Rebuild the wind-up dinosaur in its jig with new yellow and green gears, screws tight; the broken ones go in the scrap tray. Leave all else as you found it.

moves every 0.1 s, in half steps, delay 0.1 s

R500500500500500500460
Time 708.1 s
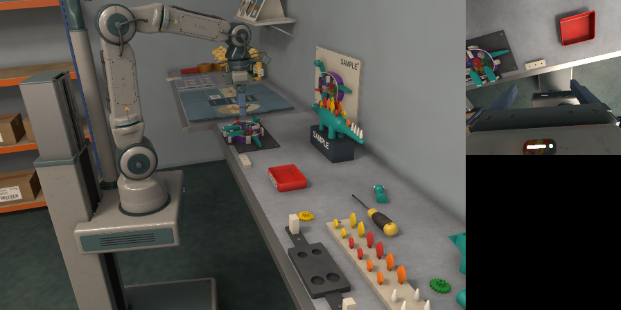C524 R500598548501600500505500400110e420524514

R503488495499498498460
R506472490500496494460
R512448482501494489484
R515428477502492485500
R519412472504490482500
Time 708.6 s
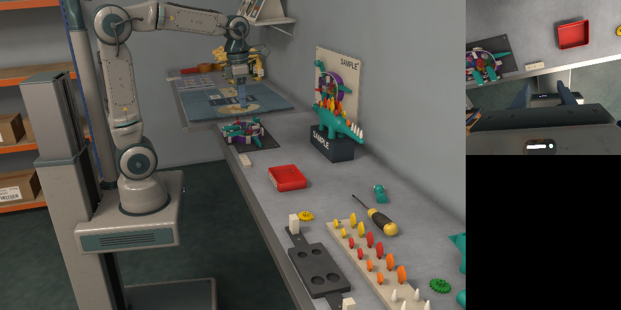C524 R502591545506600500508500400055e417524514

R520404468503488481500
R522406467503488481500
R519414472502490483500
R515432477500492485500
R510452485501494489500
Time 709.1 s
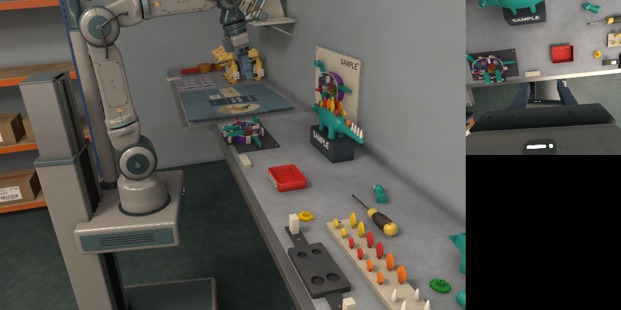C524 R506568538522598504518500402055e410524511

R506472490500496494500
hold
hold
hold
B500500497
B500500490
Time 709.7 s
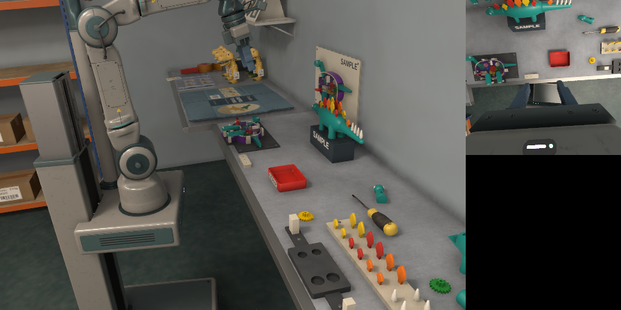C524 R507563536525597505520500402055e409524511

B499500480
R501500498 B499500468
B498500458
B498500449
B498500441
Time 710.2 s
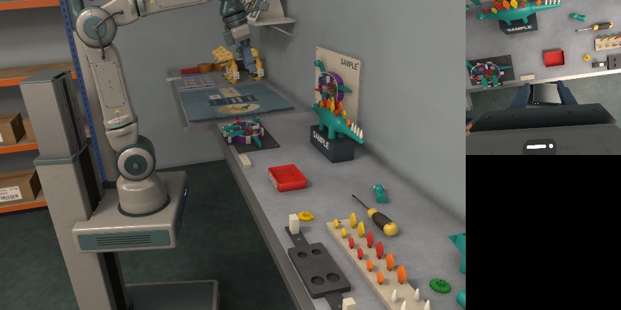C524 R509563527526597503512500401055e409524510

B498500434
B498500428
R499500498 B497500423
B497500419
B497500416
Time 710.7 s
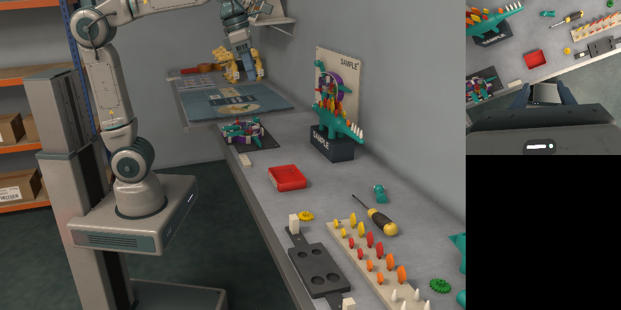C524 R508563502526597497489500401055e407524509

B497500414
R500500500500502500500 B497500414
B497500415
B497500417
B497500421
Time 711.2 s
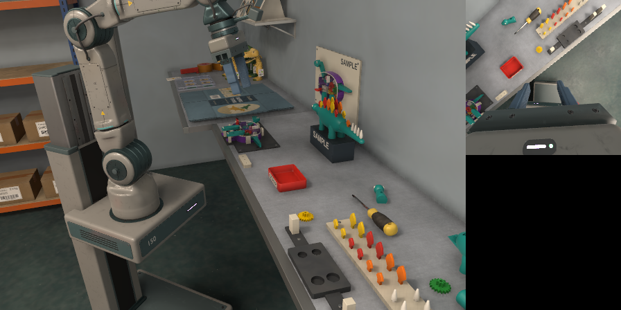C524 R497563468523597488456500410055e404524508

B498500426
B498500433
B498500440
B498500449
B498500458
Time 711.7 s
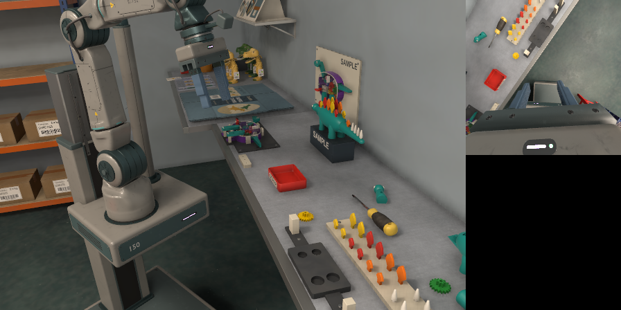C524 R484563448520597484437500422055e402524508

B499500468
R501500502500498500500 B499500477
B499500488
R502500501 B500500499
B503500510
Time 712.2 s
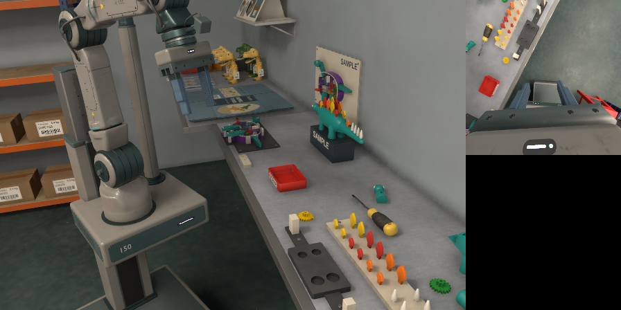C524 R476563440518597482429500429055e401524508

B507500520
B510500531
B514501541
R501500502 B517501551
B520501558
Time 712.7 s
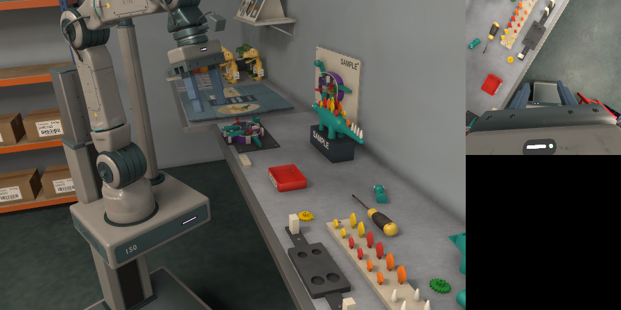C524 R484563443520597483435500424055e404524505

B522501564
B524502571
R502500499 B526502578
B527502582
B528503583
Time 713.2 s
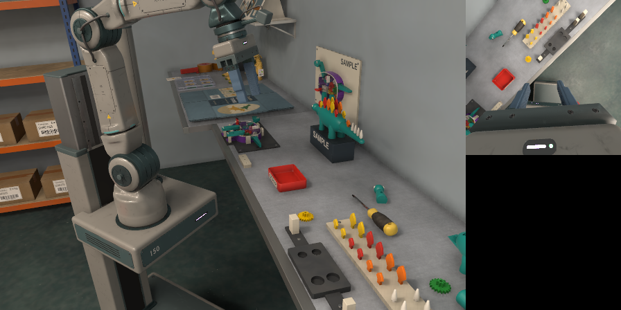C524 R506563457523597488455500411055e414524498

B529503586
B529503585
B529503582
B528503580
B526503577
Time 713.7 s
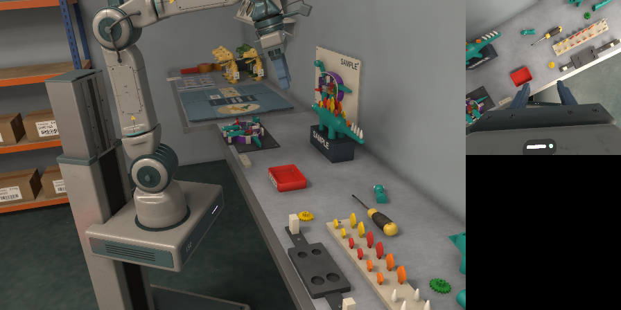C524 R529563482525597496484500401055e428524493

B525502572
B523502566
B521502559
B518502552
B515501543
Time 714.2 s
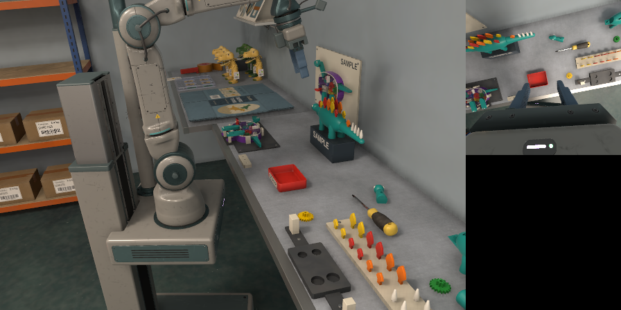C524 R542563507526597502509500400055e442524492

R499500498 B511501533
B508501524
B504501515
R499500498
hold
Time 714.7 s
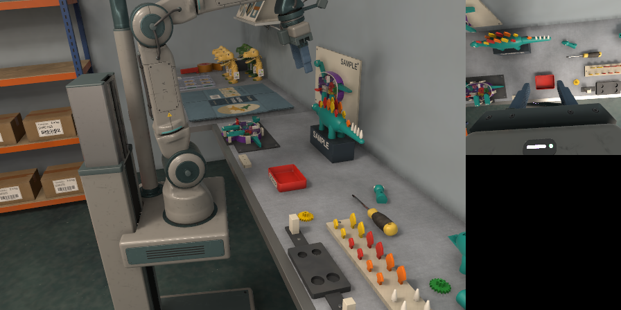C524 R546563519525597505520500402055e447524493

hold
hold
R509514485498490501500 B500500500
R518528466497480503500
R531548446497468503500
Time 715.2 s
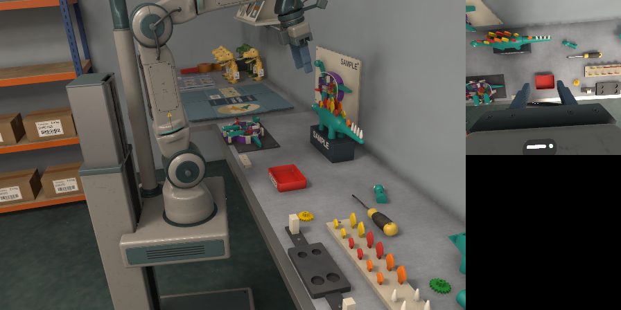C524 R546564518525597505523499403055e447524493

R538560432495460503500
R544568422493454504500
R546570417493452506500
R546572417493450506500
R546572415493450504500
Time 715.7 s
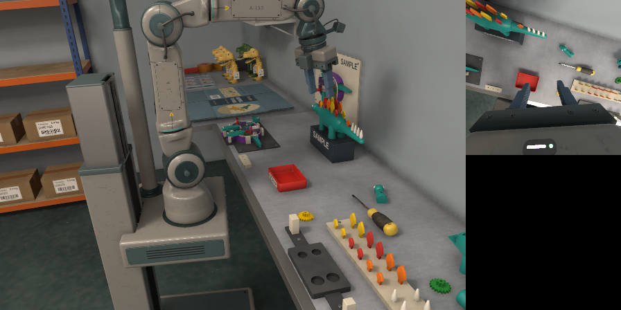C524 R555579500518598508555496417055e457524494

R546572415491450504500
R546572415491450504500
R546574417493450504500
R546572415493450504500
R546572415492450502500
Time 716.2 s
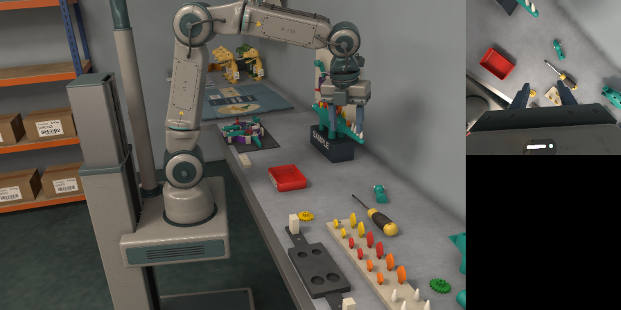C524 R567598478510599508586495449055e477526495

R546572415491450504500
R545572413491450504500
R546572415493450504500
R543568420493452504500
R539560430492458502500
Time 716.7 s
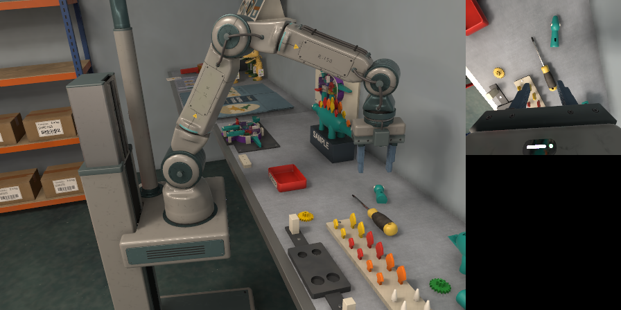C524 R580619454502600504600498496055e504537487

R529546447494468502500
R519530464496478501500
R509514481498488501500
hold
hold
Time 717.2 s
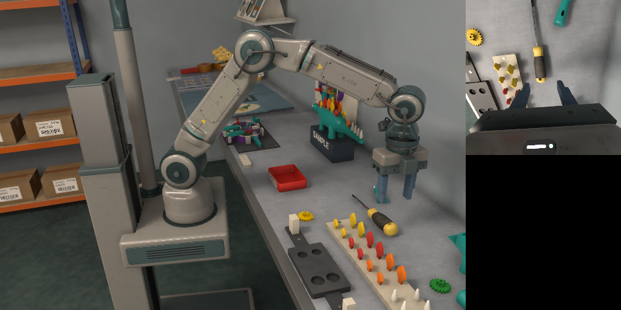C524 R586628443499600500598501518055e511543482

hold
hold
hold
R497518503
R493538504500498500500
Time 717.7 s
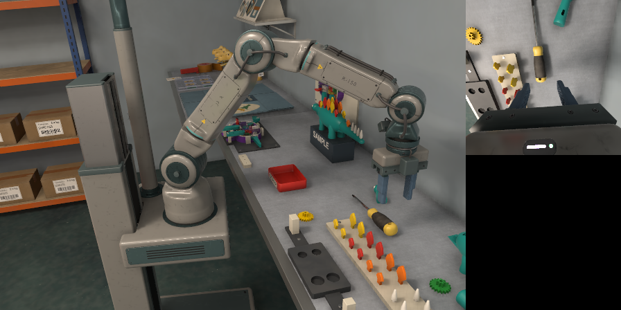C524 R586628443500600500598500518055e511543482

R489556505
R489562505500498500493
R491560504
R494552502500498500500
R498542501
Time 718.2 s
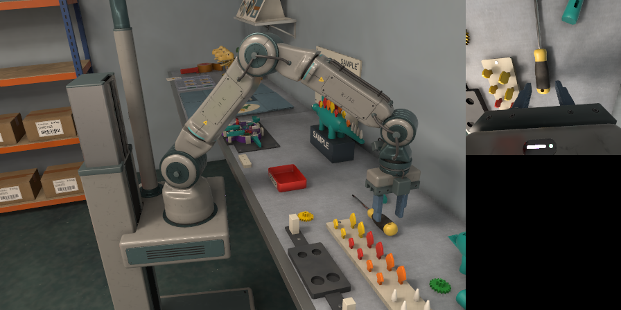C524 R583642445500600500598500519048e513544482

R500534500
R500520500
hold
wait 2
R500502500
R500506500
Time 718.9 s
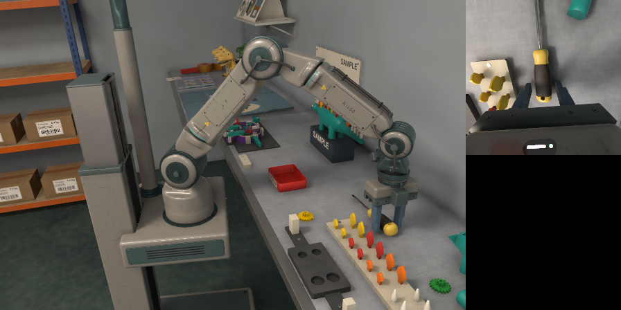C524 R583648445500600500598500520048e516546481

R500510500
R500510500
R500510500
R500510500
R500510500
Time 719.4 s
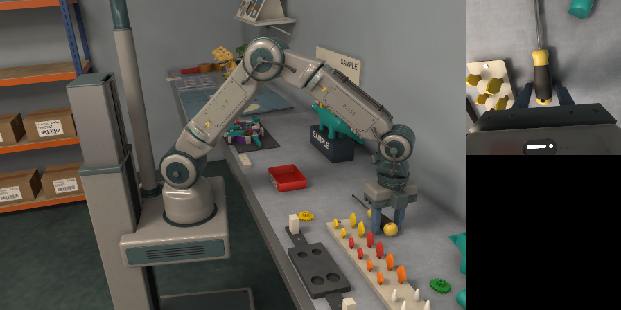C524 R583650445500600500598500520048e516547480

R500500500
hold
hold
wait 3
R500498500
R500494500500500500493
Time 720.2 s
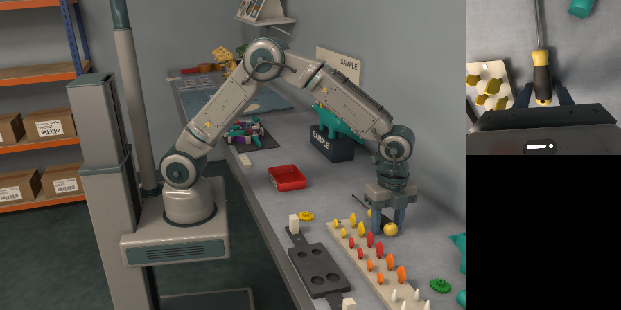C524 R583650445500600500598500520048e516547480

hold
R500498500499500498493
R500500500
R498500501500500500493
hold
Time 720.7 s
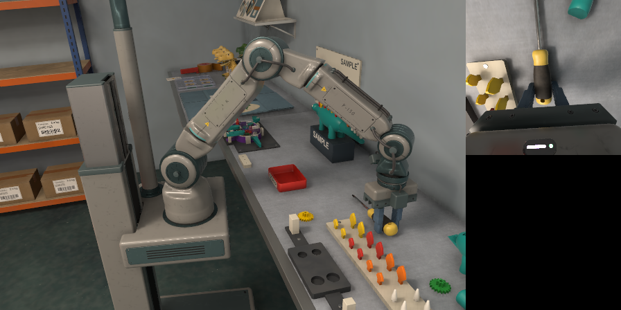C524 R583649445500600500598500520034e516546480

hold
hold
R499476498494500500493
R499450498487500497504
R500428500480498495500
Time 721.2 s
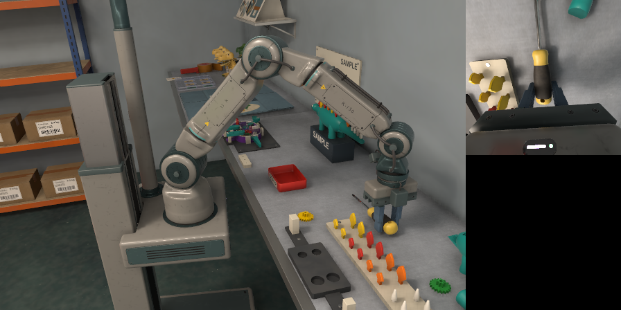C524 R583647444500600497598500520032e515546481

R498420501473496493500
R498412501460492490500
R495406503449486487500
R495406505440482483500
R493410506432480479500
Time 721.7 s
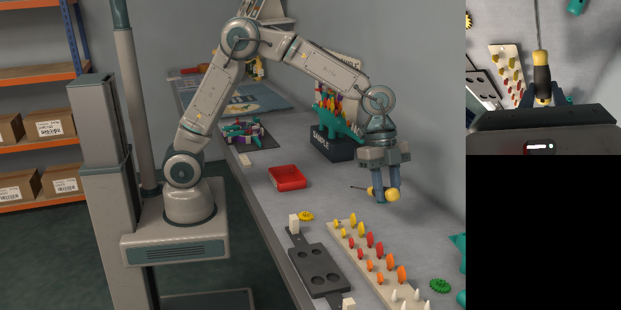C524 R583625445511593465596499527033e503536493

R494422508430482477500
R494436510431484475500
R496450507433486472500e469496562
R496460507432488470500
R498472507434492470500
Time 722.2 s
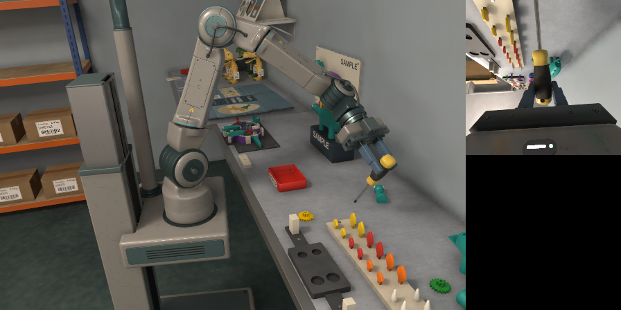C524 R581607447536552422591499542033e488530509

R501484504436496469500
R502494501438498471500
R501498502443498472500
R499500502455498477500
R498500501469500483500
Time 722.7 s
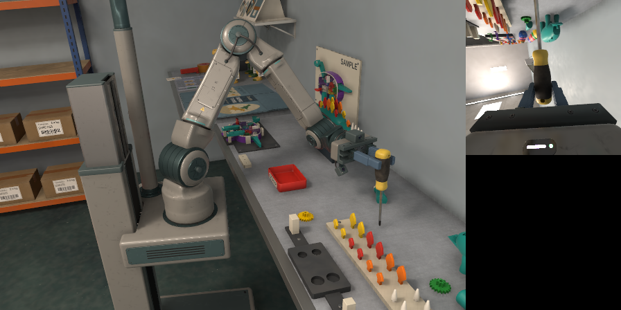C524 R581605448545495411589500545033e500542530

R498500501483500490500
hold
hold
hold
hold
R500504500
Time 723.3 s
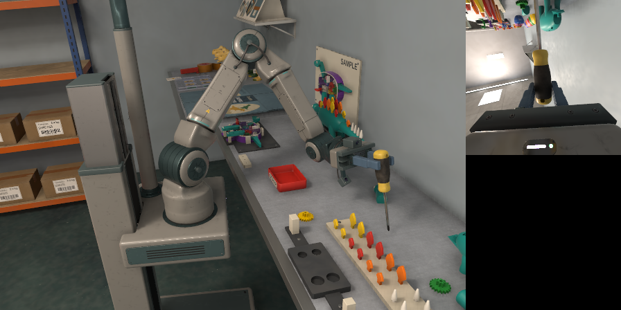C524 R581605448544483412589500545033e507550536

R500508500500502500500
R500512500
R500512500
R499512498
R500500500
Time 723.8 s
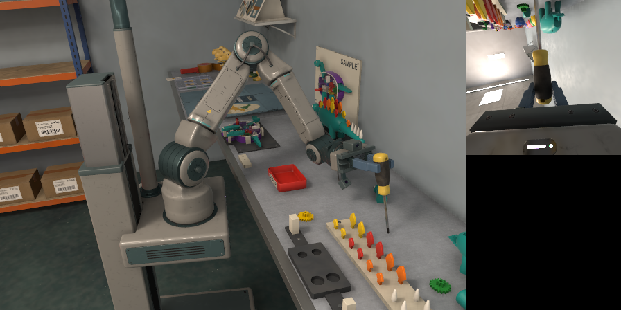C524 R581607448544482412590500544033e509551537

hold
hold
hold
hold
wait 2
R499502498509500504500
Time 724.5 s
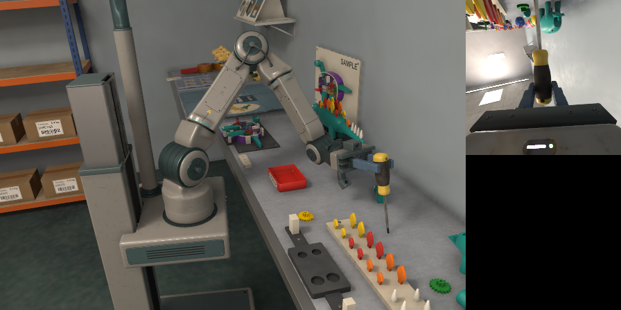C524 R581607448544483412590500544033e509551537

R499506498522500511500
R500508500531498517500
R500510500536498519500
R500512500539500521500
R498512501537500521500
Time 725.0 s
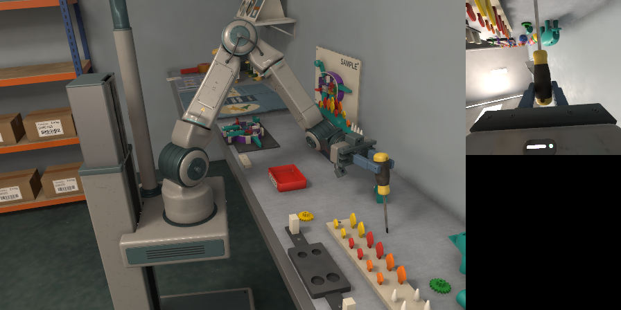C524 R581607448545506411589499545033e501542529

R499512502537500521500
R498514501537500521500
R498514501537500521500
R499512502536500519500
R498512501538500519500
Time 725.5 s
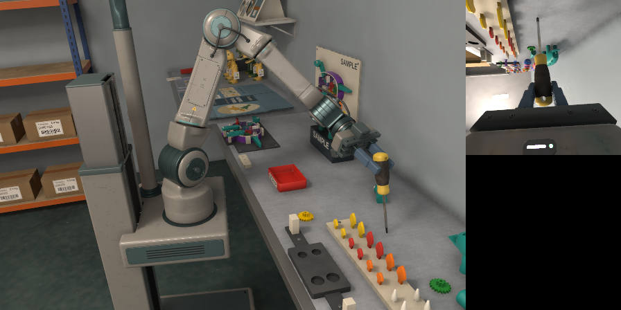C524 R581609449541539418589500545032e490533517

R498512501538500519500
R499512502538500519500
R501512504536500519500
R501512502538498519500
R499512502538498517500
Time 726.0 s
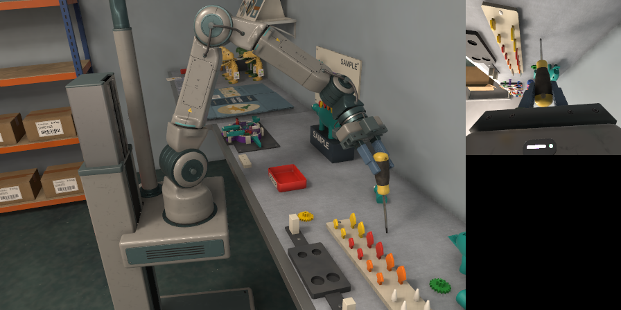C524 R580610449532568434590501544032e486529506

R499510502538500517500
R499510504538500519500
R499512504540500518500
R499512504540500518500
R499510504538500519500
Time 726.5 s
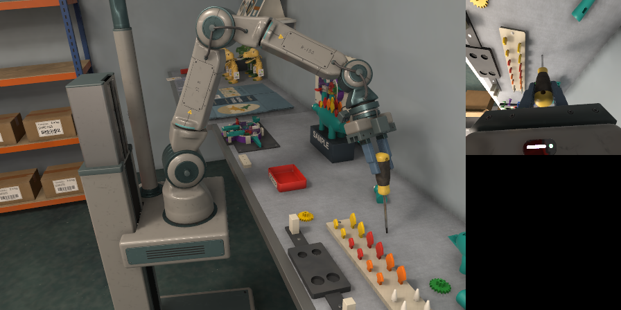C524 R580611449520589459590500544032e488529499

R500510506538500519500
R499510504530500513500
hold
R501510504507498502504
hold
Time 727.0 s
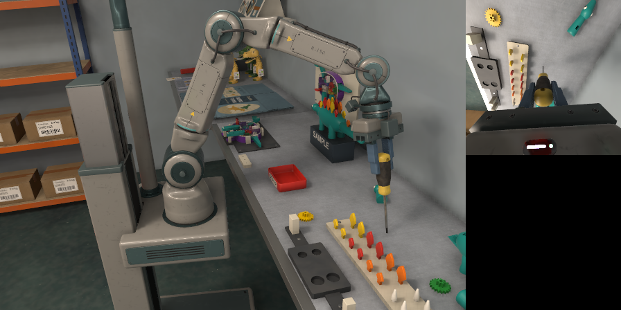C524 R579611450511597478590500544031e494532494

R501508502504500501500
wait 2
R501510502504500501490
hold
R501506502
R501492504507500502500
R499476504512500505500
R497460505521500509500
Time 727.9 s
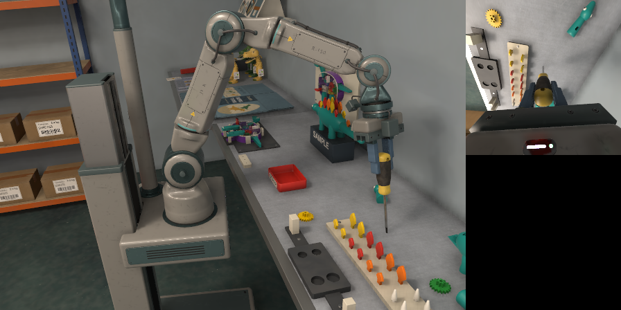C524 R580611450510597480589500545031e494532494

R496456507528500513500
R498464507528500513500
R499474504523500510500
hold
hold
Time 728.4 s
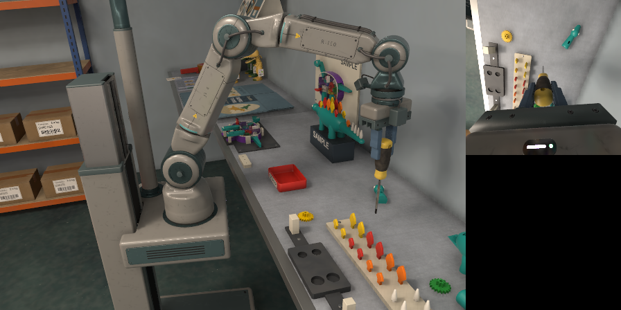C524 R579602452501600501589499545031e499534489

R498500501
hold
hold
R499496502500502500500
R494484516496508501500
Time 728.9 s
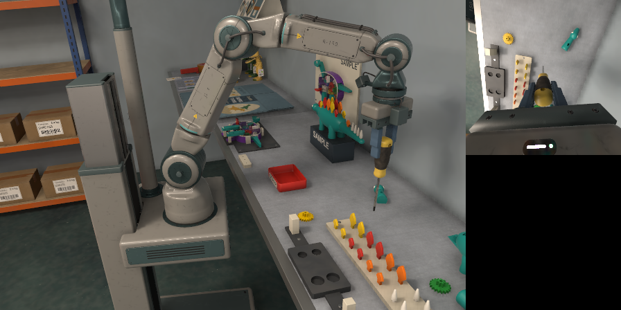C524 R579601452500600502589499545031e499534488

R485470531494516500500
R475464552491526498500
R466468567493538498500
R455480587496550501500
R446492601499560502500
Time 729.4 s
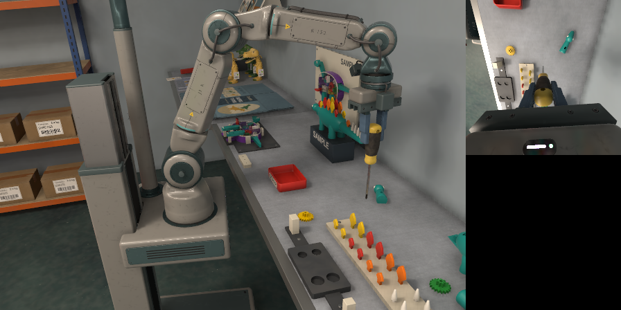C524 R574595462501600497596500527031e491530493

R442500609501566502500
R442500610500568500500
R442500610500570500500
R442498610501570502500
R442498610501570502500
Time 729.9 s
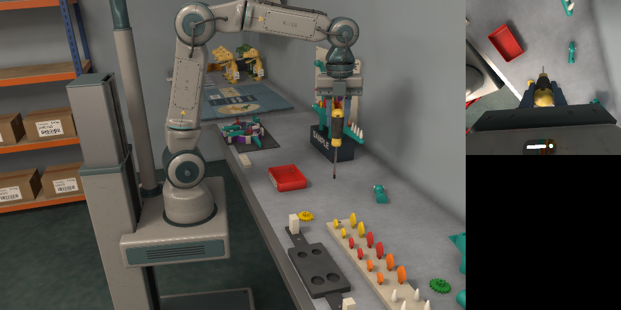C524 R560594489499600496596500471031e473525497

R442500610501568502500
R440500611500568500500
R442500610500570500500
R442498610500570500500
R442500610501570502500
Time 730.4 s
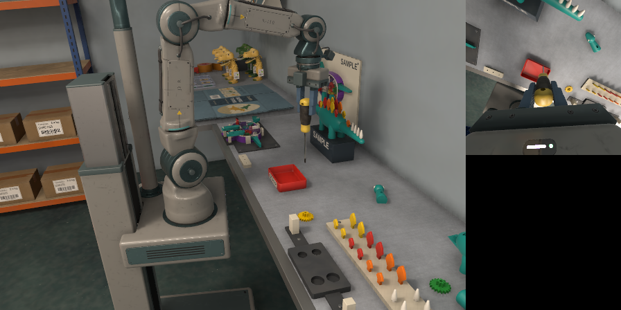C524 R545594518498600498561500421031e462524497

R442500609501570502500
R442500609500570500500
R442498610500570500500
R442498610500570500500
R444500610500568500500
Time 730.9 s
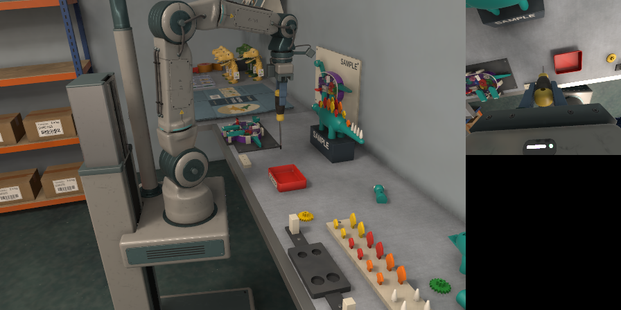C524 R529594550497600500498500400031e460524499

R444500610502568499500
R442498610502570499500
R442500610500570500500
R442500610500570500500
R444500610500570500500
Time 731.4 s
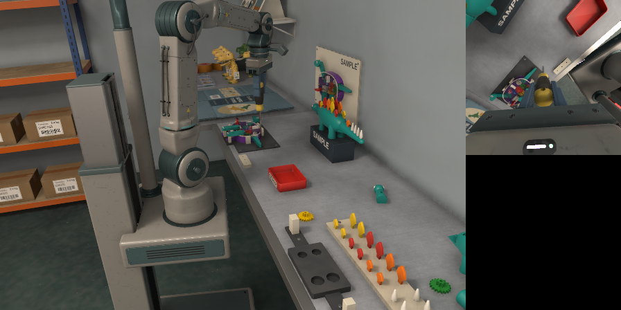C524 R516594576498600502446500416031e464524505

R444498608502570499500
R444500608502568499500
R448504599500562500500e513518565
R455508587500554500500
R467516563502540499500
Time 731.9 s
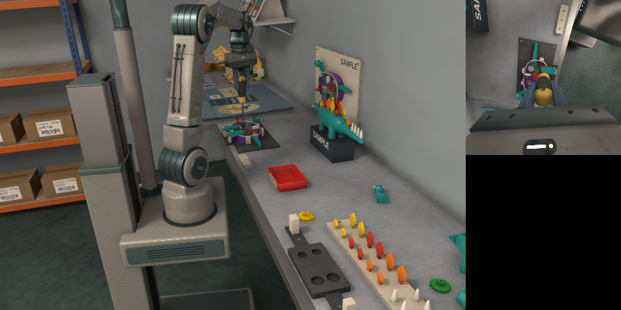C524 R501594603499600503408500461031e470528520

R479520539502528499500
R492514517
hold
hold
hold
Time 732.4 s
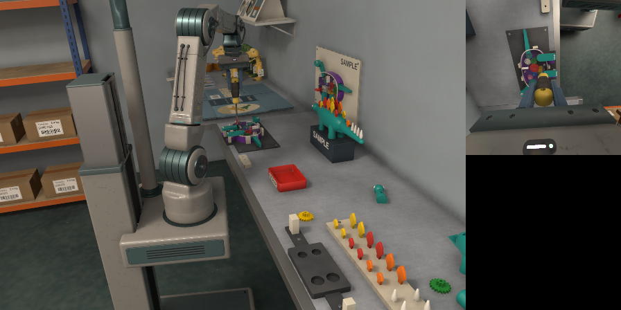C524 R496598613500600503402500481031e471530527

R500500500500502500500
hold
R498502499
R496504499
R494506500
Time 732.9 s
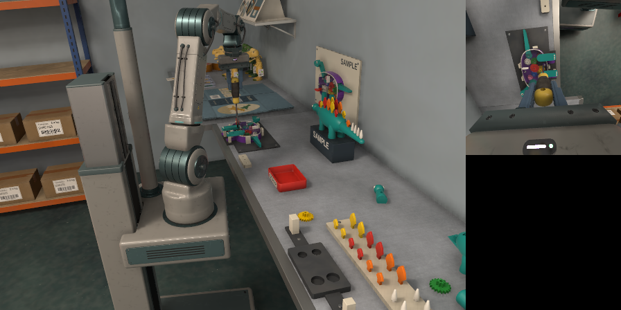C524 R496598613500600504402500482031e471530527

R496508499
R499508498
R499508498
R500508500
R500508500
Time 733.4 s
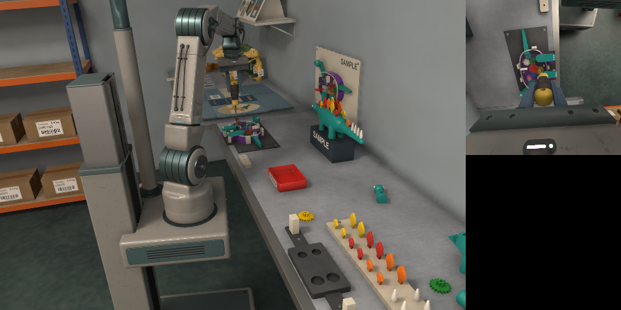C524 R495600613500600504402500482031e470530527

R500508500
R500500500
hold
R502496499
hold
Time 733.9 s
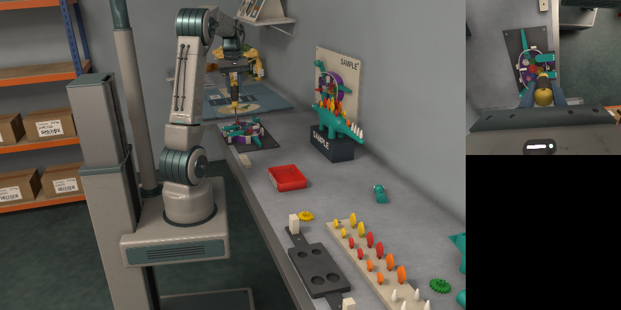C524 R495601613499600503402500482031e471530528

hold
hold
R499500498500496500500
R499500496500480500500
R500502494500462500500
R503502497500452500500
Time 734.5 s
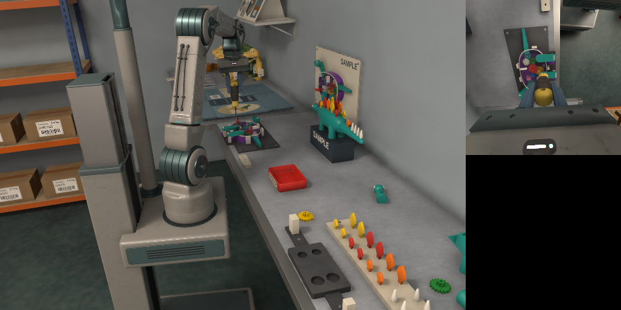C524 R495601613499600504403500477031e471530527

R504502501500450500500
R502502506498450501500
R497500505499452498500
R495500503499452498500
R494500500502452499500
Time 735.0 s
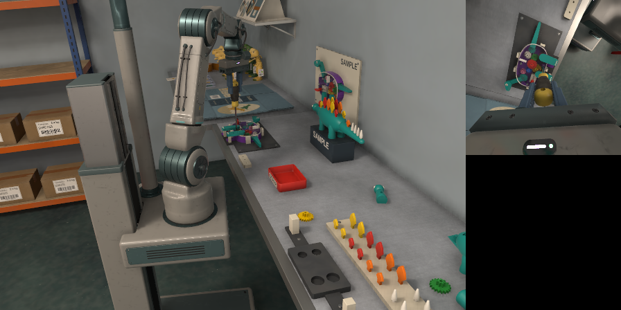C524 R495601613498600503422500438031e473531528

R495500495501452502500
R496500493501452504500
R500502494501452502500
R503502497499452502500
R502504499498452501500
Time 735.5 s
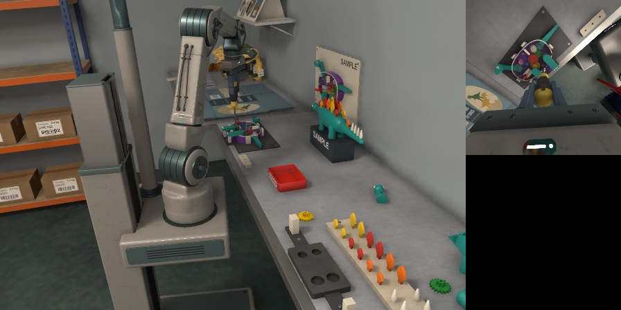C524 R495601613497600503455501410031e473531527

R501506502498454501500
R500506500498470501500
hold
hold
hold
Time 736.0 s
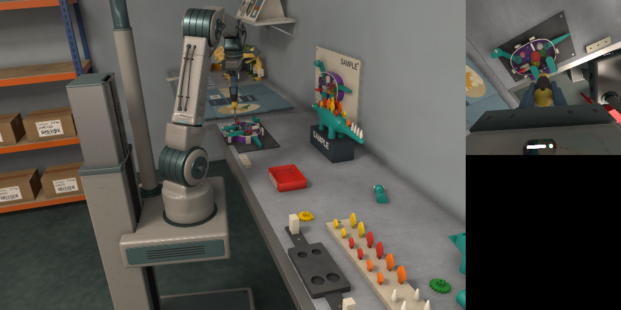C524 R495601613497600502485501401031e475531528

R501506502498456501500
R503508503498410501500
R502506501499386502500
R502504499499384502500
R500504500500384500500
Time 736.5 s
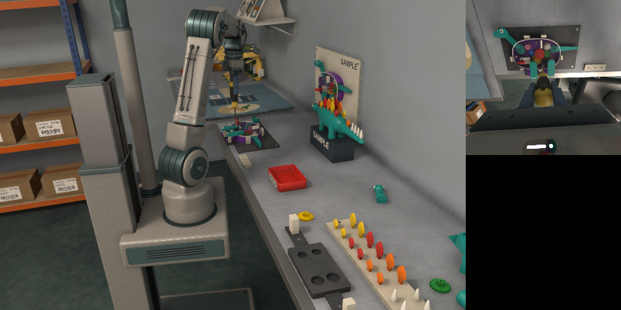C524 R495602613496600499535501406031e478532529

R500504500498384501500
R500504500498384501500
R499504498498384501500
R499504498498384501500
R501504498498386501500
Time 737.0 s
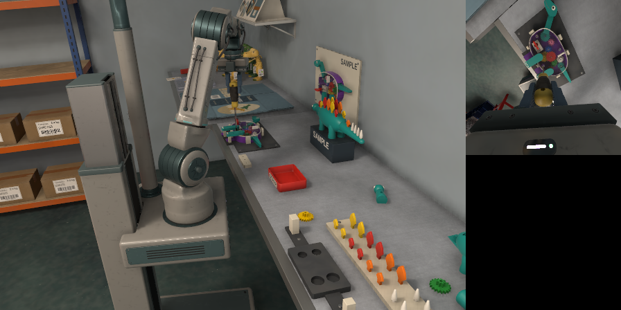C524 R495602614499600497598500482031e482534529

R501504498498386499500
R501504496498384499500
R501504496498384499500
R503504495498384499500
R503504497498384499500e528506490
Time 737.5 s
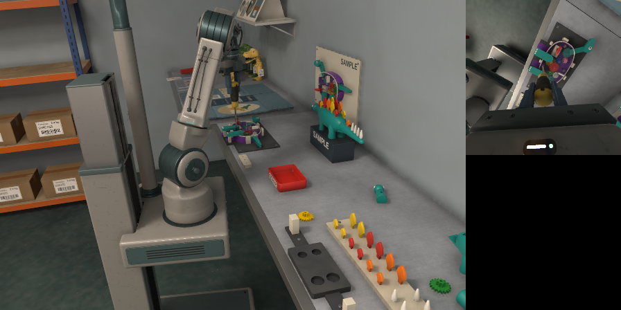C524 R495601614502600498566500575031e485534528

R503504497499384498500
R503504497499384498500
R503504497499384498500
R504504499499384498500
R504504499499386498500
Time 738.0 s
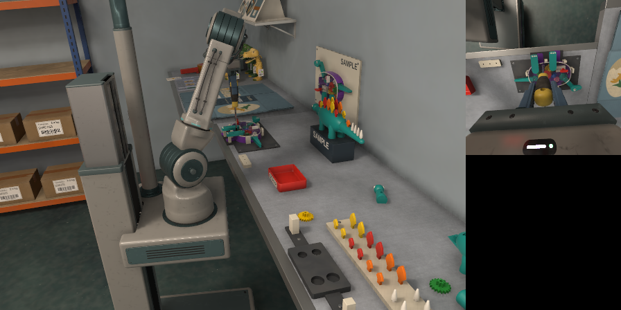C524 R494601613503600501470500595031e492536525

R504504499499386498500
R504502499501392498500
R504502499502430499500
R504502499502472499500
hold
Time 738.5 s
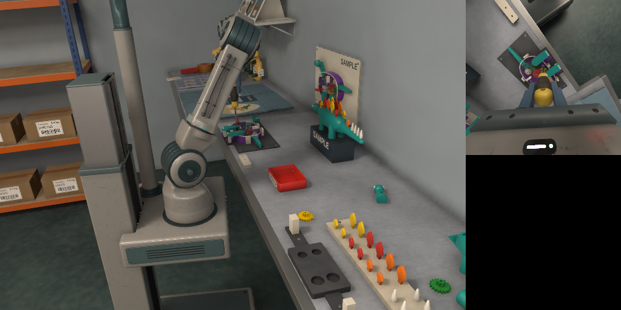C524 R495602613501600504406500535031e502540523

R502502501499500498500
hold
hold
R499494498501508498500
R498486499499524498500
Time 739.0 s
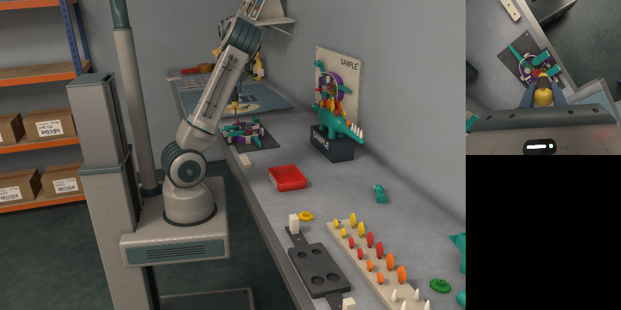C524 R495602613501600504405499532031e502540523

R496486499499562498500e471486501
R496494501499600498500e462484506
R499500502499622498500
R499498502499626498500
R499498502500626500500
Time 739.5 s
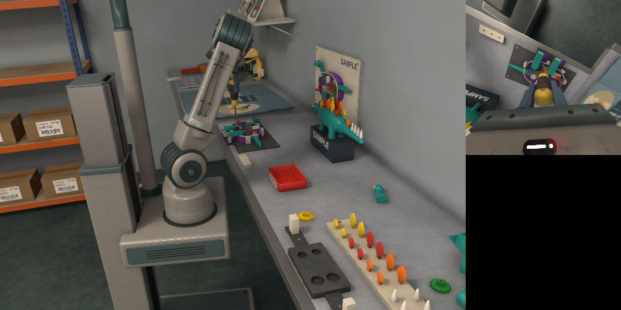C524 R494600613504600501453501588031e492536525

R501498502500626500500
R501500502499626498500
R501500502499624498500
R501500502499624498500
R504498501500626500500
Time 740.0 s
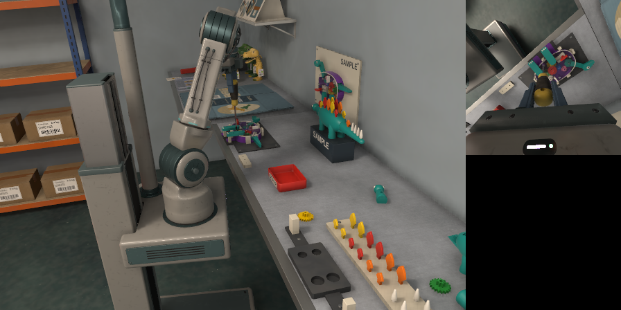C524 R494600614504600498549500587031e486535528

R502500501500626500500
R502498501500626500500
R502500499500626500500
R504500499499626498500
R503500497499626498500
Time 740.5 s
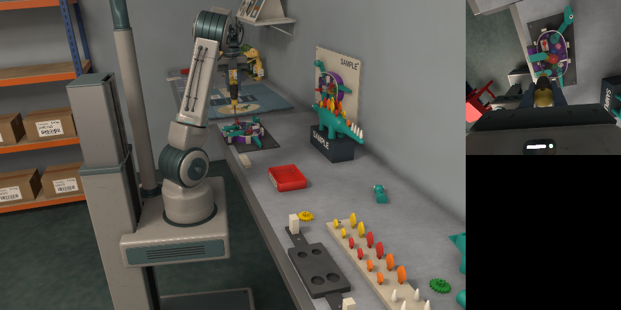C524 R495600614499600496600500494031e482534530

R502498499500626500500
R501498498500626500500
R501500498500624500500
R501500496500624500500
R501500496500622500500
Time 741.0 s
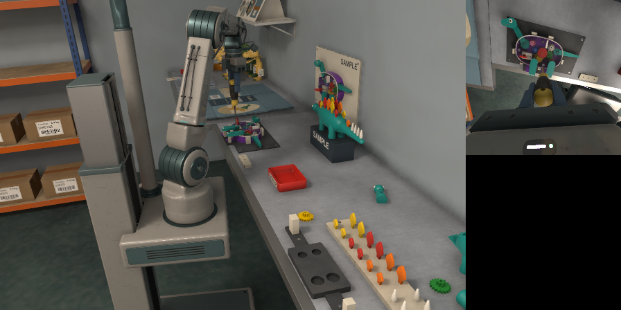C524 R495600614496600499528500404031e476532529

R499510496500604500500
R499518498500578500500
R499514498500544500500
hold
R501506502498502501500
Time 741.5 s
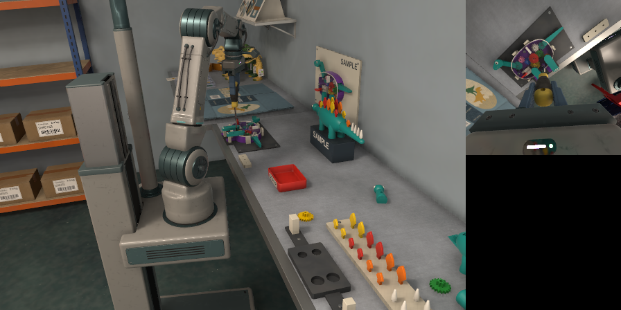C524 R495601613497600503460501408031e474531528

hold
R500506500
R500506500500490500500
R500506500500450500500
R501506502500406500500
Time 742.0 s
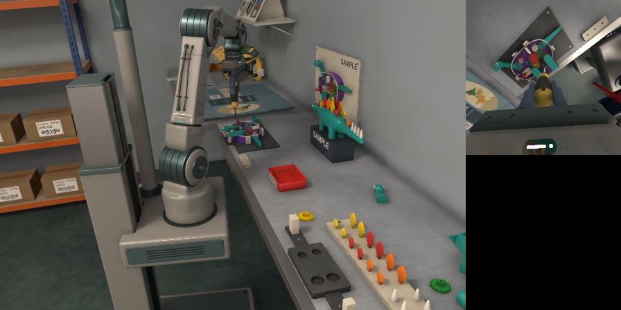C524 R495601613497600502460501408031e474531528

R501506502501382502500
R501506502501376502500
R499506502501374502500
R499506502500374500500
R499506502500374500500e526508505
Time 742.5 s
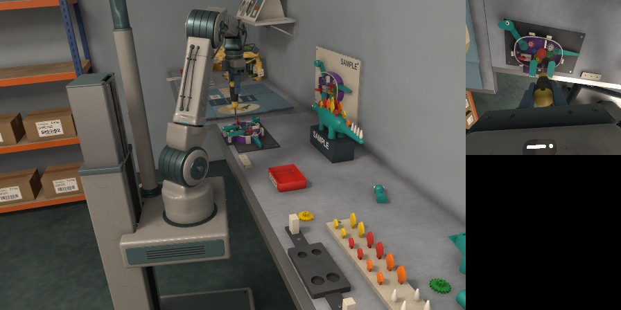C524 R495601613497600499552500414031e478533529

R499506502501374502500
R498504501501374502500
R496504501501374502500
R496504499500374500500
R498504499501376502500
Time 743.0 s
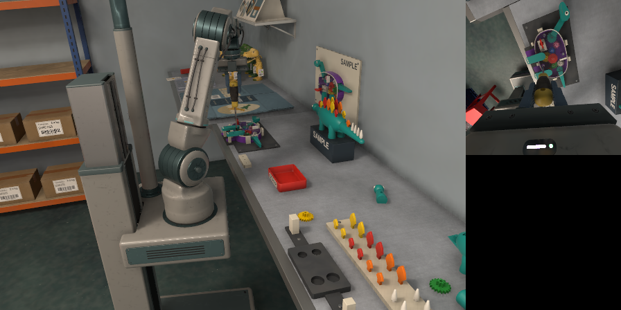C524 R495601614501600496600500507031e483534529

R498504499499376502500
R499504498499374502500
R499504498499374502500
R499504496501374502500
R499504496501374502500e533508485
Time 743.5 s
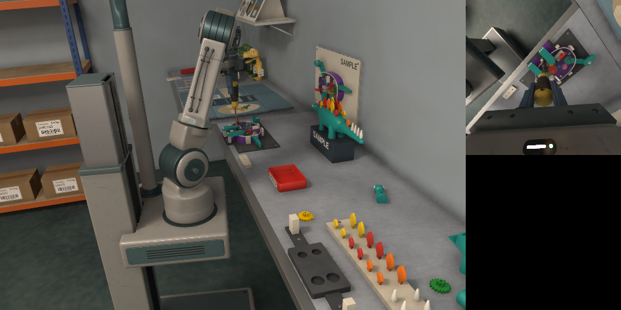C524 R494601614504600498540500592031e487535527

R499504496500374500500
R501504498499376502500
R501504498499376502500
R501504498501374502500
R501502496501382502500
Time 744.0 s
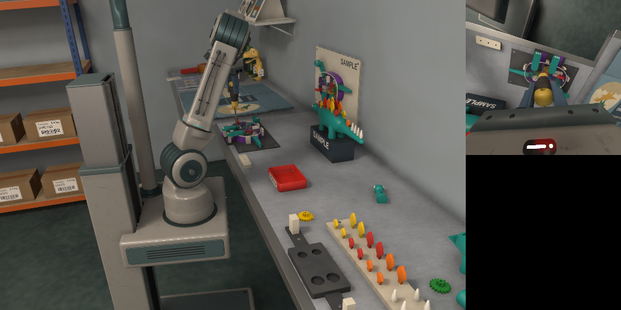C524 R494601613504600502438500578031e495537524

R501494498501430502500
R502484499499490502500
R500484500498554501500
R498492501499598498500
R497500503499620498500
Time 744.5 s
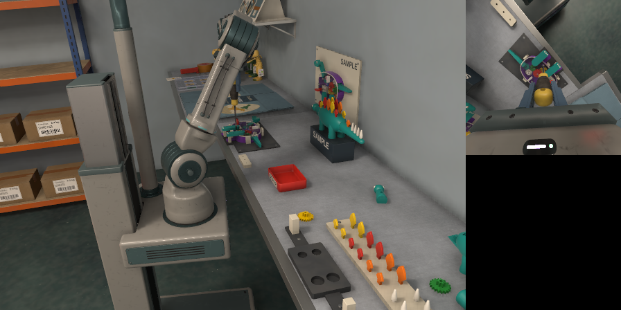C524 R495599613502600503414500551031e499539523

R499500502499624498500
R501500502500626500500
R501500502499622498500
R501508502499602498500
R501516502500578500500
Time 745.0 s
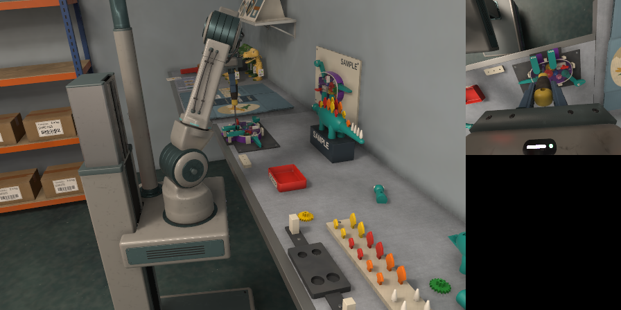C524 R494599613504600499505500600031e488535526

R502514499500544500500
R499506498500516500500
hold
hold
R499504498498454501500e519506495
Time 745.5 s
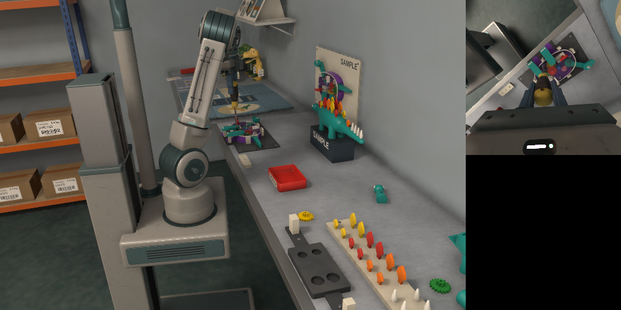C524 R494601614504600498541500591031e486535527

R499504498498406501500
R501504496499384502500
R501504496501382502500
R501504496501380502500
R501504498498380501500
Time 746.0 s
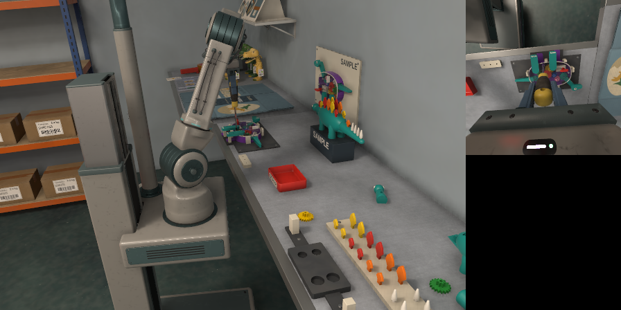C524 R494601613504600501472500596031e492536525

R501504498498380501500
R501502498501390502500
R503494497501434502500
R502484499501490502500
R498484501500554500500
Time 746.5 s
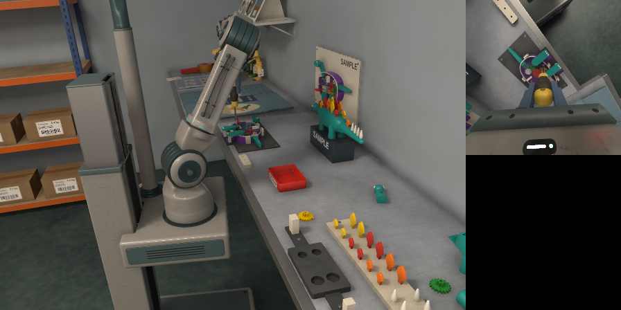C524 R495601613502600504407500538031e501540523

R498492501499600498500
R499498502499620498500
R499500502500624500500
R499500502500626500500
R501498502500626500500
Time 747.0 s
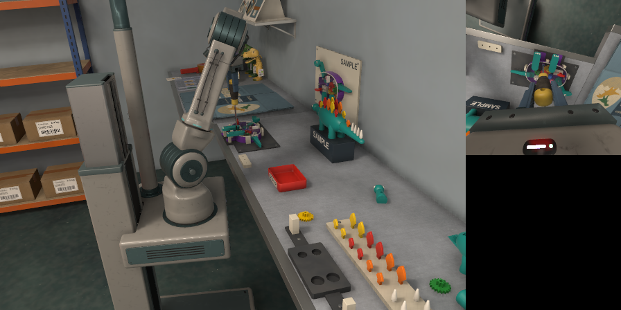C524 R494599613504600501462500593031e492536525

R501498502499626498500
R502500501499626498500
R502500501500626500500
R502498501500624500500
R502498501500624500500
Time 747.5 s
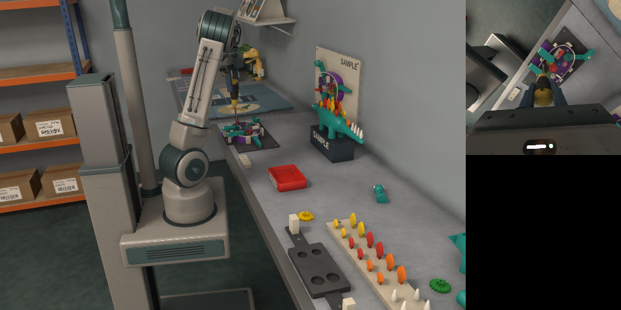C524 R494599614503600497567500574031e485534528

R502500501500626500500
R504500499500626500500
R503500497498626501500
R501500498498626501500
R502500499499626498500
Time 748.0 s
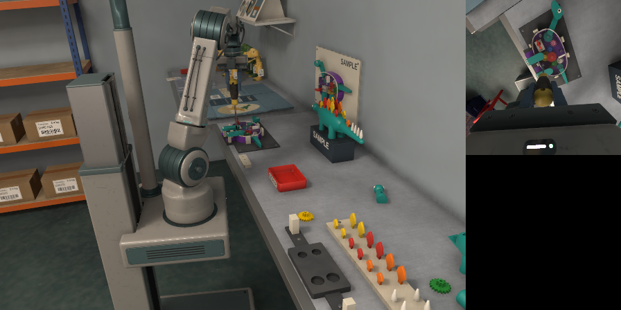C524 R495599614498600496596500472031e480534530

R501498498499626498500
R501498496500626500500
R501500496500626500500
R501500498500622500500
R499510498500602500500
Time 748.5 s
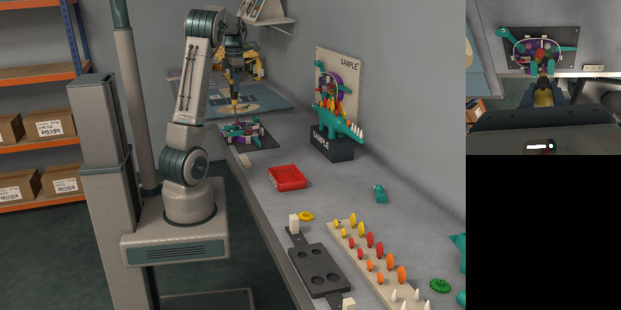C524 R496599613496600500516500401031e476532529

R499518498500578500500
R499514498500544500500
hold
hold
hold
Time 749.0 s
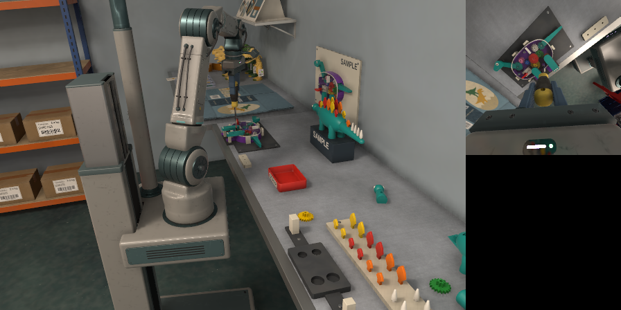C524 R495601613496600502459501409031e473531528

R500504500500450500500
R501504502500402500500
R501504504500378500500
R501504502500376500500e527510507
R501504502500374500500
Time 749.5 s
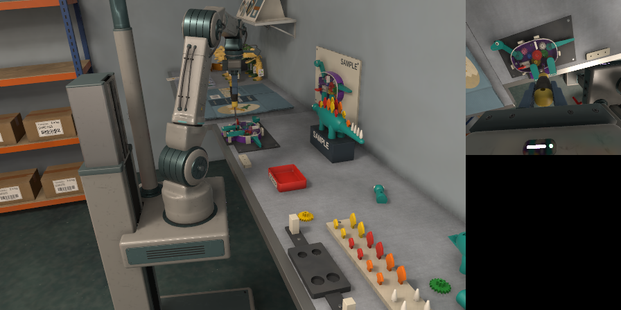C524 R495601613496600500511500401031e476532529

R501504502500374500500
R499504502500374500500
R498504501500376500500
R498504501501376502500
R498504501501374502500
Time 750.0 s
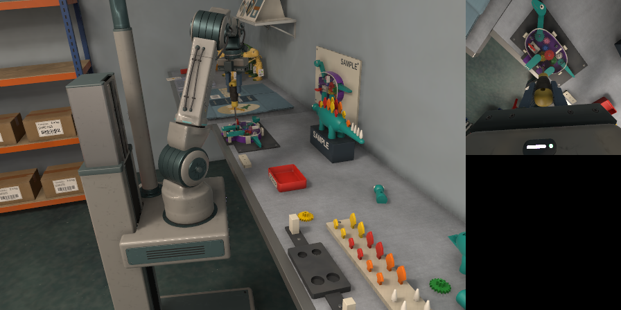C524 R495601614499600497593500464031e481534530

R498504501500374500500
R498504499500374500500
R499504498501374502500
R499504498501374502500
R499504498500376500500
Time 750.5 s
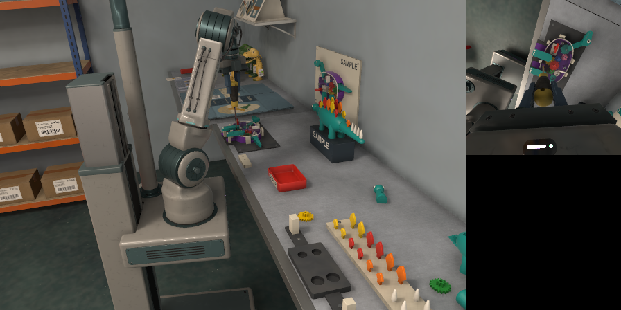C524 R494601614503600497575500566031e485534528

R497504497500376500500e530506488
R499504496500374500500
R501504496499374502500
R501504498499374502500
R501504498499374502500
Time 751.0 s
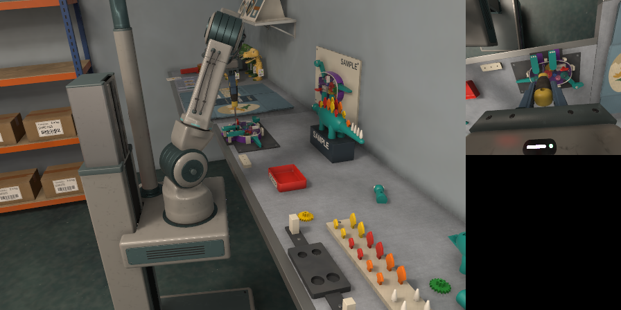C524 R494601613505600501476500597031e491536525

R503504497501374502500
R503502497501384502500
R501492498501430502500
R499484498500490500500
R498484501500554500500
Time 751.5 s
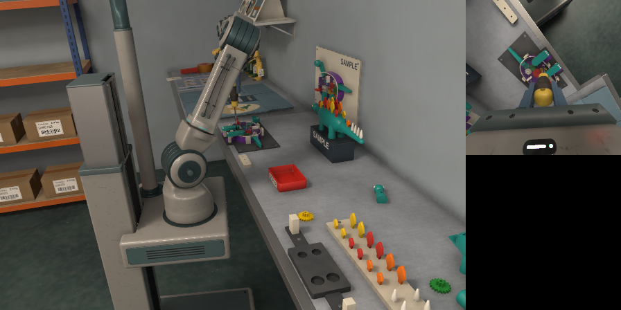C524 R495601613502600504407500538031e501540523

R499492502500598500500
R499498502500620500500
R499498502499626498500
R501498502498626499500
R501500502498626501500
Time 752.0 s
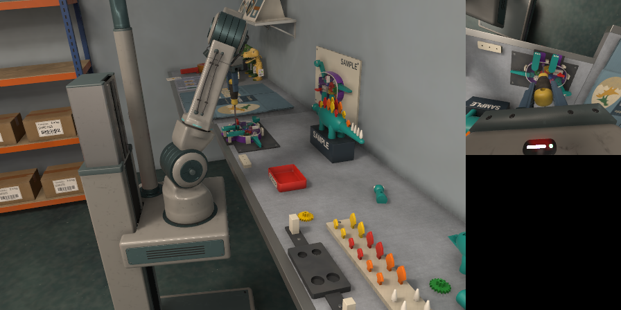C524 R494599613504600502463500593031e491536524

R502500501500624500500
R501498502499624498500
R501498502499626498500
R502500501499626498500
R504500501500626500500
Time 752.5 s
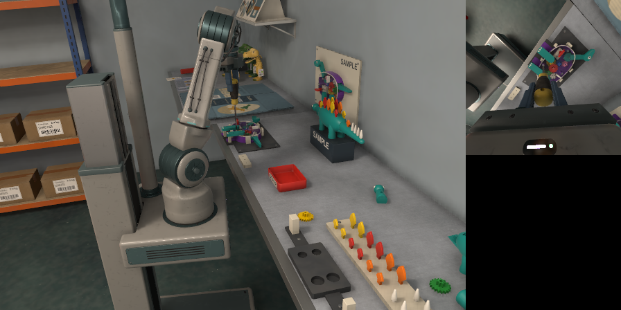C524 R494599614503600497567500574031e485534528

R504500501500626500500
R504500499500626500500
R501498498500626500500
R501498498500626500500
R501500498499626498500
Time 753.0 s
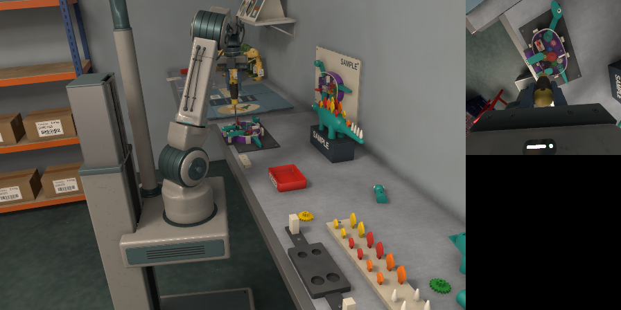C524 R495599614498600496596500472031e480534530

R501500498498626499500
R501500498500626500500
R501498498500624500500
R501500496500622500500
R499510496500604500500
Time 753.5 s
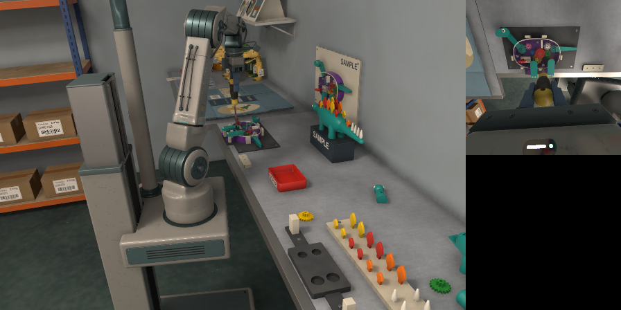C524 R496599613496600500516500401031e476532529

R499520498500578500500
R499514498500542500500
R499506498500516500500
hold
hold
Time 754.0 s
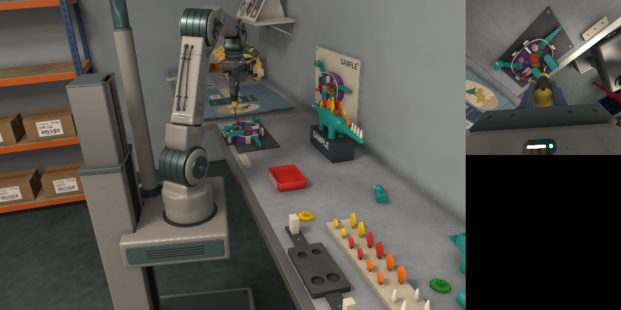C524 R495601613496600503459501409031e473531527

R502504501498450501500
R502504501498402501500
R501504502500378500500
R501504502500376500500e526508505
R501504502500374500500
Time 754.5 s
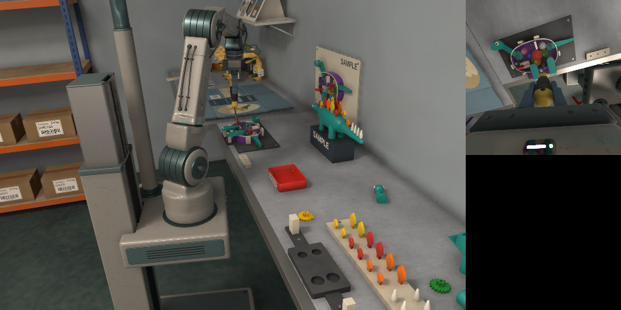C524 R495601613496600500511501401031e476532529

R501504502498374501500
R498504501500374500500
R498504501500374500500
R500504500501374502500
R498504501501376502500
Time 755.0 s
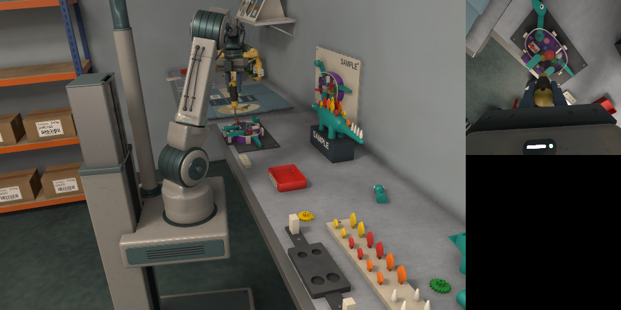C524 R495601614499600497593500464031e481534530

R498504501500376500500
R498504499500374500500
R498504499501374502500
R499504498501374502500
R499504498500374500500
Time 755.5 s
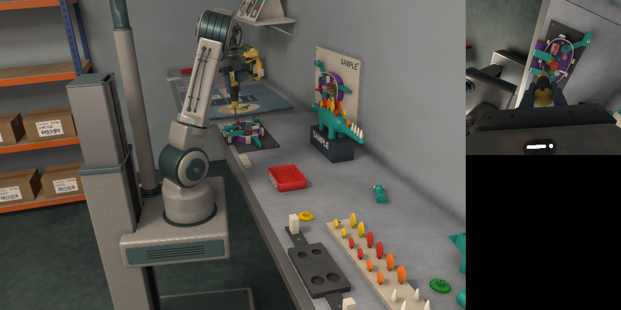C524 R494601614503600497575500566031e485534528

R499504498500374500500e532508487
R499504496500374500500
R501504496499376502500
R501504498499376502500
R501504498499374502500
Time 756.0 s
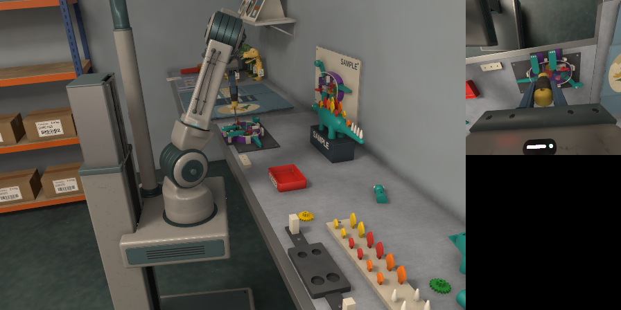C524 R494601613505600501476500597031e492536525

R501504496501374502500
R503502495501384502500
R501492498499430502500
R502482499498488501500
R498482501498554501500
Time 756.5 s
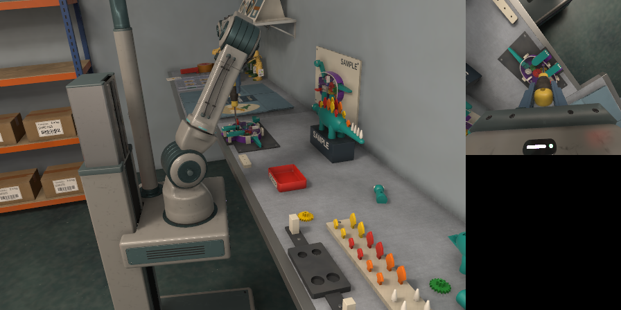C524 R495601613502600504407500538031e501540523

R496492501500600500500
R499498502499620498500
R501498502499624498500
R501498502499626498500
R501500502499626498500
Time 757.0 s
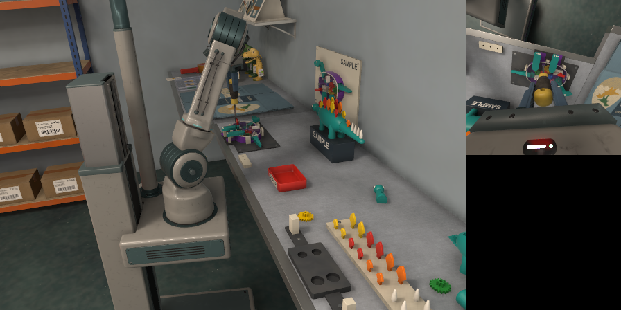C524 R494599613504600501473500596031e490535525

R501500502499626498500
R501498504500626500500
R502500501500626500500
R502500501500624500500
R502498501499624498500
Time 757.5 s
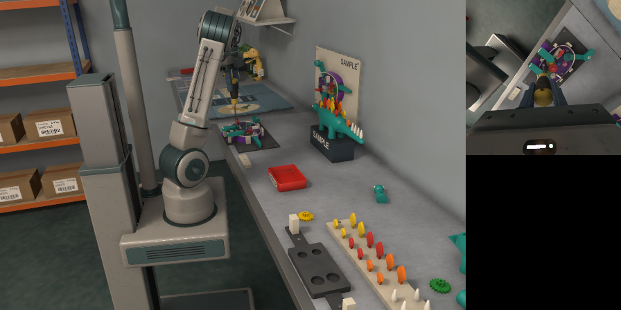C524 R494599614503600497567501574031e485534528

R504498501499626498500
R504500499500626500500
R503500497500626500500
R501500498500626500500
R501500498500626500500
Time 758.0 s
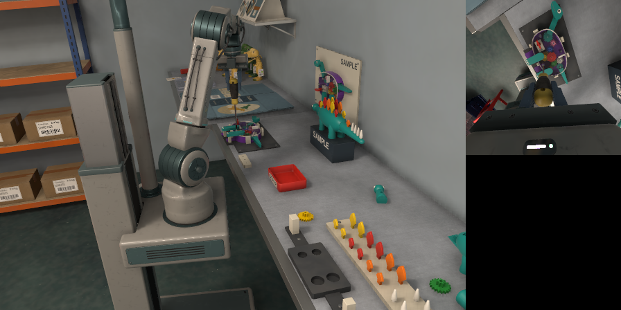C524 R495599614499600496596500472031e480534530

R501500498500626500500
R501500496498626501500
R499498496498626501500
R501500498499622498500
R501510498499602498500
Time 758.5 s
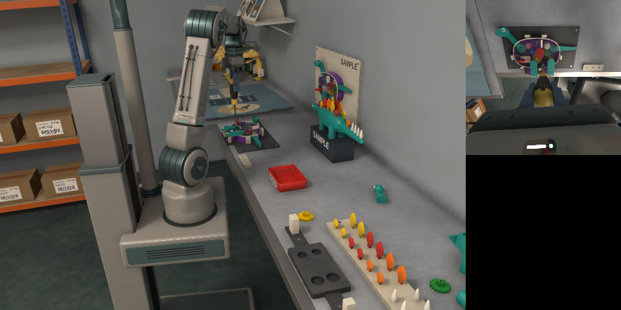C524 R495599613495600499516500401031e476532529

R499520498500578500500
R499516498500544500500
R499506498
hold
hold
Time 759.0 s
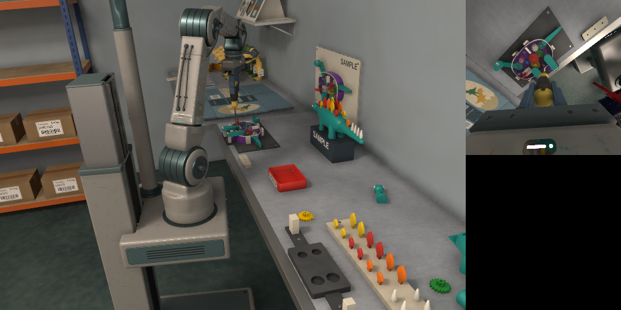C524 R495601613496600503459501409031e473531528

R502504499500452500500
R502506501500402500500
R501506502498378501500
R501506502498376501500e527510509
R501506502500374500500
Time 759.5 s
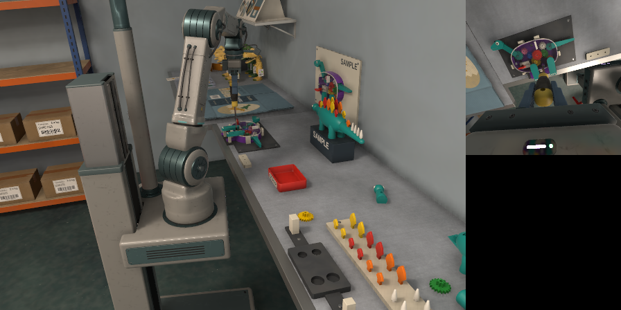C524 R495601613496600500511501401031e476532529

R501506502501374502500
R499504502500374500500
R498504501500374500500
R498504501500374500500
R498504501500376500500
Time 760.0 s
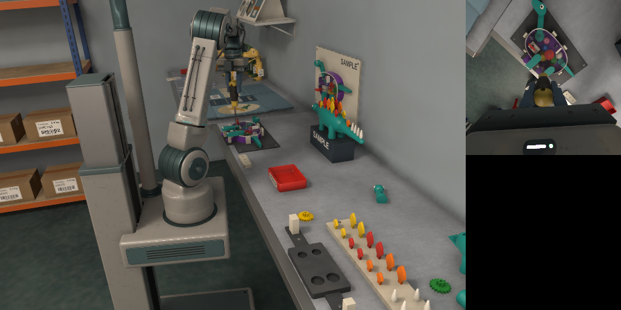C524 R495601614499600496593500464031e481534530

R498504501500376500500
R499504498501374502500
R499504498501374502500
R498504499500374500500
R498504499500374500500e528506488
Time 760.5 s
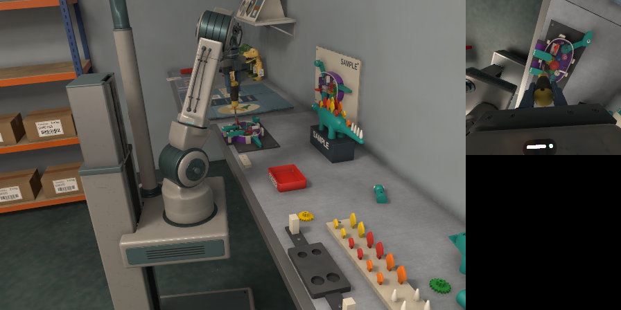C524 R494601614503600497568500574031e486534528

R499504498501374502500
R501504496499376502500
R501504496501376502500
R501504496500374500500
R501504498499374502500
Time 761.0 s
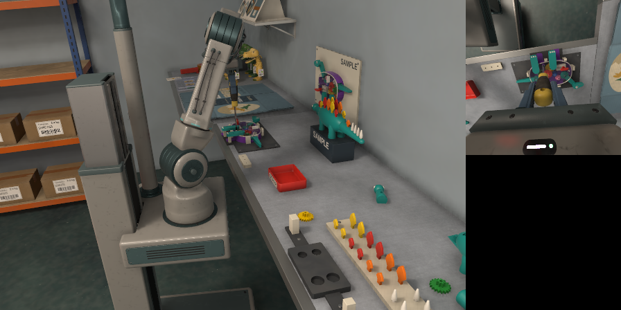C524 R494601613505600501476500597031e491536525

R501504498498374501500
R503502497499384502500
R503492497501430502500
R501482498499490502500
R498482501500554500500
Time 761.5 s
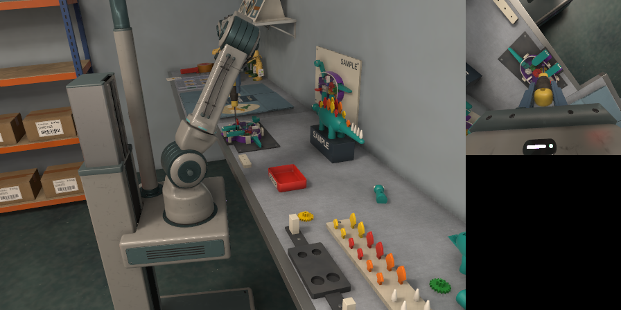C524 R495601613502600504407500537031e501540523

R497492503499598498500
R499498502499620498500
R499498502500626500500e464486512
R501498502500626500500
R502500501499626498500
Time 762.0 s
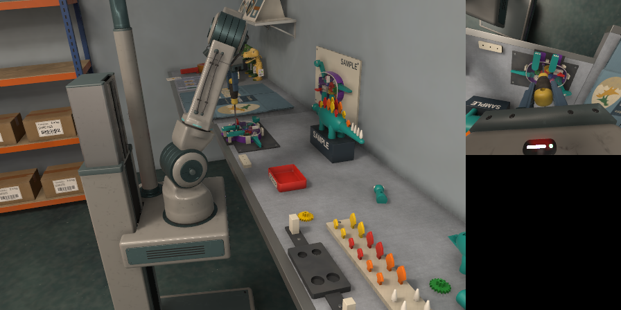C524 R494598613504600501463500593031e492536525

R501500502499626498500
R501498502500626500500
R502498501500624500500
R502500501500624500500
R502500501499626498500
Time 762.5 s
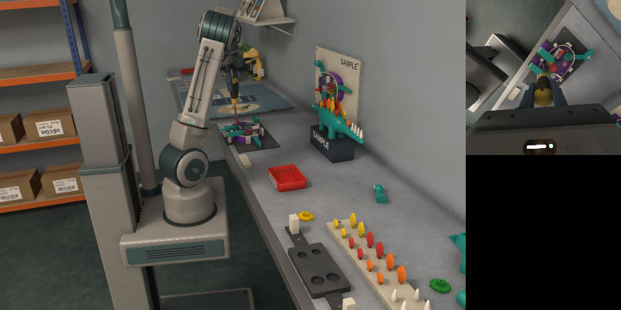C524 R495598614503600497567500574031e485534528

R502500499500626500500
R502500499500626500500
R503498497498626501500
R504498499498626501500
R502500499500626500500
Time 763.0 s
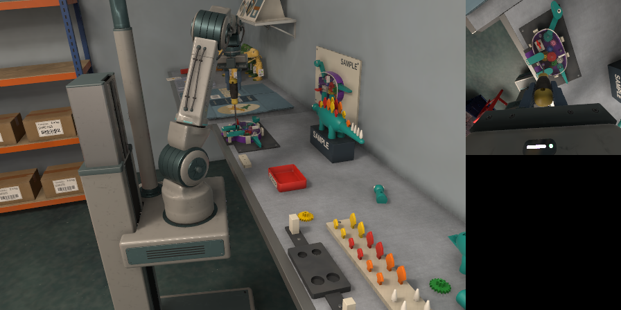C524 R495598614499600496596500472031e481534530

R501500498499626498500
R501500496499626498500
R501500496500626500500
R499500496500622500500
R499510498500602500500
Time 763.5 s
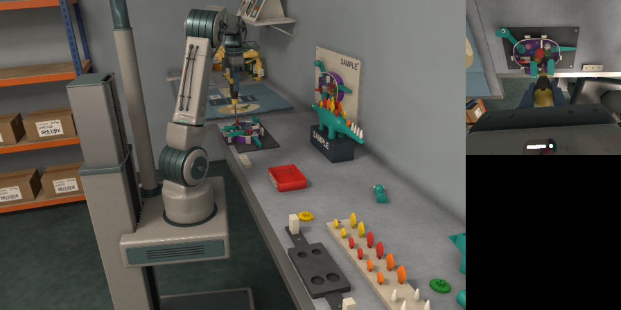C524 R496599613496600500516500401031e476532528

R499520498500578500500
R499516498500544500500
R499506498
hold
hold
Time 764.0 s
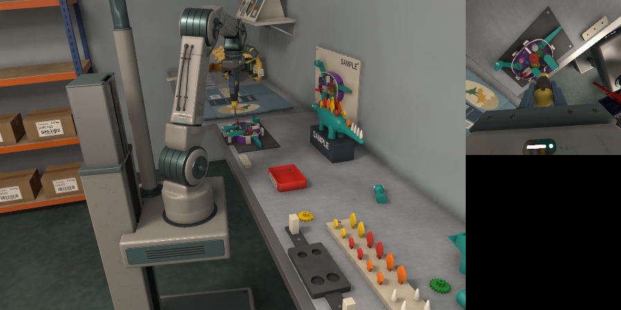C524 R495601613497600503459501409031e473531527

R500504500498452501500
R501506502500402500500
R501506502500378500500
R501506502500376500500
R501506502500374500500
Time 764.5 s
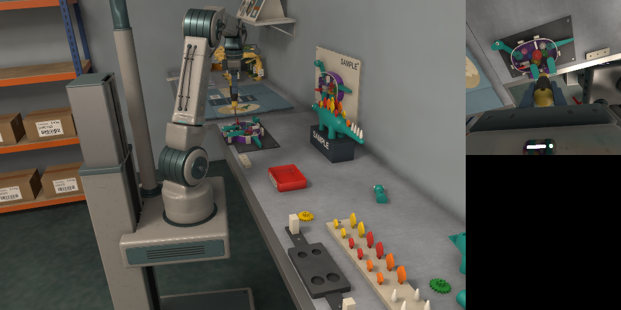C524 R495601613496600500521501402031e477532529

R501506502498374501500e529510507
R501506502498374501500
R499506502500374500500
R498506501501374502500
R498506501501374502500
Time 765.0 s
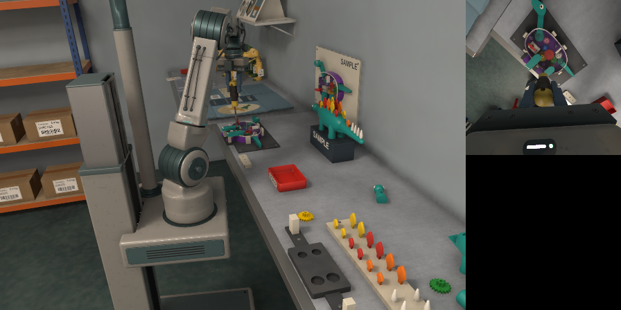C524 R495601614499600496593500464031e481534530

R498506501501376502500
R498506499500376500500
R498506499500374500500
R499506498501374502500
R499506498501374502500
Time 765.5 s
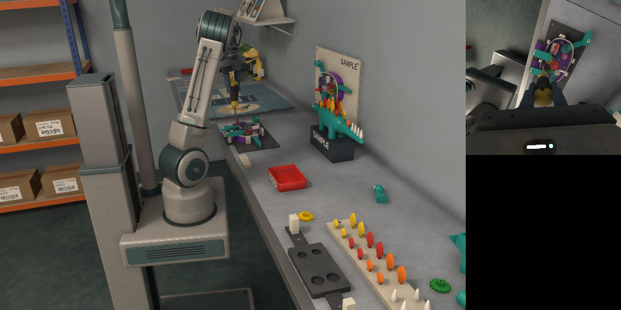C524 R494601614503600497575500566031e485534528

R499506498501374502500
R499506498501374502500
R499504498501376502500
R499504498501376502500e542516487
R501504498500374500500
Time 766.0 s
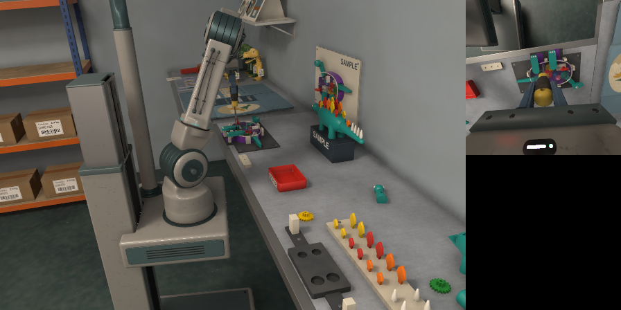C524 R494601613504600501476500597031e491535525

R503504497501374502500
R503504497499382502500
R501504498499422502500
hold
hold
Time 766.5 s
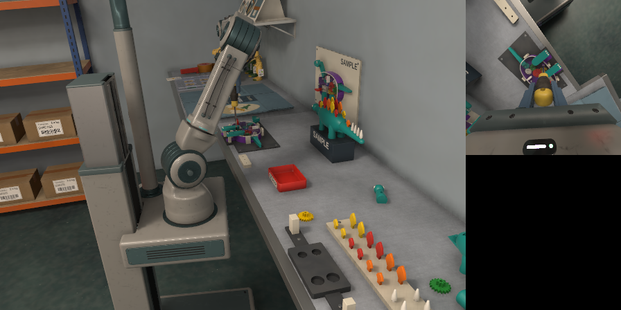C524 R495601613502600504407500536031e502540523

hold
R500490500498506501500
R500476500498516501500
R502474499500530500500
R504482501500548500500
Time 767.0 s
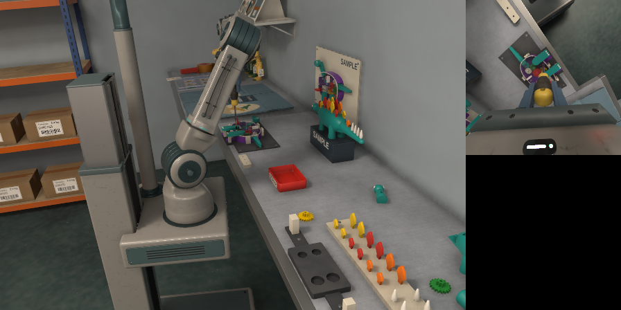C524 R495599613502600503408500539031e501540523

R507486504500572500500
R508484506500592500500
R510484508499604498500
R512486507499608498500
R513492509499610498500
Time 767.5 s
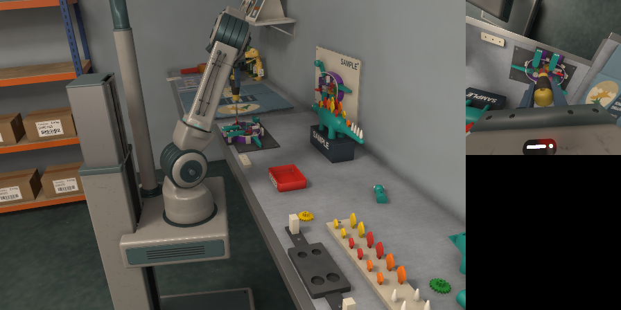C524 R496595614504600502452500588031e494537525

R514496507499610498500
R514500507500612500500
R515500509500612500500
R514500507500612500500
R514500507499610498500
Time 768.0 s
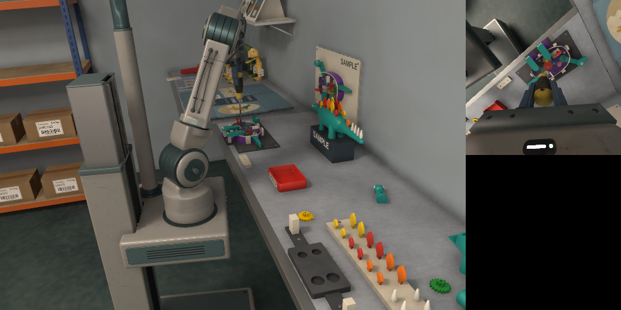C524 R500594616503600498547500588031e488536530

R516500506499610498500
R516498506500610500500
R516500506500612500500
R516500504500612500500
R516500504500612500500e500502508
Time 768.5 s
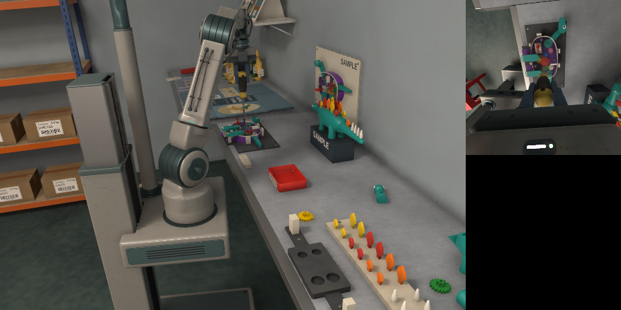C524 R504594618500600496600500509031e486537534

R518498504499612498500
R518500504499610498500
R512500505500610500500
R513498503500612500500
R515498502500612500500
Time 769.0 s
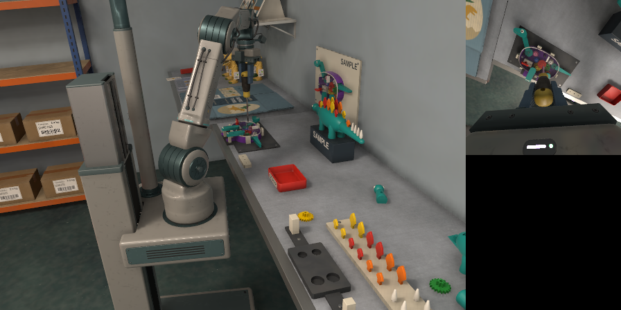C524 R508594619497600498562500422031e485538536

R513500503500610500500
R513500503500610500500
R513500503500612500500
R513500503500612500500
R511504503499612498500
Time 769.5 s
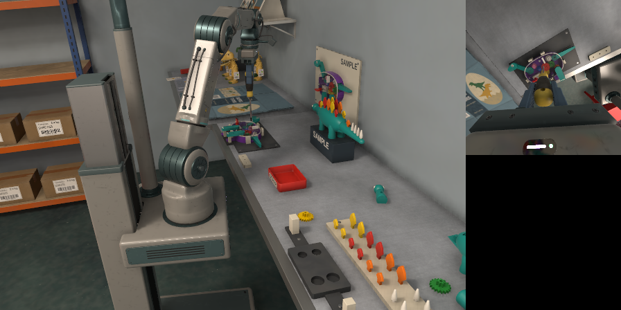C524 R511594620496600502468500405031e482537536

R509510504499610498500
R509512504500604500500
R509514502500596500500
R507512502500576500500
R502508501500552500500
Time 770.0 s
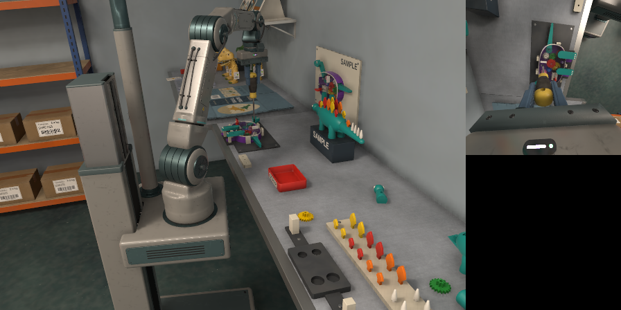C524 R514596621499600504405500470031e478537538

R502502499500526500500
hold
hold
R500500500500500500500
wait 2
R499504502
R499508504
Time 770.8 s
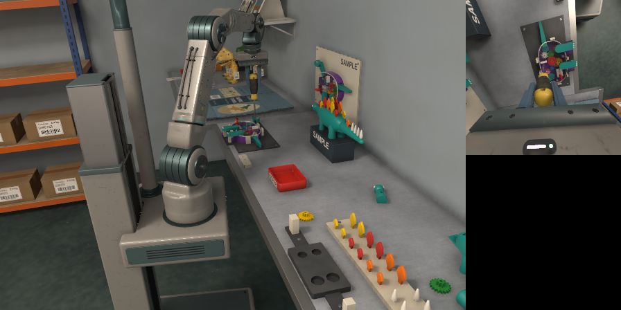C524 R515597621500600504400500494031e477537538

R499510504
R501508502
R500508500
R500508500
R500508500
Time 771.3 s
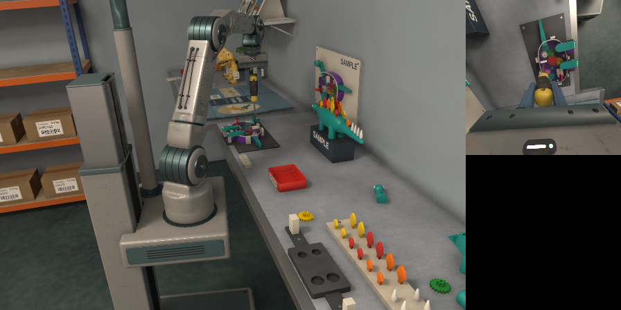C524 R514600622500600504400500494031e478537539

R500508500
R500508500
R499506498
R500500500
hold
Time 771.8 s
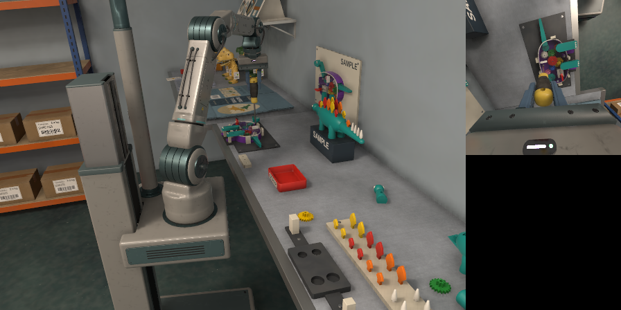C524 R514601622500600505400501494031e478537539

hold
hold
hold
hold
R499500496498482501500
R500502494499462502500
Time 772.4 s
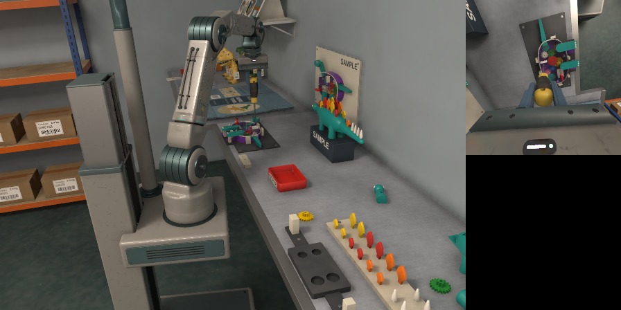C524 R514601622500600504401501490031e478537539

R503502495499452502500
R506500498498452501500
R503500503496452501500
R501500504498452501500
R497500503498452501500
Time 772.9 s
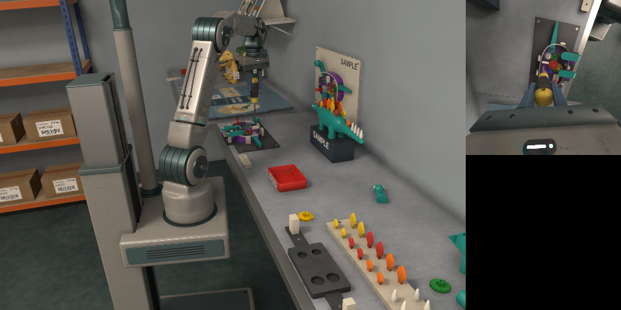C524 R515602622498600503412499453031e480538539

R494500500499452498500
R495500497500452500500
R498500492501452502500
R502502493499452502500
R503502497499450502500
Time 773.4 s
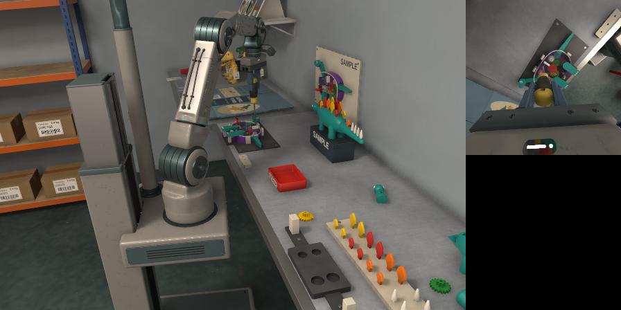C524 R515602622498600503440501420031e482538539

R504504499496450501500
R502506501496454501500
R500508500498472501500
R500508500498490501500
hold
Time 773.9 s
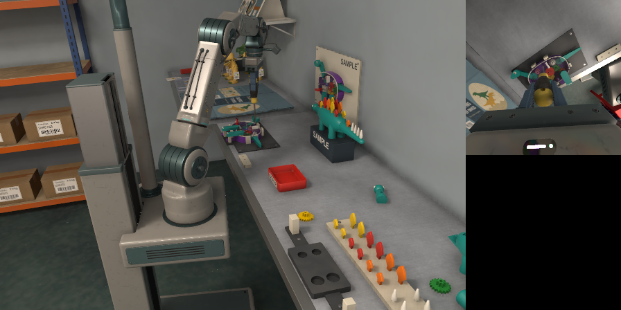C524 R515602622496600502471501404031e485539539

hold
R500508500498456501500
R501510502498410501500
R501510504498386501500
R501510502498384501500
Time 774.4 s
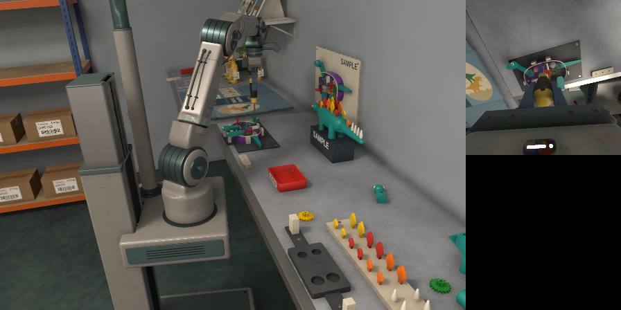C524 R515602622497600500511500401031e486540540

R501510502500384500500
R501510502501384502500
R501510502501384502500
R499510502500384500500
R497510503500384500500
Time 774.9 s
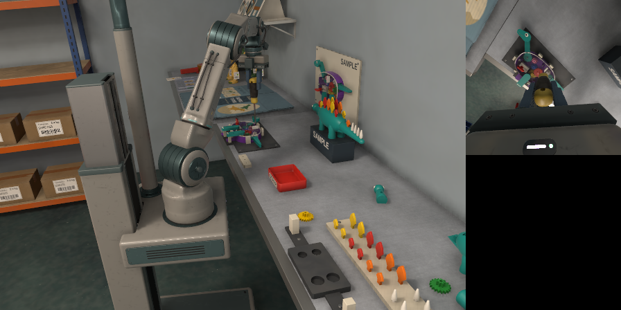C524 R515602623499600497591500459031e491543540

R499510502500384500500
R498510501501384502500
R498508501501384502500e526506487
R498508501501384502500
R498508501501384502500
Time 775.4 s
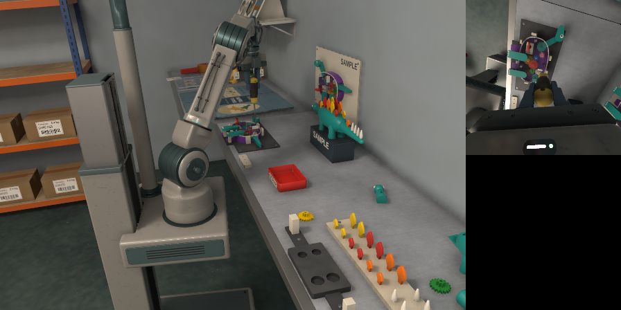C524 R514602623503600497582499557031e495544539

R498508499501384502500
R498508499501384502500
R499508498501384504500
R499508498501384504500
R499508498499384504500
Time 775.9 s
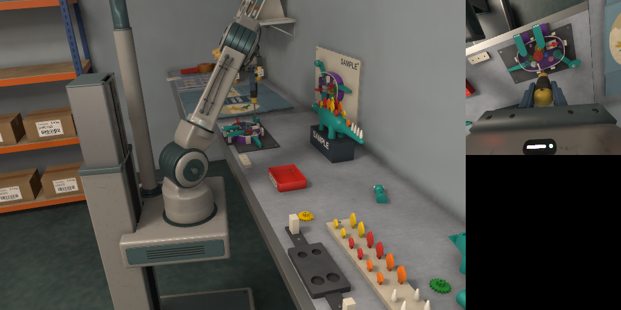C524 R514602622505600501493500600031e500545535

R499508498499382502500
R499508498499382502500e541524491
R501508498499392504500
R502508499499430504500
hold
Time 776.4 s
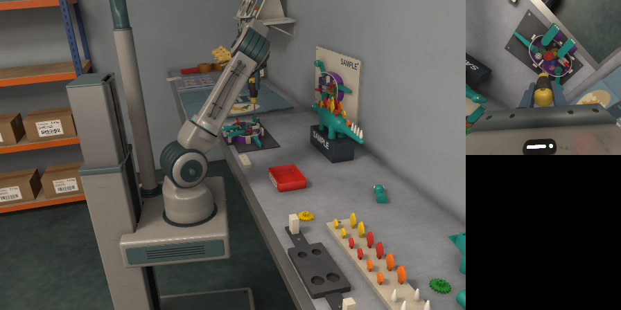C524 R514602622503600504413501549031e508549532

hold
R498508501499500502500
hold
R498506501499502502500
R498494501499508502500
R500484500499524502500
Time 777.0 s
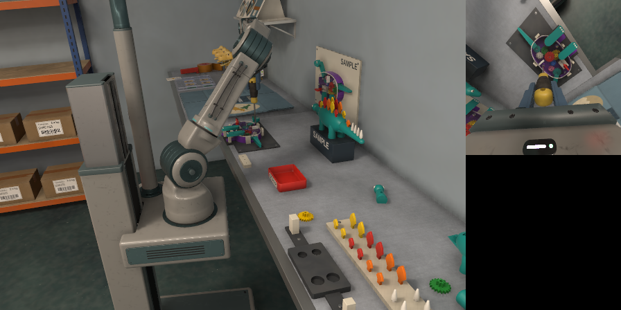C524 R514602622502600504410500545031e509549532

R498484501499562502500
R498492501500600500500
R499498502499622498500
R501498502499626498500
R501500504499626498500
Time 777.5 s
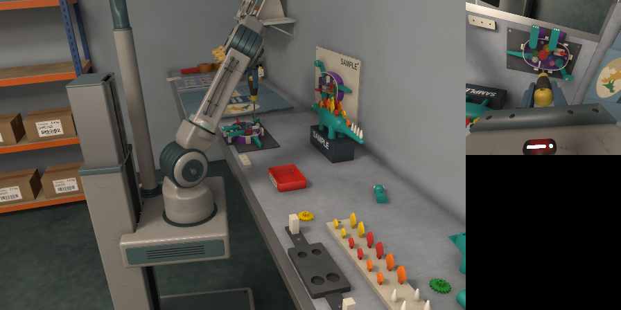C524 R514599622503600501464500593031e504546534

R501500502500624500500e477494514
R501498502500624500500
R502500501500626500500
R501500502499626498500
R502498501499626498500
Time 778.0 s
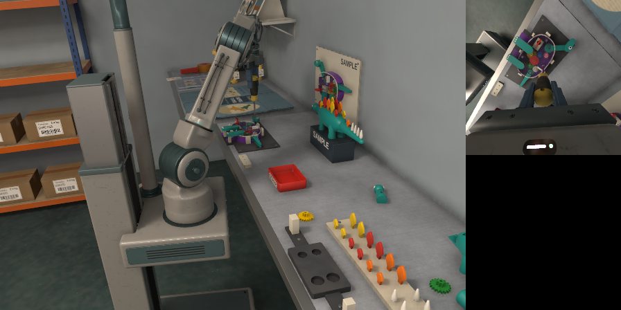C524 R514600623503600498568500573031e497544538

R504498499500626500500
R504502499500626500500
R502500499500626500500
R502498499500626500500
R501498498500626500500
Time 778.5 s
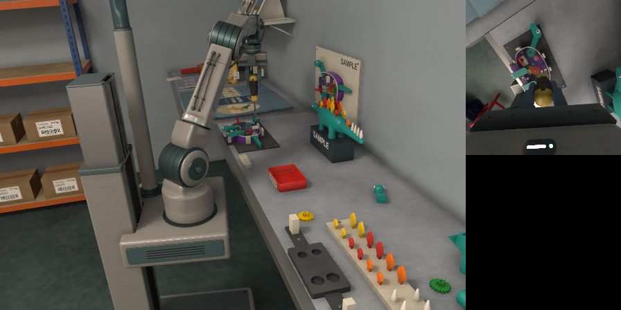C524 R515599623499600497596500470031e492543540

R501500498498626501500
R501500498498626501500
R503500497500626500500
R501500496500624500500e485488491
R499500496500622500500
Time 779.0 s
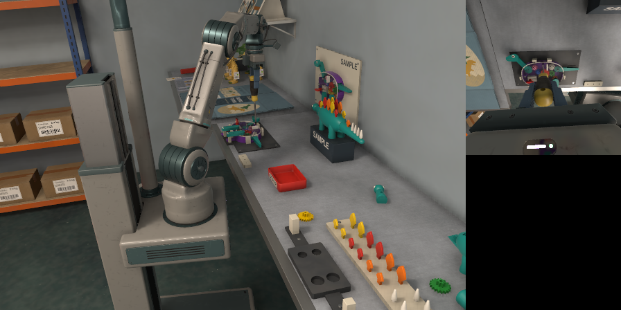C524 R515599622496600499515500401031e487541541

R499512496500604500500
R497520497499578498500
R499516498499544498500
R502508499
R502508499498502501500
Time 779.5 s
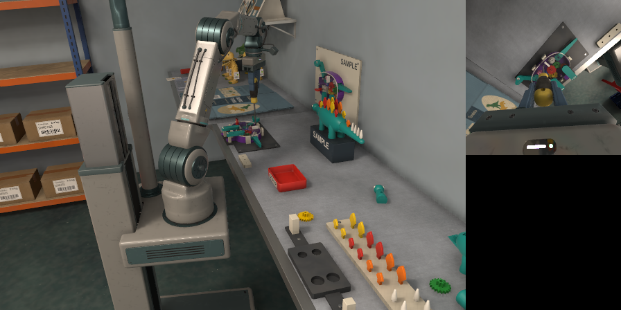C524 R515601622497600503448501415031e483539539

hold
hold
R500508500500450500500
R501508502500402500500
R501508504500376500500
R501508504498374501500
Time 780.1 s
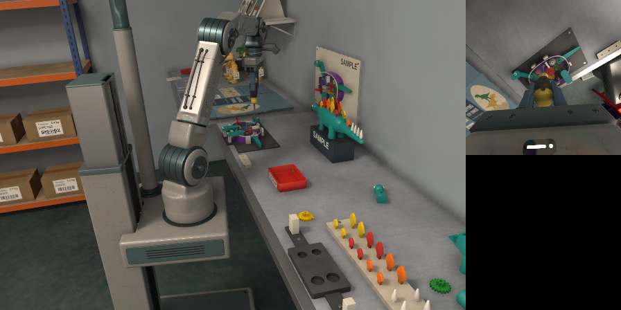C524 R515601622497600501477501403031e485539540

R501508502500374500500
R501508502500376500500
R501508502501376502500
R501508502500374500500
R499508502500374500500
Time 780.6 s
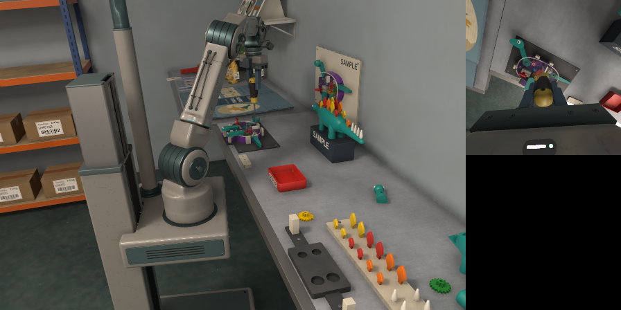C524 R515601623498600497575500434031e490542541

R498508501500374500500e525510493
R498506501501374502500
R500506500501374502500
R498506501501374502500
R498506501501374502500
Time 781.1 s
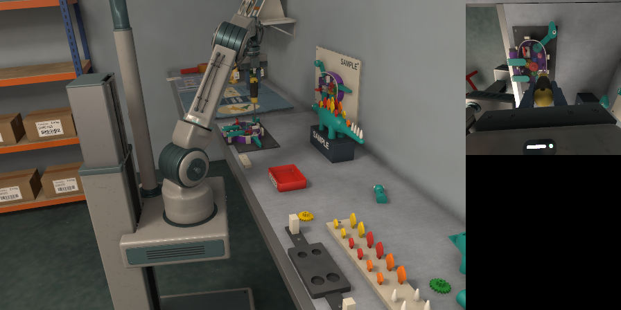C524 R514601623502600497593499537031e495544539

R499506498501376502500
R499506498501376502500
R499506498501374502500
R499506498501374502500
R499506496501374502500
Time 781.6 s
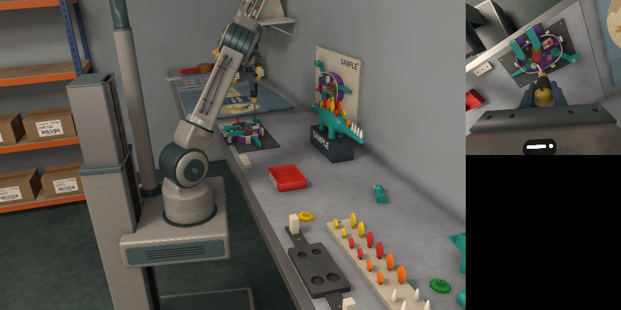C524 R514601622505600500510500599031e500545536

R501506498501374502500e542520487
R501506498499374502500
R503504497499384502500
R501494498499432502500
R500484500499490502500
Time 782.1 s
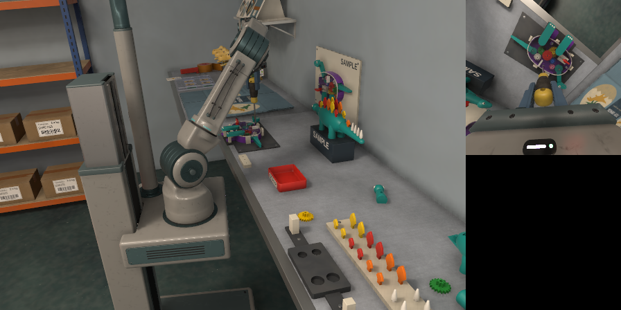C524 R514601622503600503418501557031e508549532

R498482501499552502500
R498490501500598500500
R501498502499620498500
R501500502499626498500
R499500502500626500500
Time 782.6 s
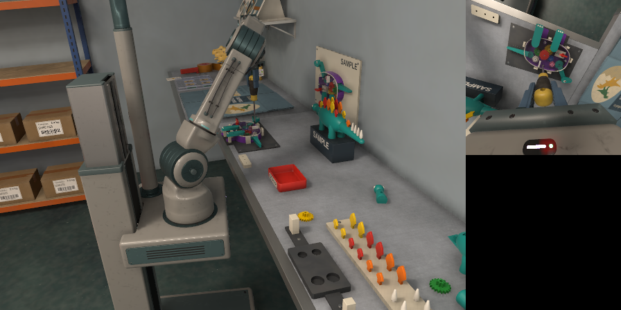C524 R514599622503600502453500588031e504546534

R501498502500626500500e478492512
R501498502499626498500
R502500501499626498500
R500500500500626500500
R502498501500626500500
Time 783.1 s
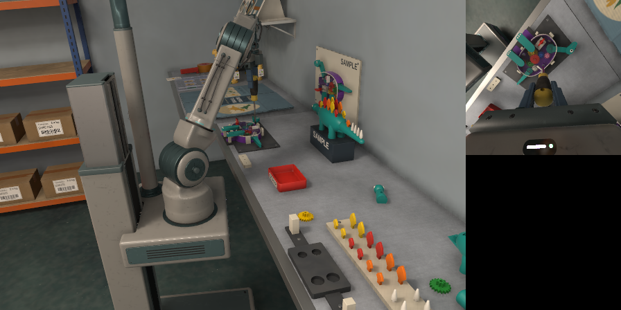C524 R514599623503600498560500580031e497544537

R504500501500624500500
R502500499500624500500
R501498498500626500500
R502498499498626501500
R502500499498626501500
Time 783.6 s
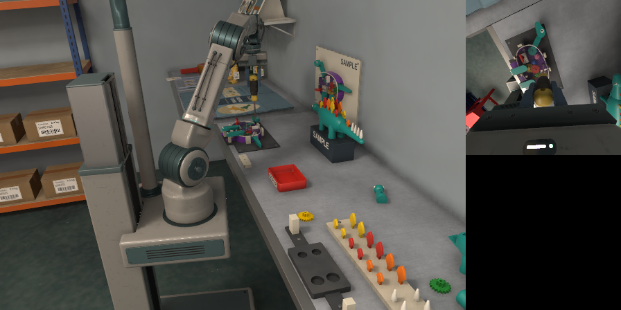C524 R515599623500600497598500482031e492543540

R501500498500626500500
R501500496499626498500
R501498496499626498500
R501500498500626500500e486492495
R501500496500622500500
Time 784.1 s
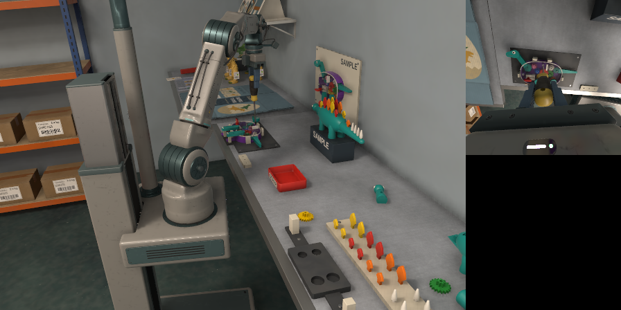C524 R515599622497600499526499403031e487541540

R501512496500602500500
R498520499500578500500
R498516499500544500500
R501508498
hold
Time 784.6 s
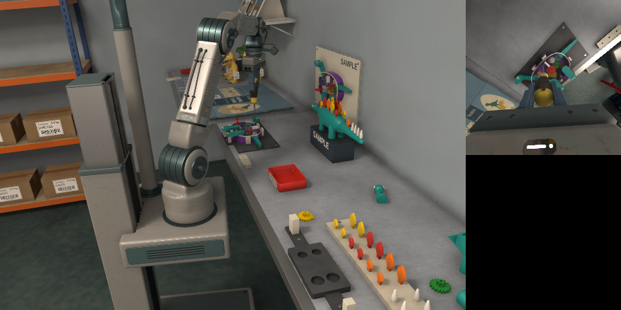C524 R515601622497600503449501414031e484539539

hold
R501506502498450499500
R501506502498402499500
R502506501500378500500
R502506501501376502500
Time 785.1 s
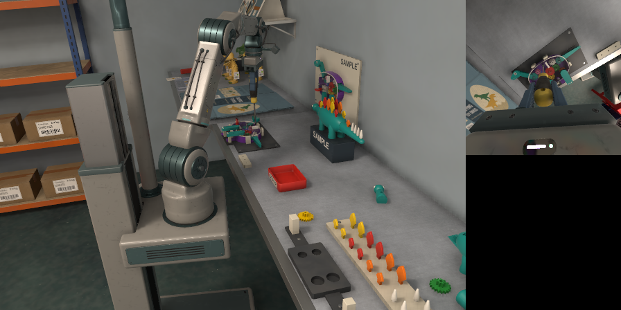C524 R515601622497600501477500403031e485540540

R501506502500374500500
R499506502500374500500
R501506502500374500500
R501506502501374502500
R499506502501374502500
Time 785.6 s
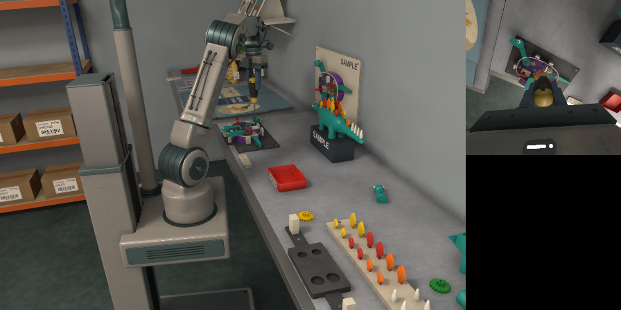C524 R515601623498600497576500435031e490542540

R498506501501376502500
R496506501500376500500
R498506501501374502500e526506489
R498506499501374502500
R499506498501374504500
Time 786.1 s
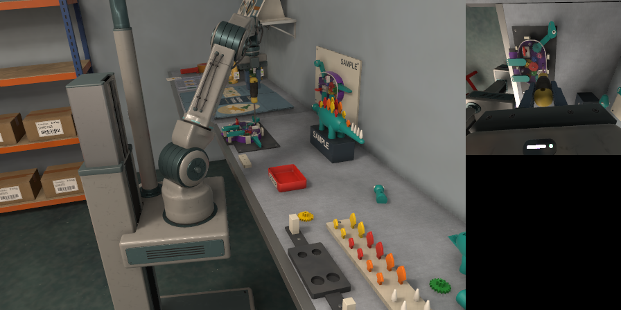C524 R514601623503600496593499537031e494543539

R498506499501374502500
R498506499501374502500
R498504499501374502500
R499504496499374502500
R499504498499374502500e540520487
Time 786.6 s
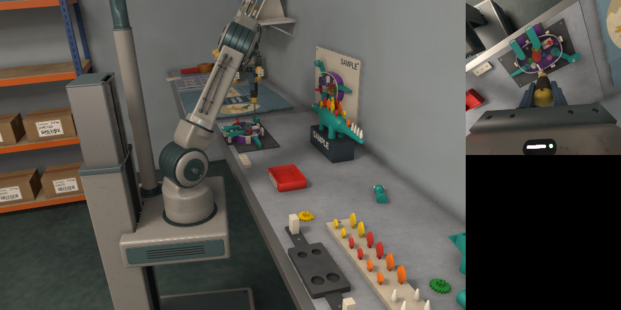C524 R514601622505600500510499599031e500544535

R501504496499376502500
R501504496499376502500
R501502498499384502500
R501492498499430502500
R501482498499488502500
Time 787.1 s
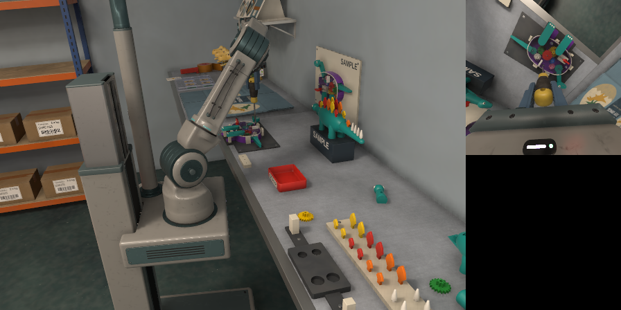C524 R514601622503600504418501557031e508548532

R498482499499554502500
R497492503500598500500
R501498502499620498500
R500498500499626498500
R501498502500626500500e474492513
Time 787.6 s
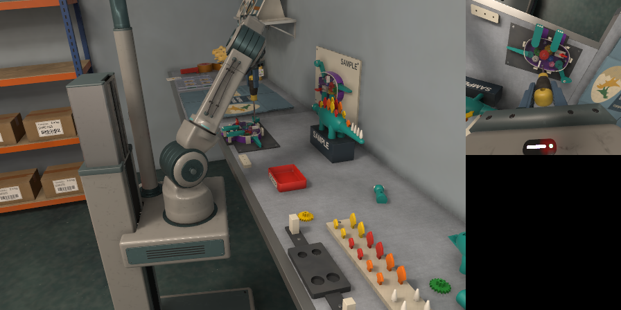C524 R514599622503600502453500588031e504546534

R501500504500626500500
R502500501500626500500
R501498502499626498500
R501500502498626499500
R502500501498626501500
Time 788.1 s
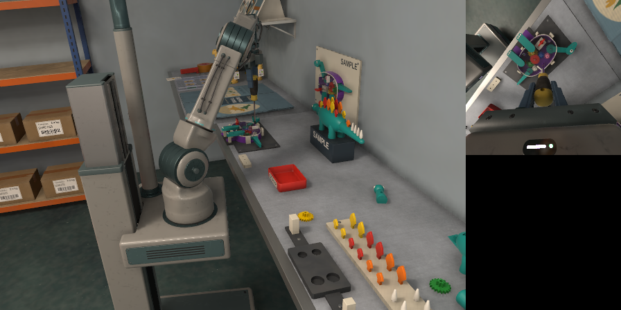C524 R514599623503600498560500580031e497544537

R502500499500624500500
R504498499500624500500
R502498499500626500500
R502500499500626500500
R501500498499626498500
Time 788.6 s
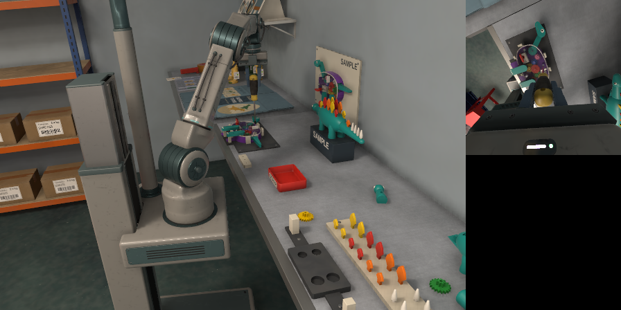C524 R515599623499600496598500482031e492543540

R501500496499626498500
R501500498500626500500
R501498498500626500500e488492495
R501498498500626500500
R501502496500622500500
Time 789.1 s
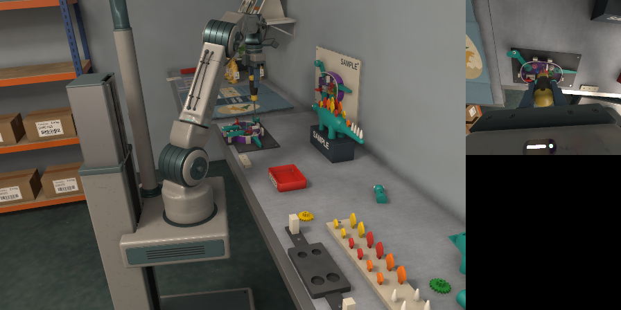C524 R515599623497600499526500403031e487541540

R497512497500602500500
R498520499500578500500
R499516498500544500500
R501506498
R502506499498502501500
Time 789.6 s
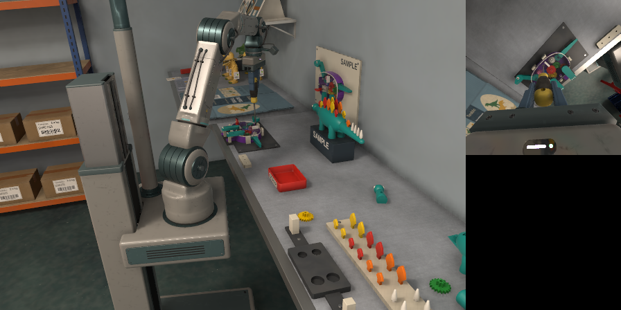C524 R515601622497600503449501414031e484539539

hold
hold
R500506500499450498500
R500506500500402500500
R502506501500378500500
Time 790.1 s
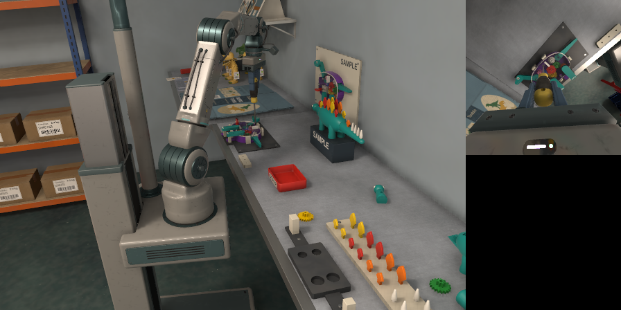C524 R515601622497600502458500409031e484539539

R501506502500376500500
R501506502500374500500
R501506502500374500500
R501506502500374500500
R499506502500374500500
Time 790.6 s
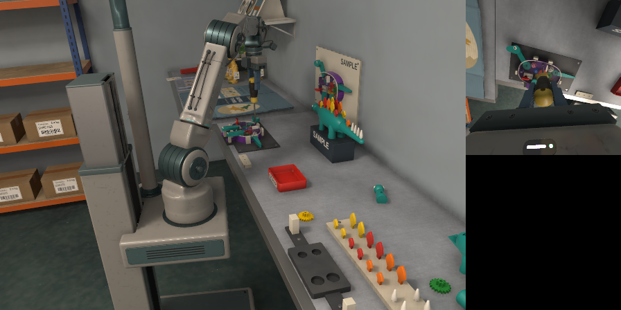C524 R515601622497600498560500420031e489542540

R499506502500374500500
R499506502501374502500
R498504501501374502500
R498504501501374502500e526506489
R498504499501374502500
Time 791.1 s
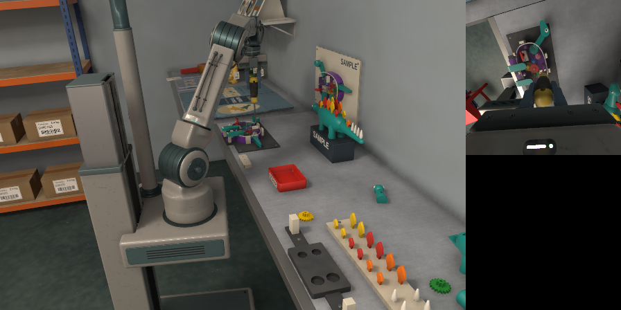C524 R515601623501600496599499516031e493543540

R498504499501376502500
R498504499501376502500
R498504499501374502500
R499504498499374502500
R499504496499374502500
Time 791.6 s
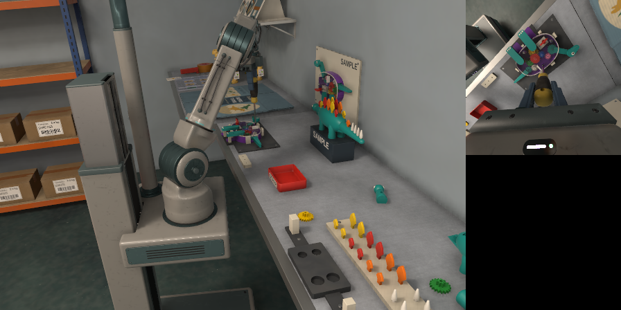C524 R514601623505600499532499595031e499544536

R499504496499374502500e540518485
R501504496499374502500
R501504498499374502500
R501502498499384502500
R501492498499432502500
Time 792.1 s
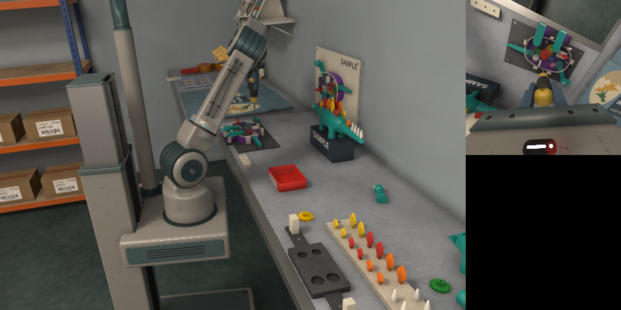C524 R514601622504600503423501564031e509549532

R499482498499490502500
R498482499499552502500
R498490501500598500500
R501498502499622498500
R499498502499626498500
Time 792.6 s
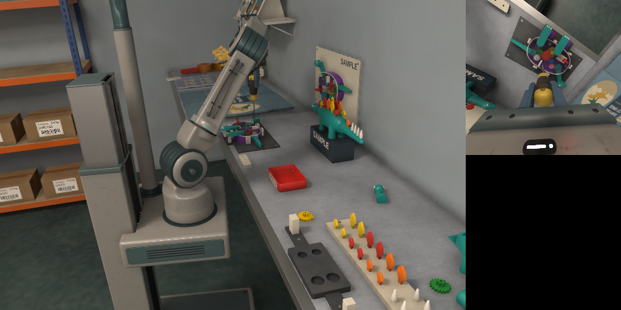C524 R514599622502600502435500576031e506547533

R499500502499626498500e474492513
R502500501500626500500
R502498501500624500500
R501498502500624500500
R501500502499626498500
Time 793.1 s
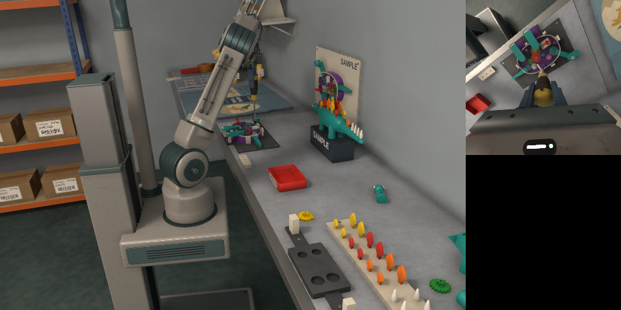C524 R514599623503600499540500592031e499544537

R504500501500626500500
R502498499500626500500
R502500499498626501500
R502500499498626501500
R504500499500626500500
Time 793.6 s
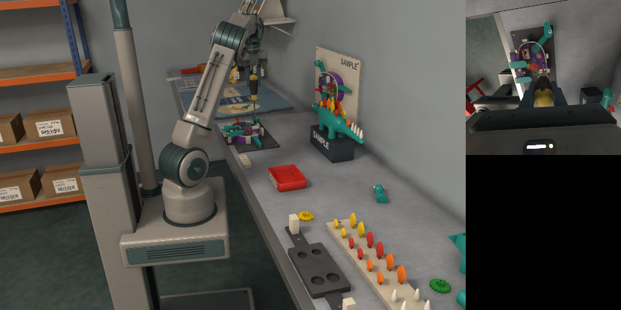C524 R514599623500600496600500504031e493543540

R503498497499626498500
R501498496499626498500
R501500498500626500500
R501500498500626500500
R499498498500624500500
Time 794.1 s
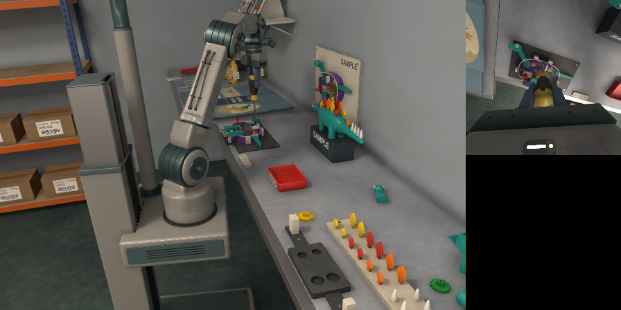C524 R515599622497600498547500411031e488541540

R499502498500622500500
R499510496500604500500
R499520496500578500500e495494495
R499516498500544500500
hold
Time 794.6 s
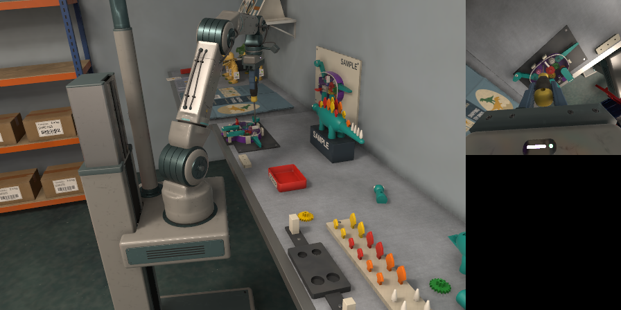C524 R515601622497600502454500411031e484539539

hold
hold
R500506500498450501500
R501506502500402500500
R502506501500378500500
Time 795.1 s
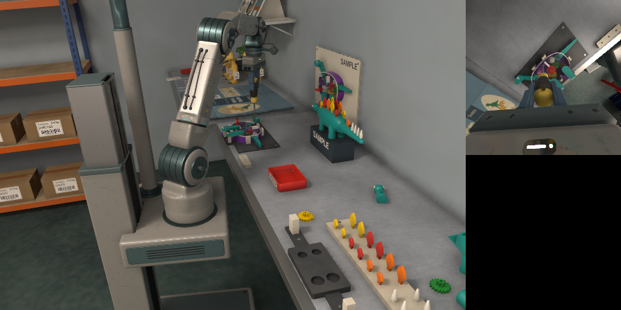C524 R515601622497600502458500409031e484539539

R502506501500376500500
R501506502500374500500
R501506502500374500500
R499506502500374500500
R499506502500374500500
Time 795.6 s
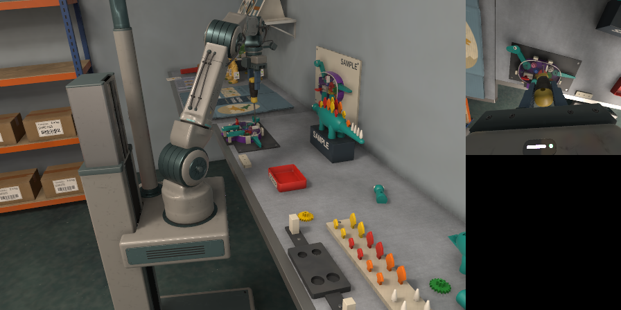C524 R515601622498600498560500420031e489542540

R499506502501374502500
R499506502501376502500
R498506501501376502500
R498506501501374502500
R498504499501374502500
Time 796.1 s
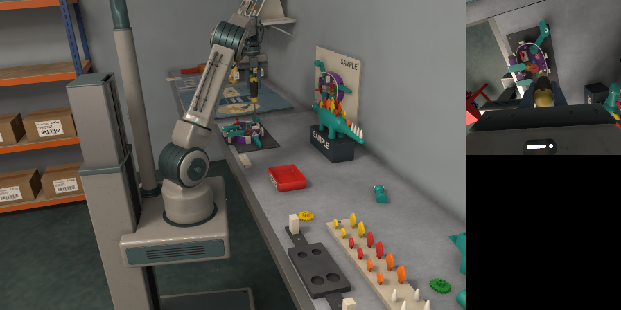C524 R515601623501600496599499515031e494543539

R498504499501374502500e529508486
R498504499501374502500
R498504499499374502500
R498504499499374502500
R499504496499374502500
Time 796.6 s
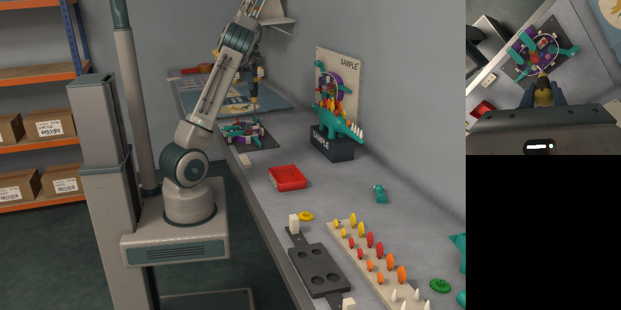C524 R514601623504600499531499595031e499545536

R501504496499376502500
R501504496499376502500
R501504496499374502500
R501502496499384502500e542526493
R501490498499430502500
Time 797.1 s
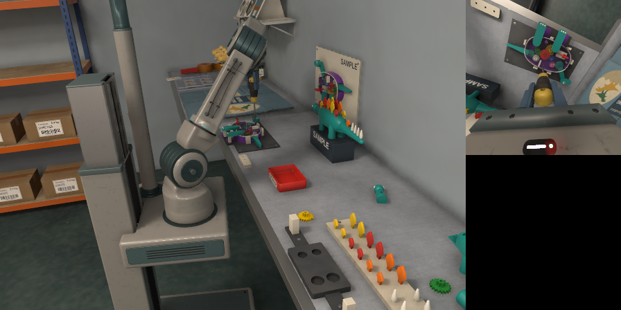C524 R514601622504600503430500572031e507548533

R499480498499490502500
R498482499498554501500
R498492501500598500500
R501498502500620500500
R501498502499626498500
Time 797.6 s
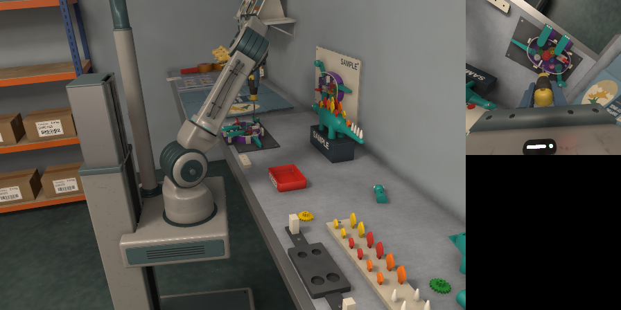C524 R514599622502600502435500576031e506548533

R499498502499626498500
R501500502499626498500
R502500501500626500500
R502500501500626500500e483500515
R502498501500624500500
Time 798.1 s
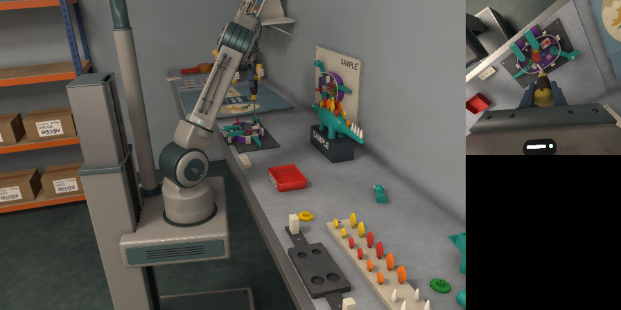C524 R514598623503600499540500591031e498544537

R502498501500624500500
R502498499498626501500
R502500499498626501500
R504500499499626498500
R502500499499626498500
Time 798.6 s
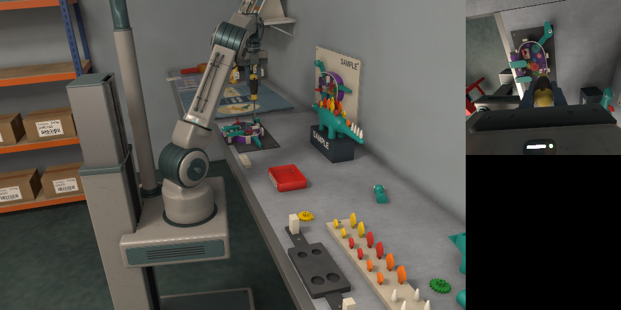C524 R515598623500600496600500504031e493544540

R501500498500626500500
R503500497500626500500
R503500497500626500500
R499498498500626500500
R499498496500626500500
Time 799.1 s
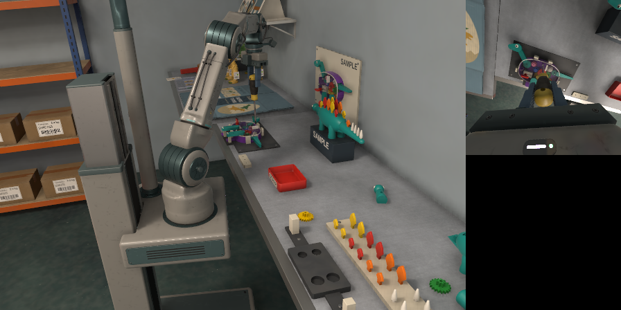C524 R515599622497600498547500412031e488542540

R499500496498622501500
R499512498498602501500
R499522498500578500500
R499518498499544498500
hold
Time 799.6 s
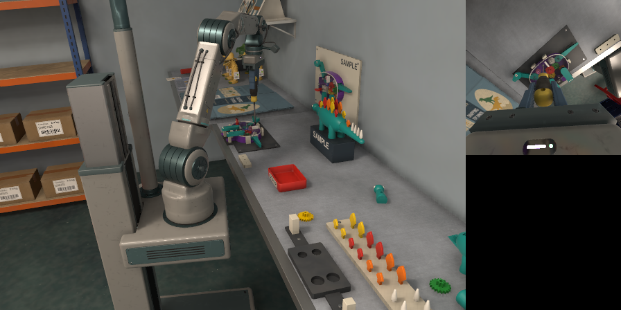C524 R515601622496600502454500411031e484539540

R502506499498502501500
hold
R500506500500490500500
R500506500499450498500
R501506502500406500500e525508502
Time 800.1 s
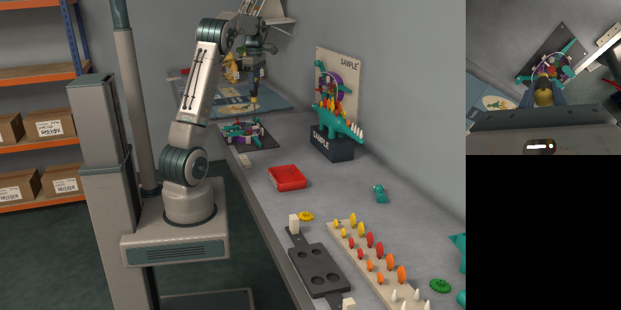C524 R515601622497600502449500414031e483539539

R502506501500382500500
R502506501500376500500
R501506502500374500500
R501506504500374500500
R501506502500374500500
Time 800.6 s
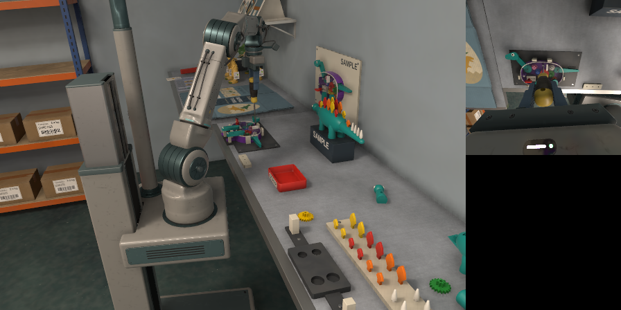C524 R515601622497600499541500409031e489541540

R499506502500374500500
R499506502500374500500
R499506502501374502500
R498506501501374502500
R498506499501374502500
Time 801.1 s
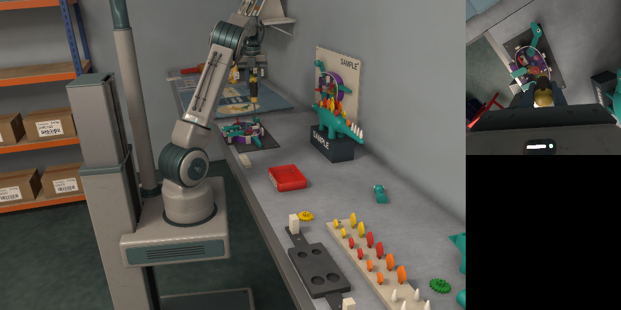C524 R515601623500600496600499494031e493543540

R498506499501376502500e528508488
R498506499501376502500
R498506499501374502500
R498504499499374502500
R499504498499374502500
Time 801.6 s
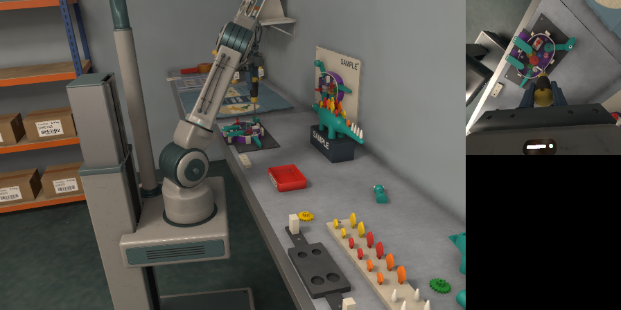C524 R514601622504600499551499586031e498544536

R499504498499374502500
R499504496501374502500
R499504496499374502500
R501504496499376502500e543526491
R501504498499384502500
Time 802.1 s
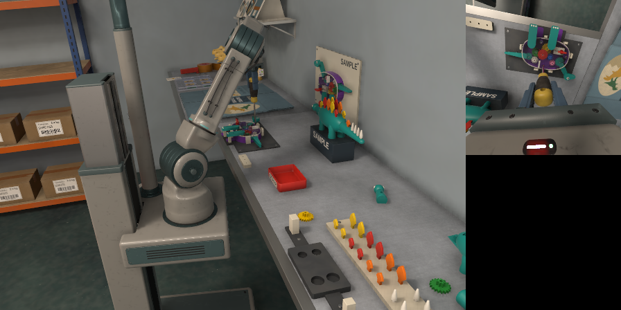C524 R514601622504600503447500585031e505547533

R501504498499424502500
R501504498499466502500
hold
hold
R500490500499506502500
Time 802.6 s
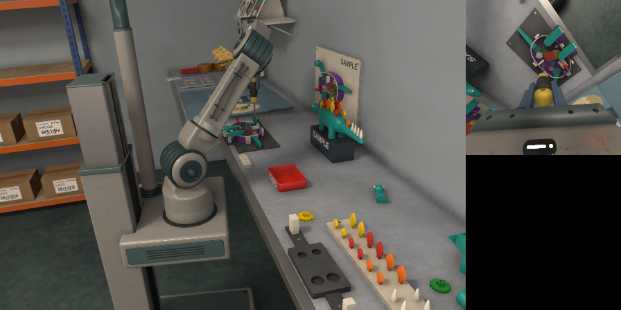C524 R514601622502600504410500545031e510550532

R500476500499516502500
R496472501498532501500
R495480503500550500500
R494486508500574500500
R492484510500594500500
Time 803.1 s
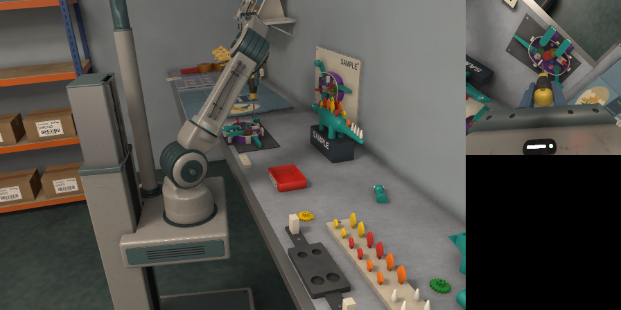C524 R513597622502600503422500563031e507549533

R489482513499606498500
R489488513499612498500
R491494513500614500500
R491498513500614500500e479500524
R489498513500612500500e482502525
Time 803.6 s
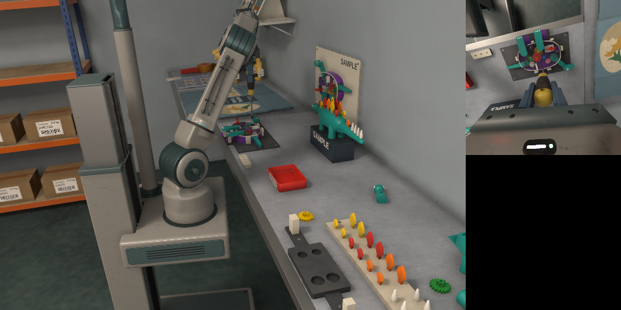C524 R511594625504600500504500600031e499546539

R489500513498612501500
R489500513500614500500
R491500513499614498500
R490498511499614498500
R491498513500614500500
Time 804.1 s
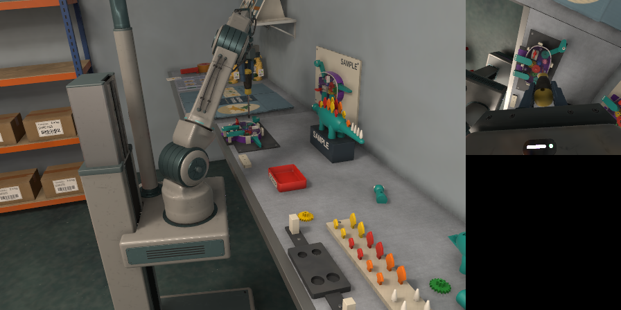C524 R508594629502600497587500550031e493546545

R490500511500612500500
R490500511500612500500
R490500511500614500500
R490498511500614500500
R490498509500614500500
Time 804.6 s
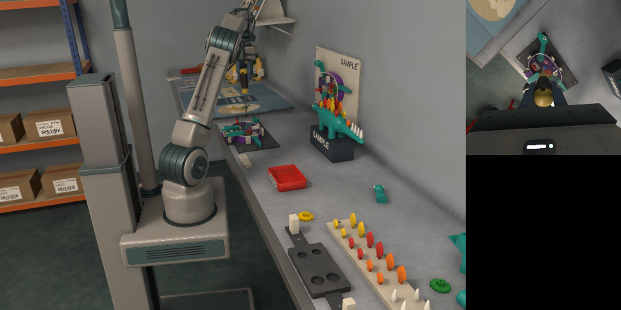C524 R506594632499600497588500453031e488547549

R488500509500614500500
R488500509500614500500e489498505
R488500509500612500500
R490500509500612500500
R488500509500614500500
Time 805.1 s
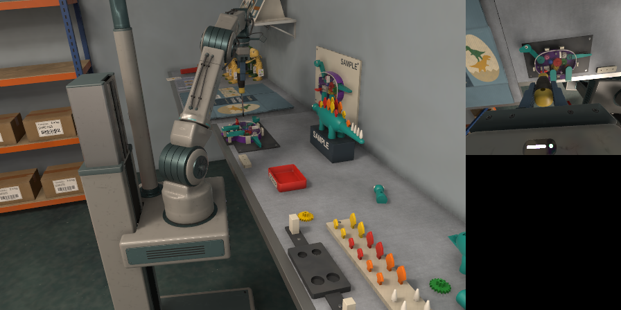C524 R503594635496600500507500400031e484546550

R488504509498614501500
R488508509500612500500
R488512509500608500500
R490514509499600498500
R493514506499578498500
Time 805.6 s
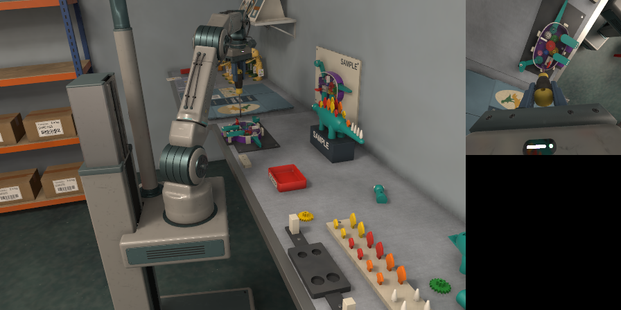C524 R500595637497600503420500440031e478545551

R495508503500552500500
R496502501500528500500
hold
hold
hold
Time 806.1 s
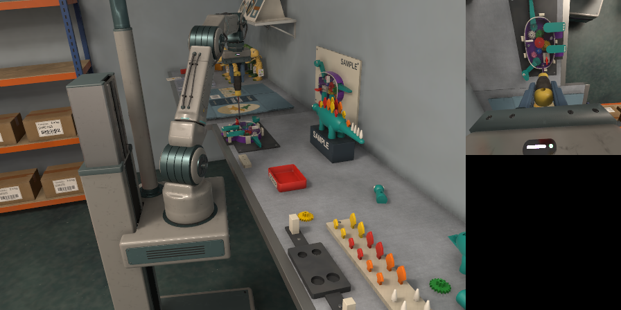C524 R499598639499600504402500478031e476545552

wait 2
R500502500
R501506502
R501510502
R501510502
R500508500
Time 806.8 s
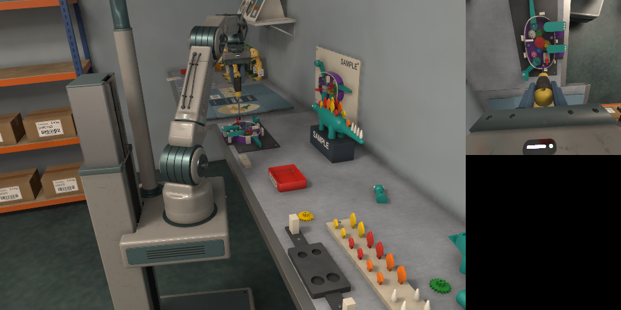C524 R499599639499600503402500478031e476545552

R500506500
R499506498
R499506498
R500508500
R500508500
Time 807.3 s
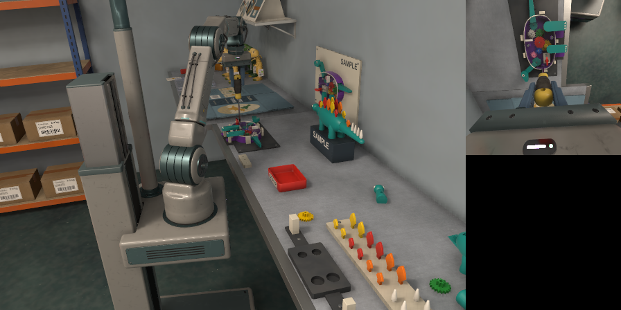C524 R499601639500600504402500478031e476545552

R500500500
hold
hold
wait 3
R501500498501482502500
R503502497501462502500
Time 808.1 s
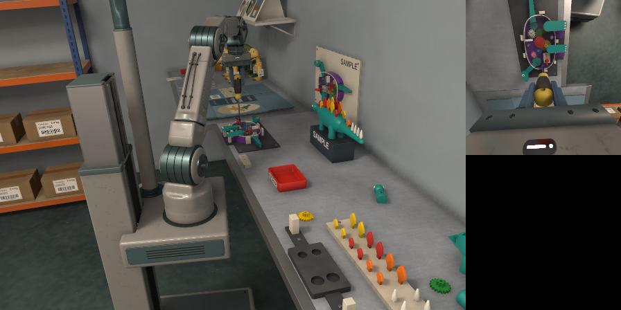C524 R499601639500600504402500478031e476545552

R506502498501452502500
R507502502500450500500
R503502505500450500500
R500502508499452498500
R495500505501452498500
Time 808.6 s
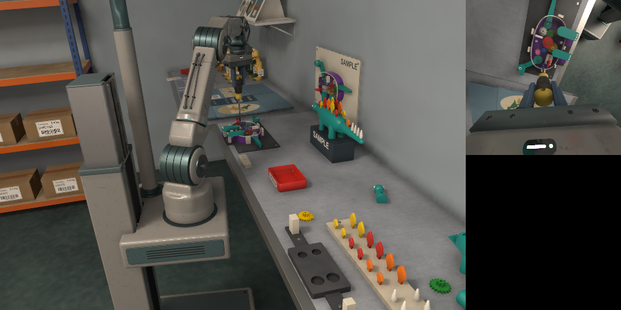C524 R500601639497600503418499442031e479546552

R494500500502452499500
R497498495502452501500
R498500494501452502500
R503500495501452502500
R503502497498452501500
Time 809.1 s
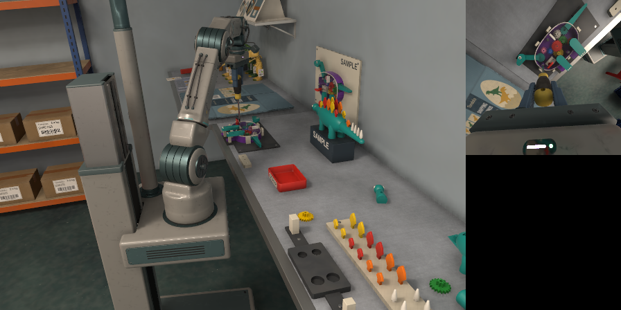C524 R499601639496600503450500413031e480547552

R504504501498452501500
R501506502498454501500
R500504500498470501500
hold
hold
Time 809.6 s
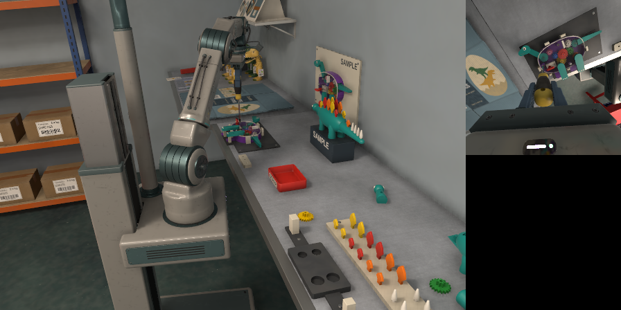C524 R500601640496600501487501401031e482548553

hold
R500508500498456501500
R501510502498410501500
R501510502498388501500
R501508502500386500500
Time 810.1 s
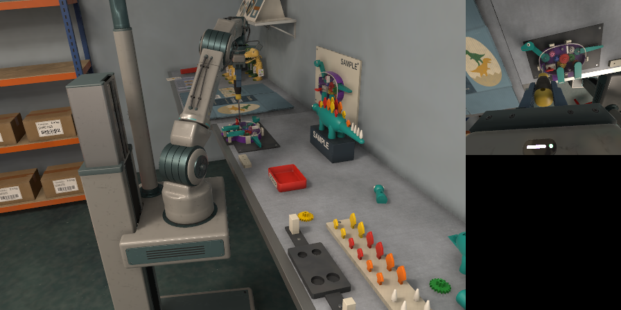C524 R499602640496600499518500402031e484550554

R499508502500386500500
R499508502500386500500
R501508502499386502500
R500508500501386502500
R498508501500386500500
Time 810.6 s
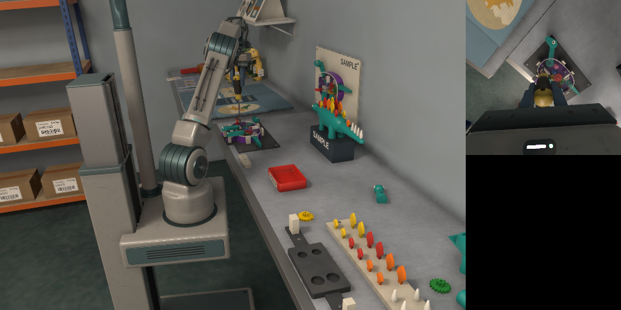C524 R499602640499600496593500463031e487552556

R498508501500386500500e518506497
R498508501500384500500e522508496
R500508500501384502500e521504492
R498508499501386502500e518502491
R498508501500386500500e518500491
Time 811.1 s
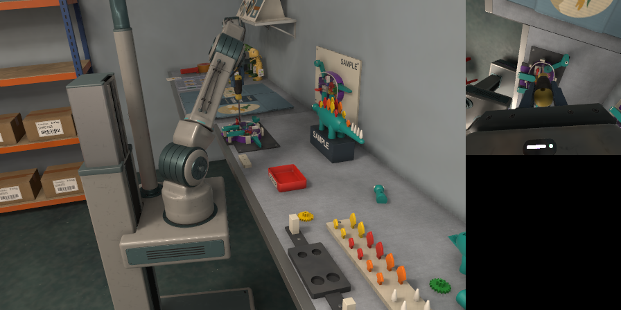C524 R499602640503600497580499560031e491554555

R498508499500386500500e522502490
R499508498501386502500
R499506498501386502500
R500506500501386502500
R500506500500384500500
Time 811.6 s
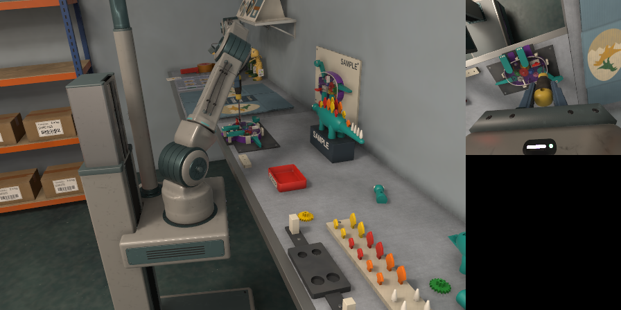C524 R499602640504600501481499598031e497554552

R501506498501384502500
R501506498501386502500
R502504499501394502500
R500492500498438501500
R500482500498494501500
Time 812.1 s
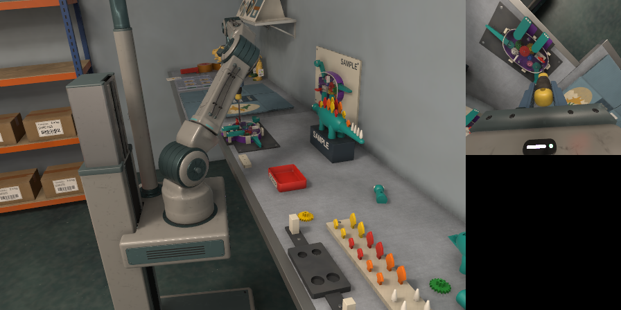C524 R499602639502600504411500546031e502556550

R498482501500556500500e486494504
R498492501500600500500e481490505
R501500502500622500500e475488507
R499498502499626498500
R499498502499626498500
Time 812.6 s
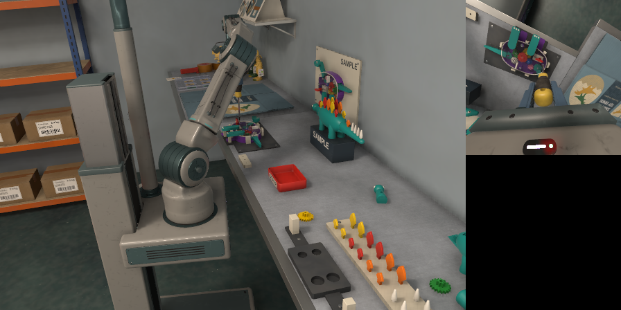C524 R499600640503600503445499583031e498555551

R501500502499626498500
R502500501500626500500
R500498500500624500500
R501498502500624500500e487504514
R502500501498626499500
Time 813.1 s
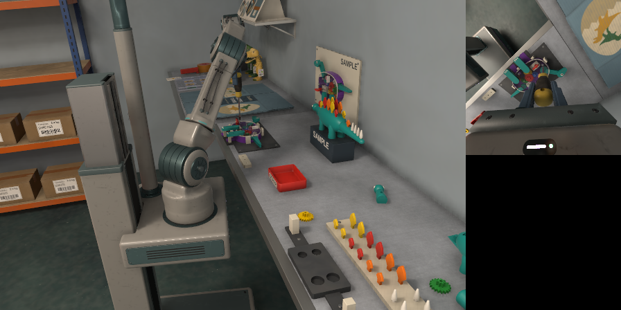C524 R499599640504600498551500586031e491553554

R504500501498626501500
R502500499500626500500
R501498498499626498500
R503500497499626498500
R502500499500626500500
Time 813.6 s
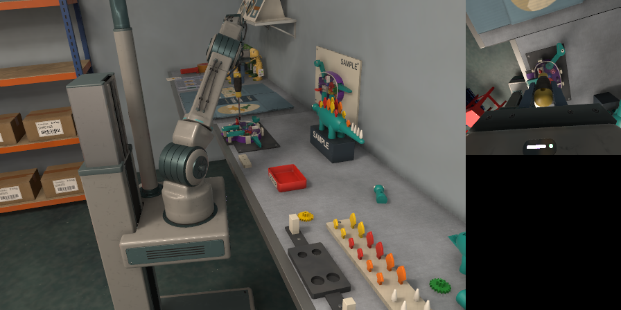C524 R499599640500600496600500492031e488554557

R503498497500626500500
R501498498500626500500
R501500498500626500500
R499500496500626500500
R499500496499622498500
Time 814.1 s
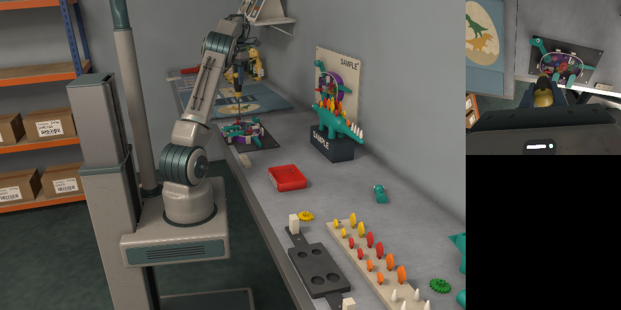C524 R500599640496600498536500407031e484551555

R499512496499602498500e491486490
R499522498500578500500
R501518498501544502500
hold
R500508500498502499500
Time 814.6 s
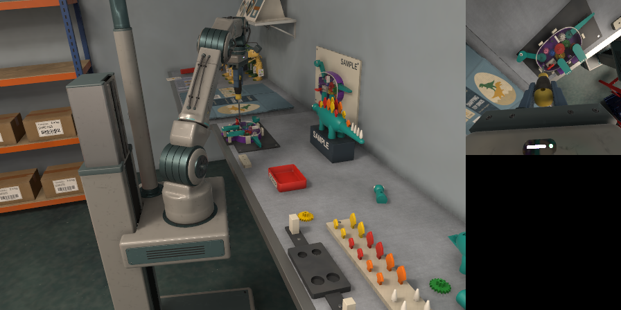C524 R500602639496600502458500409031e482547553

hold
hold
R501508502498450501500
R501508502498402501500
R501508502500378500500
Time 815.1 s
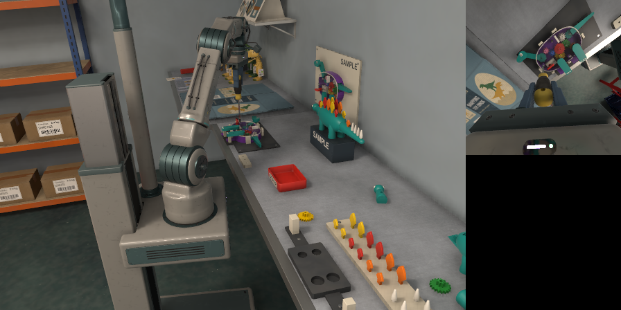C524 R499602640496600502467500406031e482548553

R501508502501374502500
R501508502501374502500
R501508502498374501500
R499508502500374500500
R499508502500374500500
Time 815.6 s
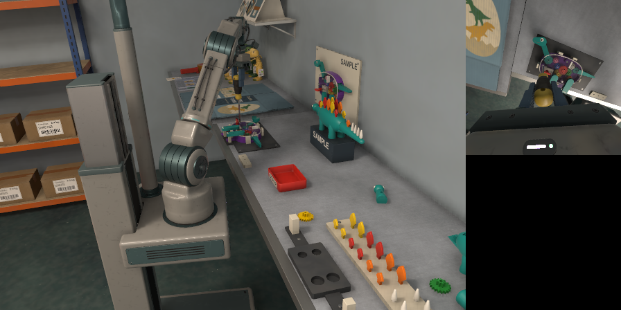C524 R499602640497600497568500426031e486552555

R500508500500376500500
R500508500501376502500
R500508500498374501500
R498508501498374501500e522508496
R498508501500374500500
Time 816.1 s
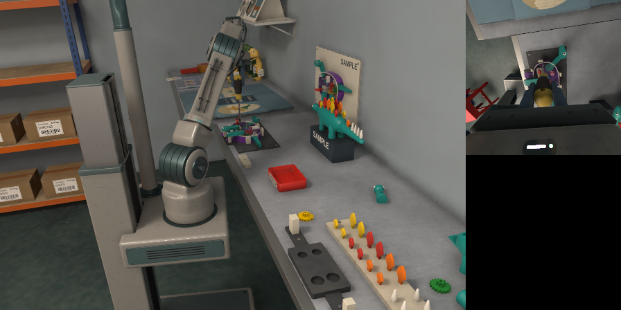C524 R499602640502600496597499526031e489553556

R499508498501374502500
R499508498500374500500
R499506498500376500500
R501506498498376501500
R501506498499374502500
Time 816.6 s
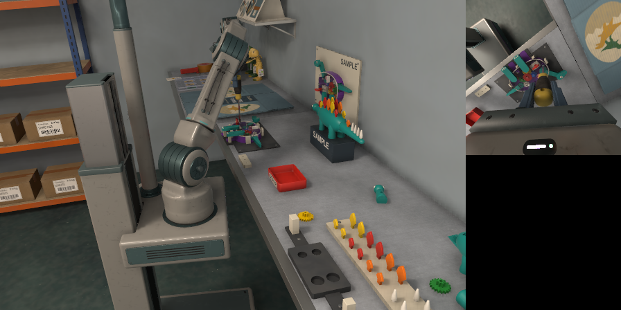C524 R498602640505600500522499598031e494553553

R501506498500374500500e533514491
R501506498500374500500
R504506499499374502500
R504504499499384502500
R502494499500432500500
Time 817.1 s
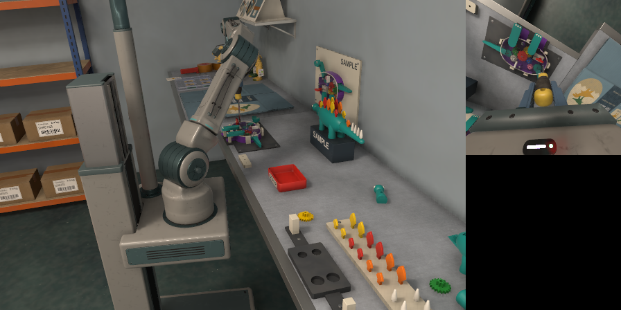C524 R499602639503600504423500564031e501556551

R500484500500490500500
R500482500500552500500
R498490501500598500500
R498498501500622500500
R499500502500626500500e478492510
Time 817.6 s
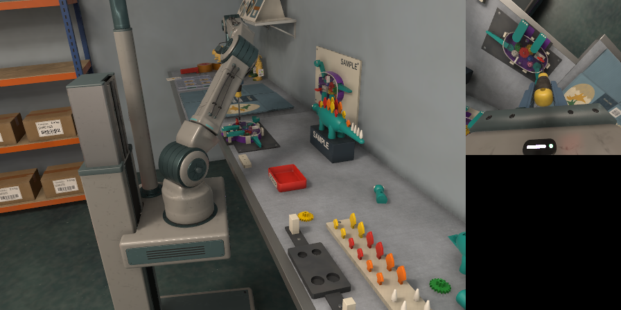C524 R499599640503600503428500569031e499555551

R501500502500626500500
R502500501498626501500
R501498502498626499500
R501498502499624498500
R502498501499624498500
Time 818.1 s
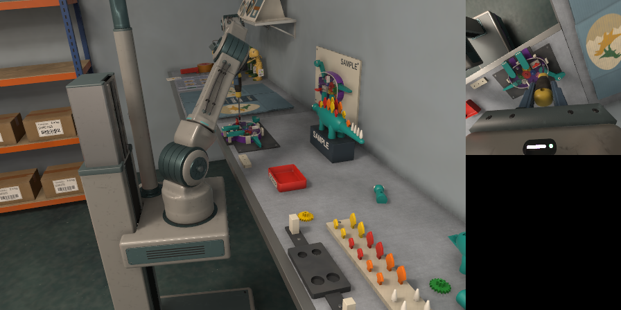C524 R499599640504600499531500595031e493554554

R504498499500626500500
R502500499500626500500
R502500499500626500500e493500506
R502500499500626500500
R504502499498626501500
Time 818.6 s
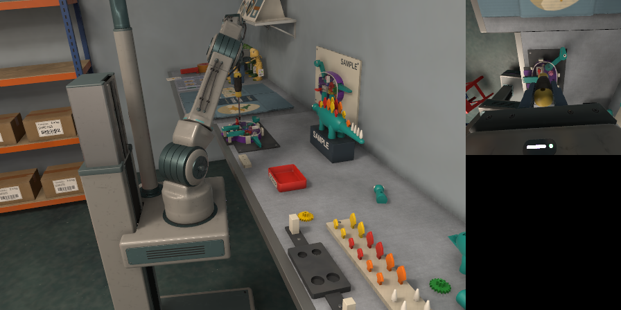C524 R499599640501600496599500514031e489553556

R501500498500626500500
R501498498499626498500
R503498497499626498500
R501500498500626500500
R499500496500626500500
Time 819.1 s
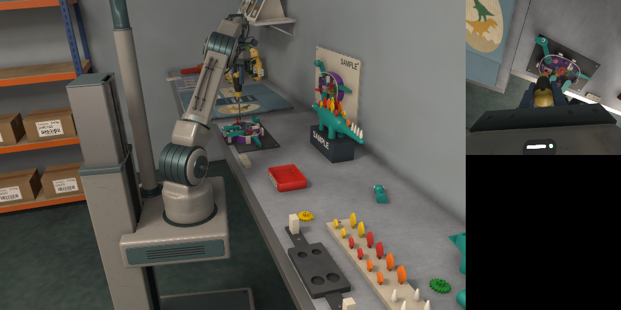C524 R500599640497600497556500417031e486551556

R499500496500622500500
R499512498500602500500
R501520498500578500500
R499516498500544500500
hold
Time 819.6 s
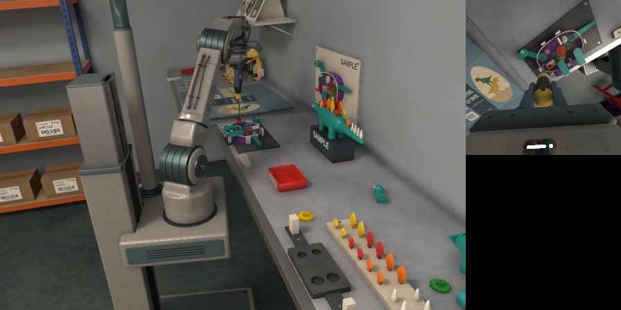C524 R500601639496600502464500407031e482548553

R500508500
hold
R500508500498492501500
R501508502498450501500e518512506
R501506502500406500500
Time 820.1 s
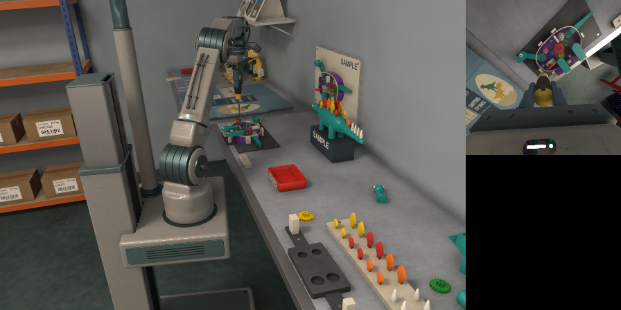C524 R500601639496600502458500409031e481547553

R502506501501380502500
R501506502500376500500
R501506502500374500500
R501506502500374500500
R501506502499374502500
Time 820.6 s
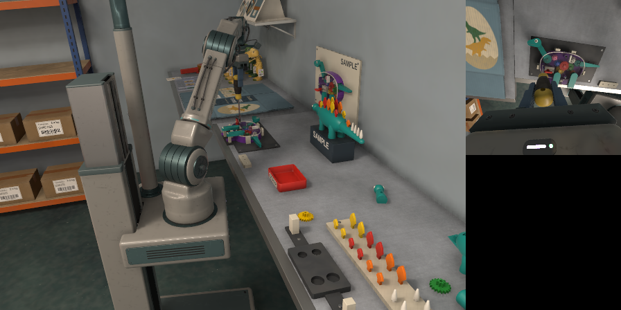C524 R499601640497600498550500413031e486551555

R499506502498376501500
R498506501500376500500
R499506498500374500500
R500506500501374502500
R500506500498374501500
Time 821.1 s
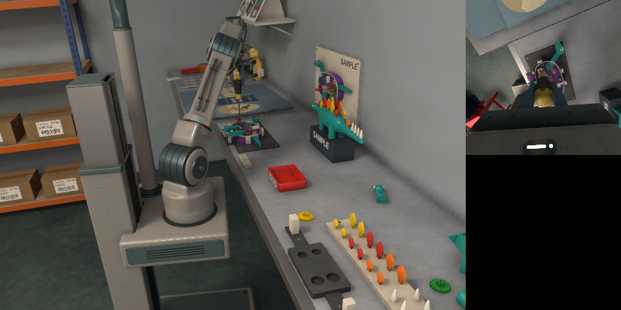C524 R499601640501600497600499504031e489553556

R498506499498374501500e523508494
R499506498500374500500
R501506498501376502500
R501504498498376501500
R499504498500374500500
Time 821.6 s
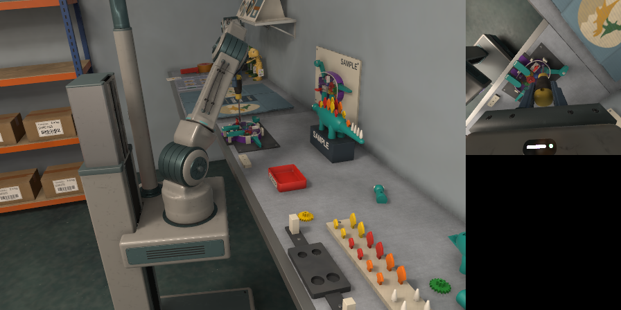C524 R499601640504600499542499591031e494554553

R501504498500374500500
R501504498500374500500
R501504498500374500500e533516493
R503504497500374500500
R503502497501384502500
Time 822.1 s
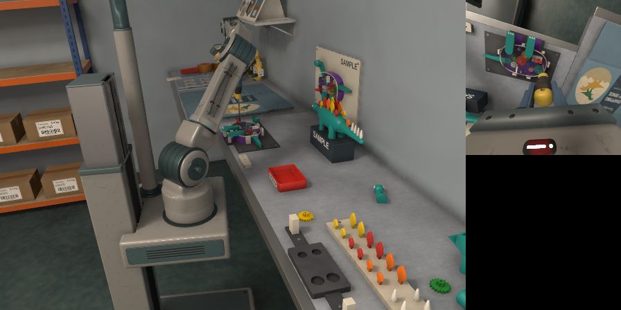C524 R498602640504600503439500579031e500555551

R504492499501432502500
R500482500500490500500
R500482500500554500500
R498490501498598501500
R499498502498620501500
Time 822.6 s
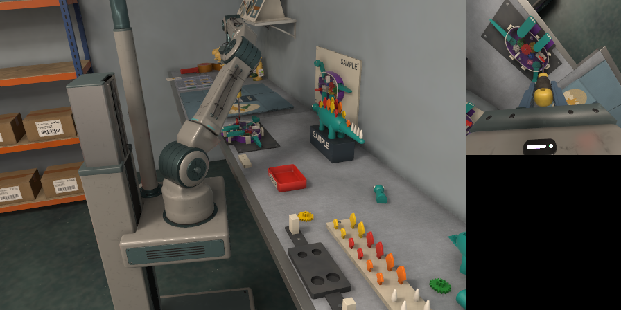C524 R499599639502600504415499553031e501556550

R501500502499626498500e476492511
R501498502499626498500
R501500502500626500500
R501500502500626500500
R502500501499626498500
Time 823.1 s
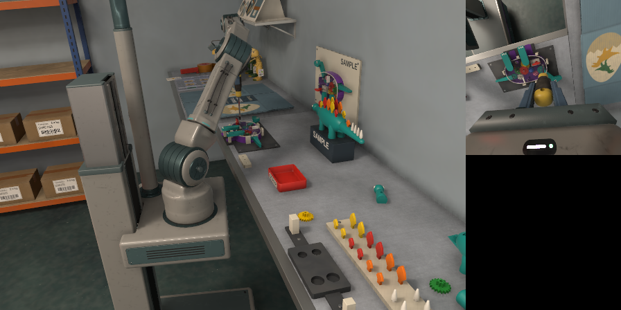C524 R499599640504600500509500600031e495554553

R502498501499624498500
R502500501500624500500
R502498499500626500500
R504498499498626501500e492504508
R502500499498626501500
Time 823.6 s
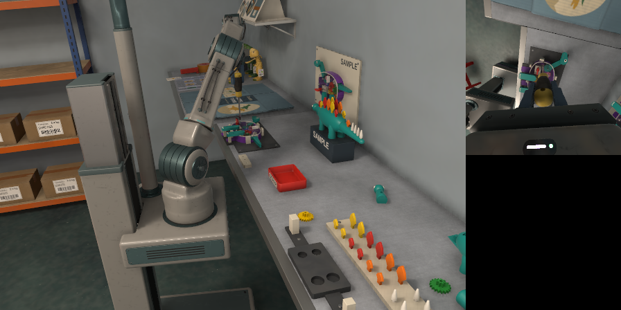C524 R499599640502600496593499536031e489553556

R504502499500626500500
R501500498499626498500
R501498496500626500500
R501498498500626500500
R501498498500626500500
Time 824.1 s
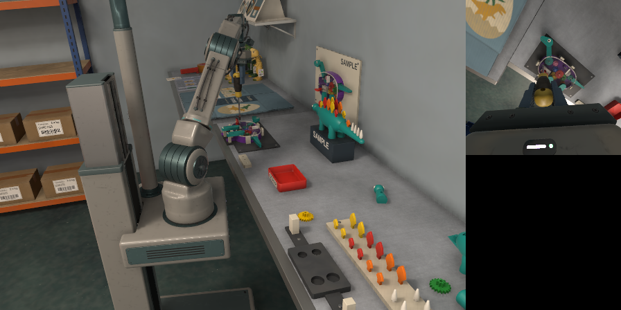C524 R500599640497600496573500431031e487552556

R499500496500626500500
R501502496499622498500
R499510496500602500500e491488490
R499520498500578500500e496492493
R501518498500544500500
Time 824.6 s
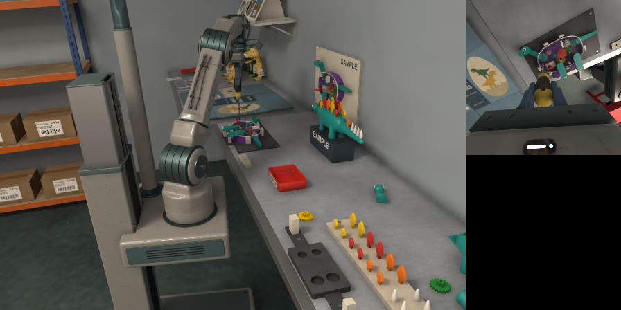C524 R499600639496600501476500403031e483548553

hold
R500506500498502501500
hold
hold
R500506500498450501500
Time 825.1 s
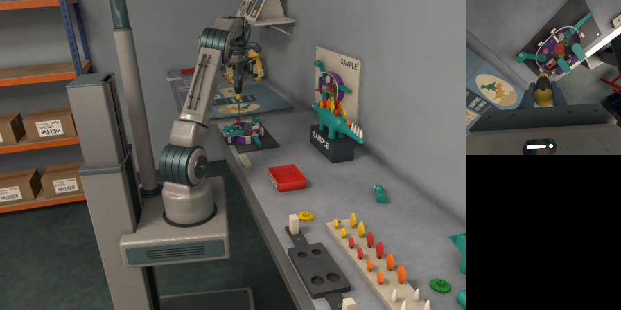C524 R500601639496600502457500410031e482548552

R501506502498402501500
R501506502498378501500
R501506502500376500500
R500506500500374500500
R501506502498374501500
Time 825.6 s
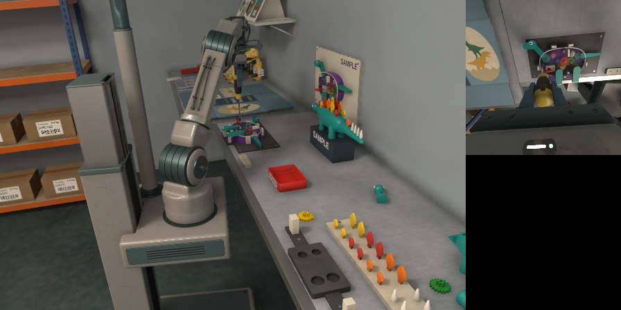C524 R500601640497600499530500405031e485550554

R499506502498374501500
R498506501498374501500
R499504498501374502500
R499504498499376502500
R498504501498376501500e520510499
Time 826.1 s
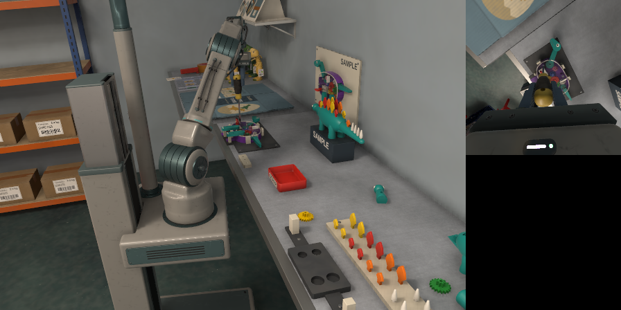C524 R499601640500600497599499483031e488553556

R498504499500374500500
R499504498500374500500
R499504498498374501500
R499504498498374501500
R499504496500376500500
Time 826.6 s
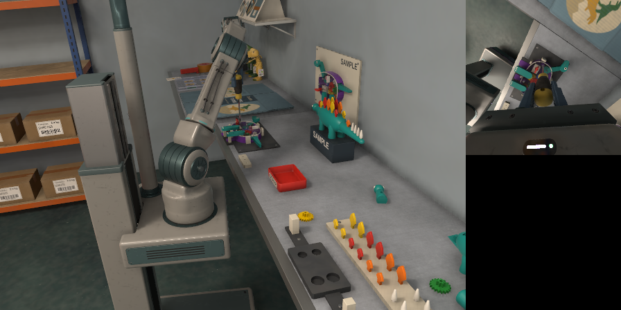C524 R499601640504600498552499586031e494554554

R501504496500376500500
R501504498498374501500e530512490
R501504498498374501500
R503504497500376500500
R503504495500376500500
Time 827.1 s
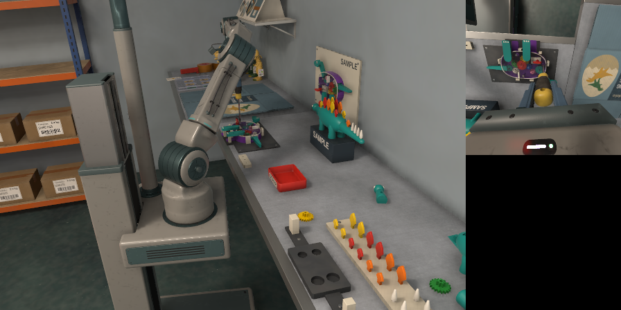C524 R499601640504600502457500590031e499555551

R503502497498384501500
R502490499498430501500
R502480499498490501500
R500482500500554500500e487496506
R498492501500598500500e482490503
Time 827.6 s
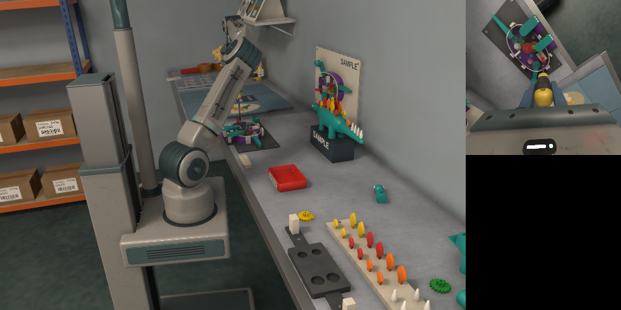C524 R499600639502600504409500542031e502557551

R499498502500620500500e477488506
R499498502500626500500
R501500502499626498500
R501500502499626498500
R501500502500626500500
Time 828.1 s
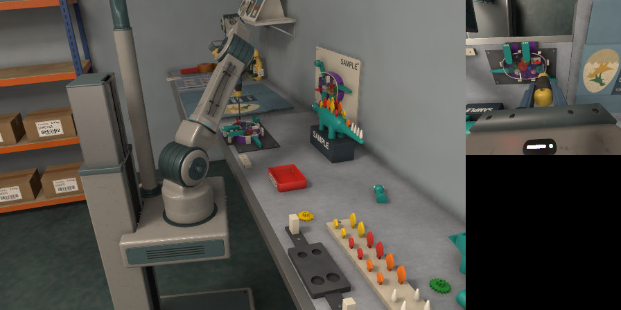C524 R499599640504600501486500599031e496554552

R502500501500626500500
R502498501500624500500
R500498500500624500500e487504512
R502500499498626501500
R504500499498626501500
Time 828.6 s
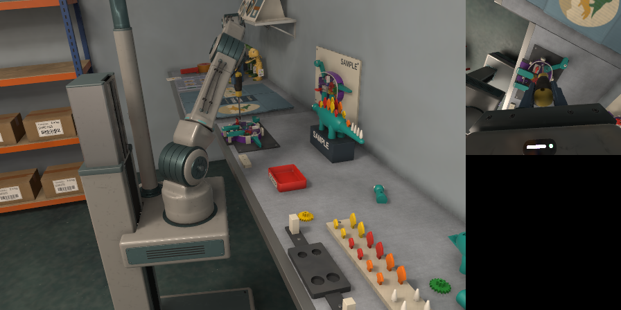C524 R499599640503600497583499556031e491554555

R502500499499626498500
R501498498499626498500
R503500497500626500500
R504500499500626500500
R501498498500626500500
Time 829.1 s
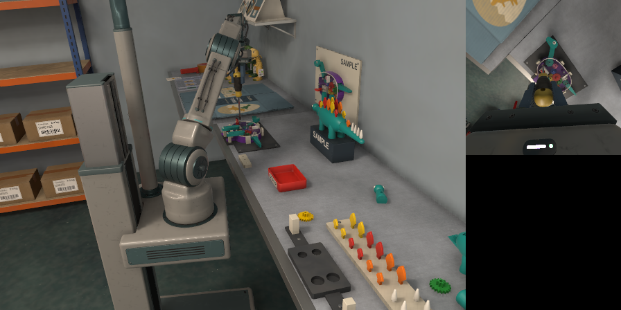C524 R500599640498600496586500449031e487553556

R499498496500626500500
R499500496500626500500e491484488
R501500496500622500500
R501512498498602501500
R499520498500578500500
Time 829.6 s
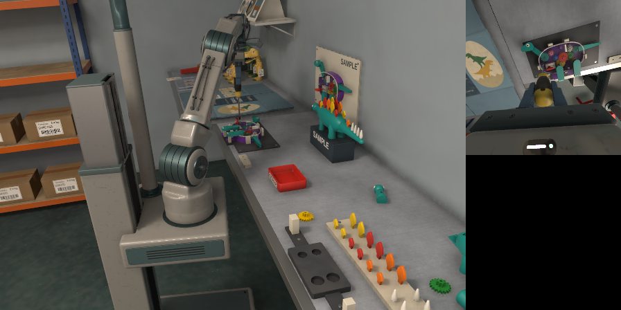C524 R500599639496600500493500400031e484549554

R498518499500544500500
hold
R500504500498502501500
hold
hold
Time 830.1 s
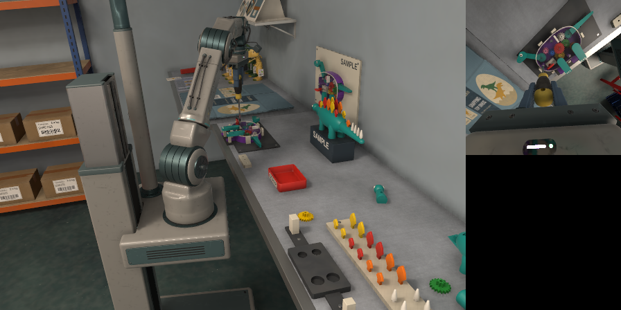C524 R500601639496600502457500410031e483548552

R502506499500450500500
R502506501500402500500
R502506501498378501500
R501506502498376501500
R501506502500374500500
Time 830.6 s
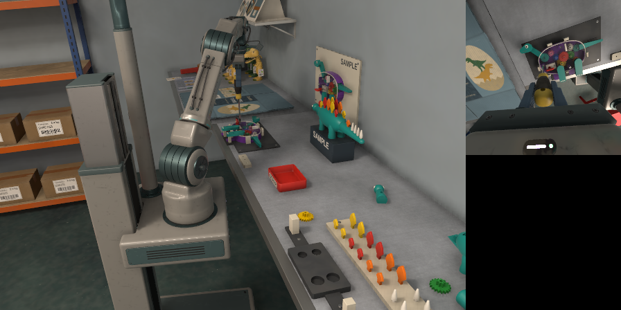C524 R500601640496600500509500400031e485550554

R500506500500374500500
R499506502500374500500
R498504501498374501500
R500504500498374501500e522512505
R500504500498376501500
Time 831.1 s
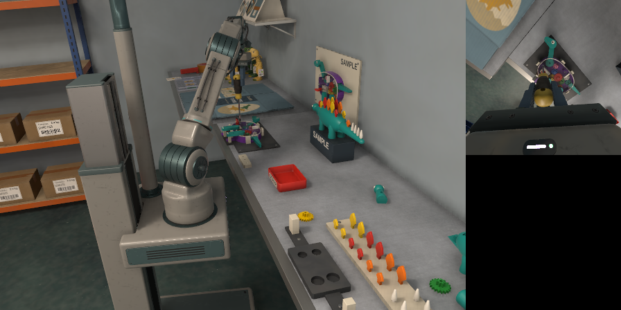C524 R499601640499600496592499462031e488553556

R499504498501376502500
R498504499500374500500
R498504499500374500500
R499504498498374501500
R499504498499374502500
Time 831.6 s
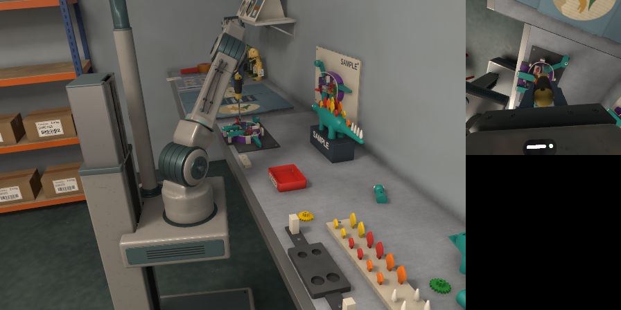C524 R499601640504600498576499564031e492554555

R499504496498374501500
R499504496500376500500e530510490
R501504496498376501500
R503504497499374502500
R503504497499374502500
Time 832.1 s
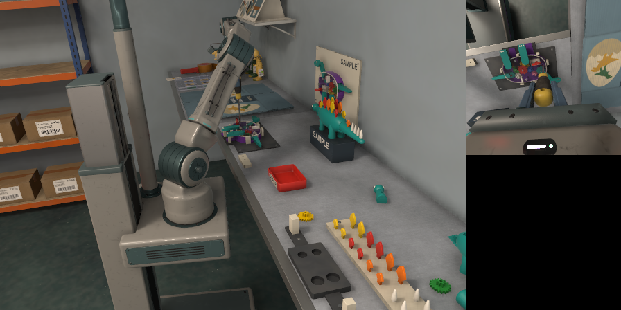C524 R498601640505600502478499598031e498555552

R501504498498374501500
R501500498500384500500
R501490498500432500500
R501480498501490502500
R500482500498554501500
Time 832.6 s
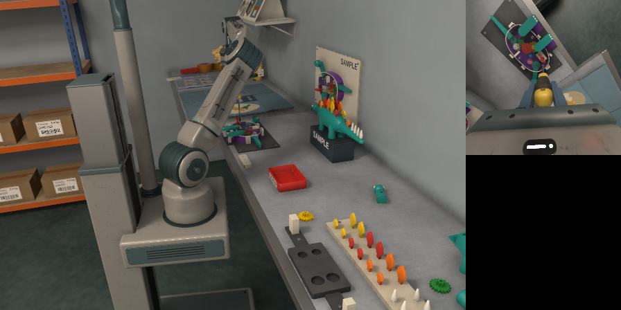C524 R499601639502600504408500539031e503557550

R498492501498600501500e479490508
R499498502499620498500e477490508
R501498502499624498500
R501498502500626500500
R501500502500626500500
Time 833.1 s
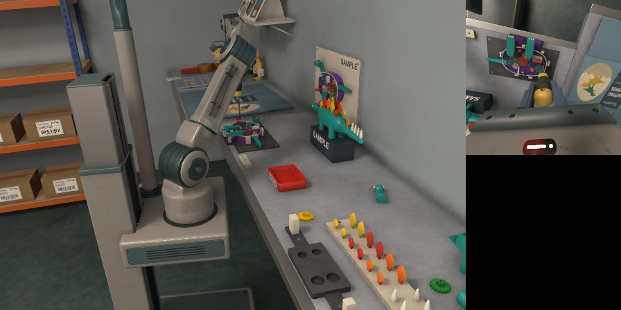C524 R499599639504600502464500593031e498555552

R502500499499626498500
R501500502499626498500
R501498502500626500500
R502498501500626500500e489504511
R502498501500626500500
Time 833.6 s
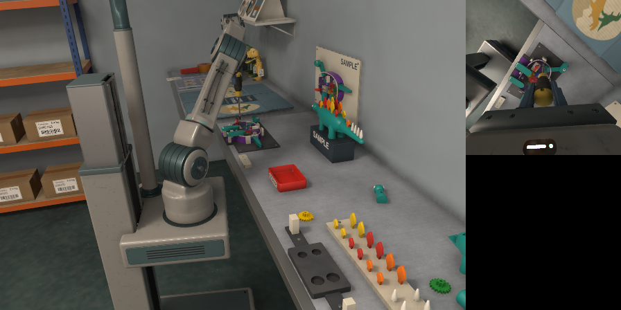C524 R499599640503600497569500573031e492554555

R502500501500626500500
R501500498500626500500
R503500497500626500500
R504500499498626501500
R503498497498626501500
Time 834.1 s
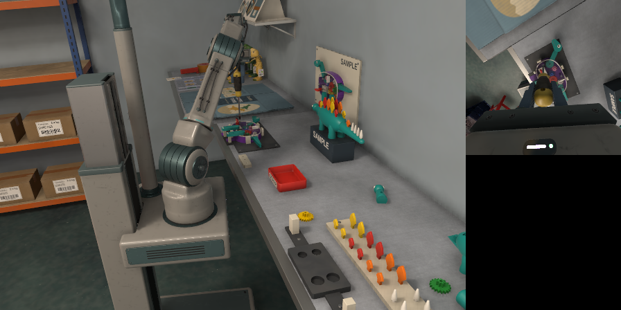C524 R499599640499600496595500469031e489553556

R501498498499624498500
R501498496499624498500
R499500496500626500500e491486488
R499502496500622500500
R501512498500604500500
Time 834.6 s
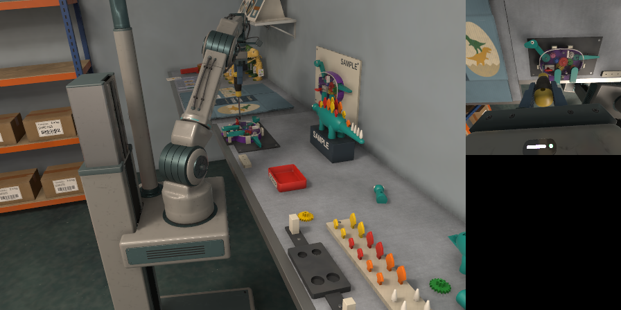C524 R500599640496600499514500401031e485550554

R499520498500578500500
R499518498500544500500
hold
hold
hold
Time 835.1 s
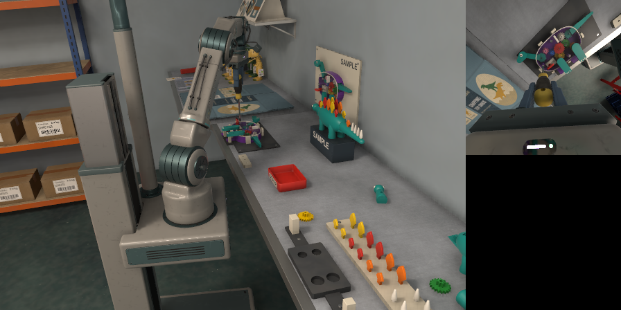C524 R500601639496600503457501410031e483548552

R500506500498450501500
R501506502498402501500
R501506502498378501500
R501506502500376500500
R500506500500374500500
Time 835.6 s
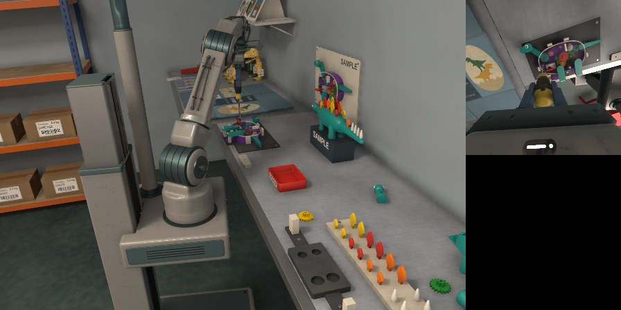C524 R500601640496600500509500400031e485550554

R501506502498374501500
R501506502498374501500
R500506500499376502500e522514506
R498506501501376502500
R498506499500374500500
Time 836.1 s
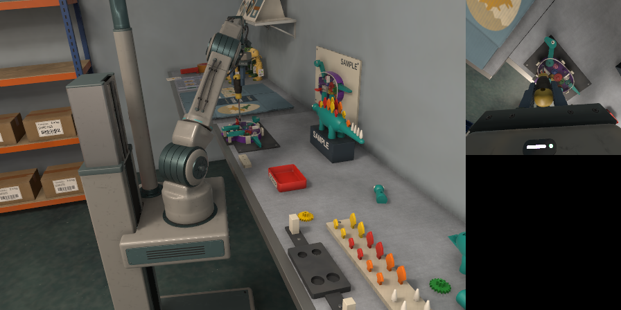C524 R499601640499600497592500462031e489553556

R498506499498374501500
R498506499498374501500
R499506498498374501500
R499506498498374501500
R499506498498376501500e527508491
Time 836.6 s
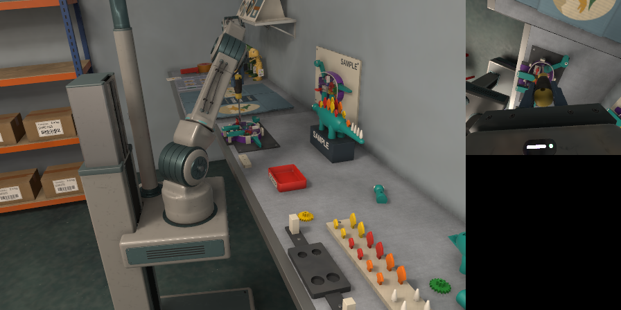C524 R499601640504600498576499565031e492554554

R499506498498376501500
R501506496499374502500
R501504496499374502500
R501504496500374500500
R501504498500376500500
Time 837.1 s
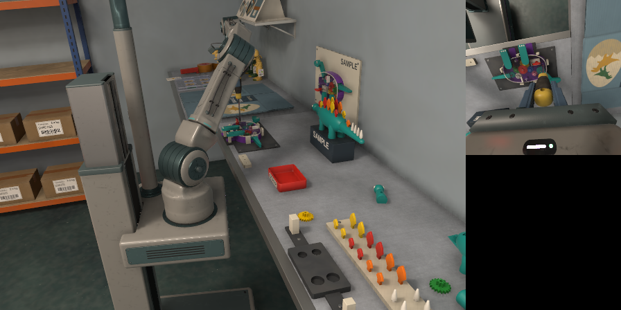C524 R499601640504600502478499598031e498555552

R501504498498376501500e532522498
R503504497498382501500
R503504497498422501500
hold
R500504500498492501500
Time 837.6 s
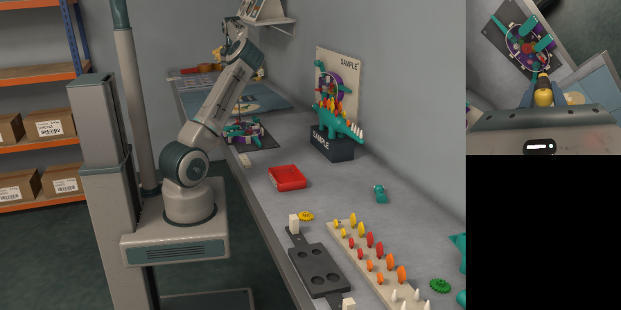C524 R499601639502600505407500538031e505558550

hold
hold
R502490499500508500500
R501474498501514502500
R505456488501512502500
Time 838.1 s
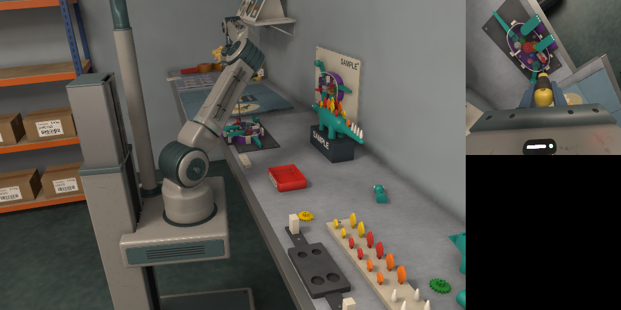C524 R499601639502600504407500537031e504558550

R510452477498510501500
R523458453496516501500
R534470427495526503500
R546482401495538505500e531460407
R551492387494548508500e528460393
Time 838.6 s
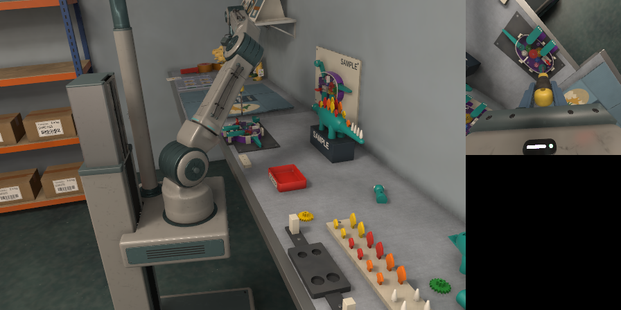C524 R503591630500600502414499551031e505552543

R551498381492550508500e518458388
R551500381492550508500e504458389
R553500380494550508500e492460392
R554500382494552508500e483466397
R554498382494550508500
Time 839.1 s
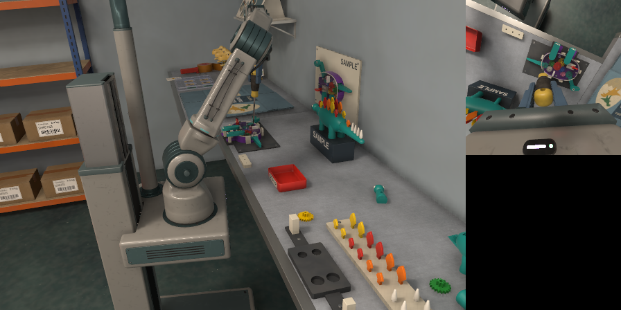C524 R518590597493600499447497585031e507540509

R552498383494550510500
R552498383496550509500
R552498385496550509500
R552500385499550511500
R555500386499550511500
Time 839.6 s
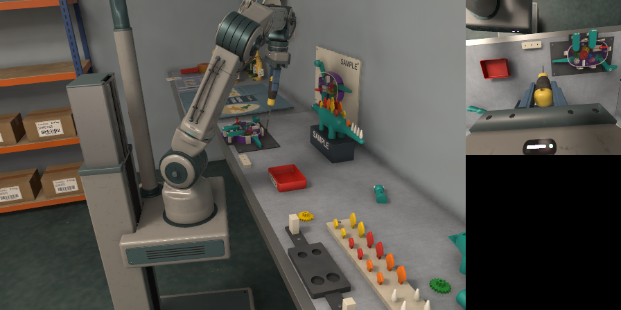C524 R529590570485599500486498599031e499534491

R554498384499550511500
R555498386501550510500
R553500387503550510500
R555498386502550508500
R555498388502550508500
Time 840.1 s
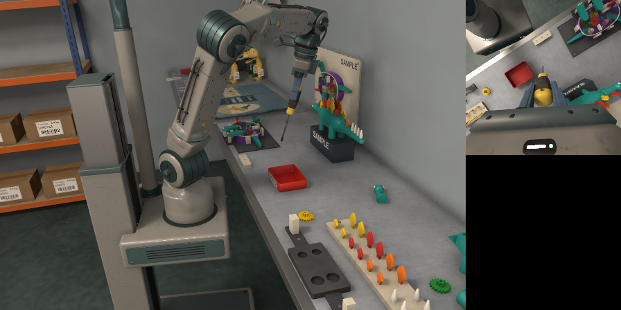C524 R543590540478597510531497595031e490532477

R555498388503550510500
R555500388504550509500
R558500390506550507500
R558498390506550507500
R557498388506550507500
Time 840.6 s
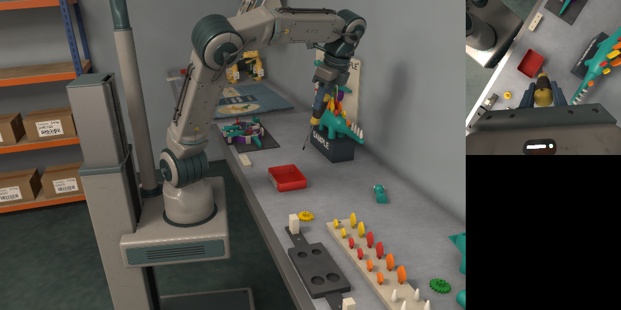C524 R557590511478595524570498572031e488534466

R557500388508550506500
R558500390508550506500
R557502394508548506500
R551512404507542504500
R538538424505530503500
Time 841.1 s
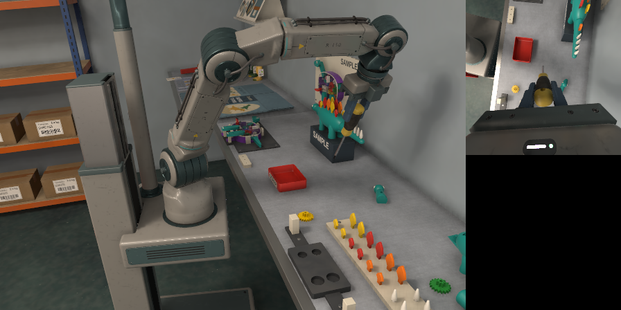C524 R572590482487591539594499534031e492541455

R527564445502518501500e514530461
R518578466
R509578481
R504566493
R501552498
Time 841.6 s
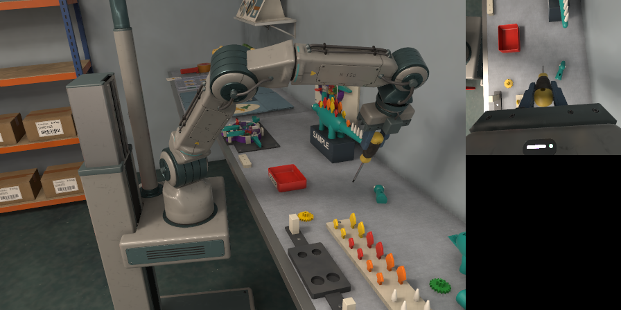C524 R579607468492590543598500520031e496549446

R499528498
hold
hold
hold
R500514494498500501506
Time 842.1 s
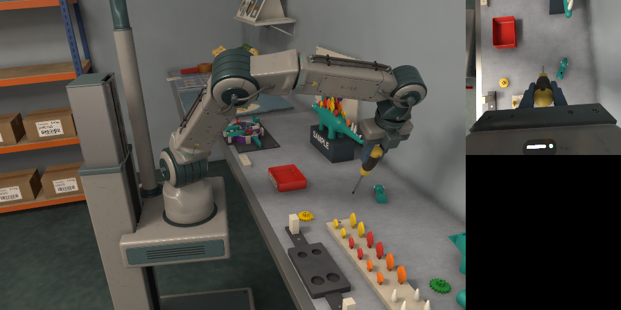C524 R579612468492590542598500520031e496549445

R502528485494500500500
R507544463482500496500
R511552441471500493500
R515570432463500491506
R515576432461500492500
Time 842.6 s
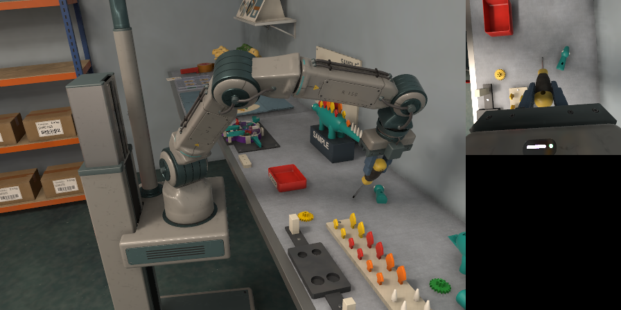C524 R580622459494595530598500520032e498550445

R513582439461500492500
R511586447463500491500
R507578463474500495500
R504566476484500496500e515516494
R503552487
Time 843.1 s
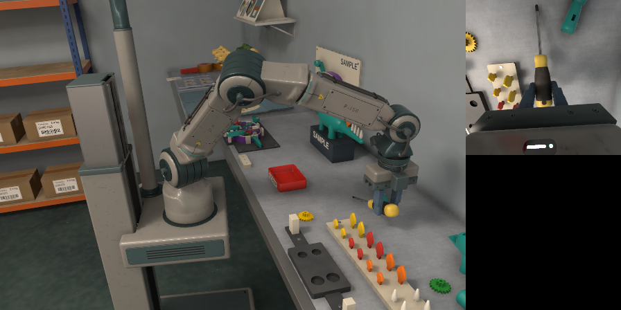C524 R583640447500600503598500520032e501551447

R502538493
R501520498
hold
hold
hold
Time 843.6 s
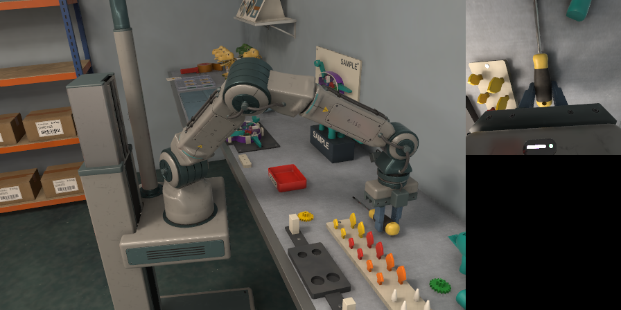C524 R583649445500600501598499520031e503554445

R500500500498500501524
hold
hold
hold
hold
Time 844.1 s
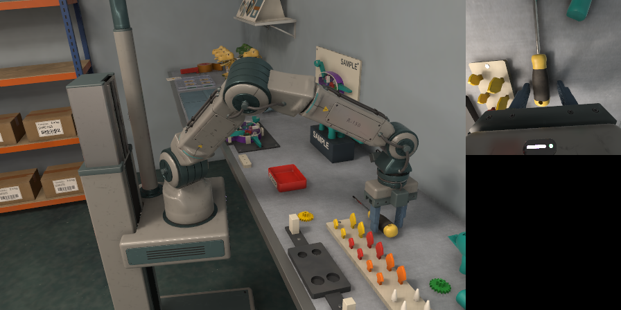C524 R583649445500600500598500520055e503554445

hold
R496476507
R492452517
R484430535500504500500
R478428551500510500460
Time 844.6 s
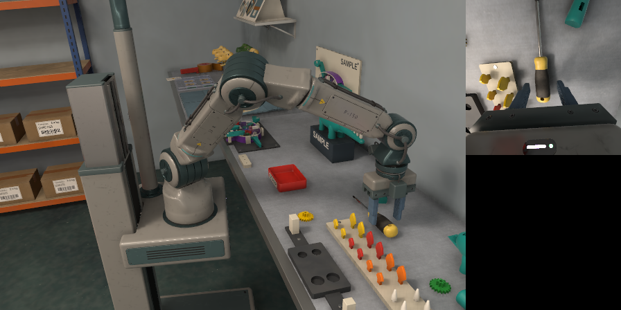C524 R582642447500600500598500519055e502551447

R468440573500516500500
R461460593500522500500
R455480609500526500500
R450494617500530500500
R449500619501532502500e475464562
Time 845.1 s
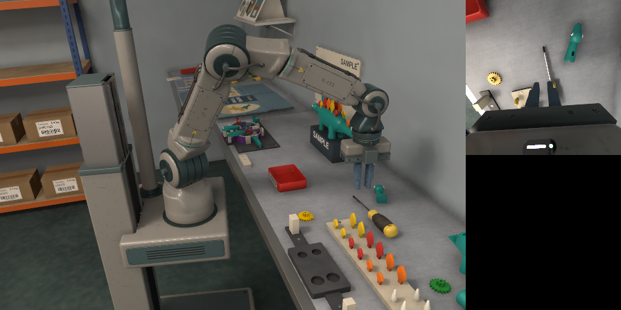C524 R573631470501600500600499501015e493539460

R449500621501534502500e479470559
R449500621501534502500e477474560
R447500620500532500500e477478562
R449500619500532500500e480480557
R449500619500532500500
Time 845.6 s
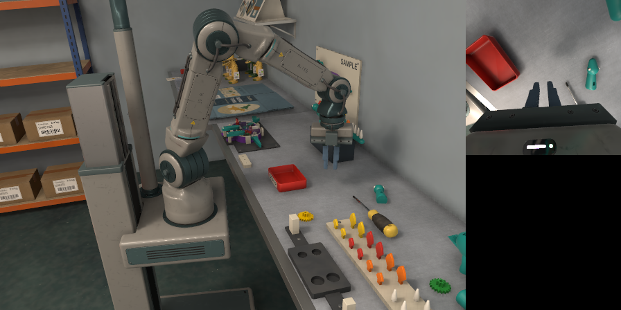C524 R560631501501600500596499472015e486531477

R449500619501532502500
R449500619501532502500
R449500619500534500500
R449500621500534500500
R449500621500532500500
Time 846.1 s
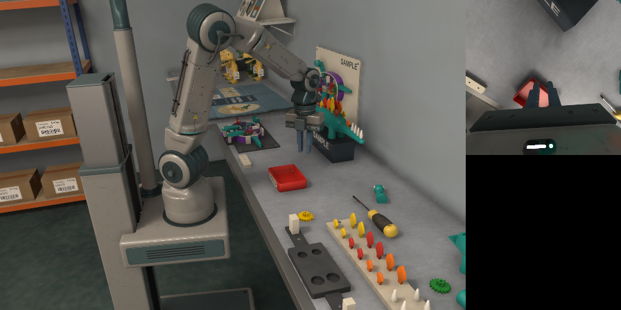C524 R547631532501600499584499445015e483528490

R451500621502532499500
R449500619502532499500
R449498619501534502500
R451500621501534502500e538518544
R451500621500534500500e538522550
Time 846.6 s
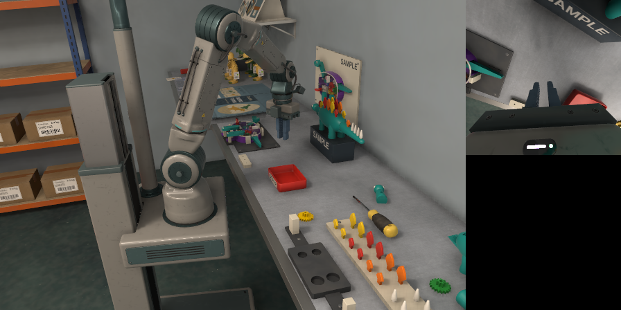C524 R534631564500600499565499424015e488529500

R449500621502532499500e534522559
R447498622502532499500e531524568
R449500621500532500500
R451500619500534500500
R452500614502532499500
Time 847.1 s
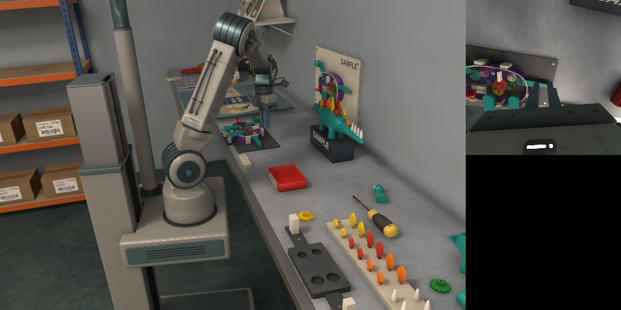C524 R521631595500600499540499408015e497536517

R455500603502528499500
R465500580500522500500
R478500556500516500500
R489500528
R496500509502502499500
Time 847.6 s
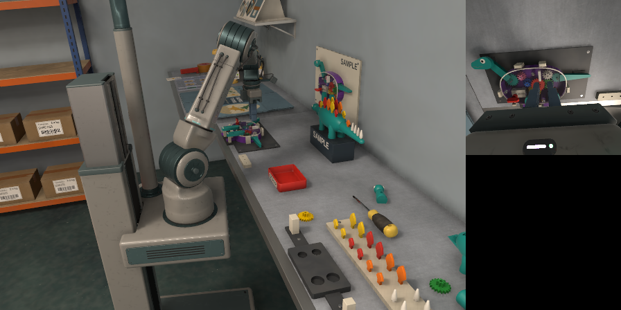C524 R512631617500600499520499402015e498544536

hold
hold
R501514502
R501528504
R501536504500502500500
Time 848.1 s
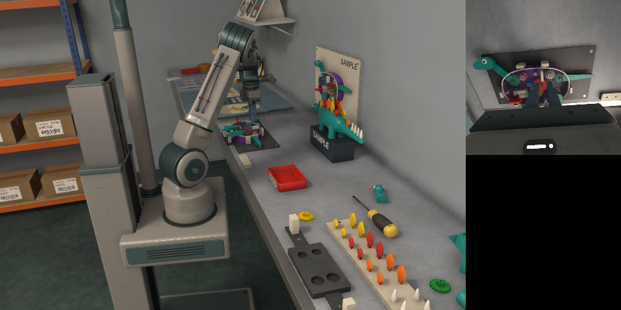C524 R512633617500600500520500402015e498544536

R501532502
R500528500
R500524500
R500514500
hold
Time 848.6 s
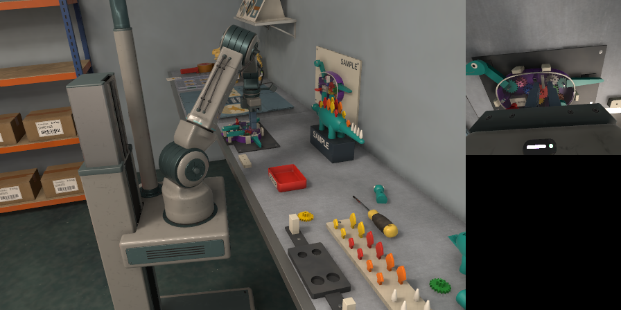C524 R512641618500600499520499402015e500546538

hold
R499498498502500499485
hold
R500500500
hold
R502496499e506504498
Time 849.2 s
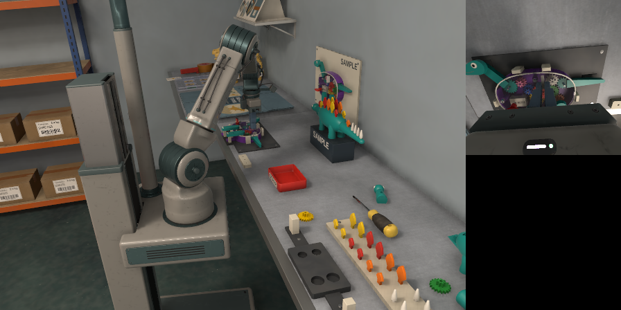C524 R512641618500600500519500402005e500546538

R502482499e502498493
R500466500e496492491
R498458501
R498462501
R499476498
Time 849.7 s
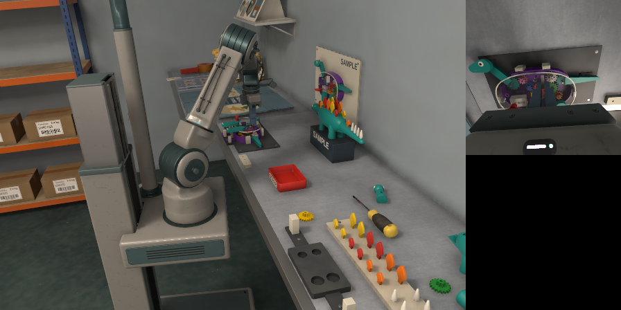C524 R512635618501600500520500402005e500545536

R500488500
hold
R500500500
hold
R501498498
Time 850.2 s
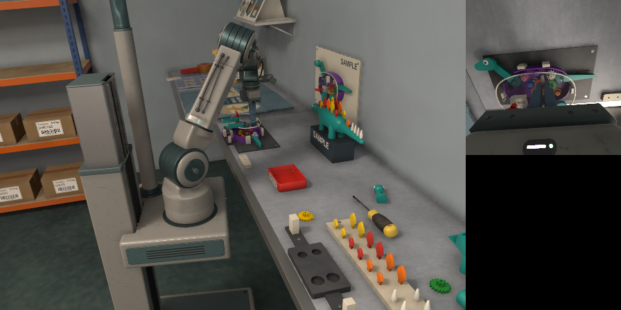C524 R512632618500600500519500402005e499544536

R509494487
R519492470
R537494445502500501500
R550498425505500503500
R563498409507500502500
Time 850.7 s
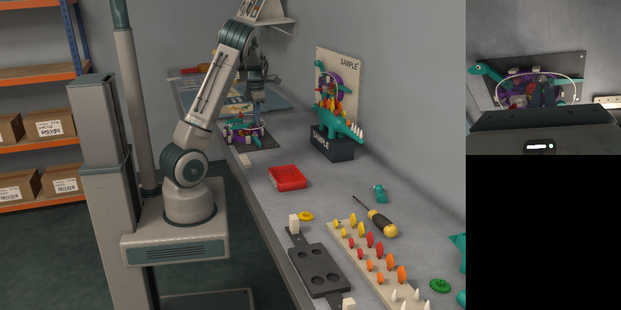C524 R517631610500600501520501402005e499542531

R569498401507500502500
R572498398507500502500e501478425
R572498398507500502500
R572500398505500503500
R570500399505500503500
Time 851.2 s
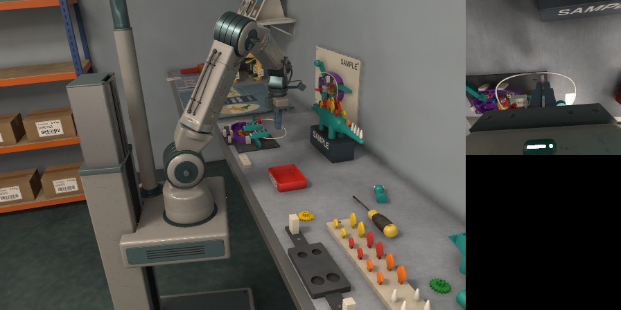C524 R535631584498600508520508402005e498535512

R569500401507502502500
R564500404507502502500
R554508422505500503500
R542518441
R526538464
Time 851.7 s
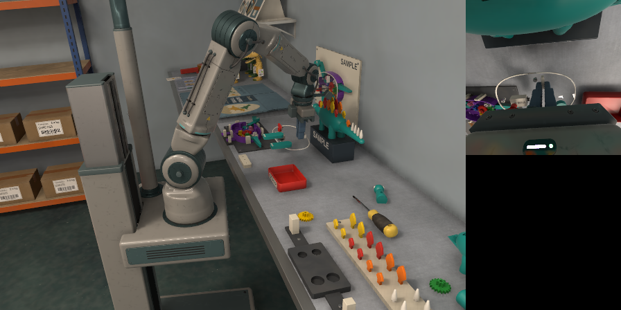C524 R551632561496599513519513403005e498534499

R513554480e532518489
R506554492
R501544496
R499524498
hold
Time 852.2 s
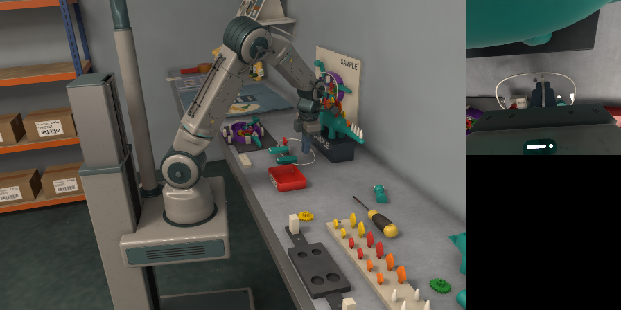C524 R554644557496599512519513403005e505537496

hold
hold
R498502501
R498506501
R500510500
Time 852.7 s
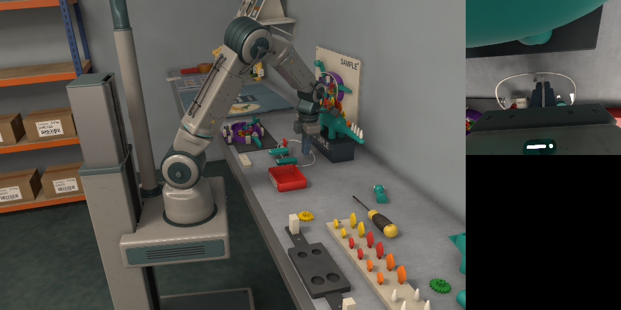C524 R554645557496599513519513403005e506538497

R500510500
R500510500
R500498500
hold
hold
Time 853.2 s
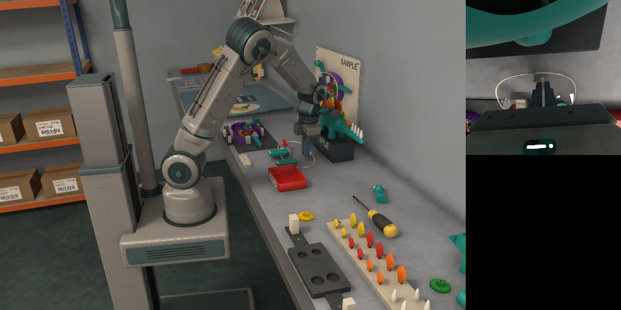C524 R554646557496599513519513403005e507538497

hold
R500500500
hold
R500500500500500500510
hold
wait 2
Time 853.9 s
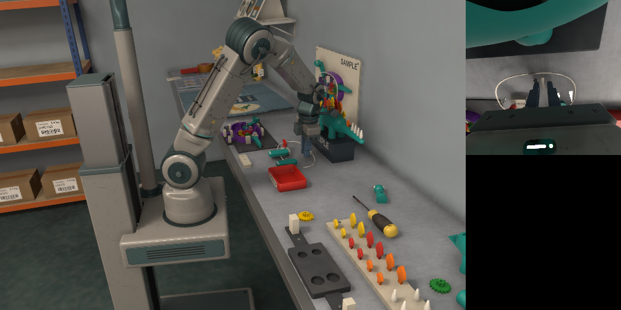C524 R554646557496599513519513403015e506538497

R495478505
R489454513500502500500
R478434527500508500500
R468428542500514500509
R454440560498524501500
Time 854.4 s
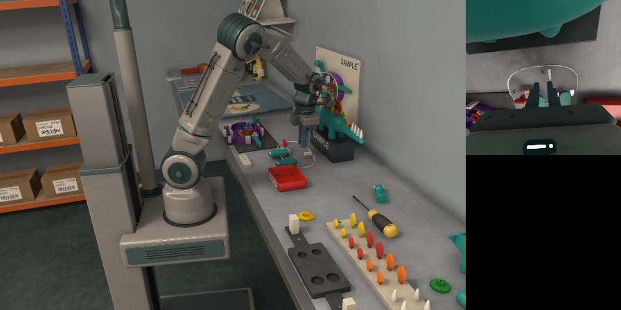C524 R551637561497599513516513402015e501535498

R442458571494536502500
R433480584493548504500
R428492594494554502500
R424500597494558502500
R422500597494558502500
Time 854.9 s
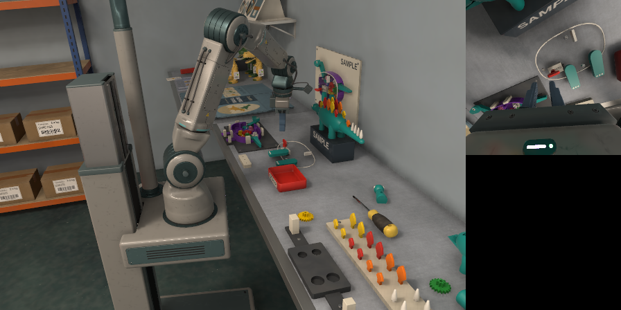C524 R535629582500600509478509403024e492532508

R422500597492558502500
R422500597492558502500e501518566
R422502595494558502500
R427506590494556502500
R436522577496544501500
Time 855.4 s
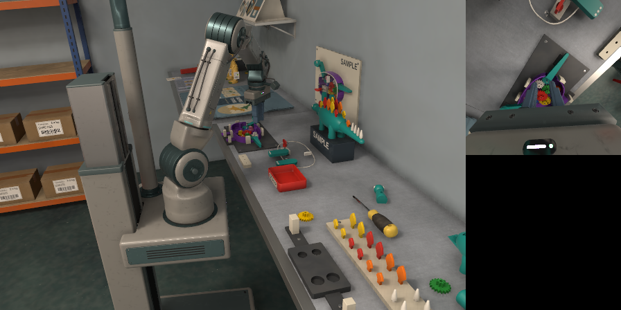C524 R515629607501600503433503426024e491536525

R452540560496530501500
R470544537498518501500
R485538521
R494522508
hold
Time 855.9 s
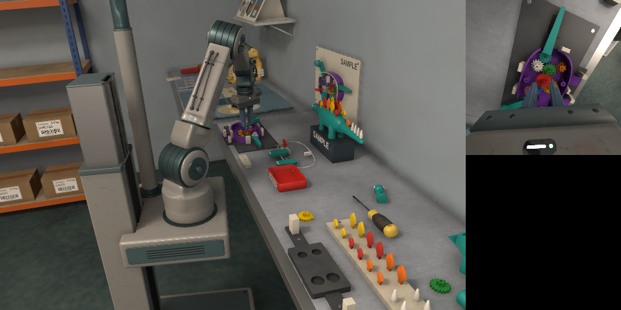C524 R506638618501600500420500441024e491542539

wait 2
R500500500
R500502500
R498512501
R498520501
R498524501
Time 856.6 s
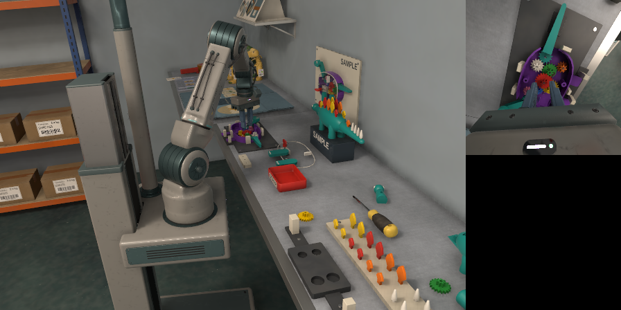C524 R505639619501600500420501441024e491543540

R500522500
R500514500
hold
hold
R500500500500500500485
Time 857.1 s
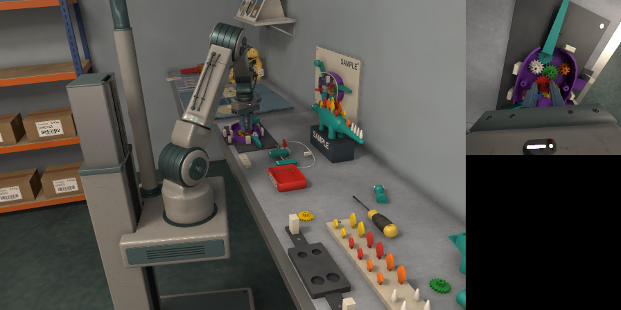C524 R505644619501600500420501441024e492544542

hold
hold
R500500500500500500497
R500498500
R500486500500500500497
R500472500500500500497
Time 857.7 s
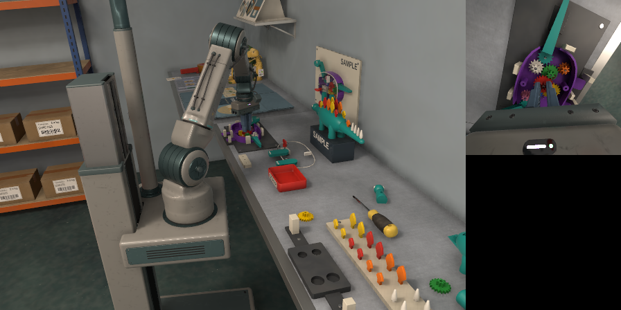C524 R505644619500600500420500441011e492544542

R499466498500500500497
R499470498500500500497
R500482500500500500497
R500494500500500500497
R500500500500500500497
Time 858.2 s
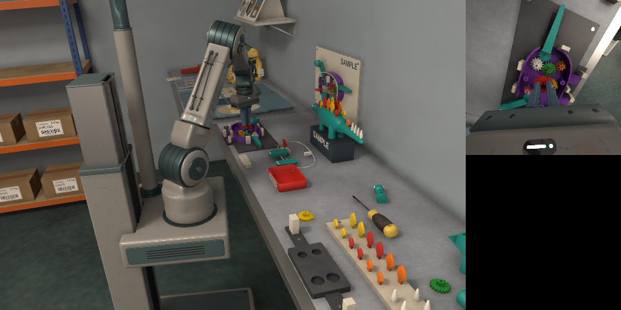C524 R505637619501600500420501441011e490542540

R500500500500500500497
R501498498500500500497
R510492491500500500497
R522486480500500500497
R540488463500500500497
R555494448500500500497e516488460
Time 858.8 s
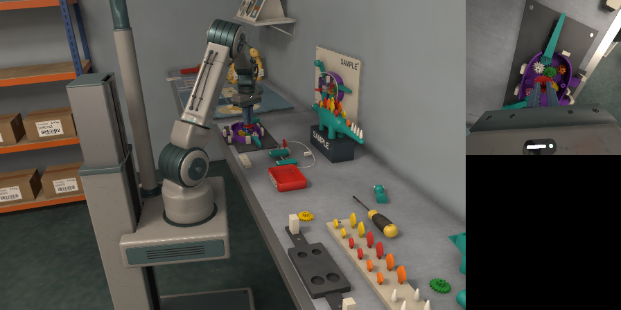C524 R508636616501600500420500441011e491541538

R567498439500500500497
R568500436500500500497
R554506446500500500497
R541516460500500500497
R525530477500500500497
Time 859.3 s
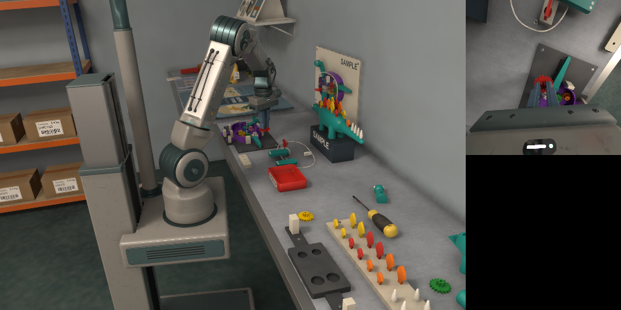C524 R523636602501600500420501441011e494538528

R513540488500500500497
R503542495500500500497
R499536498500500500497
R500520500500500500497
R500506500500500500497
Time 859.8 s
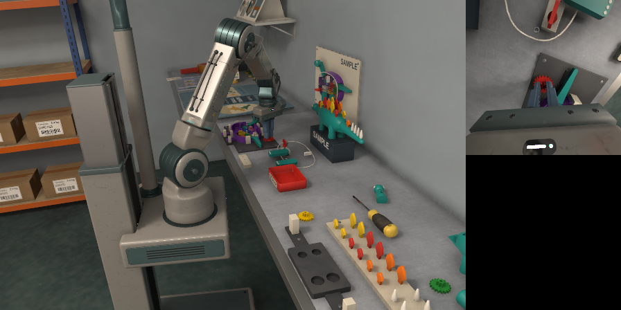C524 R526645599500600500420500440011e497540529

R500500500500500500497
R500498500500500500497
R500500500500500500497
R500504500500500500497
R500508500500500500497
R500512500500500500497
R499512498500500500497
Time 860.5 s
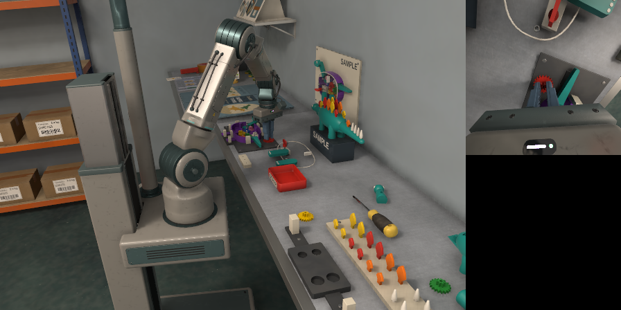C524 R526646599500600500420500440011e498541530

R500500500500500500504
hold
hold
R499500498
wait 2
R500500500500500500513
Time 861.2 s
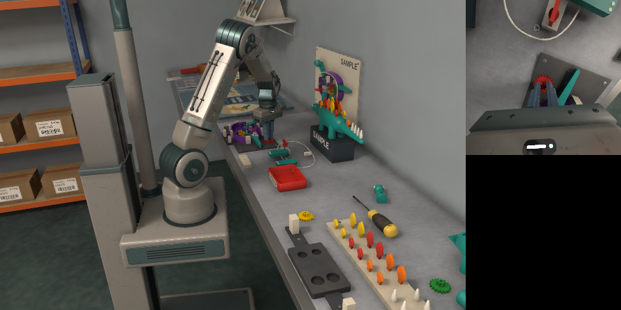C524 R526647599500600500420501440011e498541530

hold
hold
hold
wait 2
R495476503
R486454510500496500500
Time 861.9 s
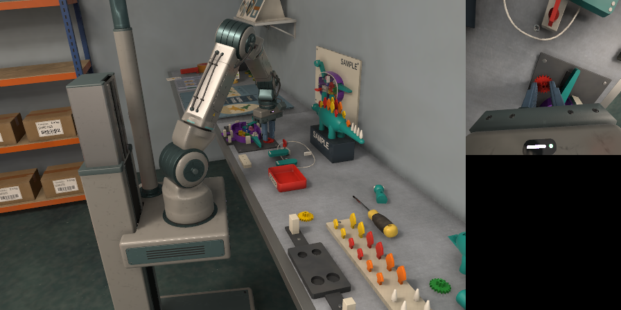C524 R526647599500600500420501440024e498541530

R476436519500486500500
R468436527500474500500
R459450534500456500500
R452470536500440500500
R448488539498428501500
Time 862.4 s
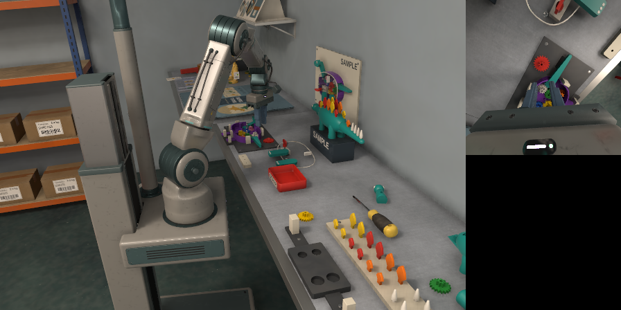C524 R518632606501600501436501423024e493538529

R449496541498424501500
R447500543500422500500e516518523
R447502543501424502500
R452510538501432502500
R459520532500446500500
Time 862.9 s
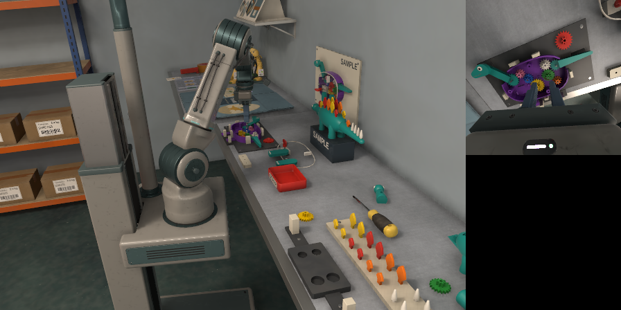C524 R505632616500600500498500400024e495541534

R471530522500466500500
R481534513500484500500
R493524506
hold
hold
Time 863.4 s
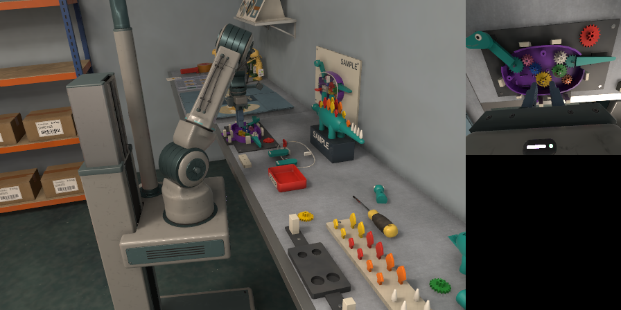C524 R499638621500600499520499402024e497546540

hold
R500516500
R500530500
R500536500
R500528500
R499518498
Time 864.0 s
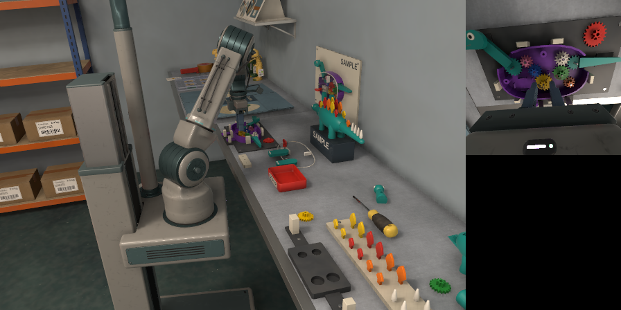C524 R499644621500600500520500402024e498548542

hold
hold
hold
R500500500500500500485
hold
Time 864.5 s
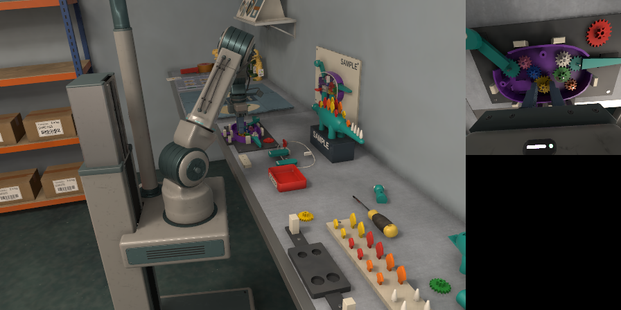C524 R499645621500600500520500402024e498548542

hold
R500500500500500500496
R500500500500500500496
hold
R500490500
R500474500
R500460500
R502460499
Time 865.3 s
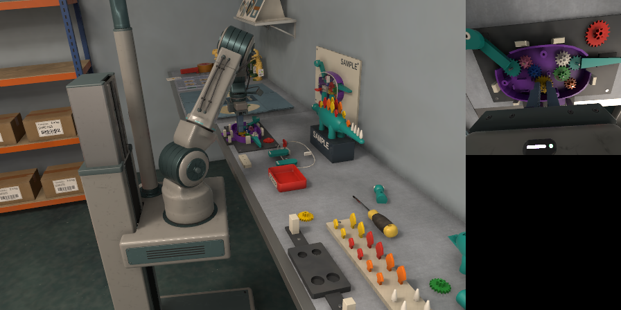C524 R499643621500600500520500402012e498547542

R502470499
R500486500
hold
hold
hold
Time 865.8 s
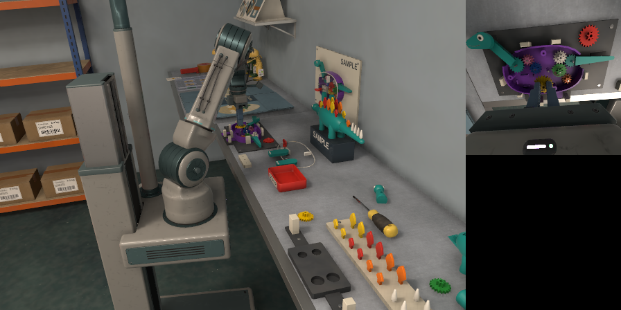C524 R499637621500600500520500402012e496545540

R504488484
R510478468
R521474441e497470443
R528478418
R537480397
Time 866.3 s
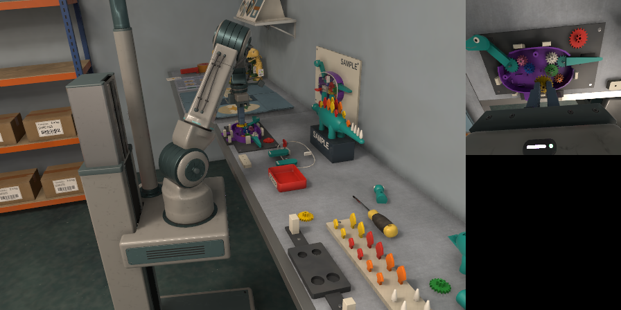C524 R501634615501600500520500402012e496541534

R539480388
R540480384
R540480384
R540478384501502502500
R540478384
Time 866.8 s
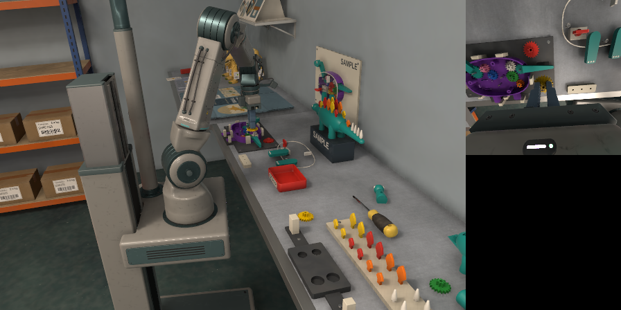C524 R511629586500600500520500402012e485530512

R540478384
R538480386
R540480386
R540480384
R540480384
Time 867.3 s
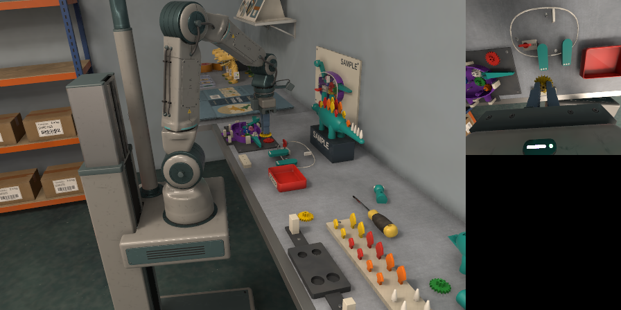C524 R521623557500600501519501402012e464524502

R540480386
R538480393
R534482402
R526486425
R520490449
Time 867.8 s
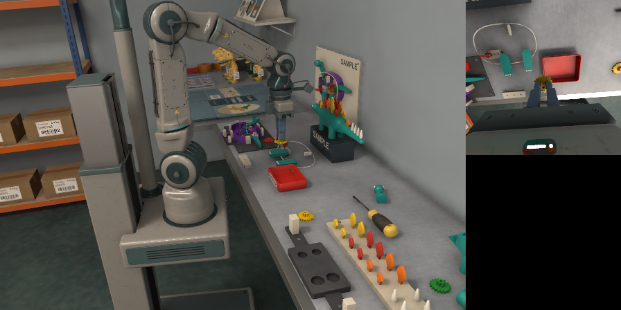C524 R530618528500600501519501402012e454524501

R510496475
hold
R500500500
hold
R500502500
R498520501
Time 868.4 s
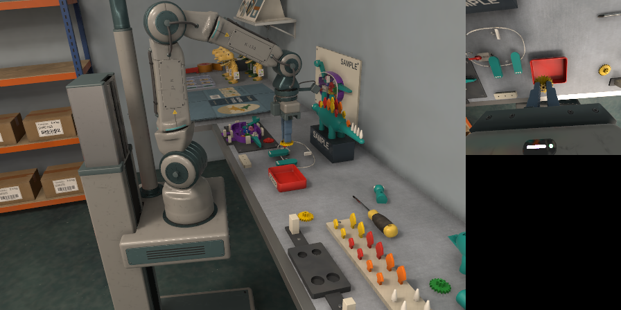C524 R533617521500600500519500402012e454524500

R496542501
R497562503
R497570503
R496566501
R496558501
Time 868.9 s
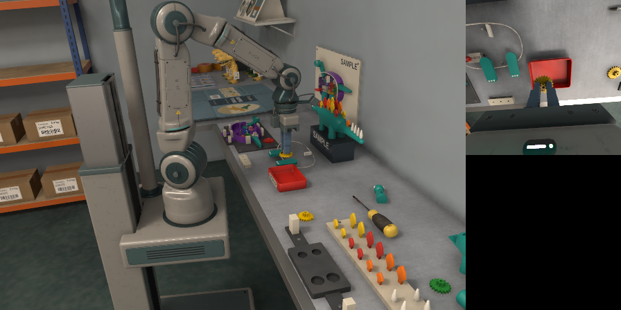C524 R532628521500600500519500402012e461524499

R498550501
R500548500
R500544500
R500536500
R500520500
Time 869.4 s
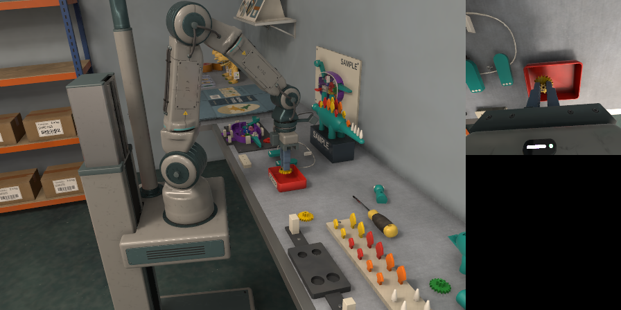C524 R532642522500600500519500402012e471525497

hold
hold
hold
R500500500
R500504500
R500510500
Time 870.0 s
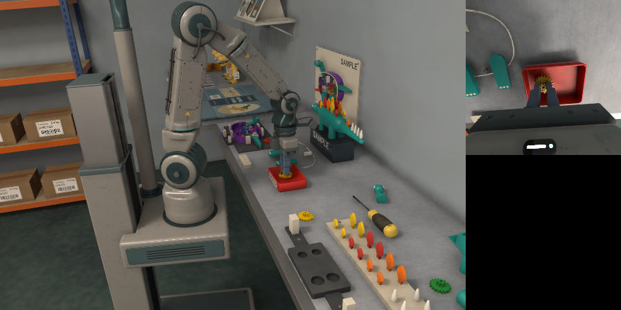C524 R532645522500600500519500402012e473525497

R499512498
R499510498
R500510500
R500510500
R500500500
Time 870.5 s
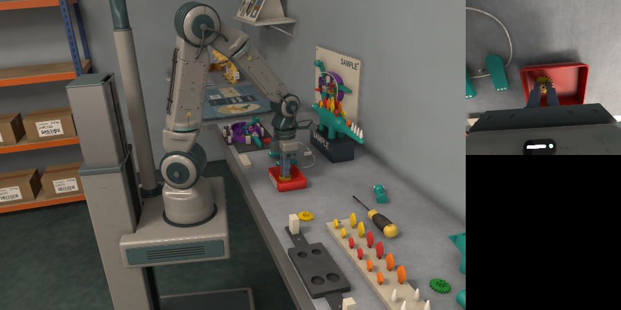C524 R532647522500600500519500402012e475526497

hold
hold
hold
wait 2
R500500500500500500512
hold
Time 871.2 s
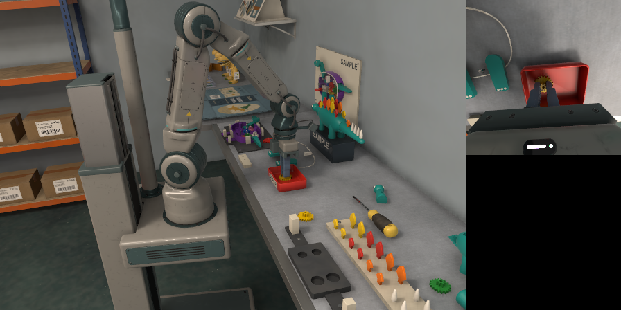C524 R532647522500600500519500402012e475526497

hold
hold
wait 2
R502480491
R503460481500496500500
R504446460500488500500
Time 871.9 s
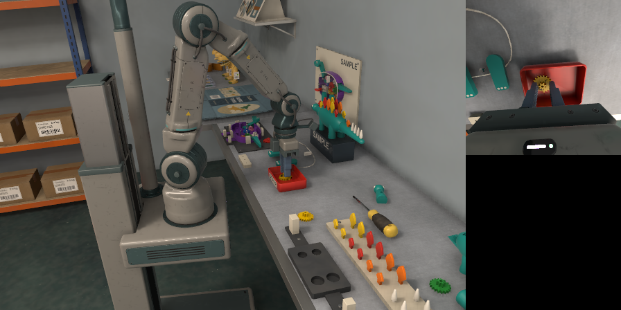C524 R532644520500600500519500402024e474526497

R507446440500480500508
R510460414502468499500
R512478396502458499500
R512492383500450500500
R514498380500446500500
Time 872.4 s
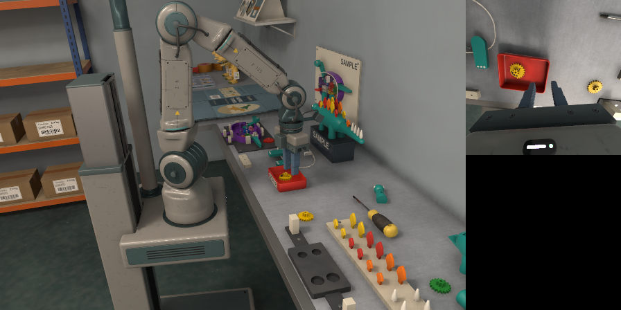C524 R534634500500600501544501410032e463524497

R513500379500446500500
R512502381500448500500
R512504396498454499500
R508510415498462499500
R507518442499474498500
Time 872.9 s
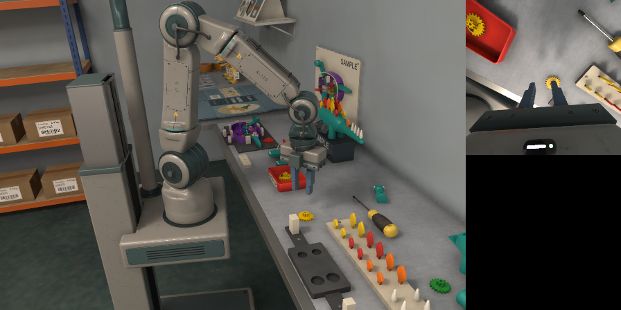C524 R537635471500600501578500438032e468525491

R504524468500488500500
R503518487
hold
hold
hold
R501520502
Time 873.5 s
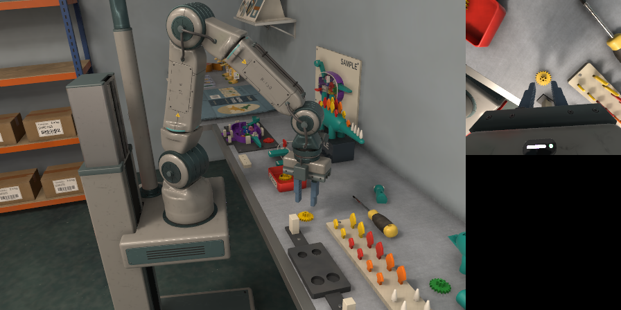C524 R538639465500600501583500444032e472526488

R501538502500500500494
R501544502
R501536502
R501520502
R500508500
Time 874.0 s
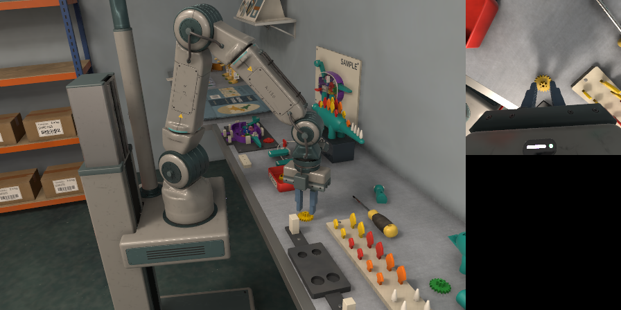C524 R538646465500600501583500444026e477527485

hold
hold
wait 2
R500502500
R500506500
R500510500
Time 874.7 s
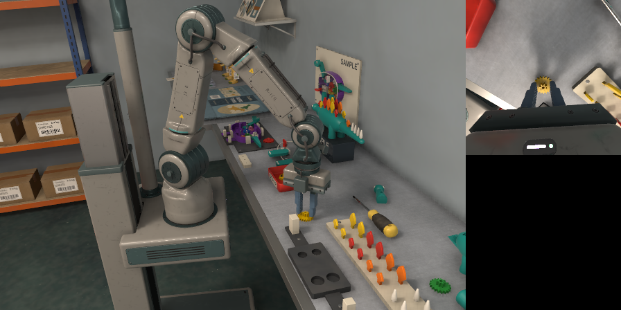C524 R538648465500600501583500444026e478527485

R500512500
R500510500
R500500500
hold
hold
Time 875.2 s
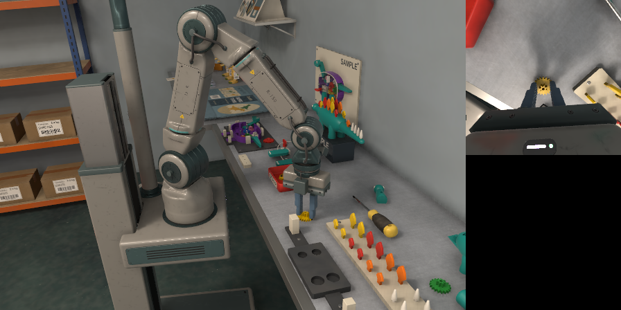C524 R538649465500600500583500444026e479527484

hold
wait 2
R500498500
R500496500498498501483
hold
hold
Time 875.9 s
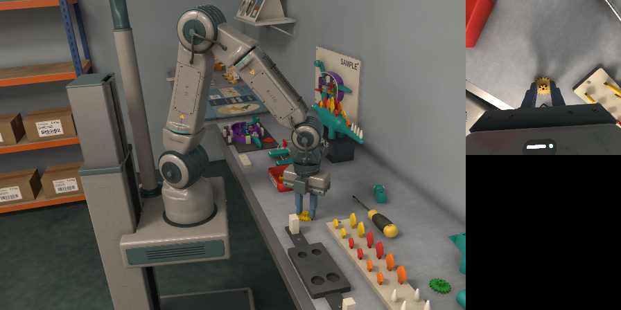C524 R538648465500600500583500445014e479527484

hold
R500496500
R500476500500500500496
R500454500
R500444500
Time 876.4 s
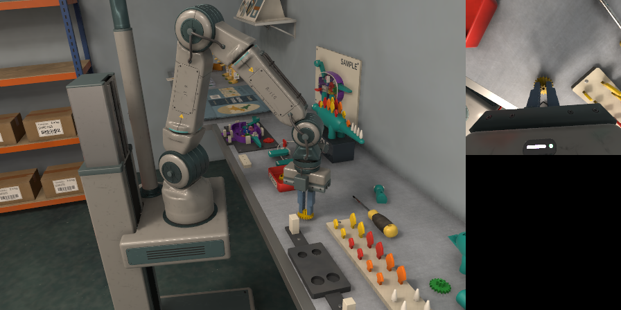C524 R538645465500600500584500445011e477527485

R500452500
R500472500
hold
hold
R500500500
R501498502
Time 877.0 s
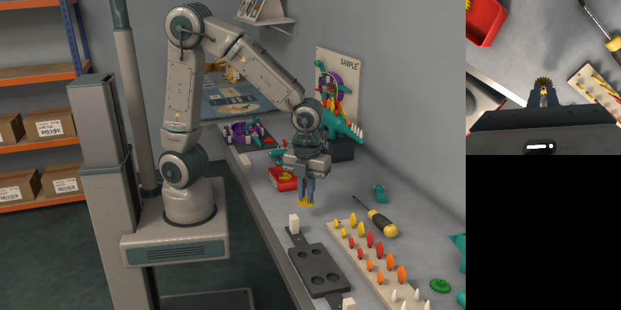C524 R538637465500600500584500445011e471525488

R497490513500502500500
R492484531500504500500
R483488562500508500500
R476496589500512500500
R471500609500516500500
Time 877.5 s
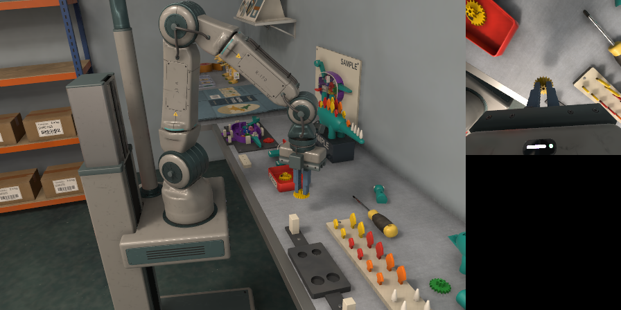C524 R535635474500600500581500442011e467525491

R469500618500518500500
R469500624500518500500
R469500624502518501500
R469500624502518501500
R469500624502520499500
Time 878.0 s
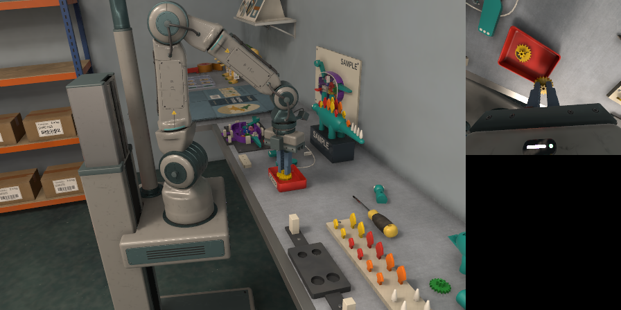C524 R528635505500600499571500430011e458524498

R469500624500518500500
R469500624500518500500
R469500626502518501500
R469500626502518501500
R469500626502518499500
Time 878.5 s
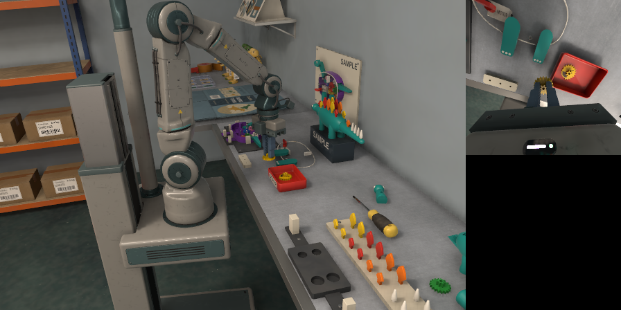C524 R520635537500600499558499419011e458524501

R469500626500518500500
R469500626500518500500
R469500626502518501500
R469500626502518501500
R469500626502520499500e580528551
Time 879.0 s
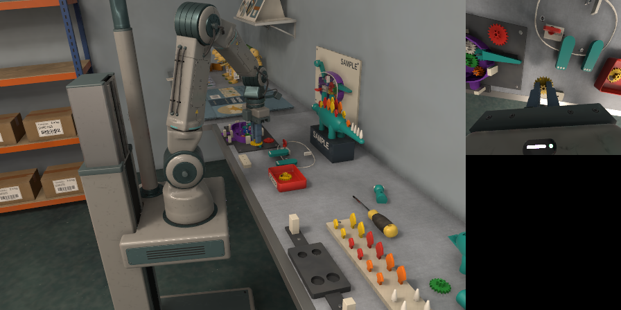C524 R512635570500600499545500411011e475526505

R469500626502520499500
R469500626502518499500
R469500624500518500500
R470500622500518500500
R472500611502516499500
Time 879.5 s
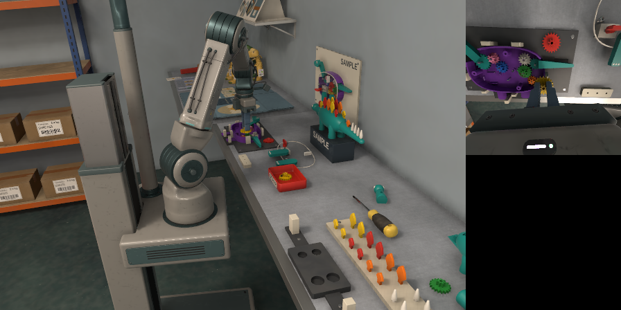C524 R504635603500600499529499404011e491535523

R476500595502514499500
R484508566502510499500
R491516537
R496514516500502500500
hold
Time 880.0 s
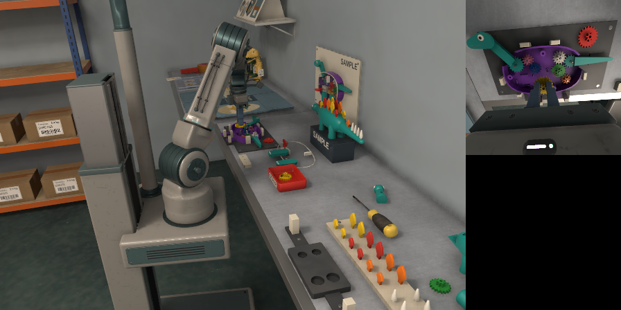C524 R499637621500600500520500402011e494544539

R500500500
hold
hold
hold
R500502500
R502506499
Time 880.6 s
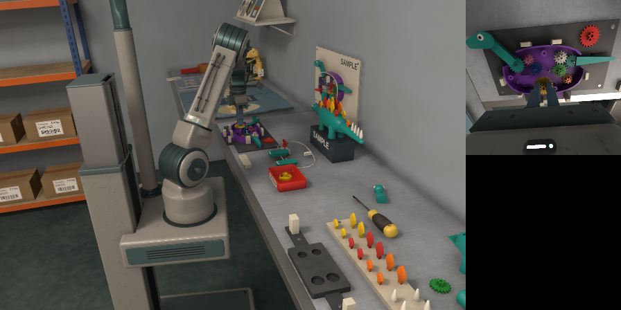C524 R499637621500600499520500402011e494545540

R501510498
R499510498
R500510500
R500510500
R502512499
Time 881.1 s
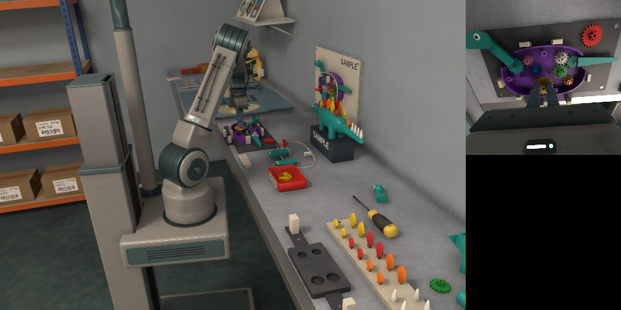C524 R499640621500600499520500402011e495545541

R499512498
R500512500
R500510500502500499500
R500510500e508506500
R502510499
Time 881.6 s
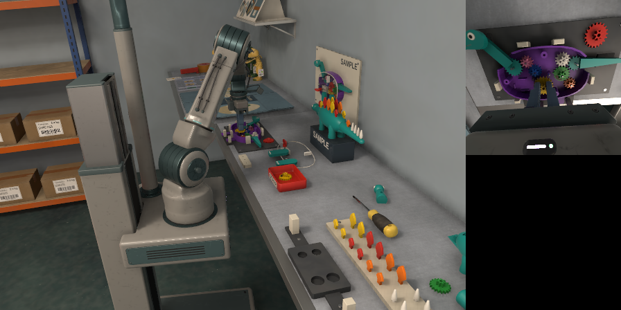C524 R499643621500600500520500402011e495546542

R502512499
R500510500
R498510499
R500510500
R500508500
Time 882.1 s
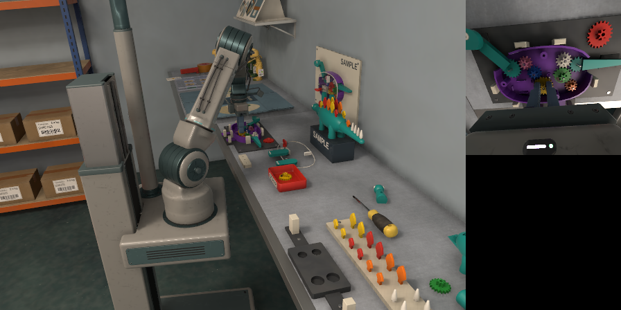C524 R499646621500600500520500402011e497547542

hold
R500500500
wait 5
R499500498500500500512
hold
hold
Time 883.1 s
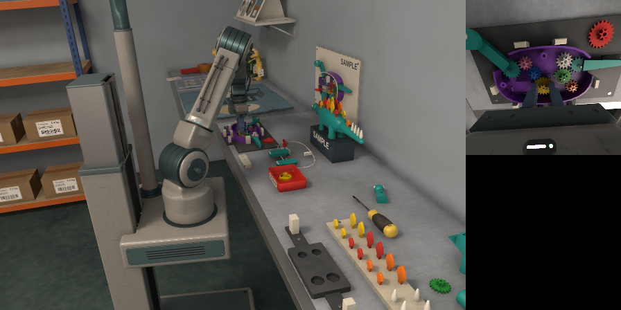C524 R499646621500600500520500402023e497548543

hold
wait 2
R503482495500498500500
R508464490500494500500
R512452482500484500500
R513454480500470500500
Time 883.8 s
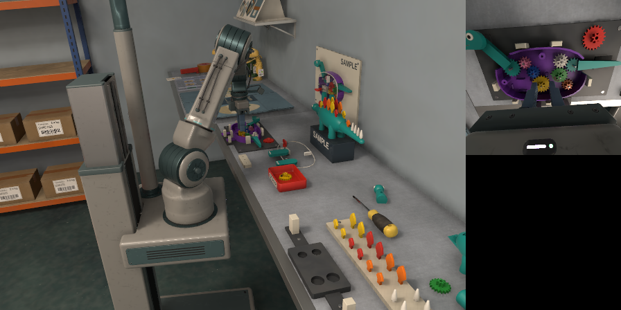C524 R500641620500600500523500403023e496546541

R517470477500454500500
R516486475500442500500
R515498477498440501500
R513500480500446500500
R510510485500462500500
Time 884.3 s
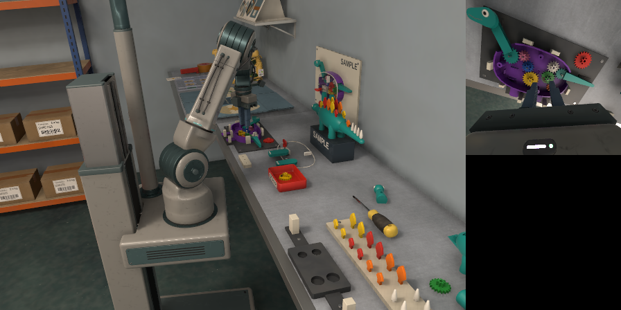C524 R504636614500600500563500422023e498543533

R507516488500480500500
hold
hold
R500500500500500500500
hold
R500504500
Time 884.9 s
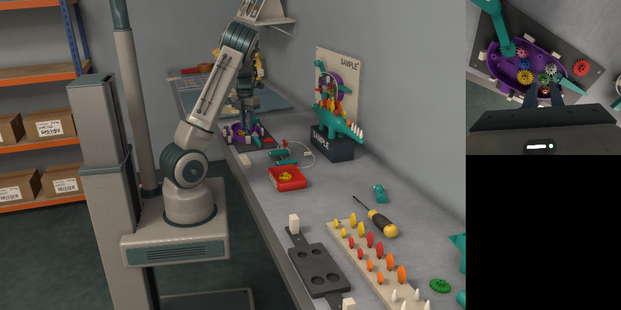C524 R505638612500600500573500431023e500544532

R500516500
R500530500
R500534500e515514510
R500528500
R502516499
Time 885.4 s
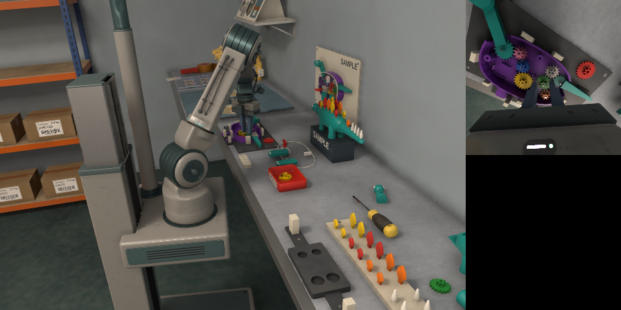C524 R505644612500600500573500431023e502545534

R500506500
hold
R499500498500500500485
hold
hold
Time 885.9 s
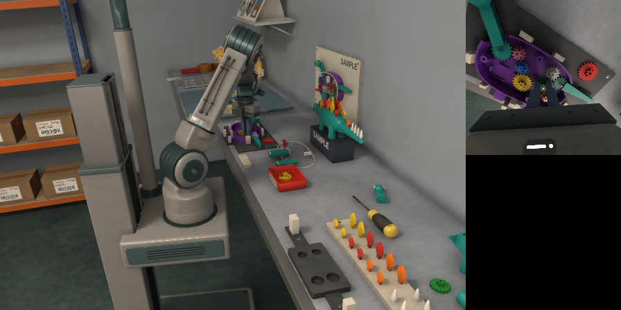C524 R505645612500600500573500431012e503546534

hold
R500496500500500500496
R500482500
R500466500
R500460500
R500464500
R501478502
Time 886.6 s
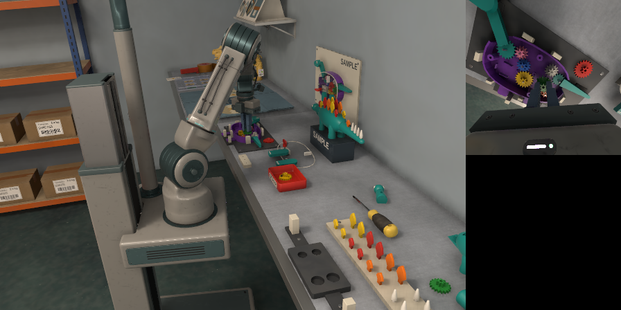C524 R505640612500600500573500431011e502544532

hold
R500500500
hold
R499498496
R504488484500502500500
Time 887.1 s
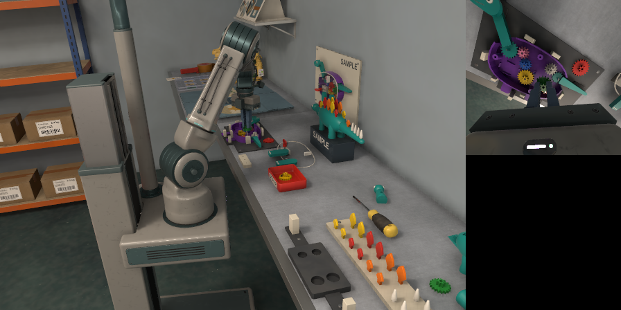C524 R505637612500600500573500431011e501544532

R508478469500506500500
R518476442500512500500
R524480417500516500500
R530480395500520500500
R532480386500522500500
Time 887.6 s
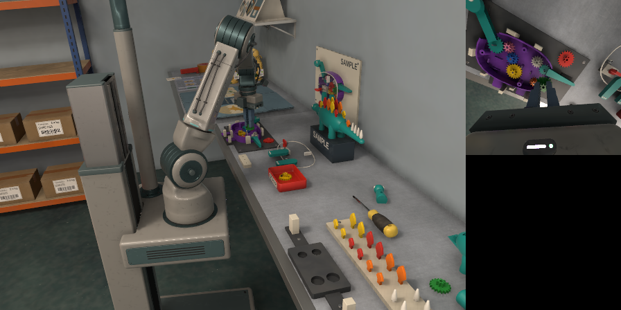C524 R509632598500600500566500425011e494535518

R533480384498524501500
R535480381498524501500
R535478381498524501500
R533478382498522501500
R533480384498522501500
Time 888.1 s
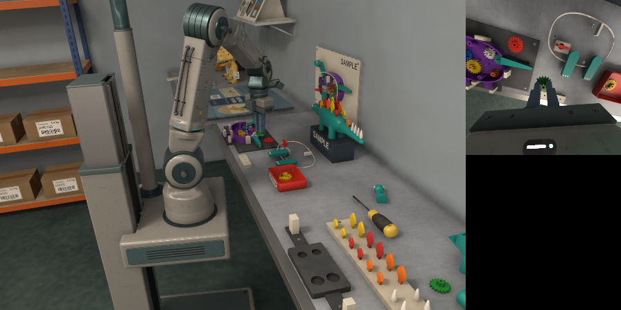C524 R517628571500600500551500414011e477527504

R533480384500524500500
R533480384500524500500
R533480384498522501500
R533480384498522501500
R533480384498524501500
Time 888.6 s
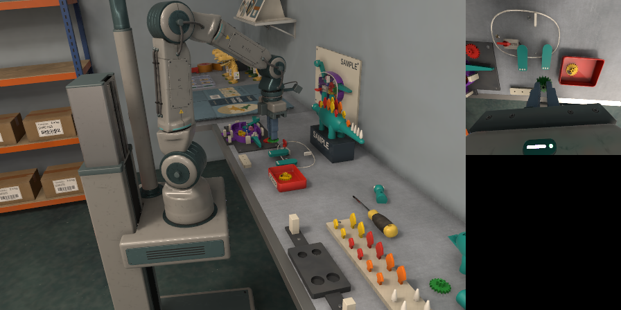C524 R526622540500600500532500405011e457524501

R533480390499522498500
R530482401500520500500
R521486424498514501500
R515492448498510501500
R507496473
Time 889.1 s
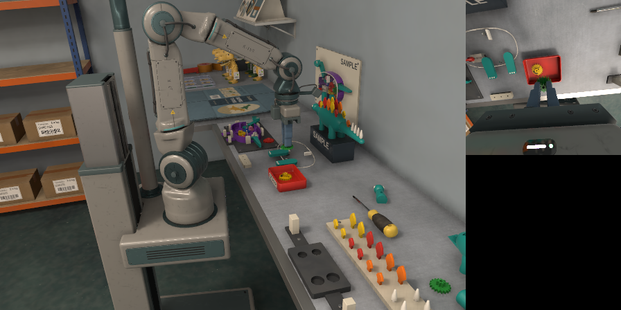C524 R533617513500600500514500401011e453524501

hold
hold
hold
hold
R500520500
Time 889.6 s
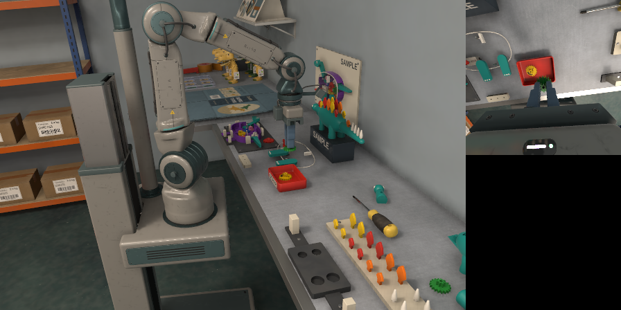C524 R534617510500600500513500401011e453524501

R500542500
R498562499
R498570499
R498566499
R498558501
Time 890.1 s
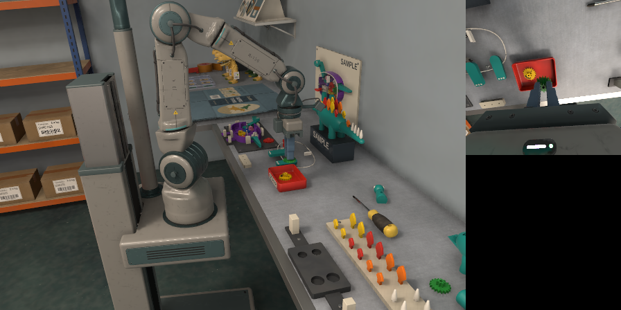C524 R533628510499600500513500401011e459524499

R498552501
R498548501
R500542500
R500536500
R500522500
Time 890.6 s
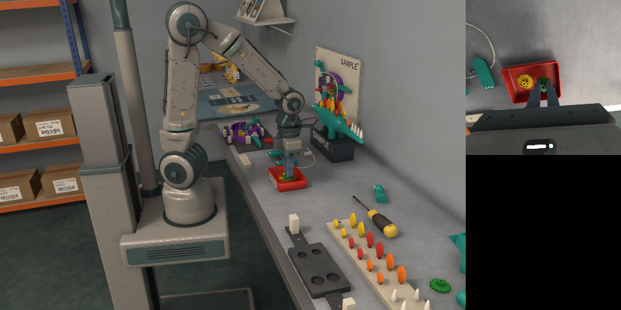C524 R533642510500600500513500401011e469525496

hold
hold
hold
R500504500
R500508500
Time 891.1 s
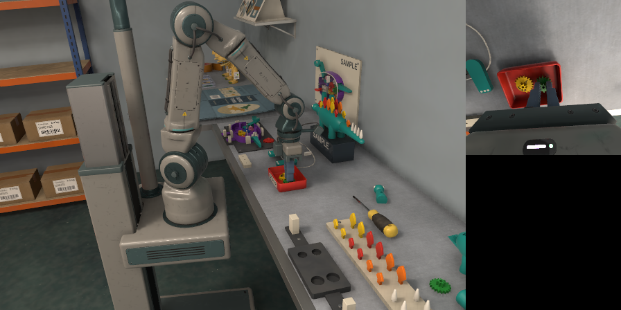C524 R533645510500600500513500401011e472525495

R500510500
R500510500
R500510500
R500510500
R500500500
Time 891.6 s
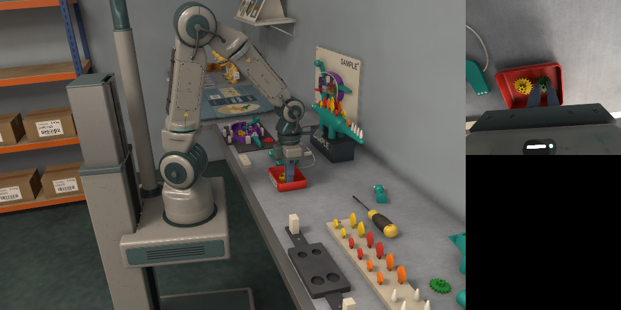C524 R533647510500600500513500401011e474526495

hold
hold
hold
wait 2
R500500500500500500512
hold
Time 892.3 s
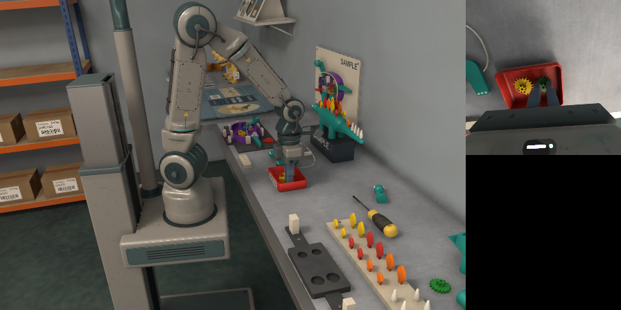C524 R533647510500600500513500401011e473526495

hold
hold
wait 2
R504480493
R508458483
R516442467499502498500
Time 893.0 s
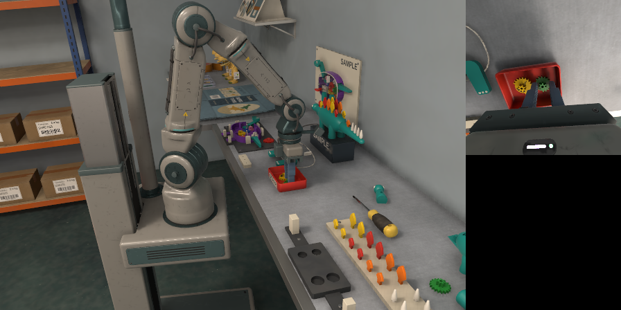C524 R534644510500600500513500401023e473525495

R526438450499502498508
R538450432499504498500
R544466416500504500500
R551486404502506499500
R557496394501506498500
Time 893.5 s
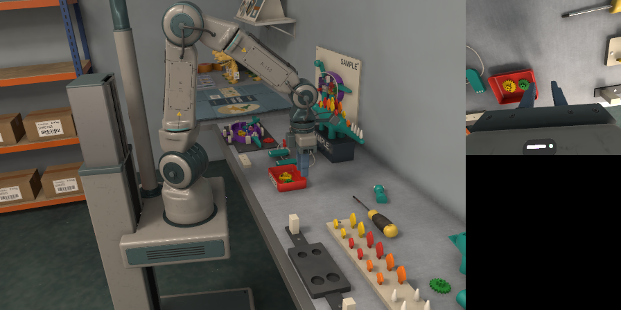C524 R544632491501600500509500400031e469525493

R558500391499508496500
R558500391499508496500
R556500392499506496500
R558500390499506496500
R558500391499508496500
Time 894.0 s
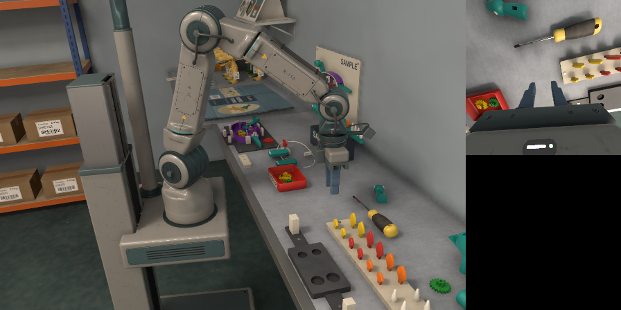C524 R557632465503600500504500400031e480528484

R558500391499508496500
R556500392499506498500
R558500391499506498500e550536437
R558502390499508496500
R558502390499508496500
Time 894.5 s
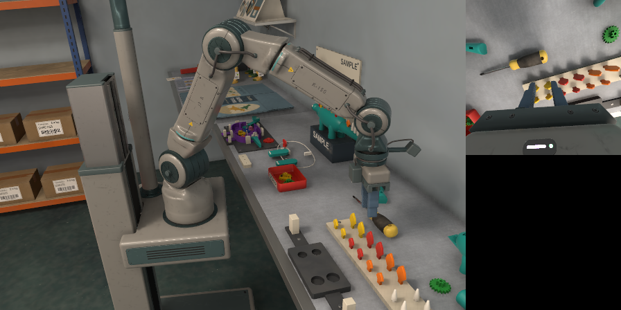C524 R571632437505600500498500400031e494535470

R556500392499506496500
R559500393499506496500
R556500392499506496500
R555502396499506496500
R548512409499506496500
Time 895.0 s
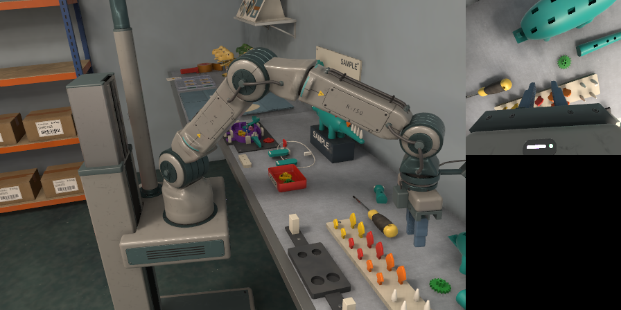C524 R586632408507600499492500400031e507550454

R539522428
R525530454499502498500
R514530476
R506520490
hold
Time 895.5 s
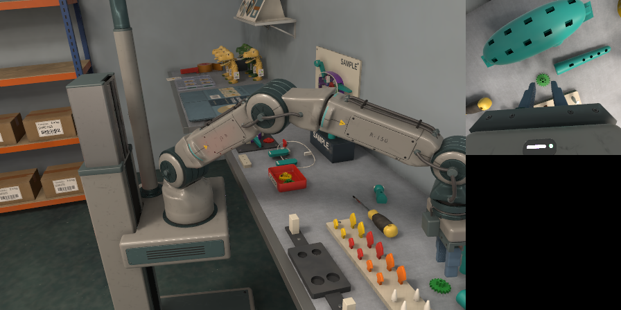C524 R593638395509600499489500401031e516565445

hold
hold
R499518502500502500497
R495536505500502500494
R497544505500500500500
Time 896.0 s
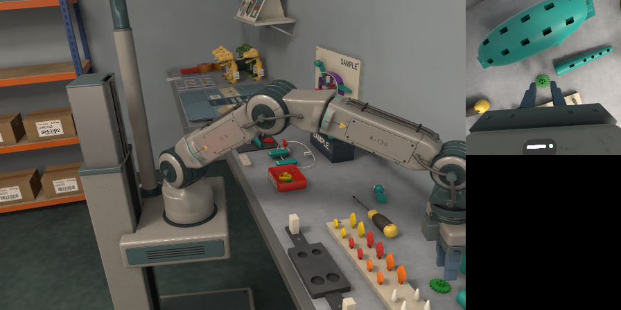C524 R593641395509600499489500401025e516566444

R499534502
R498520501
R498508501
hold
hold
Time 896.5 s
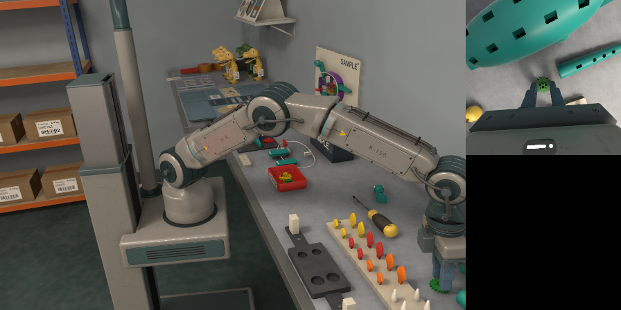C524 R592647395509600499489500401025e516567444

hold
R500504500
R500510500
R500512500
R500512500
R500500500
hold
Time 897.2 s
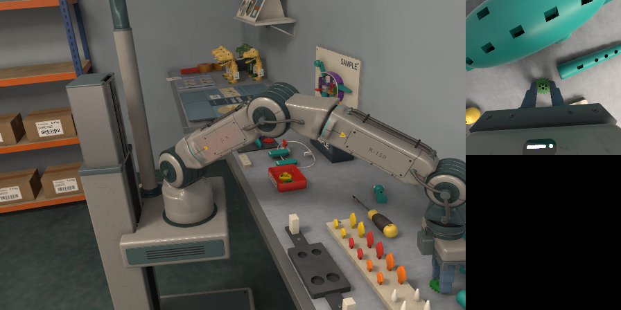C524 R592648395509600499489500401025e517567444

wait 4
R500498500
R500496500500500500483
hold
hold
hold
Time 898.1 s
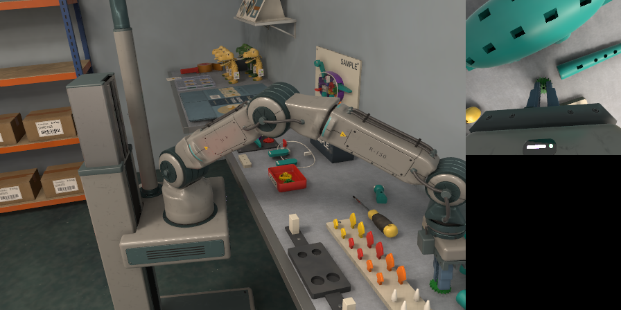C524 R592648395509600499489500401011e517567444

R500496500
R500476500500500500496
R500454500
R500444500
R501450502
R500470500
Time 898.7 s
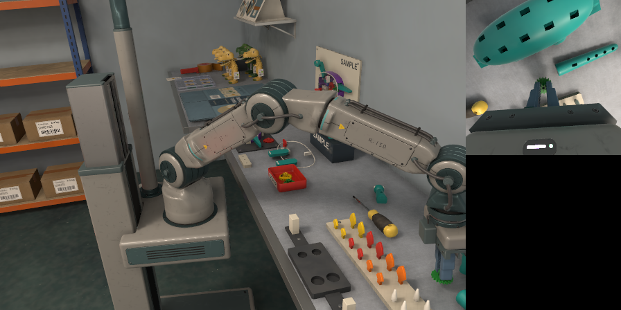C524 R592640395509600499489500401011e516565445

hold
hold
R500500500
R499496502
R496480509
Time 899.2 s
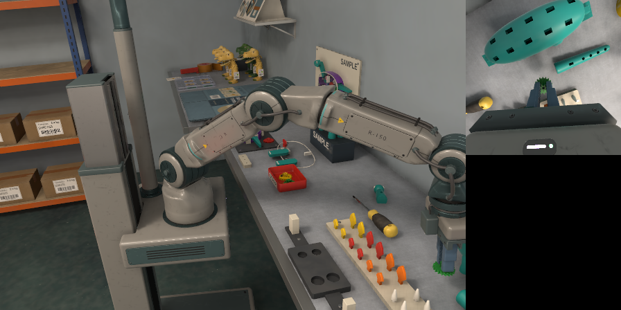C524 R592637395509600499489500401011e515564445

R491462521500498500500
R481452546500496500500
R471456572501492502500
R462470597501488502500
R455488611500486500500
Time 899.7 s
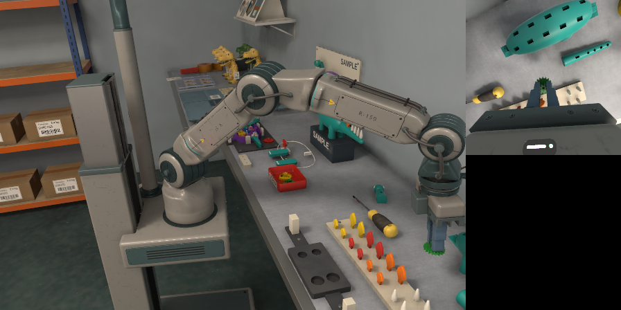C524 R589628404509600499492500400011e510555451

R451498619500486500500
R451500619500486500500
R451500621501486502500
R451500621501484502500
R451500619502484501500
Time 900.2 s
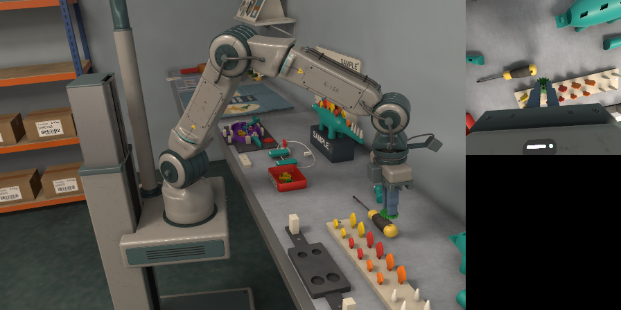C524 R577627434509600500504499400011e496537468

R451500619502484501500
R451500619500486500500
R451498619500486500500
R451498619501486502500
R451500619501484502500
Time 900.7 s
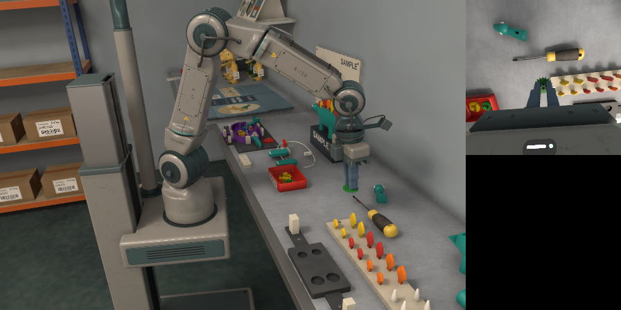C524 R564627465509600501518499402011e483529482

R451500619500484500500
R451500619502484499500
R451500619502486501500
R453500618501486502500
R453500618500486500500
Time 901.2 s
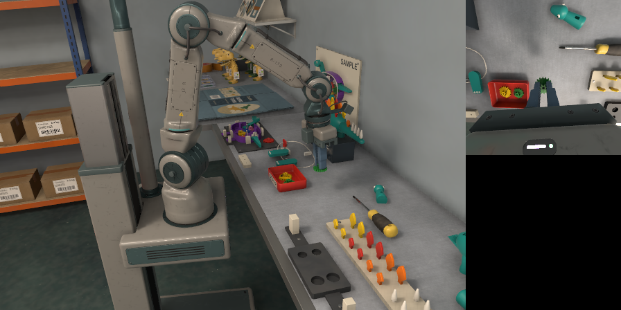C524 R551627499508600503532500405011e468525495

R453500618500484500500
R451500619500484500500
R451500619501484502500
R453498618502486501500
R453500618502486501500
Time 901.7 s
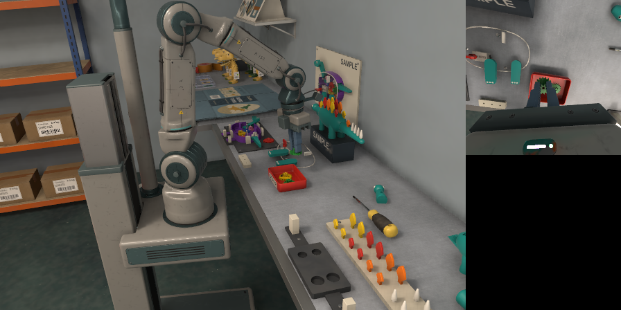C524 R540627527508600503544499410011e463524499

R453500618502484499500
R453500618500484500500
R453500618500484500500
R453500618502486499500
R451500619502486499500e561512519
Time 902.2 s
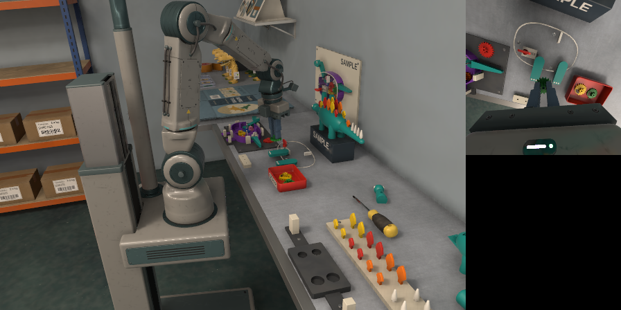C524 R526627561507600504557499418011e470525503

R451500619501484502500e569518527
R453500618501484502500e570522539
R453500618502484499500e564526553
R453500618502486499500
R456506613500486500500
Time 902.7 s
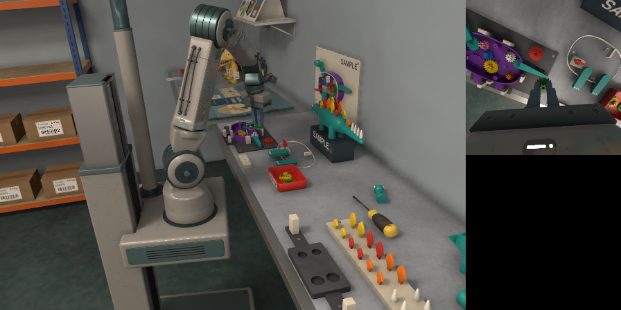C524 R514627592507600506567500426011e488531515

R462524597500488500500
R470540574502492499500
R481546544
R490540523
R494524510
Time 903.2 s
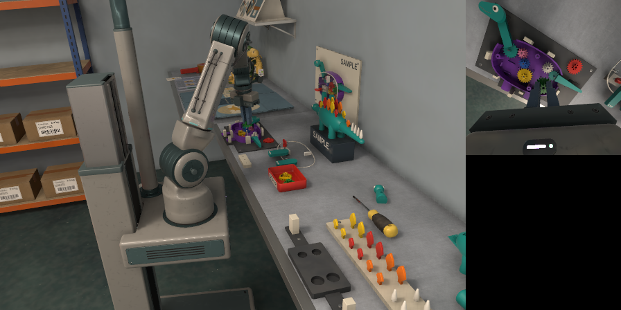C524 R506634611506600506572500431011e495538528

hold
hold
hold
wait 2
R501504498
R501508498
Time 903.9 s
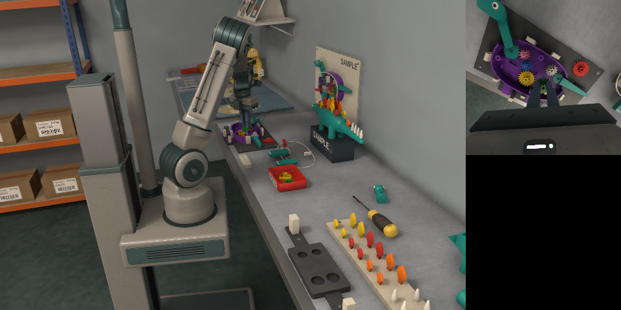C524 R505637612506600506572500431011e495540530

R500510500
R500510500
R500510500
R500510500
R500512500
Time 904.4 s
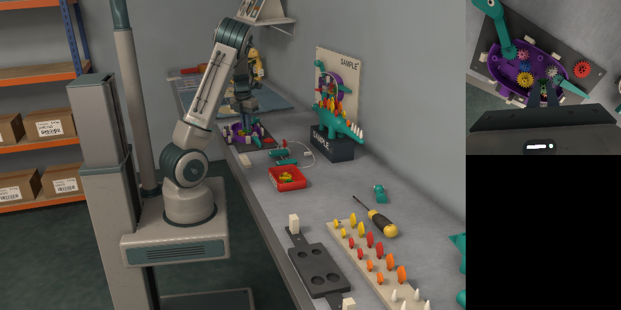C524 R505640612506600506572500431011e496540531

R500512500
R500510500
R499510498
R499512498
R502512499
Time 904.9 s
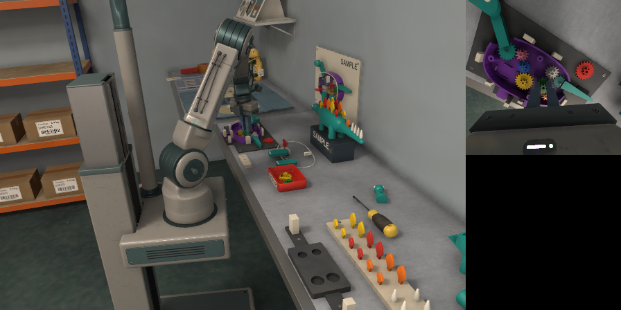C524 R505643612506600506572500431011e497541532

R500510500
R500510500
R500510500
R500510500
R500506500
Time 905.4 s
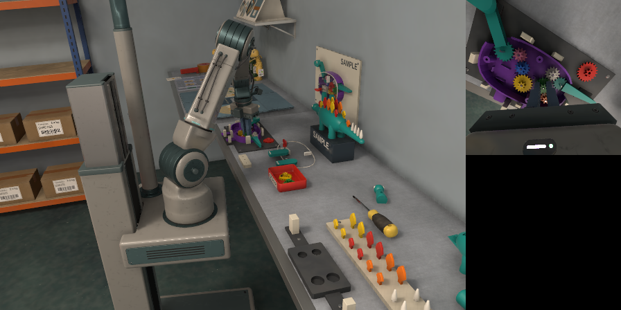C524 R506645612506600506572500431011e498542533

R499502498500498500500
R500500500500500500500
hold
hold
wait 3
R500500500500498500513
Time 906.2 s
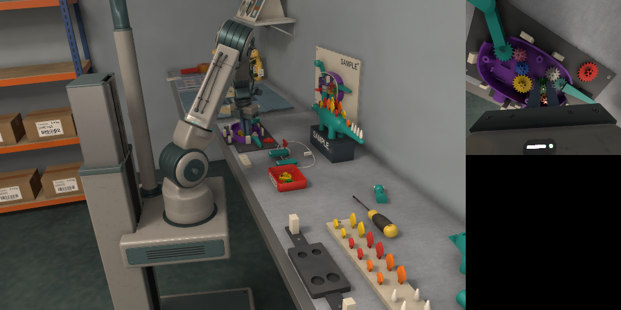C524 R505646612506600506572500431011e498542533

hold
hold
hold
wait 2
R507478496500502500500
R513458493500506500500
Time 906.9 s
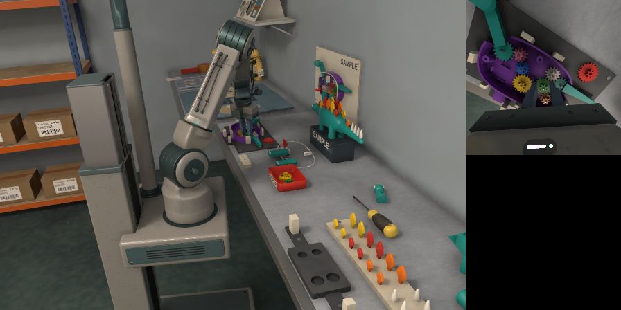C524 R505646612506600506573500431024e498542533

R519444487501518502500
R525446483499530502508
R527460485499548504500
R527480485501562504500
R526494483501572504500
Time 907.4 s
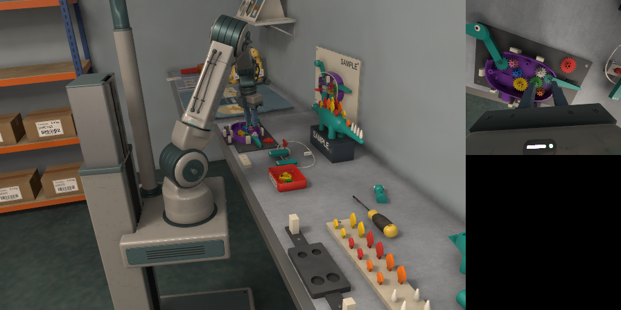C524 R511634609505600505552501414032e494538528

R526498483499576504500
R525500483499576504500
R525500485499576504500
R525500483499578504500
R525500483501578504500e500500500
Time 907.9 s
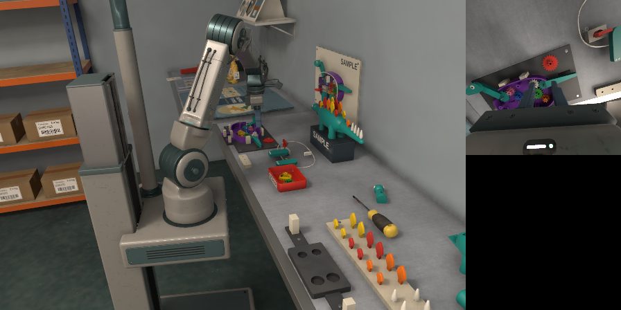C524 R518633604504600502486502401032e491537528

R525500485501576504500
R525500485499574504500
R523502486499568502500
R519506487501560502500
R516514490501540502500
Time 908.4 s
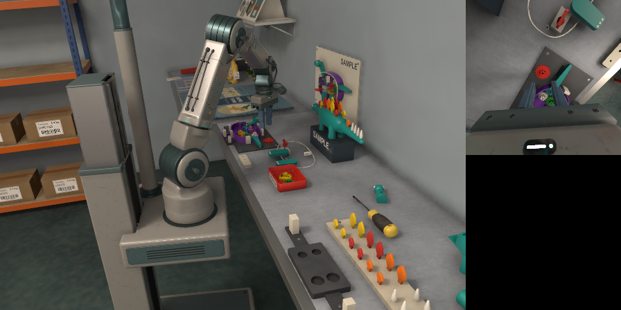C524 R524634601501600500429501430032e491537528

R513522493501520502500
R507518496
R503508497
hold
hold
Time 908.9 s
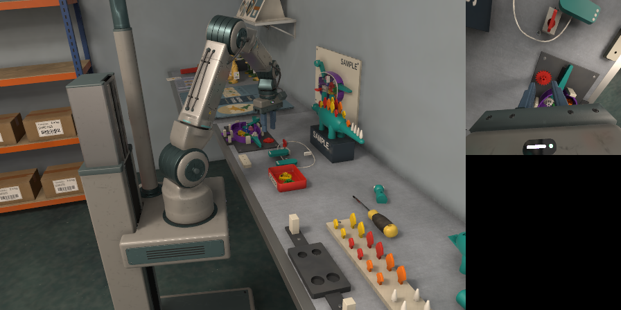C524 R526637599500600501420500440032e492538529

R499518498
R499538498500500500493
R501546498
R502536499
R500520500
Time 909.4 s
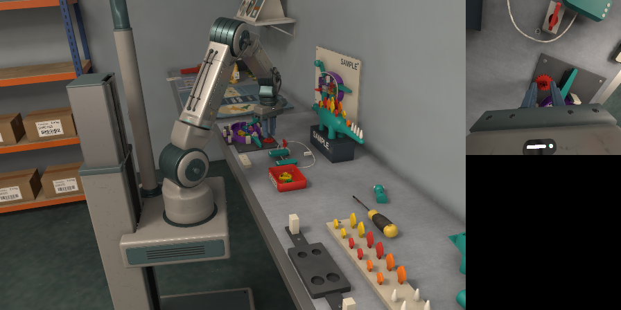C524 R526644599500600500420500440025e494539531

hold
hold
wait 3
R500502500
R500506500
R500510500
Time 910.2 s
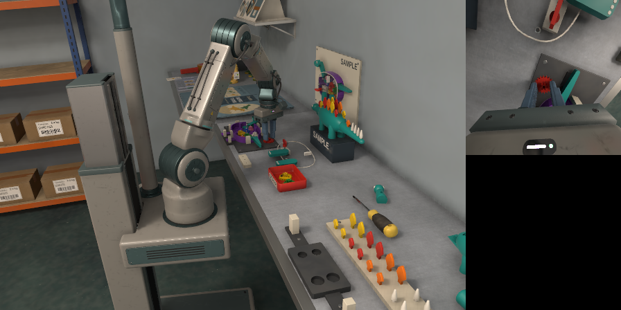C524 R526646599500600501420500440025e495540532

R500512500
R500510500
R500500500
hold
hold
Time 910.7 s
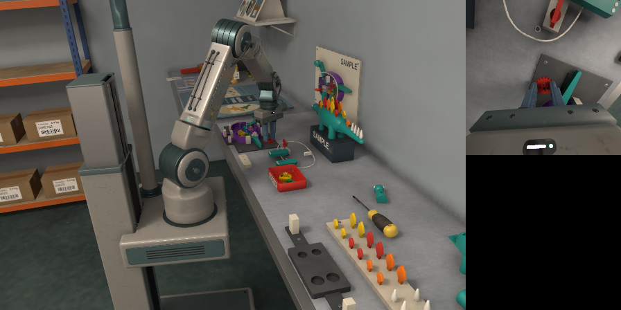C524 R526647599500600501420500440025e495540532

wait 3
R499498498498502501500
R499498498498502499483
R500498500
hold
hold
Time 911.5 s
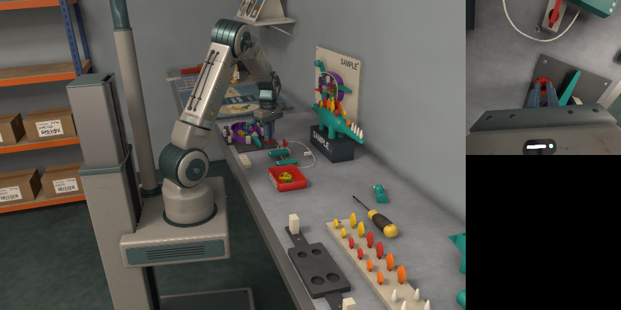C524 R526647599500600500419500441011e495540533

R500496500500500500497
R500476500500500500504
R500454500
R499444498
R500450500
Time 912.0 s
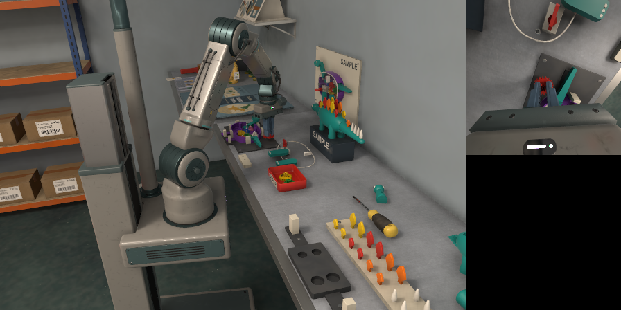C524 R526641599500600500419500441011e493539531

R500470500
hold
hold
hold
R489496511
R472492526
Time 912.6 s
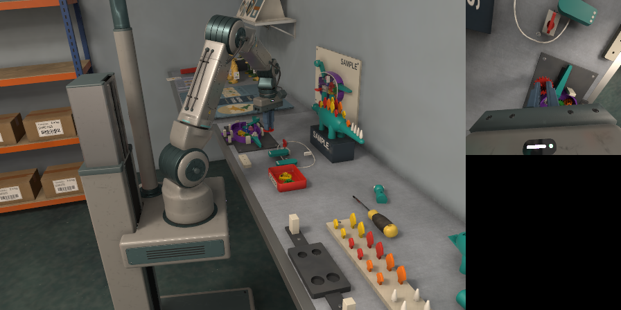C524 R526636599500600500419500441011e491537529

R447492549
R430498564
R423500570
R430502564
R448508547
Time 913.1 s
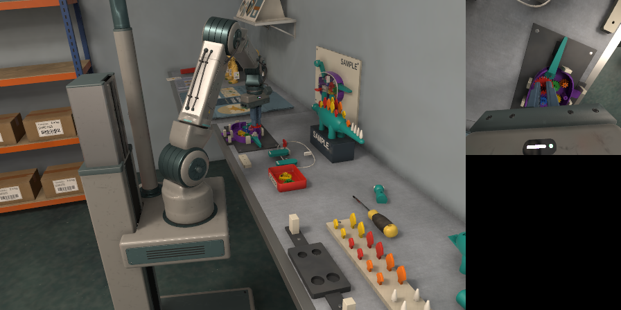C524 R513635612500600499419500441011e488539536

R468518529
R487514512
hold
hold
hold
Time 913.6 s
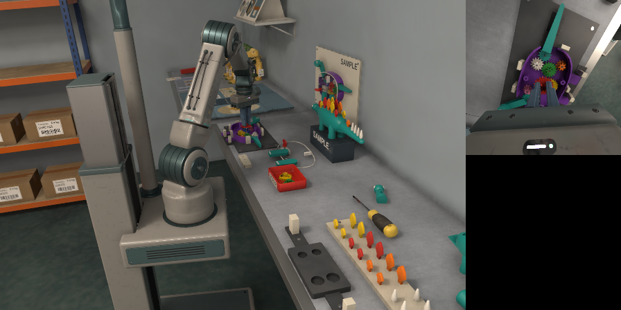C524 R505637619500600500419500441011e486541541

R500500500
R500502500
R500506500
R500510500
R499510498
R499510498
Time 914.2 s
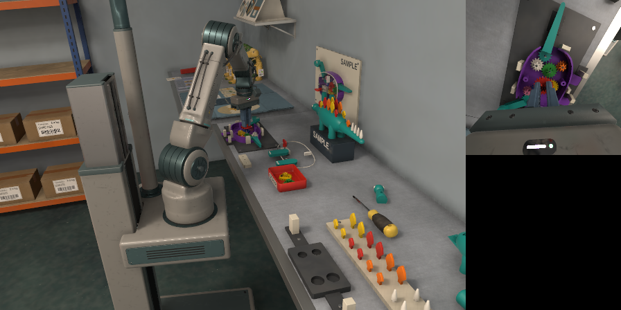C524 R505639619500600500419500441011e487542542

R500510500
R500510500
R500510500
R500510500
R500510500
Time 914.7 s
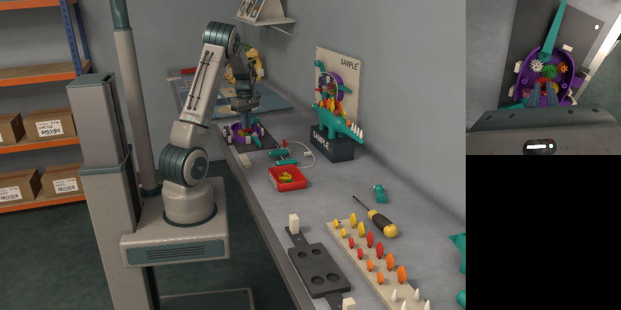C524 R505641619500600500419500441011e487542543

R500500500
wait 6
R500502500
hold
R500504500
hold
hold
R500502500
R502502499
hold
R498504499
hold
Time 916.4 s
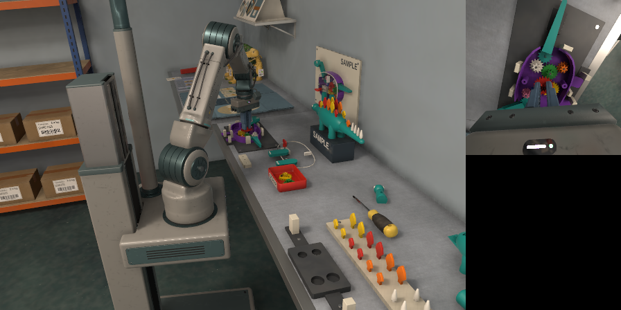C524 R505641619500600500419500441011e487543543

R498502501
R499502502
R501504504
hold
R502502499
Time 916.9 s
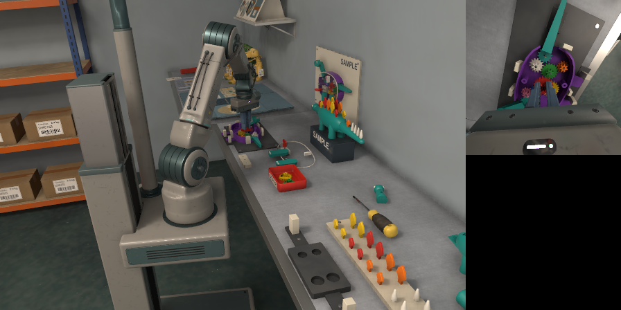C524 R505641619500600500419500441011e487543543

R504502499
R505504497
hold
R502502493
R500502494
R499504496
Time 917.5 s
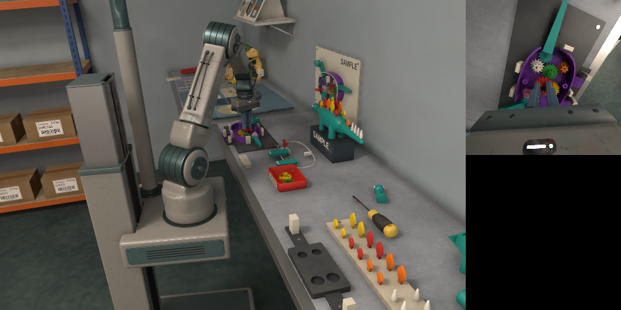C524 R505641619500600500419500441011e487542543

hold
hold
R500502500
hold
R500504500
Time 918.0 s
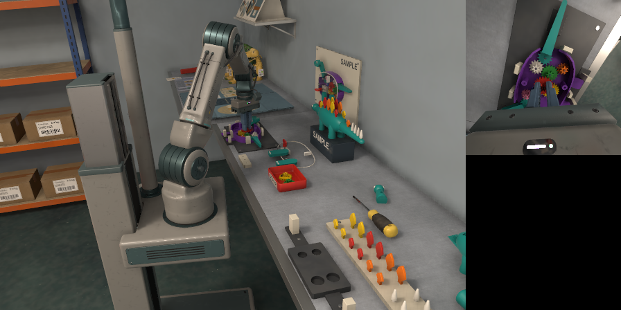C524 R505642618500600500419500441011e487543543

hold
R499504498
R499504498
R500504500
R500504500
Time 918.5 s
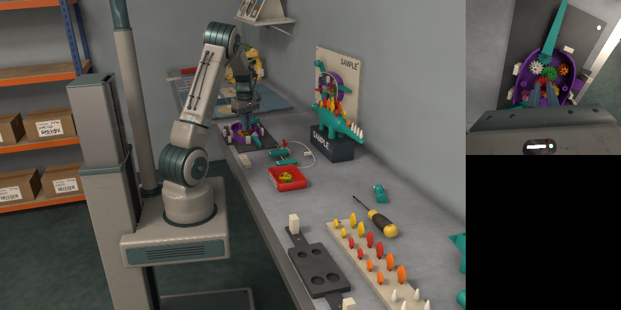C524 R505643618500600500419500441011e487543543

hold
R499504498
hold
R502504499
hold
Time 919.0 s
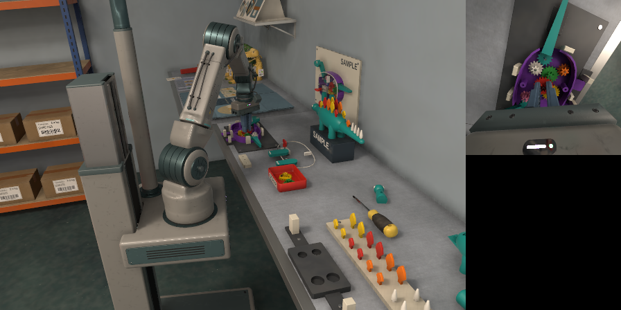C524 R505644618500600500419500441011e487543543

R500504500
hold
R500504500
R500504500
hold
R500506500
hold
R500504500
hold
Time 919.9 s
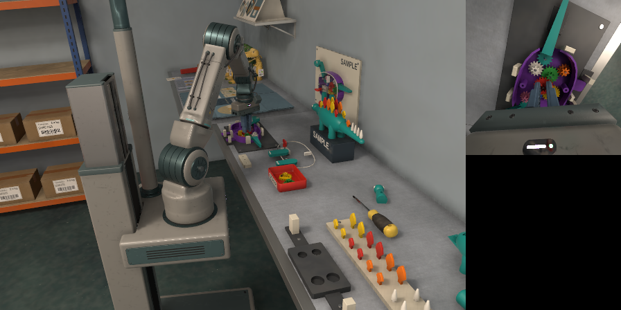C524 R505645618500600500419500441011e488543544

hold
R500500500
hold
hold
hold
hold
R500500500500500500513
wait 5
R504480493
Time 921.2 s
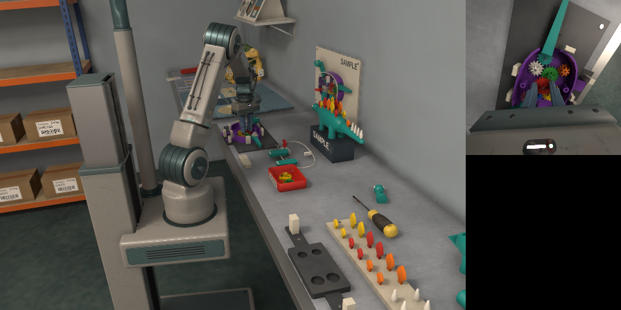C524 R505645618500600500419500441024e488543544

R512462484500496500500
R525446469502490499500
R536446455502482499491
R550458437504470499500
R562476423506460498500
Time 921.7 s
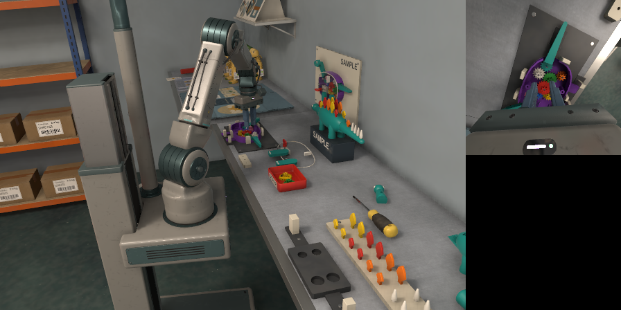C524 R511634611501600501425501434015e487537533

R572490413506452500500
R573496410506448500500
R575500408506448498500
R573500408506448498500
R573500408506446498500
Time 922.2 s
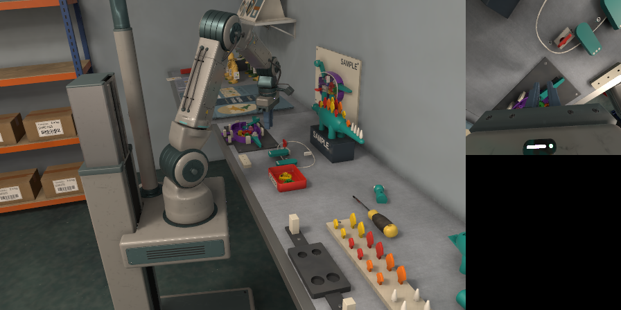C524 R528632591500600506456506410015e488533519

R573500410506446498500
R573500408506448498500
R571500411506450498500
R562504421506454498500
R551510437504464499500
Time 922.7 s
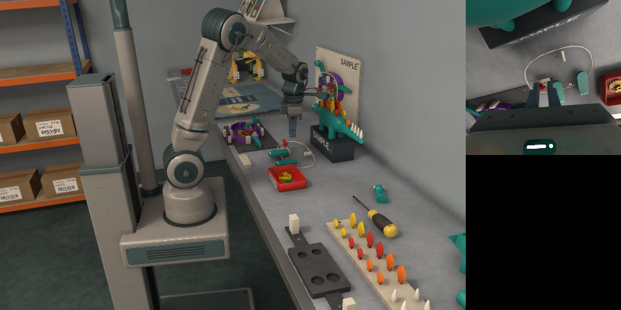C524 R546632567498599511501511401015e492532507

R532518458502478499500e527510476
R519524476500490500500
R508518490500496500500
hold
hold
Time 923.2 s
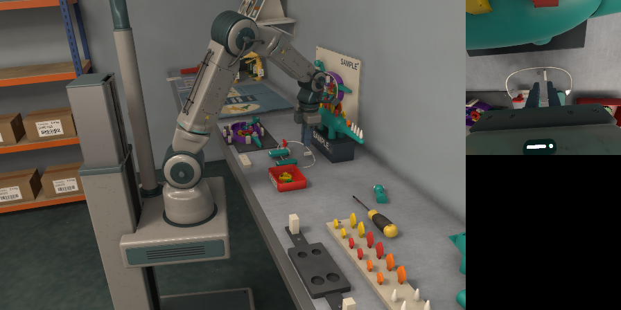C524 R554636557495599513519513403015e498534502

R499498502499500498500
hold
R500502500
R500514500
R500528500
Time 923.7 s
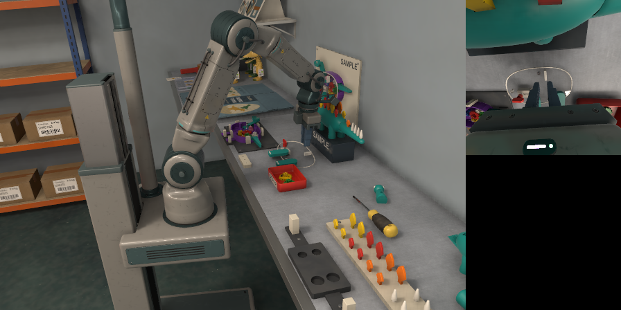C524 R554636557496599512520513403015e497534502

R500534500499500498500
R500534500
R500530500
R500524500
R500514500
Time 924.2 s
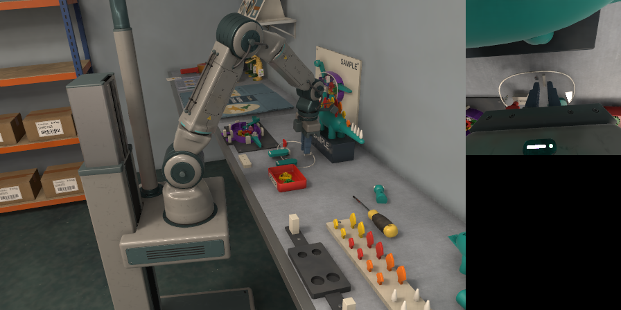C524 R554645557497599512520512403015e502536503

hold
hold
R500500500500500500485
hold
hold
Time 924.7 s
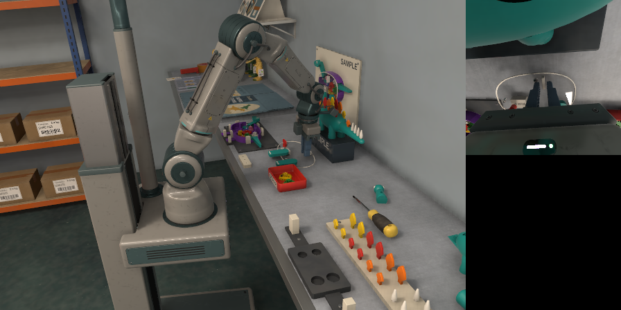C524 R554646557497599512520513403005e502536503

hold
R500498500
R500484500
R500470500
R500462500
R500466500
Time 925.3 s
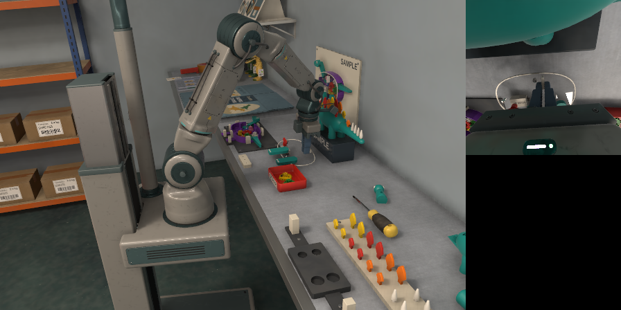C524 R554642557497599512520512403005e499535503

R500478500
hold
hold
hold
R494482508
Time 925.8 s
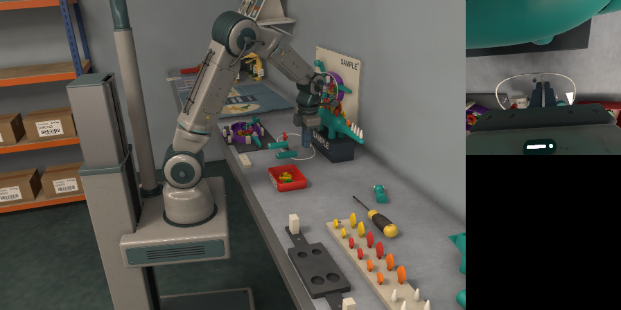C524 R554639557497599512520512403005e498534502

R486464518
R471460539
R458470559498500501500
R446482578494500500500
R435492592494500500500
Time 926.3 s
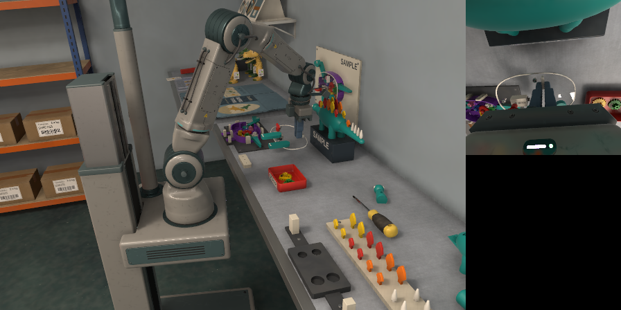C524 R548631566498599511519511403005e494532505

R431500599494500500500
R431500599
R431498599496500501500
R431498599494500500500
R429500599494500500500
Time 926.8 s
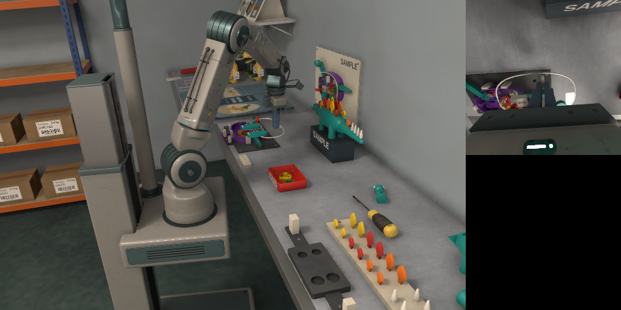C524 R530631592498600506519506402005e493534517

R431500597496500499500
R437500589496500501500
R446500576496500501500
R461502556e507524542
R476504533498500501500
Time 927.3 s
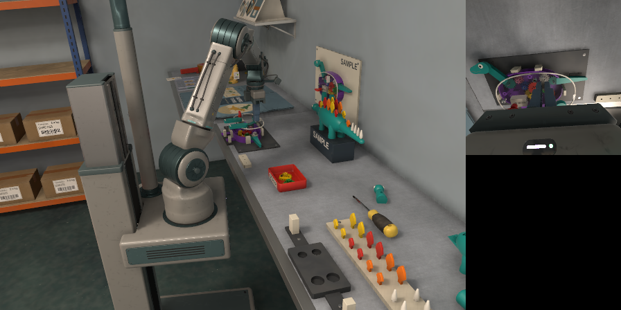C524 R514631615498600501519501402005e494541534

R490504515500500500500
hold
hold
hold
hold
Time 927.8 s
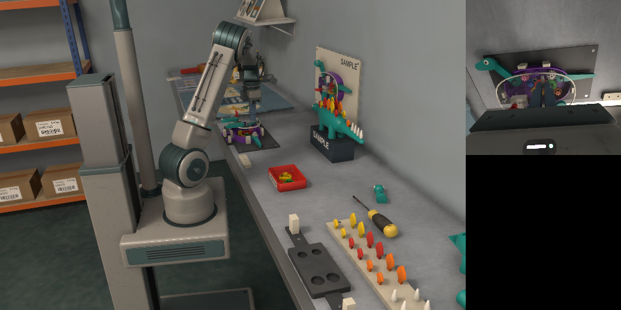C524 R512632618499600500519501402005e494543537

R501510498
R501524498
R501530498501500502500
R499524498
R500518500
R500514500
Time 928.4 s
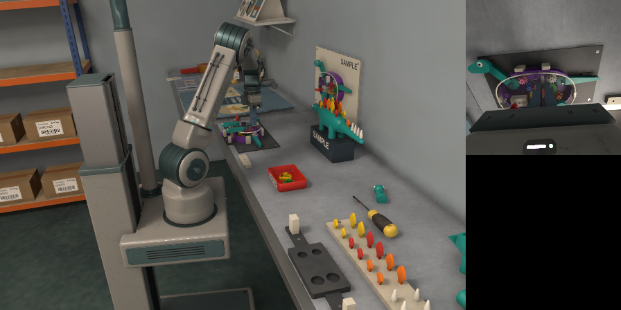C524 R512637618498600501519501402005e496544538

R500508500
hold
hold
hold
R502498499
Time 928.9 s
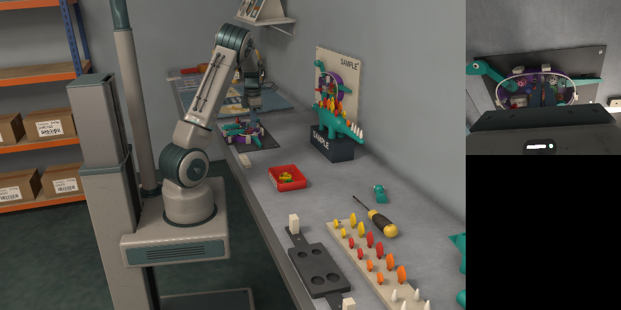C524 R512639618498600501519501402005e496545539

R504498501
hold
R500500500
R498500499
R496500499
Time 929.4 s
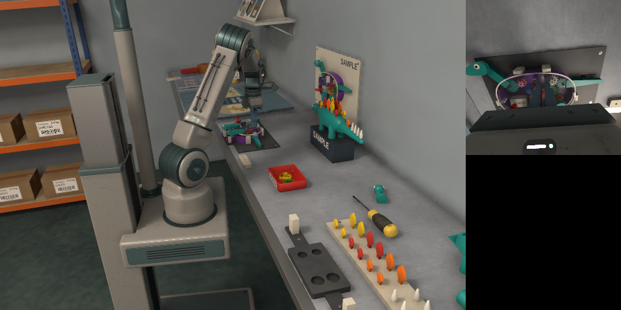C524 R513639618498600501519501402005e496545539

R493498498
hold
R496500499
R499500498
R501500498
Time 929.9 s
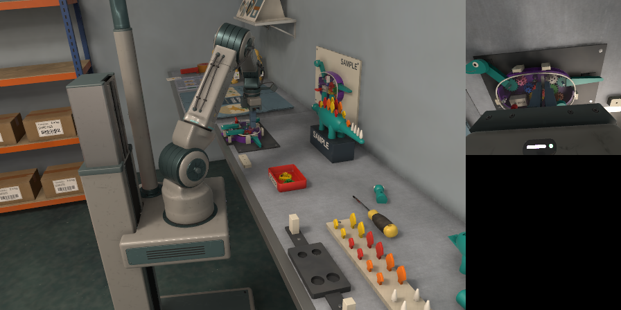C524 R512639618498600501519501402005e496544539

R505498497
R506500498
R504500501
R503500503
hold
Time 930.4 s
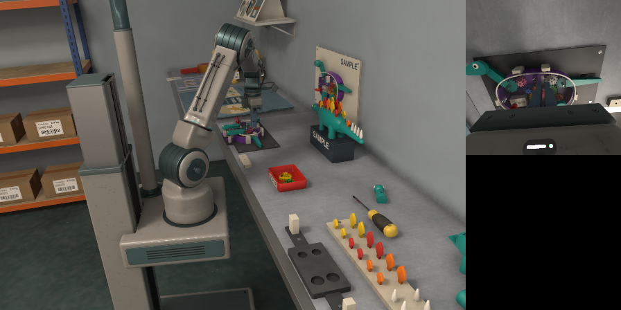C524 R513639618498600500519501402005e496545539

R497498503
R496498501
R496498499
R497500497
R499500496
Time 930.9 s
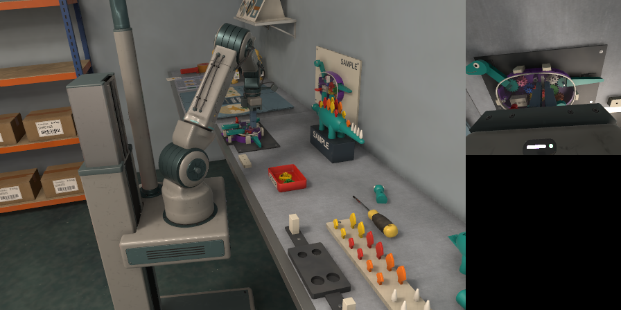C524 R512639618498600501519501402005e496545539

hold
R502498499
hold
hold
hold
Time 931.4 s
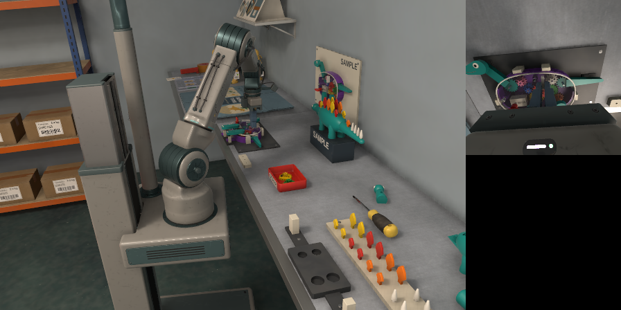C524 R512639618498600501519501402005e496545539

hold
R500502500
R500506500
R500508500
R500510500
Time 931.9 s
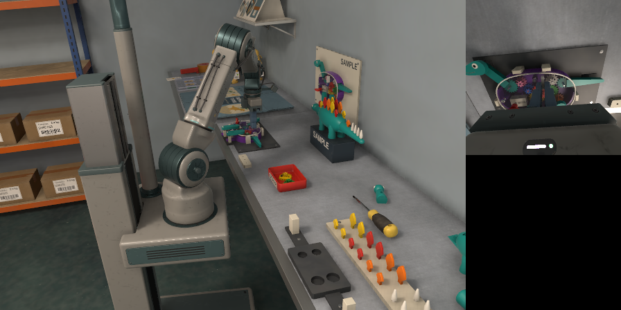C524 R512640618498600501519501402005e496545539

R500498500
hold
hold
hold
hold
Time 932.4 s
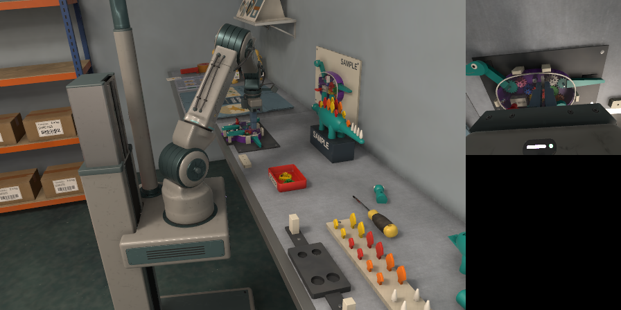C524 R512641618498600501519501402005e496545539

hold
R499500498500500500510
hold
hold
hold
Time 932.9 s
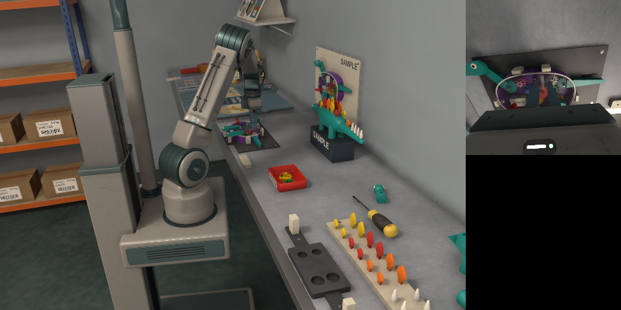C524 R512641618498600501519501402015e496545539

R500478500
R500458500500498500485
R494456500500490500500
R487472499500480500500
R484488500499470498500
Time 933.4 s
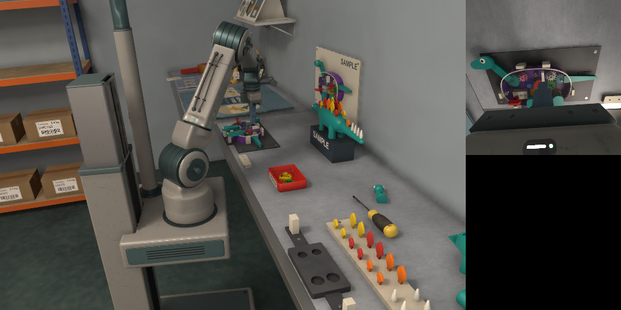C524 R511634618498600500524501403000e495543538

R479498497499464498500
R477502498499462498500
R477502498500460500500
R477502498500460500500
R475504498499460498500
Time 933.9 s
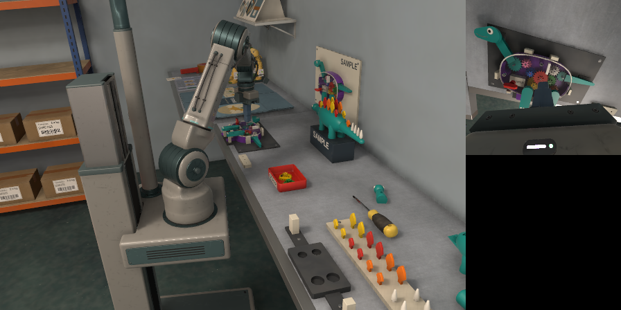C524 R506633617499600500554500416000e494542537

R475504498499462498500
R475502500500462500500
R481502499500466500500
R483502498499472498500
R489500499499484498500
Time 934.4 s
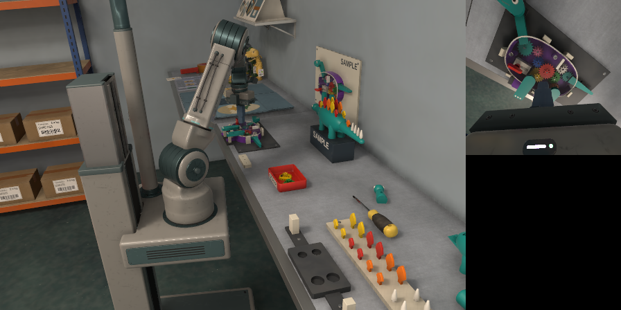C524 R500634617501600500578499438000e494542536

R496500501500494500500
R500500500
hold
R500502500
R500514500
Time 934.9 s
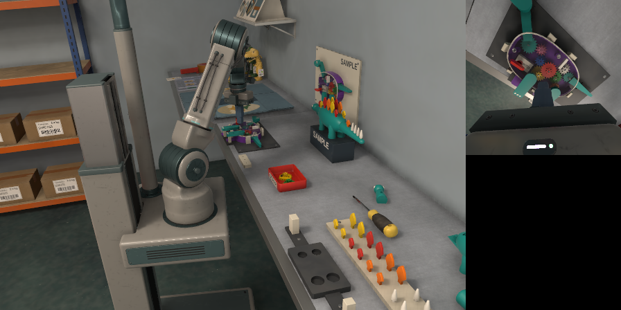C524 R499634617501600499581499442000e494542536

R500526500
R500532500502500499500
R500530500
R500518500
hold
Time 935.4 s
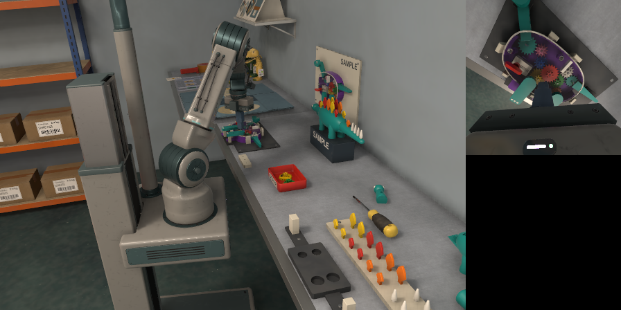C524 R499641617501600500581499442000e495543538

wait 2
R499500498
R499500496
R497500495
R497500495
R497500495
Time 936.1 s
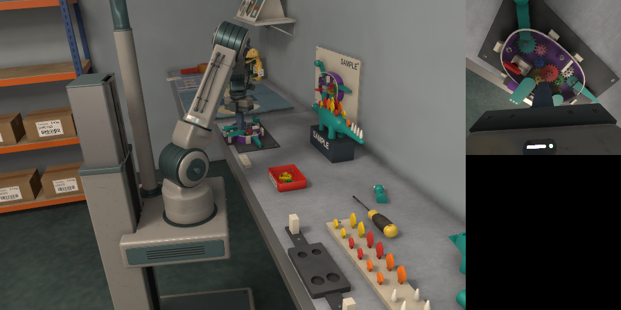C524 R499641617501600500581499442000e495543538

R497500495499498498500
R500500500500500500500
hold
hold
hold
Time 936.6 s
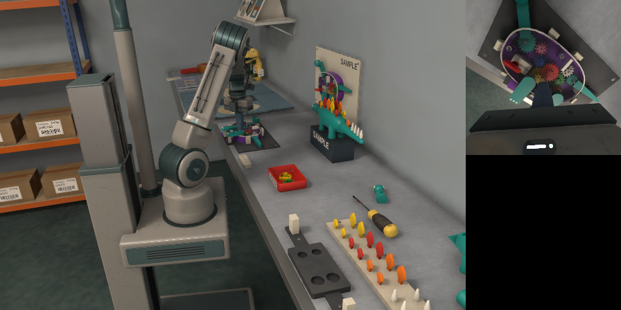C524 R499641617501600501581499442000e494543538

hold
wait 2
R501500502499498498500
hold
R501502502
hold
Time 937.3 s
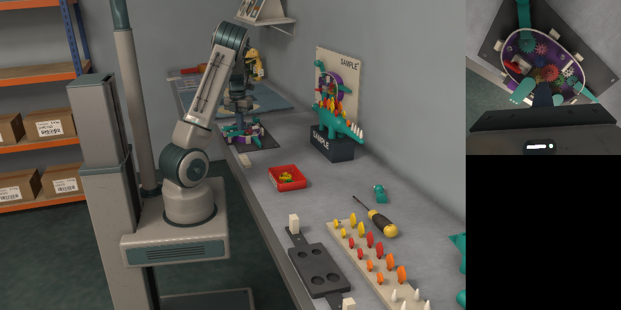C524 R499641617502600500582498442000e494543538

hold
R499500498
hold
hold
R498498499
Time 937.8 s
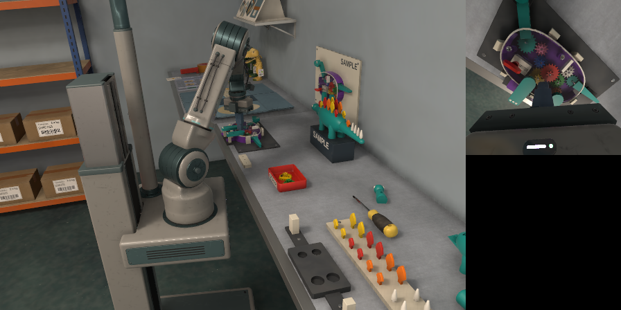C524 R499641617502600500582498442000e494543538

hold
R499498498
R499498498
R499496498
hold
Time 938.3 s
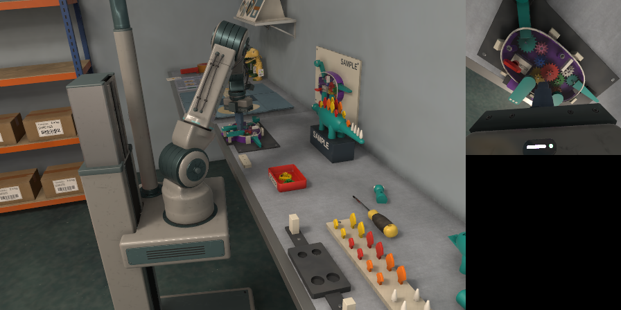C524 R499641617502600500582498442000e494543538

R499498498
R499498496
R497498497
hold
R498500499
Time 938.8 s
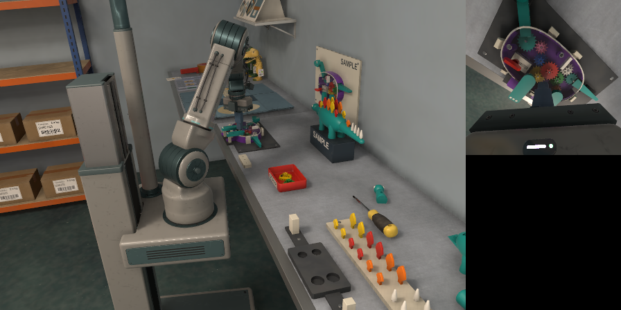C524 R498640616502600500582498442000e494542537

R497500497
hold
hold
hold
R503484505
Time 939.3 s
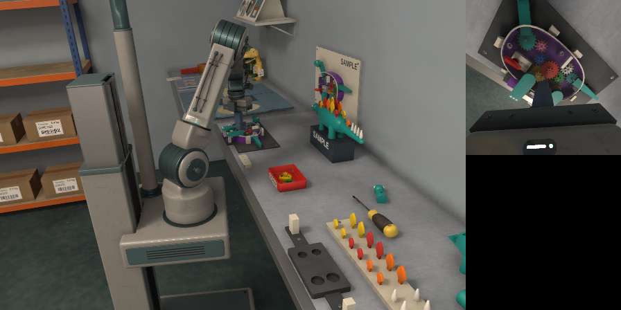C524 R498640616502600500582498442000e493542537

R508468508500502500515
R513464511500510500500
R516474506500520500500
R520486505500530500500
R521494503500536500500
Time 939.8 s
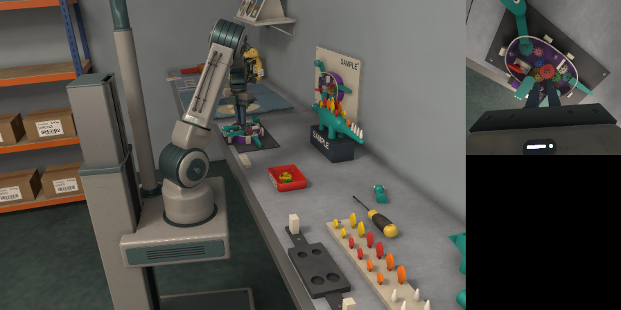C524 R501634617502600500576498435015e493542536

R523498500500538500500
R523500500502540499500
R523498500502540499500
R523498500500540500500
R523500500500538500500
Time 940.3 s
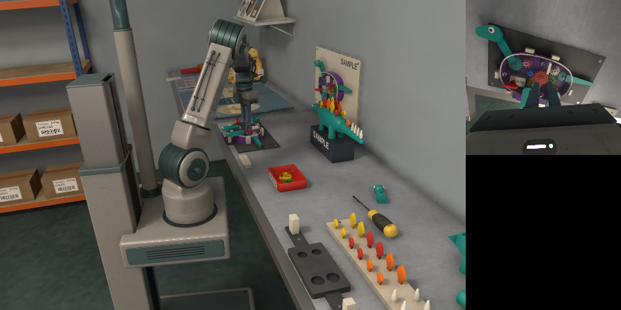C524 R506633618502600500549499413015e492542537

R523500500500538500500
R518500499502534499500
R516500500500528500500
R508500500500516500500
hold
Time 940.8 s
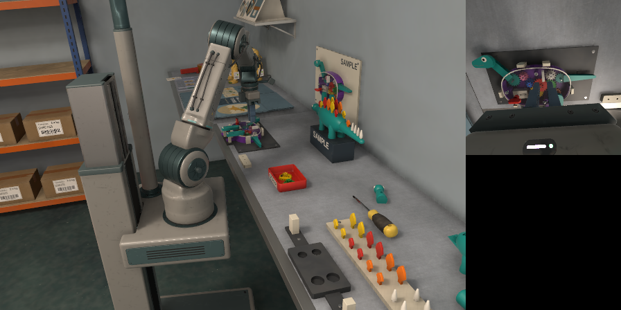C524 R511633618502600500521499402015e492542538

hold
hold
R500514500501500502500
R500530500
R502538499499500502500
R499532498
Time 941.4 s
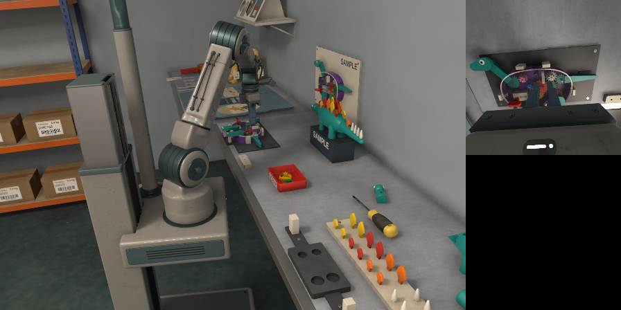C524 R512636618501600500520500402015e493543539

R499516498
hold
R500500500
R500500500500500500485
hold
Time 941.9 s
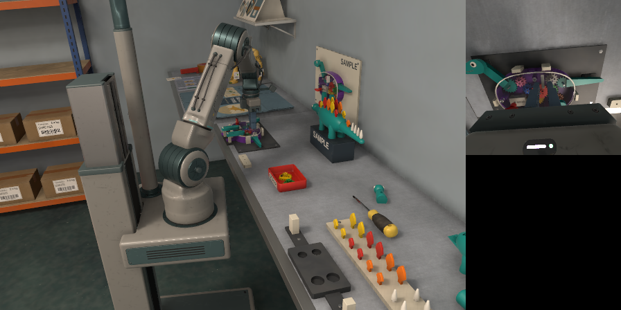C524 R512640618500600499520499402015e494544540

hold
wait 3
R500500500
R501500502
R501500504
R503500503
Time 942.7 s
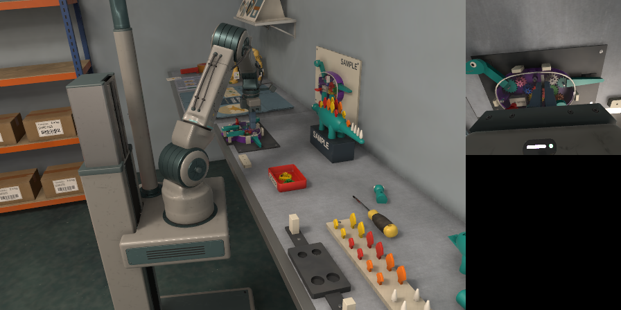C524 R512640618500600499520499402005e494544541

hold
R501500504
R501500504
R501500504
R500500500
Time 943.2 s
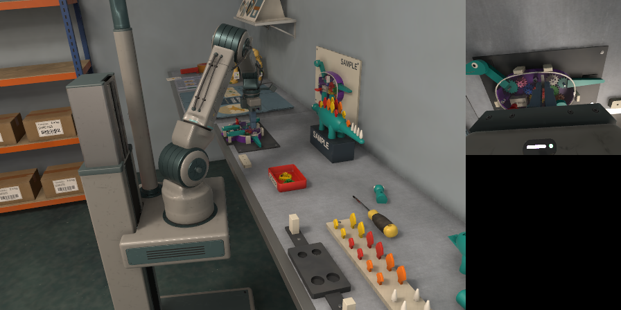C524 R512640619500600499520499402005e494545541

hold
hold
hold
hold
hold
R500500500500500500510
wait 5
R500480500
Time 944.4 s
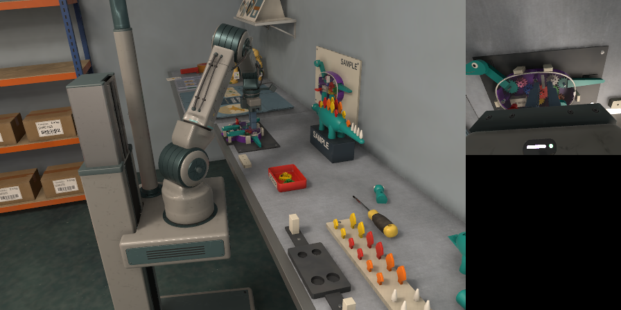C524 R512641619500600499520499402015e494545541

R498462501500498500485
R492462500502490499500
R485480498500478500500
R477494498500468500500
R473500499500460500500
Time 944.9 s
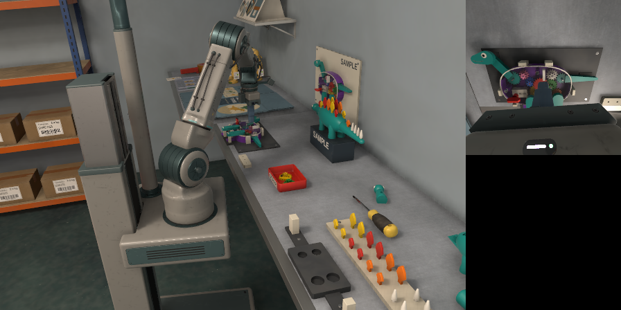C524 R510634618501600499530499405000e492543539

R470500498500458500500
R470502498500458500500
R468502498501458502500
R471502499501458502500
R479504497500466500500
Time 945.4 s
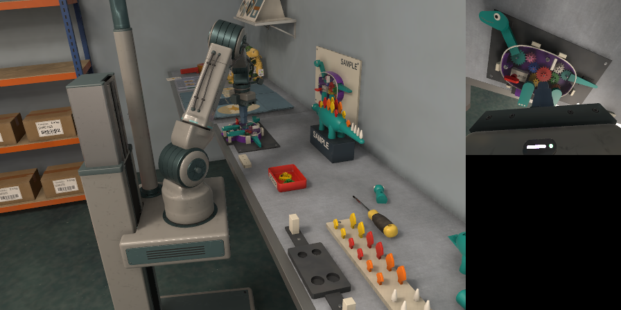C524 R502635618500600500563500422000e492542538

R485506498500478500500
R491504498500490500500
hold
hold
R500500500
R500502500
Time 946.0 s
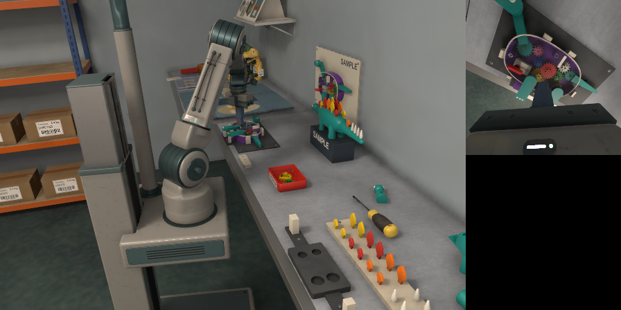C524 R499636618501600500573500432000e492542538

R500510500
R499518498
R499522498
R500520500
R500512500
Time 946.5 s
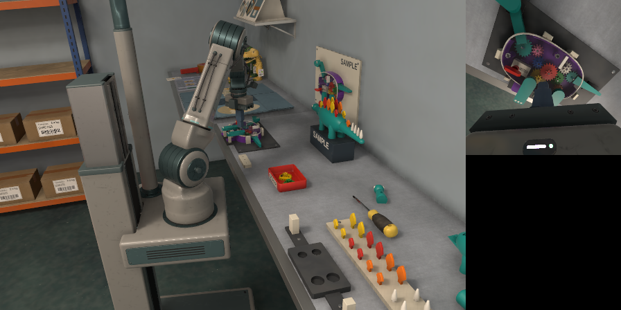C524 R499639618500600500573500432000e492543538

R500504500500498500500
hold
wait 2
R498500499
R497500497
R497500495
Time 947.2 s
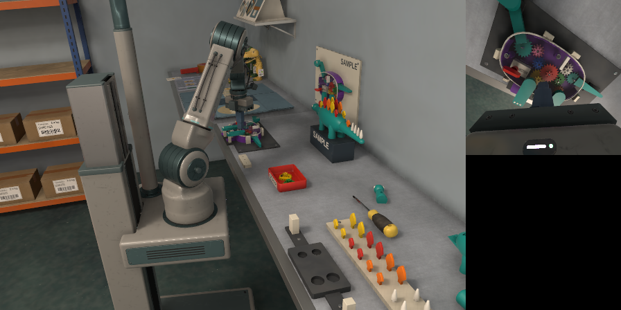C524 R499640618500600500574500433000e493543539

R497498495
R497498495
R497498497
R497500497
R497500497
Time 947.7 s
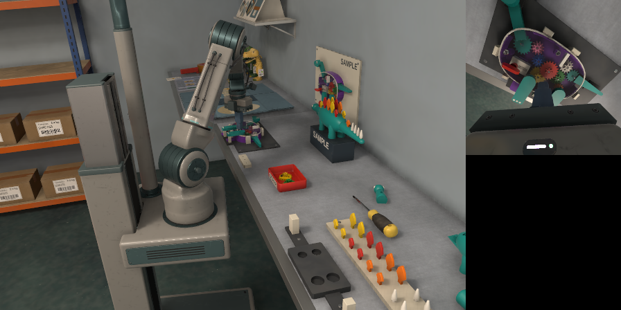C524 R498640617500600500574500433000e492542538

R497500497
hold
R498500499
hold
hold
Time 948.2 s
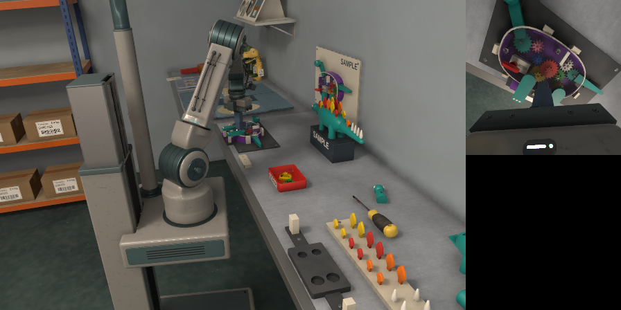C524 R498640616500600500574500433000e492542538

hold
hold
hold
R499500498
R499500496
hold
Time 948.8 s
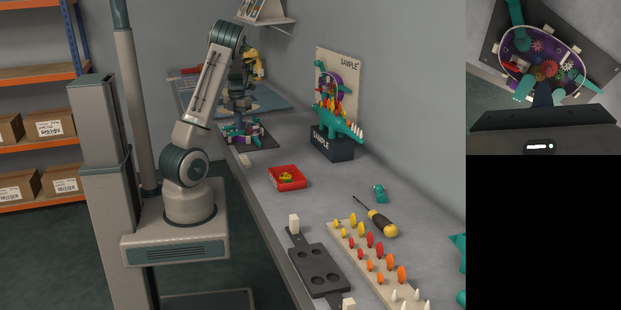C524 R497640616500600500574500433000e492542538

R497500497
hold
hold
R500500500
hold
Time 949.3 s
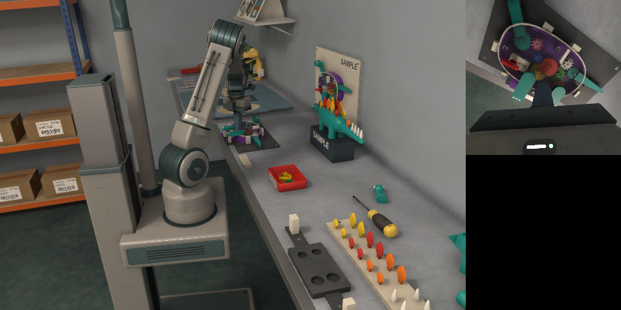C524 R497640616500600500574500433000e491541537

R500496500
R500478500
R500460500
R500452500
R500458500
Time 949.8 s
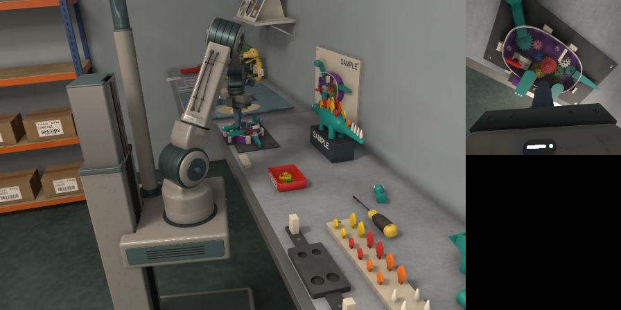C524 R497635616500600500574500433000e490540536

R500472500
hold
hold
hold
R511500478500498500540
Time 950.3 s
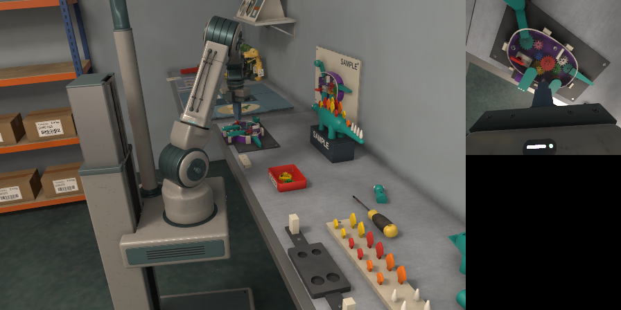C524 R497630616500600500574500433000e489539534

R523500455500494500540
R540498423500488500540
R548498407500484500524
R554498392500484500500
R555498388500484500500e478472425
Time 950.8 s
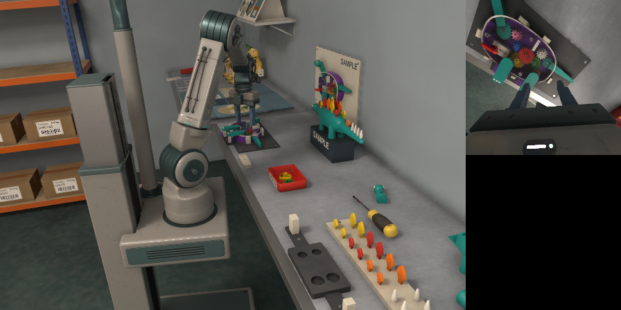C524 R505630599500600500580500440055e487534524

R557498388500482500500
R559498387500482500500
R557498388498482501500
R557498388498482501500
R557498388500482500500
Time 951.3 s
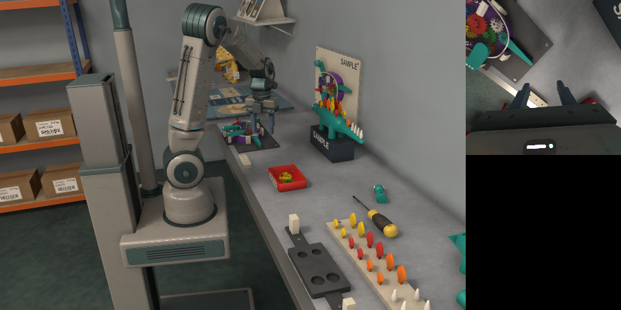C524 R520629570500600500588500453055e479527507

R557498388500482500500
R557498388500482500500
R558498390498482501500
R557498388498482501500
R558498390500482500500
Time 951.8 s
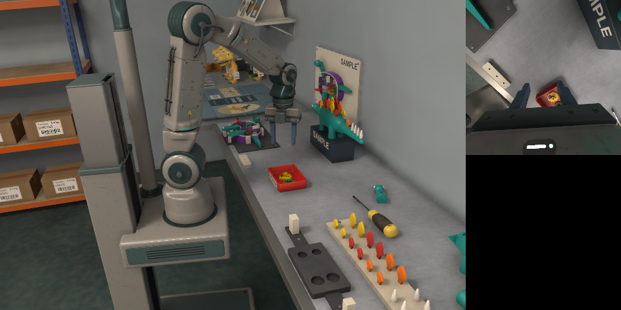C524 R536629538500600500595500469055e471525499

R560498389500482500500
R559498387499482498500
R557498388499480498500
R557498388500480500500
R558498390498482501500
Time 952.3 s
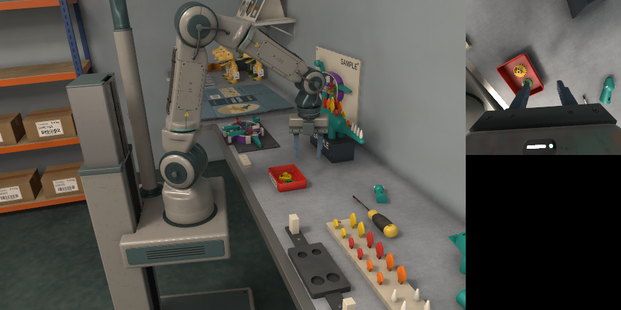C524 R551628509500600501599500485055e476526493

R559500387498484501500
R558498390499482498500
R557498388499482498500
R557498388499482498500
R560498389500482500500
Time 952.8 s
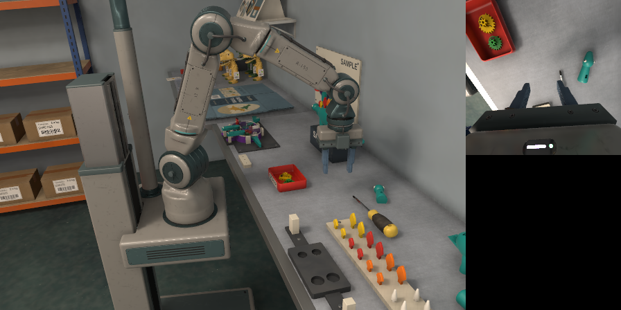C524 R564628482500600500600500499055e485529486

R560498389500482500500
R558500390500482500500
R555500394499484498500e544536441
R549500404499486498500
R538498426499488498500
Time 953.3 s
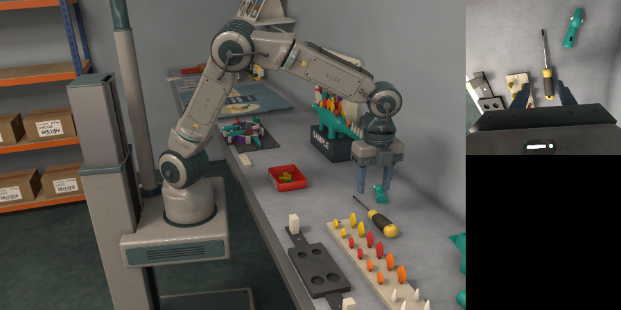C524 R579628454500600501599500515055e497537472

R526498452498492501500
R514500476498496501500
R504500493
hold
hold
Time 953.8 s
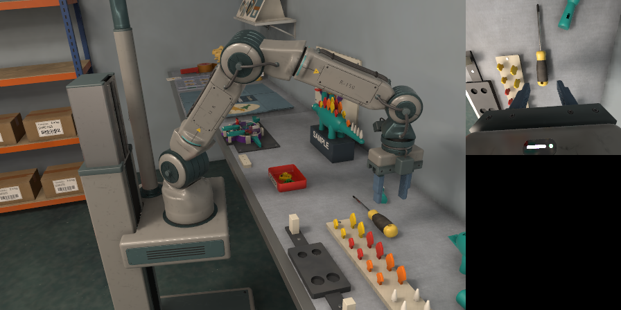C524 R583628445499600500598501520055e503542465

R499520498
R499542496
R496560493
R496566493502500499493
R497564495
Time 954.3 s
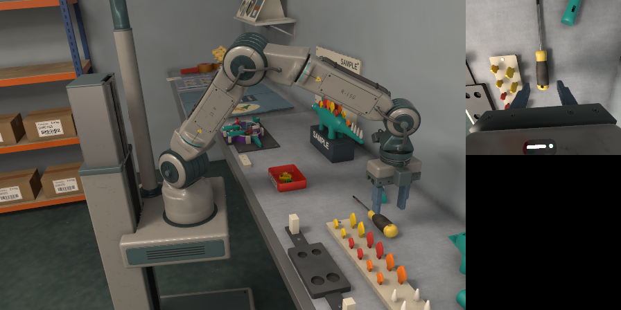C524 R583636444499600500598501520055e504543464

R499554498499500498500
R500544500
R500534500
R500522500
hold
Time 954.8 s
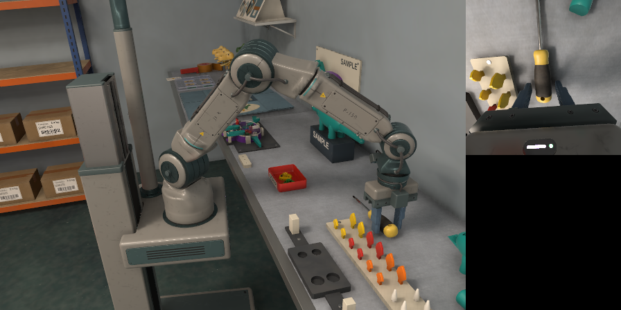C524 R583649443500600500598500520048e508547461

hold
R500500500500500500493
R500500500
R500500500500500500493
hold
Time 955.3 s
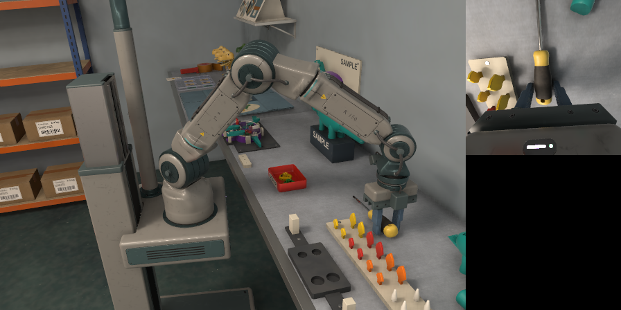C524 R583649443500600500598500520036e508547461

R500498500500500500493
hold
R500498500500500500493
R500500500
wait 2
R500474500494498500500
R499450498487498497500
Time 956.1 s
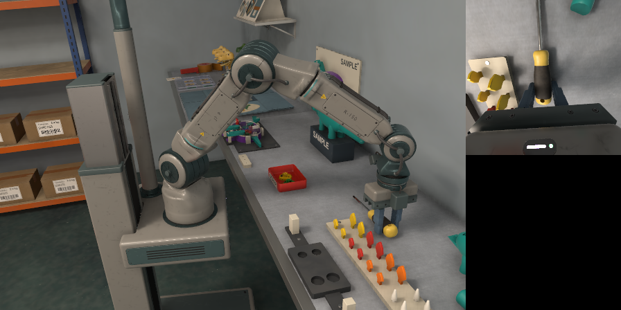C524 R583649443500600500598500520033e508547461

R500428500480498495500
R498422499471496493500
R498414501460490490500
R495408503448486485500
R495406505439482481500
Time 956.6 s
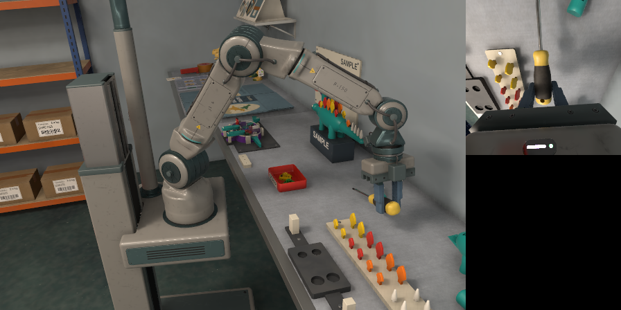C524 R582632443506597478597500524033e501538472

R493408506432480479500
R494420508432482477500
R494434508431484473500
R496450507432486470500
R496460507432488470500
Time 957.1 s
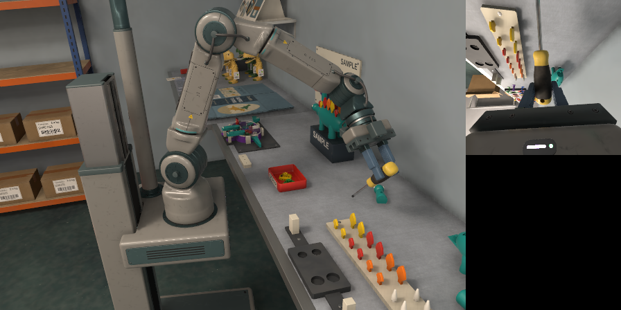C524 R581610445529567432592500539033e486529490

R499474504434494470500
R501486502438496469500
R502496501440498470500e582534505
R501498502445498471500
R501500504455500477500
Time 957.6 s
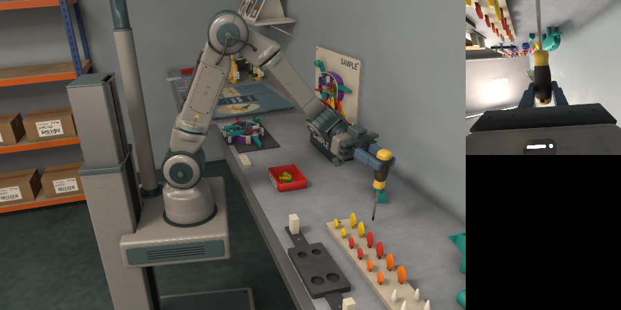C524 R580604446545505411589500545033e500535495

R501500504469500483500
R501498502483500492500
R499500498
hold
hold
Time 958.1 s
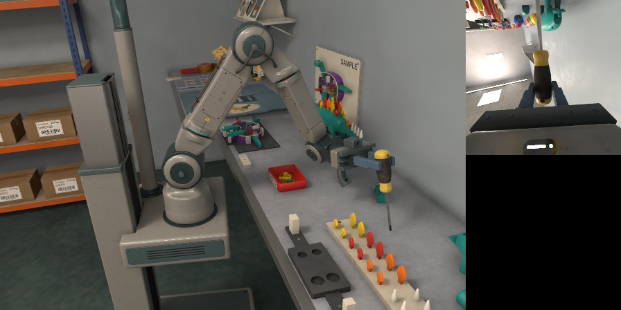C524 R580605447545483412589500545033e508540496

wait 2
R500502500
R500506500
R500510500
R499512498
R499512498
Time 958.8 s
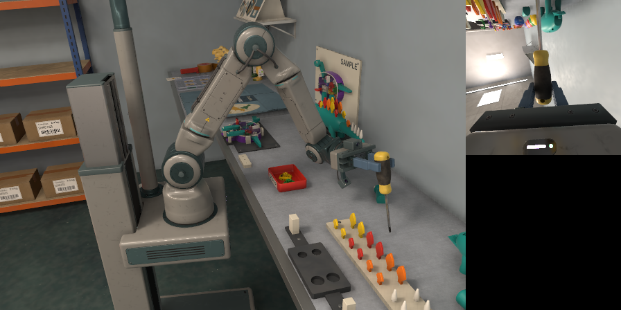C524 R580606447545483412589500545033e509540496

R498512501
R500500500
hold
hold
hold
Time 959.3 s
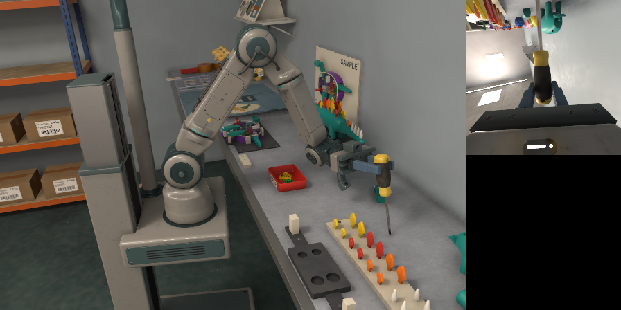C524 R580607447545483412589500545033e510541496

hold
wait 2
R500502500507500504500
R498504501522502511500
R498508501531502517500
R498510501536500517504
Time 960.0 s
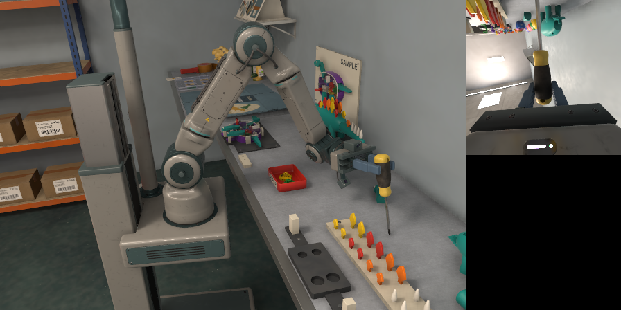C524 R580607446544489411589500545033e507539496

R500512500536498519500
R498514501537500521500
R498514501537500521500
R499514502537500521500
R498514501537500521500
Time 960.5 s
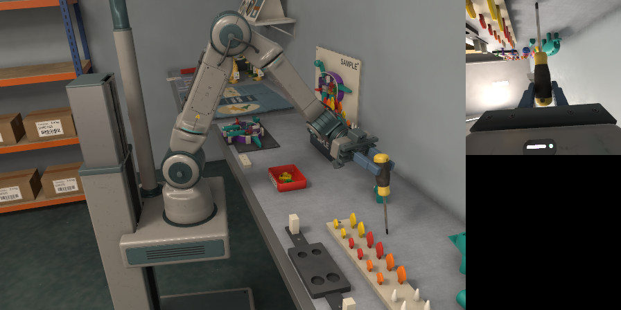C524 R580608447544522413589499545033e494532494

R498514501537500521500
R498514501539500521500
R498514501537500521500
R498514501536500519500
R498514501536500519500
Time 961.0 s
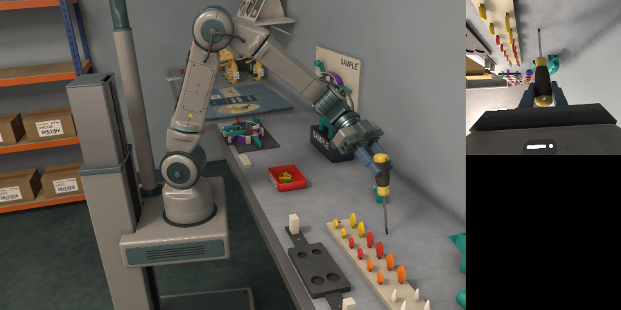C524 R580609447538555425589499545032e485528492

R498514501537500521504
R501512502536500519500
R499512502538500519500
R499514504538500519500
R499514504539500521500
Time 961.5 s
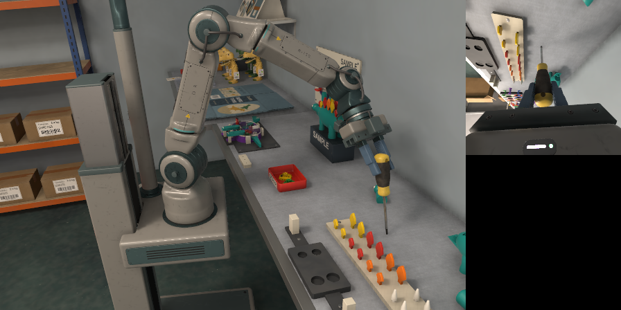C524 R580610447527579445589500545032e484528489

R499512504539500521500
R499512502540500518500
R497510505540500518500
R499510504531500515500
hold
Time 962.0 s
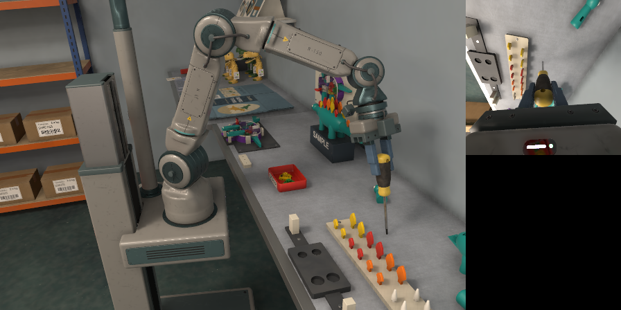C524 R579611448514595472589500545032e489531482

R499510502509500504500
hold
hold
R499510502502500501490
hold
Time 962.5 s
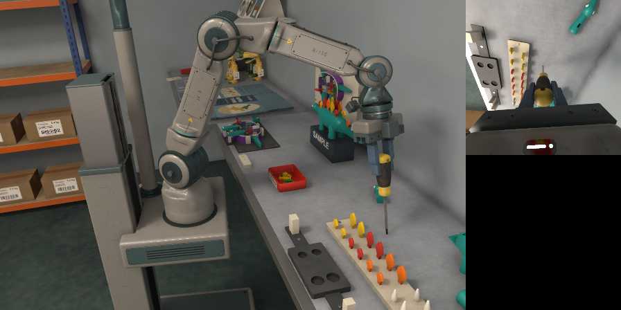C524 R579611448511597478590500544031e490532480

hold
R501498502505498503500
R501484502507498504500
R499466502515500509500
R495456505526500514500
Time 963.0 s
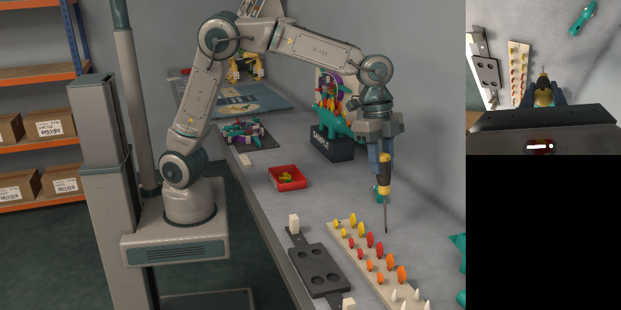C524 R579610449510598480589500545031e490532480

R496460507531500515500
R497470505526500512500
R497480505515500509500
hold
R500500500502500501500
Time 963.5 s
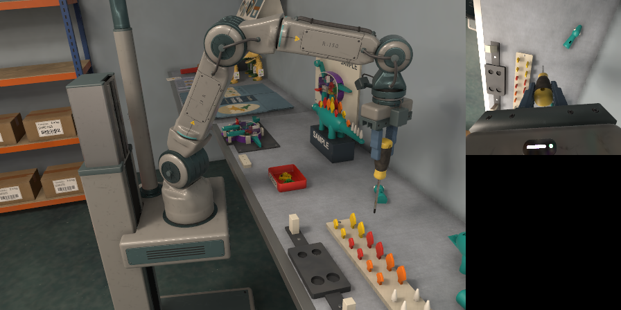C524 R578601450499600501589500545031e495535474

R500500500
hold
R496490509498496499500
R488474524493492498500
R478462543491486496500
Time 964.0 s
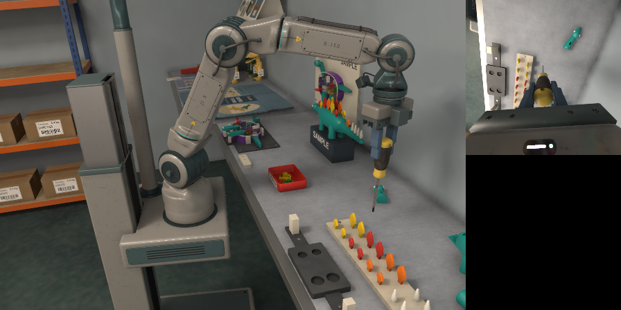C524 R578601451499600501589500546031e494534475

R468460560493480496500
R460472577495472497500
R450488594498464499500
R443498606500458500500
R440500611500456500500
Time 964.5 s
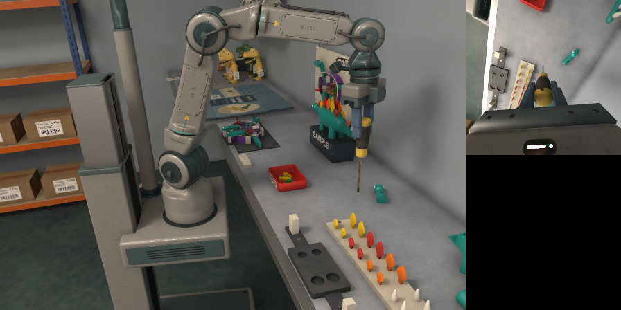C524 R570593468503600496577500564031e481528485

R441498613500456500500
R443498612501458502500
R443500612502458501500
R442500610502456501500
R440500611500456500500
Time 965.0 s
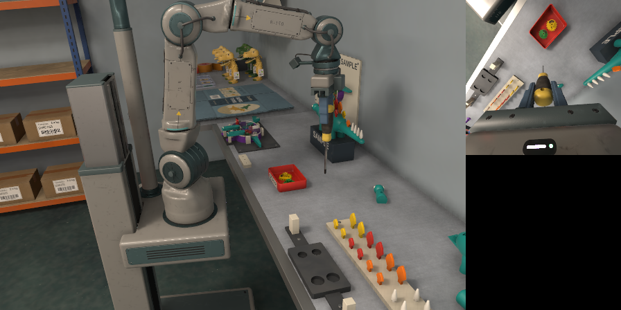C524 R553594500504600498544500590031e462524497

R440500611500456500500
R442500610500456500500
R442498610502456501500
R443498612502456501500
R443498612500456500500
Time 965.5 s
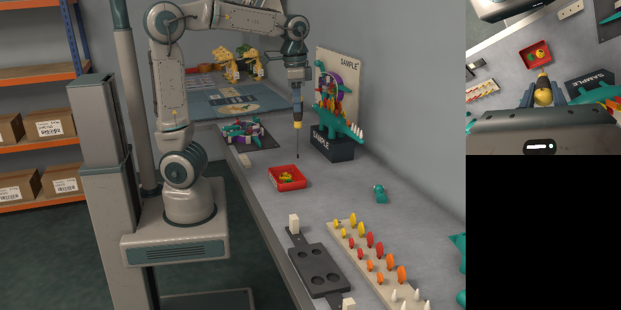C524 R540593526505600499509501600031e453524501

R443500612500456500500
R442500610500456500500
R442500610502458501500
R443498612502458501500
R443500612500456500500
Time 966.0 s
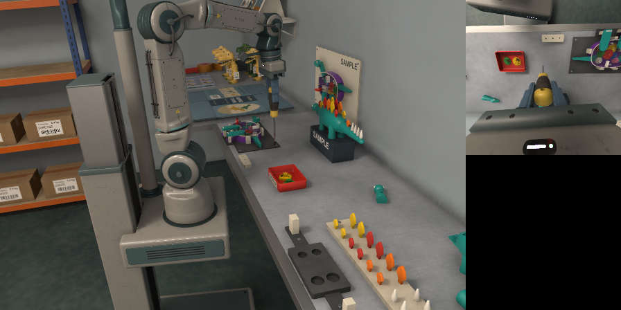C524 R525593555505600501470501595031e452524502

R443500612500456500500
R440500611502456499500
R442498610502456501500e586510519
R442498610502456501500
R445498612501456502500
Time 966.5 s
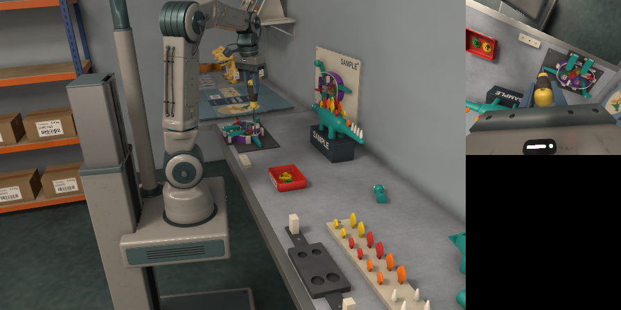C524 R510593584504600502435501576031e468525505

R444502608500458500500
R449506598502462499500
R460512575502470499500
R474520548502480499500
R486518526500490500500
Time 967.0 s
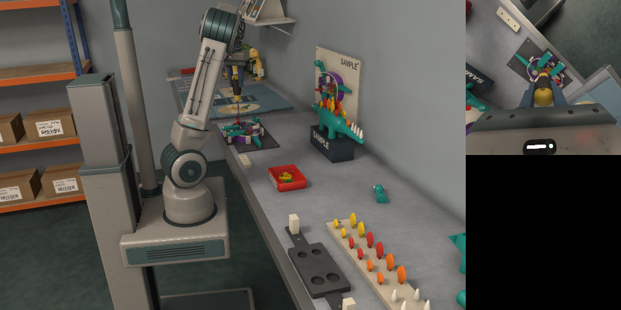C524 R497595610503600504413501550031e488533520

hold
R498502501
R499500498
hold
R500502500
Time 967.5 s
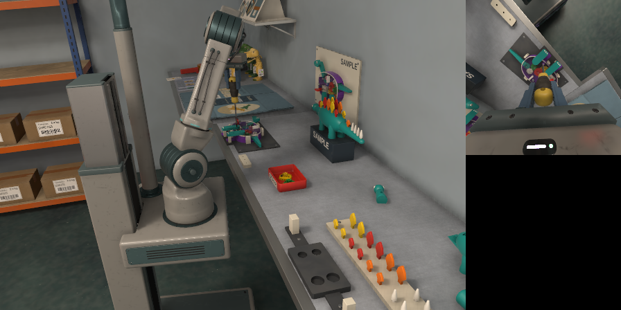C524 R495597614503600504411501546031e490535524

R499506498
R499510498
R499508498
R499508498
R500508500
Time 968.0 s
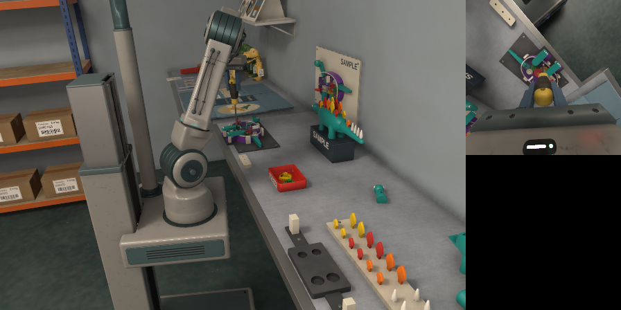C524 R495599613503600504411501546031e490535524

R500508500
R500508500
R499508498
R500500500
R502498499500500500500
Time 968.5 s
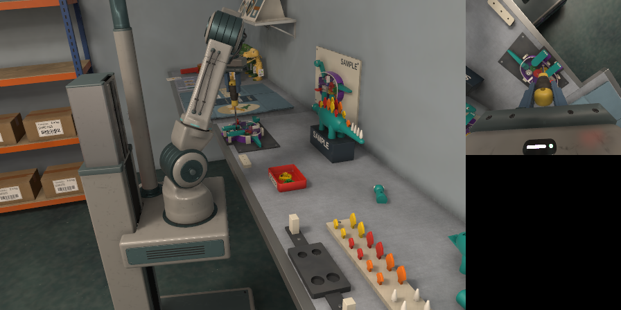C524 R495601613502600504411500546031e491535524

hold
hold
hold
hold
R499500498500502500500
R499502496501518498500
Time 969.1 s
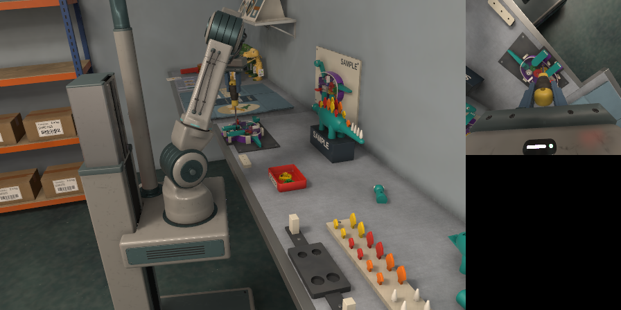C524 R495600613502600504411500546031e491535524

R499502496501538498500
R503502497499548498500
R508502498498548499500
R507500502498548499500
R503500505499548498500
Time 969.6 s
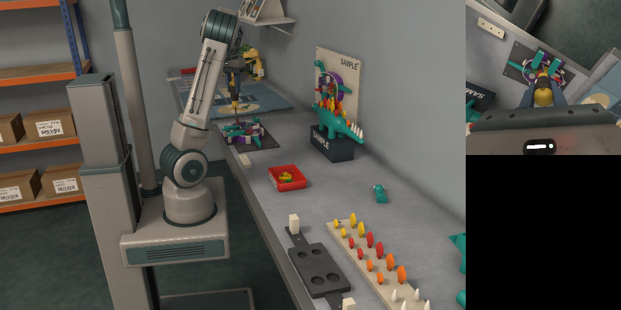C524 R495601613503600504432499573031e488534523

R500500506499548496500
R497500503501548496500
R496500499501548498500
R497500497501548498500
R498502494500548500500
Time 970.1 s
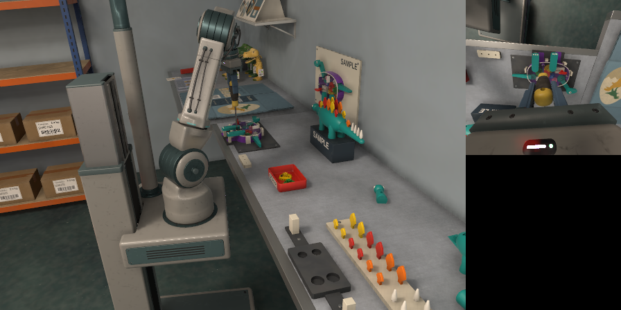C524 R495601614505600501469500595031e485534526

R503502495500548500500
R503504497498550501500
R502506499498546499500
R502506499498528499500
R501506498498510499500
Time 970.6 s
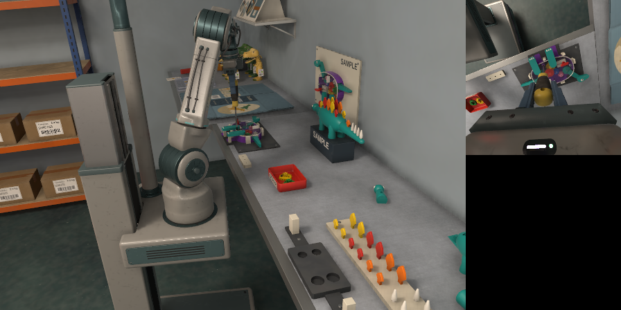C524 R495601613505600500511499599031e483533526

hold
hold
R502508501498546499500
R501508504496592501500
R501508504496614499500
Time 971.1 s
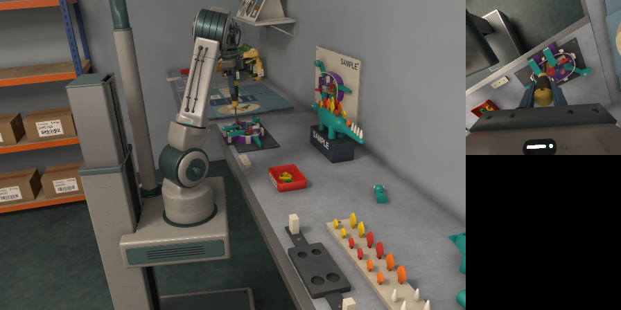C524 R495601614505600499533499594031e482533527

R501508502498614499500
R501508498500614500500
R501508498498616501500
R500508500498616501500
R500508500498616501500
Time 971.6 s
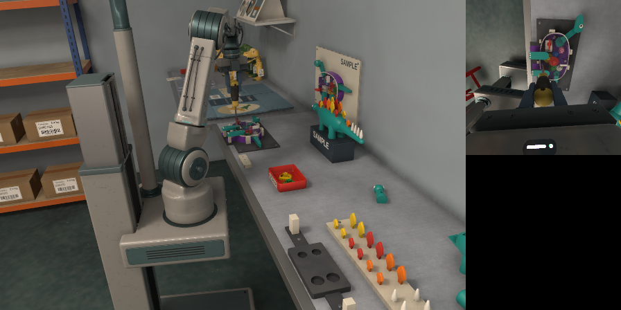C524 R495601614501600496598500521031e479534530

R499508498498616501500
R499508498499616502500
R498508499499616502500
R498508499499616502500
R496508501499616502500
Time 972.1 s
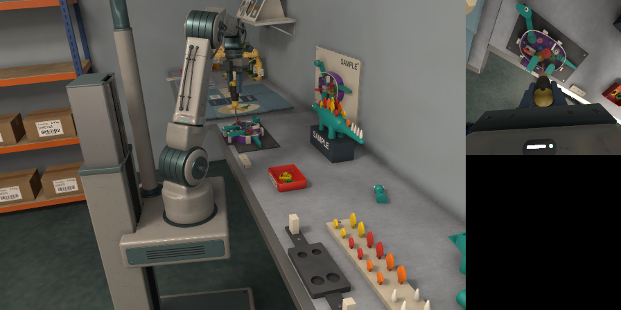C524 R496601614497600497568500426031e476533531

R496508501501614502500
R496508501501614502500
R496508501501616502500
R496508501501616502500
R496508501502608501500
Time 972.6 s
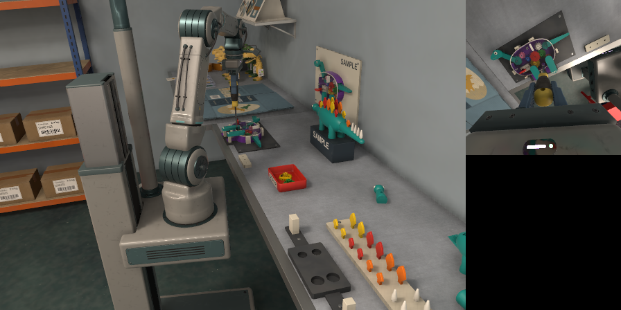C524 R496601613496600501472500404031e472532530

R496508501502570501500
R499508502502528501500
hold
hold
R500498500502492501500
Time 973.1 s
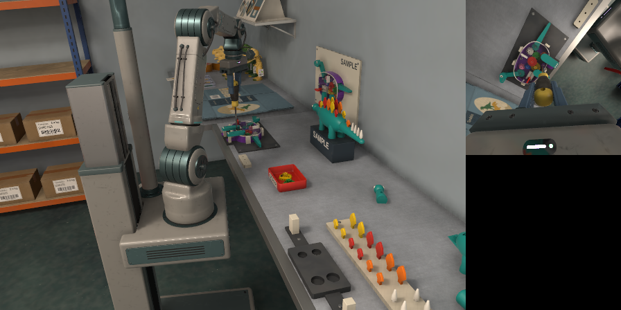C524 R495601613497600503435500424031e470531528

R502488499502476501500
R502486499502436501500
R502492499501400502500
R502500501501380502500
R503500503500374500500
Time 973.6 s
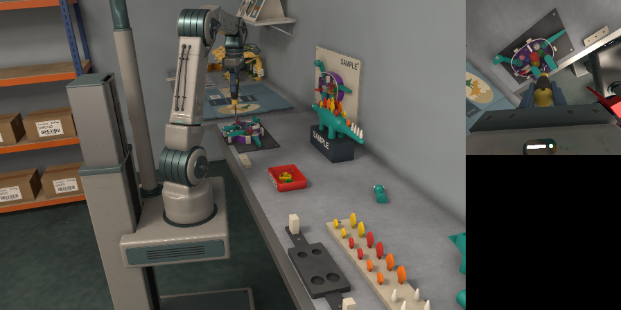C524 R496599613495600501481500402031e472531528

R501498502500374500500
R499500502500374500500
R499500502501374502500
R499500502500374500500
R499500502500374500500
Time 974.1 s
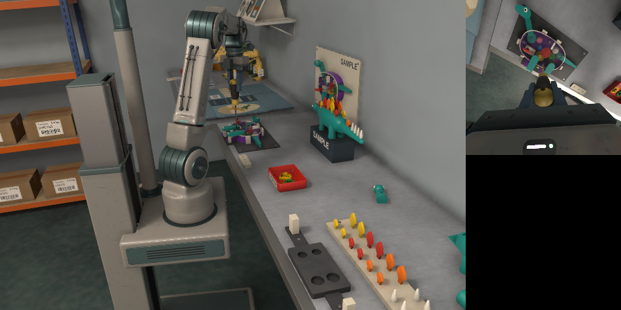C524 R496599614496600496580501441031e476533531

R499500502500374500500
R498498501501376502500
R496498499501374502500
R498500499500374500500
R498500499502374499500
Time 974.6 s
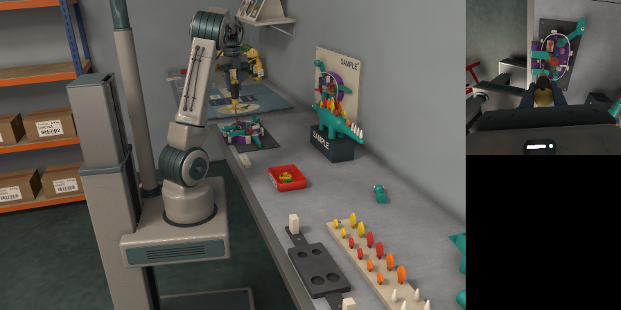C524 R495599614502600495588501547031e480534531

R498500499502374501500
R497498497500374500500
R497498497500374500500
R497500497500374500500
R499500498501376502500
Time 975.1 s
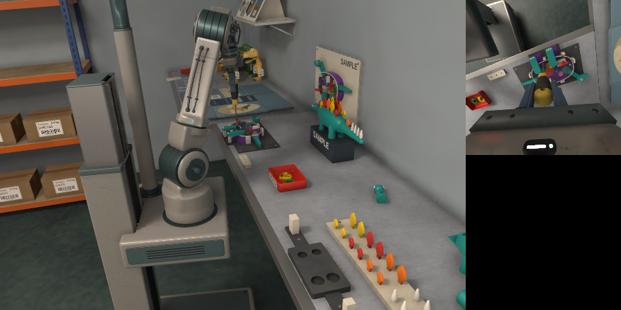C524 R495599614505600500496500600031e483533527

R499502498501378502500
R501510498501396502500
R501516496502422499500
R499514498500456500500
hold
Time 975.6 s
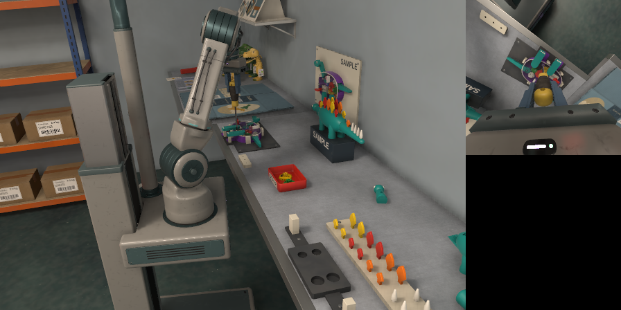C524 R495601613503600504420500560031e488534523

hold
hold
R500506500500550500500
R501506502500598500500
R501506504498622501500
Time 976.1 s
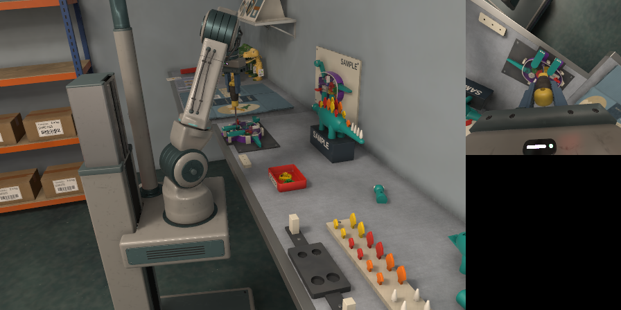C524 R495601613504600504432500573031e488534524

R501506504498624501500
R503506503500626500500
R501508502499626498500
R502508501499626498500
R502508501500626500500
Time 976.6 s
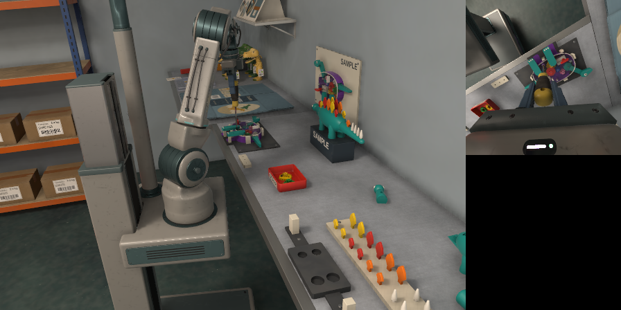C524 R495601614505600498533500594031e482533528

R504508501500626500500
R504508501498626501500
R504508501498626501500
R504508499498626499500
R501508498498624499500
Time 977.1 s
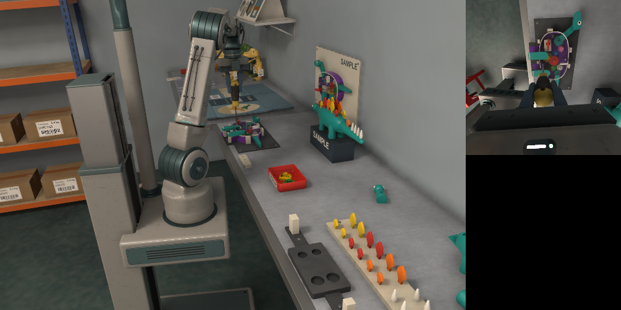C524 R496601614500600495599501514031e479534531

R501508498498624499500
R501508498499626498500
R501508498498626501500
R501508498498626501500
R501508498498626501500
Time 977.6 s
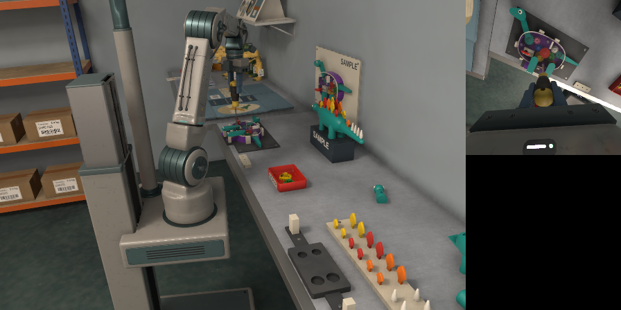C524 R496601614495600498558501419031e476533531

R499508496498626499500
R497508497498624499500
R498508499498624501500
R498506499498616501500
R499498498500570500500
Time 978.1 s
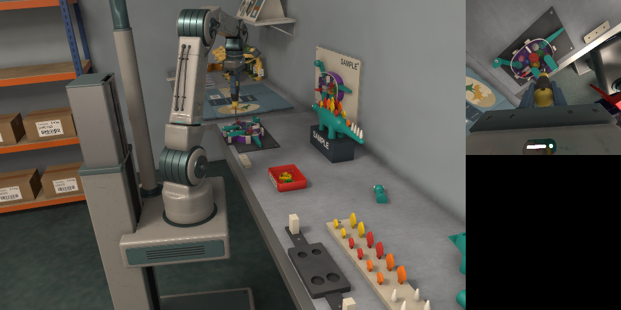C524 R496601613495600503455500410031e472531529

R500490500500512500500
R502488501500448500500
R502492501500402500500
R501498502500378500500
R501498502501374502500
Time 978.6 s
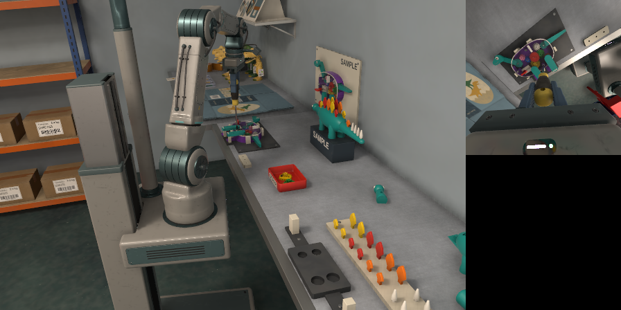C524 R496600613495600501481500402031e472531529

R501498502501374502500
R501500502500374500500
R499500502502374499500
R499500502500376500500
R498498501500376500500
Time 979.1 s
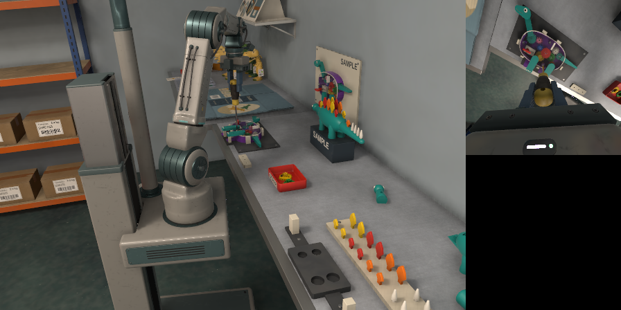C524 R496600614497600496581500441031e476533531

R499500502500374500500
R496500501501374502500
R498500501501374502500
R498498499500374500500
R498498499502374499500
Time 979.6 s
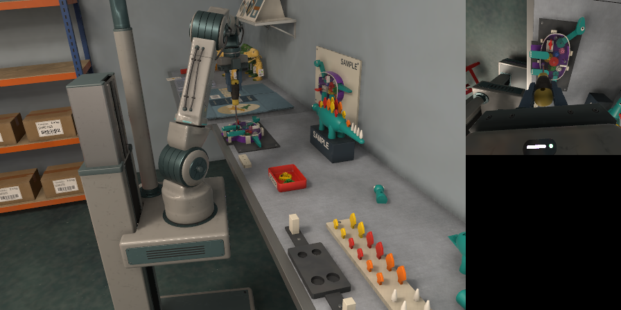C524 R496600614502600495589501546031e480534531

R496500499500374500500
R497500497500374500500
R497500497501374502500
R499498496501374502500
R499498498501374502500
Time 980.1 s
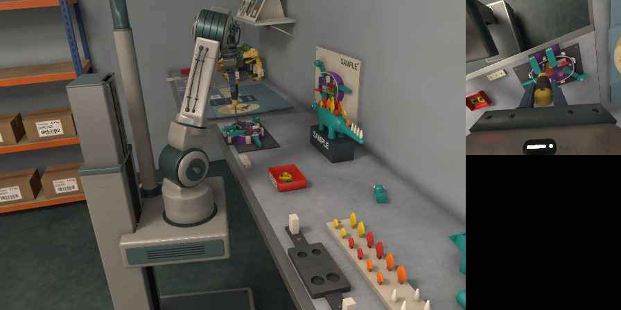C524 R495600614505600500496500600031e482533527

R499502498500378500500
R501510496502398499500
R501518498502422499500
R499514498501456502500
hold
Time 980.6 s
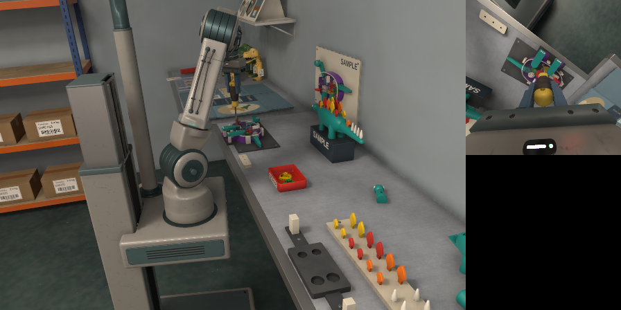C524 R495601613504600505420500560031e487534523

hold
hold
R501506502498548501500
R501506502498598501500
R501506502498622501500
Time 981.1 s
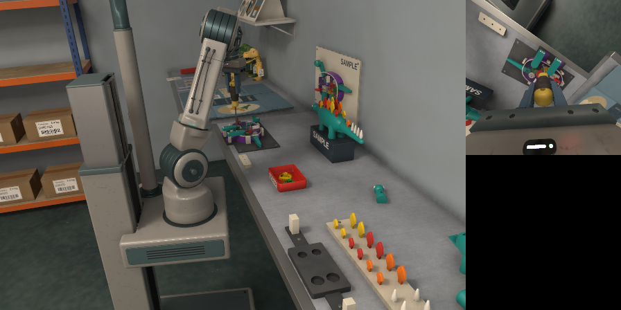C524 R495601613504600503432500573031e487534524

R501506502500624500500
R501506502500626500500
R501506504498626499500
R503506503498626501500
R502506501500626500500
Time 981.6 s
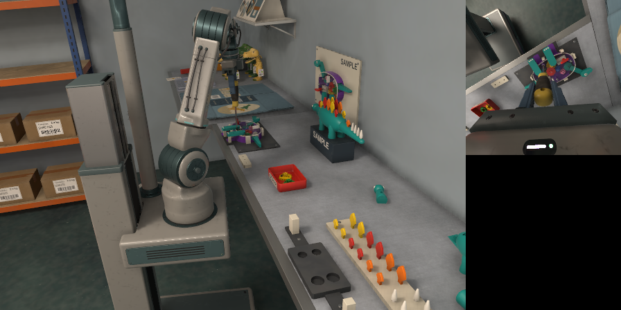C524 R495601614505600498533501594031e482533528

R502506499499626498500
R502506501499626498500
R504506501498626501500
R504506499500624500500
R501508498499624498500
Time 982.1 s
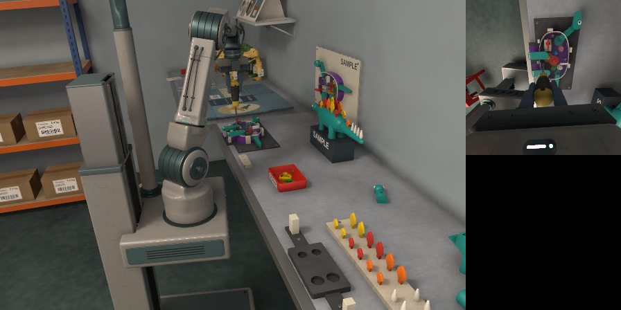C524 R496601614500600495599501514031e479534531

R501508498499626498500
R502508499498626499500
R502508499498626501500
R501508498498626499500
R501508496499626498500
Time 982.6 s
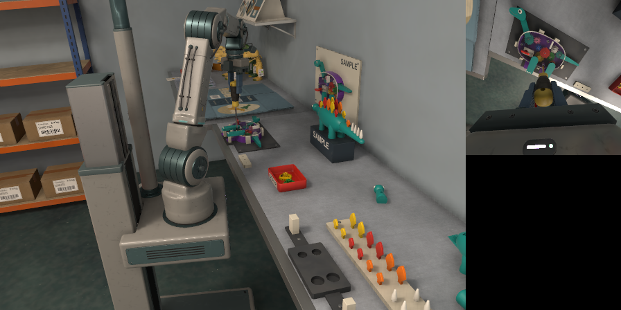C524 R496601614495600497558501419031e476533531

R499508498498626499500
R499508498498624499500
R499508498498624501500
R499506498500616500500
R499498498500570500500
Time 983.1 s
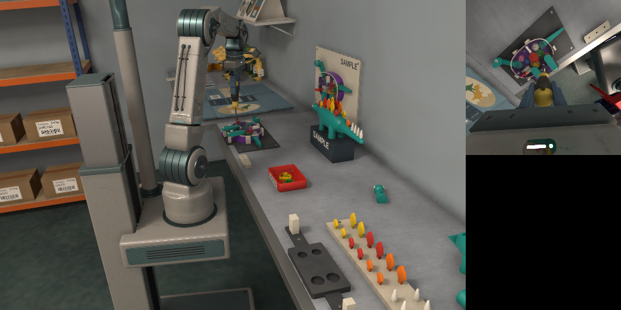C524 R496601613495600503455501411031e472531529

R498490501498512499500
R501488502500448500500
R502492501500402500500
R502498501500380500500
R501500502500374500500
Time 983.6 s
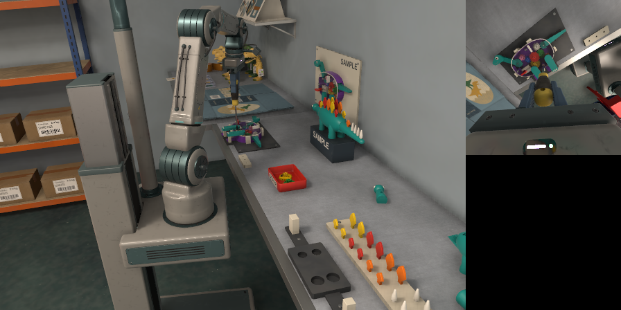C524 R496600613495600501481500402031e472531529

R501498502501374502500
R501500502501374502500
R501500502501374502500
R498500501500374500500
R498498501500374500500
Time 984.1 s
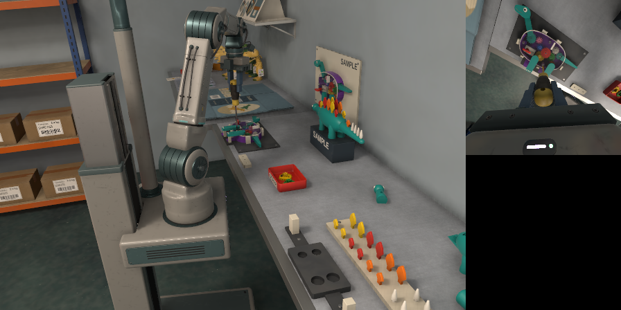C524 R496600614496600496580500441031e476533531

R499500502502374499500
R498500501501374502500
R498500499501374502500
R498498501500374500500
R496498499502376499500
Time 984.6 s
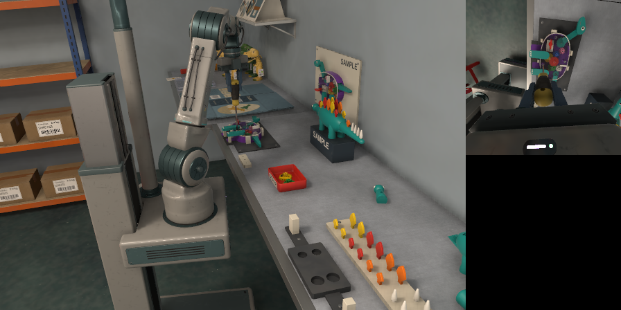C524 R496600614502600495588501547031e480534531

R496500499500376500500
R497500497500374500500
R499500498501374502500
R499498496501374502500
R499498496501374502500
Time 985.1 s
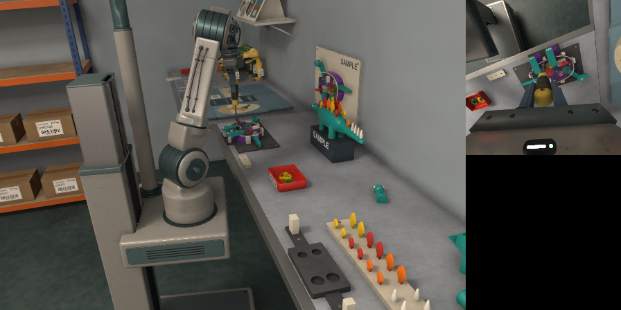C524 R495600614505600500486500599031e483533526

R499502496500378500500
R501510498502396499500
R502516499501422502500
R499512498501456502500
R500506500500484500500
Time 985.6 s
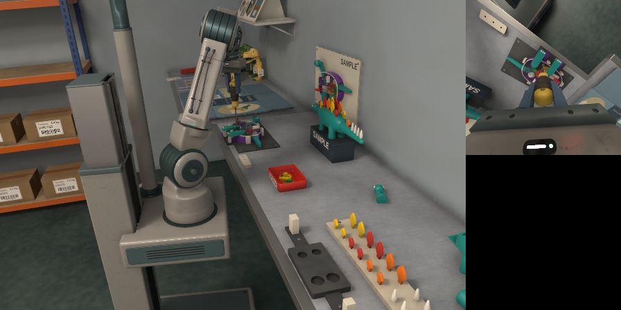C524 R495601613503600504420500560031e487534524

hold
hold
R500508500500550500500
R501508502500598500500
R501508504498622501500
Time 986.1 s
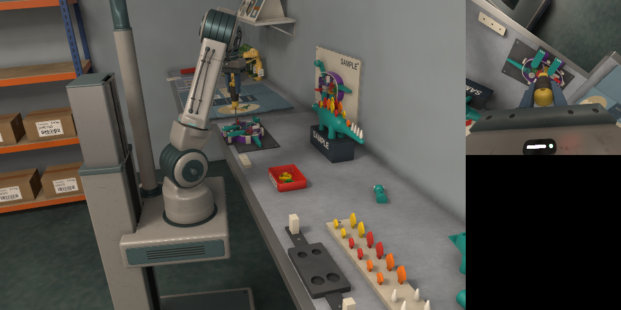C524 R495601613504600504432500574031e487534524

R501508504498624501500
R501508502500626500500
R501508502499626498500
R502508501500626500500
R502508501500626500500
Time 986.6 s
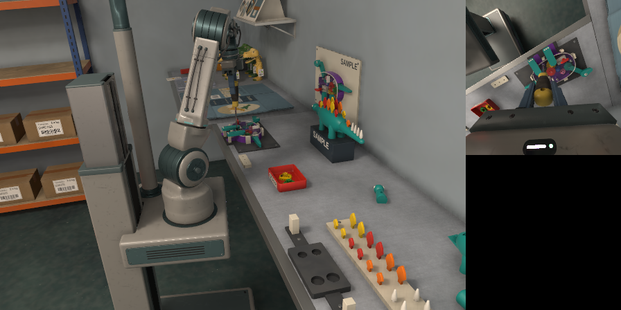C524 R495601614505600498533500594031e482533528

R502508501500626500500
R502508501498626501500
R504508501500626500500
R504508499499624498500
R502508499499624498500
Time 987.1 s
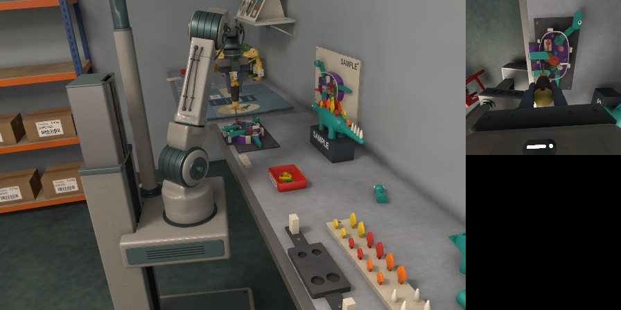C524 R496601614500600495599501514031e479534531

R502508499498626499500
R501508498499626498500
R501508498500626500500
R501508498500626500500
R501508498498626501500
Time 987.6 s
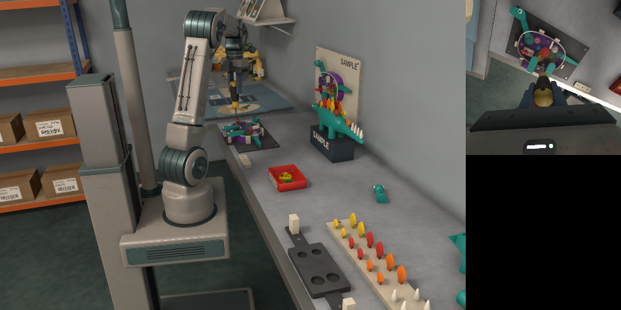C524 R496601613495600498558501419031e476533531

R499508498498626499500
R499508498498626499500
R499508498498624499500
R499506498498616501500
R499498498500570500500
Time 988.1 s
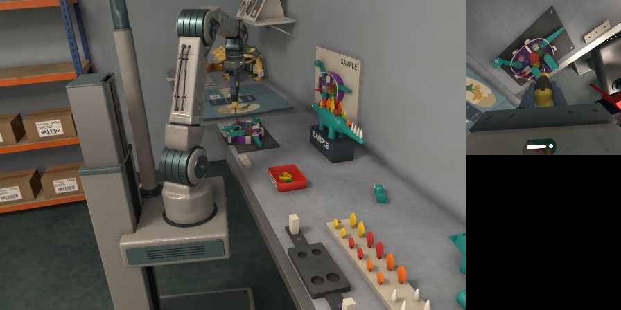C524 R496601613495600503455501411031e471531529

R500490500500512500500
R500488500500446500500
R502492501500402500500
R502498501500380500500
R501500502500374500500
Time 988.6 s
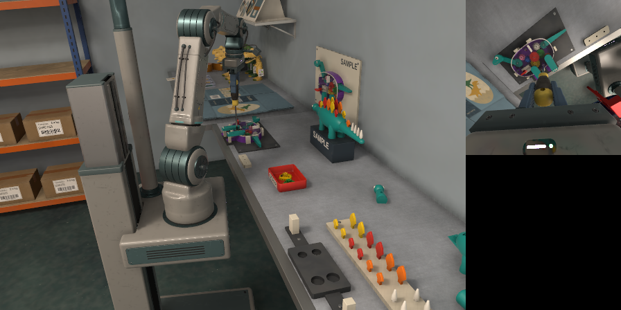C524 R496600613495600502481501402031e472531529

R501500502500374500500
R501500502500374500500
R501500502501374502500
R498498501501374502500
R498500501500374500500
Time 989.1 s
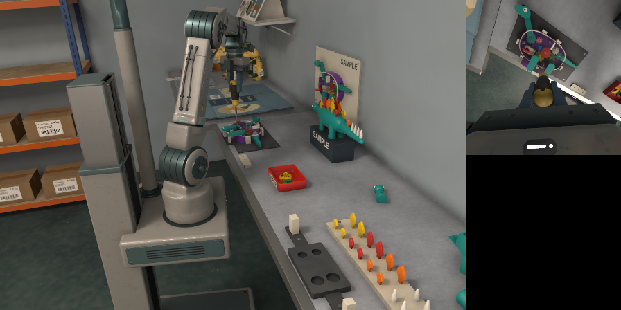C524 R496600614496600496580501441031e476533531

R499500502502374499500
R496500501500374500500
R498498501500376500500
R498500499501376502500
R498500499501374502500
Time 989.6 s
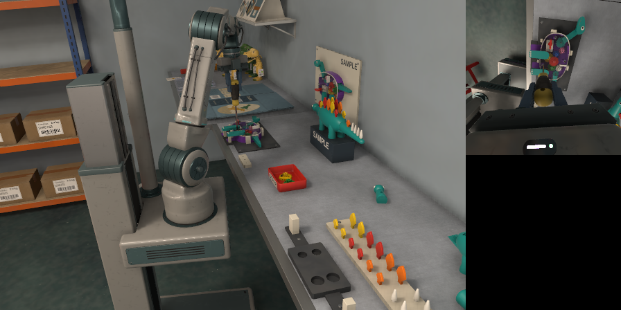C524 R495600614502600495589500546031e479534531

R498500499500374500500
R498498499502374499500
R499498496501374502500e506494482
R499498496501374502500
R498500499500374500500
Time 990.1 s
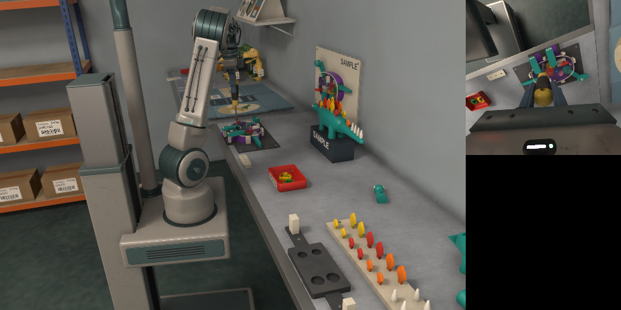C524 R495600614505600500485501599031e482533526

R499502498502378499500
R501508498501398502500
R501516498501422502500
R500514500500456500500
hold
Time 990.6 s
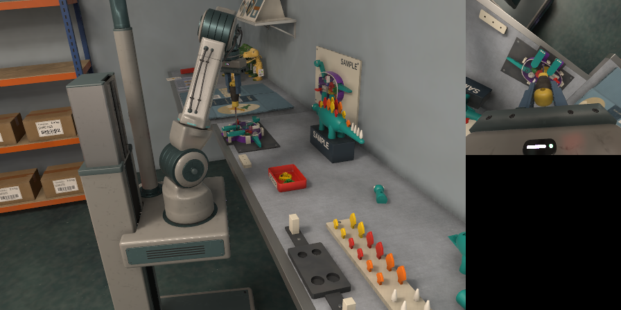C524 R495602613503600504420500560031e486533524

hold
hold
R500508500500548500500
R501508502500598500500
R501508502498622501500
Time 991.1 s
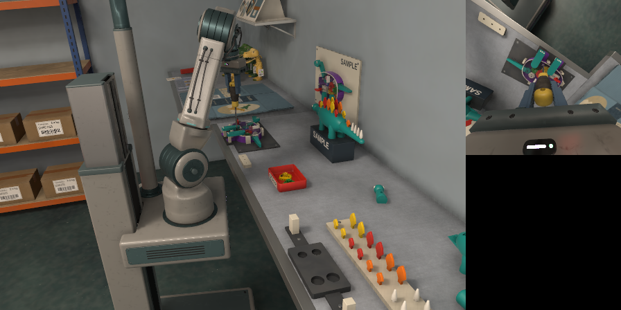C524 R495602613504600504432500573031e486533524

R501508504498624501500
R502508501500626500500
R501508502500626500500
R502508501500626500500
R502508501498626501500
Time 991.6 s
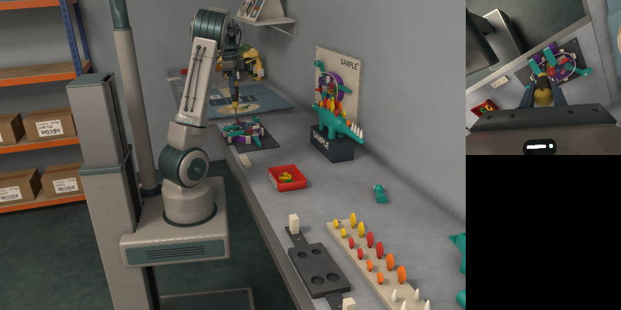C524 R495602614505600498533500594031e481533528

R502508501500626500500
R502508501499624498500
R502508501499624498500
R504508501498626501500
R504508499500626500500
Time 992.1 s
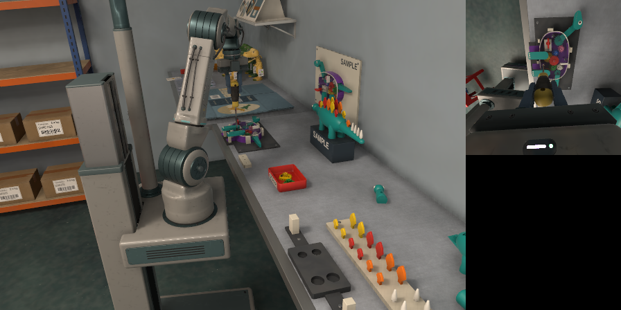C524 R495602614500600495599500514031e478534531

R501508498499626498500
R501508498499626498500
R502508499498626499500
R502508499498626501500
R501508498498624499500
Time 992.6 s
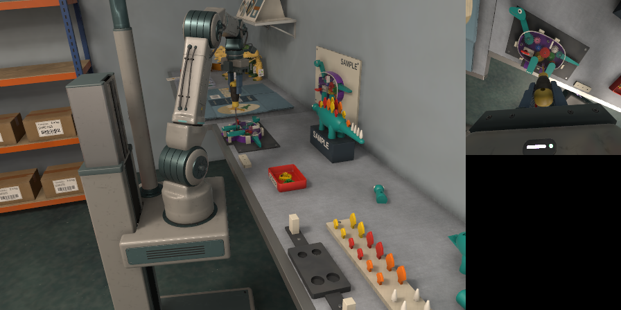C524 R496602614495600497558501419031e475533531

R501508496499624498500
R499508496499626498500
R499508498498626499500
R500508500498618499500
R500508500498578501500
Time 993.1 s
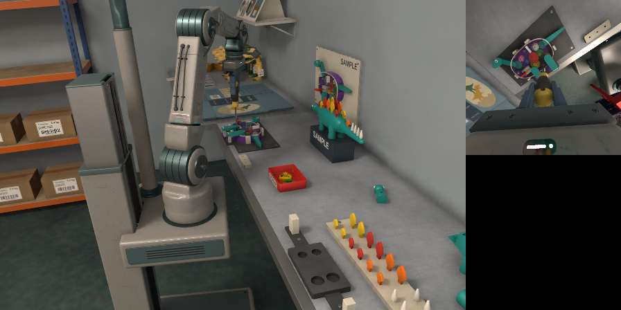C524 R496602613496600503447501415031e470531529

hold
hold
hold
R500500500500494500500
R500492500500480500500
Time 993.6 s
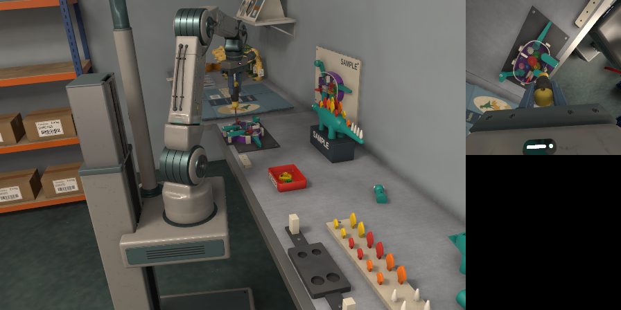C524 R496602613496600504436501423031e470531528

R500490500500444500500
R500492500500408500500
R501498502500388500500
R501500502500384500500
R501498502500384500500
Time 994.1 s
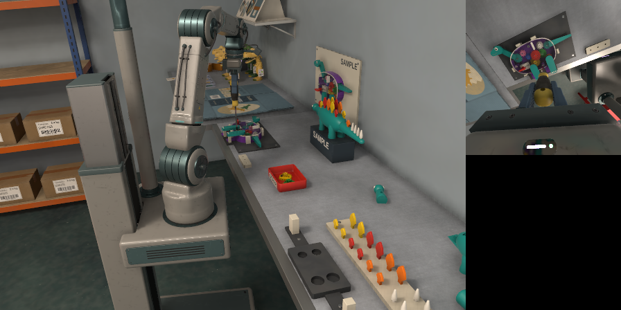C524 R496601613495600500509500400031e473532530

R501498502500384500500
R500500500501384502500
R500500500501384502500
R498498501500382500500
R498500501500382500500
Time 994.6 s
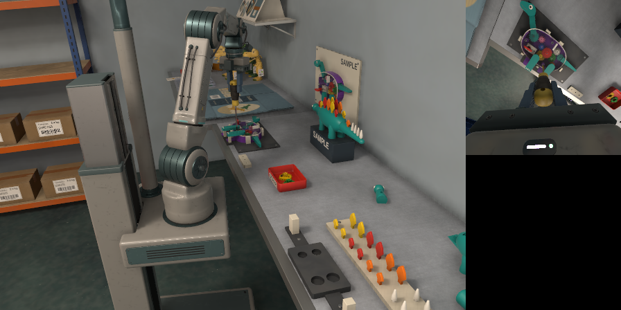C524 R496600614497600495586500448031e476533531

R498500501500384500500
R500500500501384502500
R498500501501384502500
R498502501502386501500
R498508499502402499500
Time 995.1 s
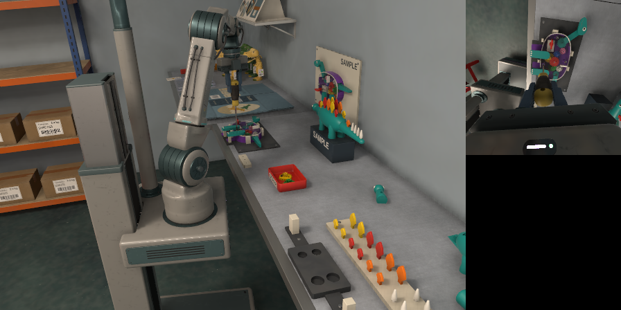C524 R495601614502600495588501548031e479534531

R499514498500424500500
R500512500500456500500
hold
R500508500
hold
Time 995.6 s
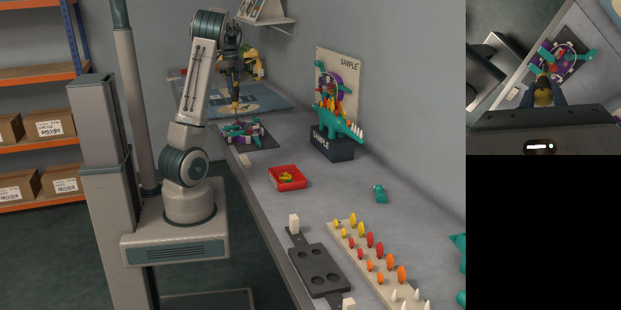C524 R495602614504600497557500582031e480533529

R500508500500508500500
R502508499500546500500
R502508499500588500500
R502508499498610501500
R502508499498616501500
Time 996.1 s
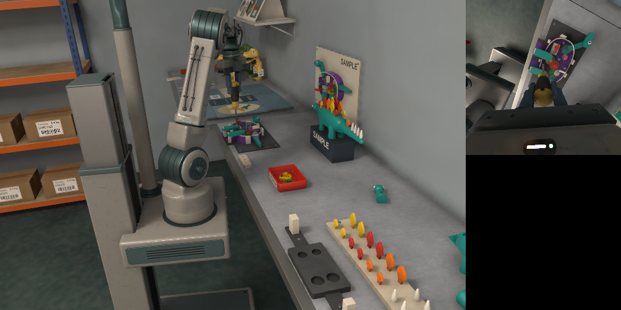C524 R495602614503600496584500554031e479533530

R502508499498616501500
R502508499498616499500
R502508499498616501500
R501508498498616501500
R501508498500616500500
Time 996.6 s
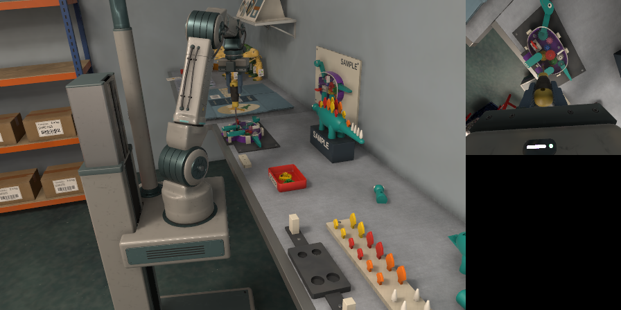C524 R496602614497600496590501457031e477533531

R499508498498616499500
R500508500498618499500
R499508498498618501500
R499508498500618500500
R499510498498612501500
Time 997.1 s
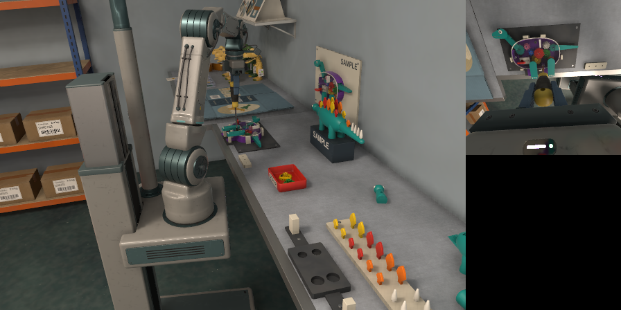C524 R496602613495600500513501401031e474532530

R500510500498588501500
R500510500498562501500
R500500500500494500500
hold
hold
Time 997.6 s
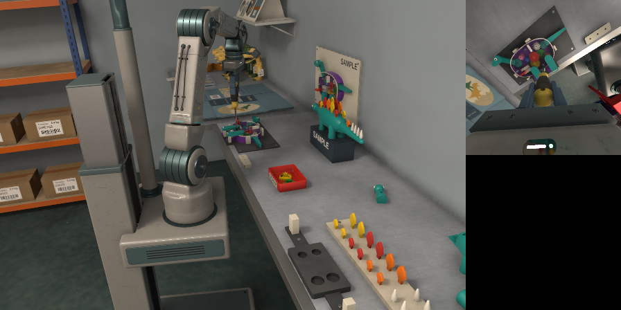C524 R495602613495600502474501404031e471531529

hold
hold
R502494499
R502488499
R500488500
hold
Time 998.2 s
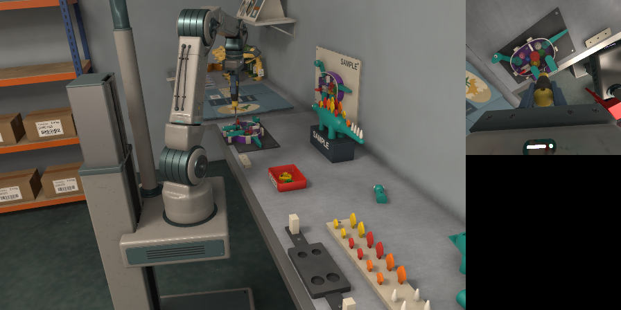C524 R496601613495600502474501403031e472531529

hold
hold
R502492501500480500500
R505484503500456500500
R510476506500432500500
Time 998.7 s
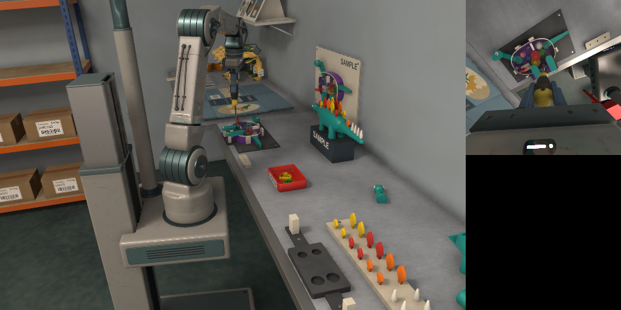C524 R496599614495600501483501401031e472531529

R512472507500414500500
R512472507500402500500
R514480507500398500500
R515488509500396500500
R517496510500394500500
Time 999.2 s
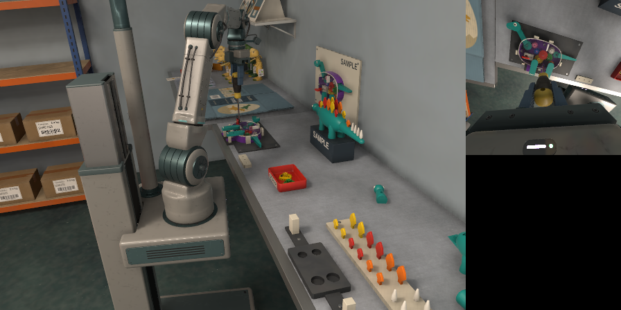C524 R499593615496600497559500420031e476533532

R517500510500394500500
R517500508502394499500
R517498508502394501500
R517498508501394502500
R519500507500394500500
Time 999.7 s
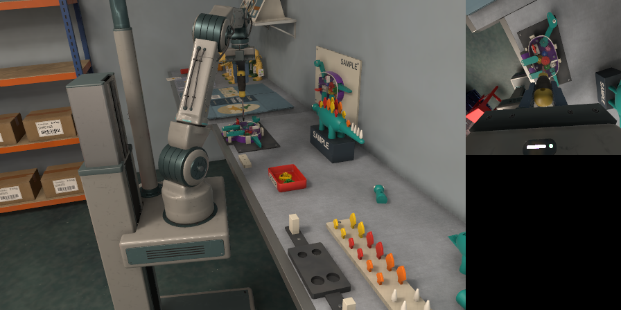C524 R503593618500600496600500501031e481536535

R517500508500394500500
R517498508502394499500
R517500508500394500500
R516500506500394500500
R516500506500394500500
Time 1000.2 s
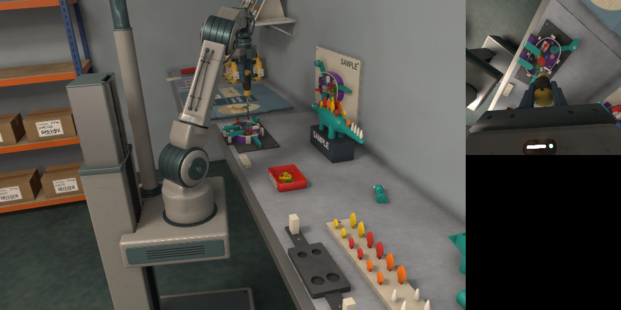C524 R508593620504600497557500582031e487538536

R518500506502394499500
R518500506502394501500
R516502506501394502500
R519506507500396500500
R516512506500400500500
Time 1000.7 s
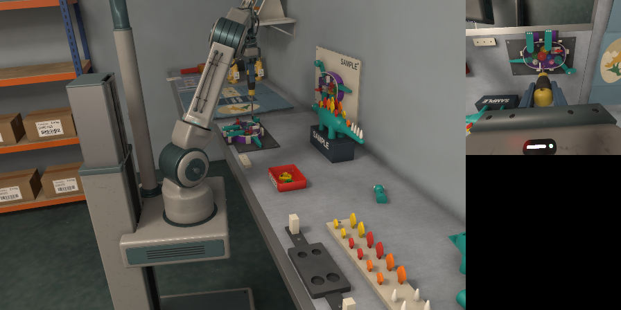C524 R512593622504600501467500594031e493540534

R513514503502410499500
R509514504500430500500
R507510502500452500500
R504504501500476500500
hold
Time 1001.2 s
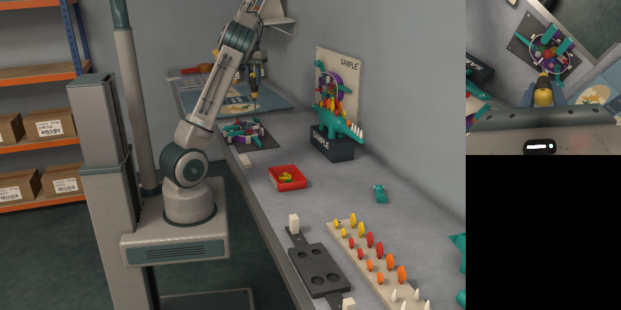C524 R515597623503600504418500557031e499543534

hold
R498500501500500500500
hold
R498504499
R497508495
R497508495
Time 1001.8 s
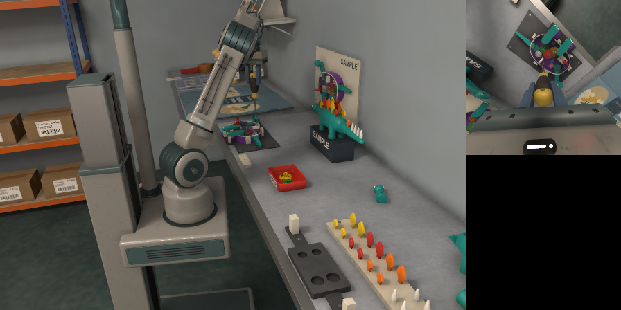C524 R515597623503600504417500556031e499543534

R499508496
R499508498
R500508500
R500508500
R500508500
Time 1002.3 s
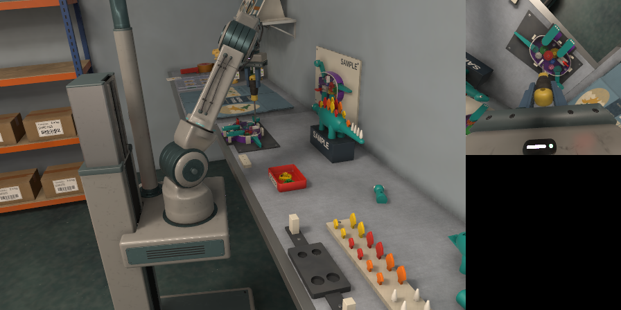C524 R515599622503600504417500556031e499543533

R499508498
R499506498
R500498500
R500498500
hold
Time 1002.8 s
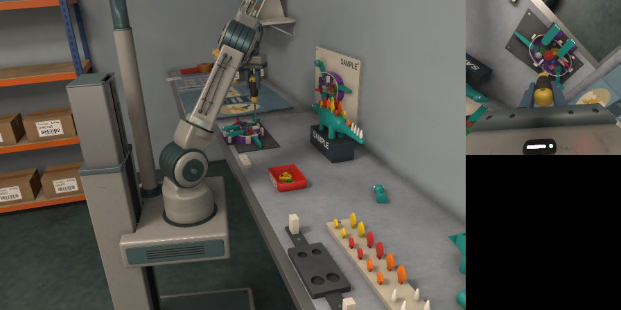C524 R515601622503600504417500556031e500543532

hold
hold
hold
R497500497501518502500
R497502495501538502500
R498502494500548500500
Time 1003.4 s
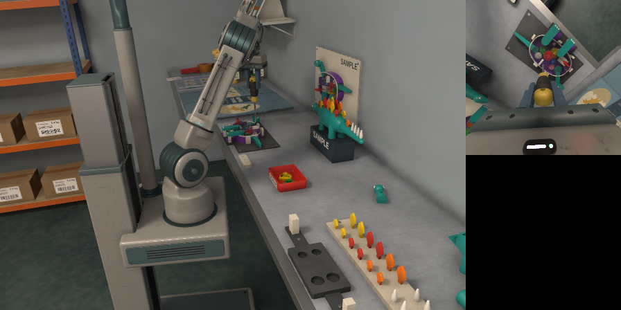C524 R515601622503600504420500559031e499543532

R503502497498548501500
R504502501497548503500
R503502505496548501500
R498502507498550501500
R495502503498548499500
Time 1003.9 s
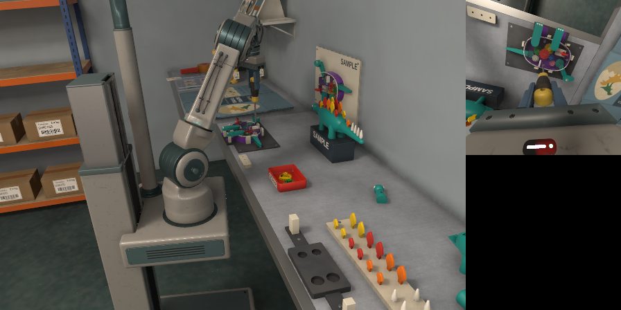C524 R515601622504600503452499588031e497542534

R492502500500548500500
R493502498501548502500
R497502497501548502500
R501504496501548502500
R501506498499548502500
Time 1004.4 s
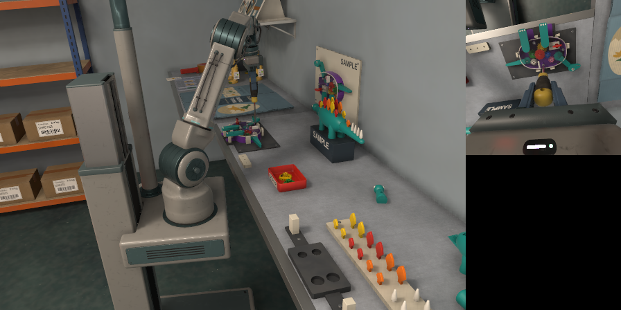C524 R514601622506600501494500600031e493541536

R502508499499546502500
R501508502498530501500
hold
hold
hold
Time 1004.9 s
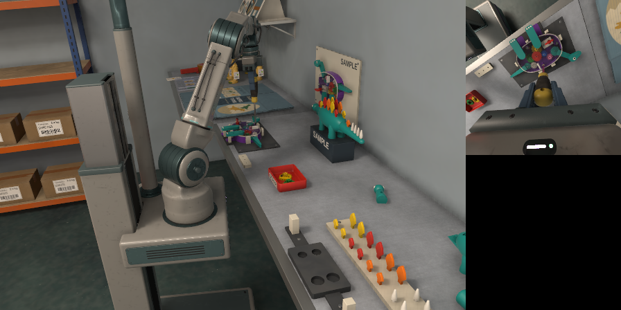C524 R514601622505600499524499597031e492541537

R502506501498544501500
R502506501498592501500
R502506501498616501500
R502506499500616500500
R502506499500616500500
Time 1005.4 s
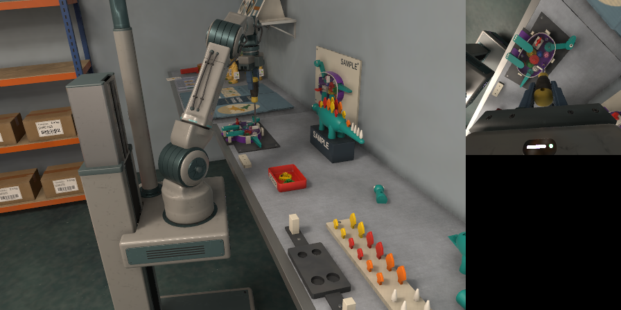C524 R515601622503600497569500572031e490542539

R502506499498618501500
R502506499498618501500
R502506499498618499500
R502506499498618499500
R503506497498616499500
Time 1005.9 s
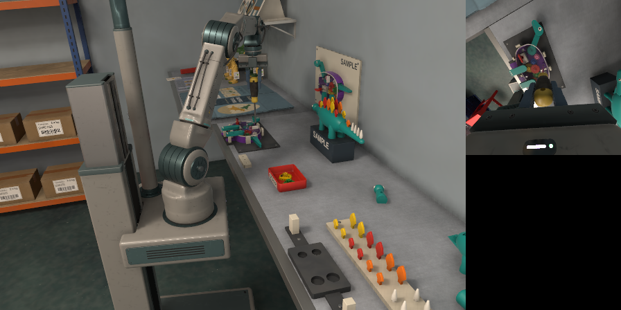C524 R515601622499600496597500477031e487542542

R503506497498616501500
R503506497498618499500
R501506498498618499500
R501506496498618499500
R501504496498618499500
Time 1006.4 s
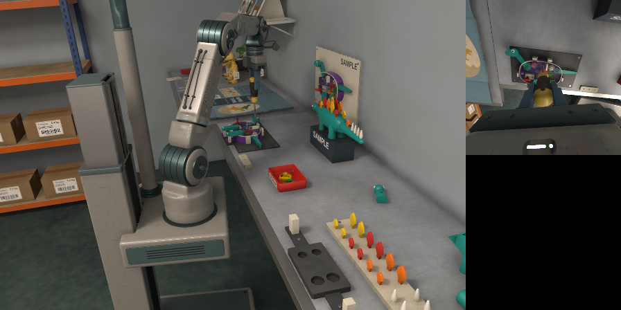C524 R515601622495600499529501404031e483540542

R501504498498618499500
R499504498496616499500
R499504498496608499500
R499504498498570499500
R501504496498530501500
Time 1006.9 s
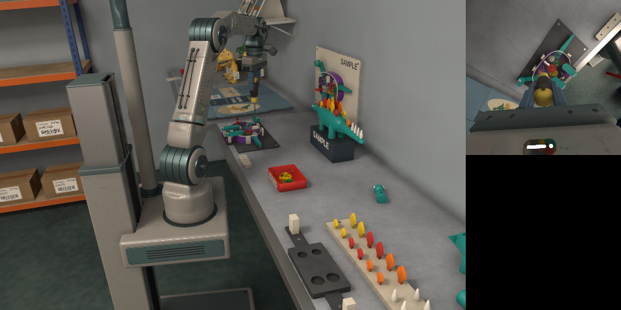C524 R515601622497600504428500431031e477538541

R501504498498506501500
hold
hold
R499494498498490501500
R500486500498476501500
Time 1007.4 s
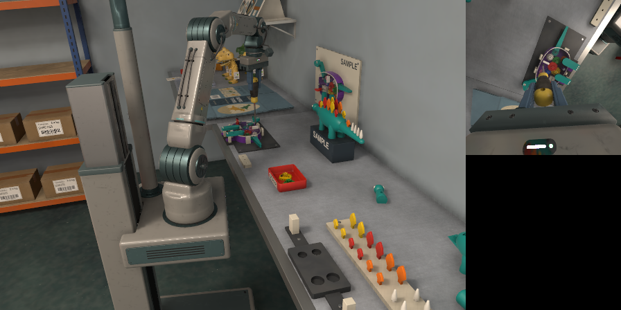C524 R515601622497600504424500435031e477538541

R500486500498438501500
R501494502500400500500
R502500501502378499500
R500498500502374499500
R500498500500374500500
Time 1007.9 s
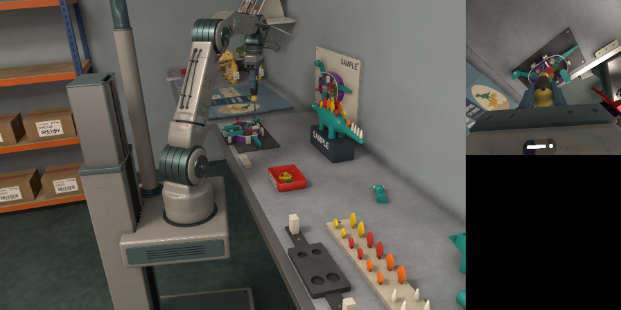C524 R515599622495600501477500403031e480539542

R500500500500376500500
R501500502501376502500
R500498500501374502500
R500500500500374500500
R498500501500374500500
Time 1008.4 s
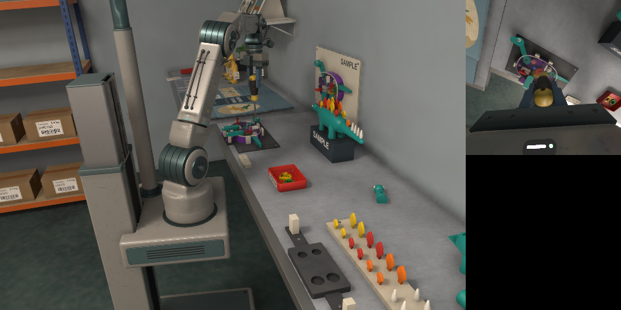C524 R515599622497600496577500437031e485541542

R498498501501374502500
R498498501501374502500
R499500498502374499500
R498500499502374499500
R498498499500374500500
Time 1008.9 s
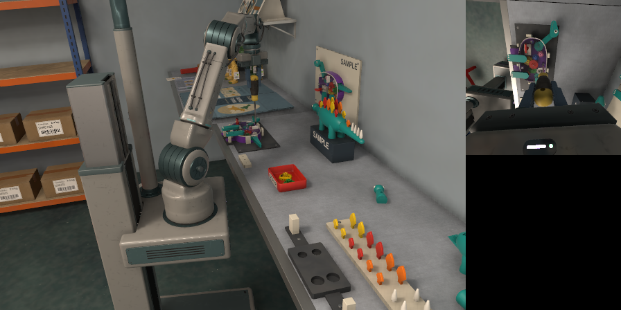C524 R515599622502600495591500542031e489542540

R498500499500374500500
R499498498501374502500
R499498498501374502500
R500500500501374502500
R499502498502378499500
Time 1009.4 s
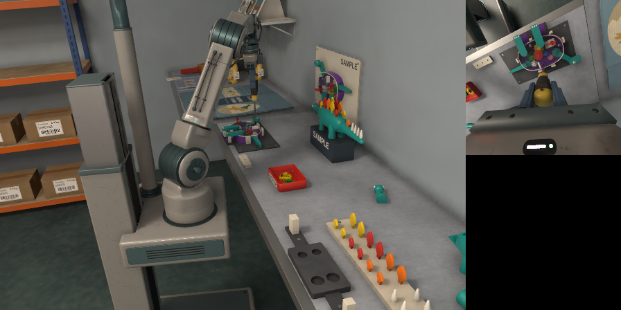C524 R514599622505600500501500600031e493541536

R499508498502398499500
R499514498500424500500
R500514500500456500500
hold
R499502498501498502500
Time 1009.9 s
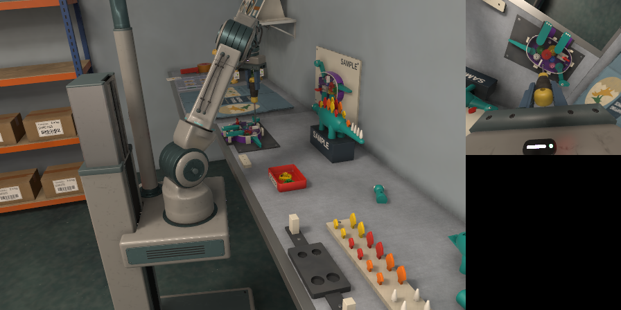C524 R514601622504600504429500571031e498542533

R500502500
R500502500498510501500
R500504500498550501500
R500506500498594501500
R500506500500618500500
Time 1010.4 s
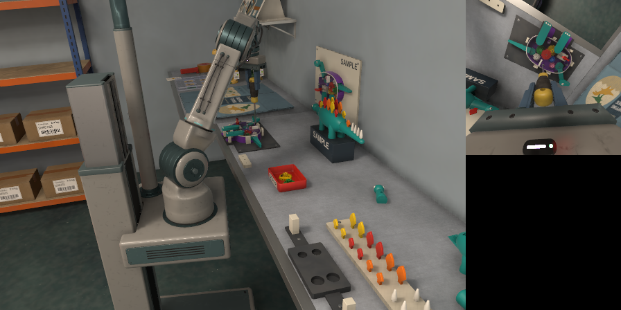C524 R515601622504600503438500578031e497542533

R501506502498624501500
R501506502498626501500
R501506502498626501500
R502506499500624500500
R502506499500624500500
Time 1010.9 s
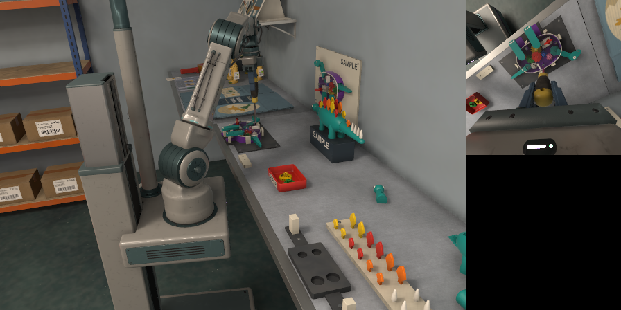C524 R515601622504600498538500592031e491541538

R502506499498626501500
R502506501498626499500
R502508499498626499500
R502508499498626501500
R502508499500624500500
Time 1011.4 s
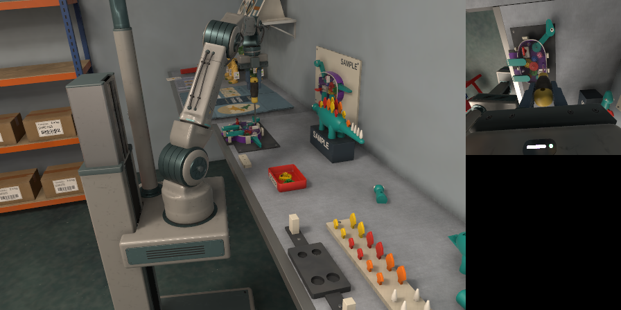C524 R515601622500600495600500509031e487542541

R502508499498624499500
R502508499498626499500
R501508498498626501500
R501508498498626501500
R499508498498624499500
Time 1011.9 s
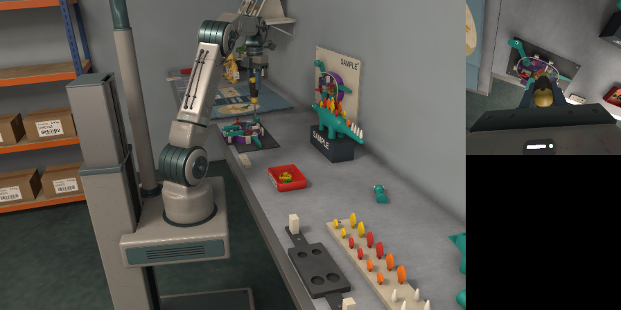C524 R515601622496600498554501416031e484541542

R499508498498624499500
R499508498498626499500
R499508498498626501500
R500506500498616501500
R500498500498568501500
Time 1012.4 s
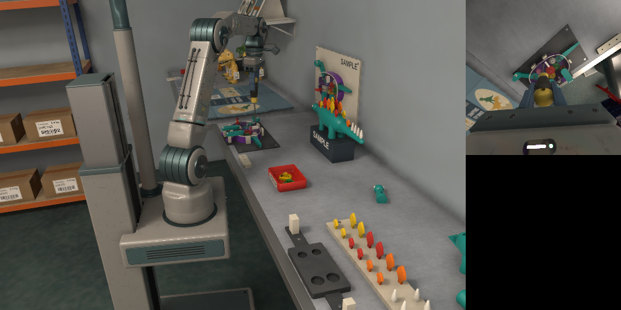C524 R515601622496600503450501413031e479538541

R500490500498510501500
R500488500498448501500
R502490499500402500500
R502498501502380499500
R502498499501374502500
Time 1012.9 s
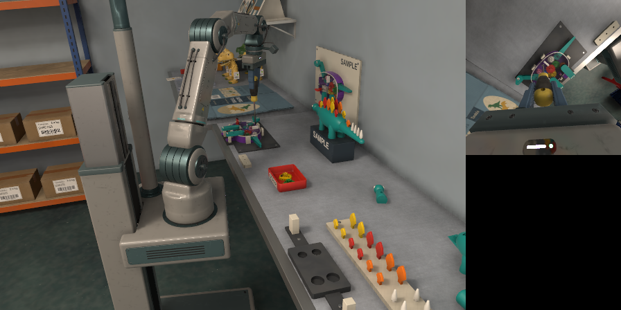C524 R515600622496600502456500410031e479539542

R500498500500374500500
R501500502500374500500
R498500501501374502500
R498498501501374502500
R498500501502374501500
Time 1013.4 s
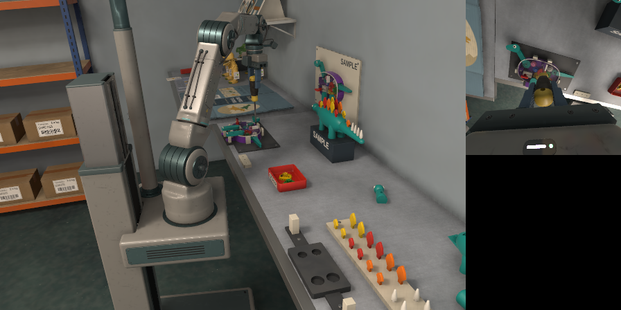C524 R515600622496600497562500421031e484541542

R498500501502374499500
R500500500500376500500
R500498500500376500500
R500498500500374500500
R498498499502374499500
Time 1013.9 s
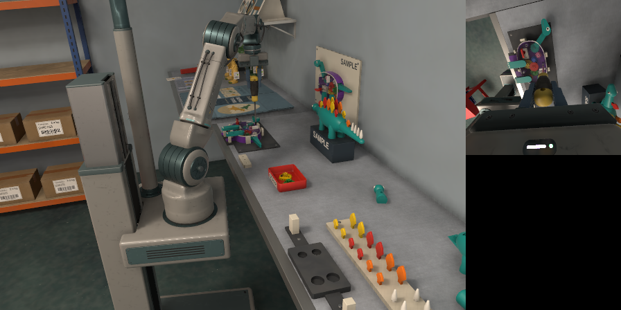C524 R515600622501600495598500521031e488542541

R498500499501374502500
R499500498501374502500
R499500498500374500500
R498500499502374499500
R499498498502374499500
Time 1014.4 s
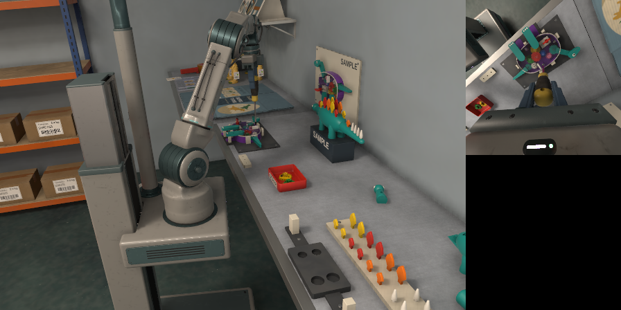C524 R515600622505600499524500597031e492541537

R501500498501378502500
R499510498501398502500
R500518500500422500500
R499514498500456500500
hold
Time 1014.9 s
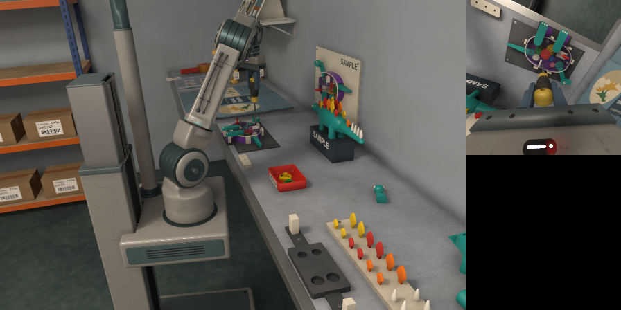C524 R514601622504600503431500572031e498542533

hold
hold
R501506502498548501500
R501506502498598501500
R501506502498622501500
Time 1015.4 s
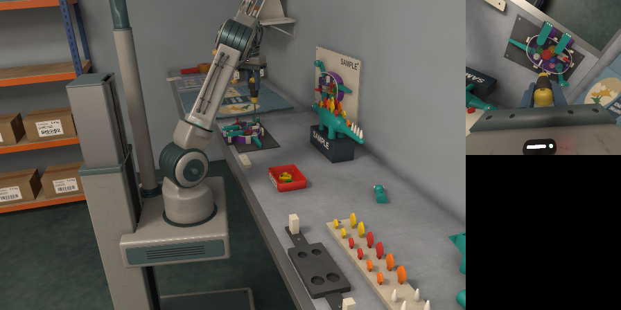C524 R515601622504600503444500583031e496542534

R500506500500624500500
R500508500500626500500
R501508502500626500500
R502508501498626501500
R502508501498626501500
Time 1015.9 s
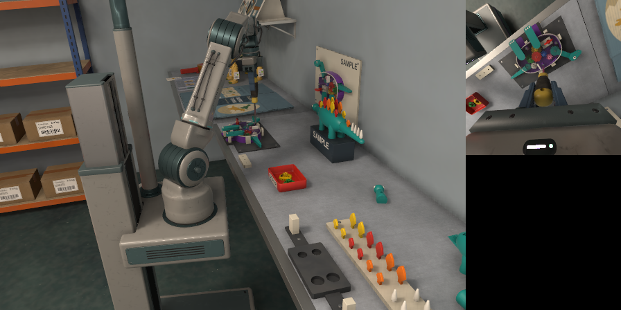C524 R515601622504600499538499593031e491541537

R502508501498626499500
R502508499498626499500
R502508499498626499500
R502508499500626500500
R502508499498626499500
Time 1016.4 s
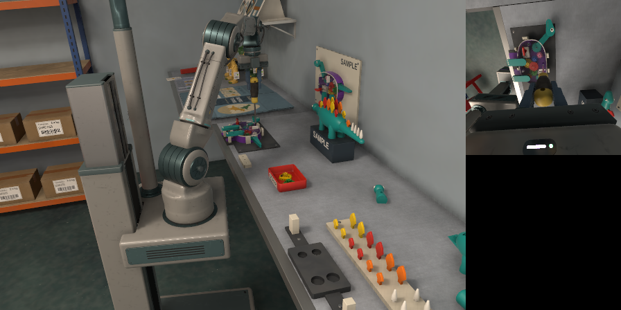C524 R515601622500600496600500509031e487542541

R502508499498626499500
R501508498498624499500
R501508498498624501500
R501508498498626501500
R499508498498626501500
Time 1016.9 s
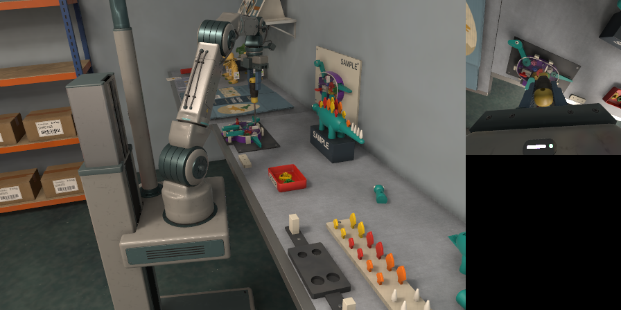C524 R515601622496600498554501416031e484541542

R499508498498626499500
R499508498498626499500
R500508500498626501500
R500506500498616501500
R500498500498568501500
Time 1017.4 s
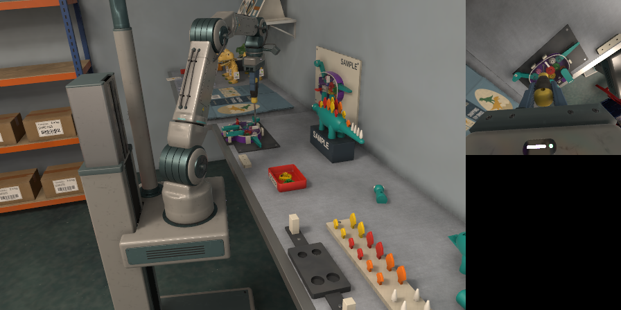C524 R515601622496600503450501413031e478538541

R500490500498510501500
R502488499500448500500
R502492499500402500500
R500498500500380500500
R501500502501376502500
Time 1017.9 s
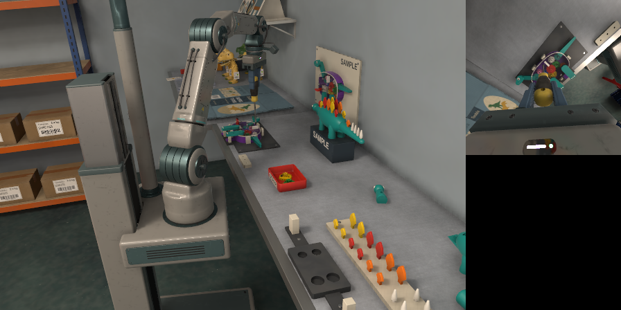C524 R515600622496600502456500410031e479539541

R500500500501374502500
R500500500501374502500
R498498501502374499500
R500498500502374499500
R500498500500374500500
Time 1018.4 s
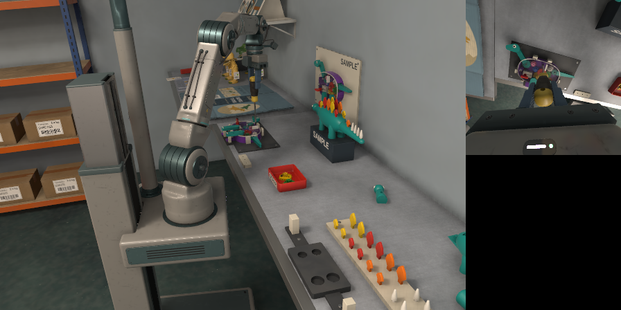C524 R515600622496600497561500421031e484541542

R500500500500374500500
R498500501500374500500
R498500501501374502500
R498498501501374502500
R500500500502376499500
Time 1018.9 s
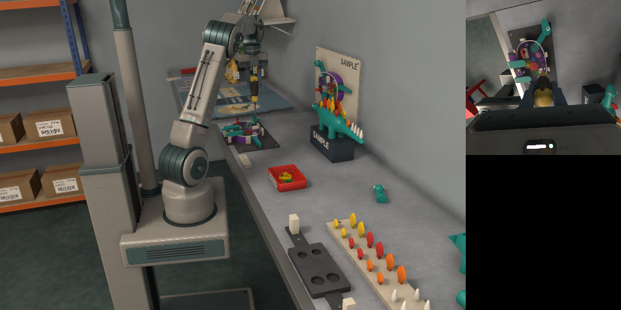C524 R515600622501600495598500521031e488542541

R498498499502374499500
R498498499500374500500
R499498498501374502500
R499500498501374502500
R499500498500374500500
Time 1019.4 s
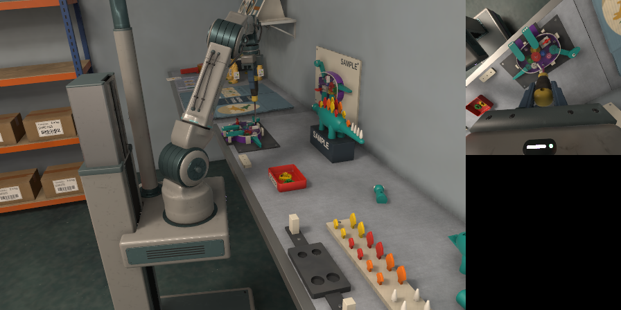C524 R515600622505600499523500597031e492541537

R499502498502378499500
R499510498502398501500
R501516498501422502500
R500514500500456500500
hold
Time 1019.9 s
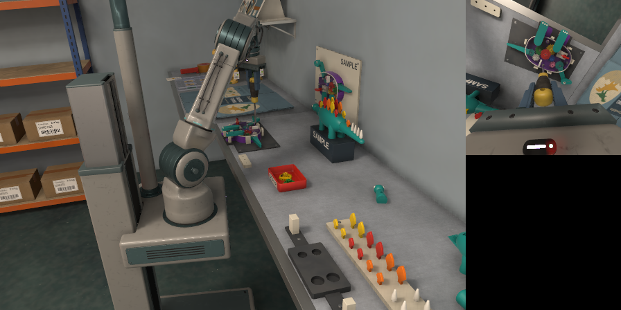C524 R515601622503600504430500572031e498542533

hold
hold
R500506500500550500500
R501506502498598501500
R501506502498622501500
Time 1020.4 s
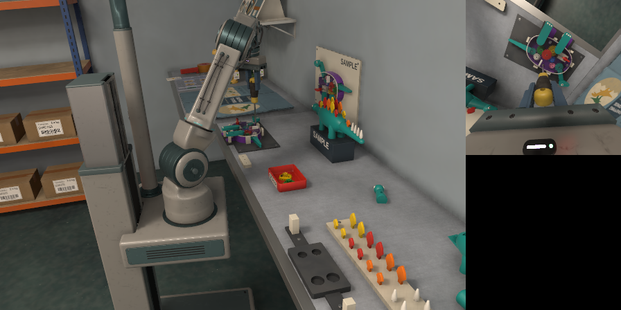C524 R515601622504600503445499583031e496541534

R501508502498624501500
R500508500500626500500
R501508502500626500500
R502508501498626501500
R502508501498626501500
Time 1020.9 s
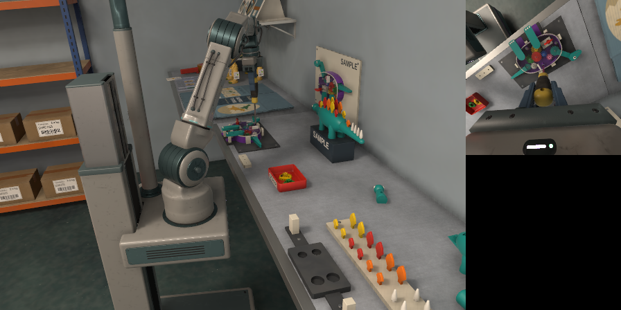C524 R515601622504600499538500592031e491541538

R502508499498626499500
R500508500498624499500
R502508499498626499500
R502508499498626501500
R502508499498626501500
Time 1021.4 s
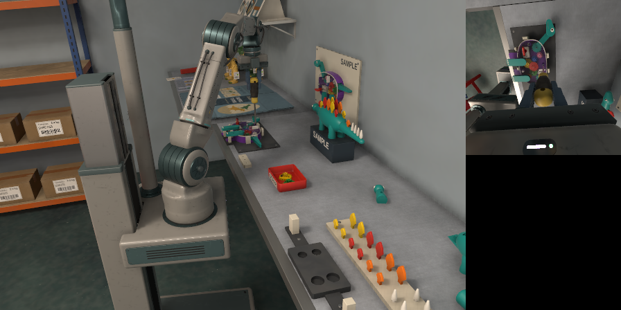C524 R515601622500600496600500509031e487542541

R502508499498626499500
R501508498498626499500
R501508498498624501500
R501508498498624501500
R499508498498626499500
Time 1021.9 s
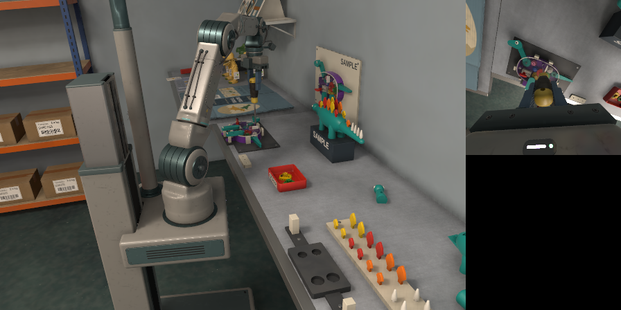C524 R515601622496600498554501416031e484541542

R499508498498626499500
R499508498498626501500
R500508500498626501500
R500506500498616501500
R500498500498568501500
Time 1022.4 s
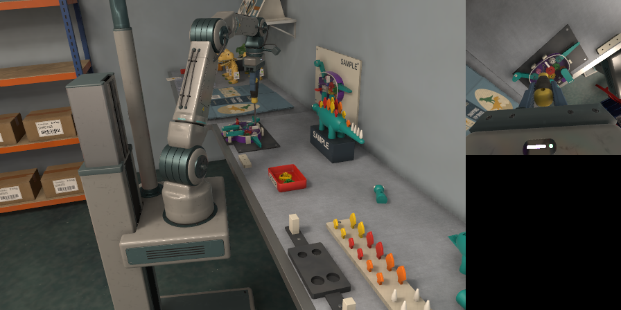C524 R515601622496600503450501413031e478538541

R500490500498512501500
R500490500500448500500
R500492500500402500500
R502498499500380500500
R501498502500374500500
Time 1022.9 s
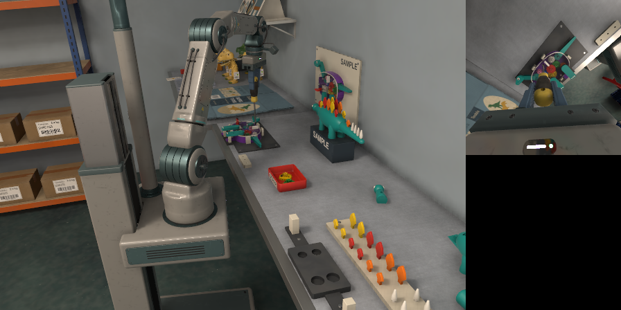C524 R515600622496600502456500410031e479539542

R500498500501374502500
R500500500501374502500
R500500500501374502500
R498498501502374499500
R498500501502374499500
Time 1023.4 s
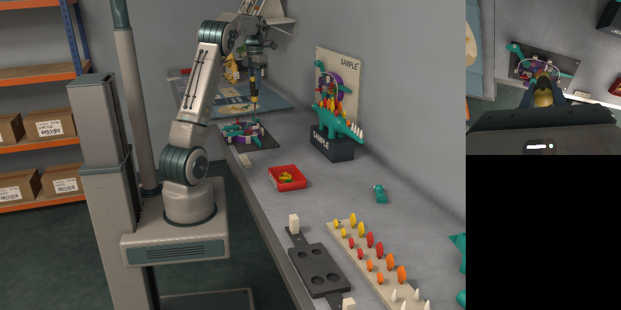C524 R515600622496600497562500421031e484541542

R498500501500374500500
R500500500500374500500
R500498500500374500500
R499498498501376502500
R498500501501376502500
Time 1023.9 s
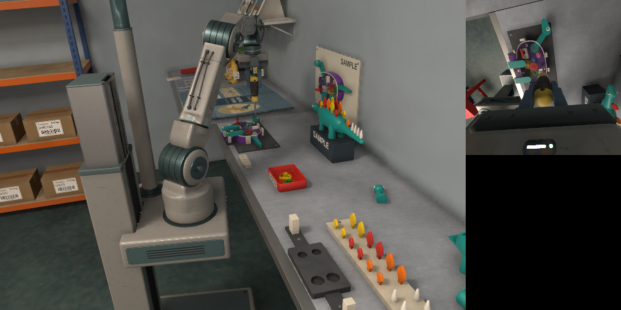C524 R515600622501600495598500521031e488542541

R498500501502374499500
R498500499502374499500
R499498496500374500500
R499500498500374500500
R499498498501374502500
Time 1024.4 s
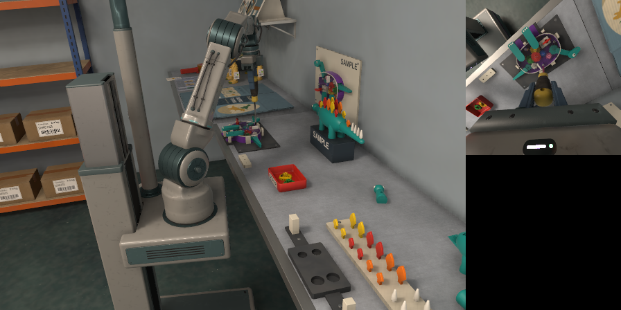C524 R515600622505600499524500597031e491541537

R499500498501378502500
R501508498501398502500
R500516500502422499500
R499514498500456500500
R500508500500484500500
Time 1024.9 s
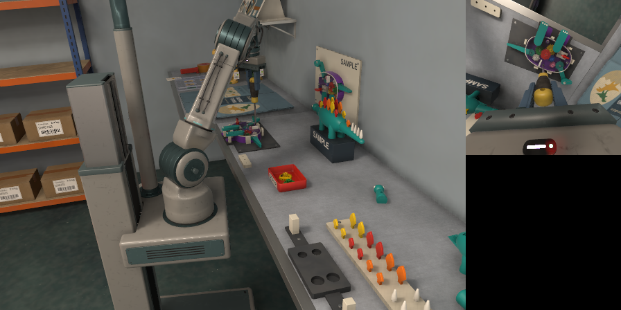C524 R515602622503600503434500575031e497542533

hold
hold
R500508500500548500500
R500508500498598501500
R501508502498622501500
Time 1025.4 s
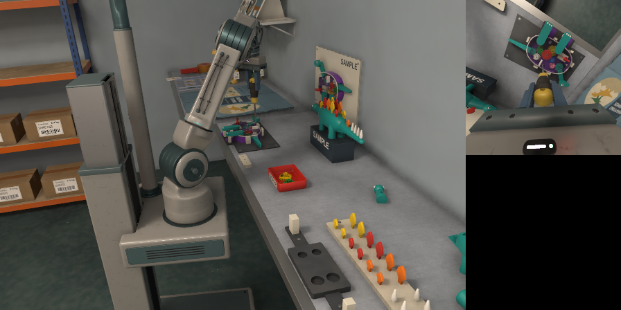C524 R515602622504600504436500577031e497542533

R501508502498624501500
R501508502498626501500
R501508502500626500500
R501508502500626500500
R502508501500626500500
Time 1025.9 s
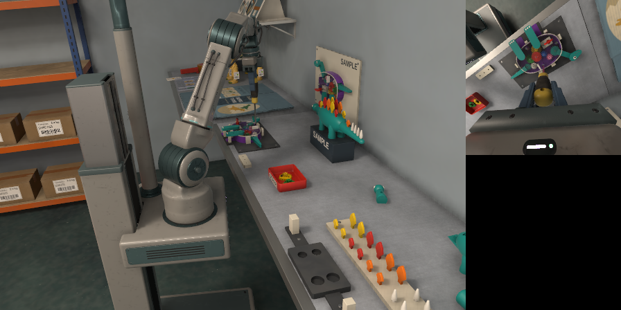C524 R515602622504600498538500593031e491541538

R502508501498626501500
R502508501498626501500
R502508499498626499500
R502508499498626499500
R502508499498624499500
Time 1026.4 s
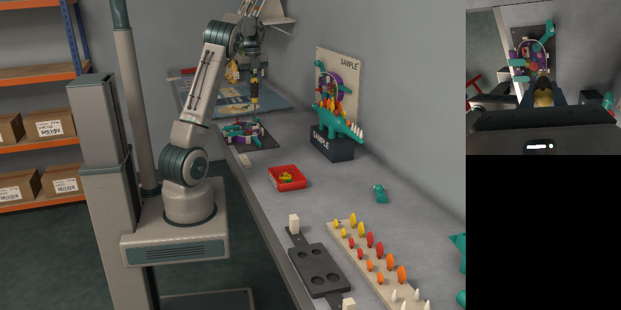C524 R515602622500600496600500509031e487542541

R501508498498624499500
R501508498498626499500
R501508498498626501500
R501508498498626501500
R499508498498626499500
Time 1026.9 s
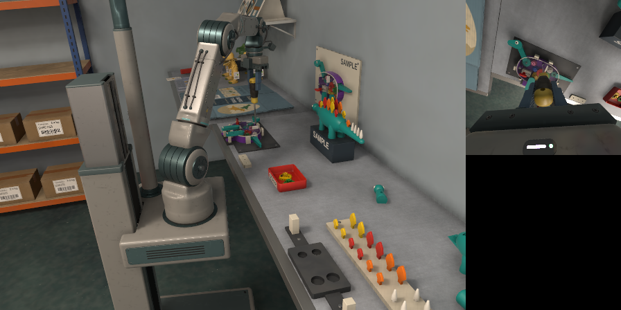C524 R515602622496600498554501416031e484541542

R499508498498626499500
R500508500498626501500
R502508499498626501500
R500508500498618501500
R499508498498576501500
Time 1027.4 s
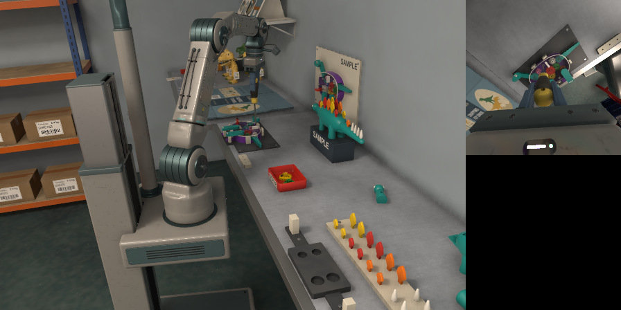C524 R515602622496600503450500413031e478539541

R500508500498532501500
hold
hold
R500500500500494500500
R500492500500480500500
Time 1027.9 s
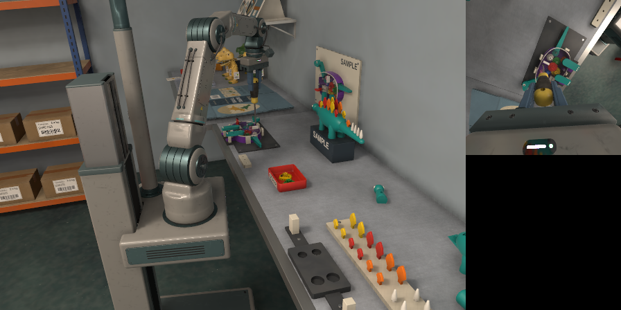C524 R515602622497600504424500434031e477538541

R500490500500444500500
R500492500500408500500
R500498500500388500500
R501498502500384500500
R500498500500384500500
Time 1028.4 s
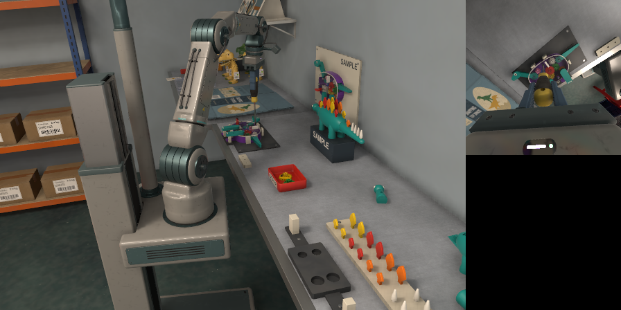C524 R515601622495600501473500404031e480539542

R500500500500384500500
R500500500501382502500
R498498501501382502500
R500500500502384501500
R498500501502384499500
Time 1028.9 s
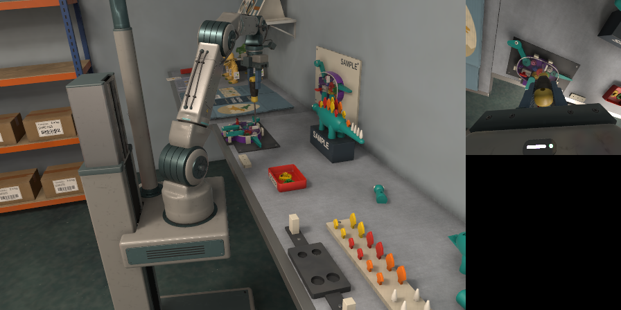C524 R515600622496600496570500428031e484541543

R498500501500384500500
R498500501500384500500
R500498500500384500500
R499500498502386499500
R498508499500402500500
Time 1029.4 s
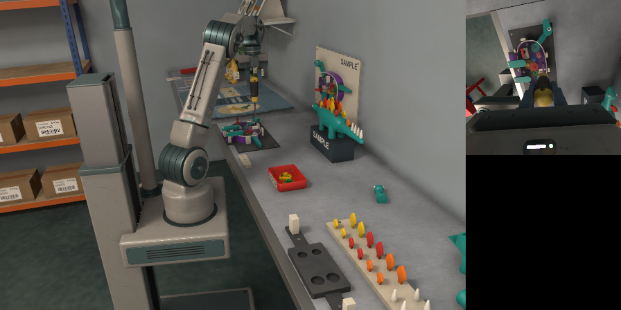C524 R515600622501600495597500523031e488542541

R498516499500424500500
R500512500500456500500
hold
hold
hold
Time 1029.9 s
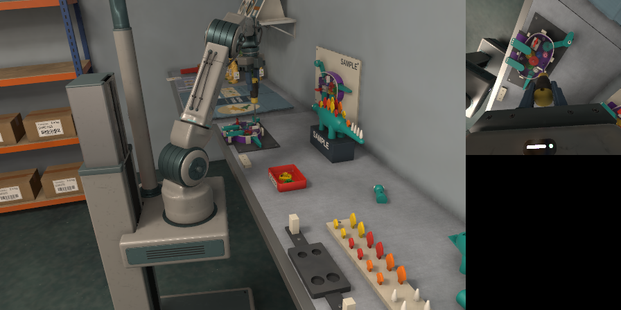C524 R514602622504600497570500572031e489541539

R502508499500546500500
R502508501500590500500
R502508501498614501500
R502508501498616501500
R502508499500616500500
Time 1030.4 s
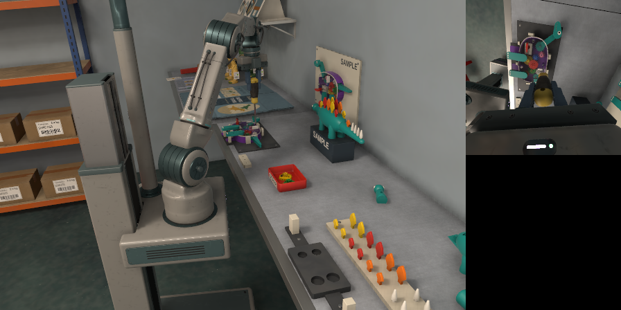C524 R515602622501600496595500530031e488542541

R502508499499616498500
R502508499498616499500
R502508499498616499500
R501508498498616499500
R501508498498616499500
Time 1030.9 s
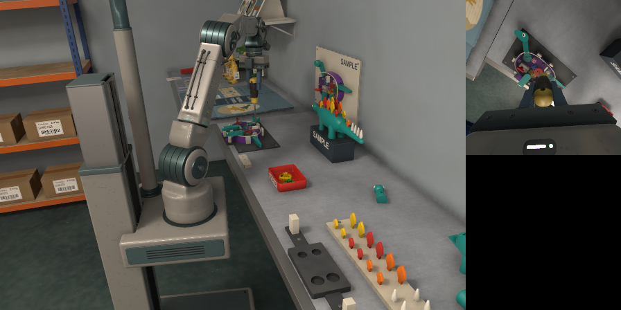C524 R515602622497600497576500436031e485541542

R501508498498618501500
R501508498498618501500
R499508498498616499500
R500510500498616499500
R500510500498616501500
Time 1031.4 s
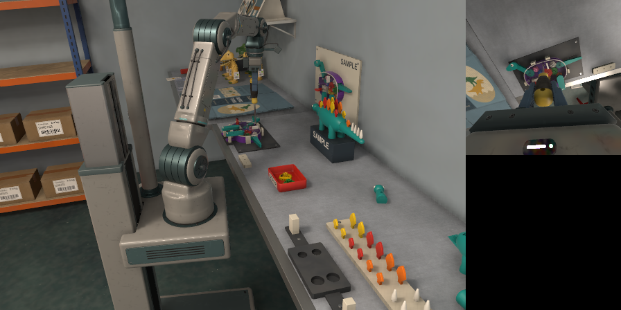C524 R515602622495600501486501401031e480539542

R501510498498608501500
R499510498498572501500
hold
R500510500498508501500
hold
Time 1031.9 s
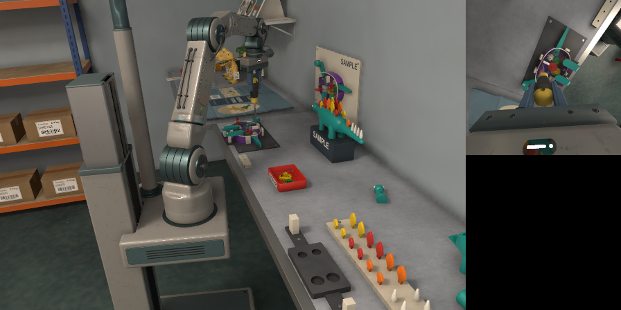C524 R515602622497600504425501434031e477538541

R500510500498508501500
R500510500498534501500
R500510500498564501500
R500510500498580501500
R500510500498586501500
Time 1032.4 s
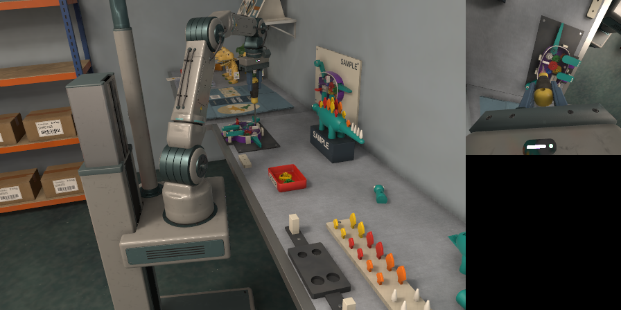C524 R515602622498600505413500452031e476538541

R500510500498586501500
R498510501498580501500
R500510500498554501500
R500510500
hold
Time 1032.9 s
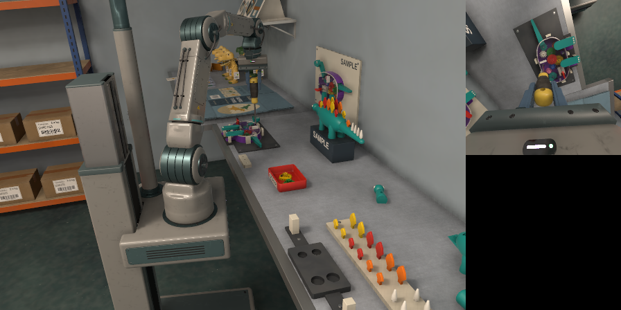C524 R515602622501600505401500512031e472537542

hold
R500506500498496501500
R500504500498488501500
R500498500500488500500
R499492498
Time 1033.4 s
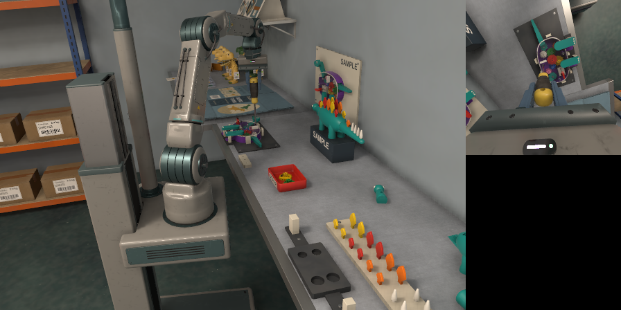C524 R515602622501600505400500508031e472537542

R500490500
hold
hold
hold
R500494500500478500500
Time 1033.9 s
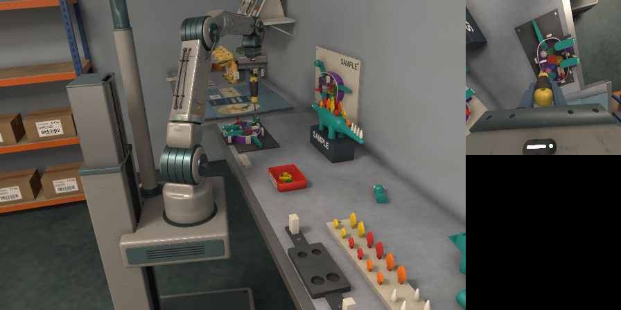C524 R515601622500600505400500508031e472537542

R499488502500454500500
R495482505500426500500
R494478508500408500500
R494474510501394502500
R494476510501390502500
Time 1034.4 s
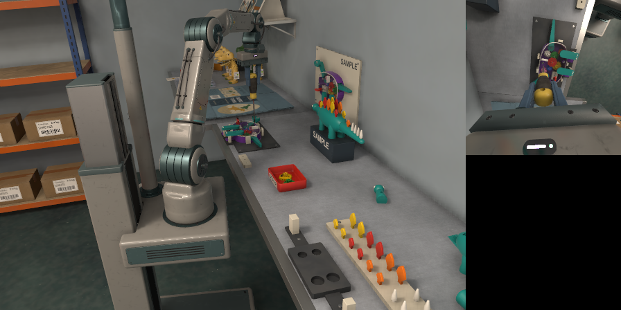C524 R514597623498600504412500453031e475538542

R490484511501388502500
R489492511500388500500
R491498513500388500500
R489500513502388501500
R489500511502388501500
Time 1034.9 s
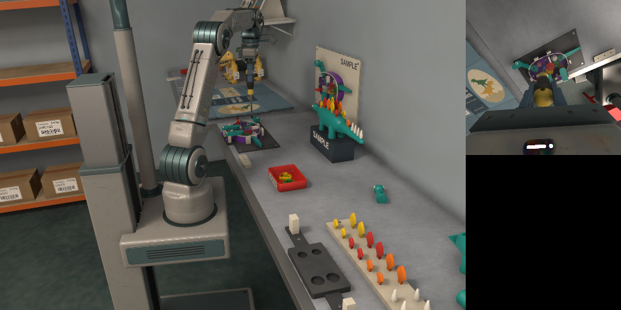C524 R511594627495600500502500400031e481542545

R489500511500388500500
R489500513500388500500
R489500513500386500500e504512515
R489498511500386500500
R489498513502388499500
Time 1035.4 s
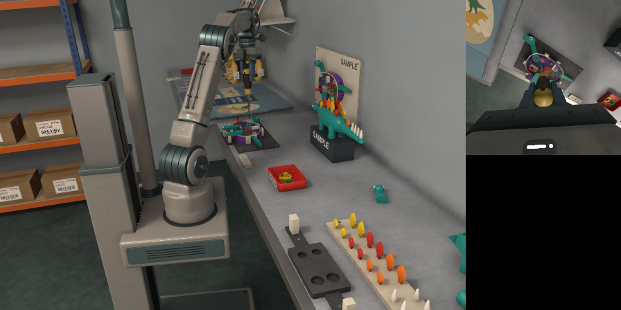C524 R509594629497600496580500440031e483544548

R489500513501388502500
R489500511501388502500
R489500511500388500500
R489500511502388499500
R489498511500388500500
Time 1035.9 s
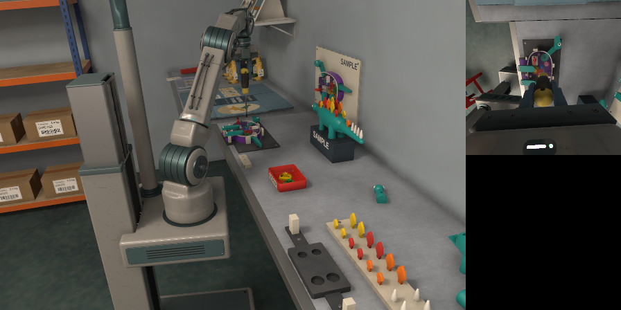C524 R506594633502600496590500544031e485547550

R489498511500386500500
R489500511501386502500
R488500509501388502500
R488498509502388499500
R489500511502388499500
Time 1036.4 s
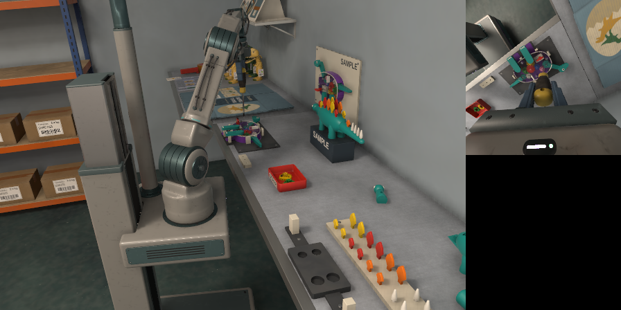C524 R503594636505600500510500599031e488548550

R489504511500388500500
R490510509501388502500
R492514508501392502500
R493514506500402500500
R494512508500424500500
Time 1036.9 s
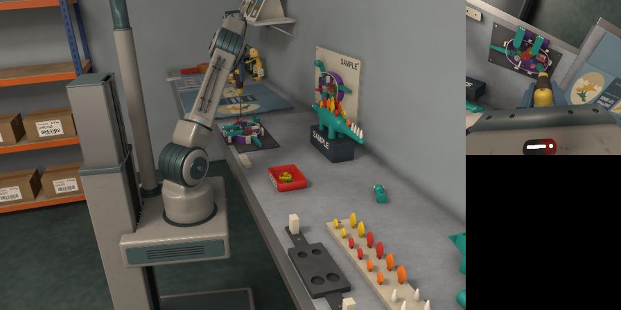C524 R501596638503600503430500571031e491549550

R495508503500448500500
R498502501500474500500
hold
R500500500500498500500
hold
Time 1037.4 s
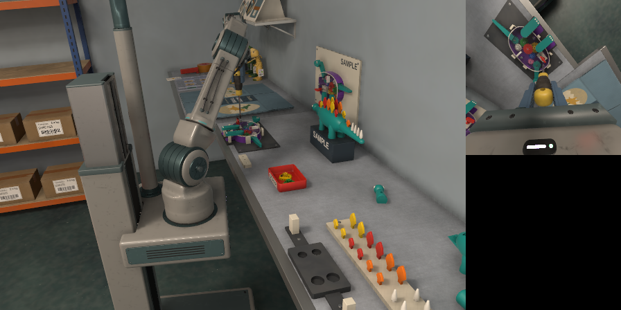C524 R500598639502600504411500546031e493550550

hold
hold
R501502504
R502504506
R502508506
R501508502
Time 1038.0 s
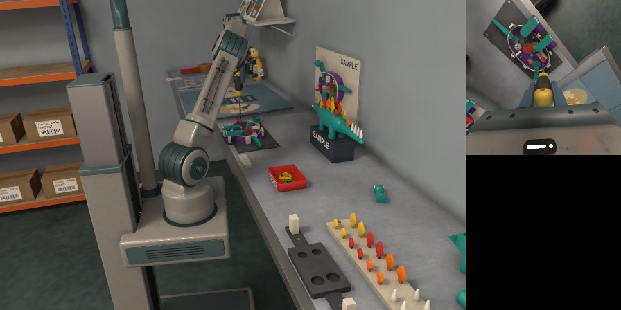C524 R500599640502600504411500545031e494551551

R500506500
R499506498
R499508498
R500508500
R500508500
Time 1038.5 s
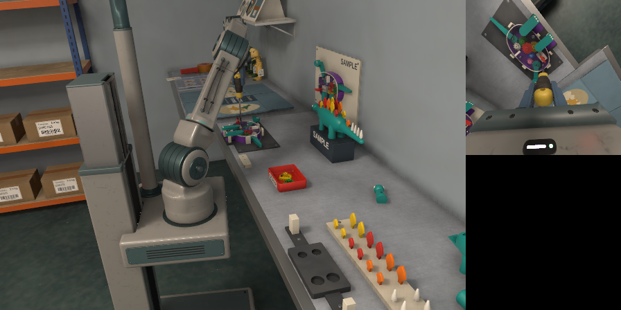C524 R500601640503600504411500545031e494551550

R500508500
R500500500
hold
hold
hold
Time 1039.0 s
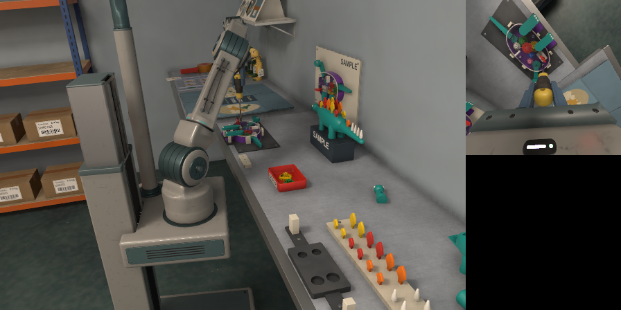C524 R500601640503600504411501545031e494551551

hold
hold
R499500496501520502500
R498502494501540502500
R500502494500548500500
R501502498498548501500
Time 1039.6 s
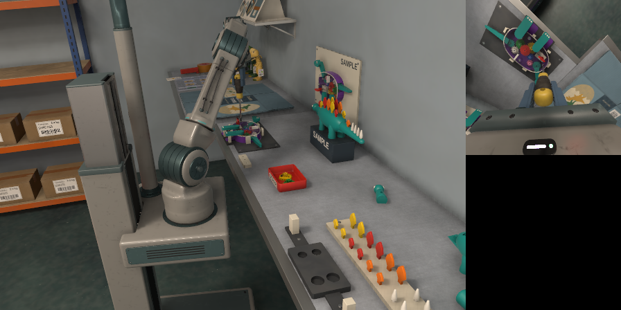C524 R500601640503600505420499560031e493550550

R503502503498550501500
R502502506498550501500
R498502507498548499500
R495502505500548500500
R494502502502548499500
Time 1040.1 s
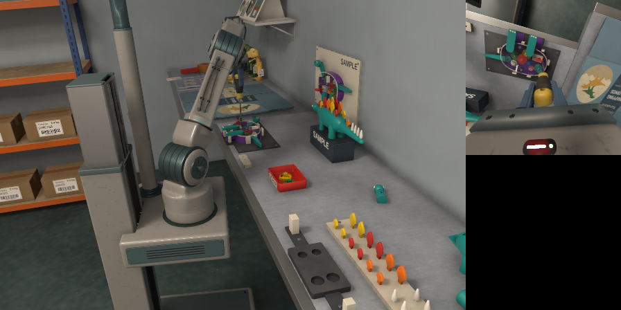C524 R500601641504600502453501588031e490551552

R493504498502548499500
R497504497501548502500
R501504498501548502500
R502506499499548502500
R501508502498546501500
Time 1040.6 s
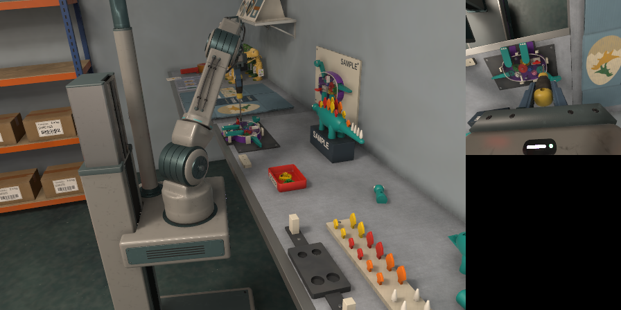C524 R500601640505600501495499600031e488549552

R501510502498530501500
hold
hold
hold
R501506502498546501500
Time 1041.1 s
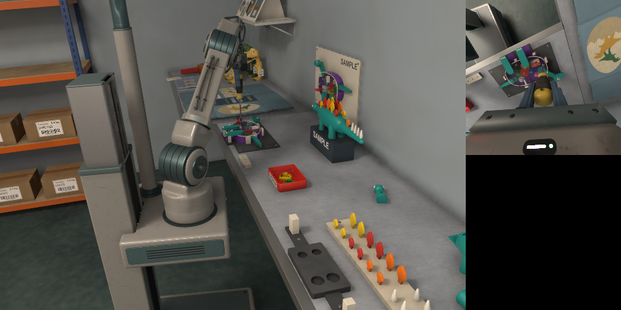C524 R500601640505600500513499599031e487550553

R501504502498592501500
R501504502498614499500
R500504500499616498500
R502504499500618500500
R502504499498618501500
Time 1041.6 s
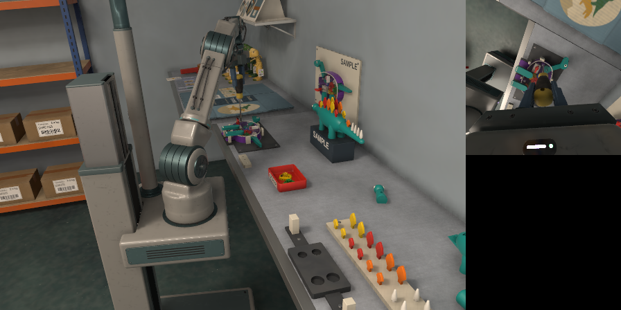C524 R500601641503600497582499558031e484551556

R502504499498616499500
R500504500498616499500
R502506499498618499500
R502506499498618499500
R501506498498616499500
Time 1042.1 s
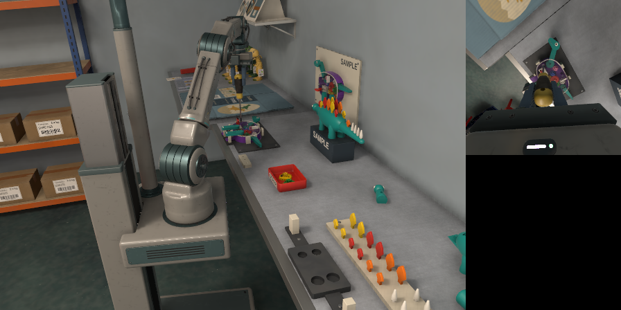C524 R500601641498600496591500459031e481552558

R501506498498616499500
R501506498498618501500
R501506498498618501500
R499506498496616499500
R498506499496616499500
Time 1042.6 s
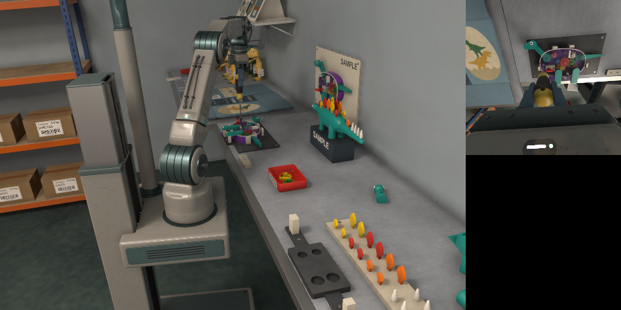C524 R501601640495600501500501400031e477549556

R498506499496618499500
R499504496498608501500
R499496498498562501500
R499488498498506501500
R500486500498446501500
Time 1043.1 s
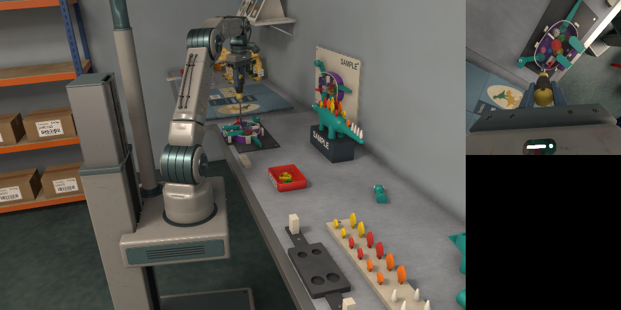C524 R501601640496600503437500422031e474547555

R500492500500400500500
R501498502500378500500
R501500502500376500500
R500500500501376502500
R500498500501374502500
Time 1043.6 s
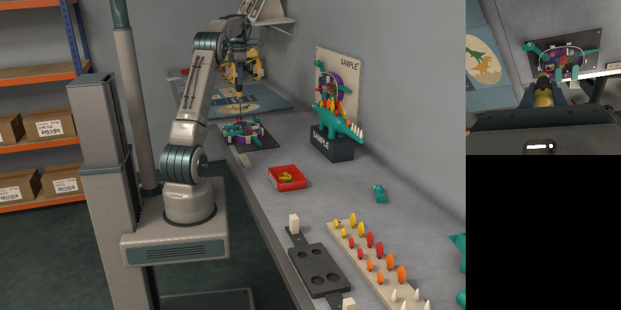C524 R501600641496600498523499403031e478550557

R500498500502374501500
R498500501502374501500
R498500501500374500500
R498498501500374500500
R498500501500374500500
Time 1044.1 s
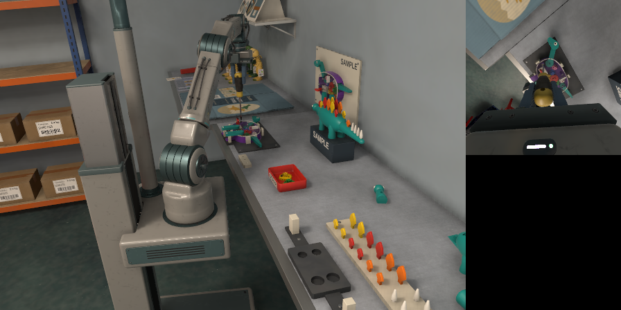C524 R500599641499600495598500478031e481552558

R499500498502374499500
R498500499502374499500
R498498499500374500500
R500498500500374500500
R500498500501374502500
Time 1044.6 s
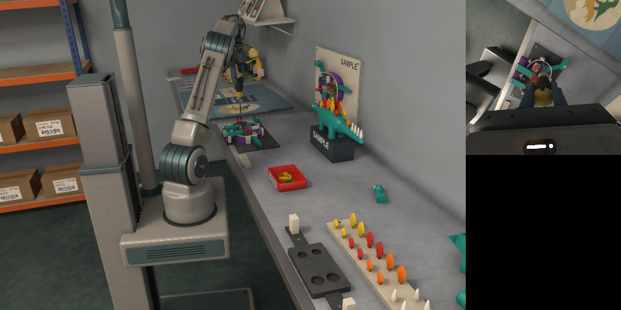C524 R500599641505600497562499579031e484551556

R499498498501374502500
R499498498500376500500
R499500498502376499500
R499502498501378502500
R499508498501396502500
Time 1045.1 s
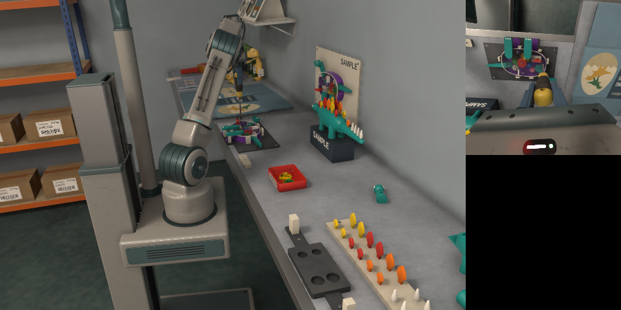C524 R500600640505600503457500590031e489550552

R499514498500422500500
R499512498500456500500
hold
R500504500501498502500
hold
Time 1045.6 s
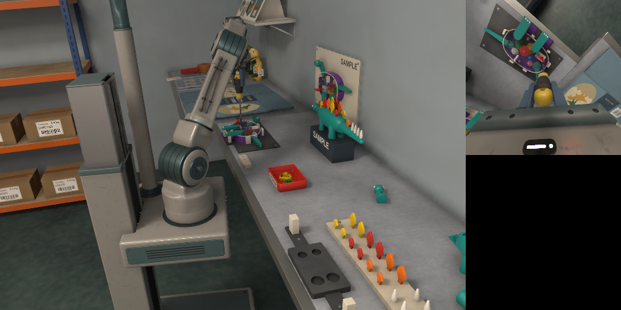C524 R500601640503600504420500560031e493550550

hold
R498504501500548500500
R499506502498598501500
R499506502498622501500
R501506502498624501500
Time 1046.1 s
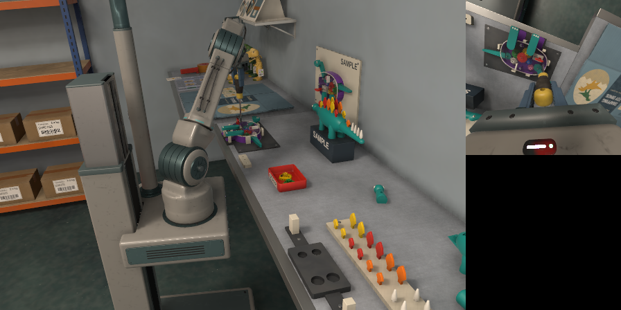C524 R500601640504600503452500588031e491550551

R500506500500626500500
R501506502500626500500
R501506502498626501500
R501506502498626501500
R501506502499624498500
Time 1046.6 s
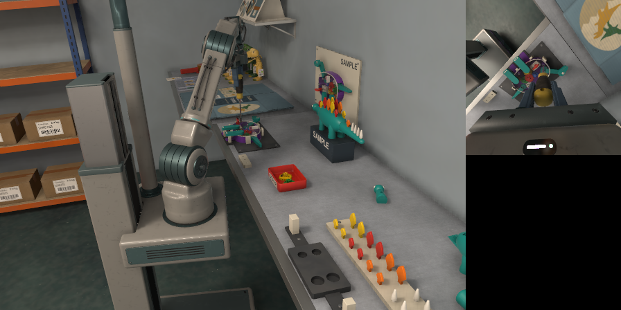C524 R500601641504600498556500583031e485550555

R502506499499624498500
R502506501498626501500
R502506501498626501500
R502506499498626499500
R499506498498624499500
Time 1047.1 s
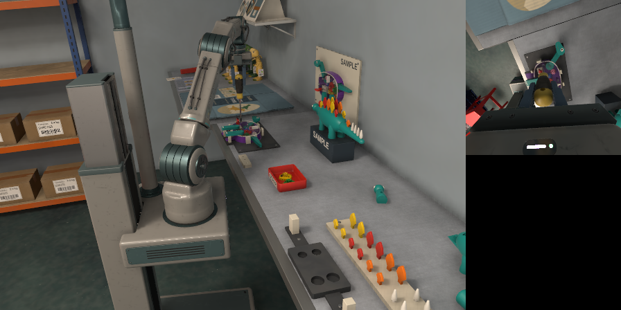C524 R500601641499600495599500489031e482552558

R501506498498626499500
R502506499498626499500
R501506498498626499500
R501506498498624501500
R499508498498624501500
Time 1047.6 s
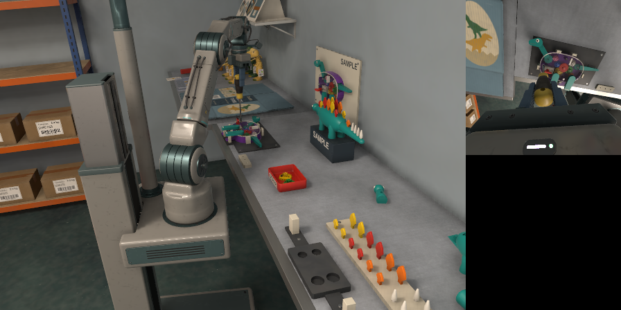C524 R501601640495600499536501407031e479550557

R499508498496626499500
R498508499496626499500
R499506498498616501500
R499498498498568501500
R500490500498510501500
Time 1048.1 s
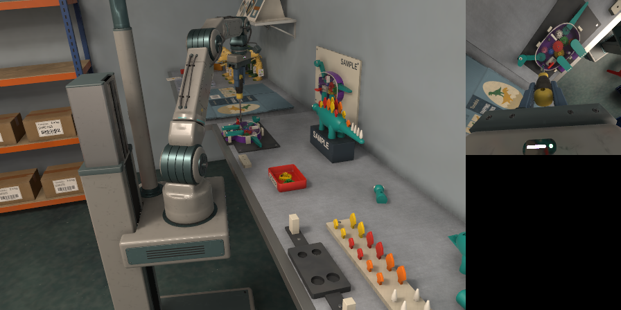C524 R501601640496600504439500421031e474547555

R500488500498448501500
R500492500500402500500
R501496502500380500500
R501498502501374502500
R500500500501374502500
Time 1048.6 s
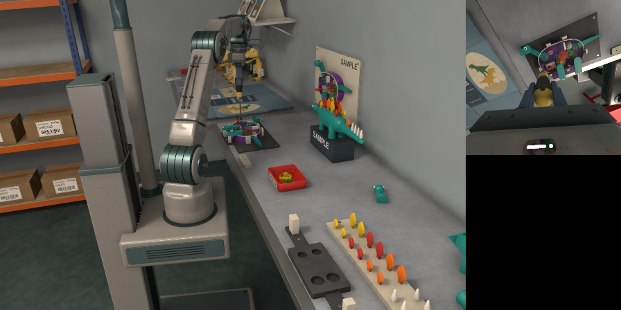C524 R501600640495600499501499400031e476549557

R500500500502374501500
R498498501502374499500
R500498500500374500500
R498500501500374500500
R498500501500374500500
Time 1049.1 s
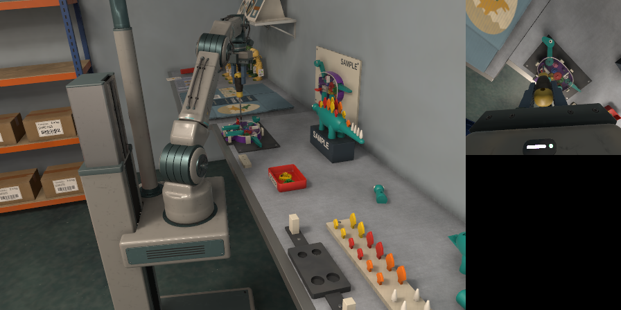C524 R500600641498600495591499457031e480552559

R498498501502374501500
R498498499501374502500
R499500498500376500500
R498500499500376500500
R499498498502374499500
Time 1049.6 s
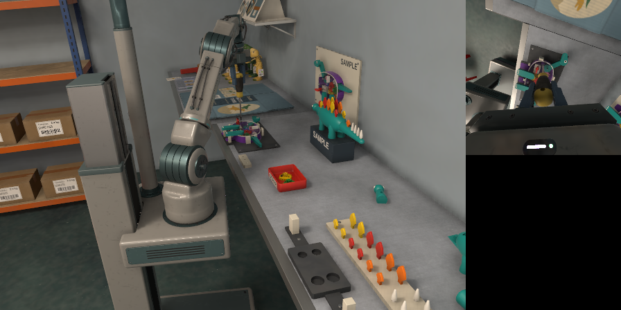C524 R500600641504600496578500563031e483552557

R499498498502374501500
R499498498501374502500
R500500500500374500500
R499500498500374500500
R499500496502378499500
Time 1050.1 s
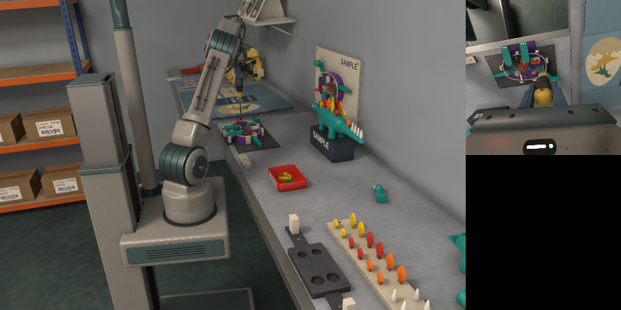C524 R500600640505600502467500594031e488550552

R499508498501396502500
R500516500501422502500
R500514500500456500500
hold
hold
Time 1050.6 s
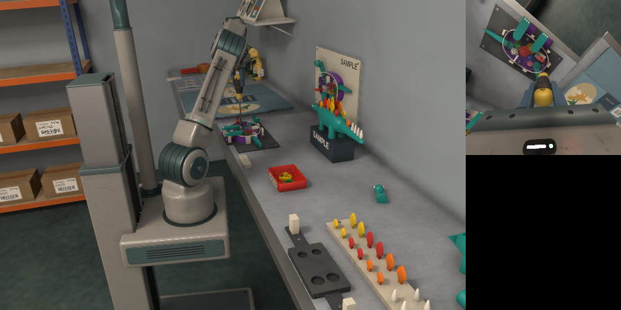C524 R500601640503600504420500560031e492550550

hold
R500506500500550500500
R501508502500598500500
R501508502498622501500
R501508502498624501500
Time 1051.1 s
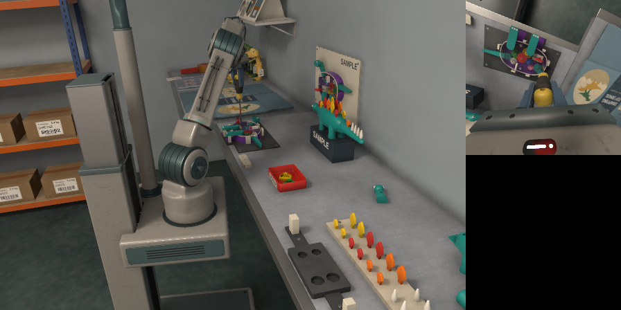C524 R500601640504600503452499588031e490549551

R501508502500626500500
R501508502499626498500
R501508502498626501500
R502508501498626501500
R502508501498626501500
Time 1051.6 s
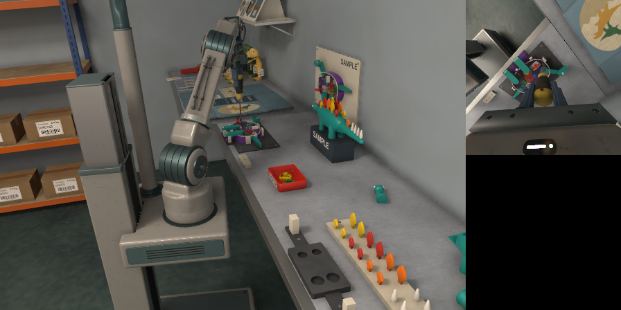C524 R500601641504600498555500583031e485550555

R502508501498624499500
R502508499498624499500
R502508499498626499500
R502508499498626499500
R502508499498626499500
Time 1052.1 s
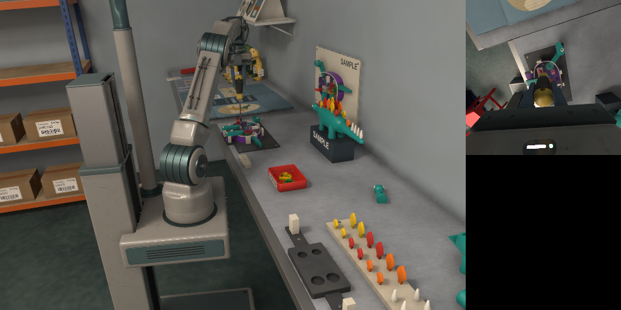C524 R500601641499600496599500489031e481552558

R501508498498626499500
R501508498498626499500
R501508498498626499500
R499508498498624499500
R499508498498624501500
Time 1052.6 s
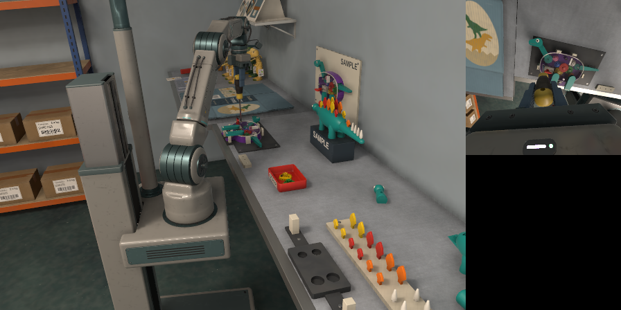C524 R500601640495600499526501404031e477549557

R499508498498626501500
R500510500496626501500
R500508500496616501500
R500498500498570501500
R499490498500512500500
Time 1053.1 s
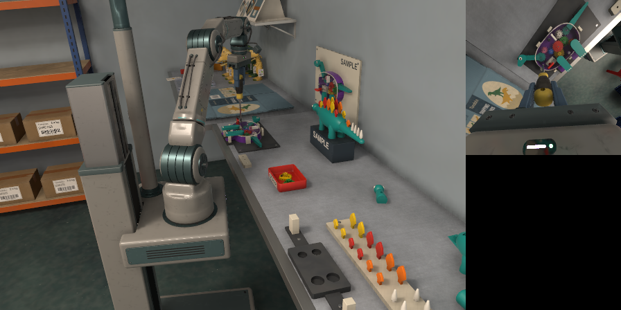C524 R501601640495600503439500421031e474547556

R500488500500446500500
R500492500500402500500
R501498502500380500500
R500498500500374500500
R500498500500374500500
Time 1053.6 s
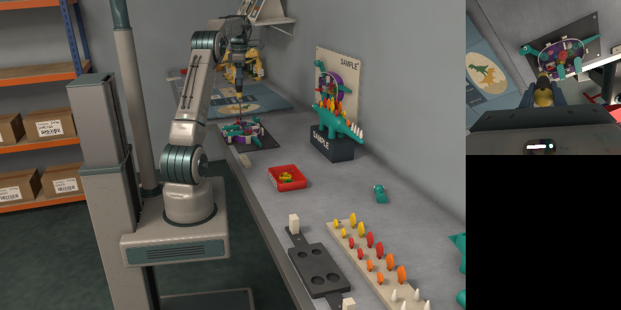C524 R501600640495600500501500400031e476549557

R501500502500374500500
R498500501501374502500
R500500500502374501500
R500498500502374501500
R498498501500376500500
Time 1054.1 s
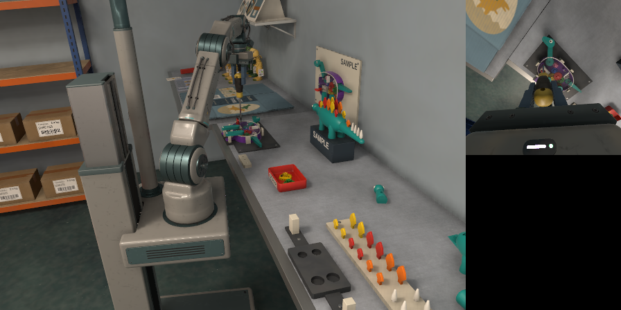C524 R501600641498600496595500468031e481552558

R498500501500376500500
R498500501500374500500
R499498498502374499500
R498498499502374499500
R499498498501374502500
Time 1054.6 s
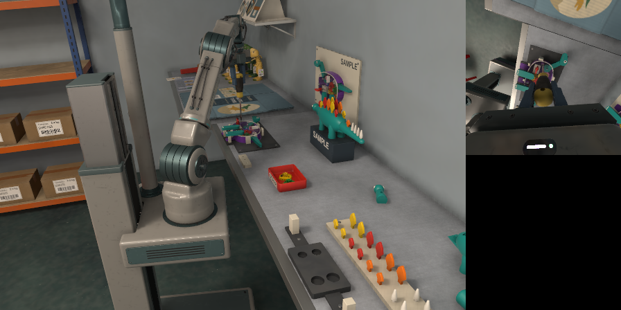C524 R500600641504600496578499563031e483551557

R499498498501374502500
R499502498500374500500
R498498499502374499500
R498498499500374500500
R499502498501378502500
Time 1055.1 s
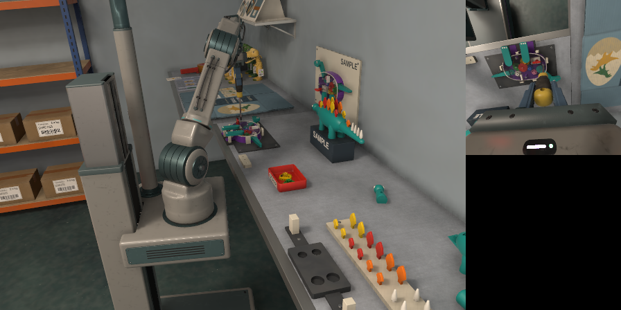C524 R500600641505600502477500597031e487550553

R499510498501396502500
R501516498500422500500
R500514500500456500500
R500508500
hold
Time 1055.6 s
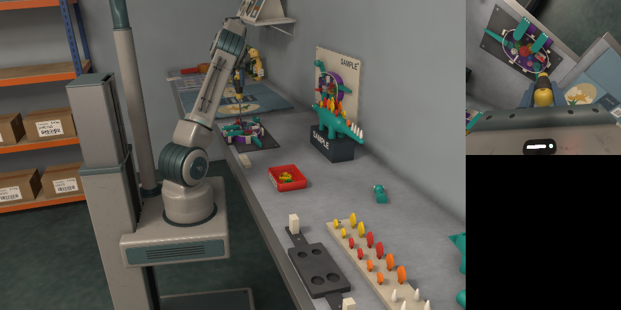C524 R500602640503600504420500560031e492550550

hold
R500508500500550500500
R500508500500598500500
R501508502500622500500
R501508502498624501500
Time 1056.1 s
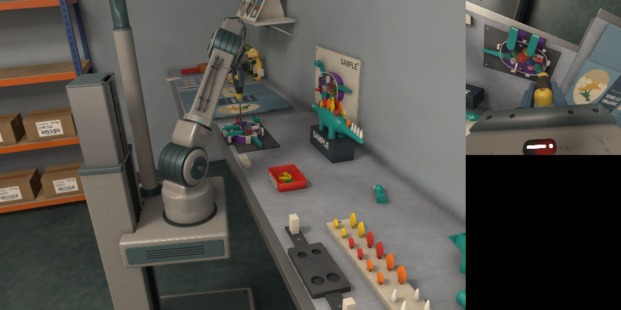C524 R500602640504600503452499587031e490549551

R501508504498626501500
R501508502498626499500
R502508501499626498500
R502508501500626500500
R502508501498626501500
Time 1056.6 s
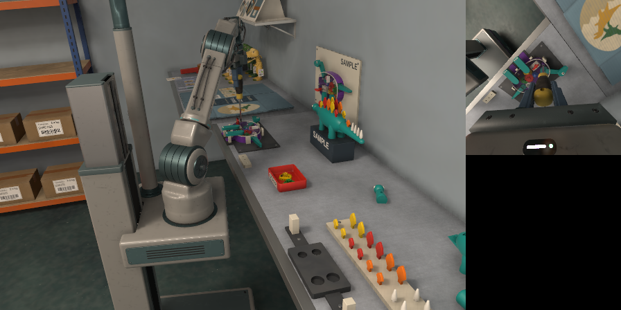C524 R500602640504600498555499583031e484550555

R502508501498626499500
R502508499498626499500
R502508499498626499500
R502508499498624499500
R502508499498624499500
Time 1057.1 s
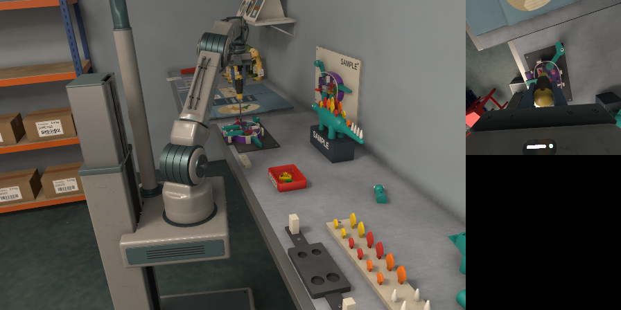C524 R500602641499600496599500489031e481552558

R501508498498626499500
R501508498498626499500
R501508498498626499500
R501508498498626501500
R501508498498626501500
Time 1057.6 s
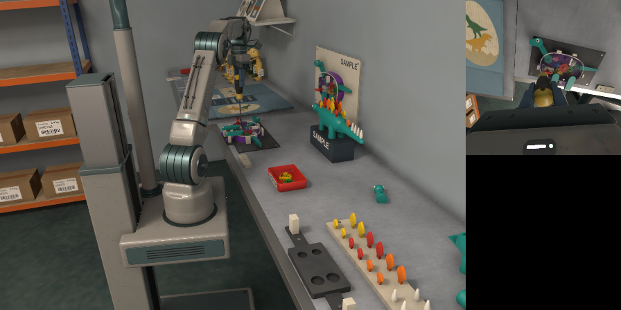C524 R501602640495600499536501407031e478550557

R499508498496626499500
R498508501496624499500
R499508498496616501500
R499498498498570501500
R500490500498512501500
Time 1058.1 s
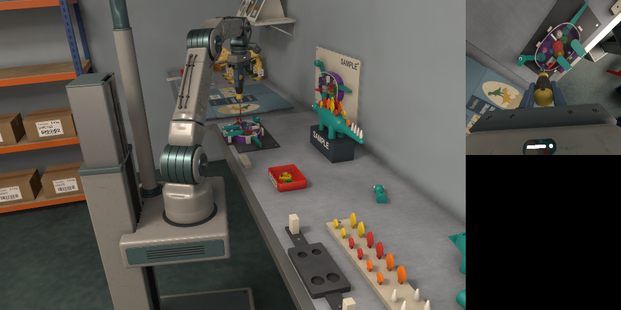C524 R501602640495600504439500421031e473547556

R500488500498446501500
R500494500500402500500
R500498500502380499500
R500498500502374499500
R501498502500374500500
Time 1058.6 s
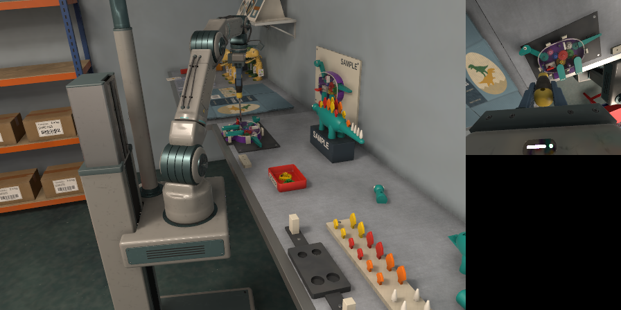C524 R500600640495600500501500400031e476549557

R501500502500374500500
R499500502501374502500
R499498498501374502500
R500498500500374500500
R498500501500374500500
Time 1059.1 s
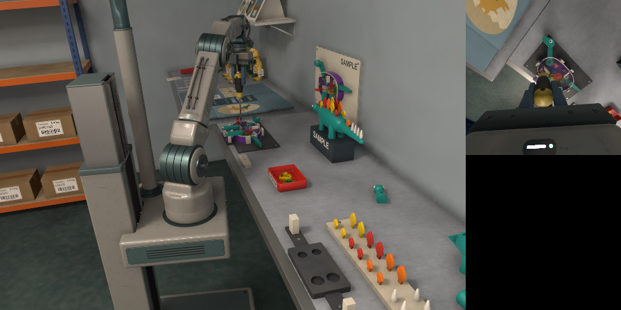C524 R501600641498600495590500457031e480552559

R498500501500374500500
R498500499501374502500
R499498498502374501500
R499498498502374501500
R499498498502376499500
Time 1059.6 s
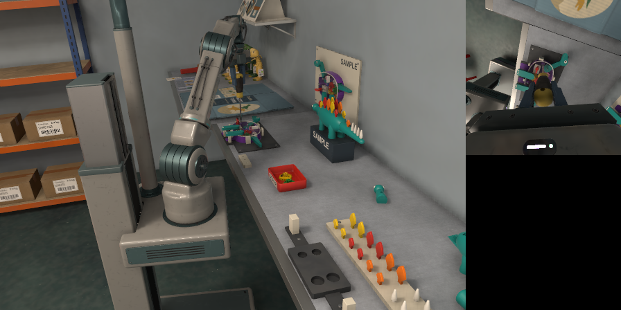C524 R500600641503600496578500563031e483551557

R498500499500376500500
R498500499500374500500
R499500498500374500500
R499498498501374502500
R499500498501378502500
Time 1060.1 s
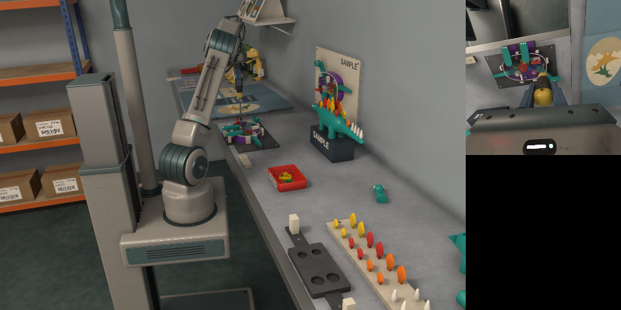C524 R500600640505600502467500594031e488549552

R500510500502396501500
R499516498502422499500
R499512498500456500500
hold
hold
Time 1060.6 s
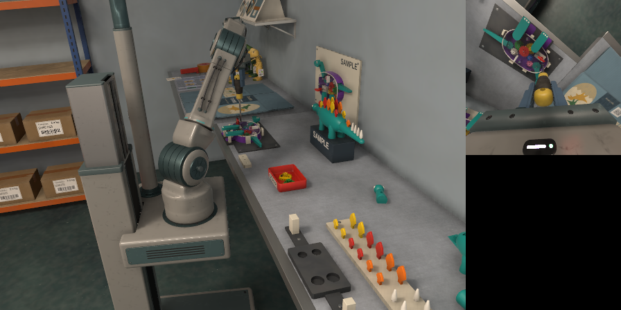C524 R500602640503600505420500560031e492550550

hold
R500508500500550500500
R501508502498598501500
R501508502498622501500
R501508502498624501500
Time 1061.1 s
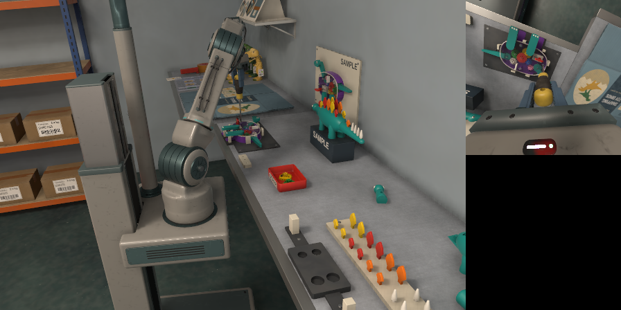C524 R500602640504600503452499588031e490549551

R501508502500626500500
R501508502498626499500
R501508502498626499500
R502508501500626500500
R502508499500626500500
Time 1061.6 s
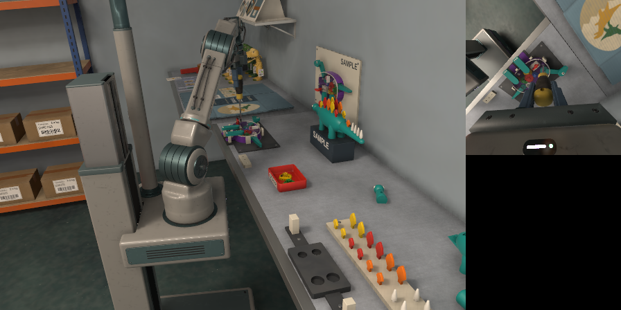C524 R500602641504600497564500577031e484550556

R502508501498624499500
R502508501498624499500
R502508499498626499500
R502508499499626498500
R502510499498626499500
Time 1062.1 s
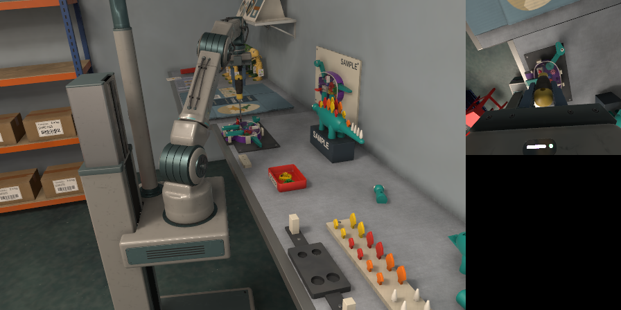C524 R500602641499600496598500479031e480551558

R502510499498626499500
R501510498498626501500
R501510498498626499500
R501510498498626499500
R500510500498624499500
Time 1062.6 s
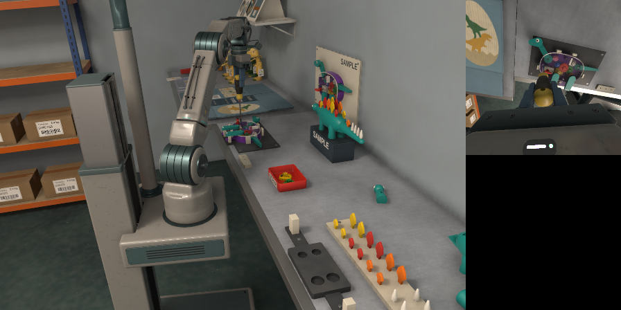C524 R500602640495600499536501407031e478550557

R502510499498624501500
R500510500498626501500
R500510500498618499500
R500510500498578499500
hold
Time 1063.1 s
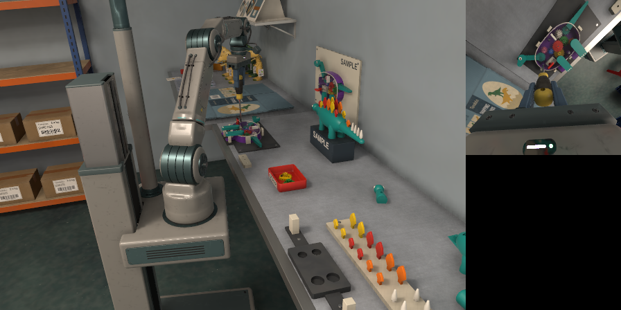C524 R500602640496600504438500421031e473547555

R502510499498508501500
hold
R500508500
R500500500498494499500
R498492501498480501500
R499490498500444500500
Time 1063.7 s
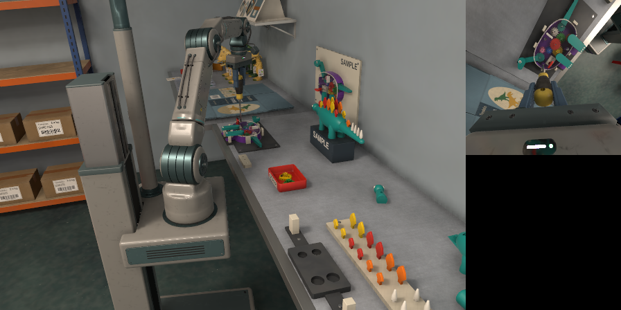C524 R500602640496600503435500424031e473547555

R499492498500408500500
R500496500502388499500
R501498502500384500500
R502498499500384500500
R500500500501384502500
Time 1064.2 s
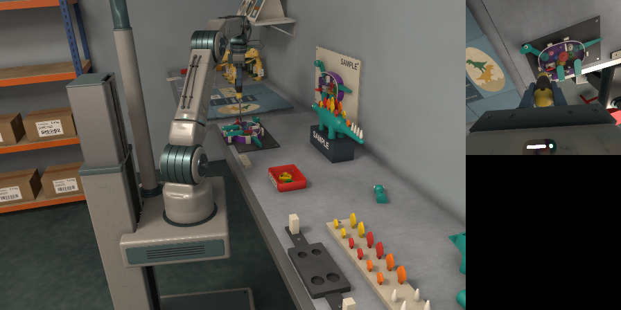C524 R500600640495600499506500400031e476549557

R500500500501382502500
R500498500500382500500
R501500502500384500500
R498500501501384502500
R498500499501384502500
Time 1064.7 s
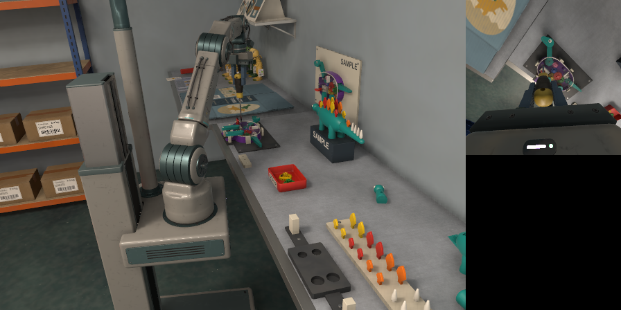C524 R500601641498600495589499455031e480552559

R498498499502382499500
R498498501502382499500
R500500500500386500500
R500510500500404500500
R500516500501426502500
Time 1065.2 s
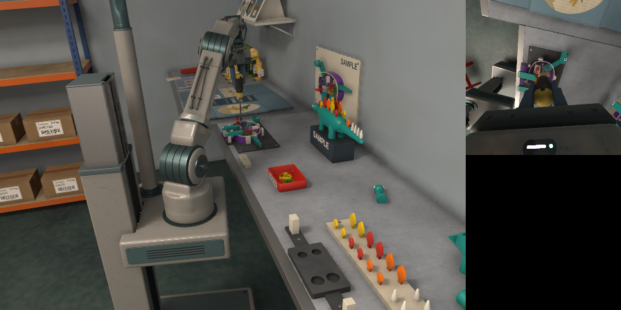C524 R500601640503600496584499554031e483551557

R498514499501456502500
hold
hold
hold
R499510502498514501500
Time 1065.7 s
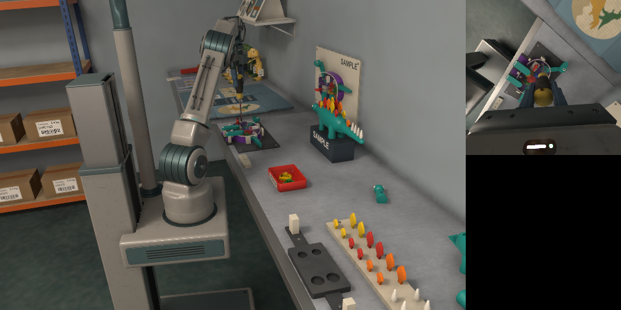C524 R500601640505600498560499580031e484550555

R497506503498528501500
R496506499499536502500
R499506496501538502500
R500506494501538502500
R505502497498536501500
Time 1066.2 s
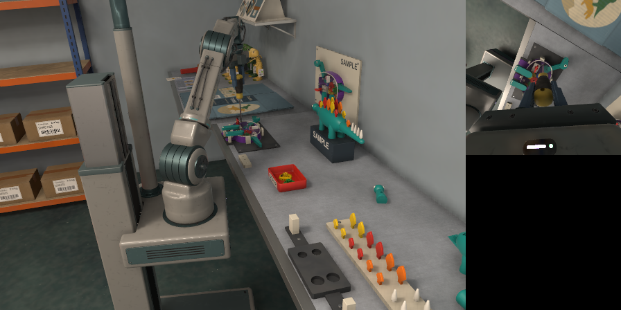C524 R500602640504600497575499566031e483550556

R508502500498536501500
R507502504498536501500
R502502506499536498500
R497502505499536496500
R497504503501536498500
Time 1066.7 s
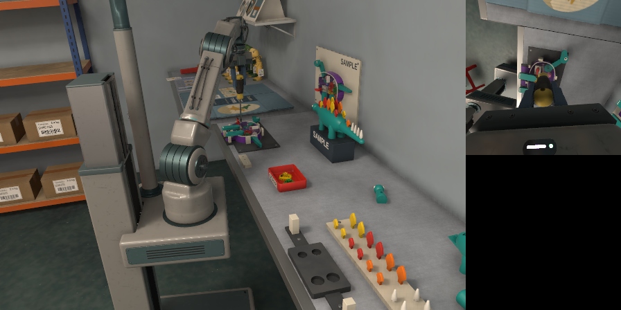C524 R501602641501600495592501539031e483552558

R498504499502534499500
R499506498502534499500
R500508500500532500500
R502508499500522500500
hold
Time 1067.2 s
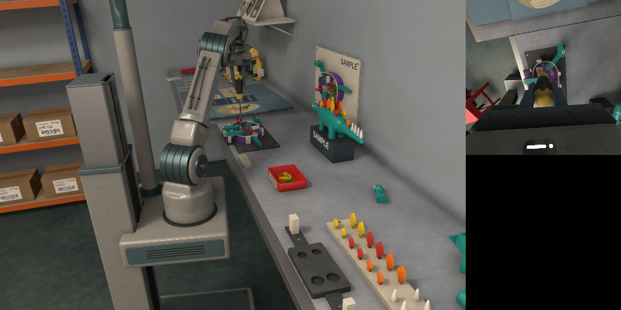C524 R500602640501600495600499509031e481551558

hold
hold
R502510499498544501500
R502510499498588501500
R502510499498608501500
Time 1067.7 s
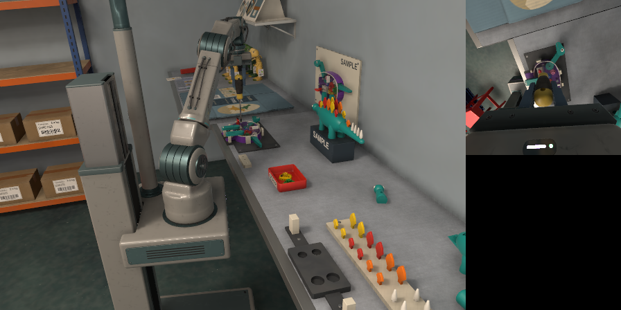C524 R500602640500600496600500495031e481551558

R499510498498610499500
R499510498498610499500
R499510498498612499500
R499510498498612501500
R499510498498612501500
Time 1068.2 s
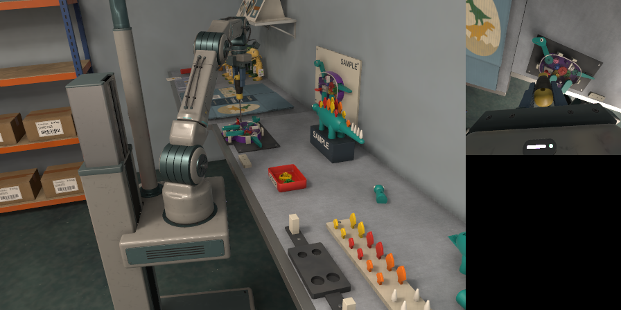C524 R500602640496600498552500415031e478550557

R500510500498610501500
R500510500496610501500
R498510501496612501500
R498510499498604501500
R498508499498568501500
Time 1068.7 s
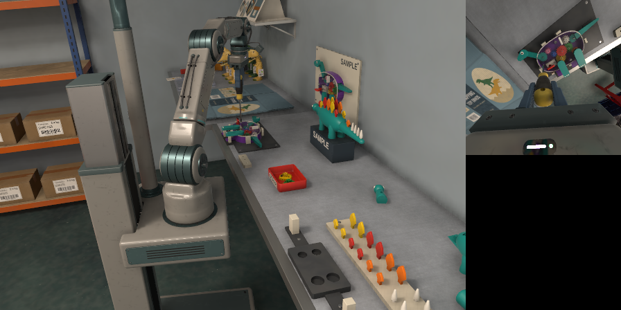C524 R500602640495600502458500409031e474547556

R498508501498528501500
hold
hold
R499508498498532501500
R500508500498566501500
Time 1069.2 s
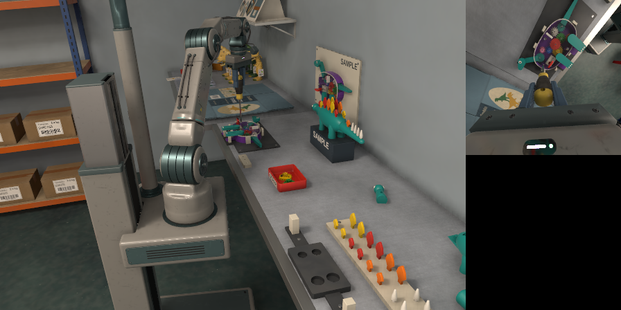C524 R500602640497600504433500426031e472547555

R498508501498582501500
R498508501498582501500
R498508501498582501500
R498508501500580500500
R500508500501554502500
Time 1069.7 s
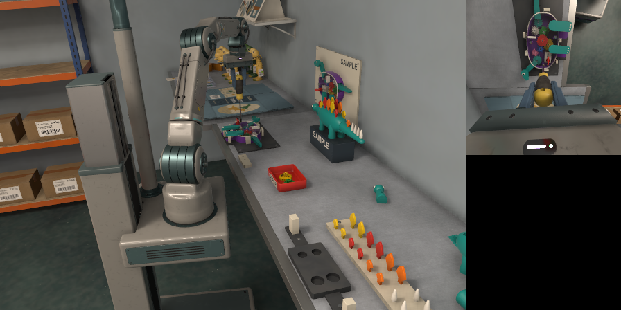C524 R500602640499600505402500480031e469546555

hold
R501500502500492500500
hold
hold
hold
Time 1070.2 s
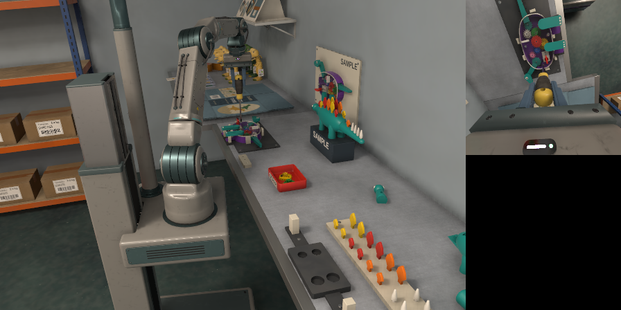C524 R500602640500600505400500497031e467546555

hold
R500494500
R500488500
R500488500
hold
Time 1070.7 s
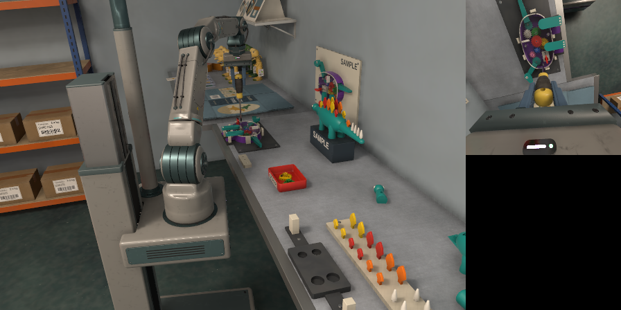C524 R500600640500600505400500497031e467545555

hold
hold
R505480488
R512466474
R524464448504498501500
R534480425506498500500
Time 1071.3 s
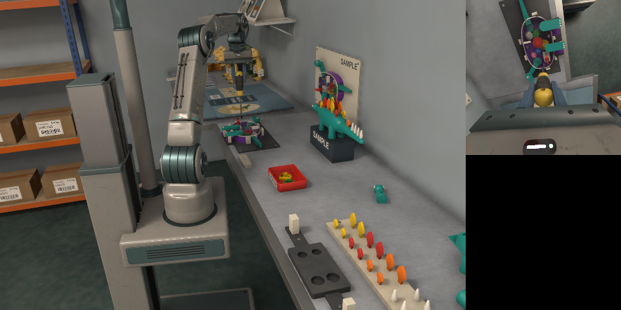C524 R501597638500600506400500497031e468544553

R544490401509498502500
R549494390509496502500
R552498385509496502500
R552498383508496500500
R552498383508498500500
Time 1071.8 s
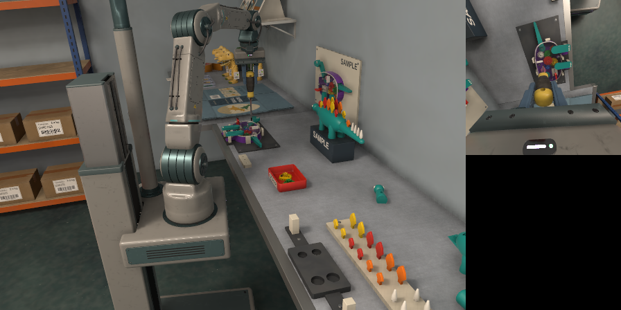C524 R512594614499599513400500494031e468531530

R552498385509498502500
R555500386509496502500
R555500386509496502500
R552498385509496502500
R552498385509498502500
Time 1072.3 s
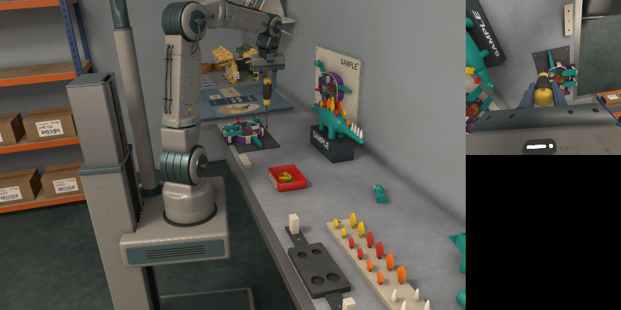C524 R526594584497598521400499491031e466525509

R552498385508498500500
R552498385508498500500
R553498387509496502500
R555498386509496502500
R555500386509496502500
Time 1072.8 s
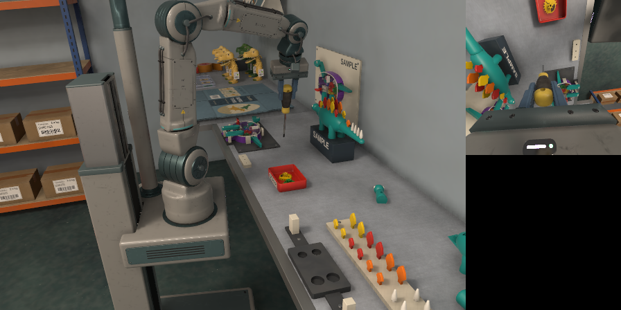C524 R539594554496596529401499489031e463524499

R552498385511496501500
R555498386510498499500
R555498386508498500500
R553500387508496500500e557510526
R554500384509496502500
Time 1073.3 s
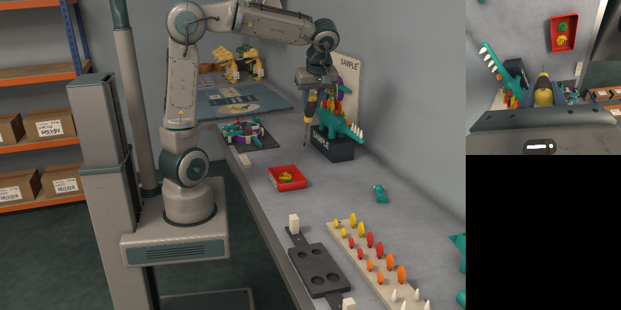C524 R553593524494593537401499486031e470525500

R555498386511496501500
R554500384510498499500
R554500384508498500500
R552500385508496500500
R551502389509496502500
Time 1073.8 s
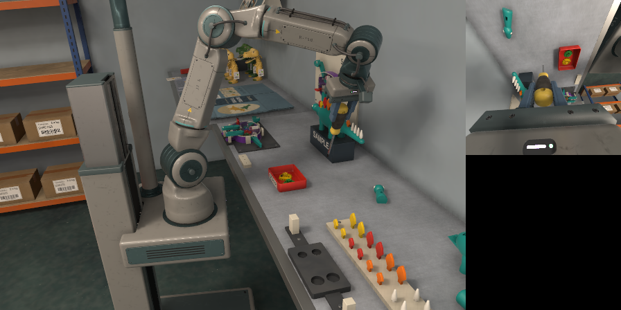C524 R567593494492589545402500483031e492531503

R546506399509498502500
R537526420506498500500
R526550441
R516570465502500499500
R509576481e531524498
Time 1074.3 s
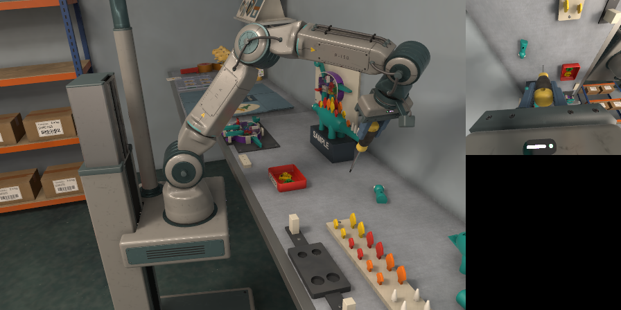C524 R577598470490586550402500480031e513542494

R504566493
R501550498
R499526498
R500510500
hold
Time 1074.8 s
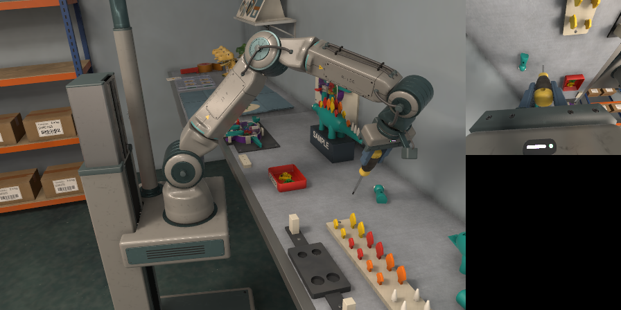C524 R578613468490586550402500480031e518546493

hold
R500512494496500499506
R504526482489500497500
R508542461476500496500
R514558436463500493500
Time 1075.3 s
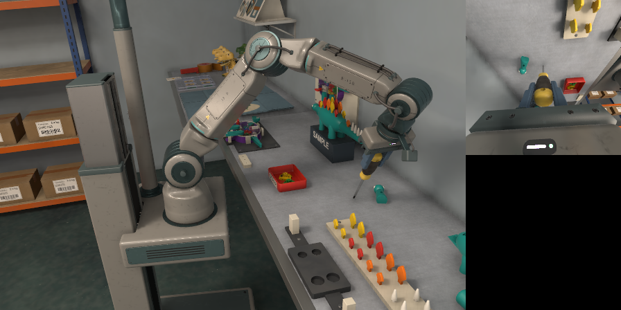C524 R579615466491587548402501480031e518547494

R516578429450500491506
R514580434450500491500
R510582444452500490500e516518543
R509586450459500492500
R508576467469500494500
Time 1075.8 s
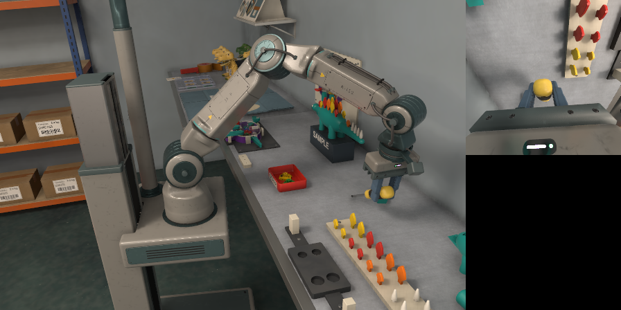C524 R582633450497599515402500480032e522550500

R504562476482500496500
R503546487
R500534494
R501520496
R499508498
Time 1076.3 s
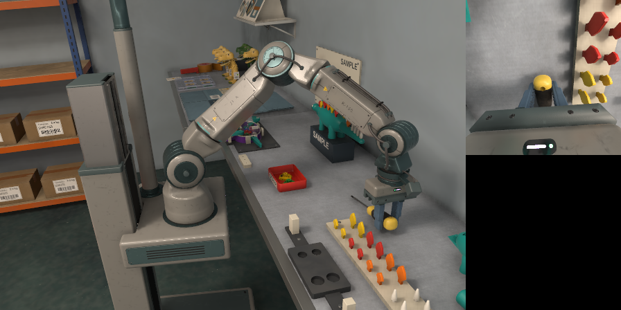C524 R583648445500600501402500480032e526555502

hold
hold
R500500500498500501524
hold
hold
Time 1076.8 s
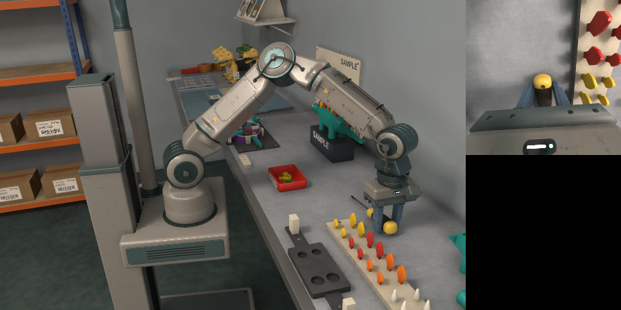C524 R583649445500600500402500480052e526555502

hold
hold
hold
hold
R500474500
R500446500
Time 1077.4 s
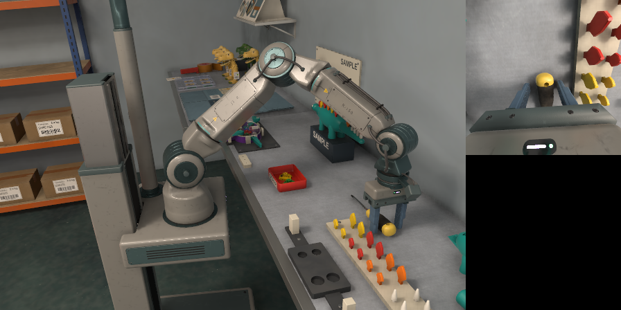C524 R583649445499600500402499480055e526555503

R494412500
R485392498e460460504
R474384496e453456504
R468394496e453458502
R472418497e460468498
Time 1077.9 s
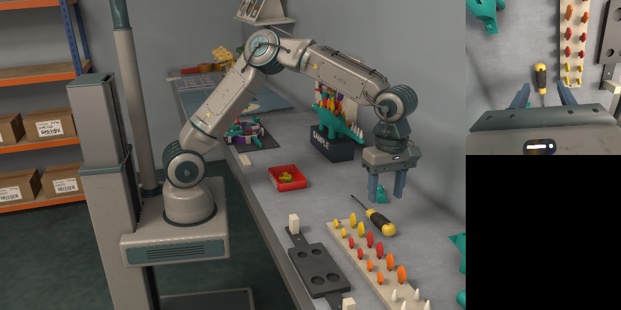C524 R579624444500600500402500480055e518547503

R478444495e473480499
R489472499
hold
hold
hold
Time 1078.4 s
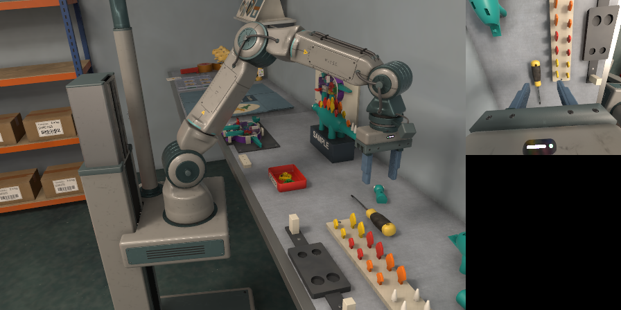C524 R576614444500600500402500480055e512542503

hold
hold
hold
hold
hold
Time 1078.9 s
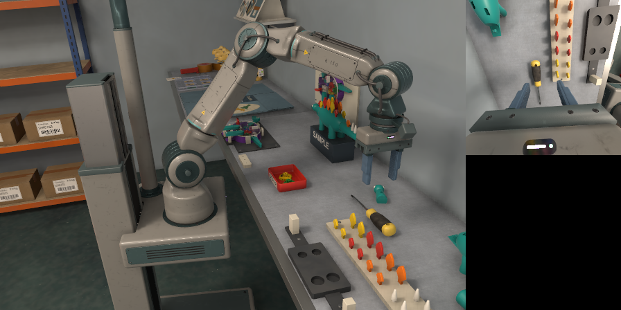C524 R576614444500600500402500480055e512542503

hold
hold
hold
hold
hold
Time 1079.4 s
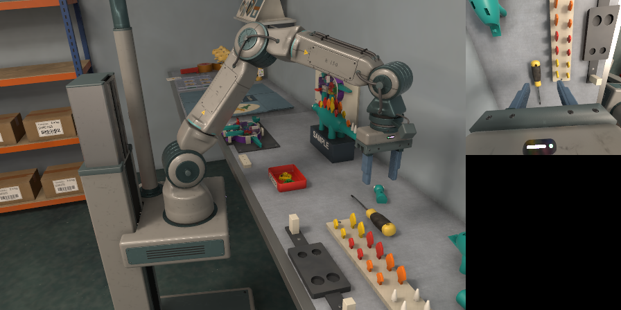C524 R576614444500600500402500480055e512542503

done
